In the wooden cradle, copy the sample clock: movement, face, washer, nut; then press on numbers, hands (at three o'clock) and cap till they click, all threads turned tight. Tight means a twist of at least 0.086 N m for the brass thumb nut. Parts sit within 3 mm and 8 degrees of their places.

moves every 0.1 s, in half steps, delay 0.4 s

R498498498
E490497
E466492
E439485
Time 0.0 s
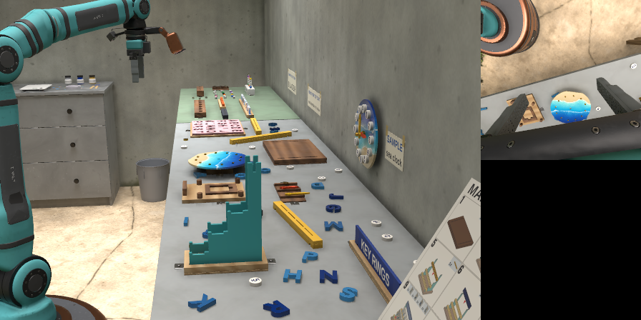C515 R415558724500600500498500600110

E423481
E429482
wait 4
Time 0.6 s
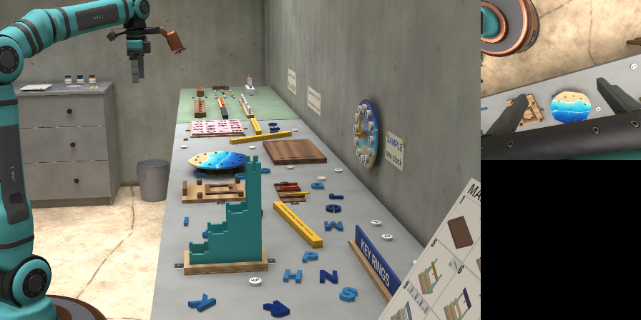C515 R415558724500600500498500600110

hold
hold
hold
E505503
E526515
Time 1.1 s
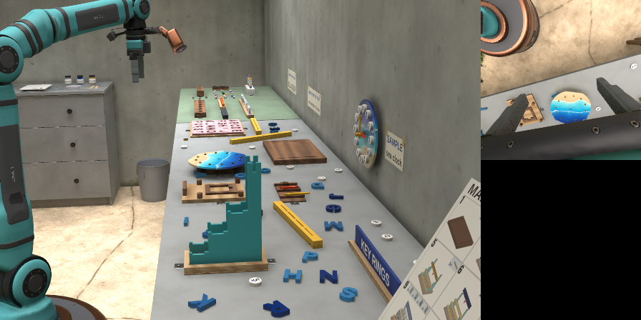C515 R415558724500600500498500600110

E558535
E592555
E616570
E622574
E609566
E579547
hold
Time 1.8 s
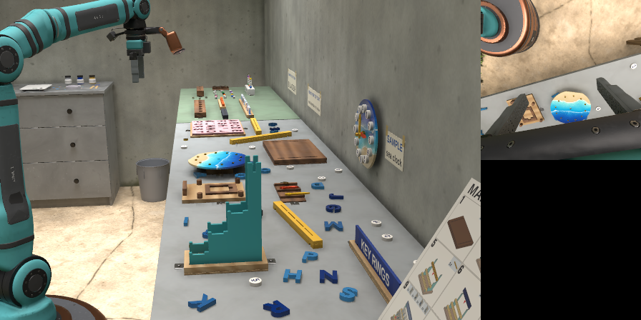C515 R415558724500600500498500600110

hold
hold
hold
hold
hold
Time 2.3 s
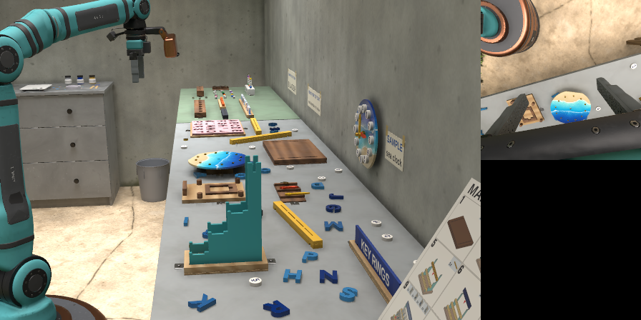C515 R415558724500600500498500600110

hold
E495510
E483535
E468569
E454599
E447612
E450605
E463577
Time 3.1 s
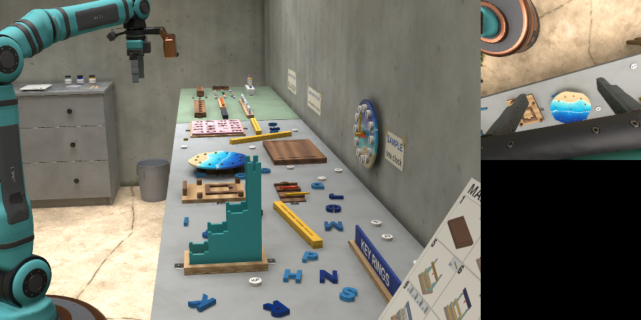C515 R415558724500600500498500600110

hold
hold
hold
hold
hold
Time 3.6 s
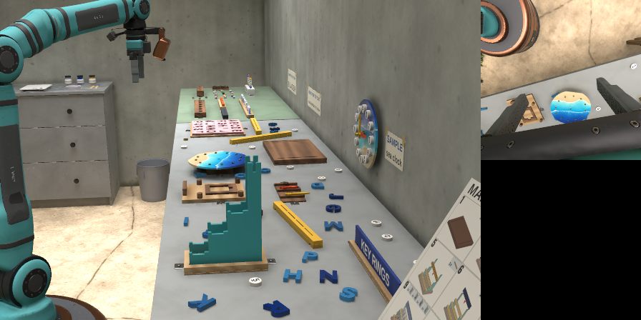C515 R415558724500600500498500600110

hold
R500498494500500500463
R512506478500498500500
R531518455500496500500
R554534425500494500500
R573546402500492500500
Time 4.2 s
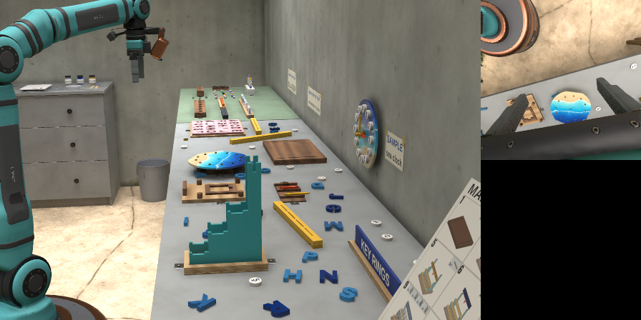C515 R415558724500600500498500600110

R585554389500490500500
R590556382502488498500
R592558378500488498500
R592558377500488498500
R593558375500488498500
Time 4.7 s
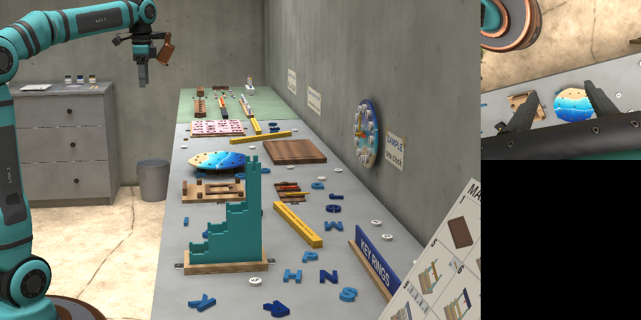C515 R424564713500600500494500600073

R595560376500488498500
R595560376498488498500
R596560377498488498500
R594560376498488498500
R594558375498488498500
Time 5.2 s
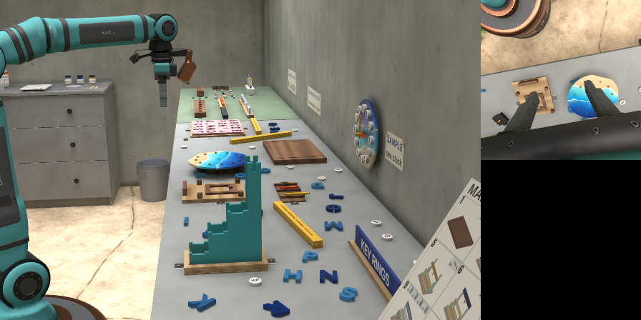C515 R443576689500600501486499599073

R595560376498488498500
R595558375498488498500
R595560377498488500500
R596560376498488500500
R596562377498490499500
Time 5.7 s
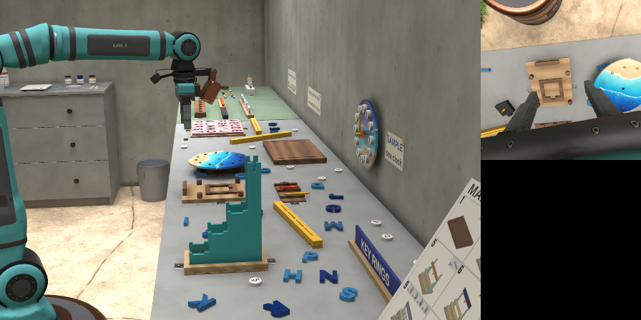C515 R460588667500600501478499598073

R594564377501490498500
R594566378501490498500
R591570380499488497500
R589572386498488499500
R580576395498490499500
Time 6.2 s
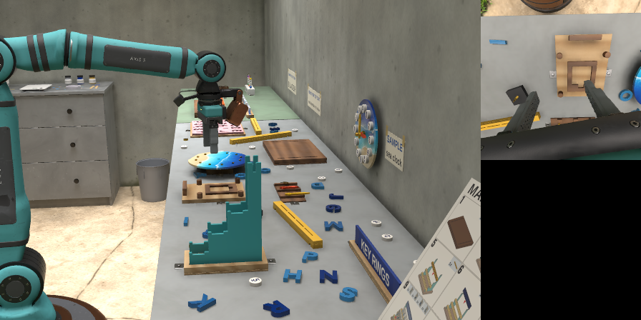C515 R482601640499600500470499595073

R562574419498492499500
R543568444
R523546470
hold
hold
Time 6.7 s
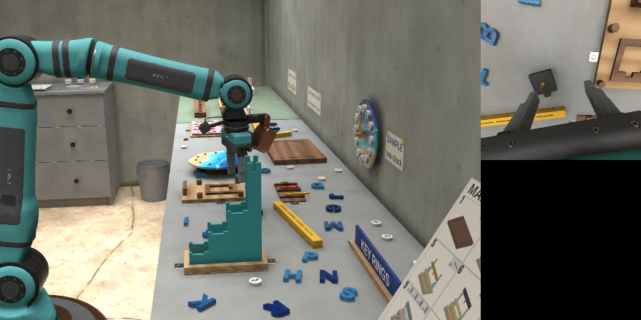C515 R500616617499600501463499593073

hold
hold
hold
hold
R497496501
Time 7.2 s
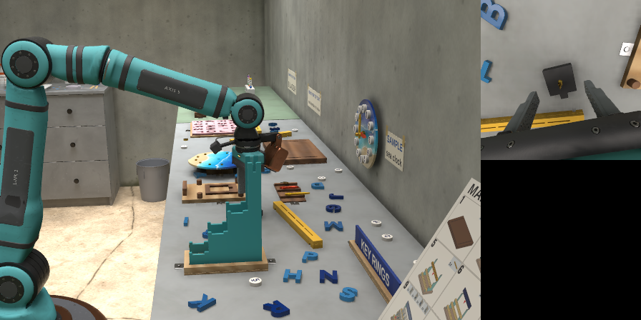C515 R504624612500600500461500592073

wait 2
R498514499500498500500
R497532497
R497550497
R499554497
R498546499
R498534499
R497518501
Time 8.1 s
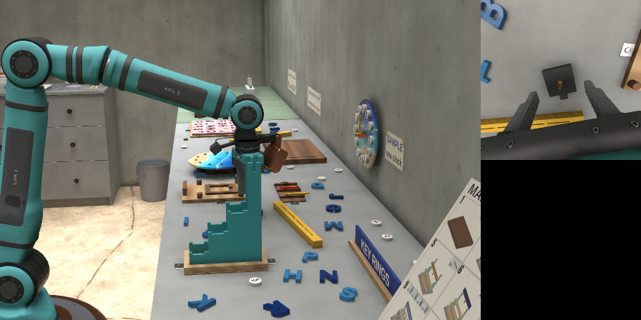C515 R504627611500600500461500592073

R497508501500500500460
R497500501500500500460
R498498499500500500460
R498498499500500500460
R498494499500500500490
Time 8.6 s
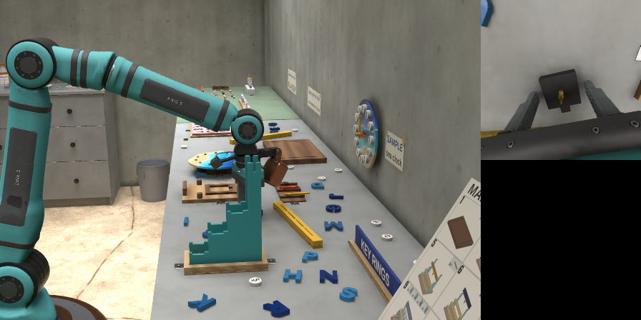C515 R504635611500600500461500592073

R499476502500500500490
R497456507501500498490
R488440528501504498500
R475436553500510500500
R461442588500516500500
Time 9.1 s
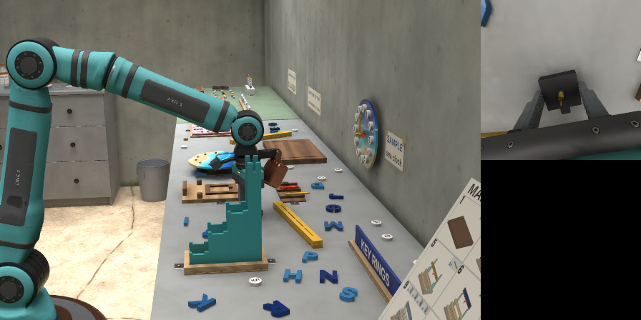C515 R504634611499600500460500592055

R452452614500522500500
R443462635500524500500
R439468642500526500500
R438474644502526501500
R438482641502526501500
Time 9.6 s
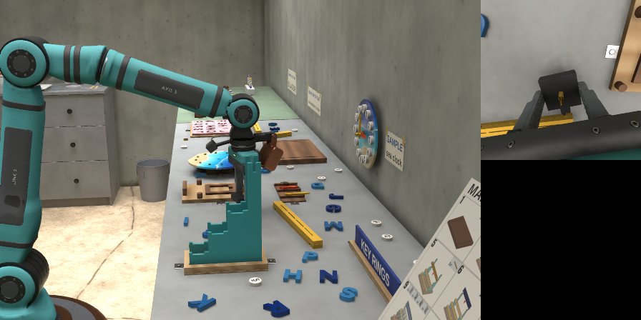C515 R499623623500600500467500595055

R445496627502524500500
R454514607502520500500
R467534574502514500500
R478546546
R490538521
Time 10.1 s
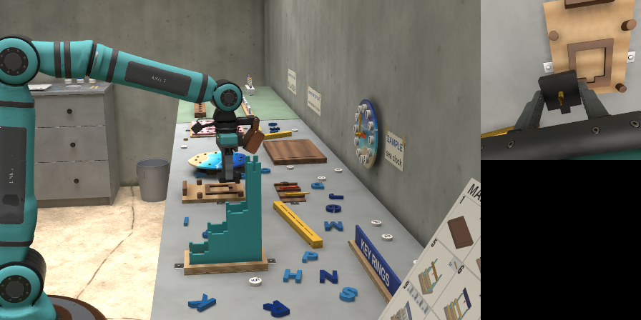C515 R487619651501600499485501599055

R495522508500502500500
hold
hold
R498496498
hold
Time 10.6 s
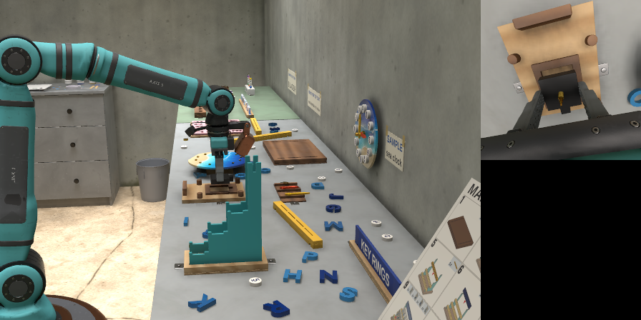C515 R483626662500600500491500600055

hold
hold
R498496496
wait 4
R496512498
R496526496502500500500
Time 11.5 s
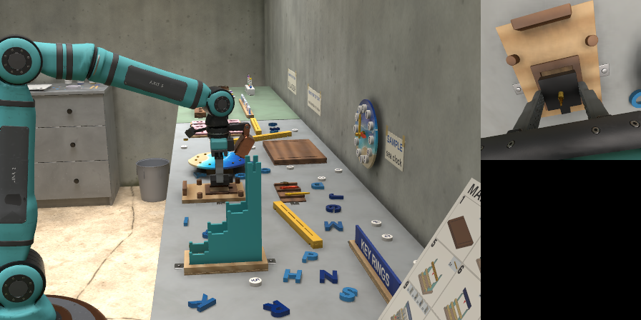C515 R483626661500600500491500600055

R496534496
R498530498
hold
hold
R498500498
hold
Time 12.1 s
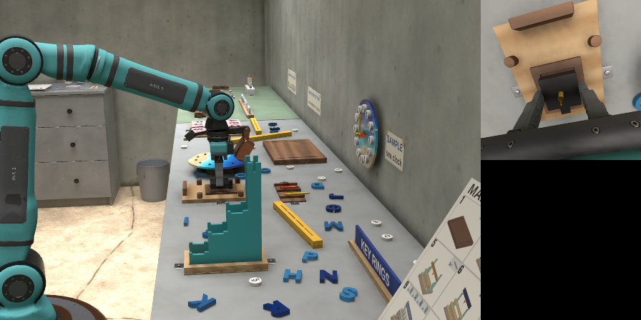C515 R483630661500600500491500600055

hold
hold
R498498500500500500513
hold
hold
hold
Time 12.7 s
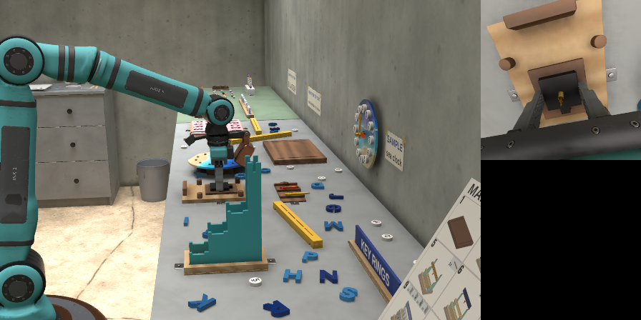C515 R482632661500600501491499600055

R498492498
R498472498
R498448498
R500430502
R499428508500502500528
R507436533500506500500
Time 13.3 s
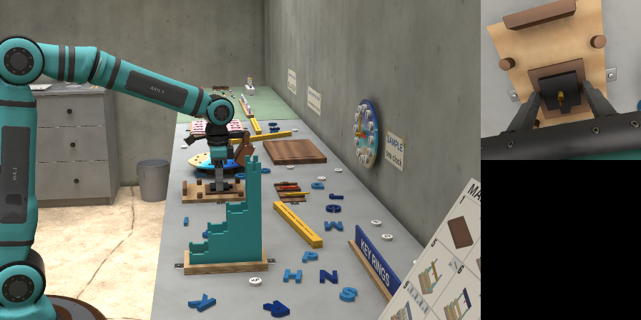C515 R482631661500600500491500600068

R515448559500514500500
R525462596500520500500
R531474624500528500500
R535482643500530502500
R536488649500532502500
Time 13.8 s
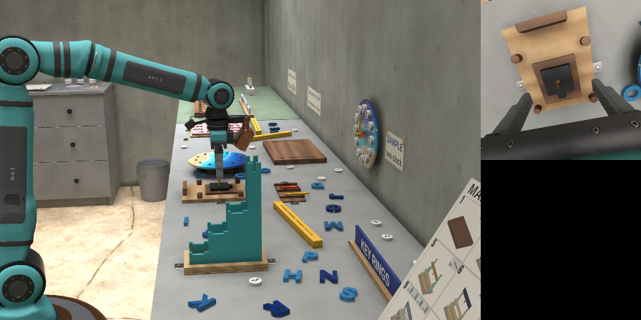C515 R483618665500600500494500600096

R537492650500532500500
R538494649500534500500
R535502640502532500500
R531510626502528500500
R523524593502520500500
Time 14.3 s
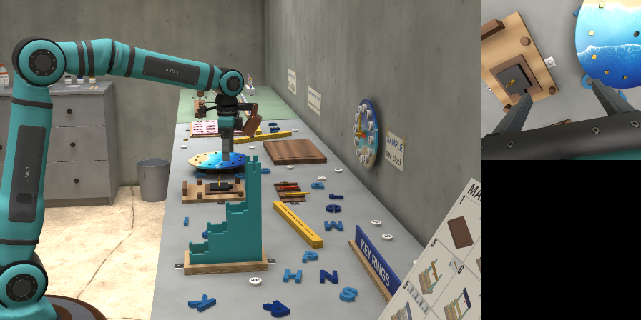C515 R491615692500600500515500599096

R514532561502514499500
R507526529
hold
R499502503
R497498499500500500500
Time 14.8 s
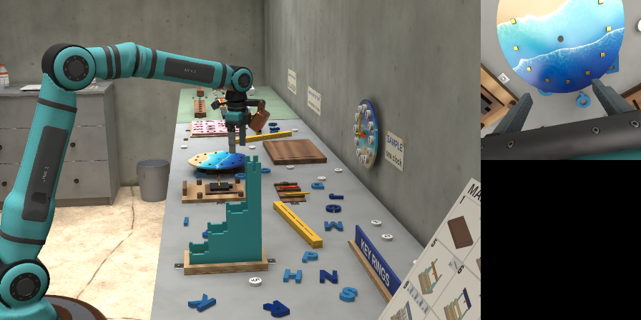C515 R497618716500600500532500595096

hold
hold
R497514497
R496530495500502500500
R496540495
R496536495
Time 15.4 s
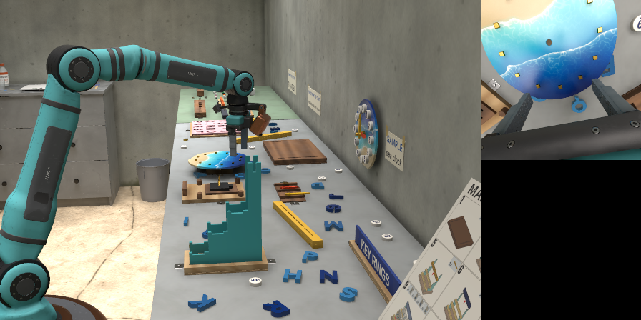C515 R497620718500600500534500594096

hold
R497508497
hold
hold
R499496498500500500460
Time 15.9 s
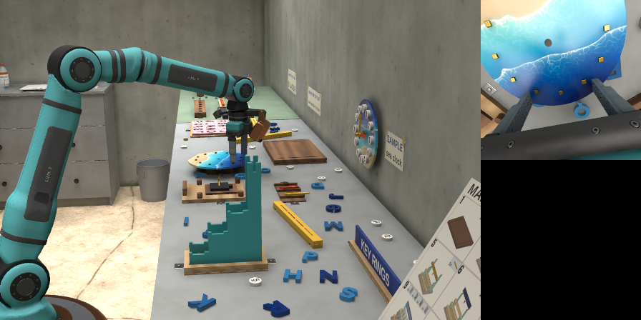C515 R497626717500600500535500594096

R499496498500500500460
R499496498500500500460
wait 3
R497498499500500500460
R497498499500500500490
R497488499500500500490
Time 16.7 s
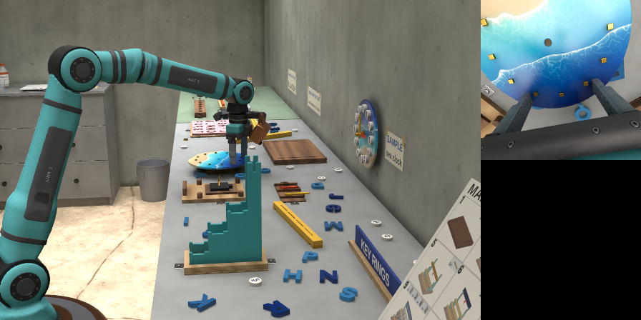C515 R497627717499600500535500594092

R497472499500500500490
R497456499
R497444499
R497450499
R499466498
hold
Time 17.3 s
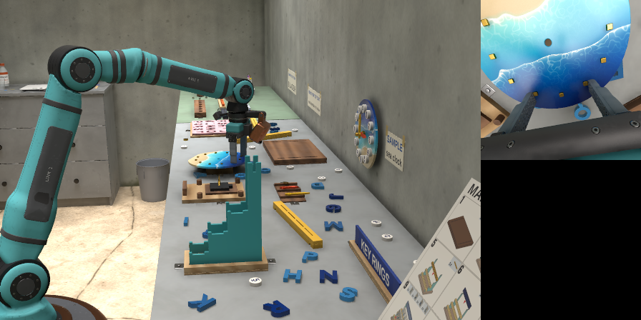C515 R497624717500600499534501594085

hold
hold
R497494499
hold
hold
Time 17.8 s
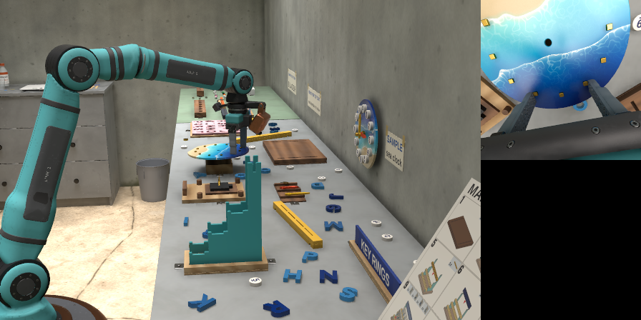C515 R497619717500600500535500594085

R499494475503494501500
R502492448503488501500
R504488413503480501500
R505486392501476504500
R507484381501474504500
R506486376499474504500
R509486377500474502500
R507486375500472502500
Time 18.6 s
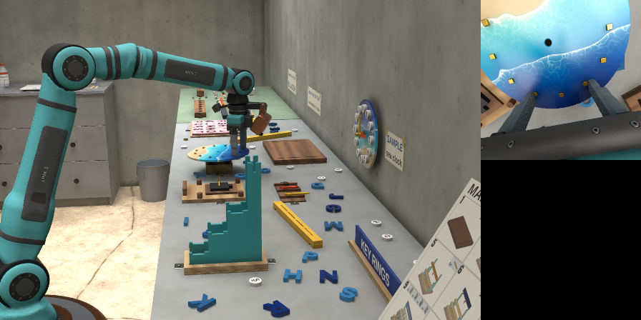C515 R498618707500600501526500597085

R507488375500472502500
R506490377500472502500
R506500385498476502500
R505508400498478502500
R503518426498484502500
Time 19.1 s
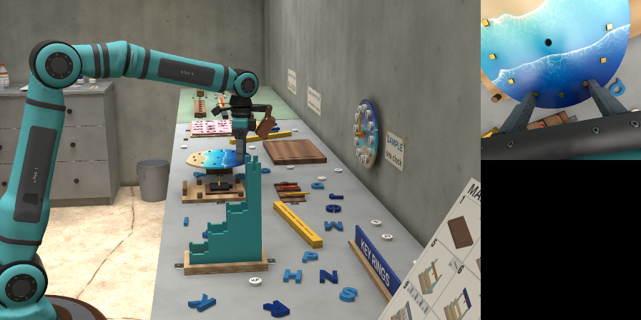C515 R500616682498600501506499600085

R502524454500490502500
R500520476
hold
hold
hold
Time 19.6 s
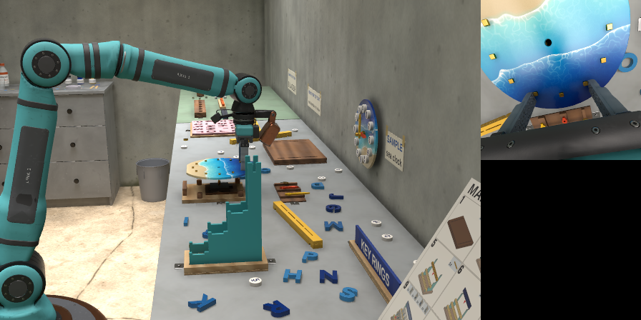C515 R501618663497600500492500600085

R498506500
R498518500
R498528498
R498530498
R498526498
R498522498
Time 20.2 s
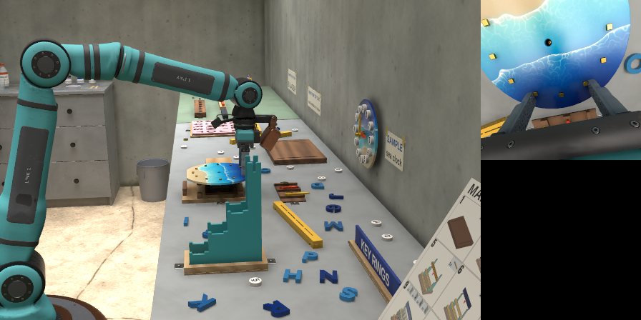C515 R501621662497600500491500600085

R498516500
R498514498
hold
hold
hold
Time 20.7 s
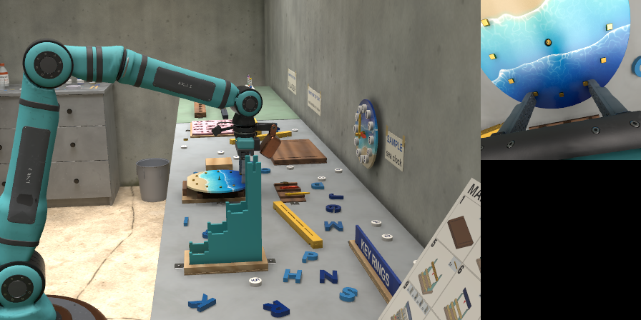C515 R501627662497600500491500600085

R498498500500500500510
R498498500500500500508
hold
hold
R498496498
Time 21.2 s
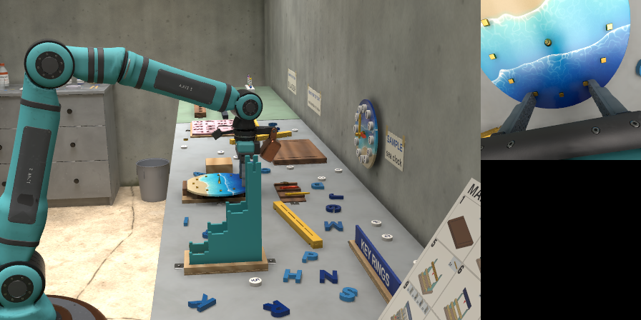C515 R501629662497600500492500600085

R498480498500498500500
R500464498500494500500
R510456503500482500500
R524460506500466498460
R541472513500444498460
R554480517502424498460
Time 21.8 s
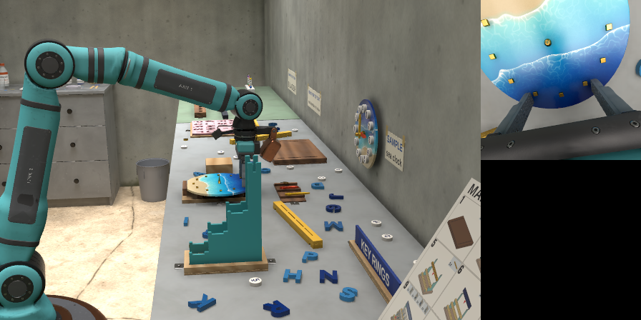C515 R501628662496600499491500600093

R565486520502406499467
R571490521503396499500
R575492521502392496500
R575494523502390497500
R575500521503392497500
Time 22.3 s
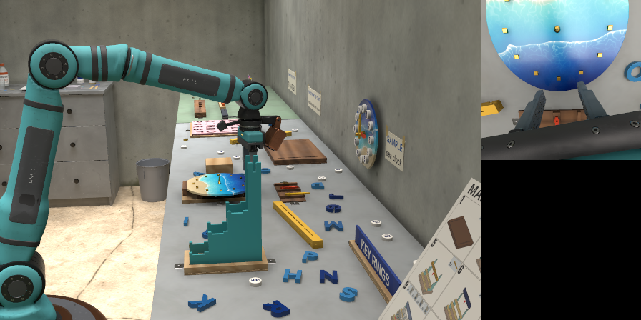C515 R508621664498600499460500591032

R573506521503394498500
R566518518502406499500
R555528517502420499500
R537542511502444500500
R523552506502464500500
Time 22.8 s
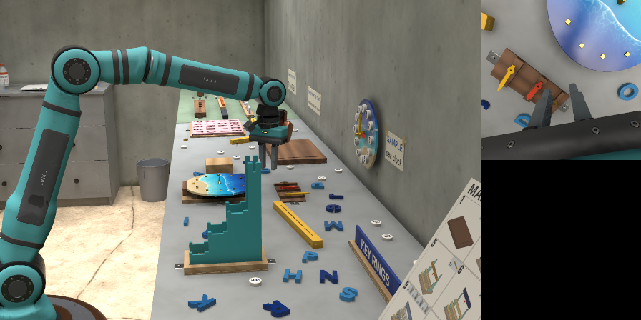C515 R523621669500600499408500539028

R510540502502482500500
hold
hold
R498498498
hold
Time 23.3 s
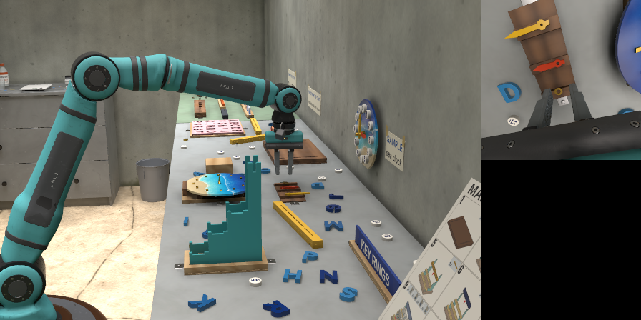C515 R532628672500600500400500493028

hold
R498482500
R500470502
R501464512
R505474518
R504494520
R505512516
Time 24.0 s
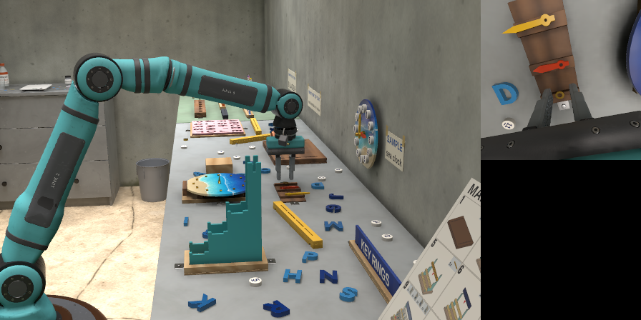C515 R533630672500600500400500492028

R501516510
hold
hold
hold
R498514498
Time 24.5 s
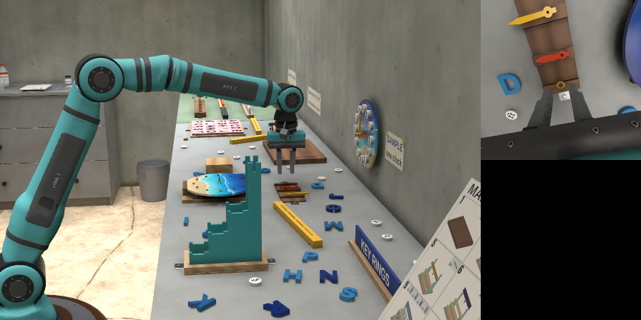C515 R534627676500600500400500492028

R498530498
R498538498
R500532500
R498518500
hold
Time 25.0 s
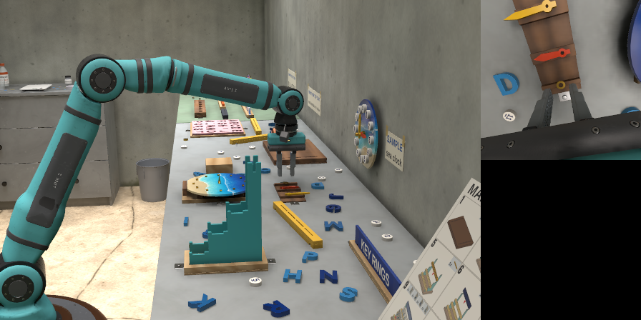C515 R534630676500600500400500492028

R498502498
hold
R498500498500500500472
hold
hold
hold
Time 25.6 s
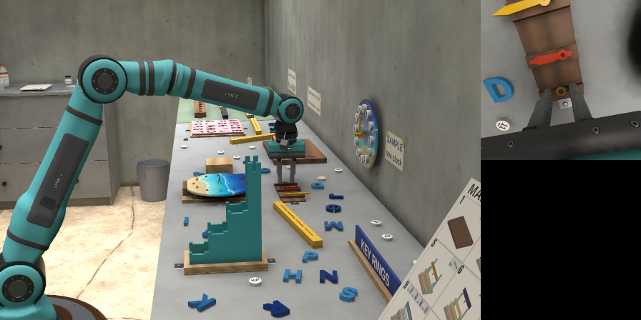C515 R534635676500600500400500492028

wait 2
R496480498
R492458497
R473438490
R447432484
R412438473
R384446465
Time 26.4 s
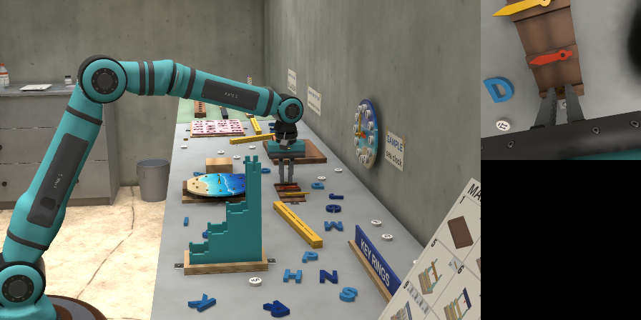C515 R534634676500600500400500492015

R365452457
R357458454
R353462454
R355468456
R365476459
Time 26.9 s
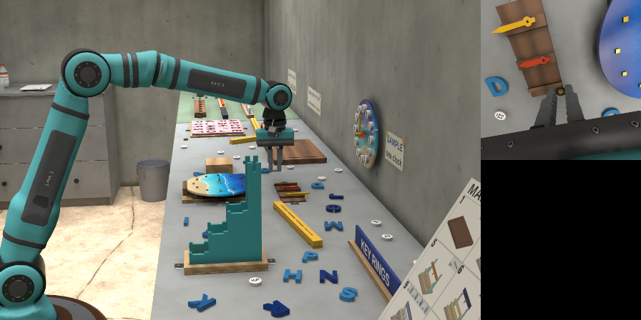C515 R520622672500600500400500491015

R383488464
R414506473
R445520484
R471522492
hold
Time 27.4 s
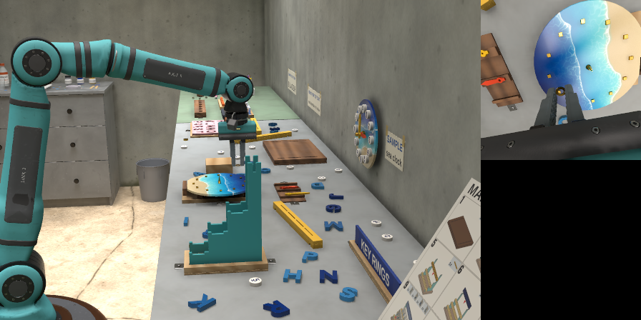C515 R492616664501600500400501492015

hold
hold
hold
R500512498
R500528498
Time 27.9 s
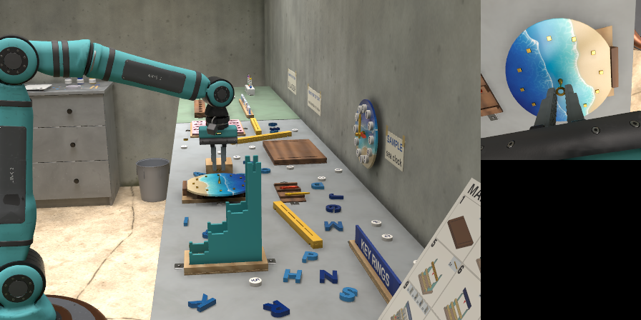C515 R482619661500600500400500492015

R500538498
R498538498
R498530498500500498500
R498522498
hold
hold
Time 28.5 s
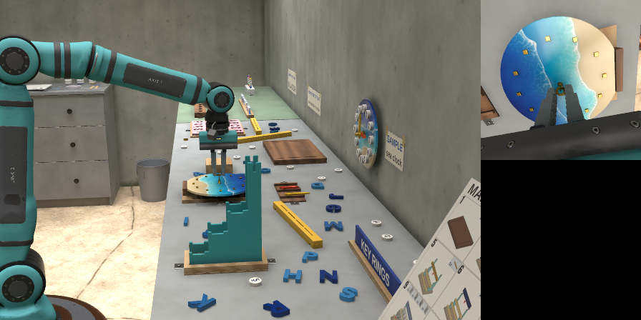C515 R483624661500600500400500492015

hold
R500500500
R502500502
R500498502
hold
R496496498
hold
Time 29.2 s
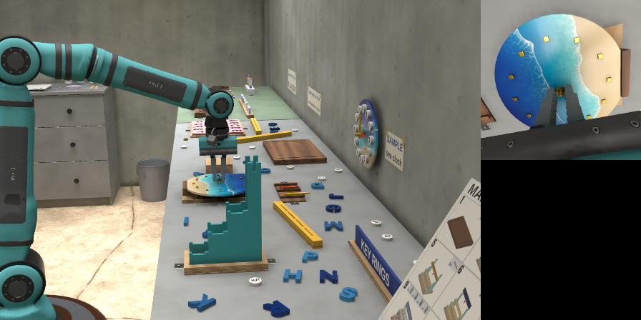C515 R483627661501600500400501492015

hold
hold
R500498498
hold
hold
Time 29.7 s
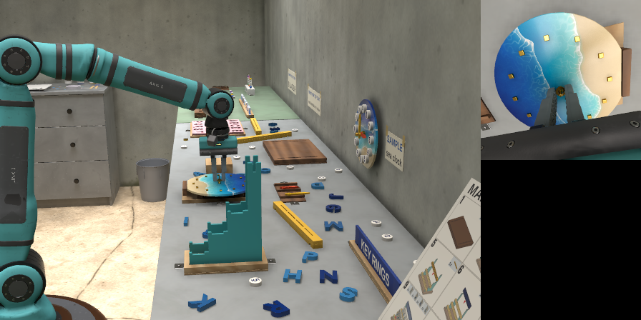C515 R483627661501600500400501492015

hold
R498498500
hold
R498500498
hold
R498498498
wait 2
R498502498
R498504498
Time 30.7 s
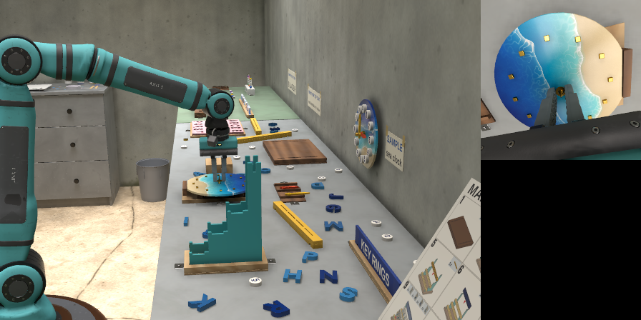C515 R483627661501600500400501492015

R498506498
R498504498
R498502498
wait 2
R498498498500500500510
R498498498500500500508
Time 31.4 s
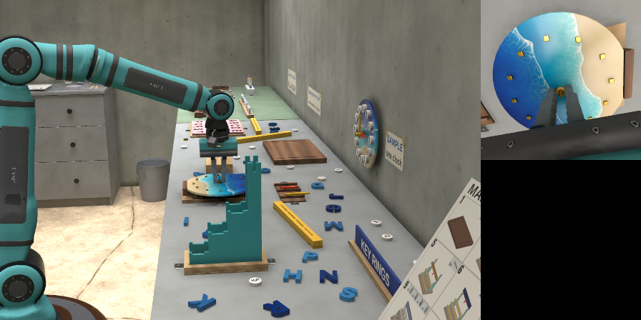C515 R483628661501600500400501492015

hold
hold
R498494500
R498474500
R498452502
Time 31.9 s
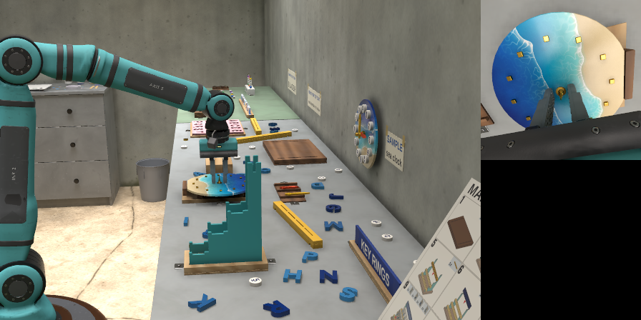C515 R483629661500600500400500492023

R495440512
R492442529
R483456567
R476466602500500500510
R467478636
R461486653
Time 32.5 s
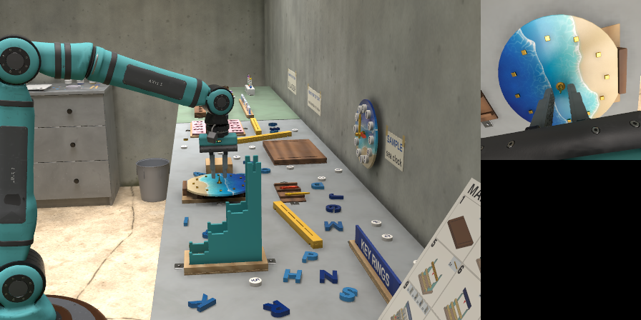C515 R482622662501600500400501492023

R459492663
R459496665
R458498667
R459500665
R457502667
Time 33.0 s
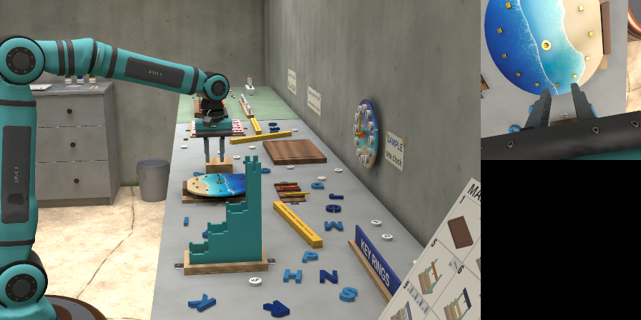C515 R477617684501600500400501492033

R458504667
R458506667
R458506667
R458506667
R458506667
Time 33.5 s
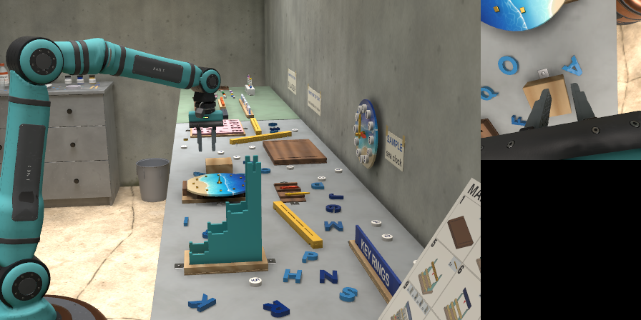C515 R469617718501600499400501492033

R459506667
R459506665
R459506665
R459506665
R458506667
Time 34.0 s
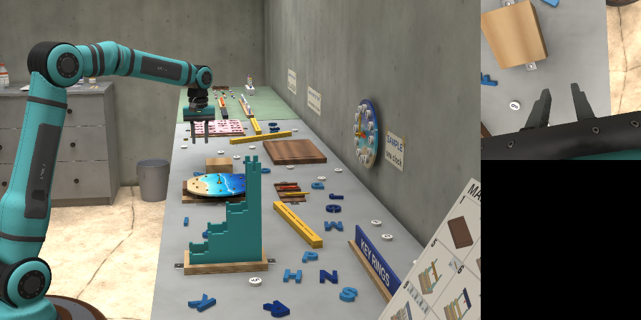C515 R461619752501600500400501492033

R458508667500500500500
R459510665
R459512665
R459514663
R461516663
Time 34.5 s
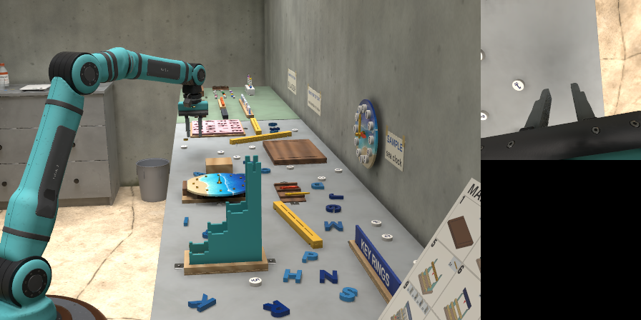C515 R453620786501600500400501492033

R461522659
R464530652
R472536624
R478540593
R490528551
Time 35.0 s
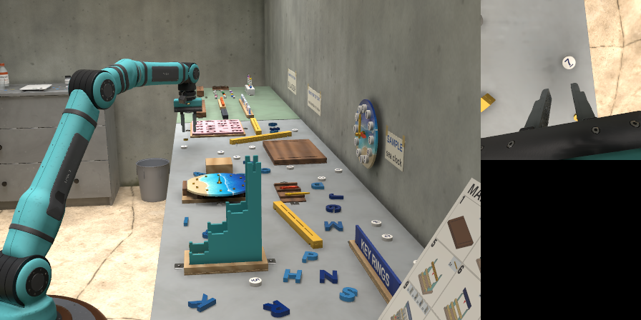C515 R445623820501600499400501492033

R494514522
hold
hold
hold
hold
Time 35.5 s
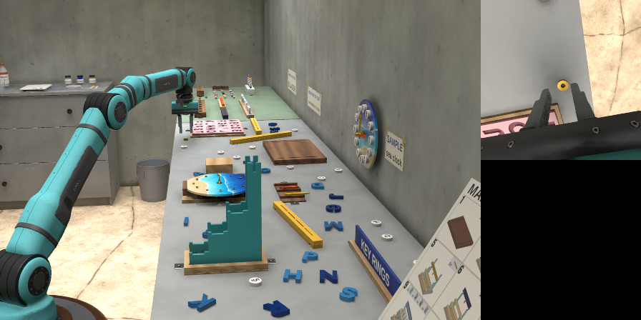C515 R441631841501600499400501492033

R496514496500500502500
R497530492
R497538492
R496532494
R496518498
R498506498502500500467
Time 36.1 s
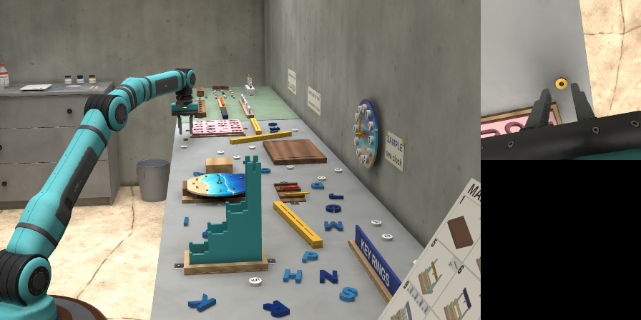C515 R440633841500600499400500492033

R498500498
hold
hold
R498494498
R499476492
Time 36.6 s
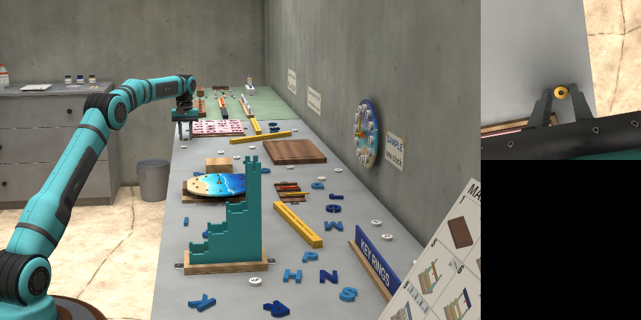C515 R440638841500600500400500492020

R502458480500498500500
R508442452500490500500
R515440421500484500500
R523448388500474500500
R529454362500468498500
R534462345500462498500
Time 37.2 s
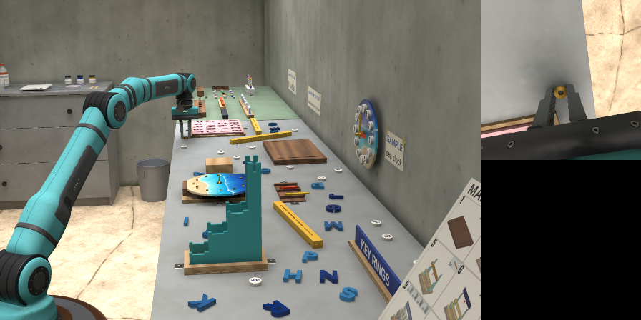C515 R440633838500600500400500490019

R535468340500460500500
R537474336500458500500
R536478337500458500500
R536480338500458500500
R537482336498458499500
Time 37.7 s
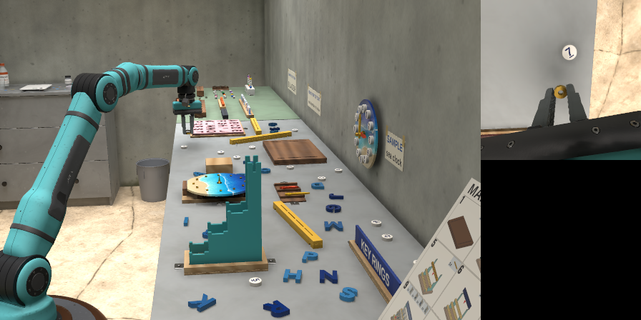C515 R447625812500600500405500469019

R535484337498458499500
R537484337498456499500
R537484337500456500500
R536484337500456500500
R538486337500458500500
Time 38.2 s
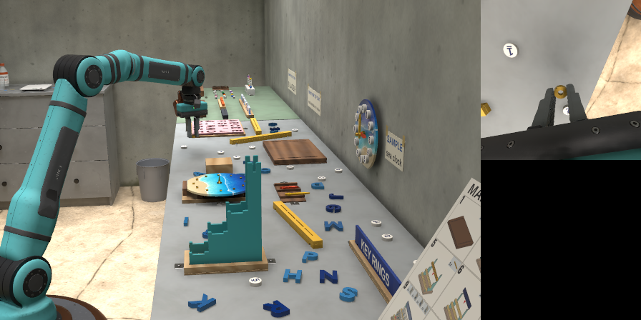C515 R454621780500600500419500442019

R537486337499458499500
R537486337499458498500
R537484337499458498500
R538484337499458498500
R537486337499458498500
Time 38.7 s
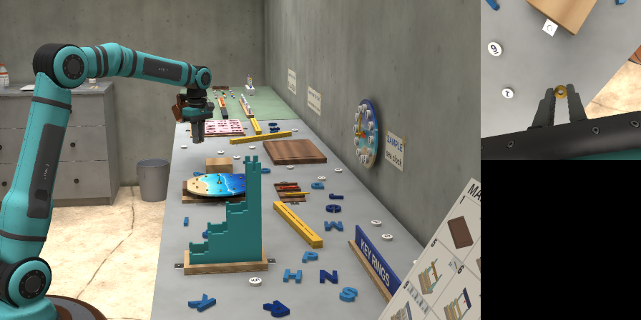C515 R462619747500600501440500420019

R538488337499456498500
R538488337497456499500
R539488337498458501500
R538492337498458501500
R537494336500458500500
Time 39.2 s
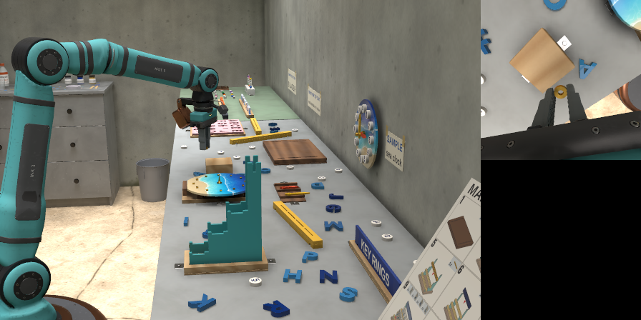C515 R470617714500600501466501406019

R538498338500458498500
R536504347498460498500
R534512362498464498500
R526522394498472498500
R517530427498482500500
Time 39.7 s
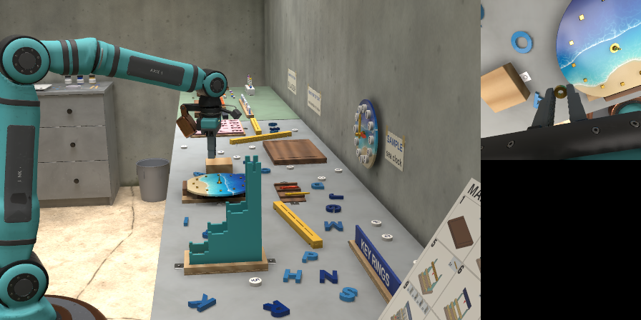C515 R478616682499600501496501400019

R508524463
R504514484498496500500
R501502496
hold
hold
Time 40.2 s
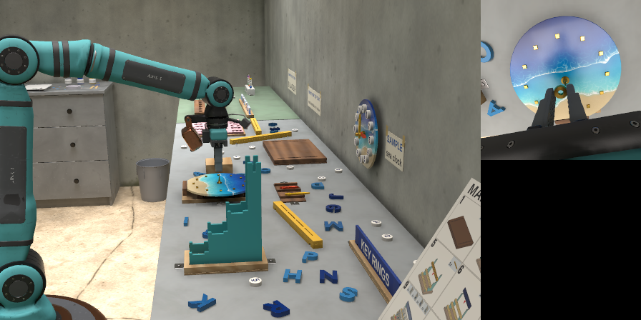C515 R483621661500600500515500401019

R498510500
R496522499
R496532499
R496530497
R498522498
R498514498
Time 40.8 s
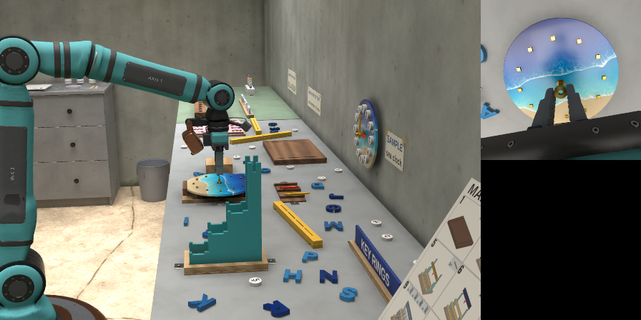C515 R483622661500600500516500401019

hold
R498502500
hold
hold
hold
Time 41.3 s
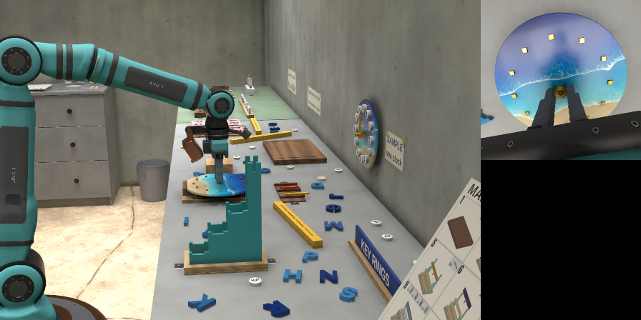C515 R483627661500600500516500401019

R498500500502546500500
R498500500502594500500
R498500500502632500500
R498500500502642500500
R498500500502644500500
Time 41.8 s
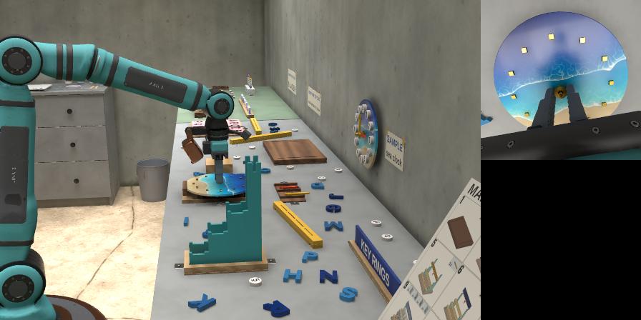C515 R483628661500600499512499401019

R498498501502644499500
R500498500502644499500
R500498500501642499500
R500498500501642498500
R500498500501642498500
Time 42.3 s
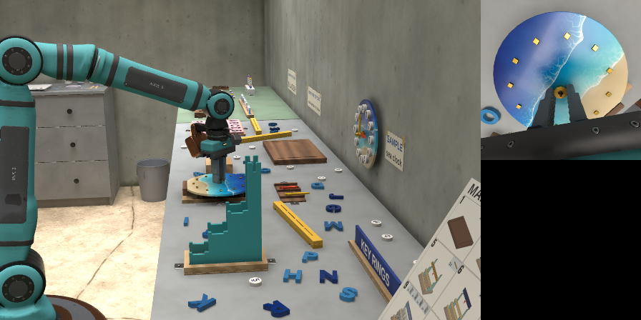C515 R483628661500600499427500432019

R500498500500644498500
R500498500500646498500
R500498500500648500500
R500498500500648500500
R500498497500650500500
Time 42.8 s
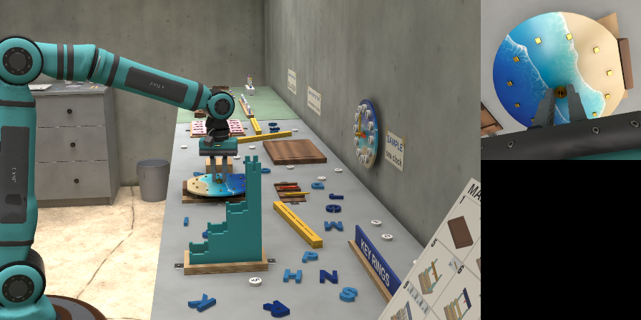C515 R483628661500600500403500525019

R500498497498650499500
R501498498498650499500
R501498498498650501500
R500498498498650502500
R500498498498650500500
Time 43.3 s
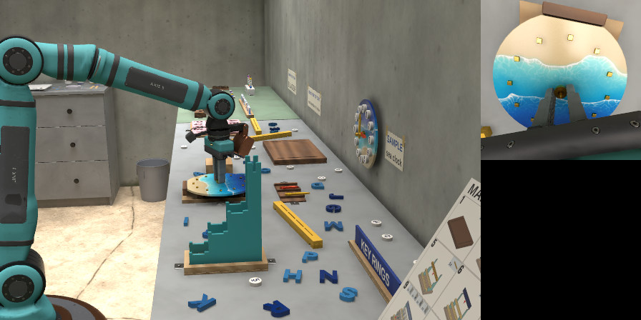C515 R483628661500600500473500596019

R499498498498648501500
R499498498500648500500
R500498497500650500500
R499498497500650500500
R499498497499650502500
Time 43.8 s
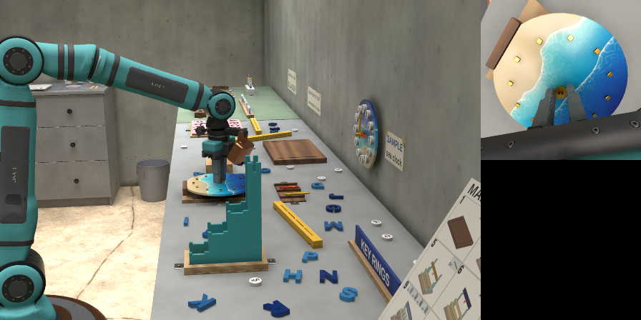C515 R483628661500600500570500572019

R498498498500650502500
R498498498500650500500
R498498499500648500500
R499498498500620500500
R499498498500576500500
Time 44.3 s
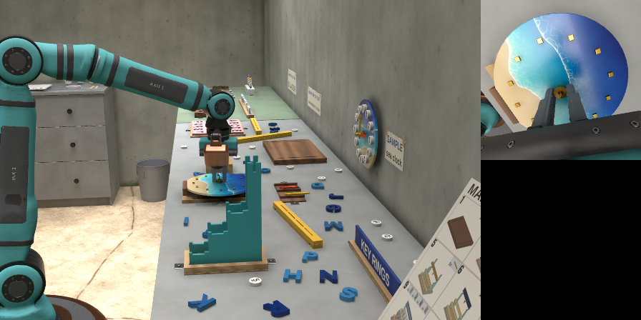C515 R483628661499600500597501476019

hold
hold
hold
hold
R499498497502498501510
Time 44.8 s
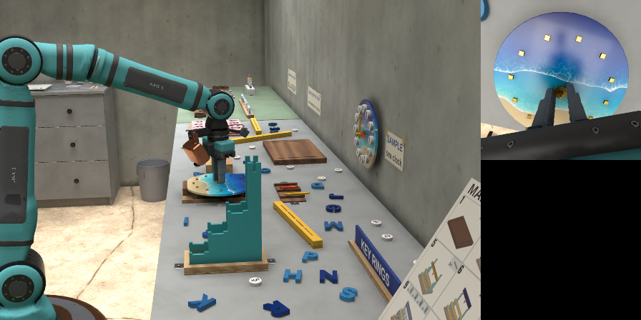C515 R483628661500600500555500416019

hold
hold
hold
R498498499500490500500
R499496502498450499500
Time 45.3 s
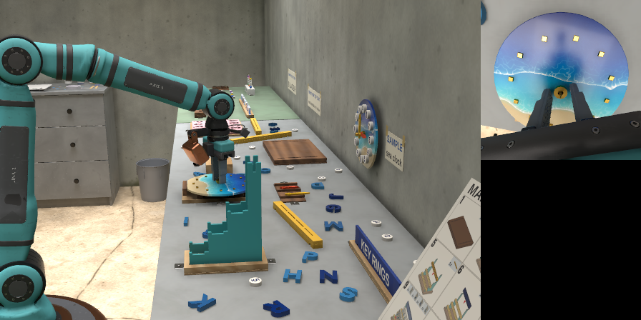C515 R483628661500600501554501416029

R499494502500404500500
R499494502501368498500
R499496499501354499500
R499498498502352499500
R497498499499350498500
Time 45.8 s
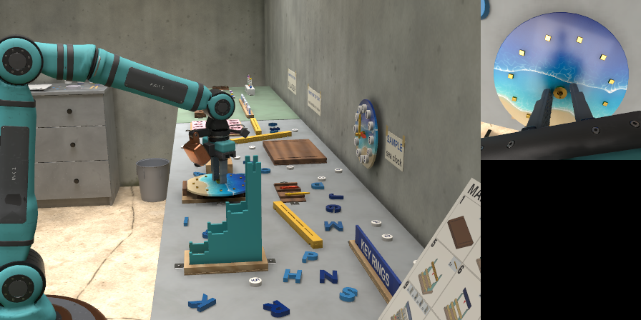C515 R483628661499600500571500429029

R498498500500350498500
R498496500500350498500
R499496498500350498500
R499496497500350500500
R498498499501350498500
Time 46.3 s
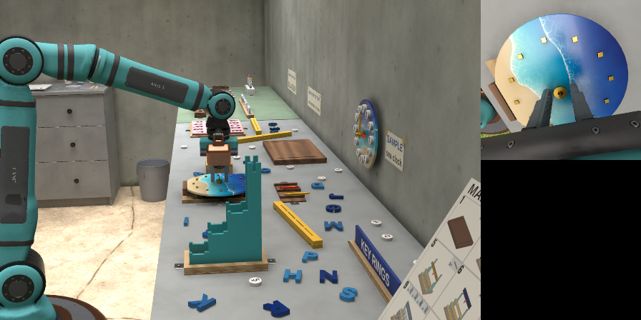C515 R483628661499600500597501524029

R499498498502352499500
R497498499502352499500
R498496499500350500500
R498498498500350500500
R500498500500350500500
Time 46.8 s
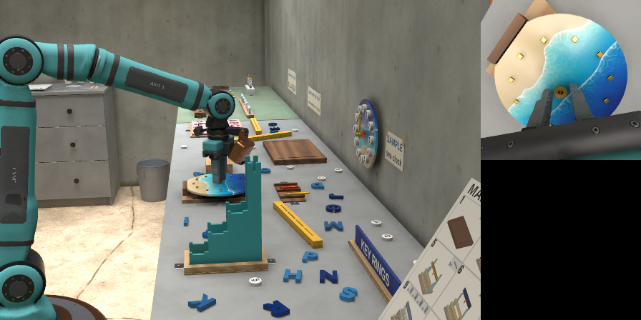C515 R483628661500600499527501596029

R499498497503350499500
R498498499503352499500
R499496499501354499500
R499498498500356500500
R499498498500356500500
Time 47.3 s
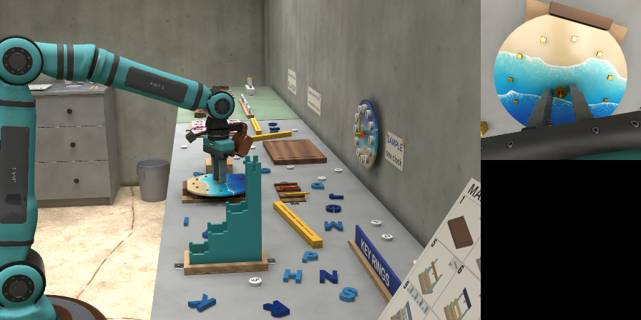C515 R483628661500600499430501572029

R498498498500356500500
R498496500500358500500
R498496500500358500500
R498498499500358500500
R498498499500358500500
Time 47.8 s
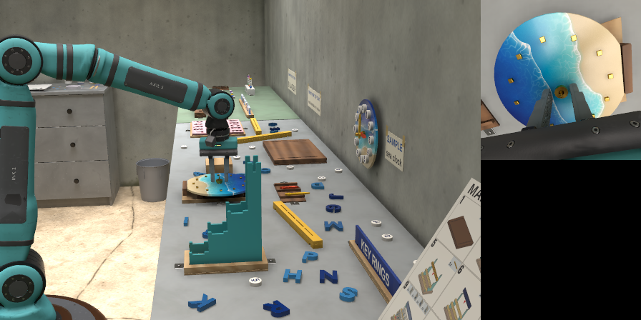C515 R483628661500600500402500479029

R499498499501356499500
R499496498502354499500
R497498499500384500500
R498498498500430500471
hold
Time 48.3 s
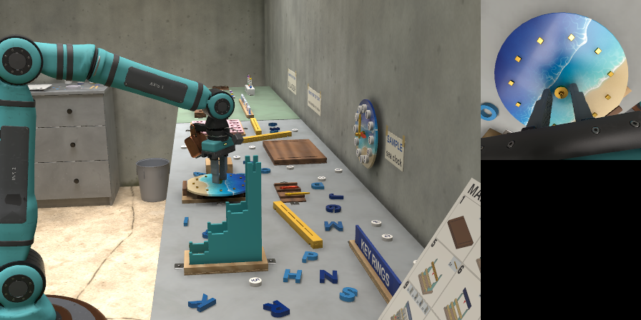C515 R483628661500600500465500406029

R498498500500492500500
hold
R498496500500502500500
R498496498500534500500
R498496498500580500500
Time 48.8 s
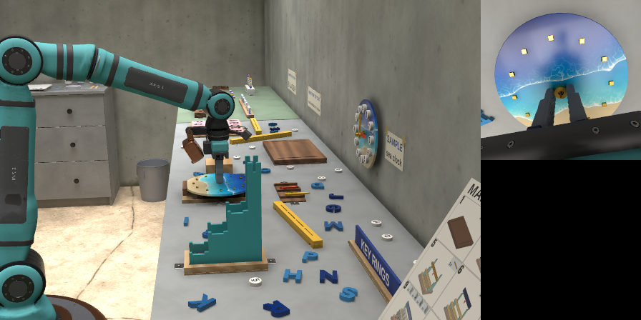C515 R483628661500600501515501401020

R498496498500618500500
R500496498500638500500
R500496498500642500500
R499496498500642500500
R499498498500642500500
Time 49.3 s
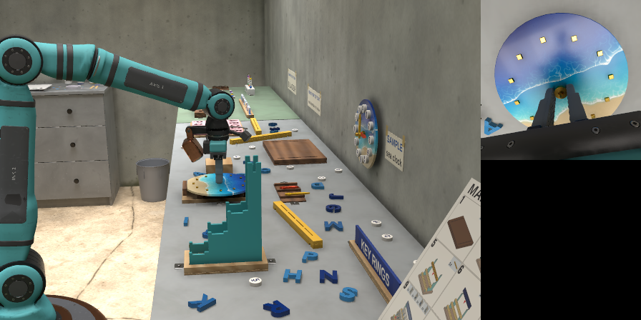C515 R483628661500600500483500401020

R499498499500642500500
R498498499500642500500
R498498499500642500500
R498498500500644500500
R500498500500646500500
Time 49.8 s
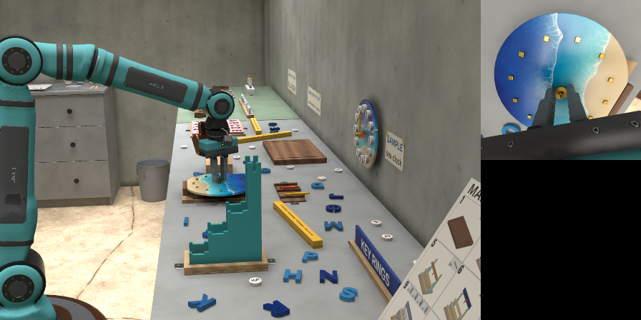C515 R483628661500600500408500460020

R500496500500648500500
R500496500500648500500
R499498498500650500500
R499498499500650500500
R498498499500650500500
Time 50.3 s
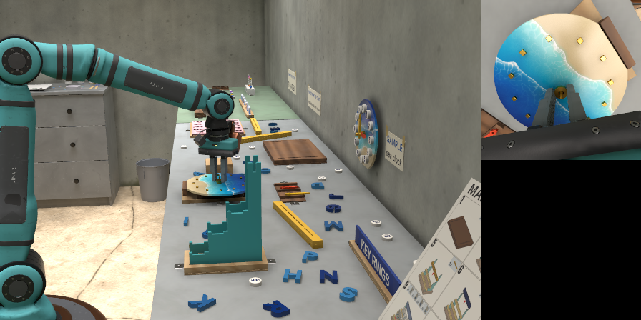C515 R483628661500600499418500557020

R500496500500650500500
R500496500500650500500
R500496500500650500500
R499496498500650500500
R499496498500648500500
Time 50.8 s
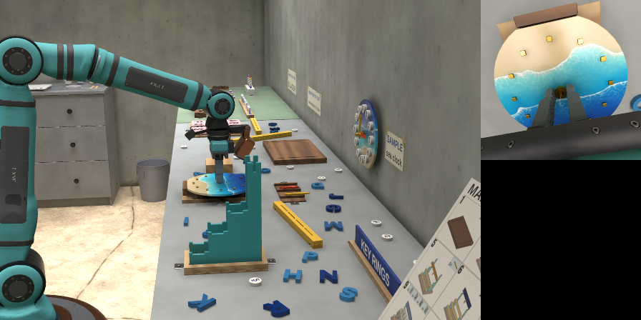C515 R483628661499600499508501600020

R499496498500648500500
R498496499498650499500
R500496500498650499500
R500496500500650500500
R500496500500650500500
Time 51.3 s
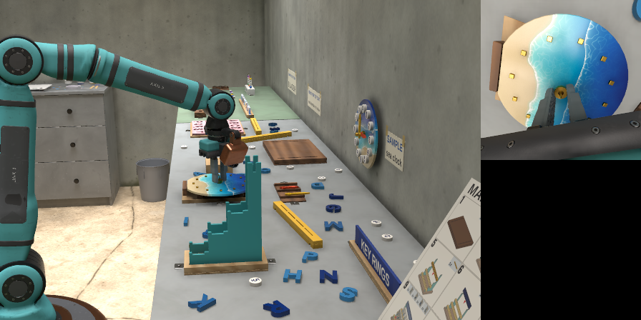C515 R483628661499600500590500543020

R500496498500650500500
R499496498500632500500
R499496498500590500500
hold
hold
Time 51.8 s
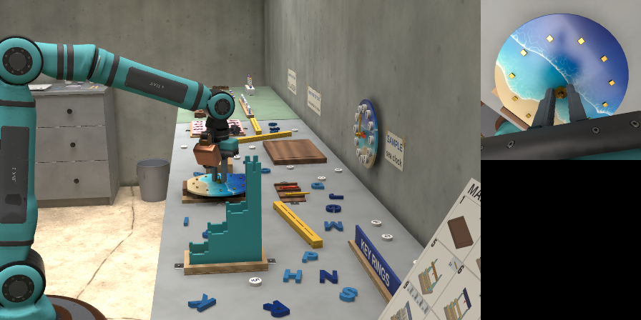C515 R483628661500600500582500443020

hold
hold
R498496499500500500510
hold
R498496499500496500500
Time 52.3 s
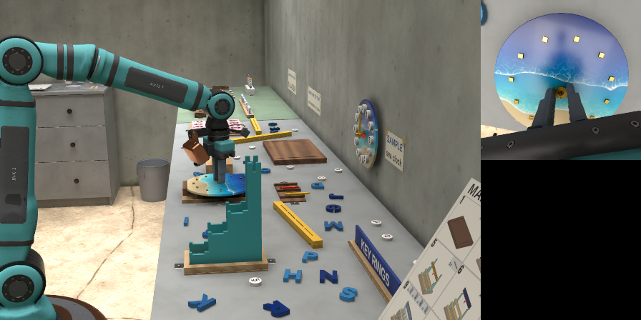C515 R483628661500600500554500416020

R498498499500462500500
R498496499500416500500
R498496499501378498500
R499496499501358499500
R499498498502352499500
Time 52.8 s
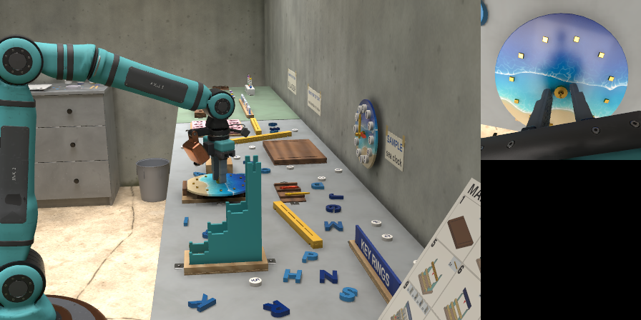C515 R483627661500600500557500418030

R499498498500350500500
R498498499500350500500
R498498498500350498500
R498496500500350498500
R498496499501350498500
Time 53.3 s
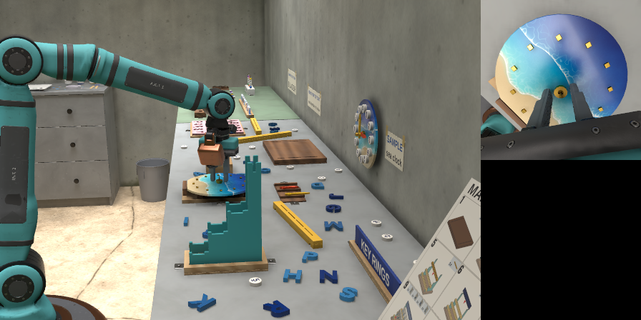C515 R483627661499600500600501497030

R498496499501350498500
R499498499501350499500
R499498498502352499500
R497498499500352500500
R498498498500352500500
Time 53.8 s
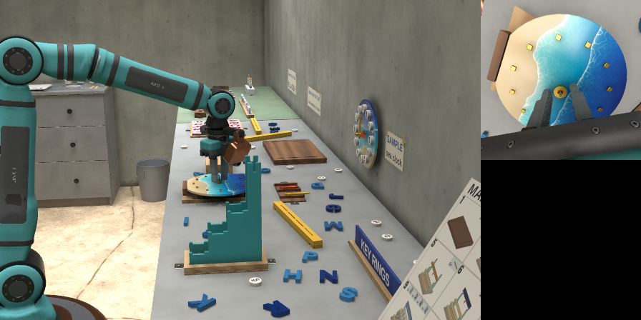C515 R483627661500600499552501585030

R498498498500350500500
R499498498502350501500
R498498499503350499500
R498498499501350498500
R499496498502350499500
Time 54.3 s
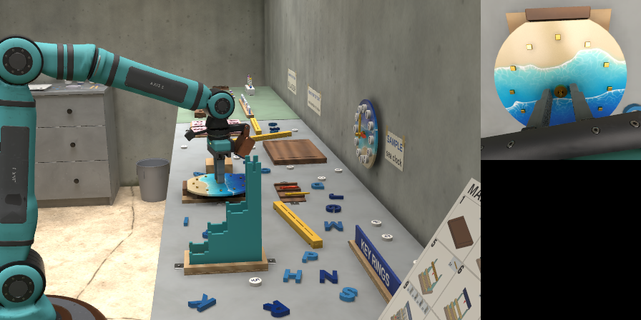C515 R483627661500600499453501588030

R499496498500350500500
R498498499500350500500
R498498500500350500500
R498498500500350500500
R498496499500352500500
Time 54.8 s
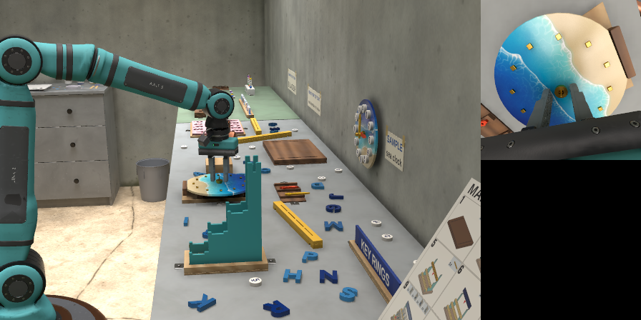C515 R483627661500600500400500503030

R498498499500352500500
R499498499500350500500
R499498498500352500500
R499498498500388500500
R498496498500434500471
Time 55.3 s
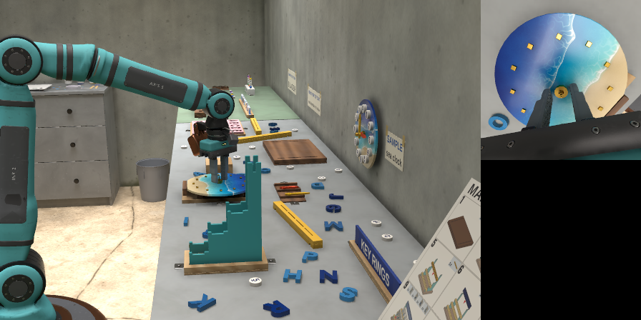C515 R483627661500600500447500415030

hold
R498496500
hold
R498498500500504500500
R498498500500538500500
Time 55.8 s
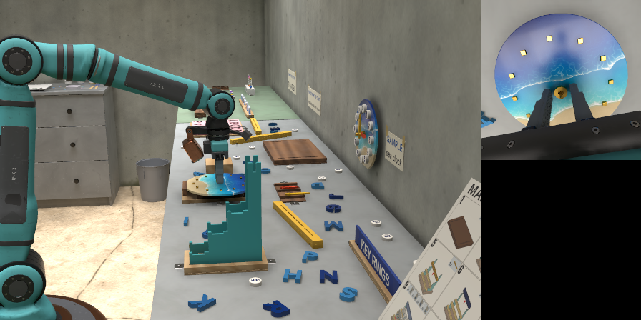C515 R483627661500600500515500401020

R498498498500584500500
R498498498500622500500
R498498498500642500500
R500498498500648500500
R499498498500650500500
R499496498500650500500
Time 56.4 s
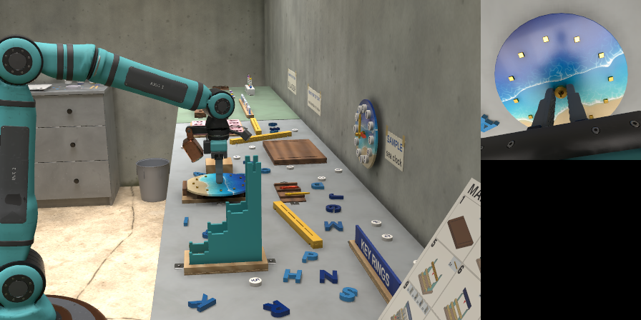C515 R483627661500600500490500400020

R499496499500650500500
R498498499500650500500
R498498499500650500500
R498498500500648500500
R500498500500648500500
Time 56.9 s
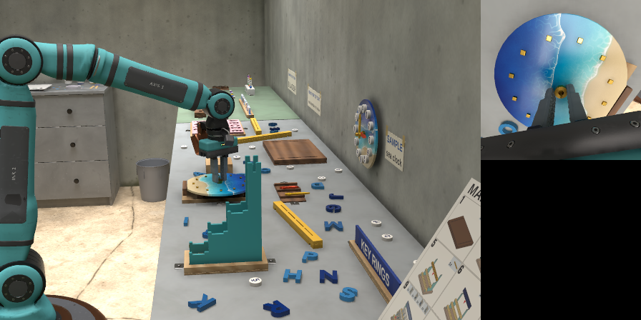C515 R483627661500600500410500457020

R500498500500650500500
R500498500500650500500
R500498500500650500500
R500498500500650500500
R500498500500650500500
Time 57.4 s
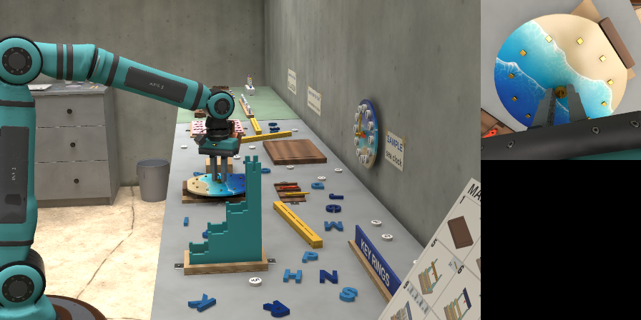C515 R483627661500600500417500556020

R500498500500650500500
R500496498500650500500
R500496498500650500500
R499496498499650498500
R499496498499650498500
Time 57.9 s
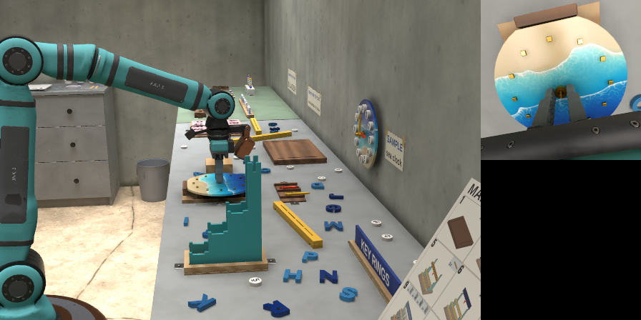C515 R483627661499600500508500600020

R499496499499648499500
R500496500500648500500
R501496498499650502500
R500496498500650502500
R500496498500650502500
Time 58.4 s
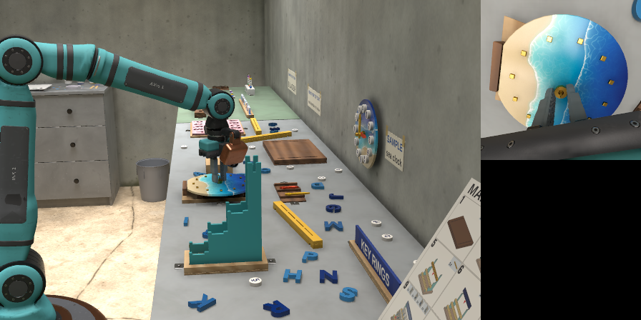C515 R483628661500600500590500543020

R499496498500646500500
R499496498500612500500
R499496498500566500500
hold
hold
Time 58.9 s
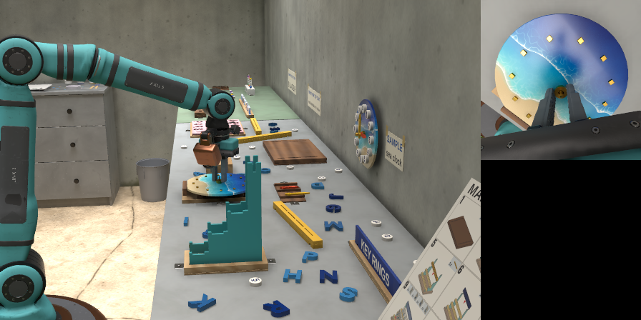C515 R483627661500600500583500444020

R498496499500502500500
hold
hold
hold
R498496499500500500510
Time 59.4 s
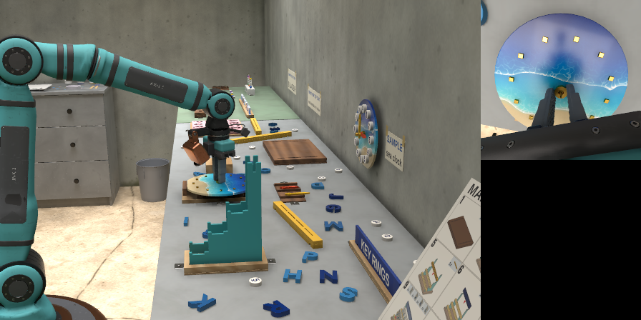C515 R483627661500600500554500416020

hold
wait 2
R498498499500482500500
R498500499501440498500
R498500499501396498500
R498500499501366498500
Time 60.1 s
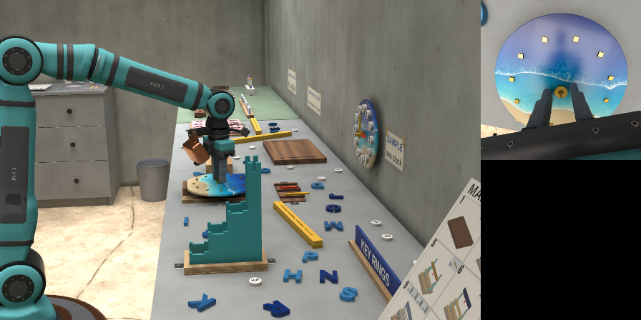C515 R483627661500600500554500416030

R499498499500354500500
R497498499500350500500
R497498499500350500500
R498498498500350500500
R498496498500350498500
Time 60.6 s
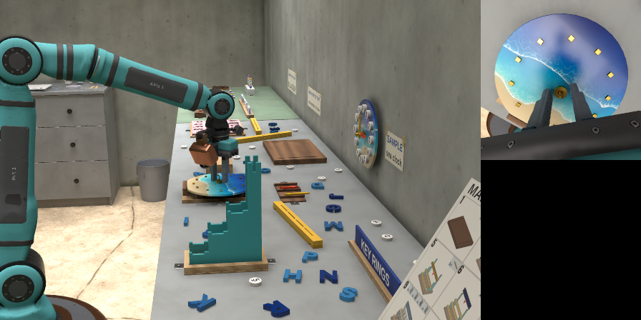C515 R483628661500600500594500466030

R498496499501350498500
R498496499501350498500
R498498499501350498500
R499498498500350500500
R497498499500350500500
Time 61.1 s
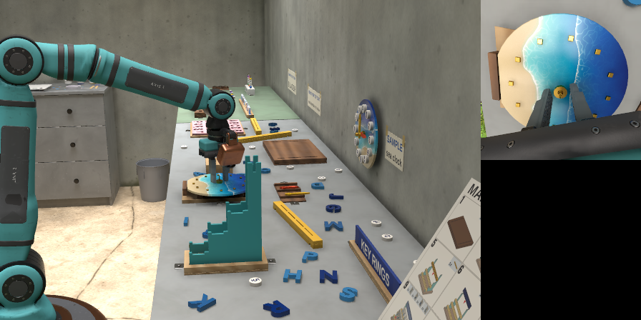C515 R483628661500600500576501565030

R498498499500352500500
R498498498502352500500
R498498498502352500500
R498496499502350501500
R498496499501350498500
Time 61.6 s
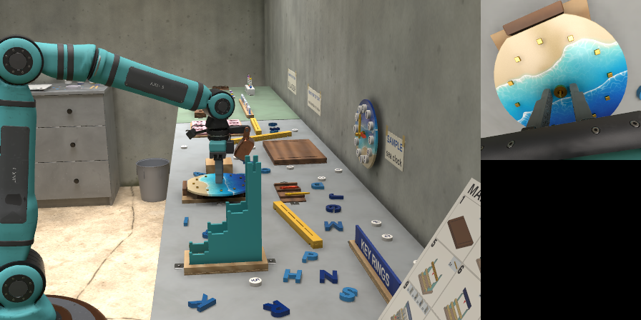C515 R483628661500600499482501598030

R499496499501350499500
R499498498502350499500
R499498498500350500500
R500498500500350500500
R498498500500350500500
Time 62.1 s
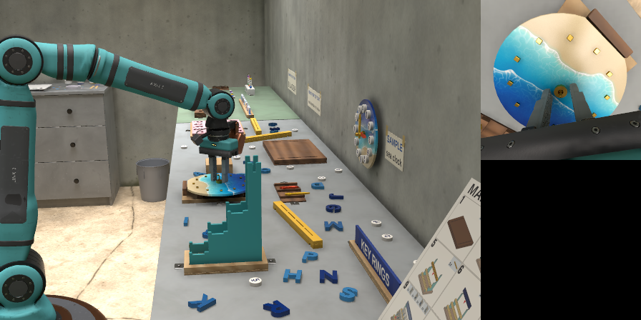C515 R483628661500600500406500534030

R498498499500350500500
R498498499500350500500
R498498499500350500500
R499498498500352500500
R497498499500368500500
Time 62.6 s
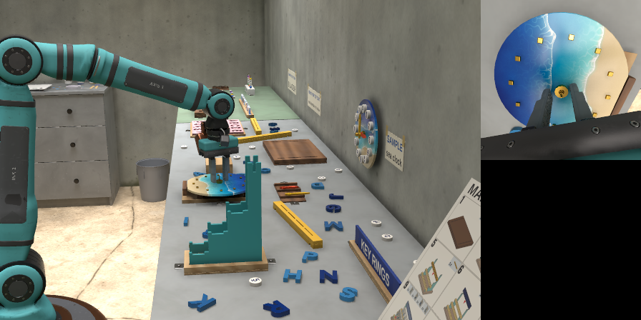C515 R483628661500600500424500435030

R498496499500412500500
R498496498500454500471
hold
hold
hold
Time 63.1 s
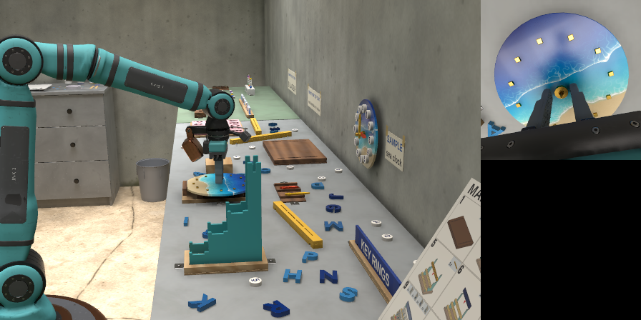C515 R483628661500600500509500400030

R498498500500518500500
R498498500500562500500
R498498500500606500500
R498498498500636500500
R500498498500646500500
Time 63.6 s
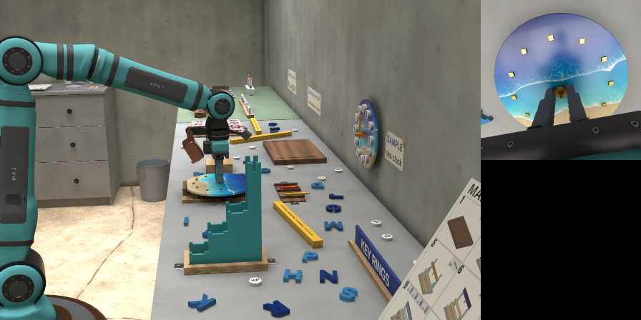C515 R483628661500600500515500401020

R499498498500648500500
R499498498500648500500
R499498498500650500500
R498498499500650500500
R498498499500650500500
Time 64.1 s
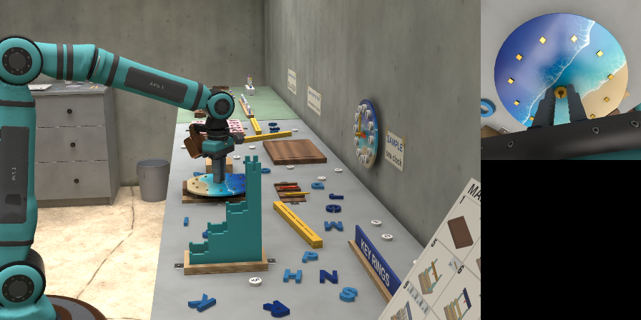C515 R483628661500600500435500424020

R498498500500650500500
R498498500500650500500
R500498498500650500500
R499498498500650500500
R499498498500648500500
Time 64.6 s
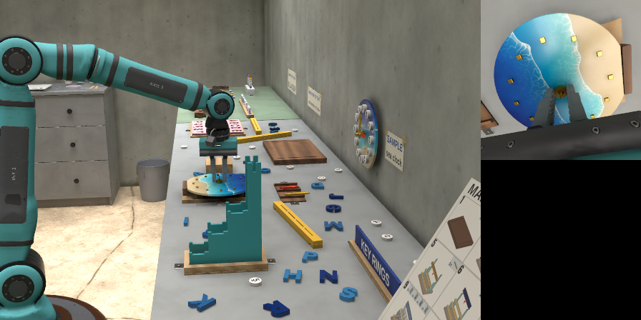C515 R483628661500600500402500518020

R499498499500648500500
R498498499500650500500
R500498500500650500500
R500496500500650500500
R500496500500650500500
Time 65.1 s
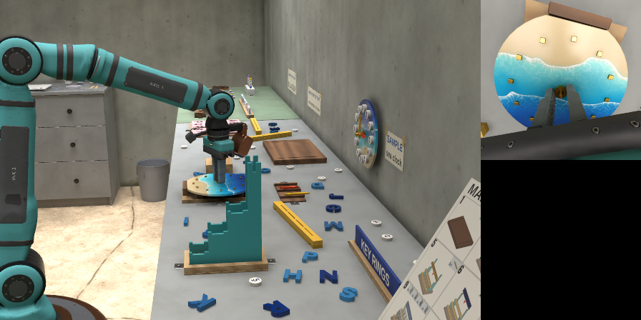C515 R483628661500600500466500594020

R499496498500650500500
R499496498500650500500
R499496498500650500500
R498496499500650500500
R498496499500638500500
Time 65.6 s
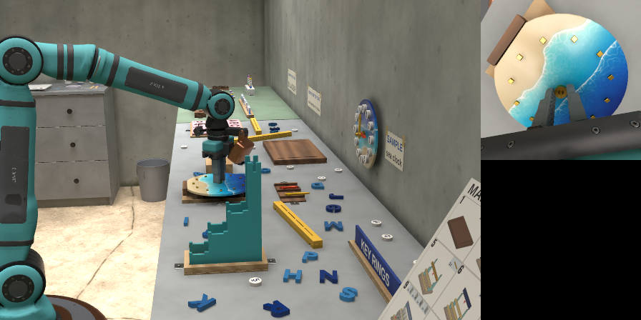C515 R483628661500600500565500576020

R500496500500608500500
R500496498500578500500
R500496498500558500500
R500496498500552500500
R499496498500550500500
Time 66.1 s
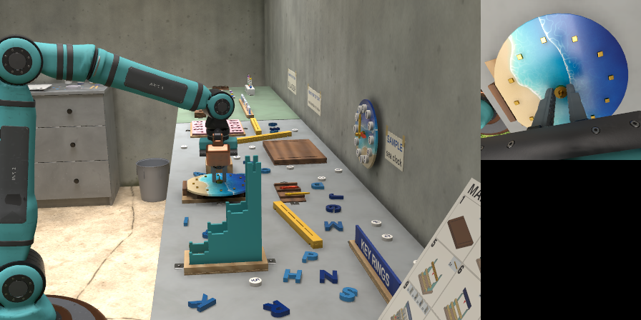C515 R483628661500600500599500488020

R499496498500558500500
R499496498500586500500
R499496498500602500500
R499496498500582500500
hold
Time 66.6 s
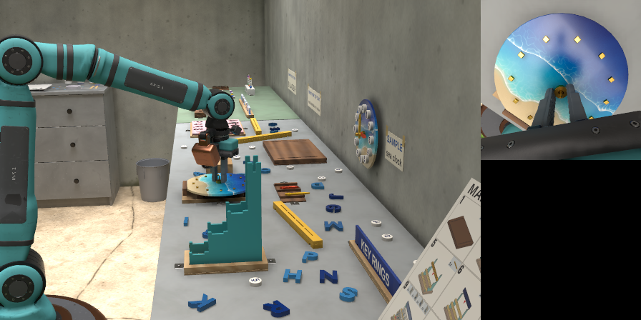C515 R483628661500600500587500450020

hold
R498496499500504500500
hold
hold
R498496499500500500510
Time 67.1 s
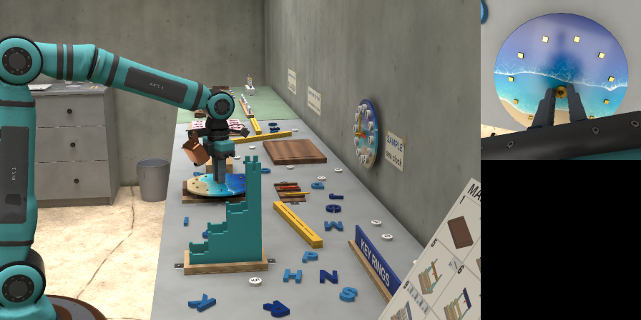C515 R483628661500600500555500416020

hold
R498498499500498500500
R498498499500468500500
R498500499500424500500
R498498499500384500500
R498498499501362498500
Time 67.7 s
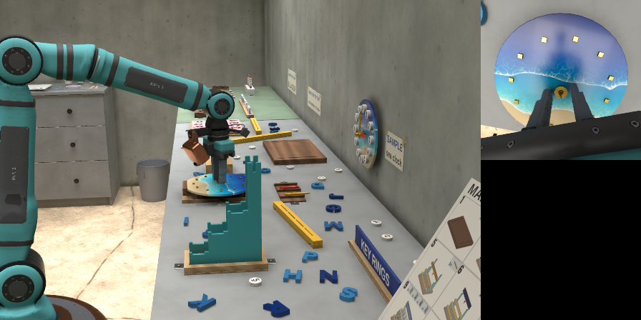C515 R483628661500600500554500416030

R499498498502356499500
R497498499502354499500
R498498499500356500500
R498498498500356500500
R498498498500356498500
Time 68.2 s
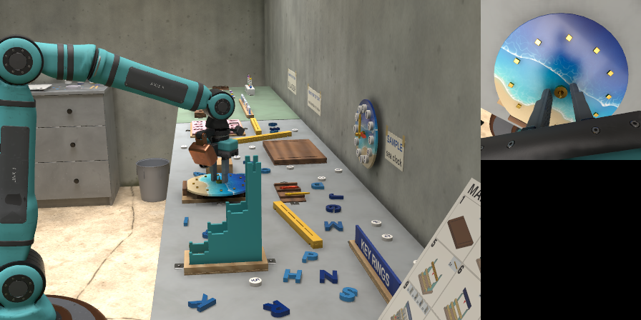C515 R483628661500600500593500463030

R498498499501354498500
R498496499501354498500
R499496499501354499500
R499498498502354499500
R499498498502356499500
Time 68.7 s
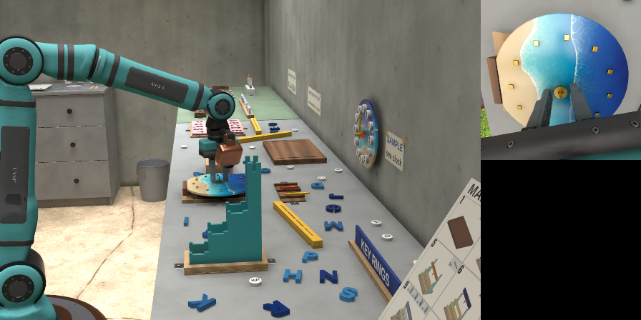C515 R483628661499600500581501559030

R498498499500356500500
R498498498500356500500
R498498500500360500500
R498496499501396498500
R498496499501440498470
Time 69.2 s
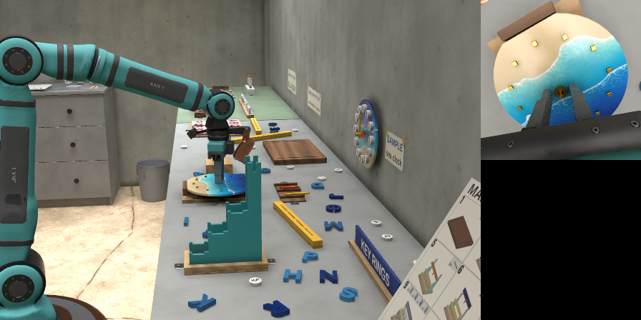C515 R483628661500600500502500600030

R499496499
hold
hold
R499498499500504500500
R499498499500540500500
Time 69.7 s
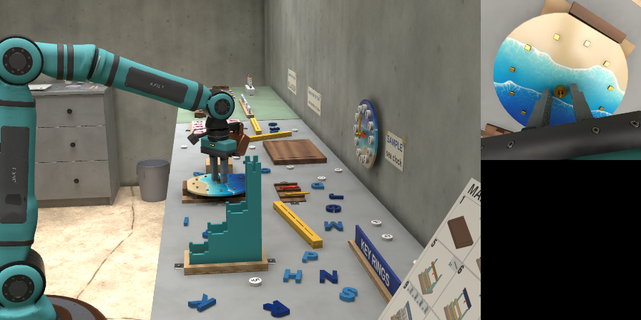C515 R483628661500600500426501567021

R499498499500582500500
R499498499500620500500
R498498499500634500500
R498498499500628500500
R498498499500614500500
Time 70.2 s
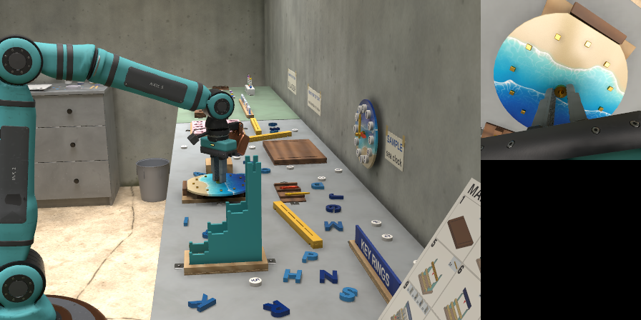C515 R483628661500600500437501578019

R498498500500602502500
R498498500500594502500
R498498498500594502500
R499498498500592500500
R499498498500594500500
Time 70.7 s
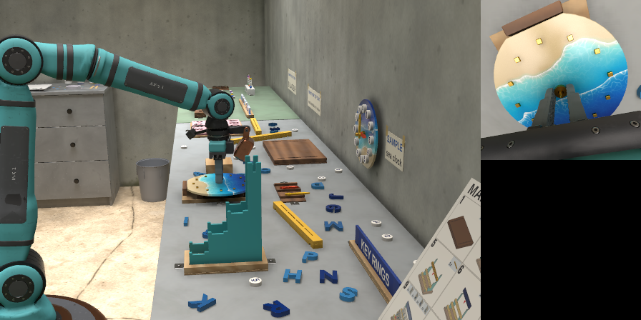C515 R483628661500600499517501598019

R499498498500592500500
R499498498500594500500
R499498499500592500500
R498498499500498500500
hold
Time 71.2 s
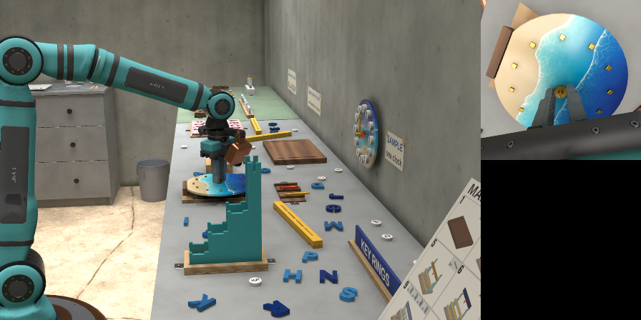C515 R483628661500600500574500568019

hold
hold
hold
R498498499500508500500
R498498499501522498500
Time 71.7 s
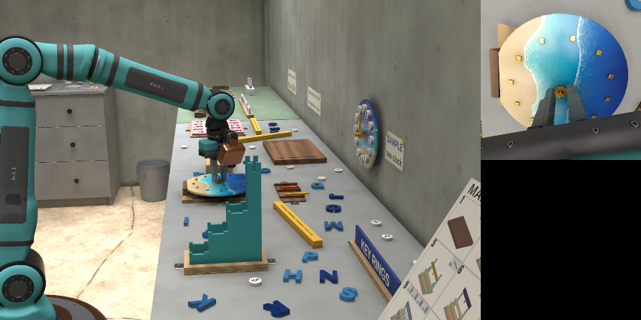C515 R483628661500600500582500557019

R498498499501532498500
R498498499498536499500
R498498499500526500500
hold
hold
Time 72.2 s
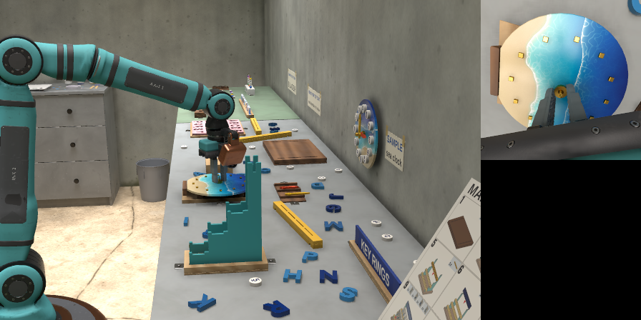C515 R483628661500600500586500551019

hold
hold
hold
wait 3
R497498501500502500510
hold
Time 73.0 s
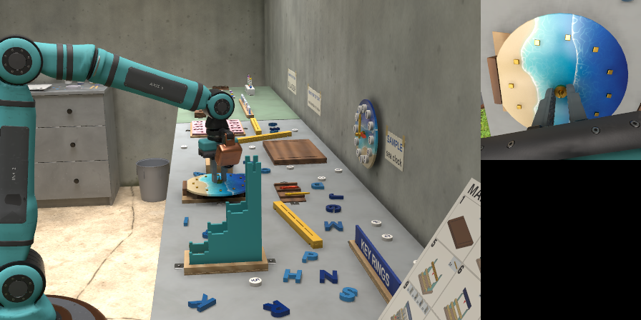C515 R483628661500600500591500541019

hold
R498498499
R499486497
R499462497
R506442507
R519436521
R543448547500500500509
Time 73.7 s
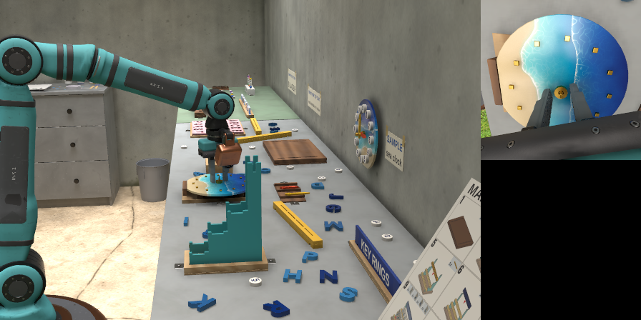C515 R483628661500600500591500541029

R569464576
R592480599
R604494616
R610504623
R613510626
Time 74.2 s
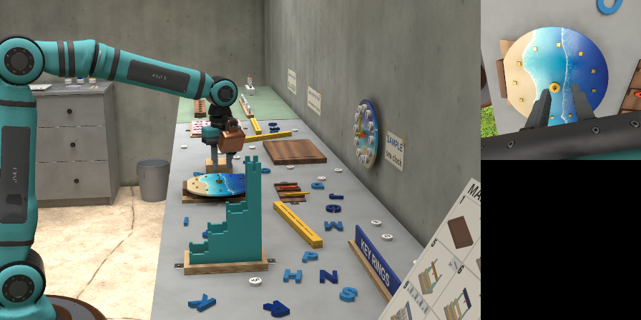C515 R488617667500600500591500541038

R613512626
R614514624
R614514624
R612518623
R608524622
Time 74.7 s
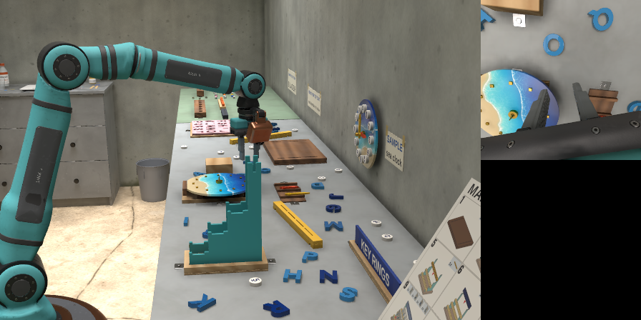C515 R510618691500600500591501541038

R604532616
R589542596
R563550569
R537546540501500498500
R516528518
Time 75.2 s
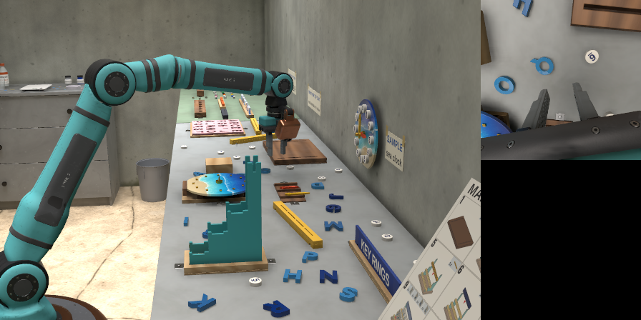C515 R533623717500600500591501541038

hold
hold
hold
hold
hold
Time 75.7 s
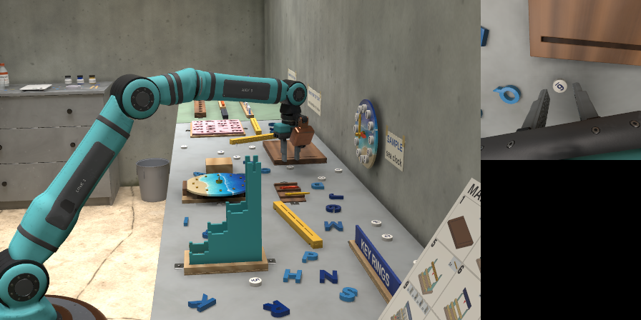C515 R542631726500600500591500541038

hold
R499494497
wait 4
R495514496
R492528494
R492536494
R495530496
R497518497
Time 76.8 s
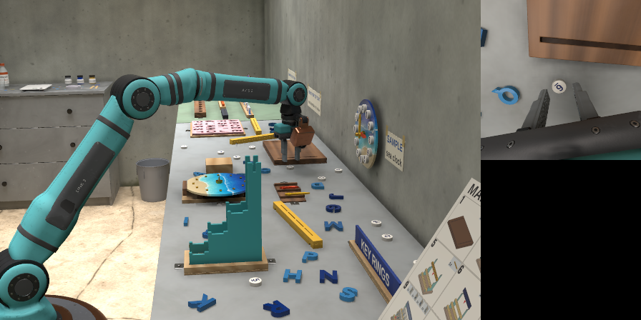C515 R542631726500600500591500541038

R499508497500500500462
hold
hold
hold
R498492499
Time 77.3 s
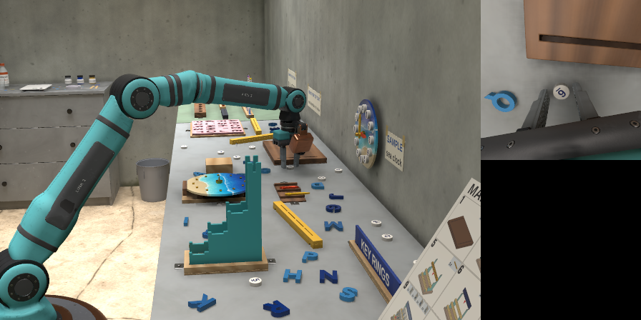C515 R541637726500600500591500541038

R497474497
R492454494500498500500
R473438477500492500500
R448436455500486500500
R418444430500478500500
R395450410500472500500
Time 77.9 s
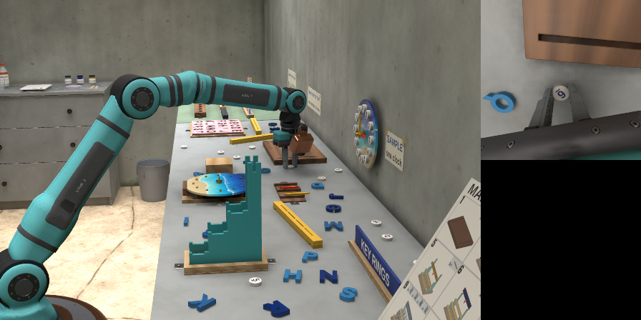C515 R541636726500600500591500541025

R379464399500468500500
R374472394500466500500
R372478393500466500500
R372482390500466500500
R371482389500466500500
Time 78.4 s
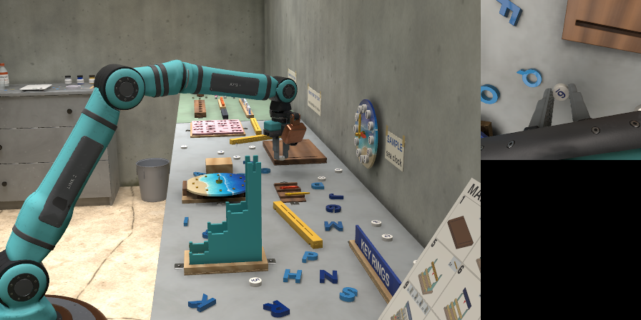C515 R528625714500600500586500552025

R371484389500466500500
R371484392500466500500
R371486391499466501500
R371488392498466501500
R373494391498466501500
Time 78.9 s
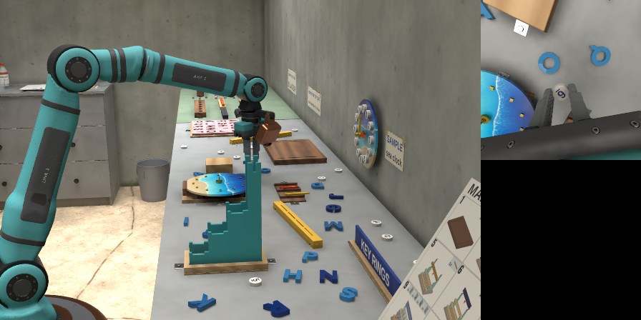C515 R503621693501600500571499571025

R379502397500468500500
R390514407500470500500
R417526428500478500500
R443536451498484501500
R470530475
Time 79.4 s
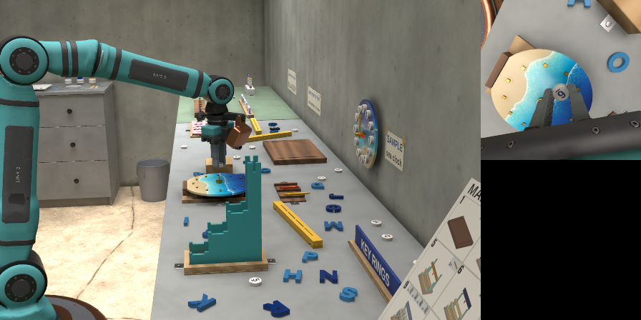C515 R477619671500600500552500586025

hold
hold
hold
hold
R500502500
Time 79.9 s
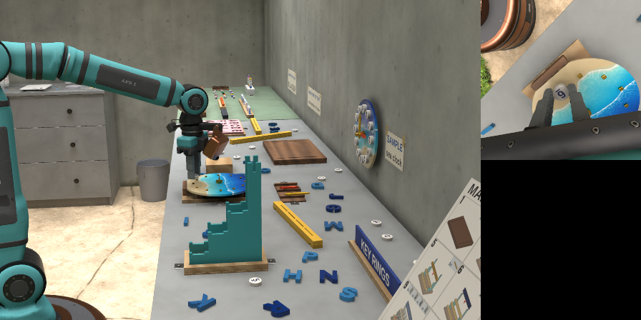C515 R463625659500600500540500592025

R500508500
R499512498
R497514499
R497516499
R497520499
R499520498
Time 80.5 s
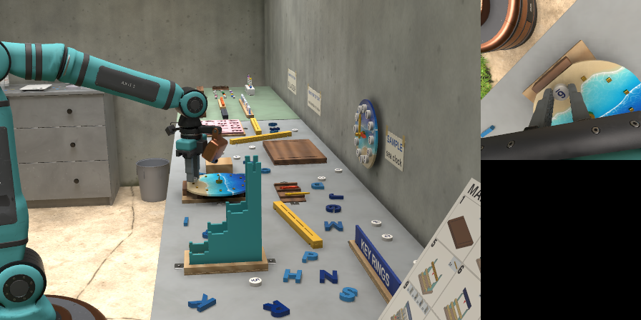C515 R463626659500600500540500592025

R500524500
R500526500
R500524500
R499512498
R497500499
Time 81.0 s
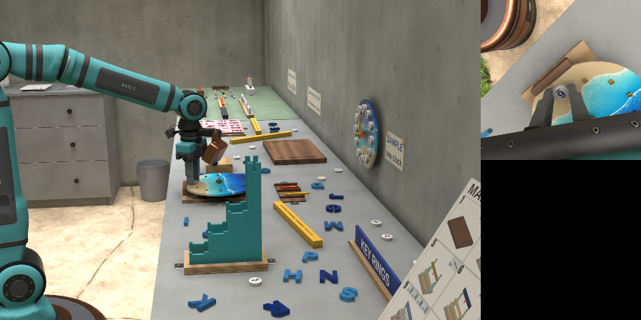C515 R463628659500600500540500592025

R497498499
hold
hold
hold
R497498499502500499510
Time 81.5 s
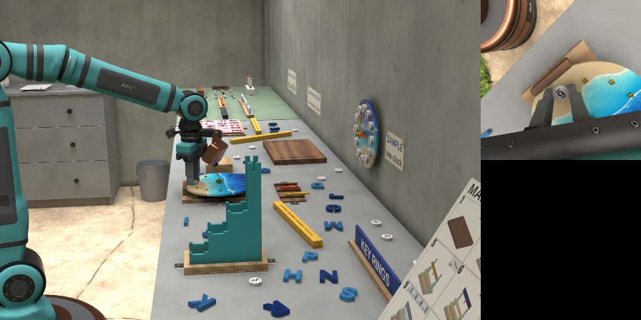C515 R463628659499600500540501592025

R497498499502500499505
hold
hold
R500486500
R501468502
R505452517
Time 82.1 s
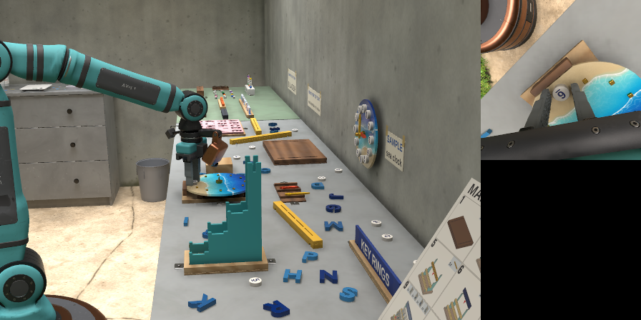C515 R463628659500600500540500592030

R514446546
R524454584500500500508
R535468620
R542482645
R548492658
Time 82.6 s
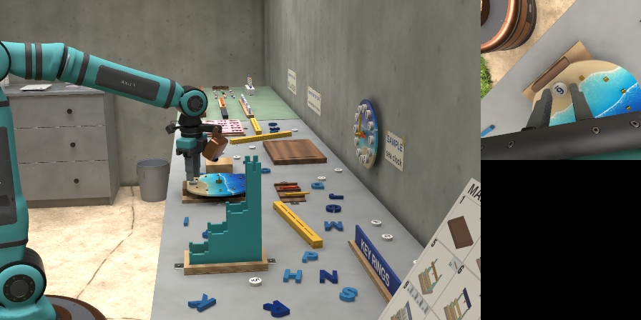C515 R464623661500600500540500592030

R548500664
R549504664
R548506664
R548506664
R550506664
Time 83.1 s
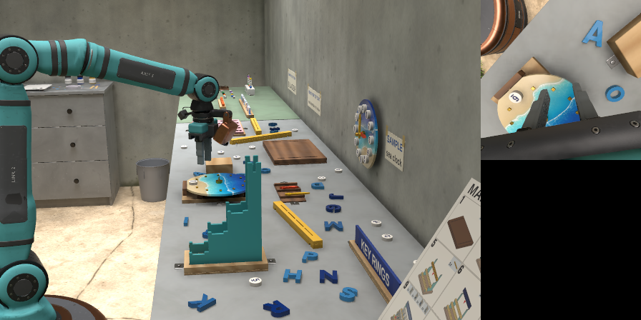C515 R473619689500600500540500592038

R550506664
R549508662
R548512663
R547518656
R546526650
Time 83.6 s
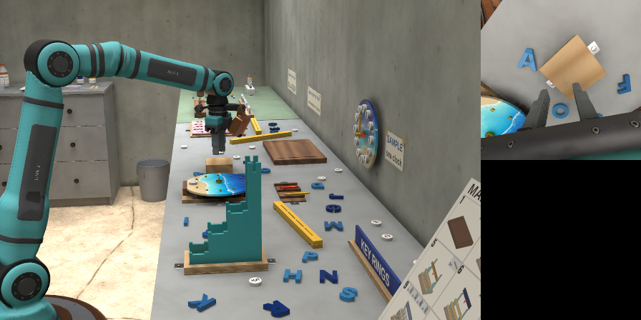C515 R483620722500600500540501592038

R539536627
R528546593
R515542554
R506526524
hold
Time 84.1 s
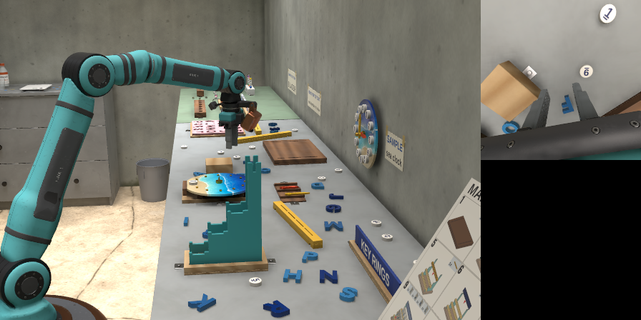C515 R493625754500600500540500592038

hold
hold
R499514498
R500530500
R500538500
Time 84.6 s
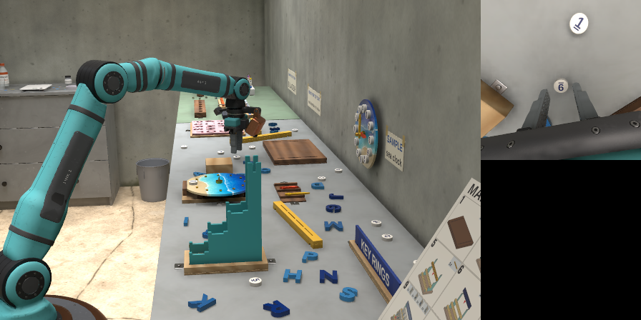C515 R495631761500600500540500592038

R500532500
R497518499
R497508497499500498462
hold
hold
hold
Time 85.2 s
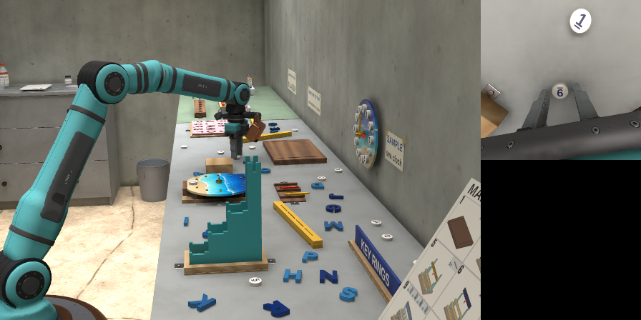C515 R495636761500600500540500592038

R499494498
R498476496
R499454492502498499500
R493436470502492499500
R488432442502486499500
R482438403500476500500
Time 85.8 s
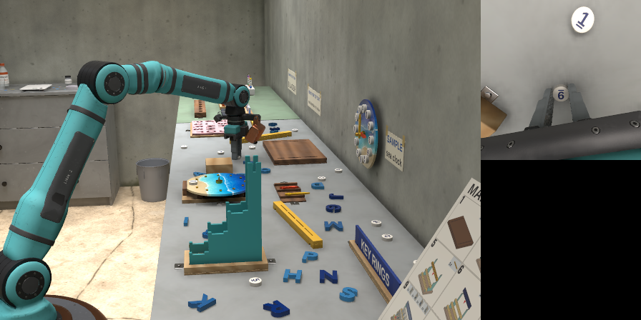C515 R495637761501600500540500592024

R478450375500470500500
R475460356500464500500
R471470348500460500500
R470478345500460500500
R471480345498460500500
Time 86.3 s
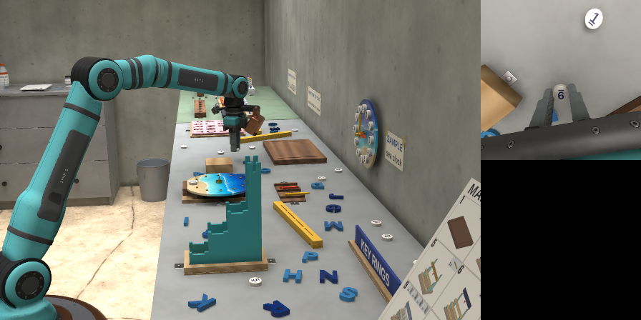C515 R493627754501600501534499594024

R472482344498460500500
R473482344498460500500
R472486343500460500500
R471490345500460500500
R472500355500462500500
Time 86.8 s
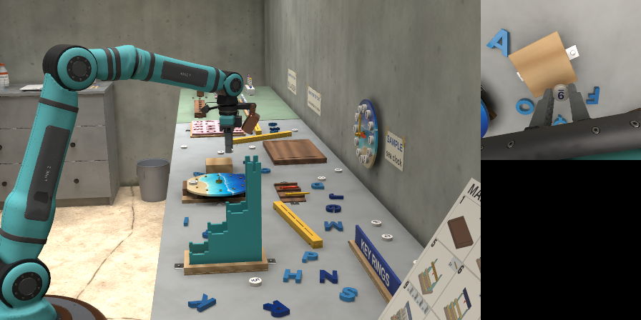C515 R488621721500600501505499600024

R476512371498466500500
R482526405498474500500
R489534437498484500500
R493528467
hold
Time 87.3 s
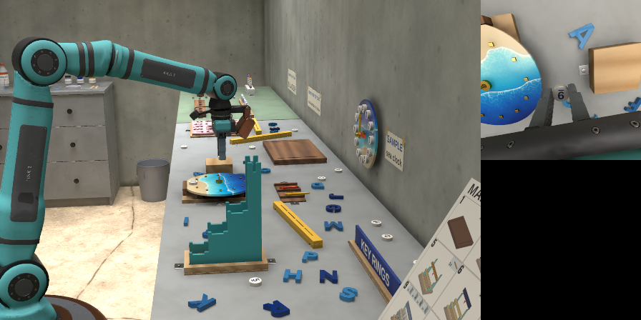C515 R483620691500600501477499597024

R497502495
hold
hold
R498504499501496498500
R498510499
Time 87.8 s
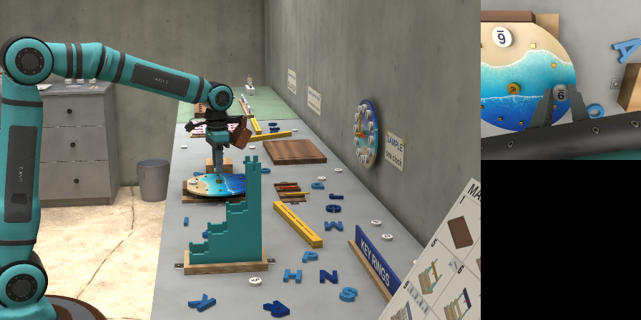C515 R481625680500600500468500595024

R498514499
R498514499500498500500
R499516497
R499520497
R497520497
R497524497
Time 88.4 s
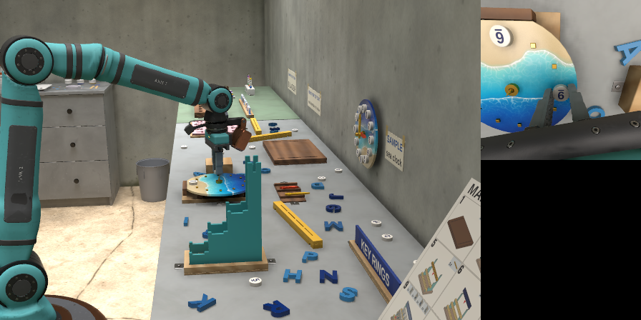C515 R481627680500600500467500594024

R499524497
R499522497
R499512497
R498502499
R498498499
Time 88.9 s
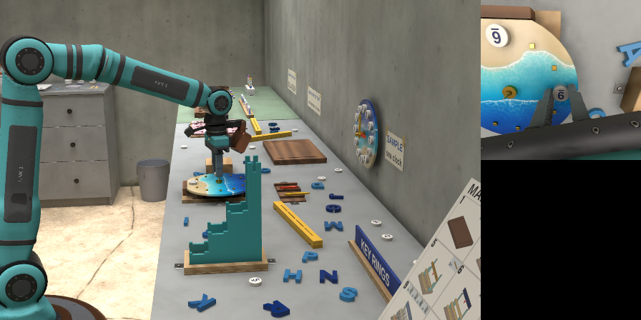C515 R481628680501600501466500594024

hold
hold
hold
R499498497500500500510
R499498497500500500505
hold
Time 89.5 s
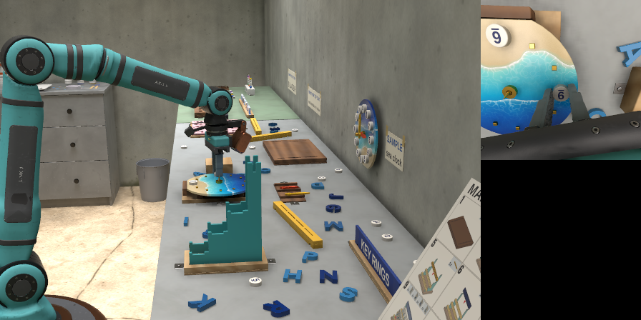C515 R481628680500600500466500594024

hold
R498486499
R500468500
R514452503500496500500
R537446504500494500500
R571454510500488500509
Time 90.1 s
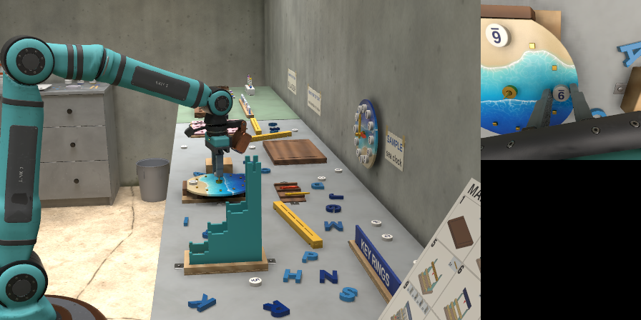C515 R481629680500600500466500594029

R605468515502484501500
R631482521502478501500
R646494524500476500500
R651500524500474500500
R653504524501476498500
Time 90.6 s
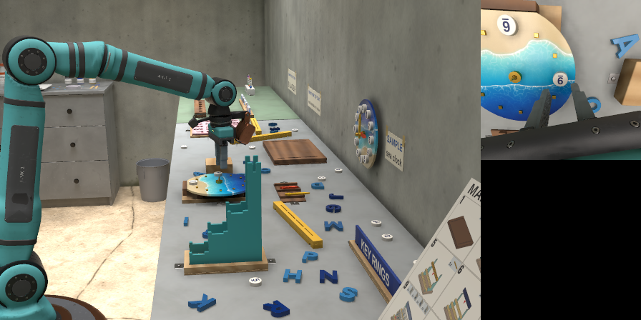C515 R488620681500600500463500593038

R653506524501476498500
R654506526501476498500
R655510524501476498500
R654512522501476498500
R650520518501476498500
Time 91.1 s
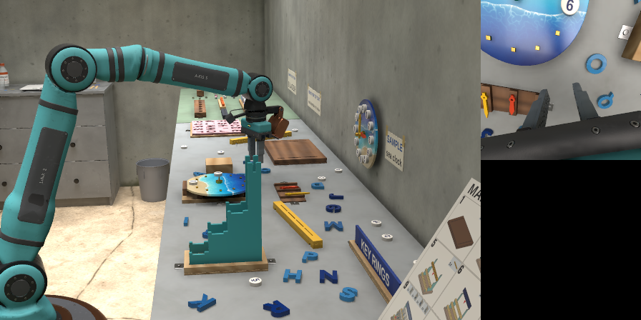C515 R517620687499600501448499585038

R643526513500476497500
R621538505498480499500
R590546495
R554540490500494500500
R525524491
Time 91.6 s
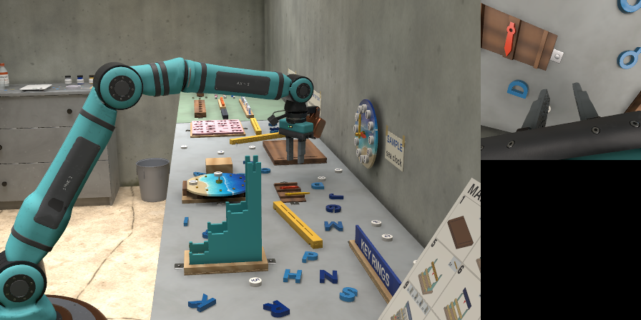C515 R549622692499600501434499575038

R508508494501498499500
hold
hold
hold
R499514499
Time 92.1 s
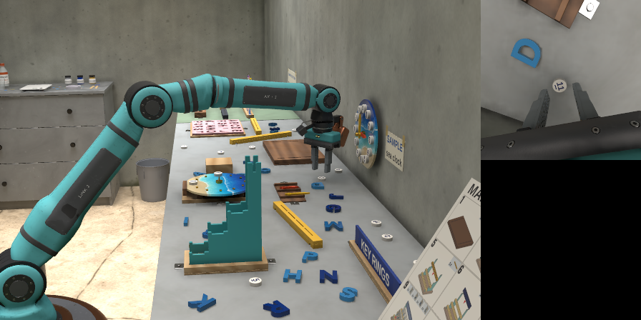C515 R564630691499600500429499570038

R499530499
R499538499
R499532499
R499518499
R499506499500500500462
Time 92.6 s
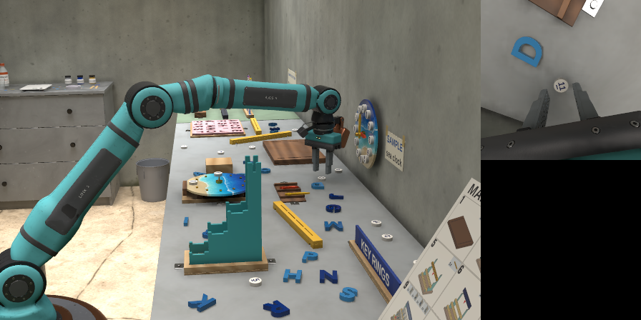C515 R564632691500600501428499570038

R499500499
hold
hold
R496494499
R490474501500502500500
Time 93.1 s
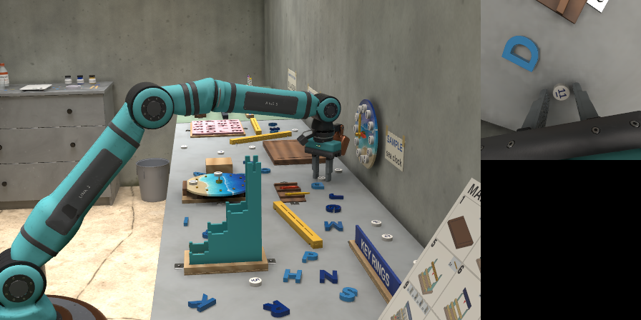C515 R564637691500600501428499570025

R477450503500508500500
R453432498500530500500
R426430489500558500500
R404442476500586500500
R391454468500604500500
R384466463500614500500
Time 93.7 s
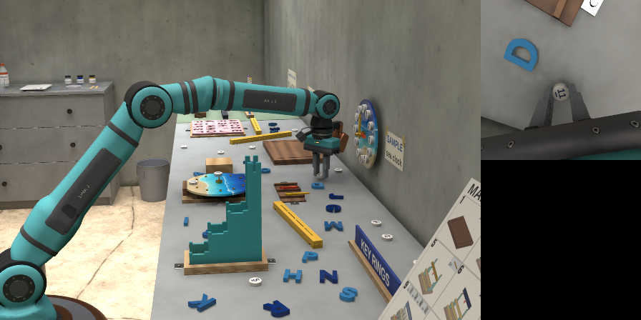C515 R562632692500600500432499573025

R381476462499618502500
R384480461498620501500
R384484461498620502500
R385484460498620500500
R385484460500620500500
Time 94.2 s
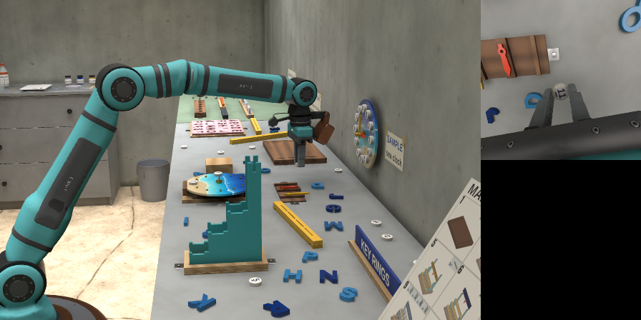C515 R541623686501600501494499600025

R384486460500620500500
R386490460501620502500
R393500463500612503500
R406508467499600502500
R427522475499576502500
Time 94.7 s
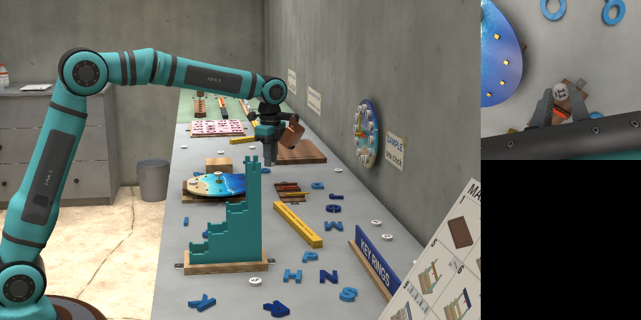C515 R520621679501600500564499577025

R449530481499552502500
R471526490500528500500
R487514494
hold
hold
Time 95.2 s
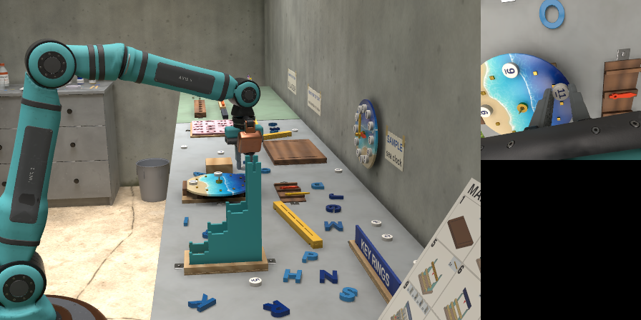C515 R500623672500600500599500514025

hold
R500504498
R498510498
R498514498
R498514498
R498516498
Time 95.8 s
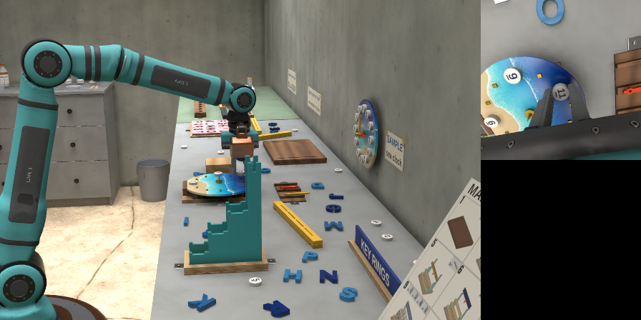C515 R499625672500600500600500509025

R498520498
R498522498
R496526498
hold
hold
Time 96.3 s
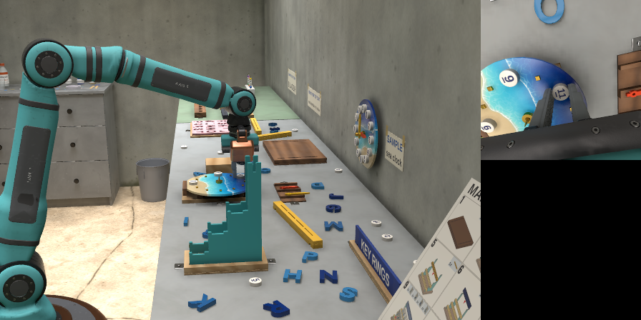C515 R499628672501600500600499509025

R498512498
R498502498
R498500498
R498500498500500502500
hold
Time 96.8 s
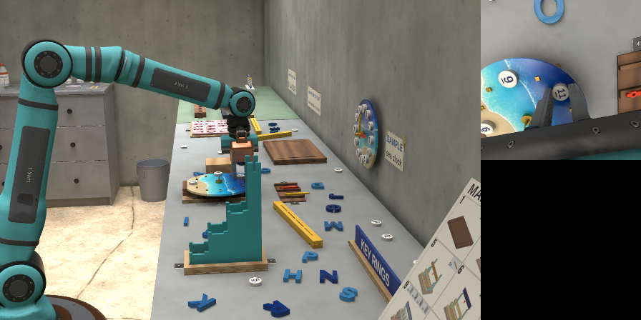C515 R499628672501600500600499509025

hold
hold
R498496498500500500500
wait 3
R498496498500500500510
R498496498500500500505
hold
hold
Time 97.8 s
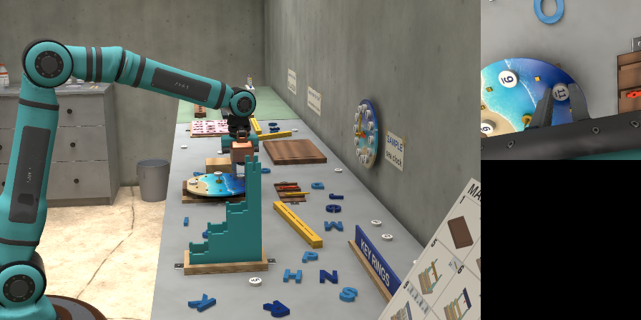C515 R499628672501600500600499509025

R498492500
R498474500500498502500
R495458510500496502500
R491450531500490502500
R486454565500482500508
R481466603500474500500
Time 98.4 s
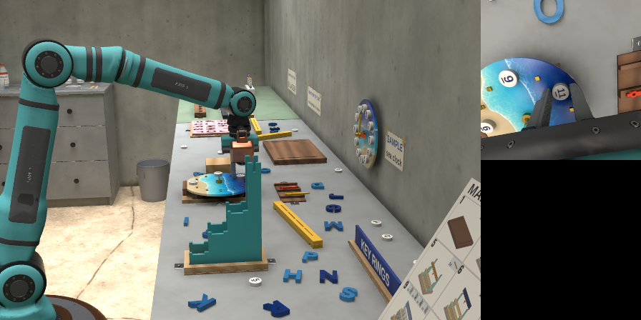C515 R499628672501600500600499509030

R477476630500466500500
R473486648500462500500
R471492653502460500500
R471498656502458501500
R470502657503458499500
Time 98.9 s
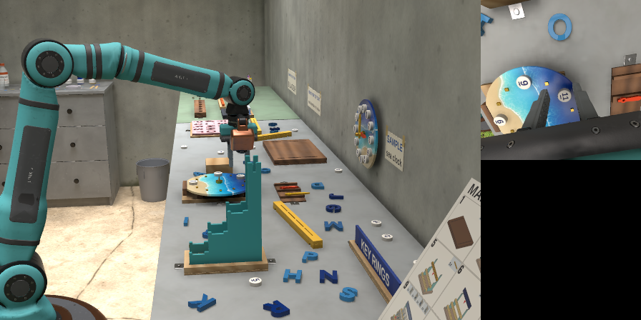C515 R497620683500600499598500519038

R471504657503458499500
R470504656503458499500
R470504657502460501500
R472504657502460501500
R473506658502460501500
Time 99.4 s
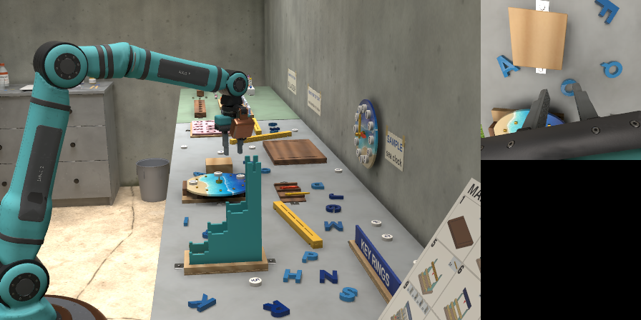C515 R492619714500600499589500546038

R472508657502458501500
R472510657501458499500
R471516653501460499500
R473524646502462499500
R477532624503468500500
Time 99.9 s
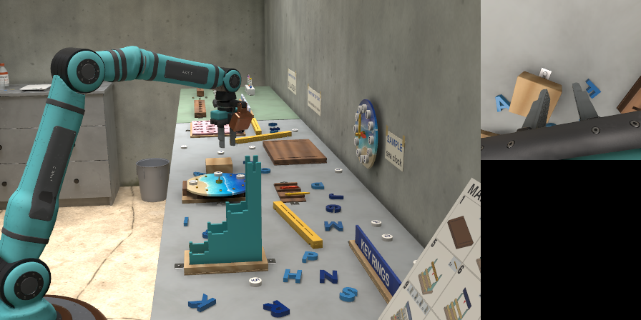C515 R486621746500600499572500569038

R482542590501476502500
R487540555503484501500
R492526526
R496510509
R498500501
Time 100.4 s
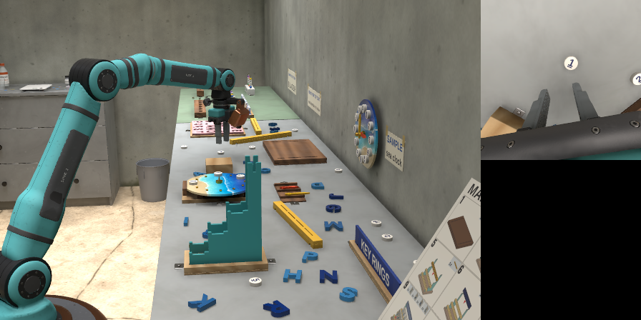C515 R481626776500600499551500586038

hold
hold
R495514496
R494530494
R494538494
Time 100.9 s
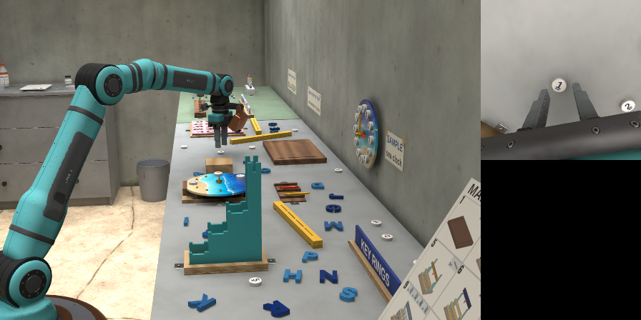C515 R480630781500600500547500588038

R497532495
R498518496
R498506496500500500462
hold
hold
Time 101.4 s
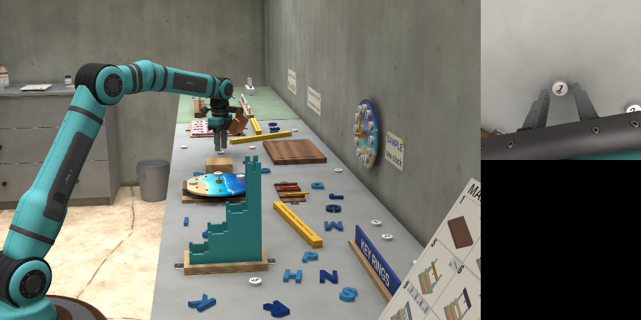C515 R479635781500600500547500588038

hold
R499494498
R499476498
R500456491500504500500
R503440467500514500500
R508438434500526500500
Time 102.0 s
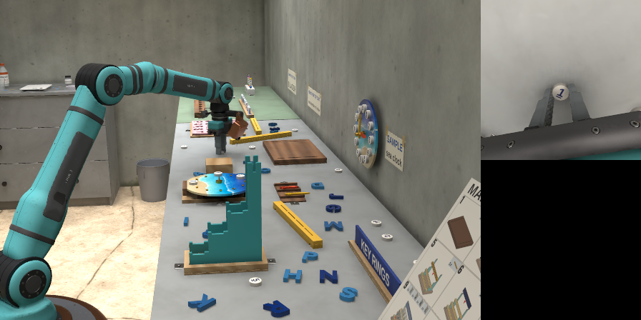C515 R479637780500600500547500588025

R515446395500542500500
R519456366500554500500
R524464345499564498500
R523472336497566500500
R524478333497568500500
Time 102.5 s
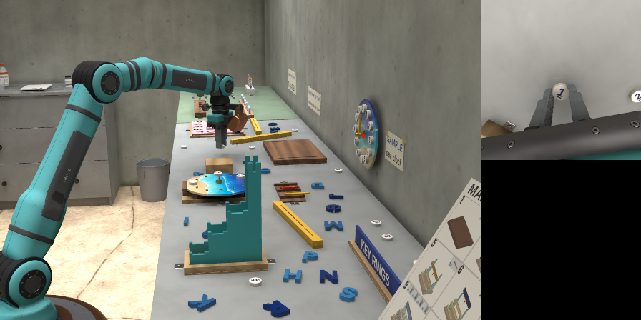C515 R481628773500600500557500582025

R524482335499568502500
R524486335500568500500
R526486334498568499500
R527486333498568499500
R527486334498568499500
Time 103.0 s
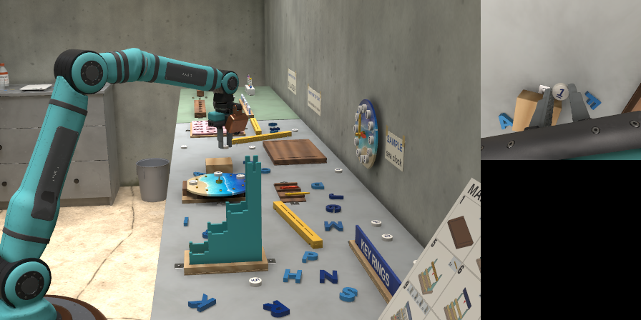C515 R485623744500600500585500553025

R525486333498568500500
R524488334498568500500
R524488333498568500500
R527490334498568500500
R525494334498568500500
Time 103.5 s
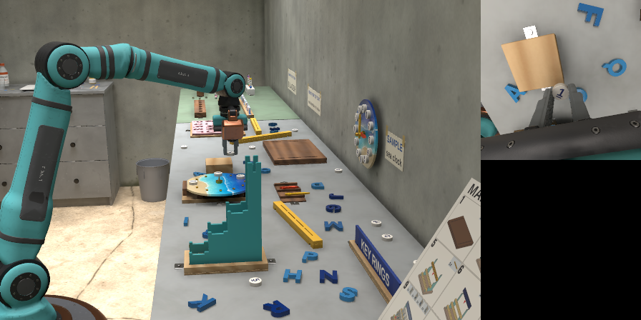C515 R491620708500600500600500503025

R526498334498568501500
R524506342500566500500
R523514355500560500500
R517526389500544500500
R510534426497530500500
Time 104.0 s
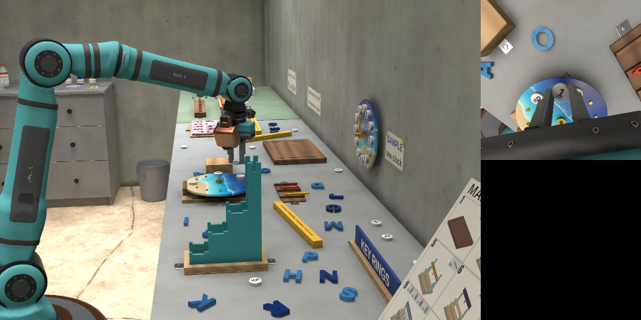C515 R497619674500600500590500457025

R505528462
R502516485
hold
hold
hold
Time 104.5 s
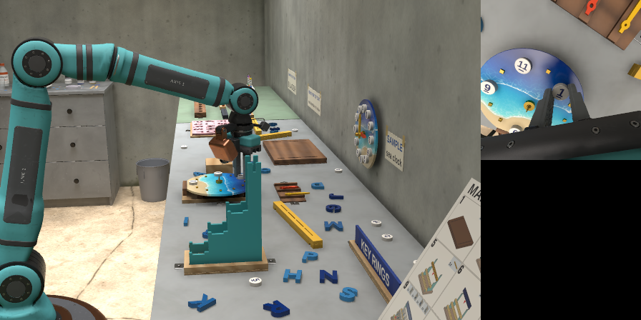C515 R500624653500600500573500431025

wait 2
R497504497
R497510497
R497514497
R499516499
R499518499
R499520499
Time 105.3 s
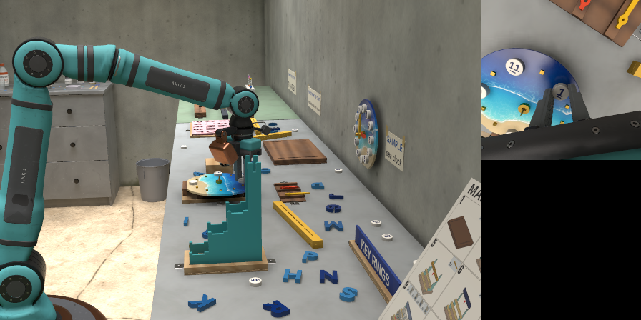C515 R500626652500600499572500431025

R499520499
R497526500
R497526500
hold
R499512499501500501500
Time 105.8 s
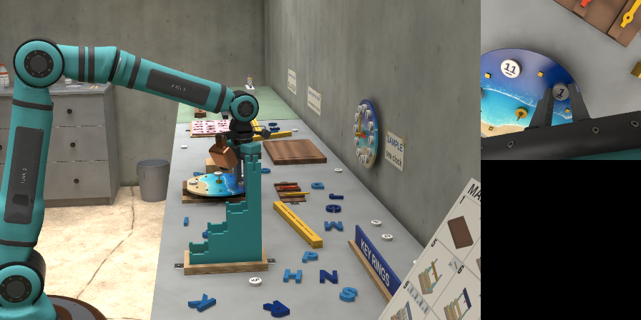C515 R500628652500600500572500431025

R499502499
R499500499
hold
hold
hold
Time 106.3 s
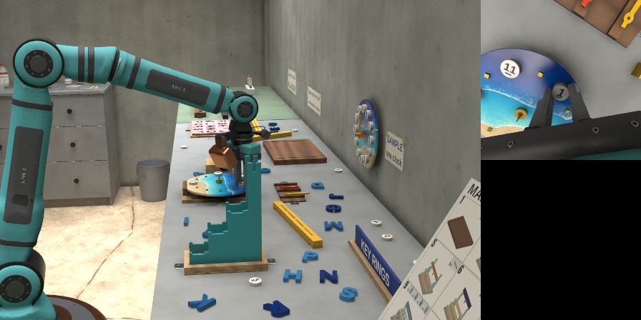C515 R500628652500600500573500431025

R499496499500500500500
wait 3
R499496499500500500510
R499496499500500500505
hold
R497498500
hold
hold
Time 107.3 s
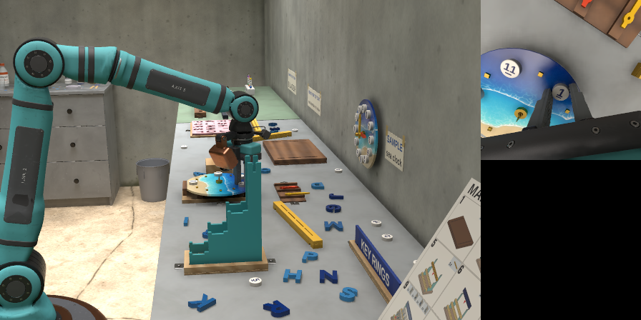C515 R500628652500600500573500432034

R499490499
R499474499
R500458511
R500452538500496500500
R504456574500494500500
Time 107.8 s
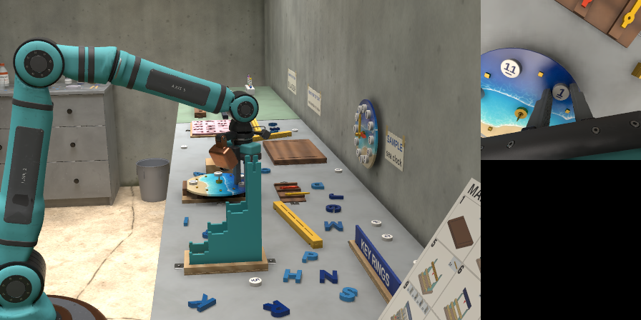C515 R500628652500600500573500432029

R508466613500490500500
R507476643500486500509
R508484662501484501500
R508492668501484502500
R509496669503484500500
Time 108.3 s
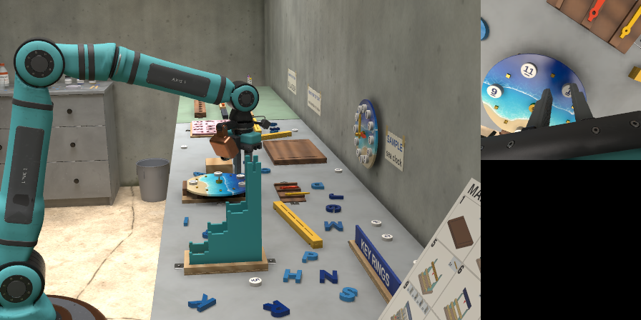C515 R501621662500600500575500433029

R511500669502484499500
R509500668502484499500
R509502671502484499500
R509504669503484501500
R511504670503484501500
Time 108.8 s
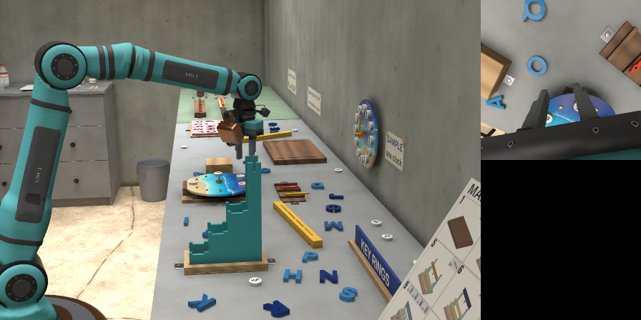C515 R503619695500600499581500442038

R510504668503484501500
R509504669502484499500
R510504669502484499500
R509504667500484500500
R510506667500484500500
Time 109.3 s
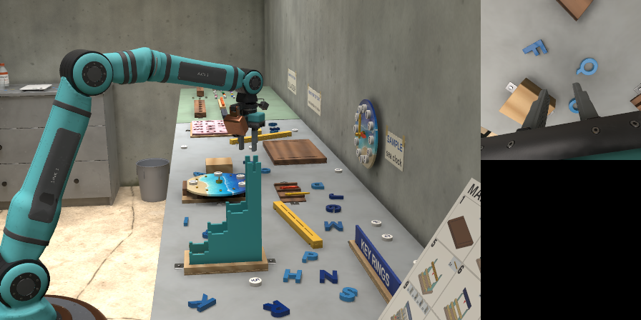C515 R505620730500600500587500451038

R509508668502484499500
R510510669502484499500
R511516665502484499500
R508522656503484501500
R507532636503486501500
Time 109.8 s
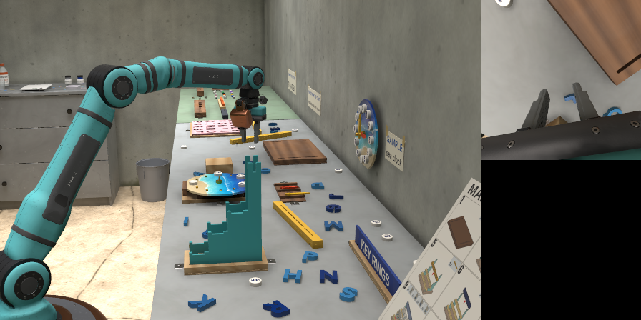C515 R508621764500600499592500462038

R505538600502490499500
R504538564
R501524531
hold
hold
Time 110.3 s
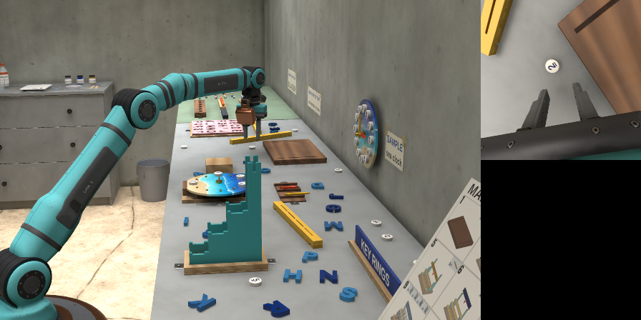C515 R510627794500600500596500471038

hold
R498516499
R498532499
R496538499
R498532499
hold
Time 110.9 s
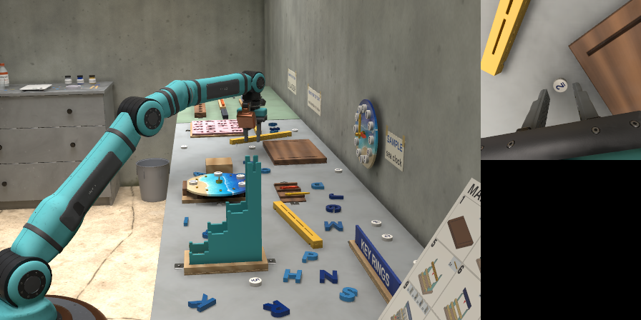C515 R510630799500600500596500472038

R498506499500498500462
hold
hold
hold
R499494498
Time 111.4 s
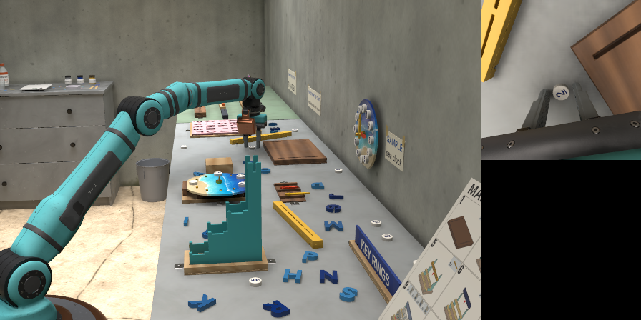C515 R510637799500600500596500472038

R499478496
R497458490500496500500
R495444466500482500500
R491442438500466500500
R488448398502442500500
R485456368502424500500
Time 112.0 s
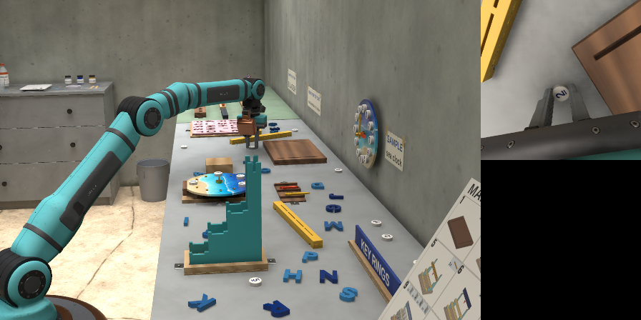C515 R510636799500600500596500473024

R481464345502412500500
R480472336500406500500
R481478335500404500500
R480482334498402500500
R481484335498402499500
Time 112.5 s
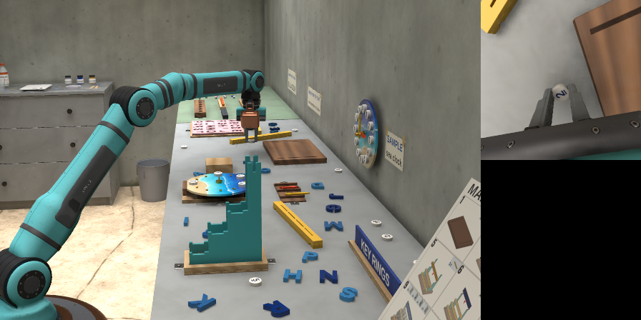C515 R508626783500600501600500506024

R480484334499402497500
R480486333501402498500
R479488333501402499500
R481488333500402500500
R480488333499402498500
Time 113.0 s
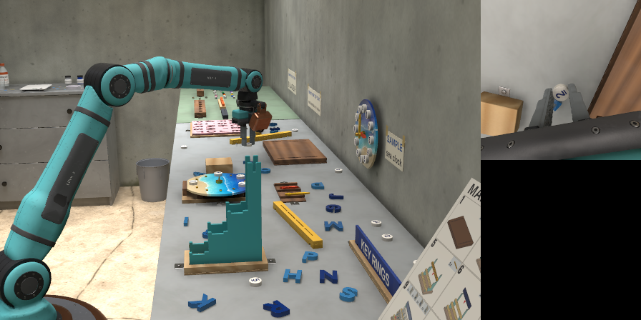C515 R505623750499600500574501567024

R480488334499402498500
R481488334500402498500
R481488333500402500500
R480490333498402500500
R481492333498402500500
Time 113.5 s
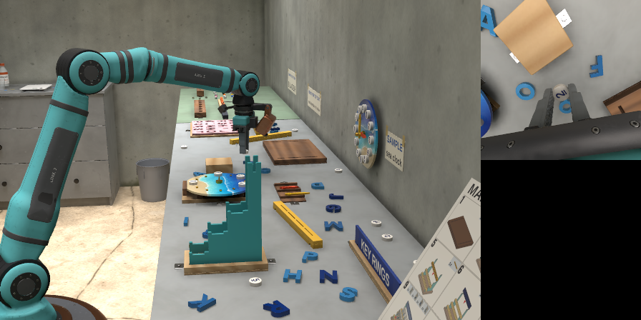C515 R501621716500600500515500599024

R480494335499402497500
R480496334501402498500
R481500337500404500500
R482508344500408500500
R484516359499416498500
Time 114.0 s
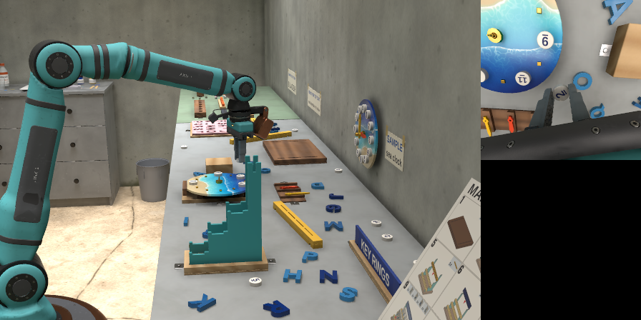C515 R498620683500600500449500586024

R488526392499436498500
R491532427497458499500
R494526462498478501500
hold
hold
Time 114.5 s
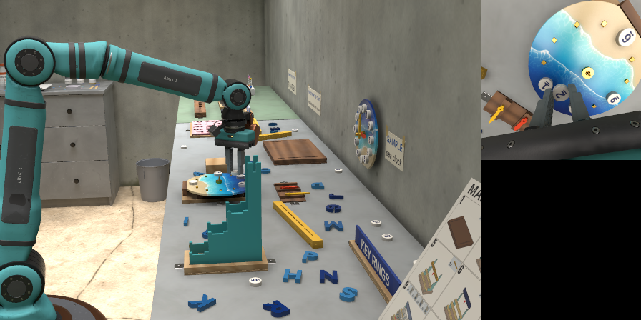C515 R494621651500600501408500538024

hold
R498498501
hold
hold
hold
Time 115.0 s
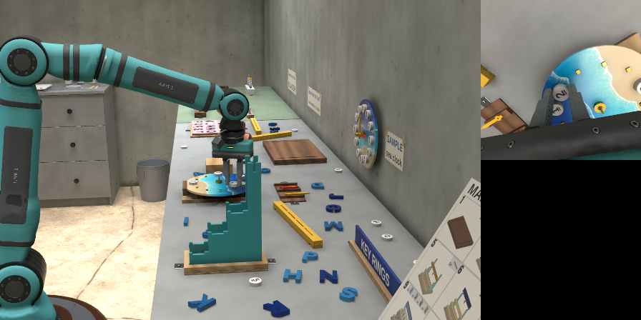C515 R494625645500600500403500525024

R498498501
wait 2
R500508500
R499518498
R499526498
R499526498
R498522501
R498526501
hold
R498524501
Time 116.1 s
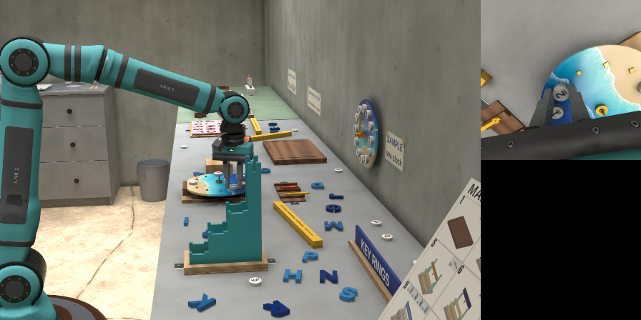C515 R494628645500600500403500525024

R498514501
R498502499
R498500499
hold
hold
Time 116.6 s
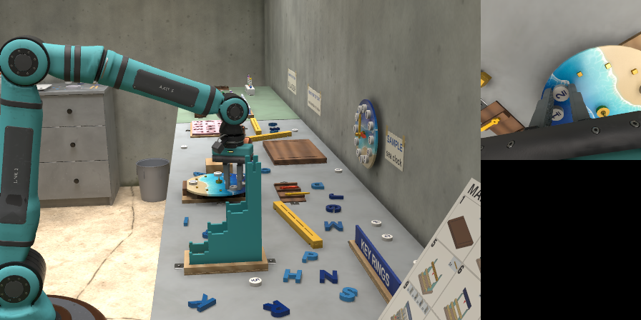C515 R494628645501600500403501525025

hold
R498496499500500500500
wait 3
R498496499500500500510
R498496501500500500505
hold
R498498501
R498490501
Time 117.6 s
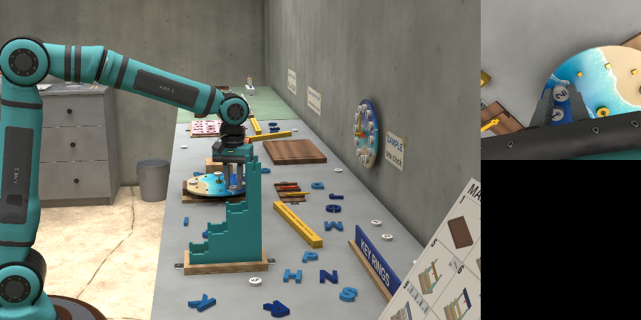C515 R494628645500600500403500525025

R498470501
R495450512
R487438538
R475442571
R464452608
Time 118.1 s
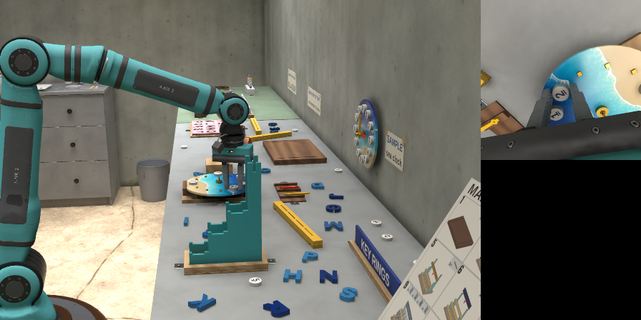C515 R494628645500600500403500525029

R454464634500500500509
R450476649
R447486656
R447494656
R448500658
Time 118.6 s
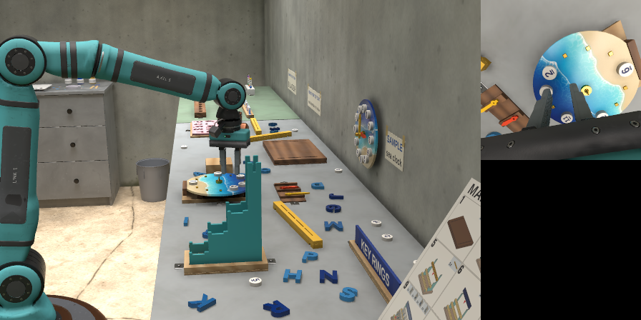C515 R490618657500600500403501525029

R447502656
R448504656
R447506656
R448508658
R448508658
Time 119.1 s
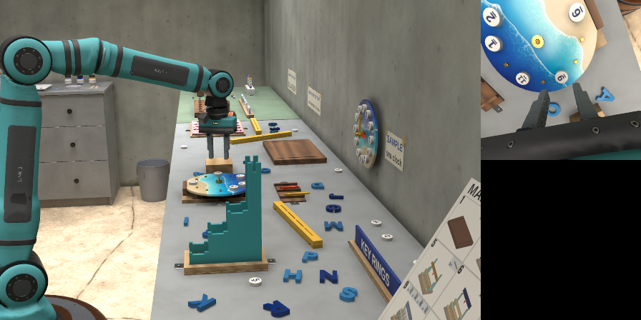C515 R480616688501600499403501525038

R447510656
R447508656
R447508656
R448508658
R448508658
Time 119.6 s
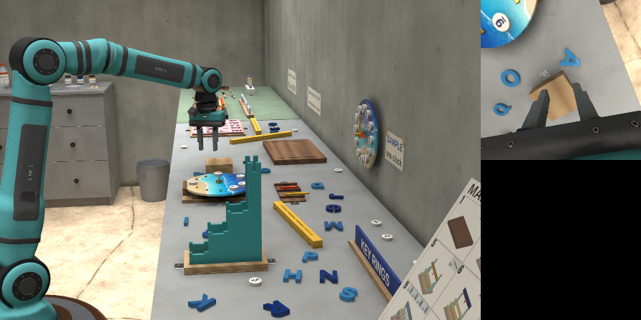C515 R470617720501600499403501525038

R447510656501500502500
R448510656
R447512656
R449514656
R449516656
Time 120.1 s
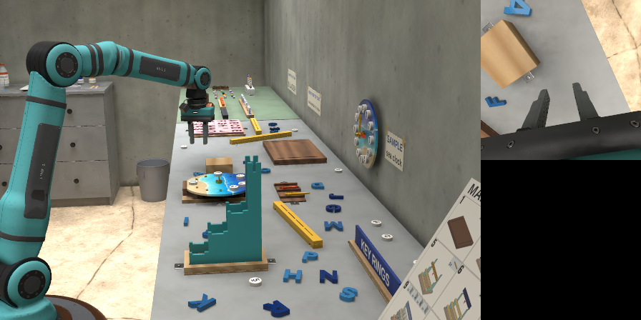C515 R459619752501600499403501525038

R450520651
R452526643
R457534623
R468540591
R480538557
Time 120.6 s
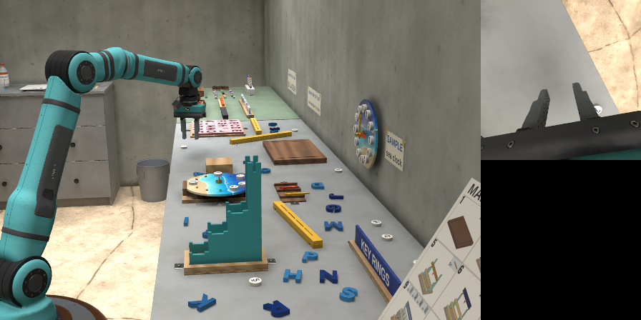C515 R449622783500600499403500525038

R489524528
hold
hold
hold
hold
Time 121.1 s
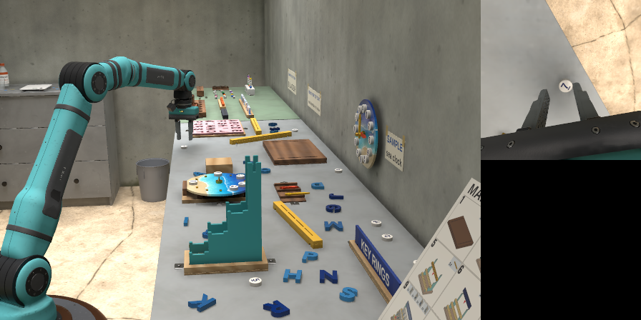C515 R442630805500600499403500525038

hold
hold
R499496496
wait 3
R496514499
R493528498
R493538498
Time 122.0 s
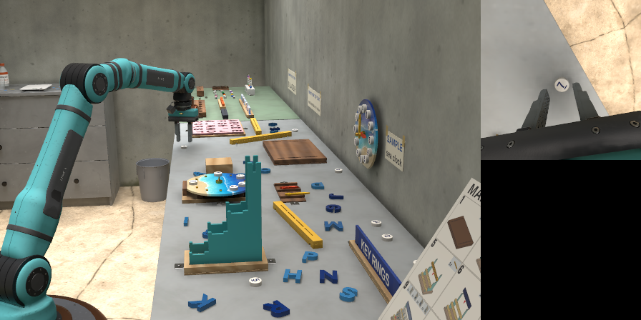C515 R442631805500600500403500525038

R496532499
R498518499
R498508499502500499462
hold
hold
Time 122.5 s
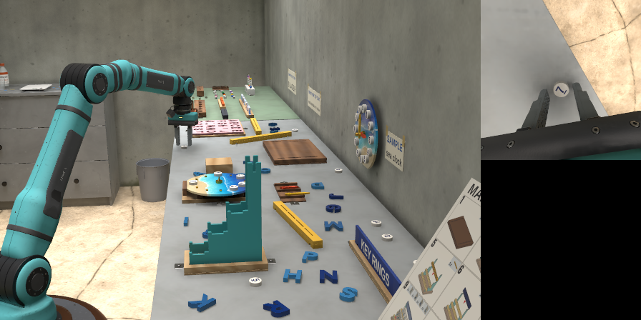C515 R442636805500600500403500525038

R499496498
R499492498
R499476498
R500456492
R502444468500494500500
R507442440500488500500
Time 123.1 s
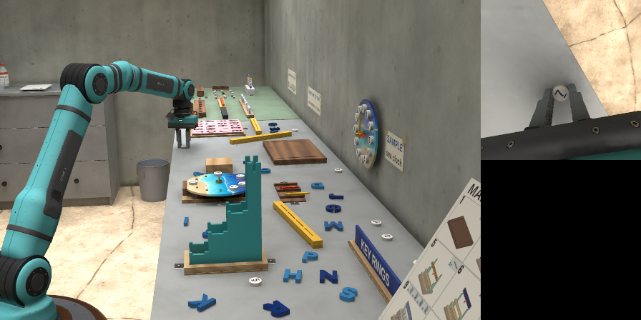C515 R442637805500600500403500525025

R514448401500478500500
R522454372500472500500
R525464350500468500500
R526472342500466500500
R524478340500464500500
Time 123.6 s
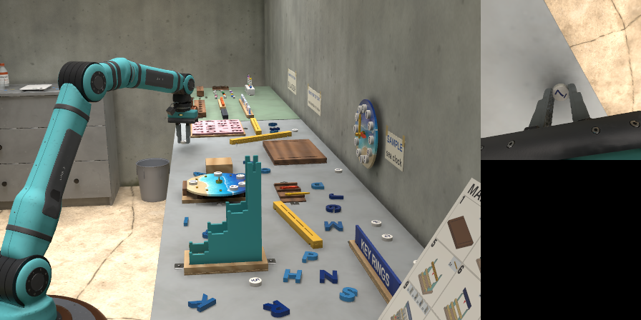C515 R442629800500600500402500521024

R524482340500464498500
R524484340498464498500
R525486339498464498500
R527488338498464500500
R525488338500464500500
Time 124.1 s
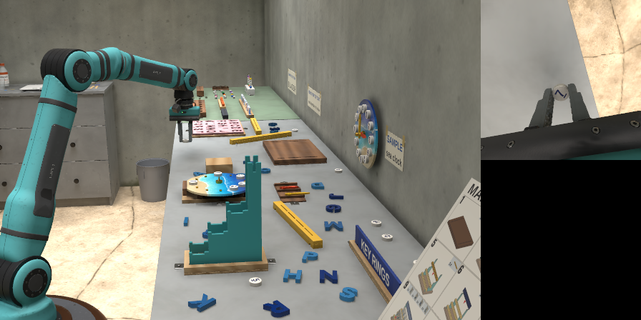C515 R448623770500600501400500498024

R526488338500466500500
R524486339500466500500
R526486339498466499500
R525488339498464499500
R527490338498464499500
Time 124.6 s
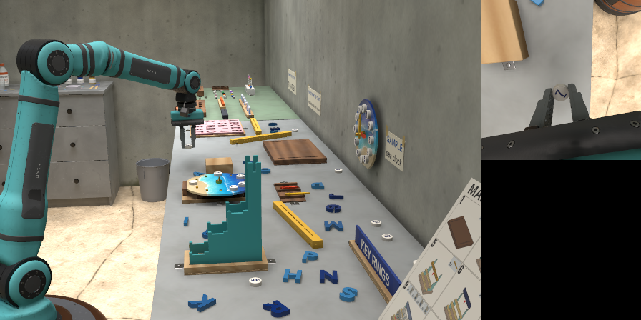C515 R453621738500600501404500473024

R526492337498464499500
R526496337498464499500
R525500340498466499500
R524508350498468499500
R522516364498470499500
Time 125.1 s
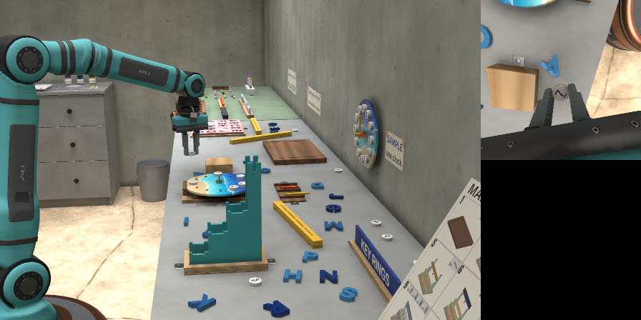C515 R459620706500600501413500450024

R517526395498476499500
R512532430
R505526463500492500500
hold
hold
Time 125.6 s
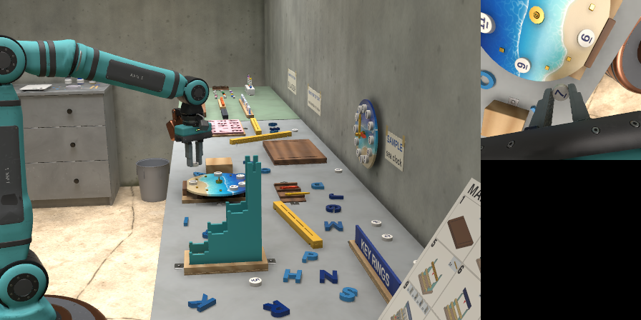C515 R464621675500600501427500431024

hold
hold
hold
R500504500
R500510500499502499500
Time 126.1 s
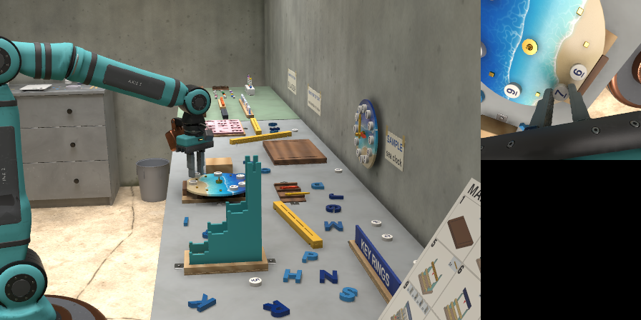C515 R465625669500600500431500428024

R500514500
R500514500
R499516499
R499520499
R499522499
R500526497
hold
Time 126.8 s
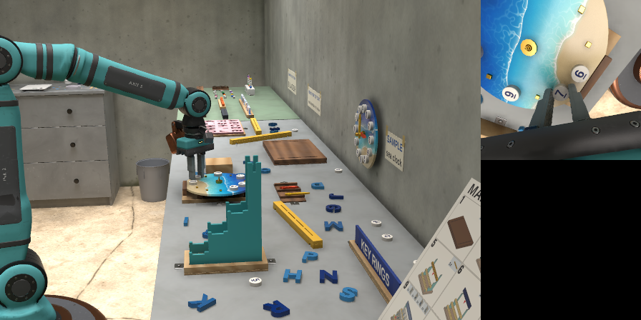C515 R465628669500600500430500428025

R500524497
R499512499
R499502499
R499498499
hold
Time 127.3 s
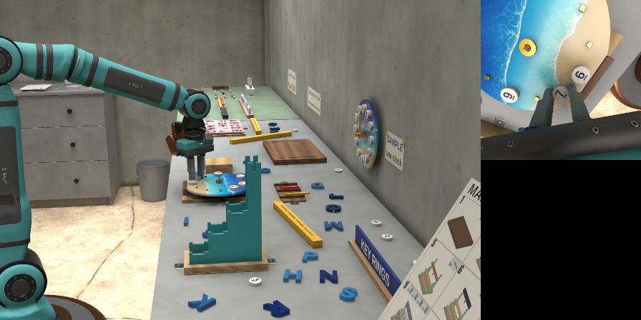C515 R465629669500600500431501428025

hold
hold
R499498499500500500510
R499498499500500500505
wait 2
R499486499
R500462497
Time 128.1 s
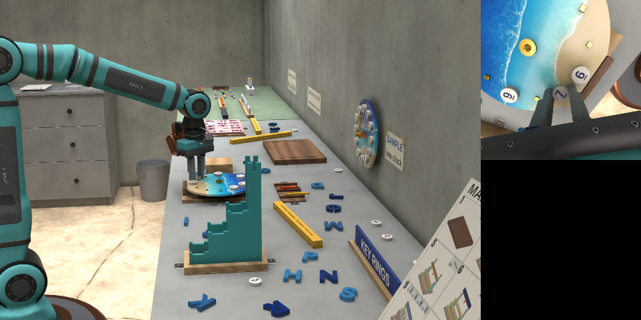C515 R465629669500600500431500428034

R513442487500504500500
R537432472500508500500
R568440453500514500500
R600452433500518500500
R620468418500524500514
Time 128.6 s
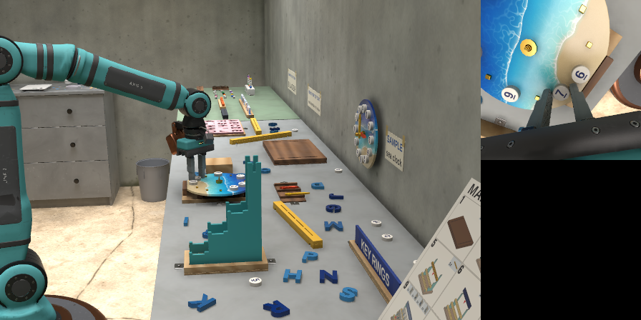C515 R465626669500600500431500428029

R633480410500526500500
R635492407500526500500
R637498407498526499500
R636504406498526499500
R636506406498526499500
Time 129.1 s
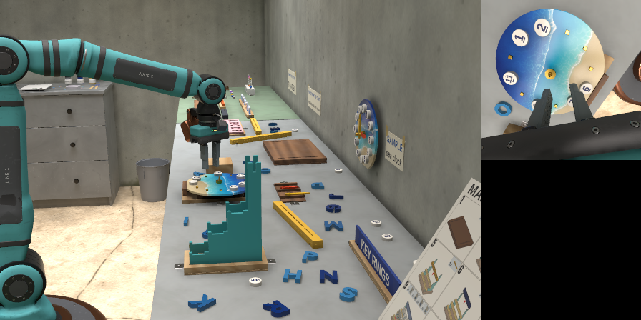C515 R482616658500600500423500436042

R636508406498526499500
R637510406498526499500
R637510407498526499500
R637510408499526497500
R636510409499526497500
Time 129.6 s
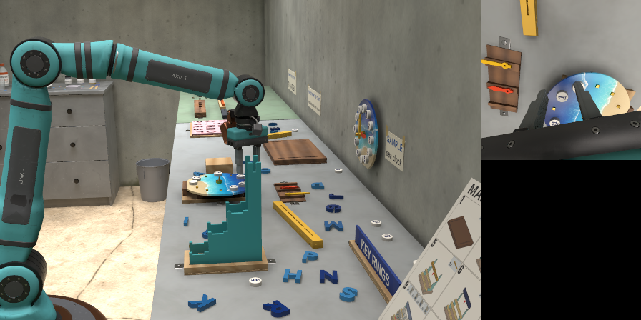C515 R510616640499600500413500451043

R637510408499526497500
R636512408500526500500
R637514409500526500500
R636516411500526500500
R635518412499526498500
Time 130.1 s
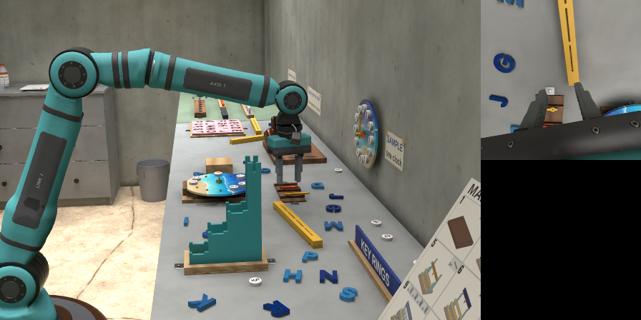C515 R537618621500600500405500468043

R635524414498526498500
R632530419498524498500
R617538431498520500500
R592544451500514500500
R559538473
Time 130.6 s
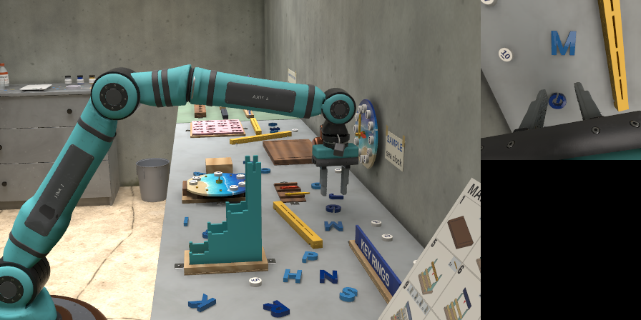C515 R566622603499600500401499486043

R530524487500504498500
hold
hold
R498498502
hold
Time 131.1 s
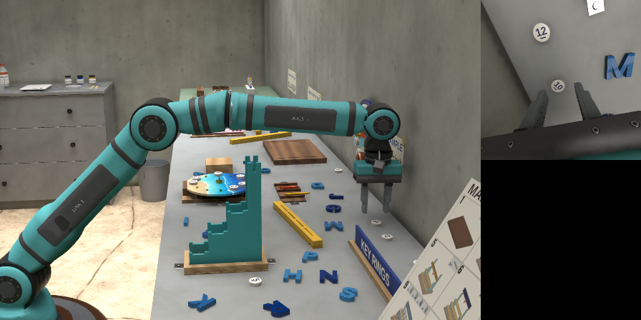C515 R586630592499600501400499498043

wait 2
R498498504
hold
R498496504
hold
R498496502
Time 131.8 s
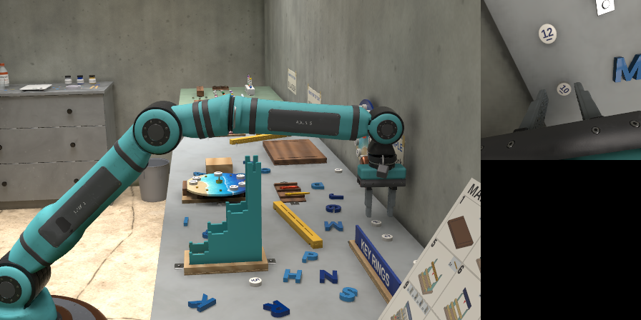C515 R587631591500600500400500498043

hold
hold
R494512508500500500495
R490528512
R490536514
R494532508
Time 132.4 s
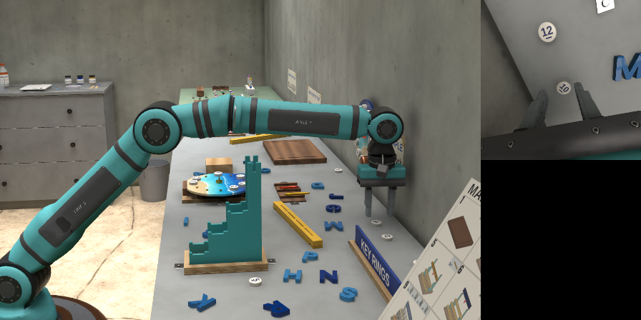C515 R587631592500600500400500498043

R496520504
R498508500500500500462
hold
R498498500
hold
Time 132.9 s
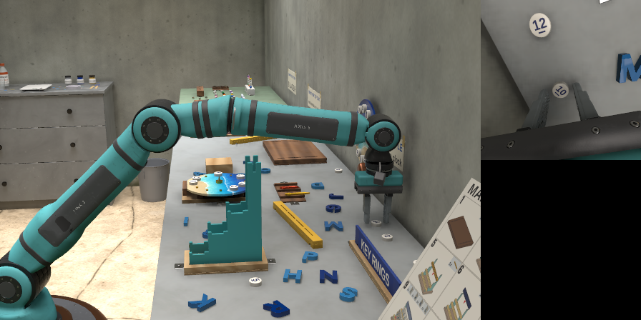C515 R586637594500600500400500498038

R498494500
R490478502
R480458504500506500500
R458442521500526498500
R438438541498552500500
R415448568498580500500
R400454584500600500500
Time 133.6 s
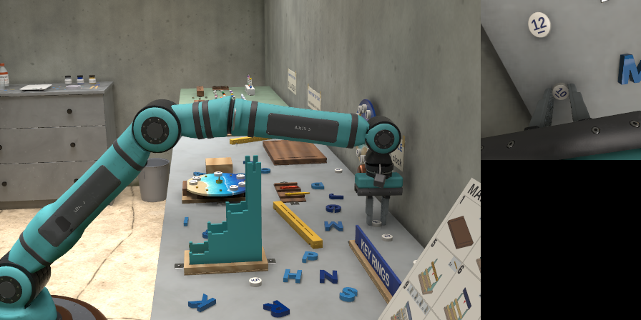C515 R585636594499600500400499498025

R392466595500610500500
R389472597500616500500
R390480599501618502500
R392484599501620502500
R392486600501618501500
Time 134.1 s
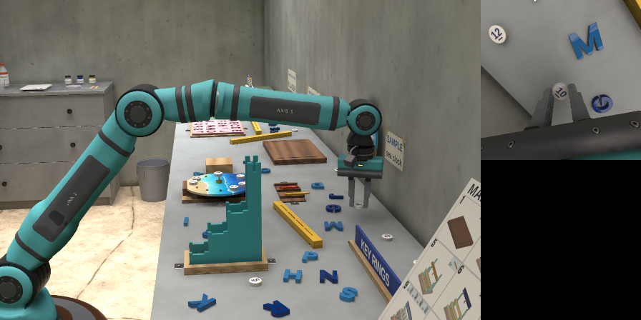C515 R571626604500600500409500542025

R393486598500618500500
R392486598500618500500
R393488598500620500500
R393488597500620502500
R393488597500618502500
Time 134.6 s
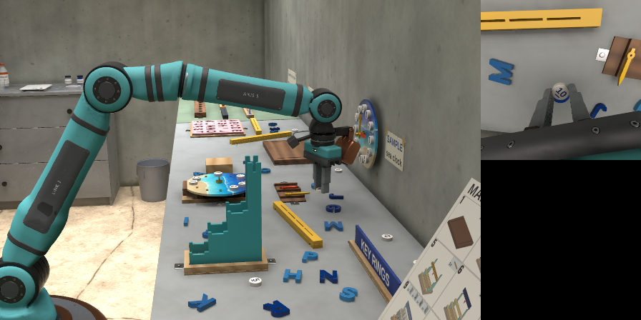C515 R549622624500600500469500595025

R394488598501618502500
R394488598500618500500
R394490597500620500500
R394492597500620500500
R393496598502618501500
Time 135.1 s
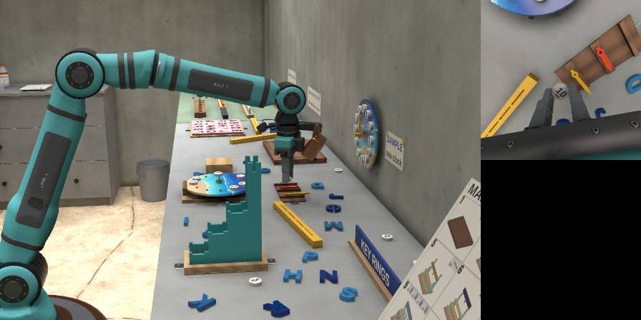C515 R528620644500600500549500587025

R395500597502618501500
R400506592501612503500
R410514582502602502500
R429526564500578502500
R450534543500554502500
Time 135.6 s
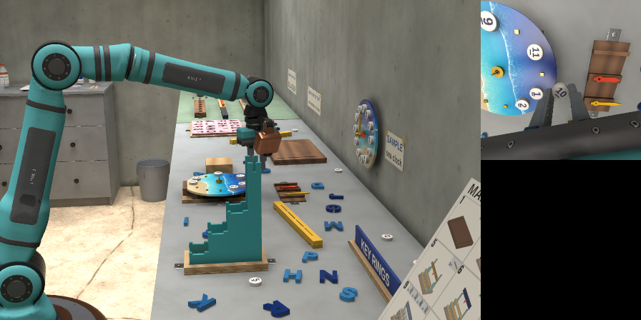C515 R507619664501600500597499522025

R473526522500530500500
hold
hold
R499498498
hold
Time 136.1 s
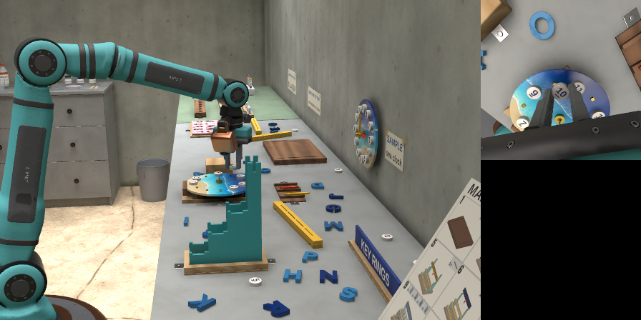C515 R492624678500600500593500464025

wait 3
R498496496
R499496494
hold
R498498496
hold
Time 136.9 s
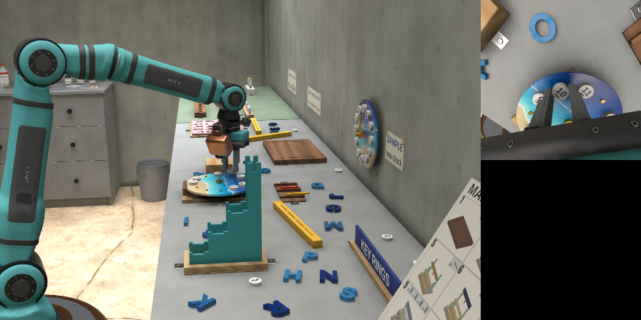C515 R491625679500600500592500460025

hold
R498504496
R498510496
R498514496
R497514497
R497516497
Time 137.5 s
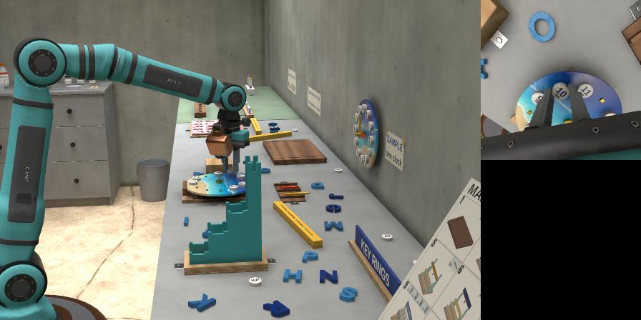C515 R491625678500600500592500460025

R497518499
R499522498
R499526498
R498526496501500502500
R498524496
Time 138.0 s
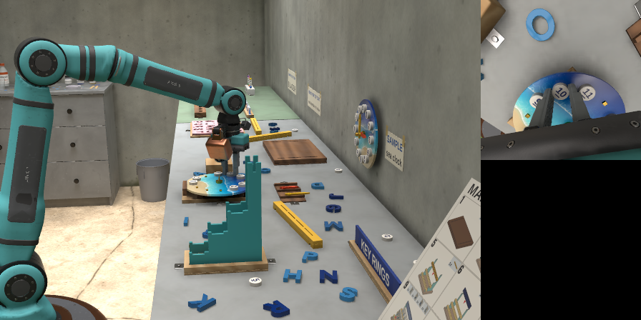C515 R491628678500600500592500460025

R499514498
R499502498
R499500498
hold
hold
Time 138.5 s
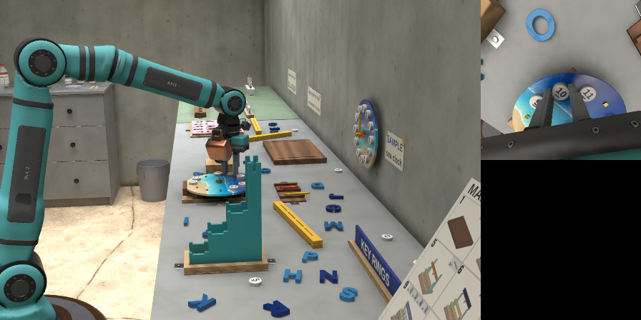C515 R491628678500600501592500460025

hold
R497496499
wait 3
R499496498500500500510
R499496498500500500505
hold
hold
R498492496
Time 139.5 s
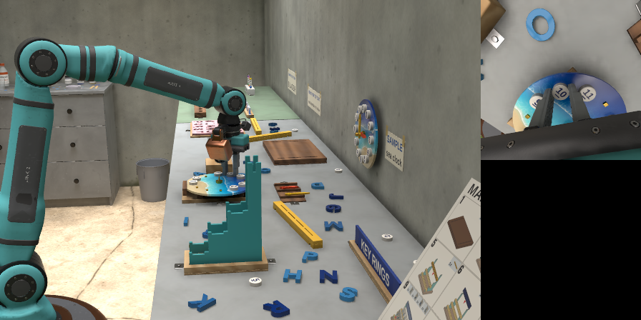C515 R491628678500600500592500460025

R498474496
R508460488
R524452470500498500500
R547456442500496500500
R570466415500494500500
R589476392500494500508
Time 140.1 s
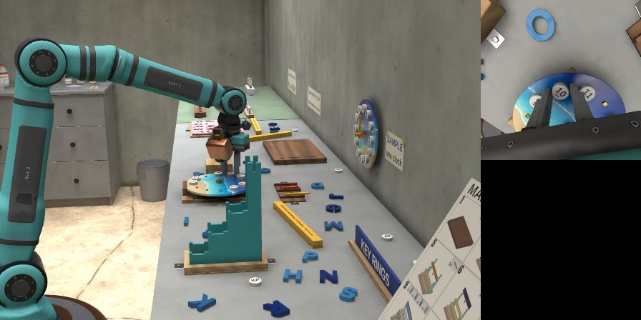C515 R491627678500600500592500460030

R600484380499492498500
R604490374499492498500
R606496370499492498500
R607498370499492498500
R608502369500492500500
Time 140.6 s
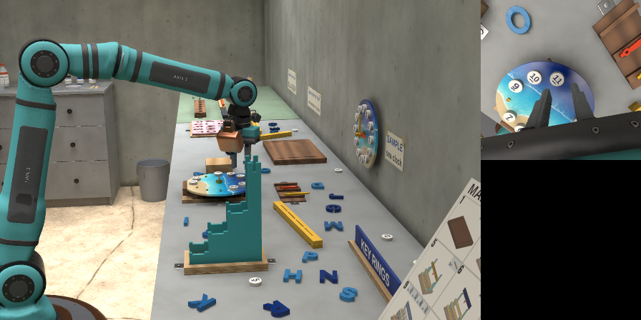C515 R503619664499600500593501463038

R607502371500492500500
R606504371499492498500
R607504370499492498500
R606504370499490498500
R607504371499490498500
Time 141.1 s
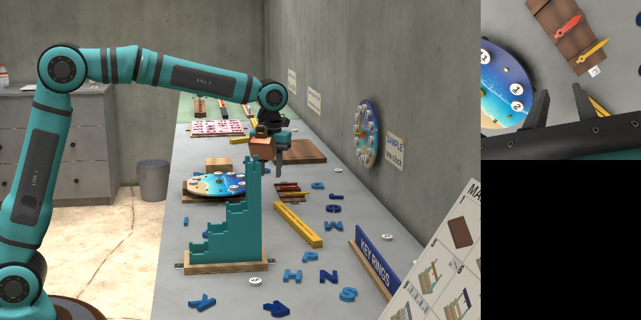C515 R524619639499600501595501469038

R607504371499490498500
R607506374498492499500
R608506373498492499500
R608510375498492499500
R608512374500492498500
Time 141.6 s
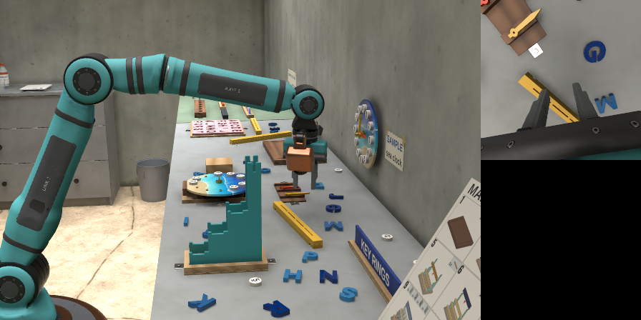C515 R544620615499600501597501474038

R608518378500492500500
R607524384500492500500
R599532399
R580540424500496498500
R555538454
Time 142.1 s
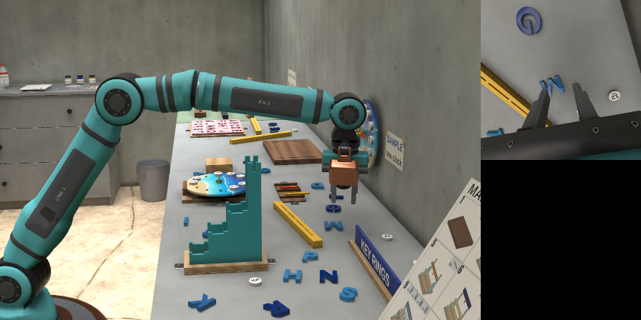C515 R569622587500600500598500481038

R531526479500498498500
hold
hold
hold
hold
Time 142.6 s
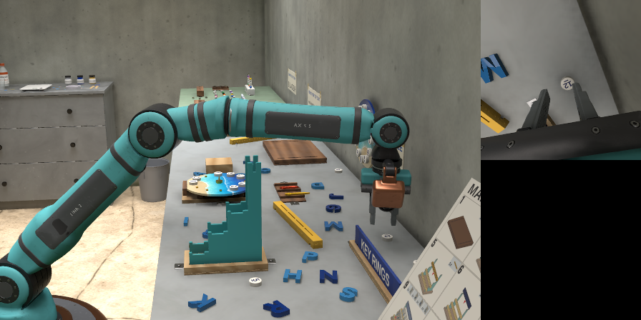C515 R586630570499600501599501484038

hold
hold
hold
R497496507
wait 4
R498514502
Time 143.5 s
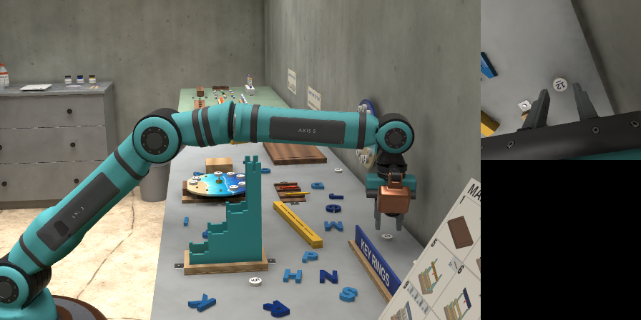C515 R587631570500600501599500484038

R498528502498500500500
R499536504
R498532502
R498518502
R498506500500500498462
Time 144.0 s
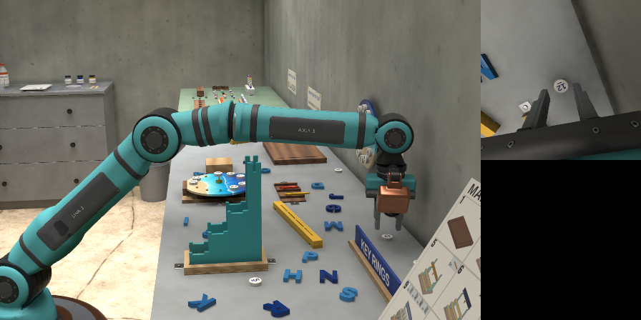C515 R587632570500600501599500484038

hold
hold
R496498503500500500500
R496494503
R490478504
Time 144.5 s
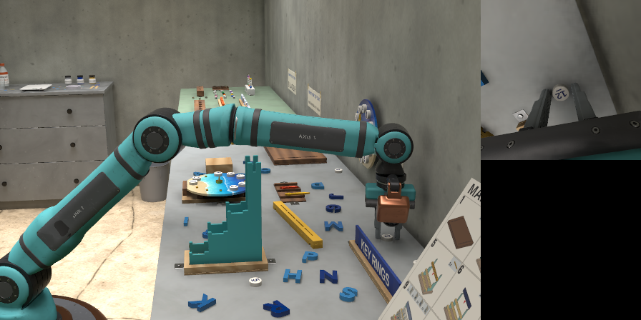C515 R587637570500600500599500485025

R483458505500498500500
R463444522500490500500
R444440543500478500500
R422448574500464500500
R406454595500452500500
R395464611500446500500
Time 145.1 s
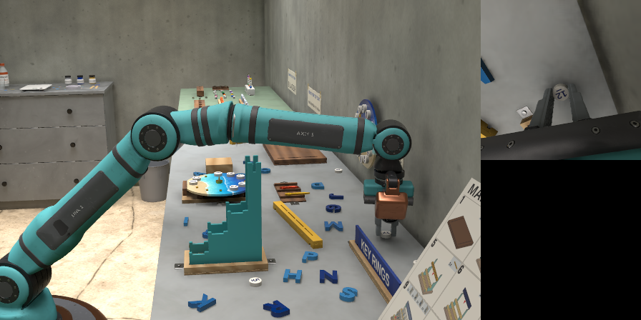C515 R585632571500600500599500486024

R391472617500442500500
R391478619500442500500
R393482620500442500500
R393484621500442500500
R393484622500440500500
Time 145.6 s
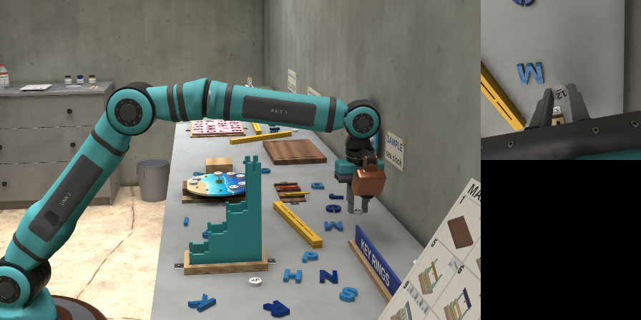C515 R567624589500600500599500517024

R390486622502440501500
R391486621502440501500
R392486620502440501500
R393486619500440500500
R392488621500440500500
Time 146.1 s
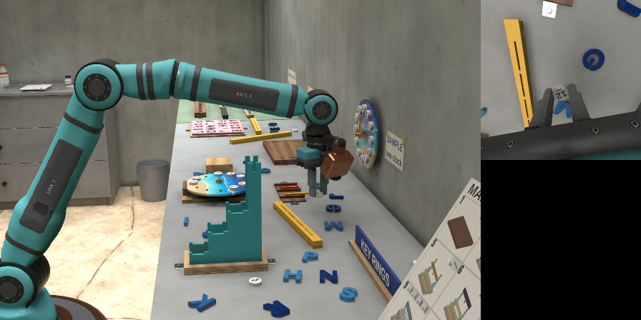C515 R546621613500600499583500556024

R393490620500440500500
R393494621503442500500
R395500618503442501500
R400508610503446501500
R410516601501450502500
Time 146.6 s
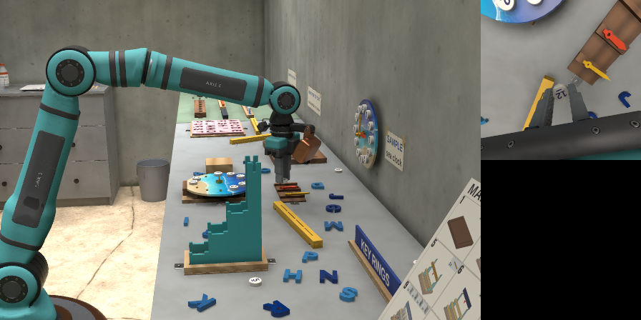C515 R524619638500600499553501585024

R430526576501462502500
R455534551500474500500
R476528525
hold
hold
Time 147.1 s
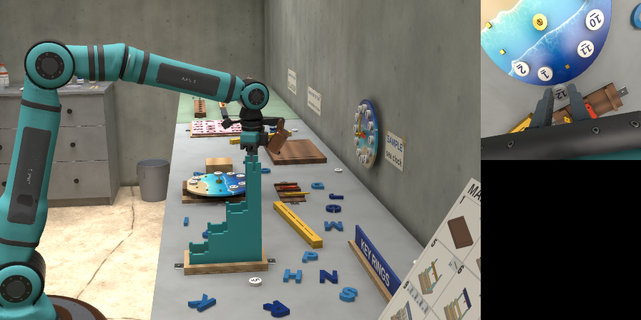C515 R505621660500600499518501598024

R498496498502500500500
hold
hold
hold
hold
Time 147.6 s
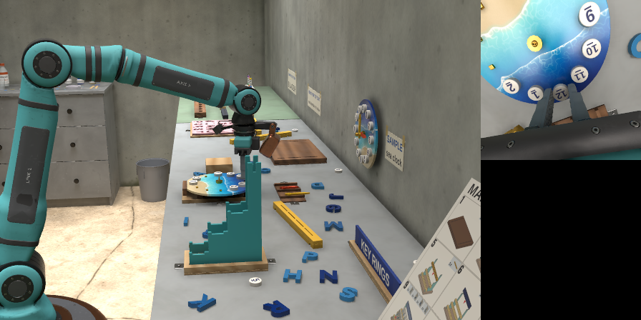C515 R502625663500600500513500599024

R500498498
R499498496
hold
R499498496
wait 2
R497504496
R496508497
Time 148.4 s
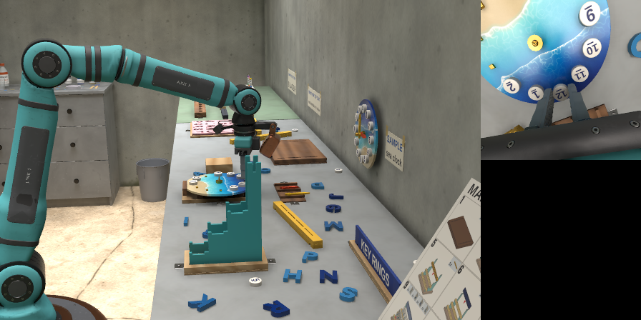C515 R502625663500600500513500599024

R496512497
R496512499
R498516498
R498520498
R498522498
R498526498
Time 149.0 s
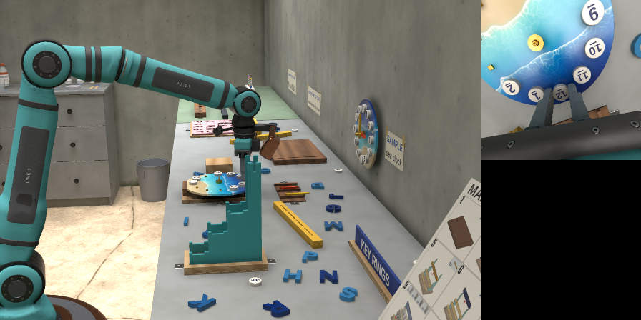C515 R502627662500600500513500599024

hold
hold
R498514498
R498504498498500502500
R498500498
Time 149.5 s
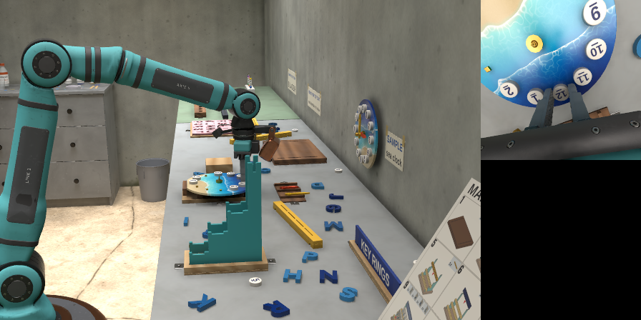C515 R502628662501600500513499599024

hold
hold
hold
R498496498
hold
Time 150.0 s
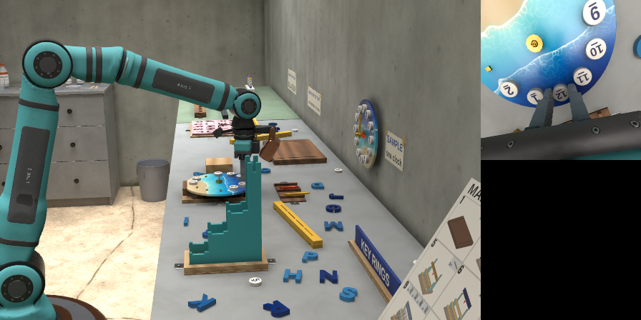C515 R502628662500600500513500599024

hold
hold
R498498498500500500510
R498498498500500500505
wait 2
R498492498
R500482498
R500476498
R500480498
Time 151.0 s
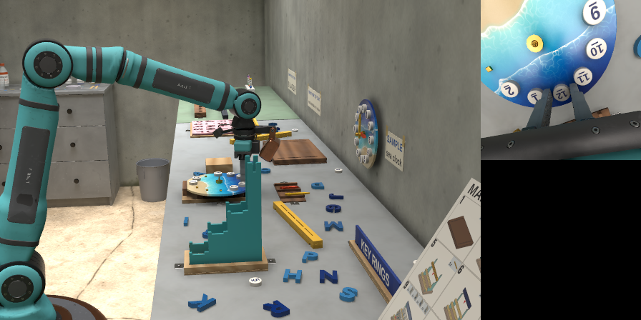C515 R502628662500600500513500599029

hold
hold
R500496498500500500479
hold
hold
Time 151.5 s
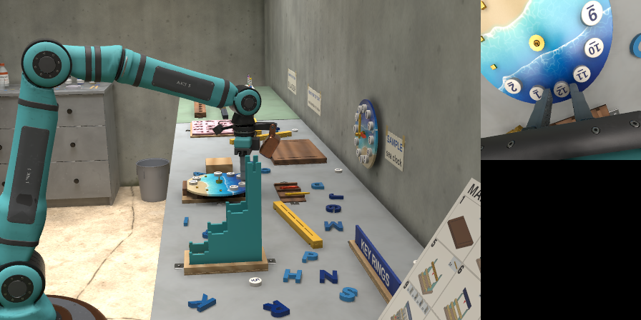C515 R502625662500600500513500599029

hold
R498498500
R498500500
R498506500
R498514498
R498522498
R498524498
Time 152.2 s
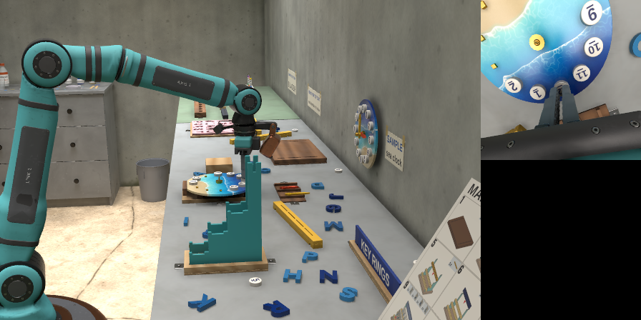C515 R502625662500600500513500599007

R498532498
R498534498
R498530498
R498516498
R498496498
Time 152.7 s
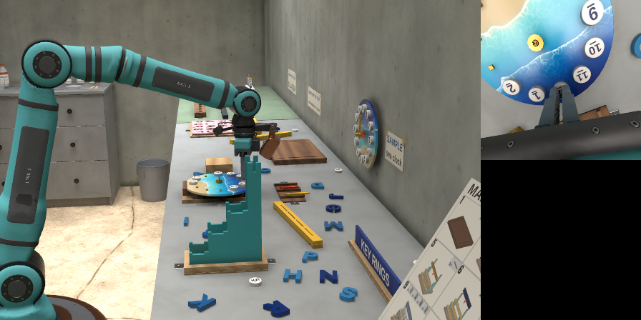C515 R502627662500600500513500599007

R498492498
R498490498
hold
hold
hold
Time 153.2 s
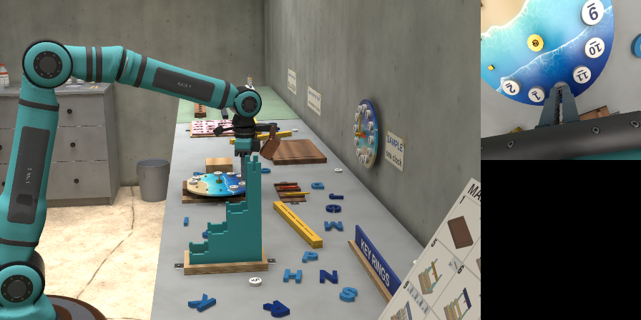C515 R502627662499600500513500599007

hold
R511486507499500496532
R524474517501498494500
R553468537500496488500
R580470554500494482500
R603478570497492476500
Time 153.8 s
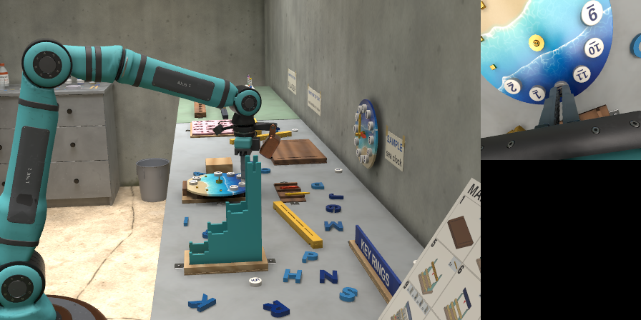C515 R502626662500600500513500599007

R618486579497490474500
R624492586497490472500
R626496587499490472500
R627498587500490470500
R626498588500490470500
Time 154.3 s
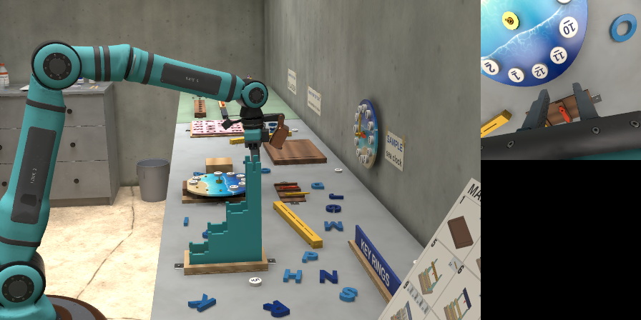C515 R516621672510599499509500600039

R626498586501490470500
R627500588501490470500
R628504585501490470500
R629508585502490470500
R625516579502490472500
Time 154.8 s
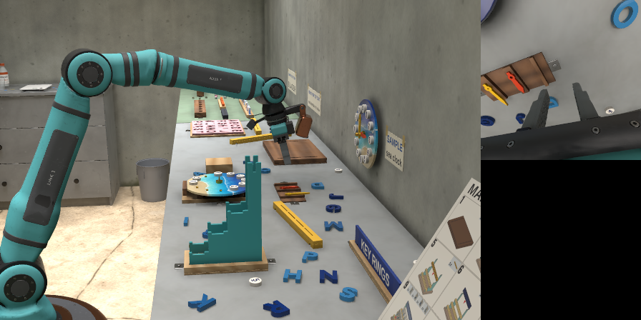C515 R541620689529596499502500600039

R616526573503492474500
R594536553503494480500
R570540535501496486500
R541530516
hold
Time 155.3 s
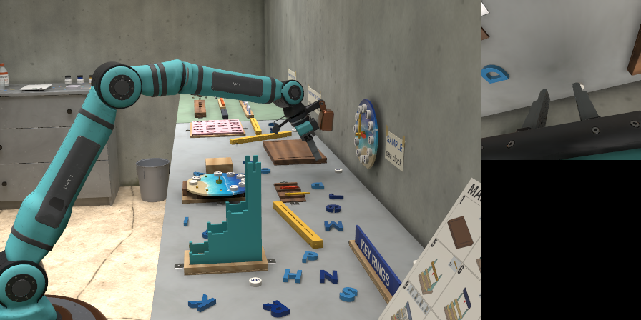C515 R567623707546589502495500600039

hold
hold
hold
R510514499
R518528499
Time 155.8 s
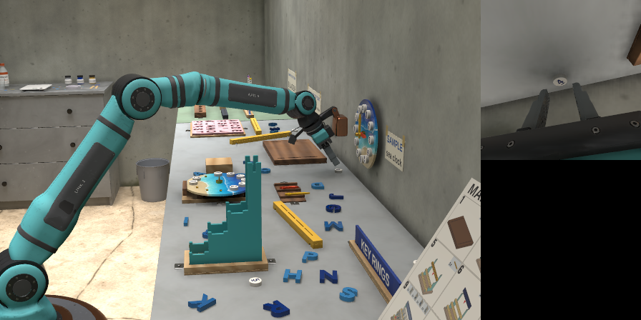C515 R579629713553585503493500600039

R522538499
R518532499
R508516501
R502506500502500500462
R500500500
hold
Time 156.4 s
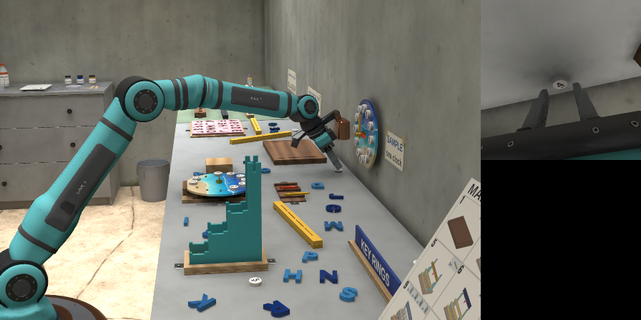C515 R582634713553585503493500600039

hold
R498494498
R490478497500498498500
R480460493500496498500
R455444479500482498500
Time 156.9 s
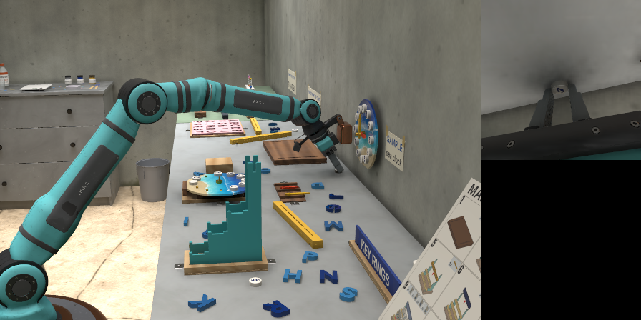C515 R583636714553585504493500600025

R431442463500464500500
R407448445500444500500
R389456431500430500500
R380466423500422500500
R376472422502418501500
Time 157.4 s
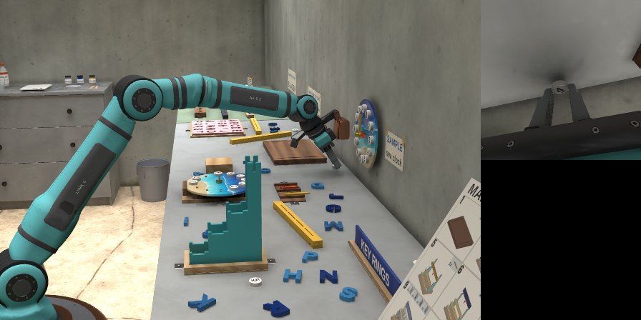C515 R577629711553585508485500599025

R376478420502414501500
R374482418502412501500
R369482414502408501500
R365484411501406501500
R361484410501402502500
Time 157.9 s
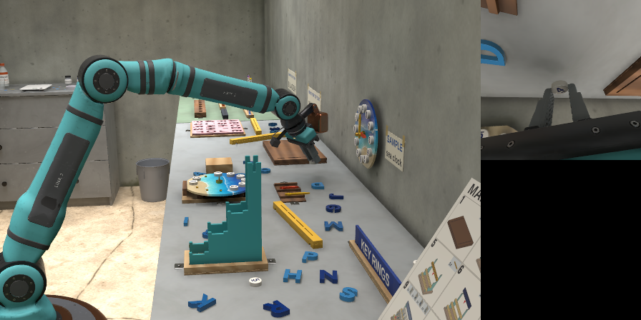C515 R554623697542585533438500578025

R360486410499400503500
R359486408499400503500
R360484410499400502500
R359486409500402502500
R360486408500400502500
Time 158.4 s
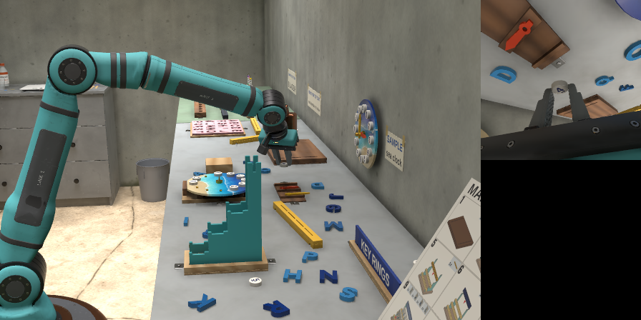C515 R528620680514585552403501524025

R359492408500400502500
R359494406497400501500
R364502409496404503500
R372508414498410503500
R391518427497422503500
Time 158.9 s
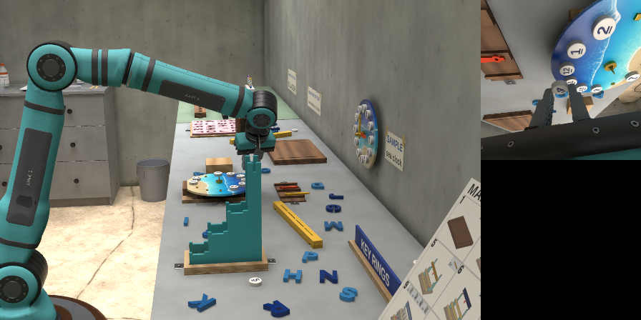C515 R500618662478585549410502457025

R422530446497444503500
R451532466497464502500
R477524481
hold
hold
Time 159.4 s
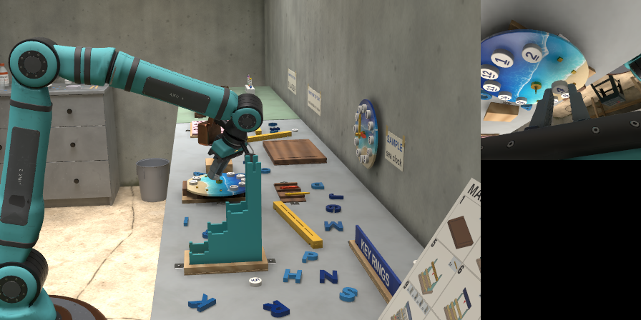C515 R476620646455585528449501414025

R497498499
hold
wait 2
R499504498
R499510498502498499500
R499514498
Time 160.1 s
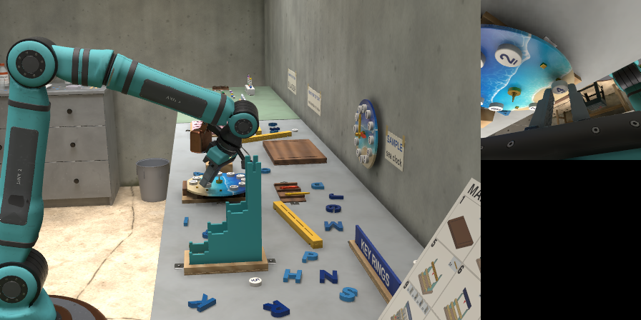C515 R473624644452585523455499411025

R497514499
R496518500
R495520503
R495524503
R493528504
hold
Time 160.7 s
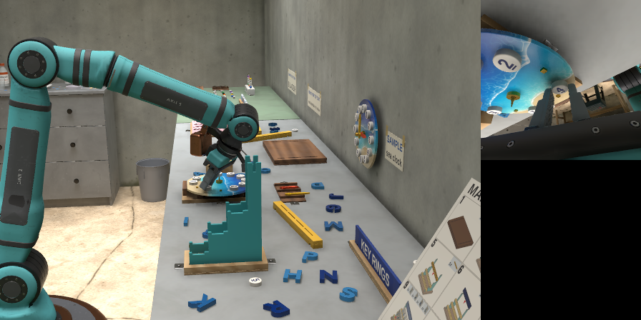C515 R473626643452585524456500410025

R493524504
R496514502
R497502499497500499500
R499500498
hold
hold
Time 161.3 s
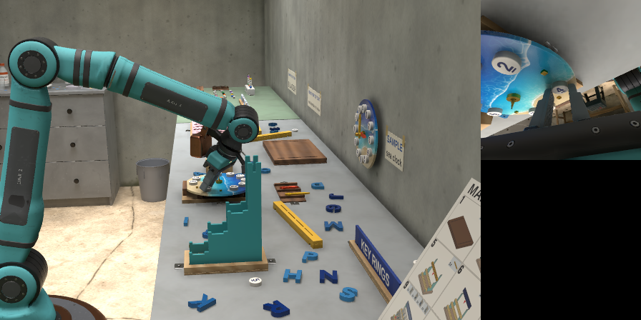C515 R473627644452584524456501410025

hold
R497498499500500500500
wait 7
R497498499500500500510
R497498499500500500505
R499494498
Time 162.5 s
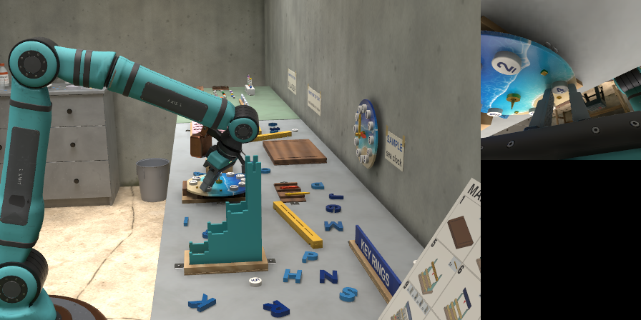C515 R473627643452584524456500410025

R499478498
R506462495499506498500
R521450479500520500500
R544450458500540500500
R570454431501564502500
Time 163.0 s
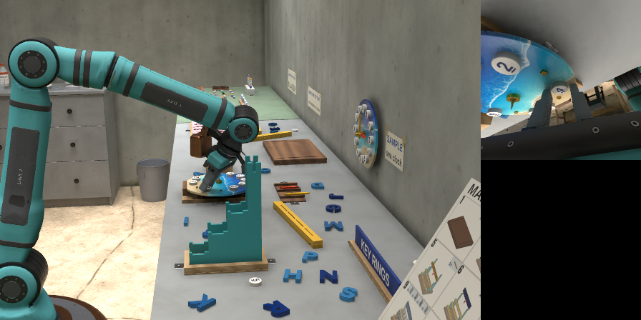C515 R473626643452584524456500410030

R594460412502584503508
R608466398502596503500
R616472390503602503500
R617478389504604501500
R617480388504606500500
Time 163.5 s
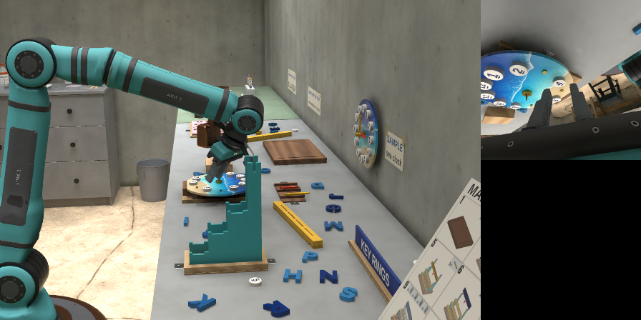C515 R483617635461584537432500427033

R619484389504608500500
R620484389502608499500
R621486388502608498500
R619486388502606498500
R619486389503608497500
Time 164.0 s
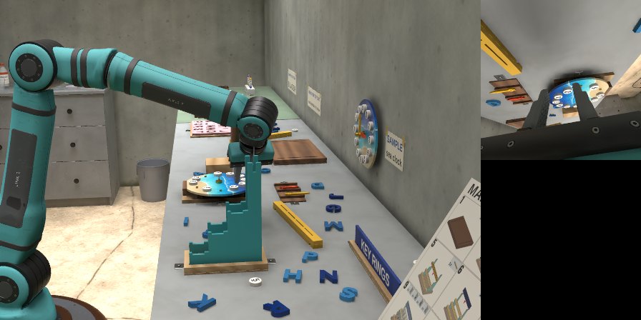C515 R507613612494582557400499491038

R619486389502608495500
R620486390502608495500
R621486391501608494500
R621488391500608494500
R618488392499606494500
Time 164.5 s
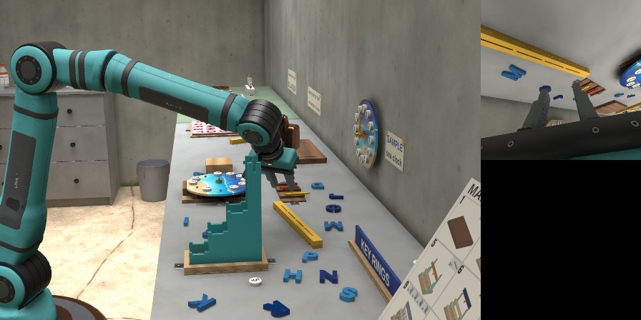C515 R531611590534581547421498561038

R613490400498600495500
R606492406497592495500
R600500414497588493500
R598504417496584494500
R598512417496584494500
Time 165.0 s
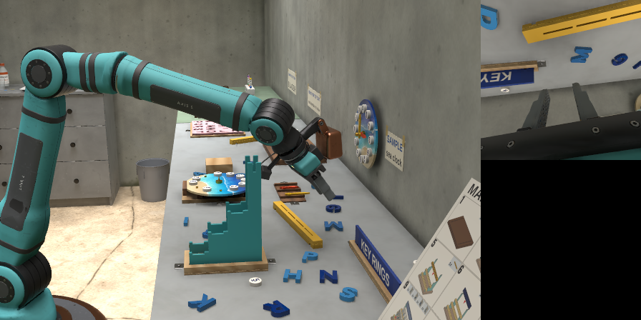C515 R555609567559580512482499598038

R604522415495586497500
R609536413495588497500
R604558420494584496500
R594578431493572497500
R569586456495550497500
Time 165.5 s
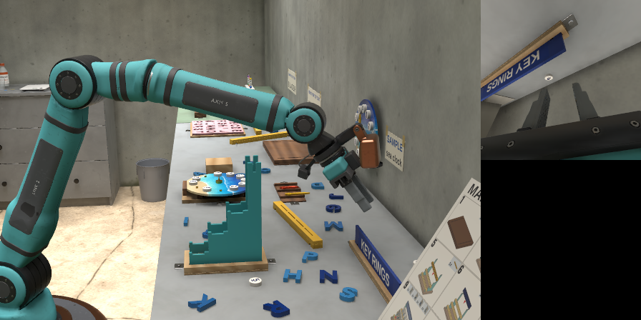C515 R575611549557579476541499591038

R544578477496530499500
R521552492
hold
hold
hold
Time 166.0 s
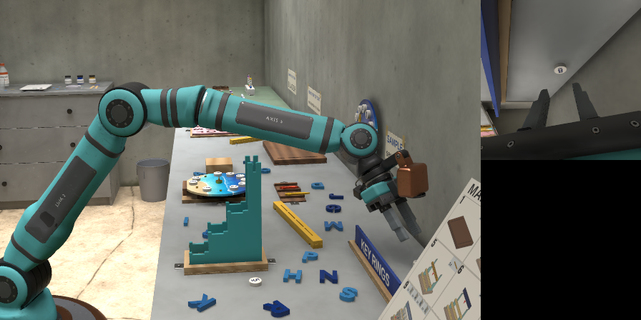C515 R593626536541577451577500564038

hold
R499498502
hold
R499498504
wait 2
R502512494
R506528487
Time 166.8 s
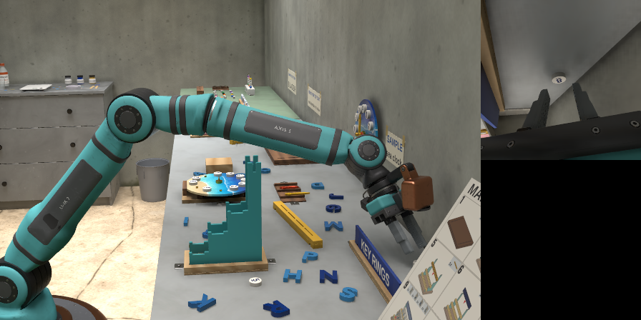C515 R594629536540577450578500562038

R509536482
R510532485
R505518491
R501506498500500500462
hold
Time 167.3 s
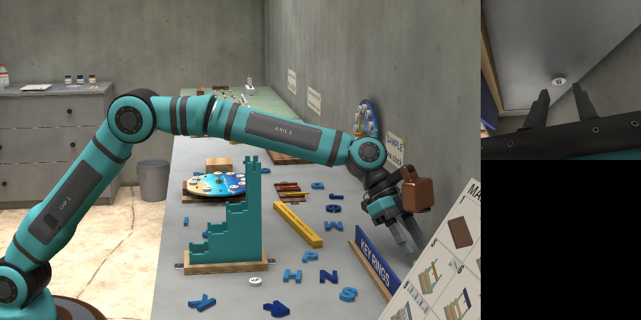C515 R595632535540577450578500562038

hold
hold
R499492502
R498468503
R491440508500498500500
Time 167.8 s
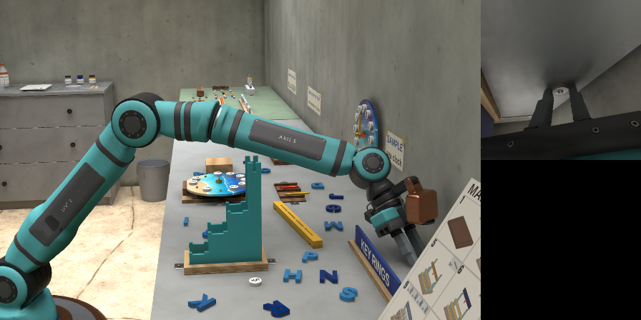C515 R596635533540577450578500562025

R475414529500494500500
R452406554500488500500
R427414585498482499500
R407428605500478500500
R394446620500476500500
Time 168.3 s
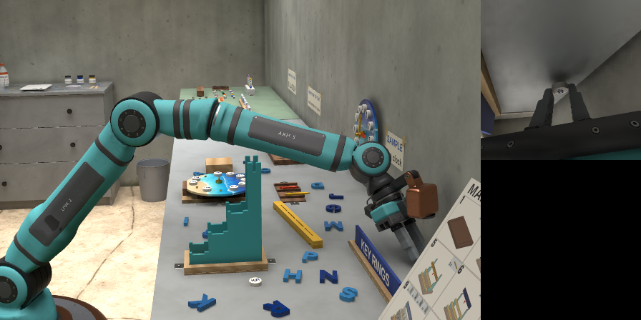C515 R595629534540577450578500563025

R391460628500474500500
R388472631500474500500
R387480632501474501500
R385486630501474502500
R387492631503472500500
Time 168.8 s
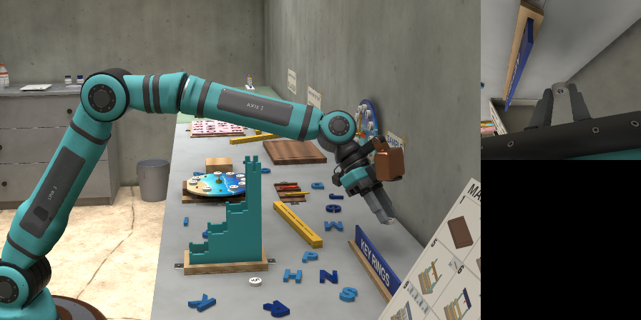C515 R578615554547576456568500574025

R386494632503472500500
R386496631503472501500
R386498630501472502500
R385498630501472502500
R386498632501472502500
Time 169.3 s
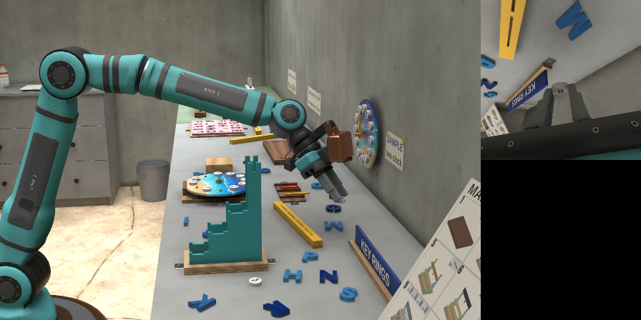C515 R555613580555576466553500585025

R387498631501472502500
R386498631502474499500
R387500631502472499500
R386498632502472499500
R387498630501472502500
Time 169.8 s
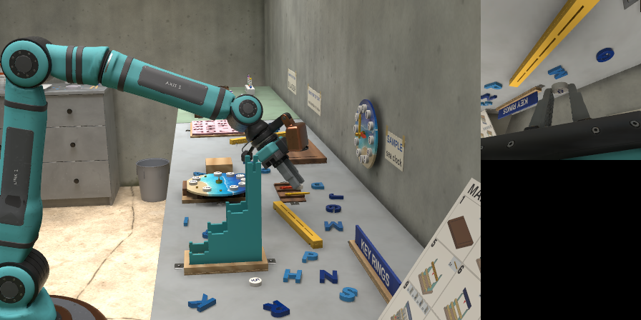C515 R533612607560576477535500594025

R387500630500472502500
R387502631500472502500
R387504632502472502500
R387506631502472502500
R386510630502472502500
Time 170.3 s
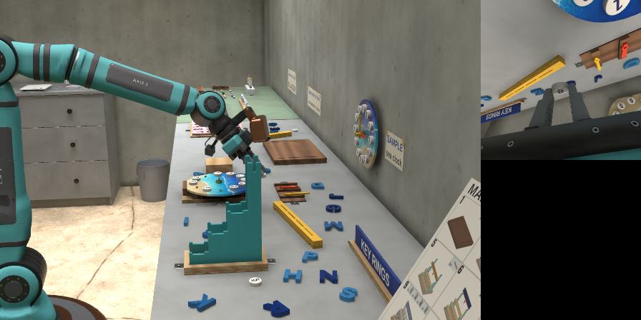C515 R510613633564576488517501599025

R388516629502472502500
R393524624502474500500
R402534614502476500500
R423544588502482500500
R449548560502488502500
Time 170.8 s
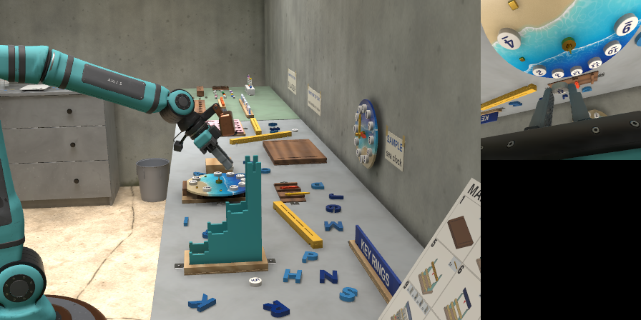C515 R487614659565576501498501600025

R474538531
R490522515500496502500
hold
hold
hold
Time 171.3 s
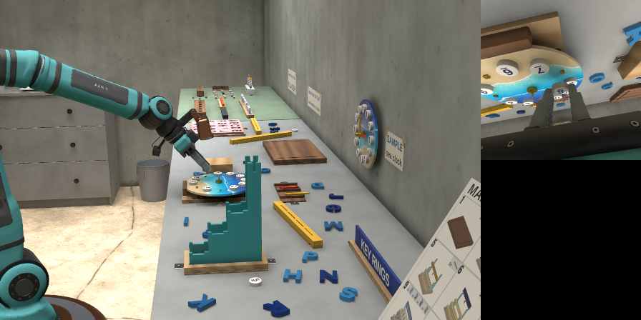C515 R473623676564576509486500599025

hold
hold
R498496498
hold
hold
R498498498
R498498498
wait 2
R498504500500502500500
R498508500
R498514500
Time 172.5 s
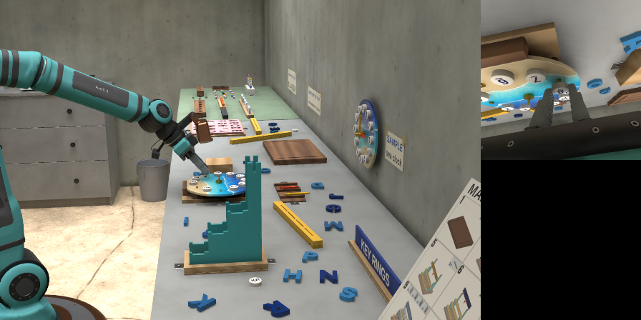C515 R472624677563577509485500599025

R498514498500502500500
R500516498
R502520498
R504524499
R506526499
R506528499
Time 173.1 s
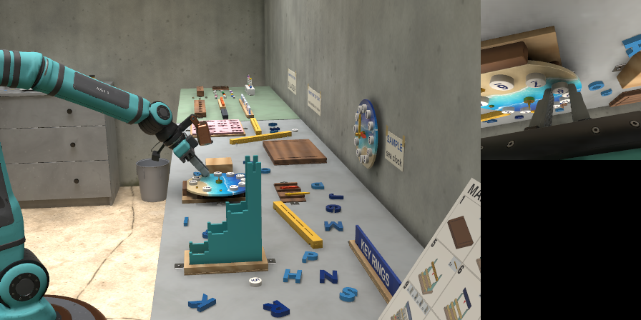C515 R472626677563577509486500599025

R506526499
R502514498
R498504498
R498500498
hold
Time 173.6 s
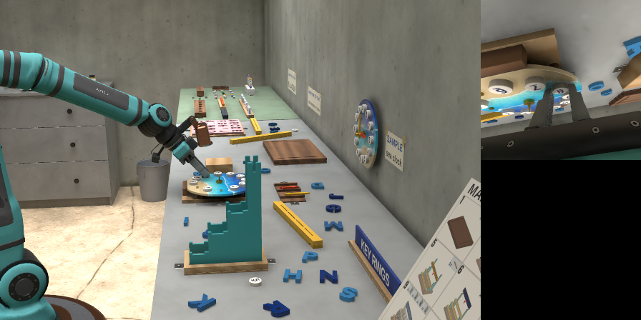C515 R472627677565576509486500599025

hold
hold
R498496500500500500500
hold
hold
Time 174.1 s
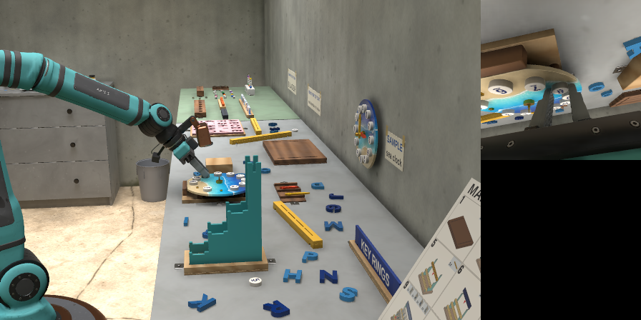C515 R472627677564577509486500599025

hold
R496496497500500500510
R496496497500500500505
hold
R498498500
R500492500
R500474498
R498452498500500500508
R498432498
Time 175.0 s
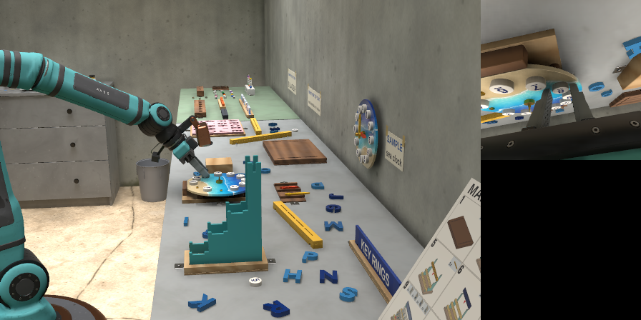C515 R472627677563577509486500599030

R498430498
R498450500
hold
hold
hold
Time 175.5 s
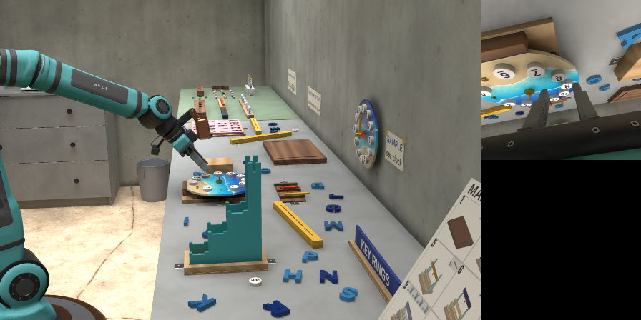C515 R472618677563577509486500599038

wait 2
B500501500
B501506500
B502515500
B504525500
B505534500
B507542500
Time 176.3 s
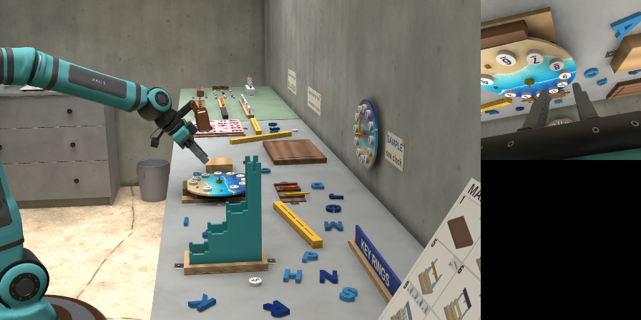C515 R472615677563577509486500599038

B508550500
B509557500
B510563500
B510568500
B511572499
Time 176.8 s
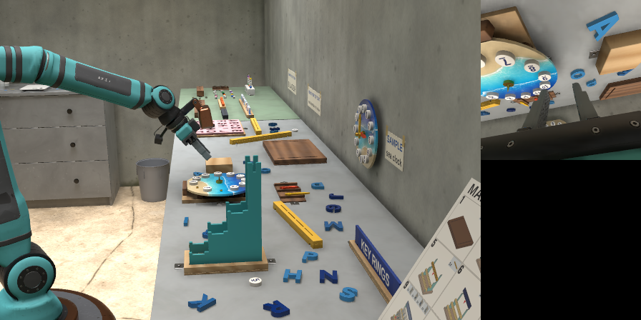C515 R474615692563577509486500599038

B511574499
B512575500
B511576500
B511575500
B511572500
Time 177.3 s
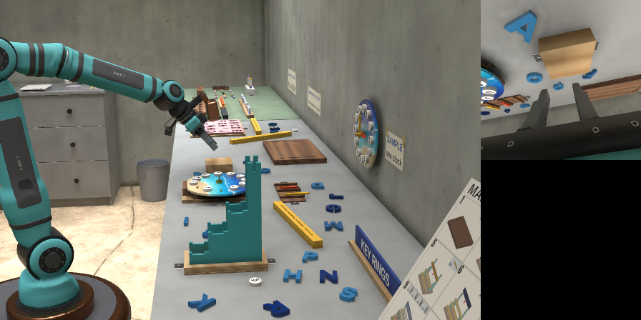C515 R479615725563577509487500599038

B511568500
B510564500
B509558500
B508552500
B507544500
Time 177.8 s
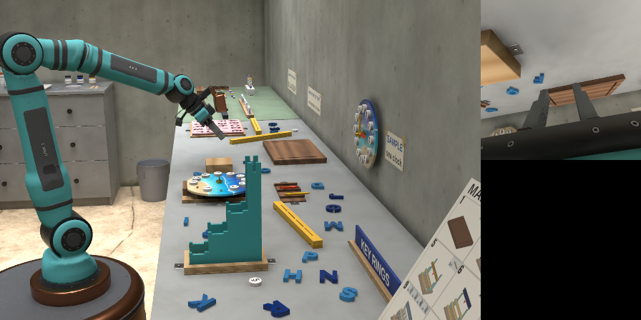C515 R483615762563577509487500599038

B505536500
B504526500
B503517500
B502508500
hold
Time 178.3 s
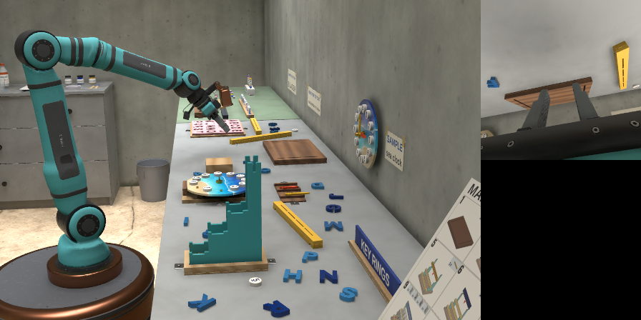C515 R487615789563577509487500599038

hold
hold
hold
R518500520499510506500
R538502545498522512500
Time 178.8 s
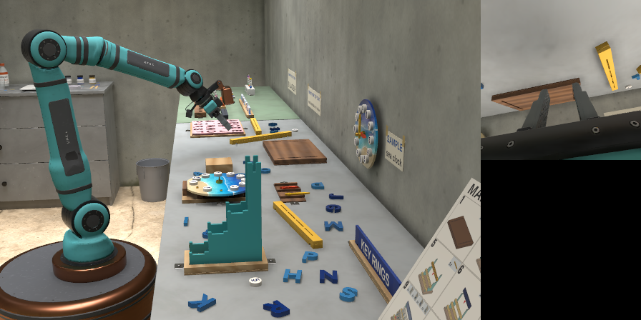C515 R488615794563577509487500599038

R569506581500538520500
R589510606500550526500
R600508620503556528500
R605510626505558530500
R606508626508560529500
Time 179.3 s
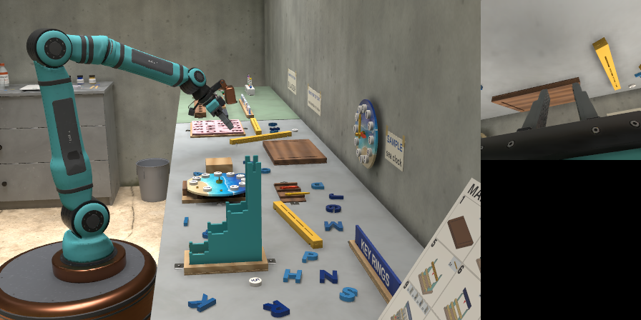C515 R493615800560580503496500600038

R608508629510560531500
R609510630513562530500
R611510630515562528500
R612510630518562527500
R613510630520562525500
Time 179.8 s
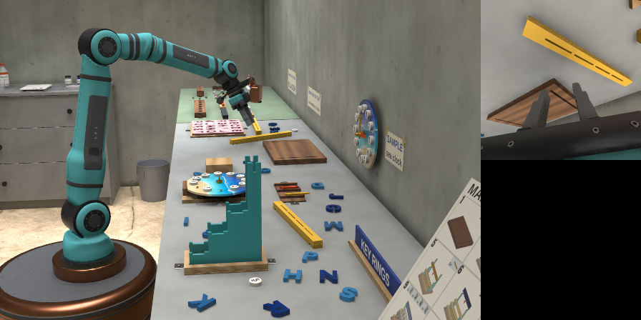C515 R514618825539591485536500593038

R613512628522560523500
R613518627524560521500
R612524623527558518500
R609532613526554516500
R594542590522544510500
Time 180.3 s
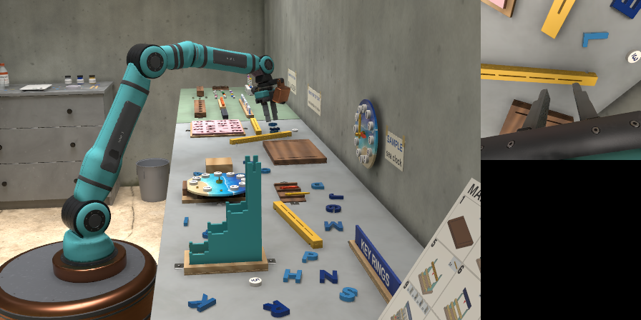C515 R537620852514598485573500569038

R573546562515530506500
R544536532
R520516513504506500500
hold
hold
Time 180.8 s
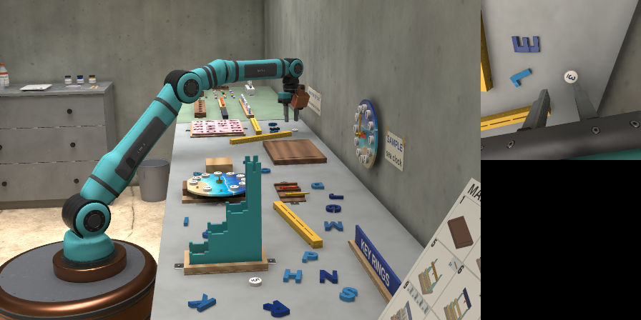C515 R558628874500600498592501540038

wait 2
R492512493
R487526489
R487534489
R492532493
R497520497
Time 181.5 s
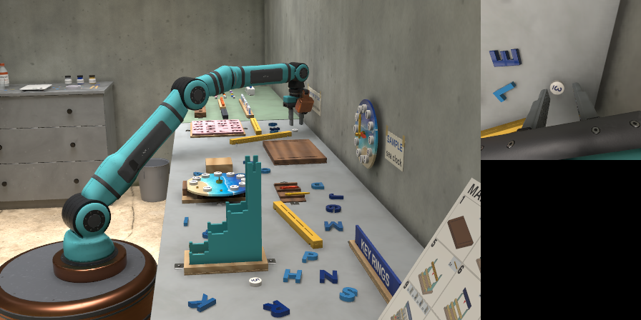C515 R560631876500600500593500537038

R497508497500500500462
hold
hold
R498496499
R498494499
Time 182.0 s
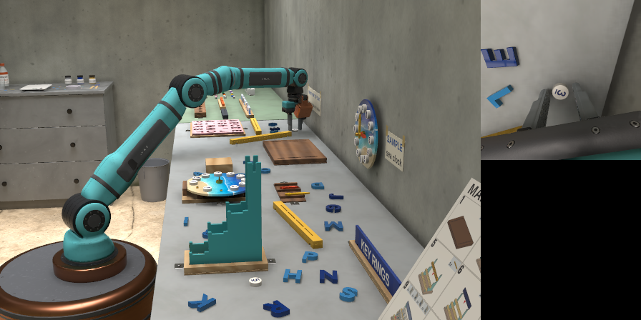C515 R559637874500600500593500537038

R493478497
R485460490
R474448468
R466448439500498500500
R458454401
R451460370500496500500
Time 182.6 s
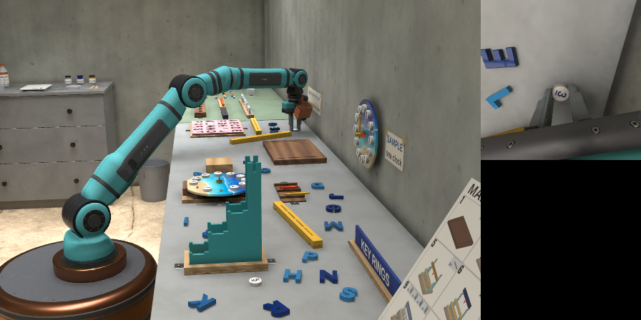C515 R559636874500600500593500537025

R447466349500494500500
R445470339500494500500
R445476336500494500500
R445478336500494500500
R446480336500494500500
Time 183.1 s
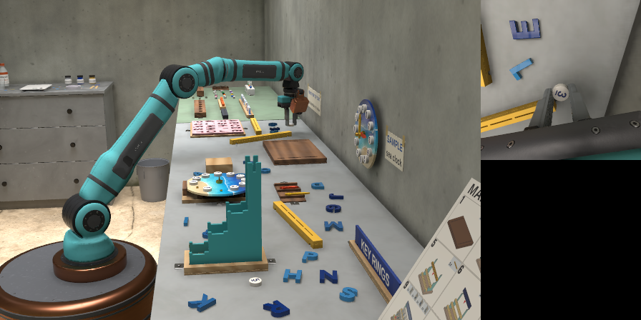C515 R551627858500600500592500539025

R445482335498494499500
R447484334498494499500
R448486334498494499500
R449486335500494500500
R447486336500494500500
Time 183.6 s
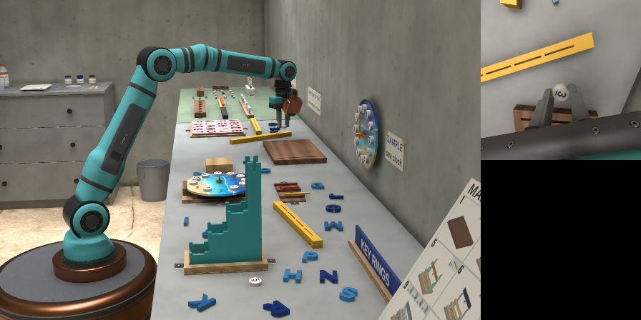C515 R541623826500600501590500543025

R447486334499494502500
R448486334498494499500
R449488335497494501500
R448488336498492499500
R449488335
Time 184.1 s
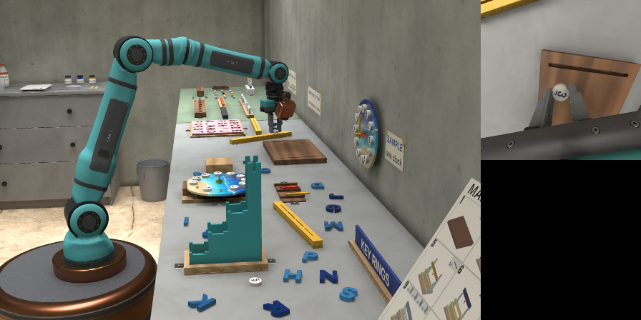C515 R531621793500600501588499547025

R449488334498494499500
R450488335498494499500
R448488335497494501500
R449488335499494502500
R448488335499494502500
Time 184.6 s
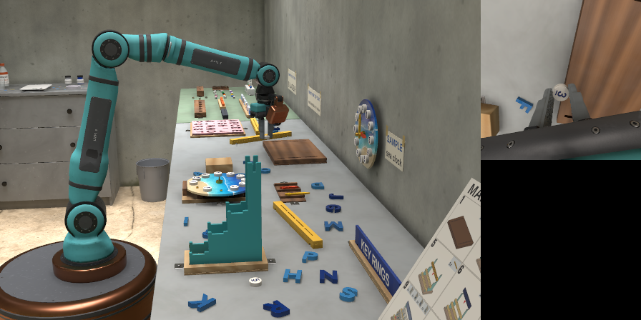C515 R520619759500600501586499551025

R450488335498494499500
R448490335498492499500
R450490334
R450492336497494501500
R449492335497494501500
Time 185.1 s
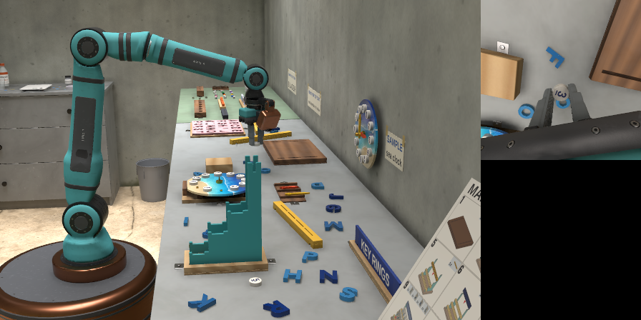C515 R510617726500600501584500554025

R450494335497494501500
R450496334497492500500
R451500335
R449504335498494499500
R450510336500494500500
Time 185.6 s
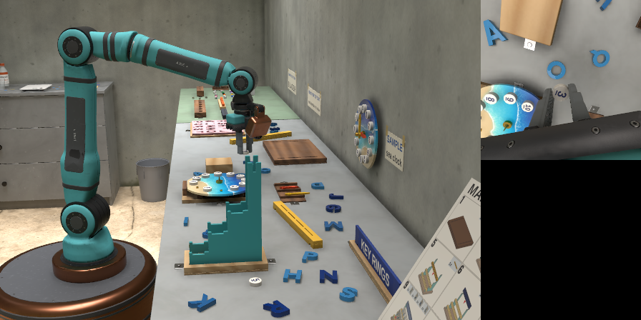C515 R500616693500600501582499558025

R453518342500494500500
R457528356499494502500
R467540390497496500500
R477546426
R489536463497498500500
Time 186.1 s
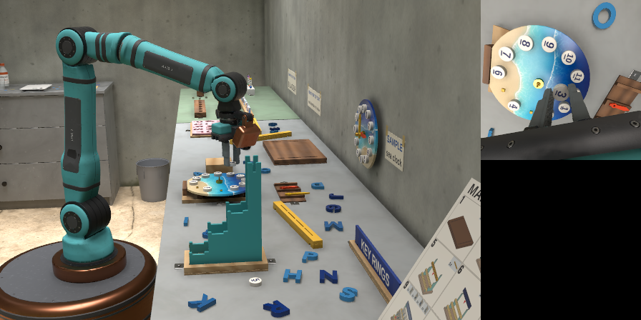C515 R490617660501600501579499561025

hold
R498504496
hold
hold
R498504499
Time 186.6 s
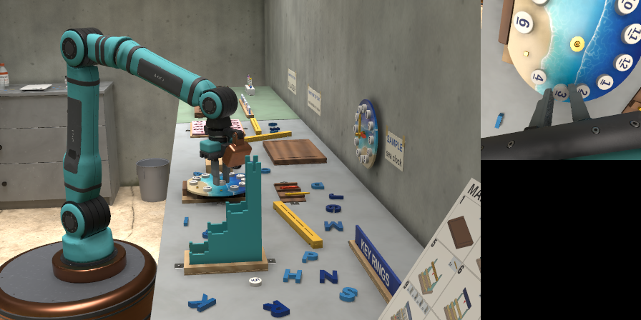C515 R485625642500600501577500563025

R498510499
R498516499
R499516502
R499518502
R499520502
R499528502
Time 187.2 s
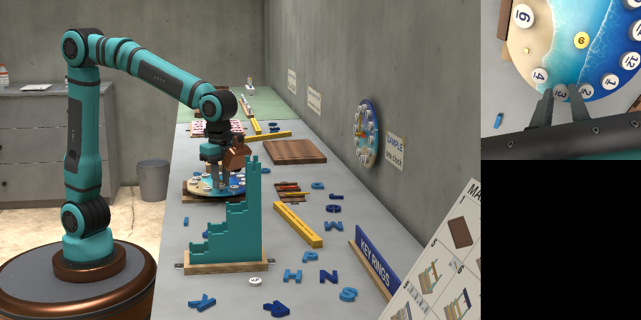C515 R485626641500600500577500564025

R497532503
R497532503
R496520505
R496510505500502500500
R495500506500504500500
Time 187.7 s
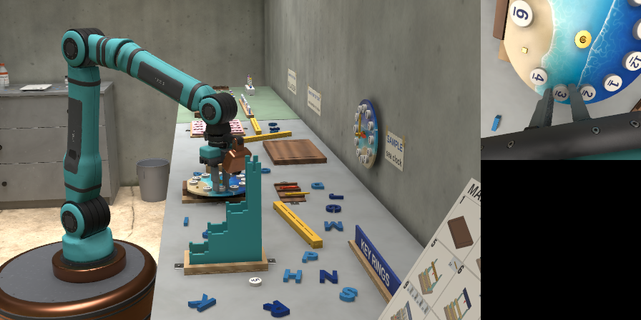C515 R485628641501600500577499564025

R495498506
hold
hold
hold
R495498503502486501500
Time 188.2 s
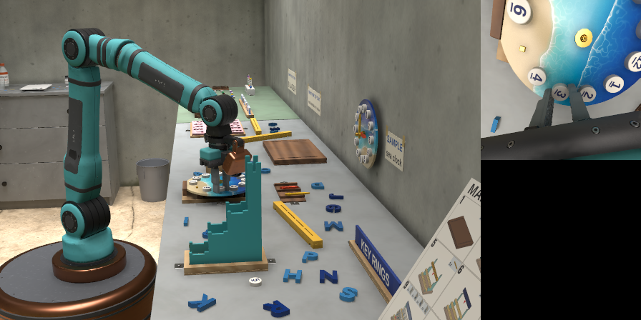C515 R485629641500600499578500563024

R495498503502472501500
R496498505502472501500
R497500503500482500510
R497500503500494500505
R499496501
R499486501
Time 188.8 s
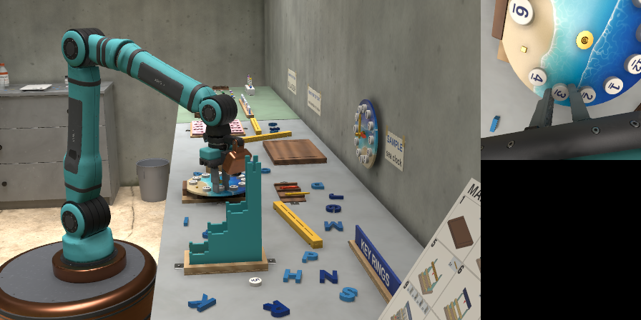C515 R484629641500600500573500569024

R499474501500504500500
R499472501500516500500
R499478501500528500500
R499488501500526500500
hold
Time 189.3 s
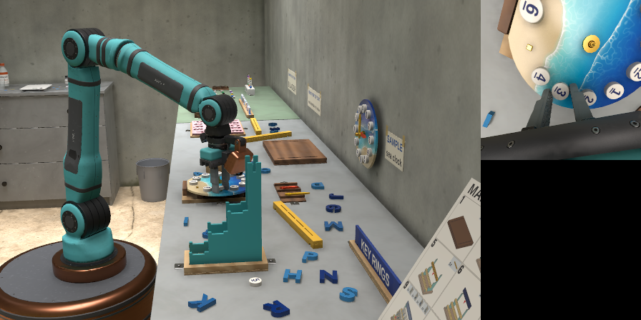C515 R484628641500600500569500572029

hold
hold
hold
R497498500500500500479
hold
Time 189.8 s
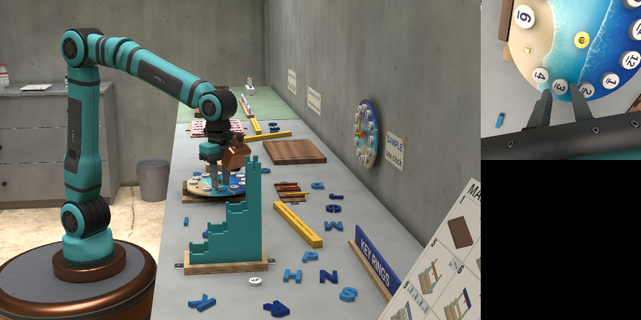C515 R484625641500600500578500562029

hold
hold
R499500502
R499502502
R498510503
R498520503
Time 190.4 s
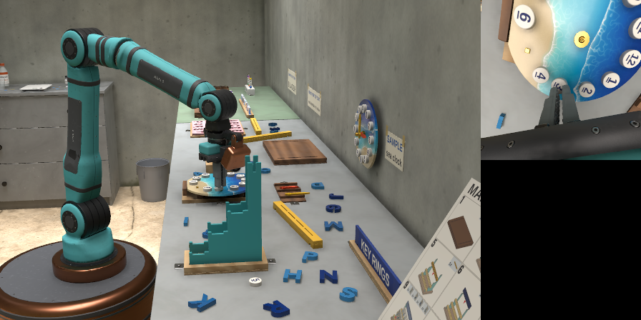C515 R484625641500600500578500562007

R498528503
R498534503
R498538503
hold
R498528503
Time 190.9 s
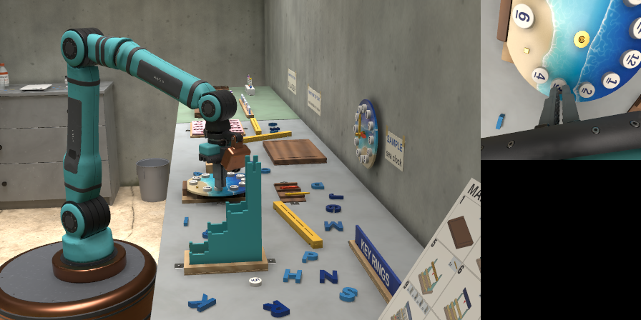C515 R484626641500600500578500562007

R498510503
R498500503
R498498503
hold
hold
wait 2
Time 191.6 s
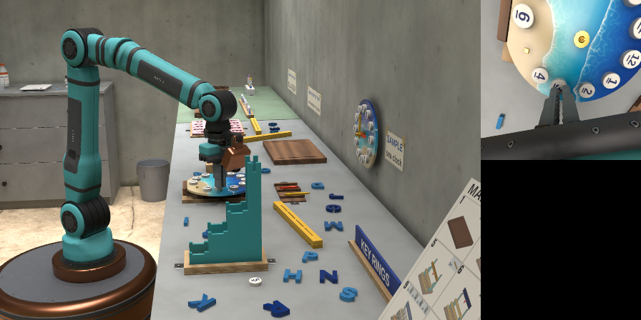C515 R484626641500600500578500562007

R499512502
R499526502
R499538502
R499546502
hold
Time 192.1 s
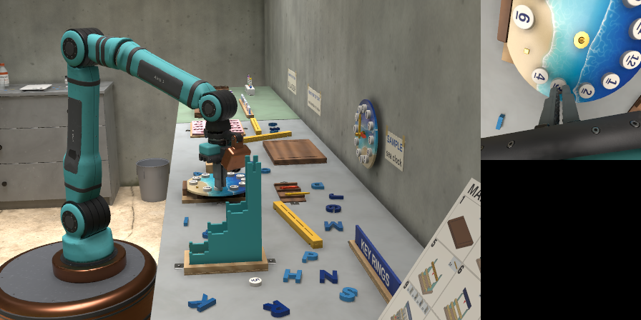C515 R484626641500600500578500562007

R499544502
R499524502
R497504500
R497498500
hold
hold
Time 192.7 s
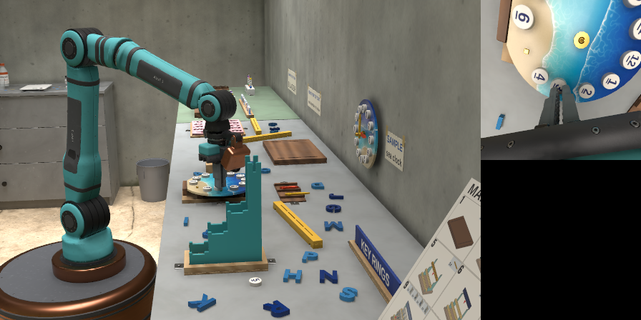C515 R484626641500600500578500562007

hold
R499494502
R499490502500500500524
R499486502
R499484502
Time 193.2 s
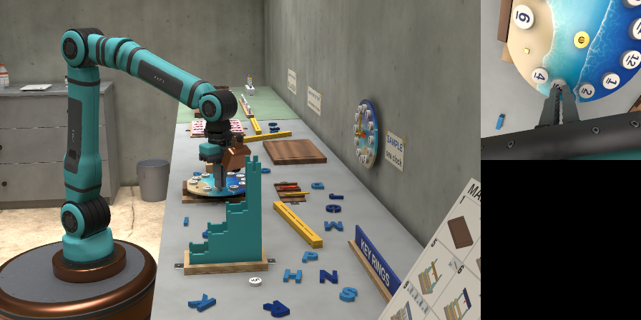C515 R484626641500600500578500562007

R499486502
hold
hold
hold
hold
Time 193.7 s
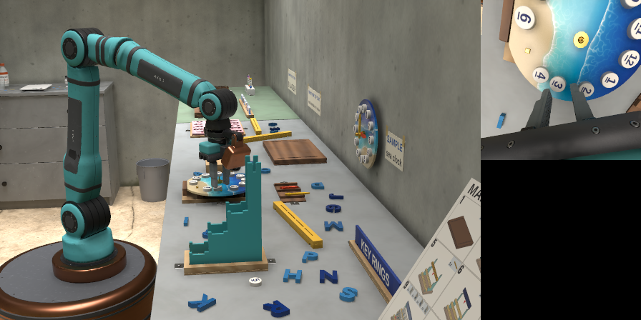C515 R484624641500600500578500562031

hold
hold
R498498503
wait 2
R493496505493478492503
R489498507487454484500
R485498509482430478500
R485500510481422474500
R488506508483430475500
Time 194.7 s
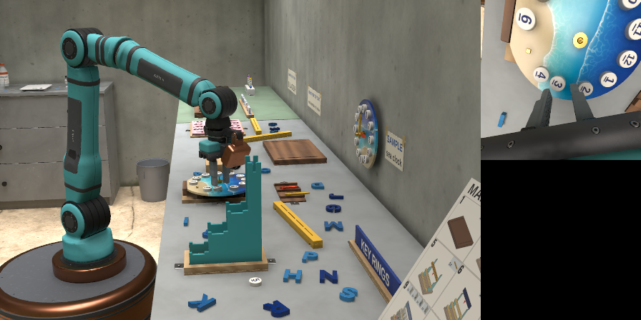C515 R484624641500600500577500563034

R492510506488444479500
R497516504493466488500
R501518502
R501514502
R500506500499500498467
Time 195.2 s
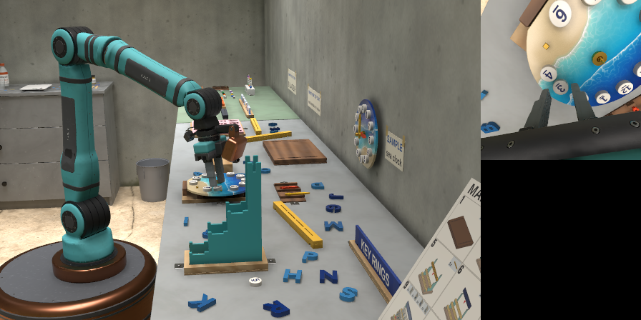C515 R482625643518598493540500592034

R498500501
hold
hold
R499496503501500502500
R500490500503498508500
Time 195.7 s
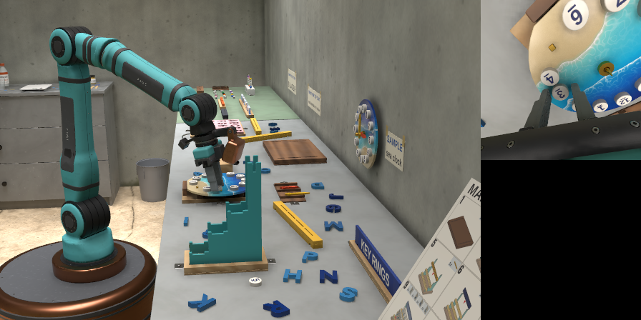C515 R482627643521597493533500594025

R504484499505494515500
R509486497508488529500
R513492495511484538500
R511496496509486533500
R506498498506492521500
hold
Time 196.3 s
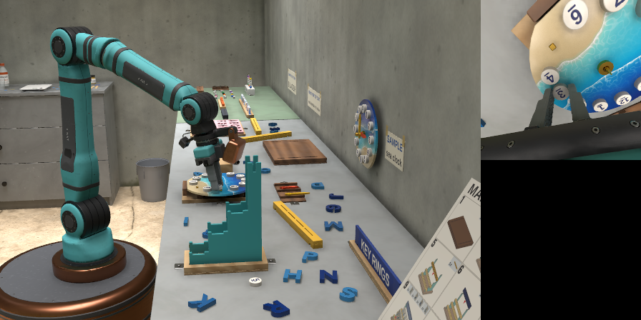C515 R483626642517598495532500595024

hold
hold
hold
R500502500499498498500
R500506500
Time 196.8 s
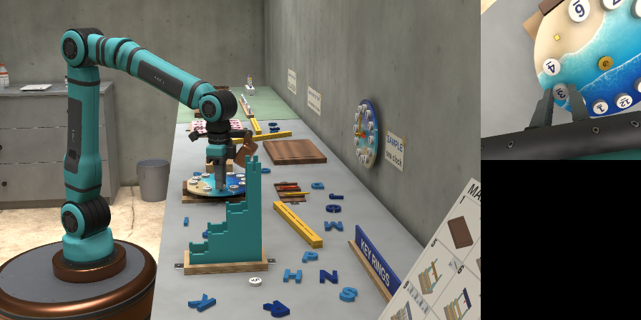C515 R484626642500600500525500597024

R498508501
R498508500500498500500
hold
R498502500
hold
hold
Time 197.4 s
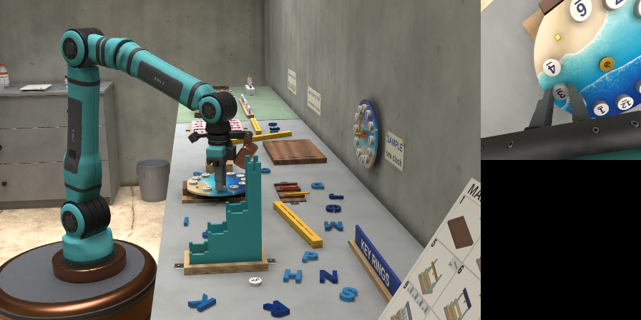C515 R484627641500600500524500597024

R499508502
R499516502
R499522502
R499526504
R499528504
R499524502
R499512502
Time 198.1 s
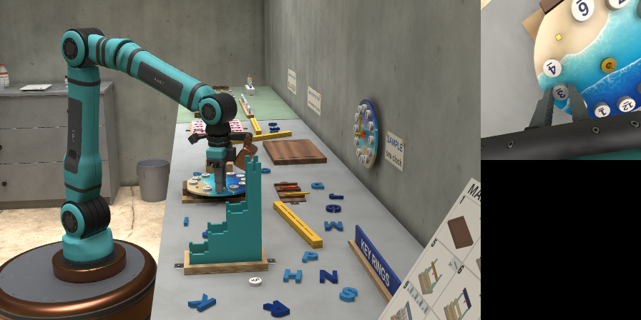C515 R484628641500600500523500597024

R499502502
R499500502
hold
hold
hold
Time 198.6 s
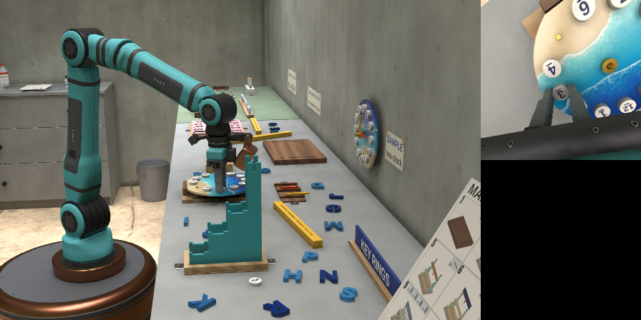C515 R485628641500600500523500597025

R499496502500500500500
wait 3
R499496502500500500510
R499496502500500500505
hold
hold
R496490501
R496468501
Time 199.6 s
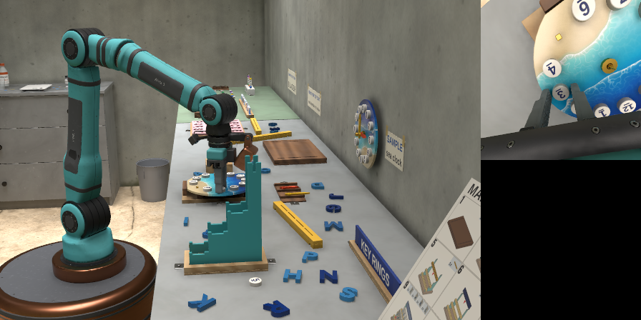C515 R485628641500600500523500597030

R489436498502488500509
R477402497500464500500
R461376492500438500500
R450360491500418500500
R445352490500408500500
R442350490500402500500
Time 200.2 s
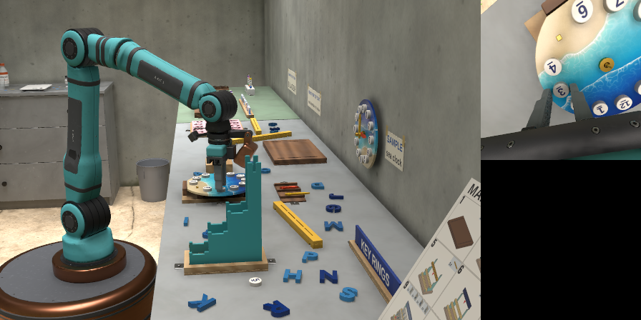C515 R484623641500600500520500598039

R443356490500406500500
R449372490500414500500
R457402493500430500500
R470442495500450500500
R481476498500468500500
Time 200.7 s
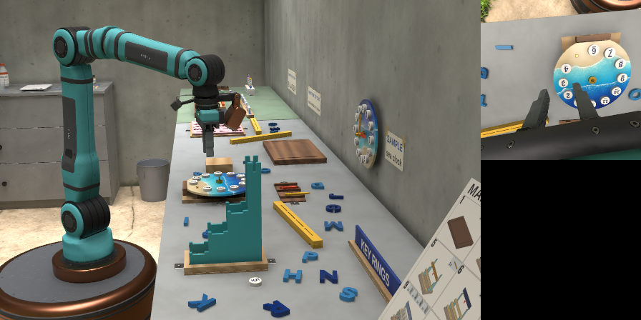C515 R474595639500600500463500593039

hold
R494500500
hold
hold
hold
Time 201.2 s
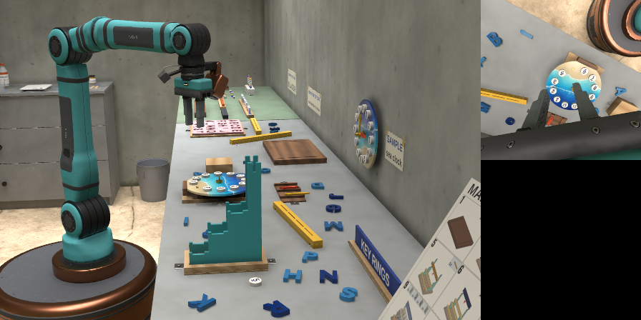C515 R467580638500600500429500570039

hold
B500497500
B501490500
B501480500
B502471500
B502462500
B503454500
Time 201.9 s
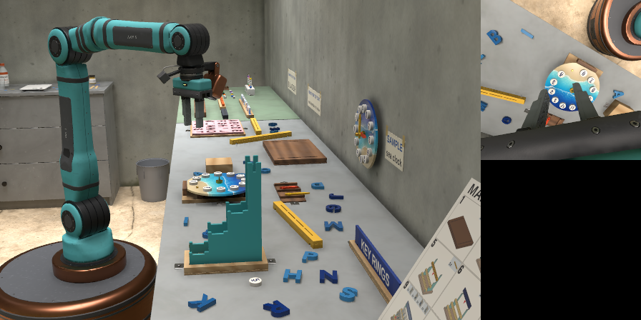C515 R467580637500600500428500569039

B504447499
B504441499
B504435499
B504430500
B505426500
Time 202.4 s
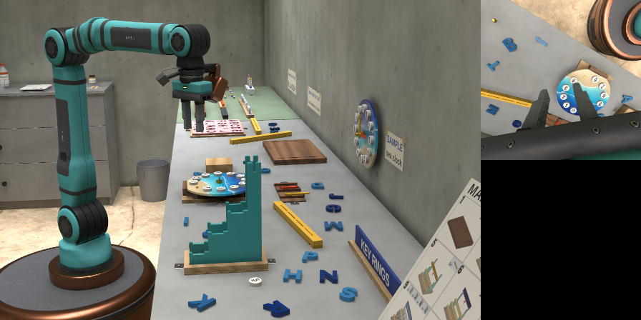C515 R469580620500600500428500569039

B505424500
B505423499
B505423499
B505424499
B505427500
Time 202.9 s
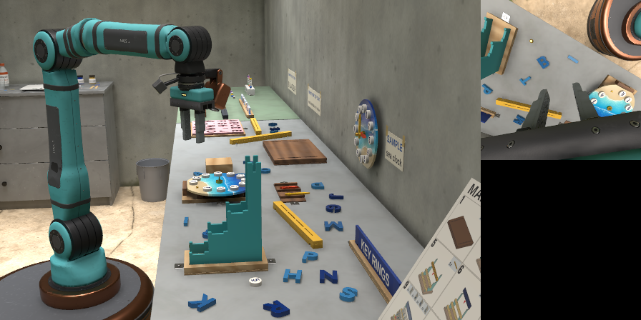C515 R471580586500600500428500569039

B505430500
B504435500
B504440499
B503446499
B503453499
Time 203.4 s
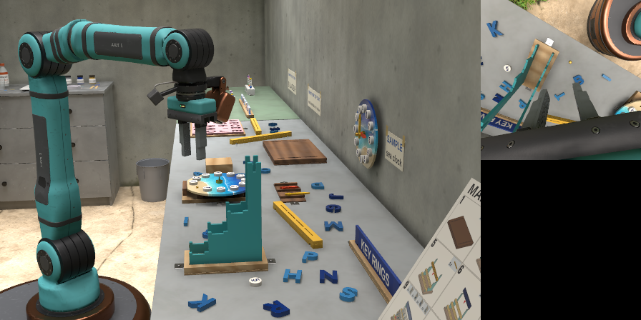C515 R474580548500600500428500569039

B502461500
B502470500
B502480500
B501489500
hold
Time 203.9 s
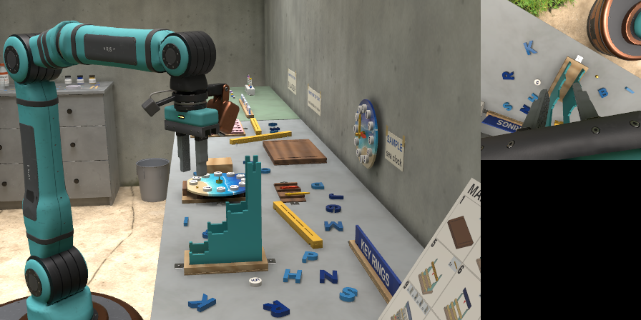C515 R476580520500600500428500570039

hold
hold
hold
hold
R513518493501504499500
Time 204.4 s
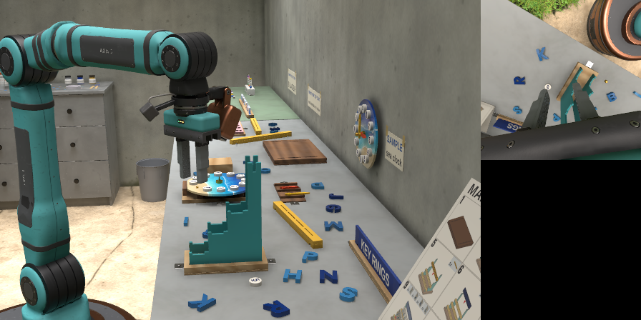C515 R477580513500600500428500570039

R530544485504506496500
R554578472506512494500
R569602462508516492500
R581618456508518489500
R586626451508520488500
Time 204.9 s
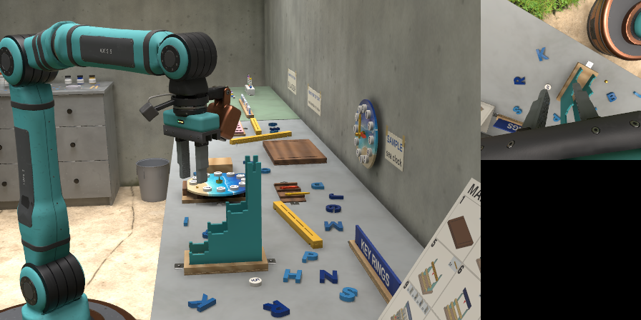C515 R477580512500600500428500570039

R586626453508518488500
R584622458507518488500
R572608473506516489500
R557594497504514491500
R537578538503510492500
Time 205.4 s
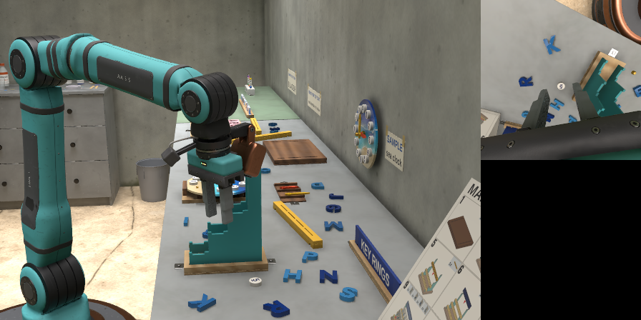C515 R493603504507600506437500578039

R520564577502506494500
R506546593501504496500
R497530589
R494516561
hold
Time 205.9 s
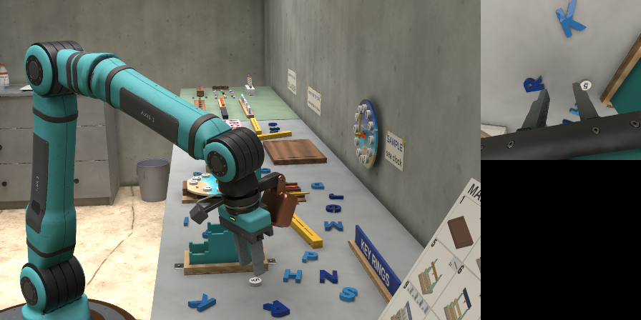C515 R506624502513599509445500583039

hold
hold
hold
R500514504
R503530507
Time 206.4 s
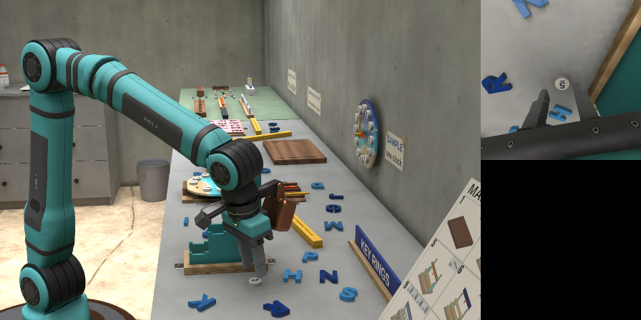C515 R506630515515599509446501584039

R503538507
R504532505
R500518504
R498508503500500500462
hold
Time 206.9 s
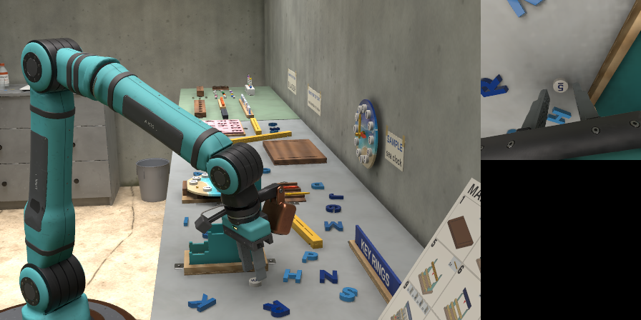C515 R506634516515598509446500584039

R499498502
hold
R499494497
R501476484
R498454466
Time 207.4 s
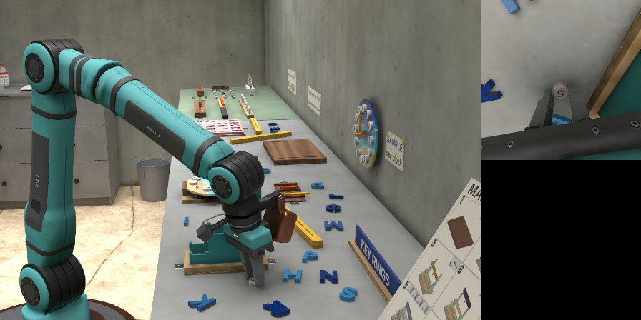C515 R507637516515598509446500584024

R487430454
R466418453
R433418472
R402428497501500498500
R375446530
R364464558501502498500
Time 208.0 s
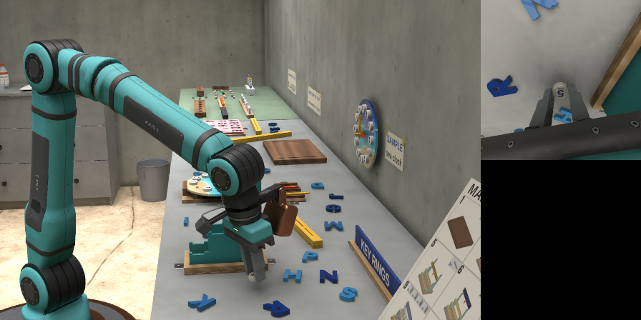C515 R505628510515598509446500584024

R371476591500504500500
R387484618
R412488641501506503500
R432492653502506501500
R451494662502508501500
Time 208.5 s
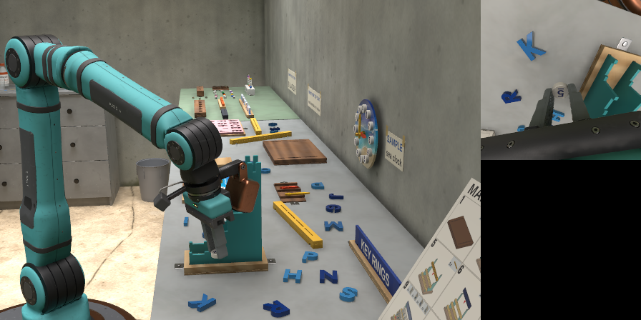C515 R483618515516598510447500585024

R463494666500508500500
R474494670500508500500
R481494670503508499500
R487496670503508499500
R492496670503508499500
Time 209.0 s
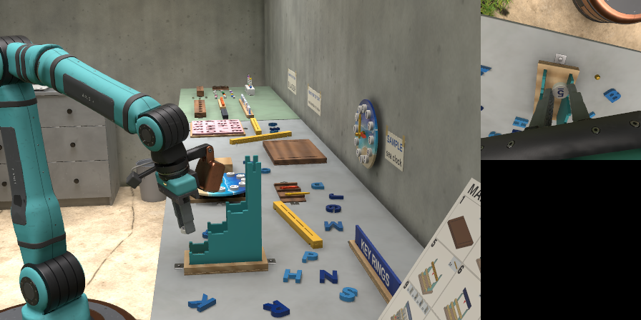C515 R469616545516598509451500587024

R496498666502508501500
R500498661
R502498657502506501500
R502498656503506499500
R503498656503508499500
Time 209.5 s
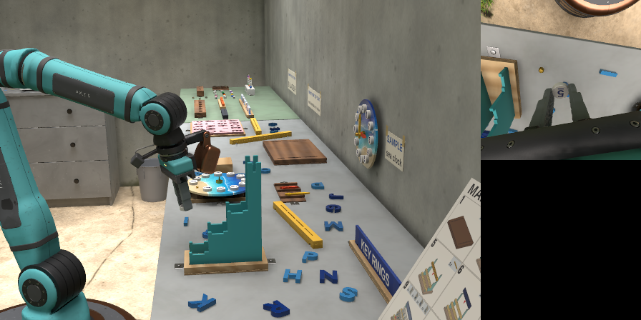C515 R466616579516598507456501590024

R502498657503508499500
R503502657502508501500
R504506660502508501500
R504512659502508501500
R503520656502508501500
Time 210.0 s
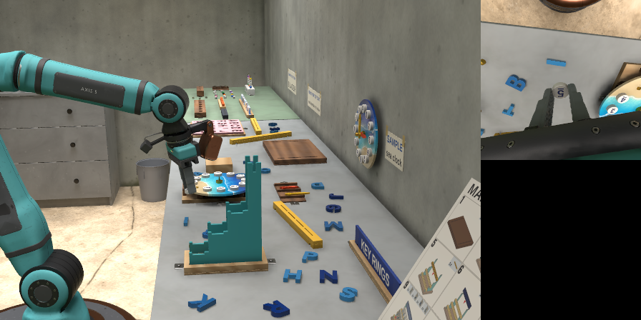C515 R466616610516598506461501592024

R503530638
R502540605502504501500
R501542568
hold
R499514515
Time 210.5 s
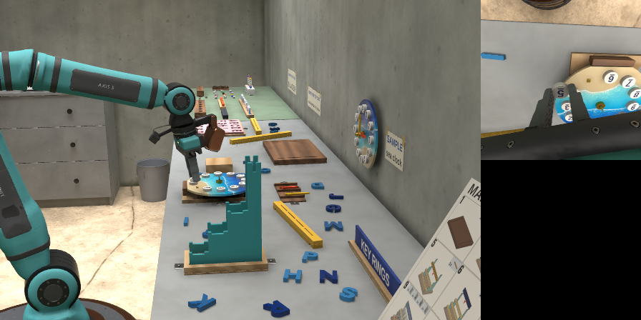C515 R467619641516599505466501594024

hold
hold
hold
hold
hold
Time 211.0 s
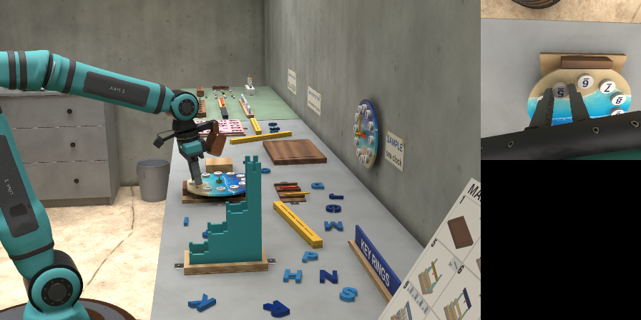C515 R467625650516599505466500594024

R501498498
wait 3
R498504499
R498510499
R498514499
R498514499
R498516499
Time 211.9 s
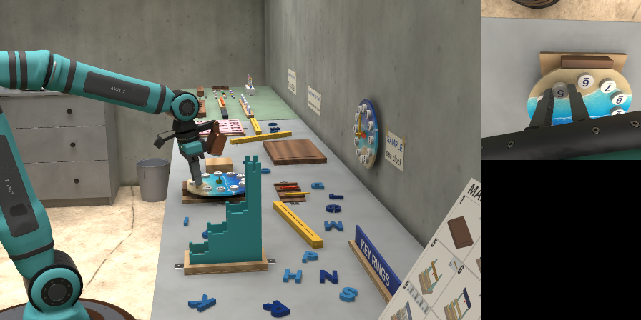C515 R468625650516599505466500594024

R498520499
R500522500
R502528501500498500500
R502530501
R502526501
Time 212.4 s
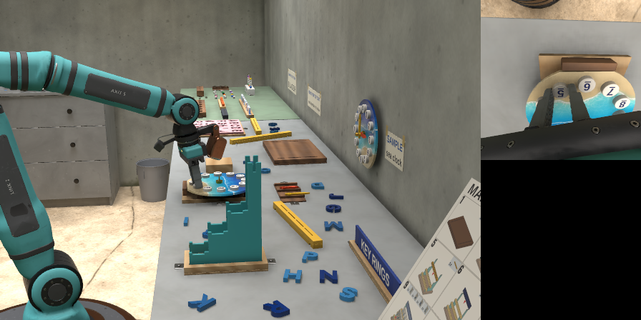C515 R467628650516598506466500594024

R499514502500502500500
R496504501
R496500501
hold
R496500501
hold
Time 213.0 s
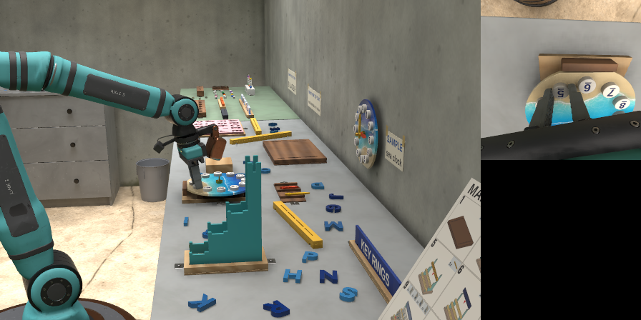C515 R467628650517598506466500594024

hold
R496500501499502502510
R497500501499500502505
hold
R498498499500500500500
R498484499
R503462499
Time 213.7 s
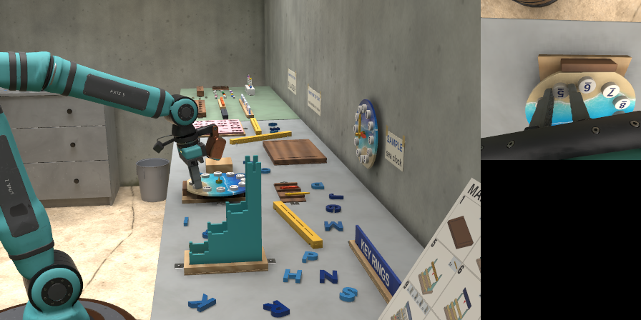C515 R467628650517598506467500594031

R520444505500502500500
R549440510499506504500
R587450517500510506497
R627470525499514510500
R652486531496516511500
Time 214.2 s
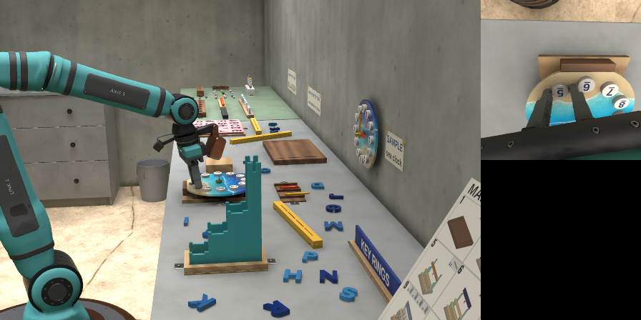C515 R467627650516598505467500594029

R663500533496518513500
R667508534497520512500
R667510534497520512500
R663516532498520512500
R657522530498518512500
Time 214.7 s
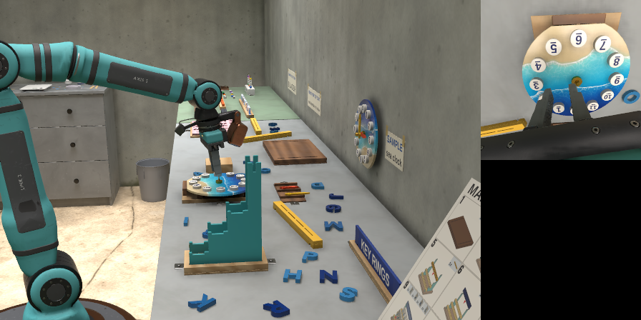C515 R488618654511599503475500597026

R632534526499514508500
R597544518499510506500
R555542510
R524526502500504500500
R508510501
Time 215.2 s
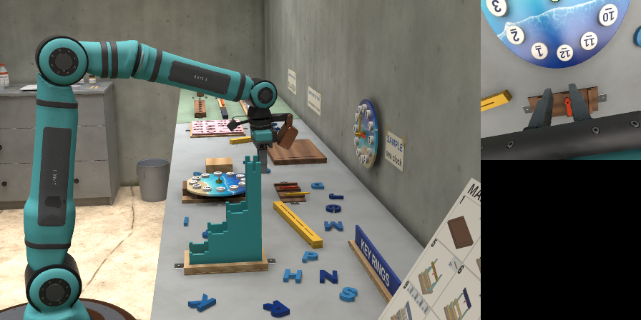C515 R522621661502600500488500599026

hold
hold
R496514496500498500500
R496530494
R496536494
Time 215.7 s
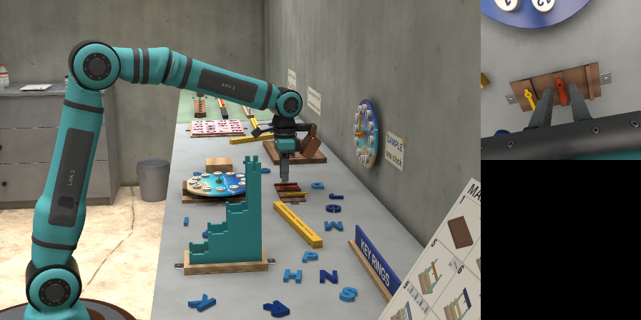C515 R532628663500600500492500600026

R496532496500498500500
R496518498
R498508498500500500474
R498500500
hold
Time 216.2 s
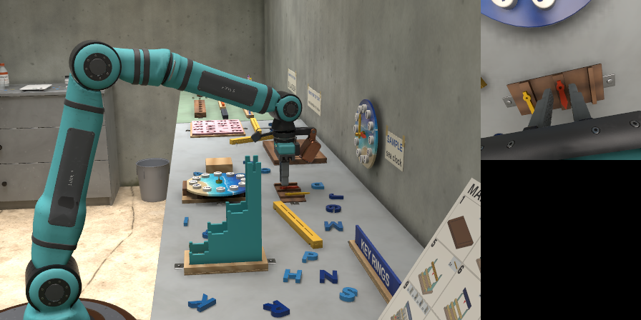C515 R532632662500600500491500600026

hold
R498494498
R496476498
R490454497500506500500
R466438497500528500500
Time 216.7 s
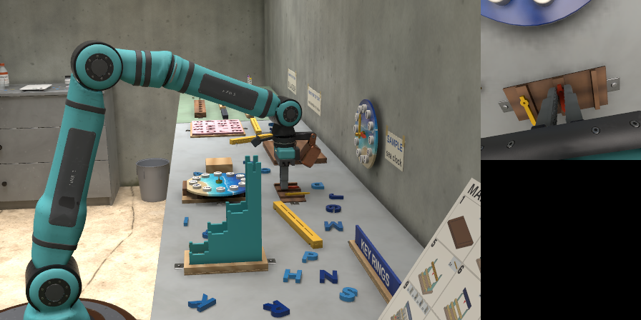C515 R531634663500600500491500600012

R438434497500556500500
R404442496500584500500
R384448494500604500500
R371456494500616500500
R368460494500620500500
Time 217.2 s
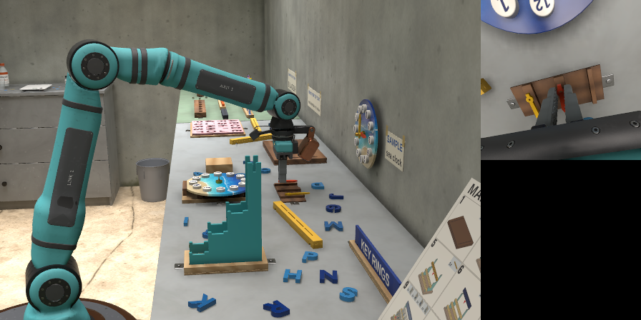C515 R528627662500600500503500600012

R367466494501622502500
R370472493501620502500
R381484495500608503500
R397500496499594502500
R425522496499568502500
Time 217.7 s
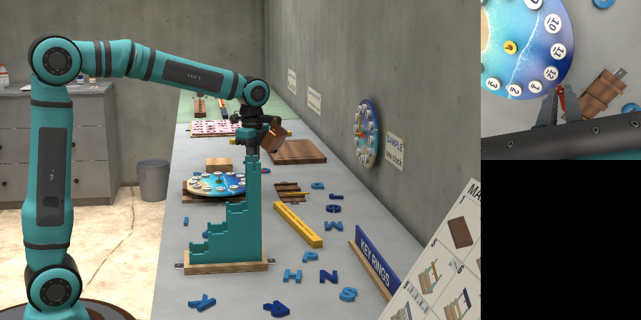C515 R503618662501600500573499569012

R451536497499544502500
R474532497500522500500
R488520498500510500500
hold
hold
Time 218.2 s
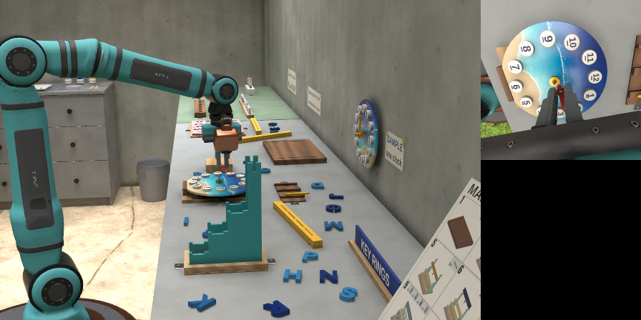C515 R484619661500600500599500514012

hold
R498508500
R498520500502502500500
R498524500
R500520498
R498510498
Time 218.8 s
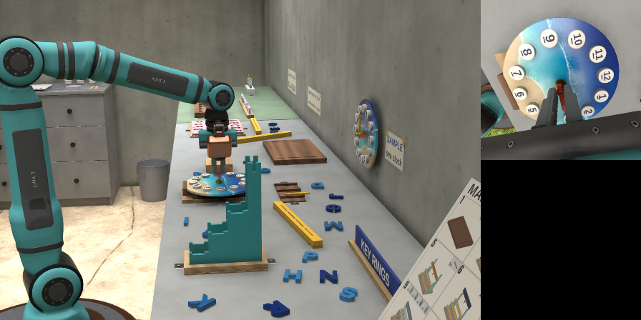C515 R482622661500600500600500510012

hold
hold
hold
R498508500
R498518498
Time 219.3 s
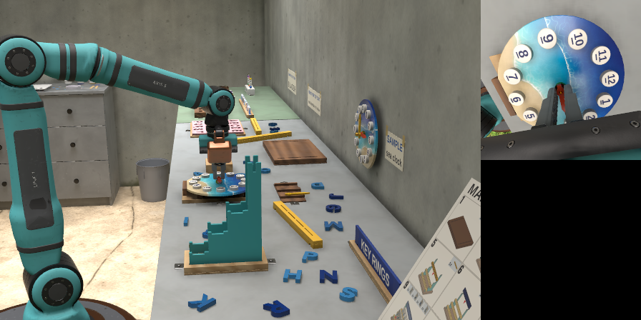C515 R482626661500600500600500509012

R498522498
R498522498
R498524498
R498522498
R498512498
R498504498
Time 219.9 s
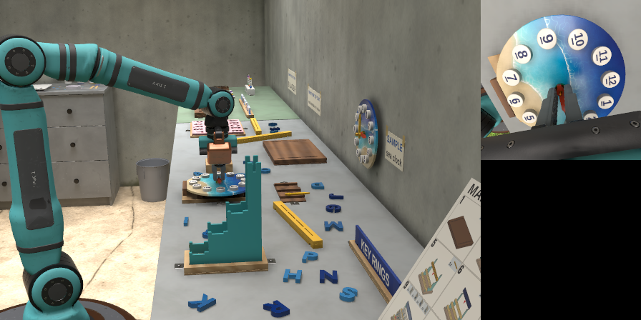C515 R482626661501600501600499509012

R498500498
hold
hold
hold
R498498498
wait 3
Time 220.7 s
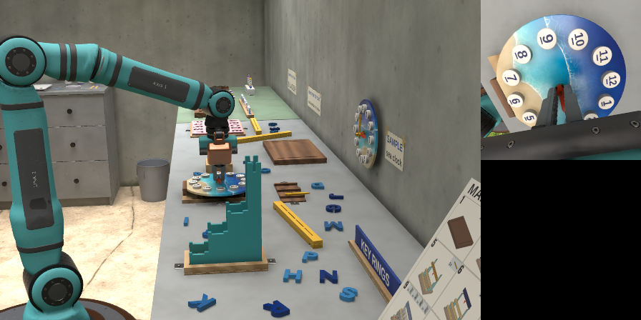C515 R482626661500600501600500509012

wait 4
R498498500500500500510
R498498500500500500507
hold
hold
R498492498
R498474498
R504456496500496500500
R523448494500480500500
R545454488500458500507
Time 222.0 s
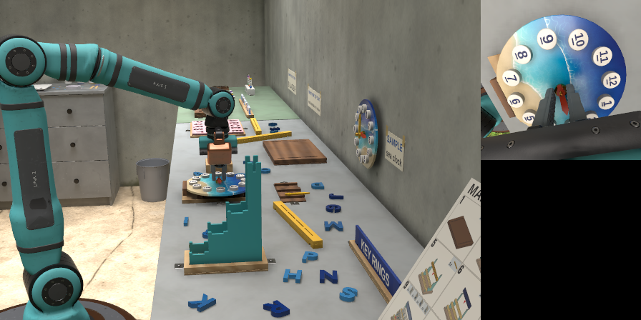C515 R482626661500600500600500509019

R579470479500430500500
R604484472500406500500
R626496466501390498500
R633502464501382498500
R638506462499378497500
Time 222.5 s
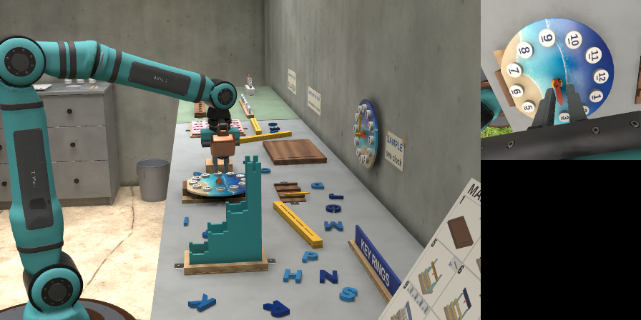C515 R487619660500600500598500522026

R637510462500378497500
R631518463500382497500
R619528468501392497500
R591542475499416498500
R562548483500444498500
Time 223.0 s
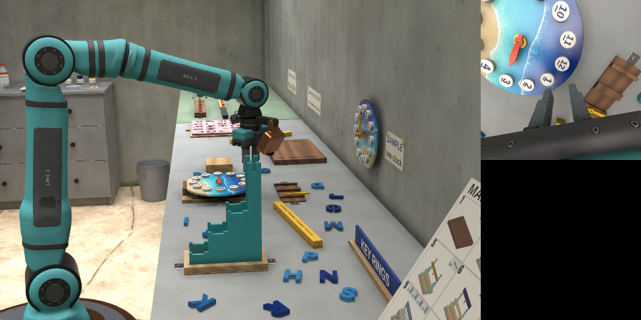C515 R512619653499600500555500584026

R530538490500470498500
hold
hold
R500498498
hold
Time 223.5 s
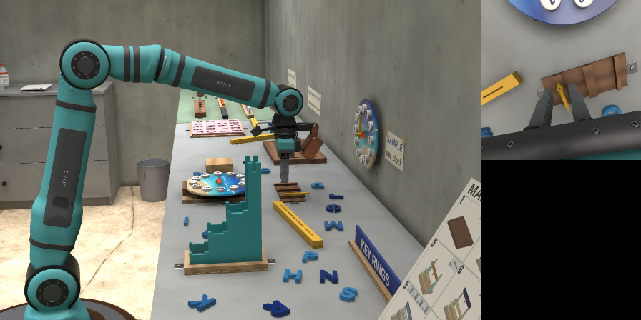C515 R533626648500600500495500600026

hold
hold
R500512496500496500500
R502528494500494500500
R504536494
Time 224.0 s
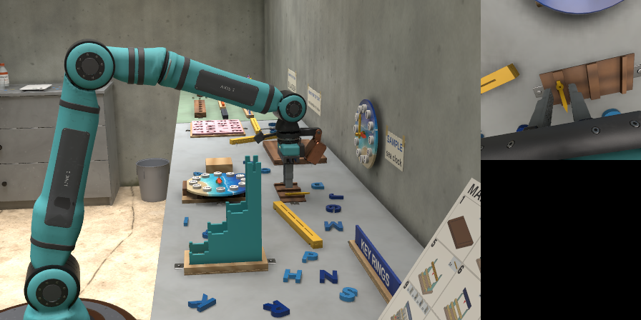C515 R534628648500600500491500600026

R502532496
R500520498
R498508500500498500474
hold
hold
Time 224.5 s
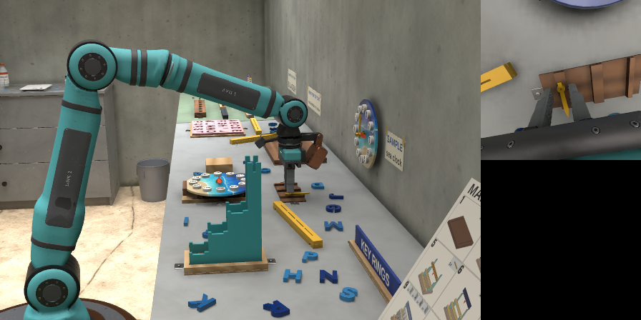C515 R534633647500600500489500599026

hold
R496494498
R496478498
R492458499
R473442507
R446440514500502500500
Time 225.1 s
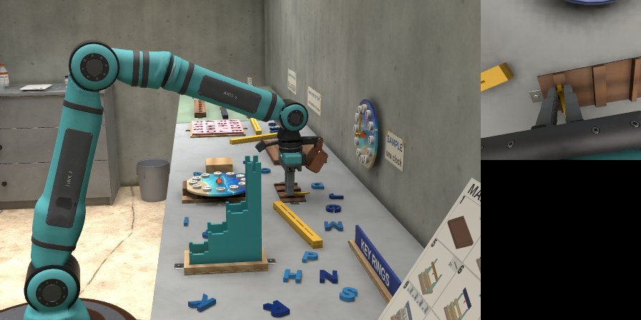C515 R534634647500600500488500599012

R409442524
R380448529
R361454535
R353458536
R351462538502502500500
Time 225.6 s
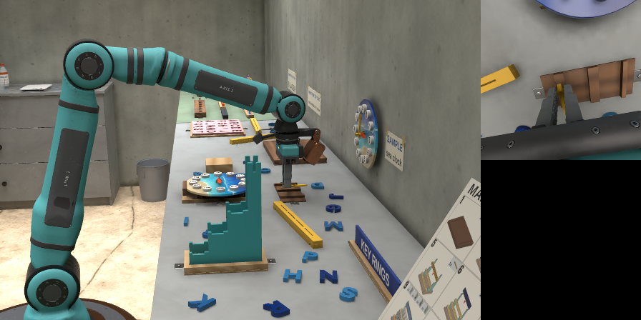C515 R530626648500600500488500599012

R353468538
R366482534
R385500529
R418522520
R448536513
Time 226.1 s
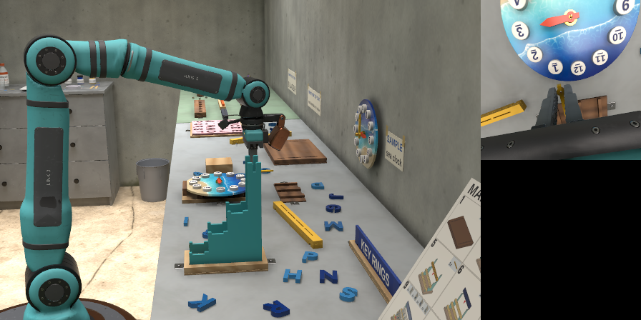C515 R502617656501600500489500599012

R475532506500502502500
hold
R494504499
hold
hold
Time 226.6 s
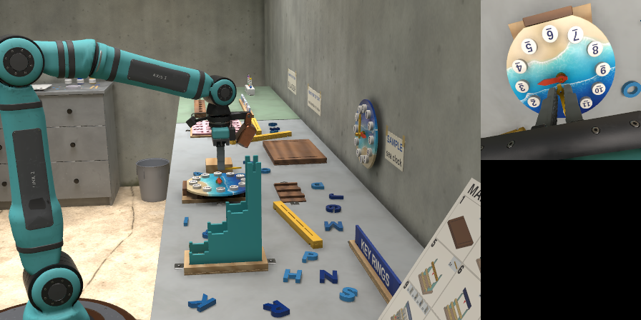C515 R483620661500600500490500599012

hold
R500506500
R500512498
R500518498
R498514498
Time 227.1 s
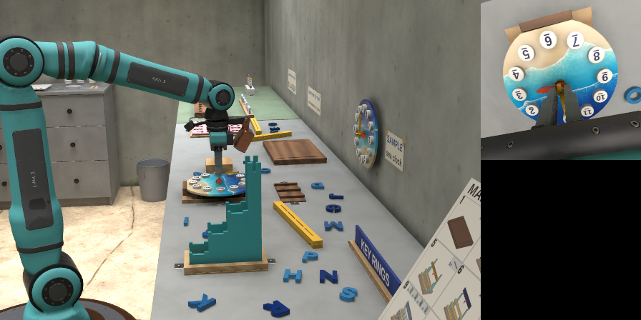C515 R482621661500600500491500600012

R498508500
hold
hold
hold
R498506498
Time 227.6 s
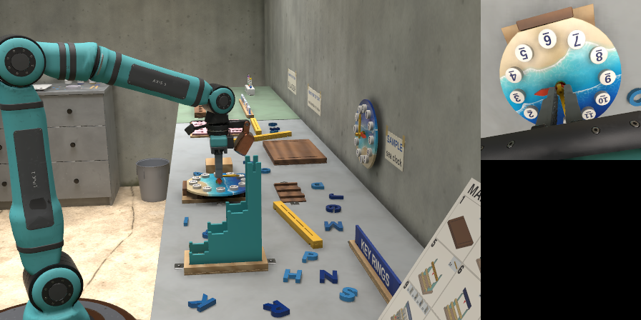C515 R483624661500600500491500600012

R498514498
R498518500
R498520500
R498522500
R498518500
R498510500
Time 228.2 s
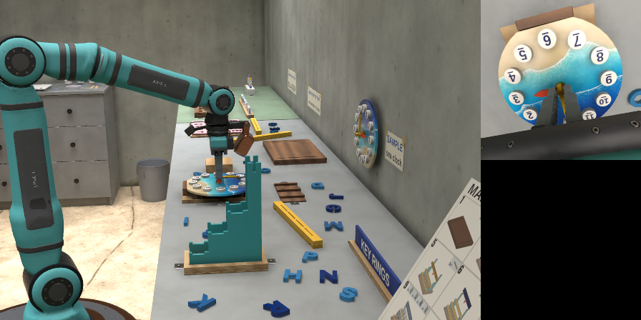C515 R483625661500600500491500600012

R498502500
R498500500
hold
hold
R498498500
hold
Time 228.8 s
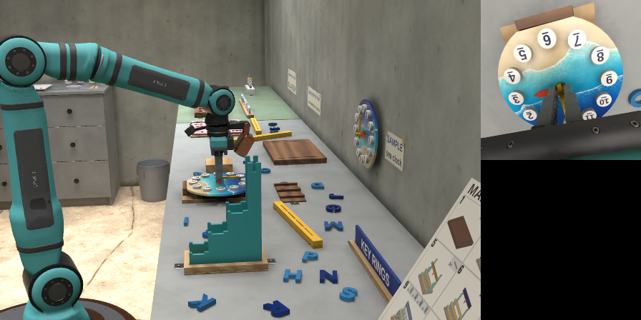C515 R483625661500600500491500600012

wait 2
R498498498500500500510
R498498498500500500507
R498496498
R498482498
R496466496
R492454475
R489452447500500500507
R482462408
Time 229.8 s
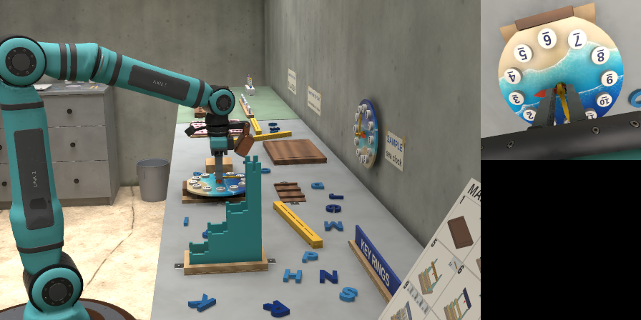C515 R483625661500600500491500600019

R479476378
R475488355
R472498345
R470504341
R470508341
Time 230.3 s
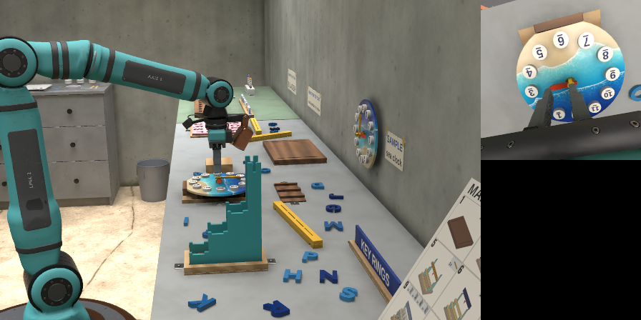C515 R481617652500600500490500600026

R470510341
R472512341498500498500
R472514339
R472514339
R472516339498500500500
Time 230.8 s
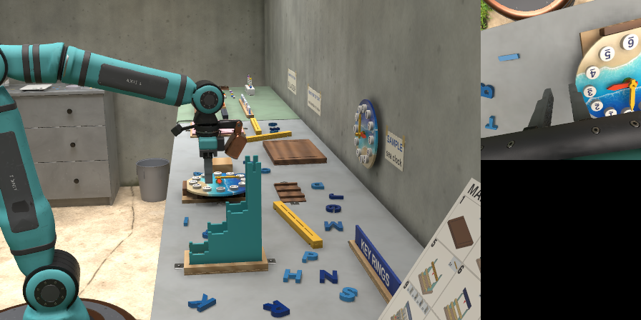C515 R476617621499600501491499600026

R474518341
R480526346
R485536352
R493546379
R502550412
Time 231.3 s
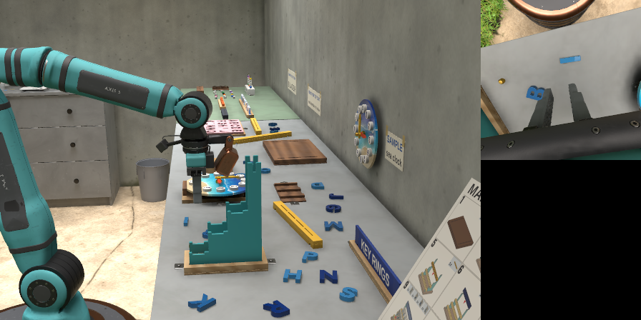C515 R470620589500600501491499600026

R505540448
hold
hold
hold
hold
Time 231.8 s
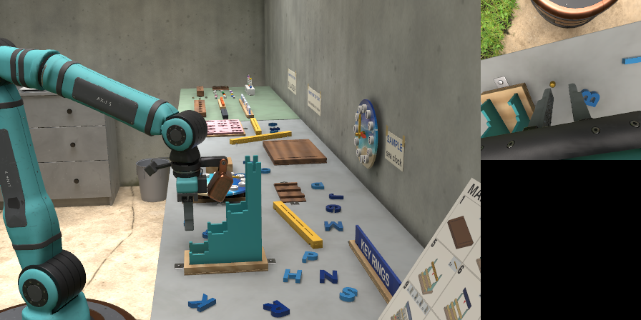C515 R469628564500600501491499600026

R500516502
R502530504
R500538504
R500532502
R498518500
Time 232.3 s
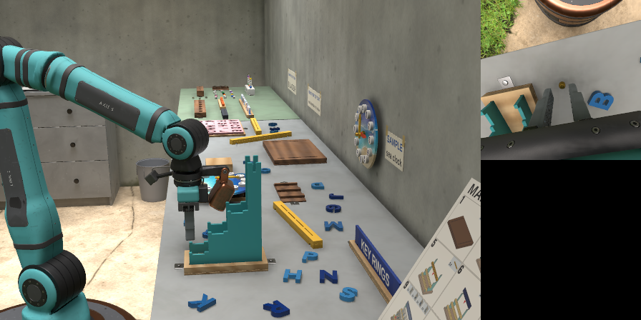C515 R469631562500600500491500600026

R498508500500500500474
hold
hold
hold
R498496502
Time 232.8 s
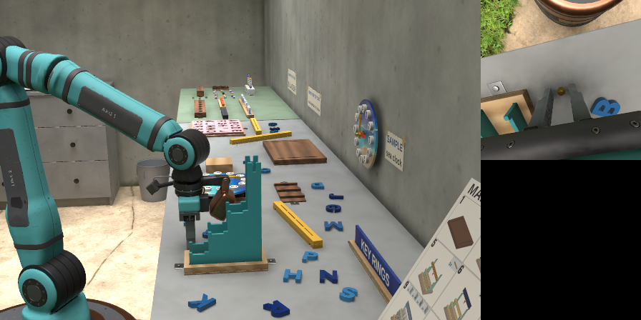C515 R469637562500600500491500600016

R493478505
R491458515
R490440541
R496434572
R505438607
R510448631
R517460648
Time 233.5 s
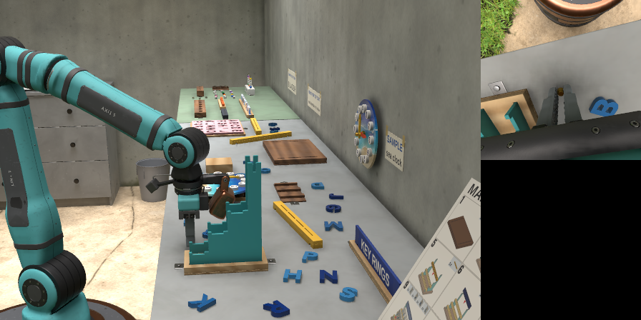C515 R469633563500600500491500600011

R520466656
R522472659
R524476661
R524478661
R526478661
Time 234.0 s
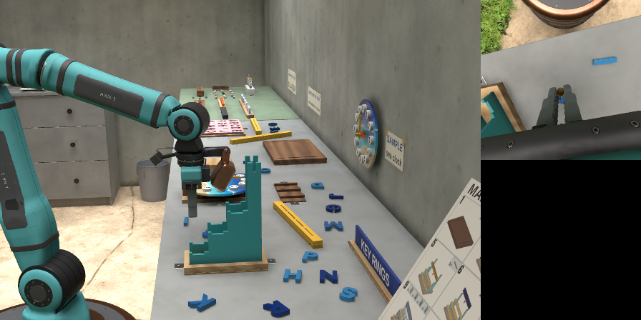C515 R470623586500600499491501600011

R526478661
R524480659
R526484661
R524488659
R523498651
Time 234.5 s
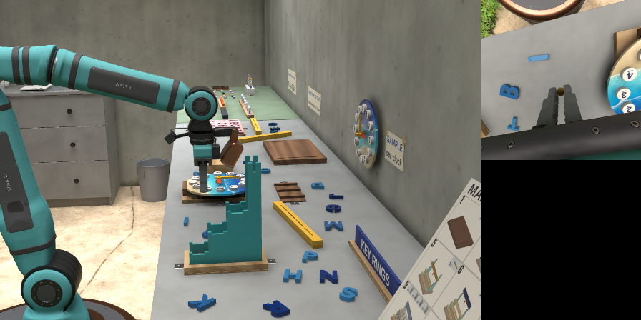C515 R475618618500600499491501600011

R520508634
R515524602
R510534567
R505530535
hold
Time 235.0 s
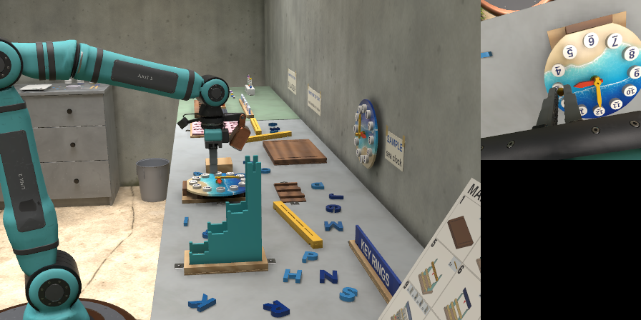C515 R481616649500600499491501600011

hold
hold
hold
R498502498
R498506498
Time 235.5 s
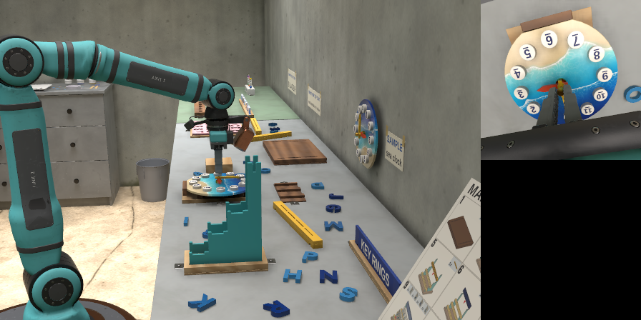C515 R483621661500600500491500600011

R498510498
R498510500
R498506500
hold
hold
hold
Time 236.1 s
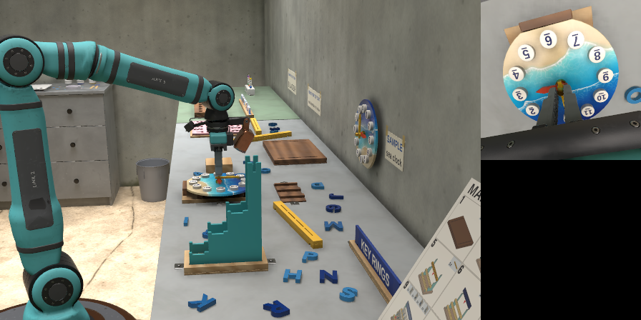C515 R482622661500600500491500600011

R498506500
R498512500
R498518500
R498522498
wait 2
R498510500
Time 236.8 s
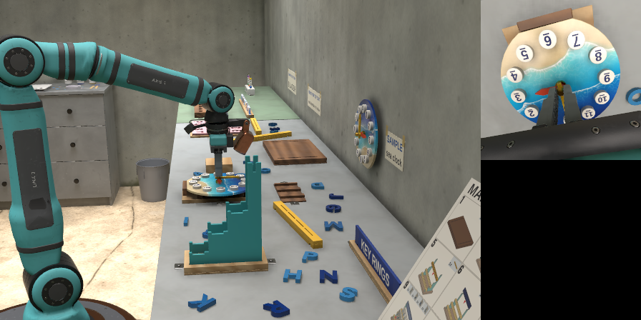C515 R482623661500600500491500600011

R498500500
hold
R498498500
hold
hold
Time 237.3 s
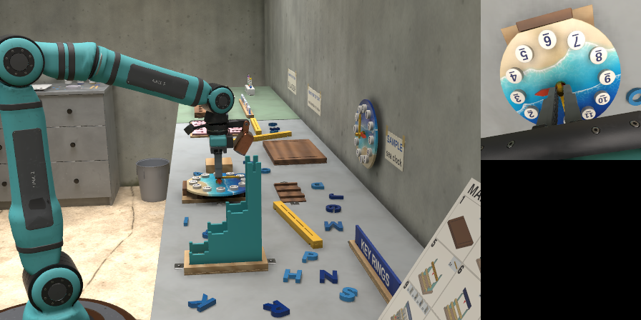C515 R482623661500600500491500600011

R498498498500500500510
R498498498500500500508
hold
hold
R498486500
R498464500
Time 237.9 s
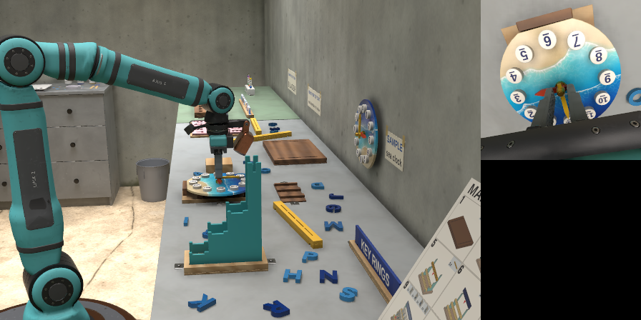C515 R482624661500600500491500600019

R498434500500500500540
R500404500500500500540
R498384498500500500540
R498370498500500500540
R498374498500500500540
R498388500500500500522
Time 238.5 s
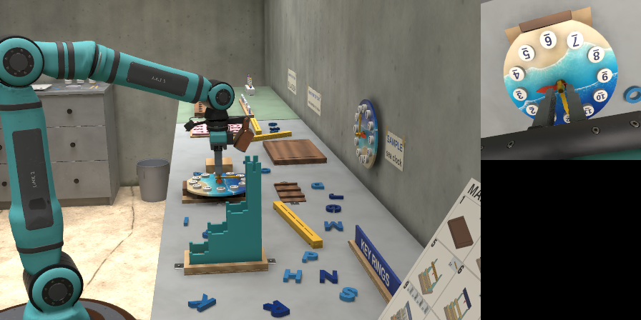C515 R482618661500600500491500600038

R498418500
R498452500
hold
hold
hold
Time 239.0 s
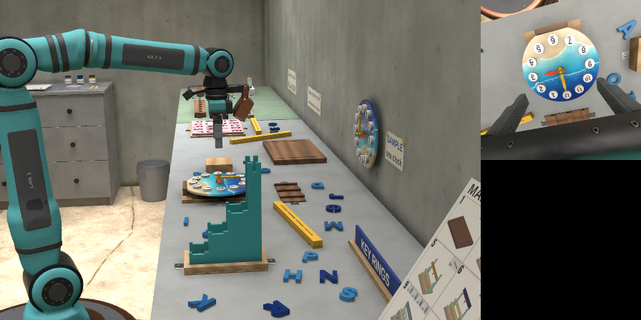C515 R482594661500600500491500600110

hold
hold
hold
hold
hold
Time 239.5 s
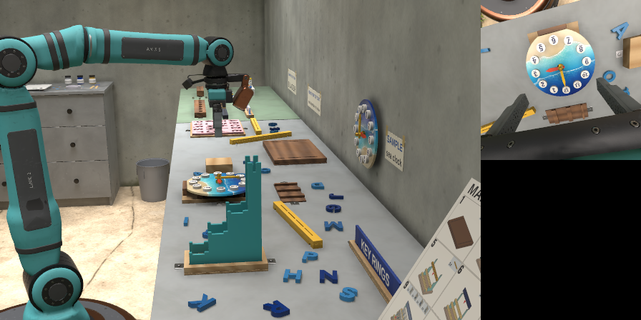C515 R482590661500600500491500600110

hold
hold
hold
hold
hold
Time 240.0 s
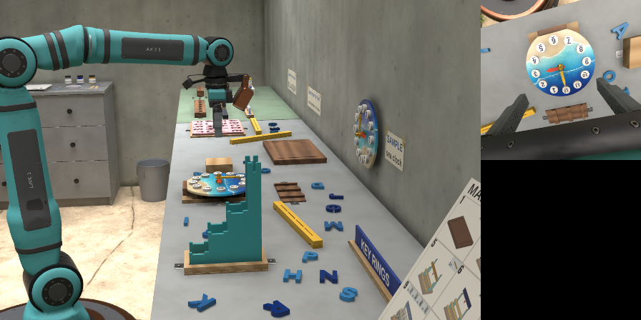C515 R482590661500600500491500600110

done
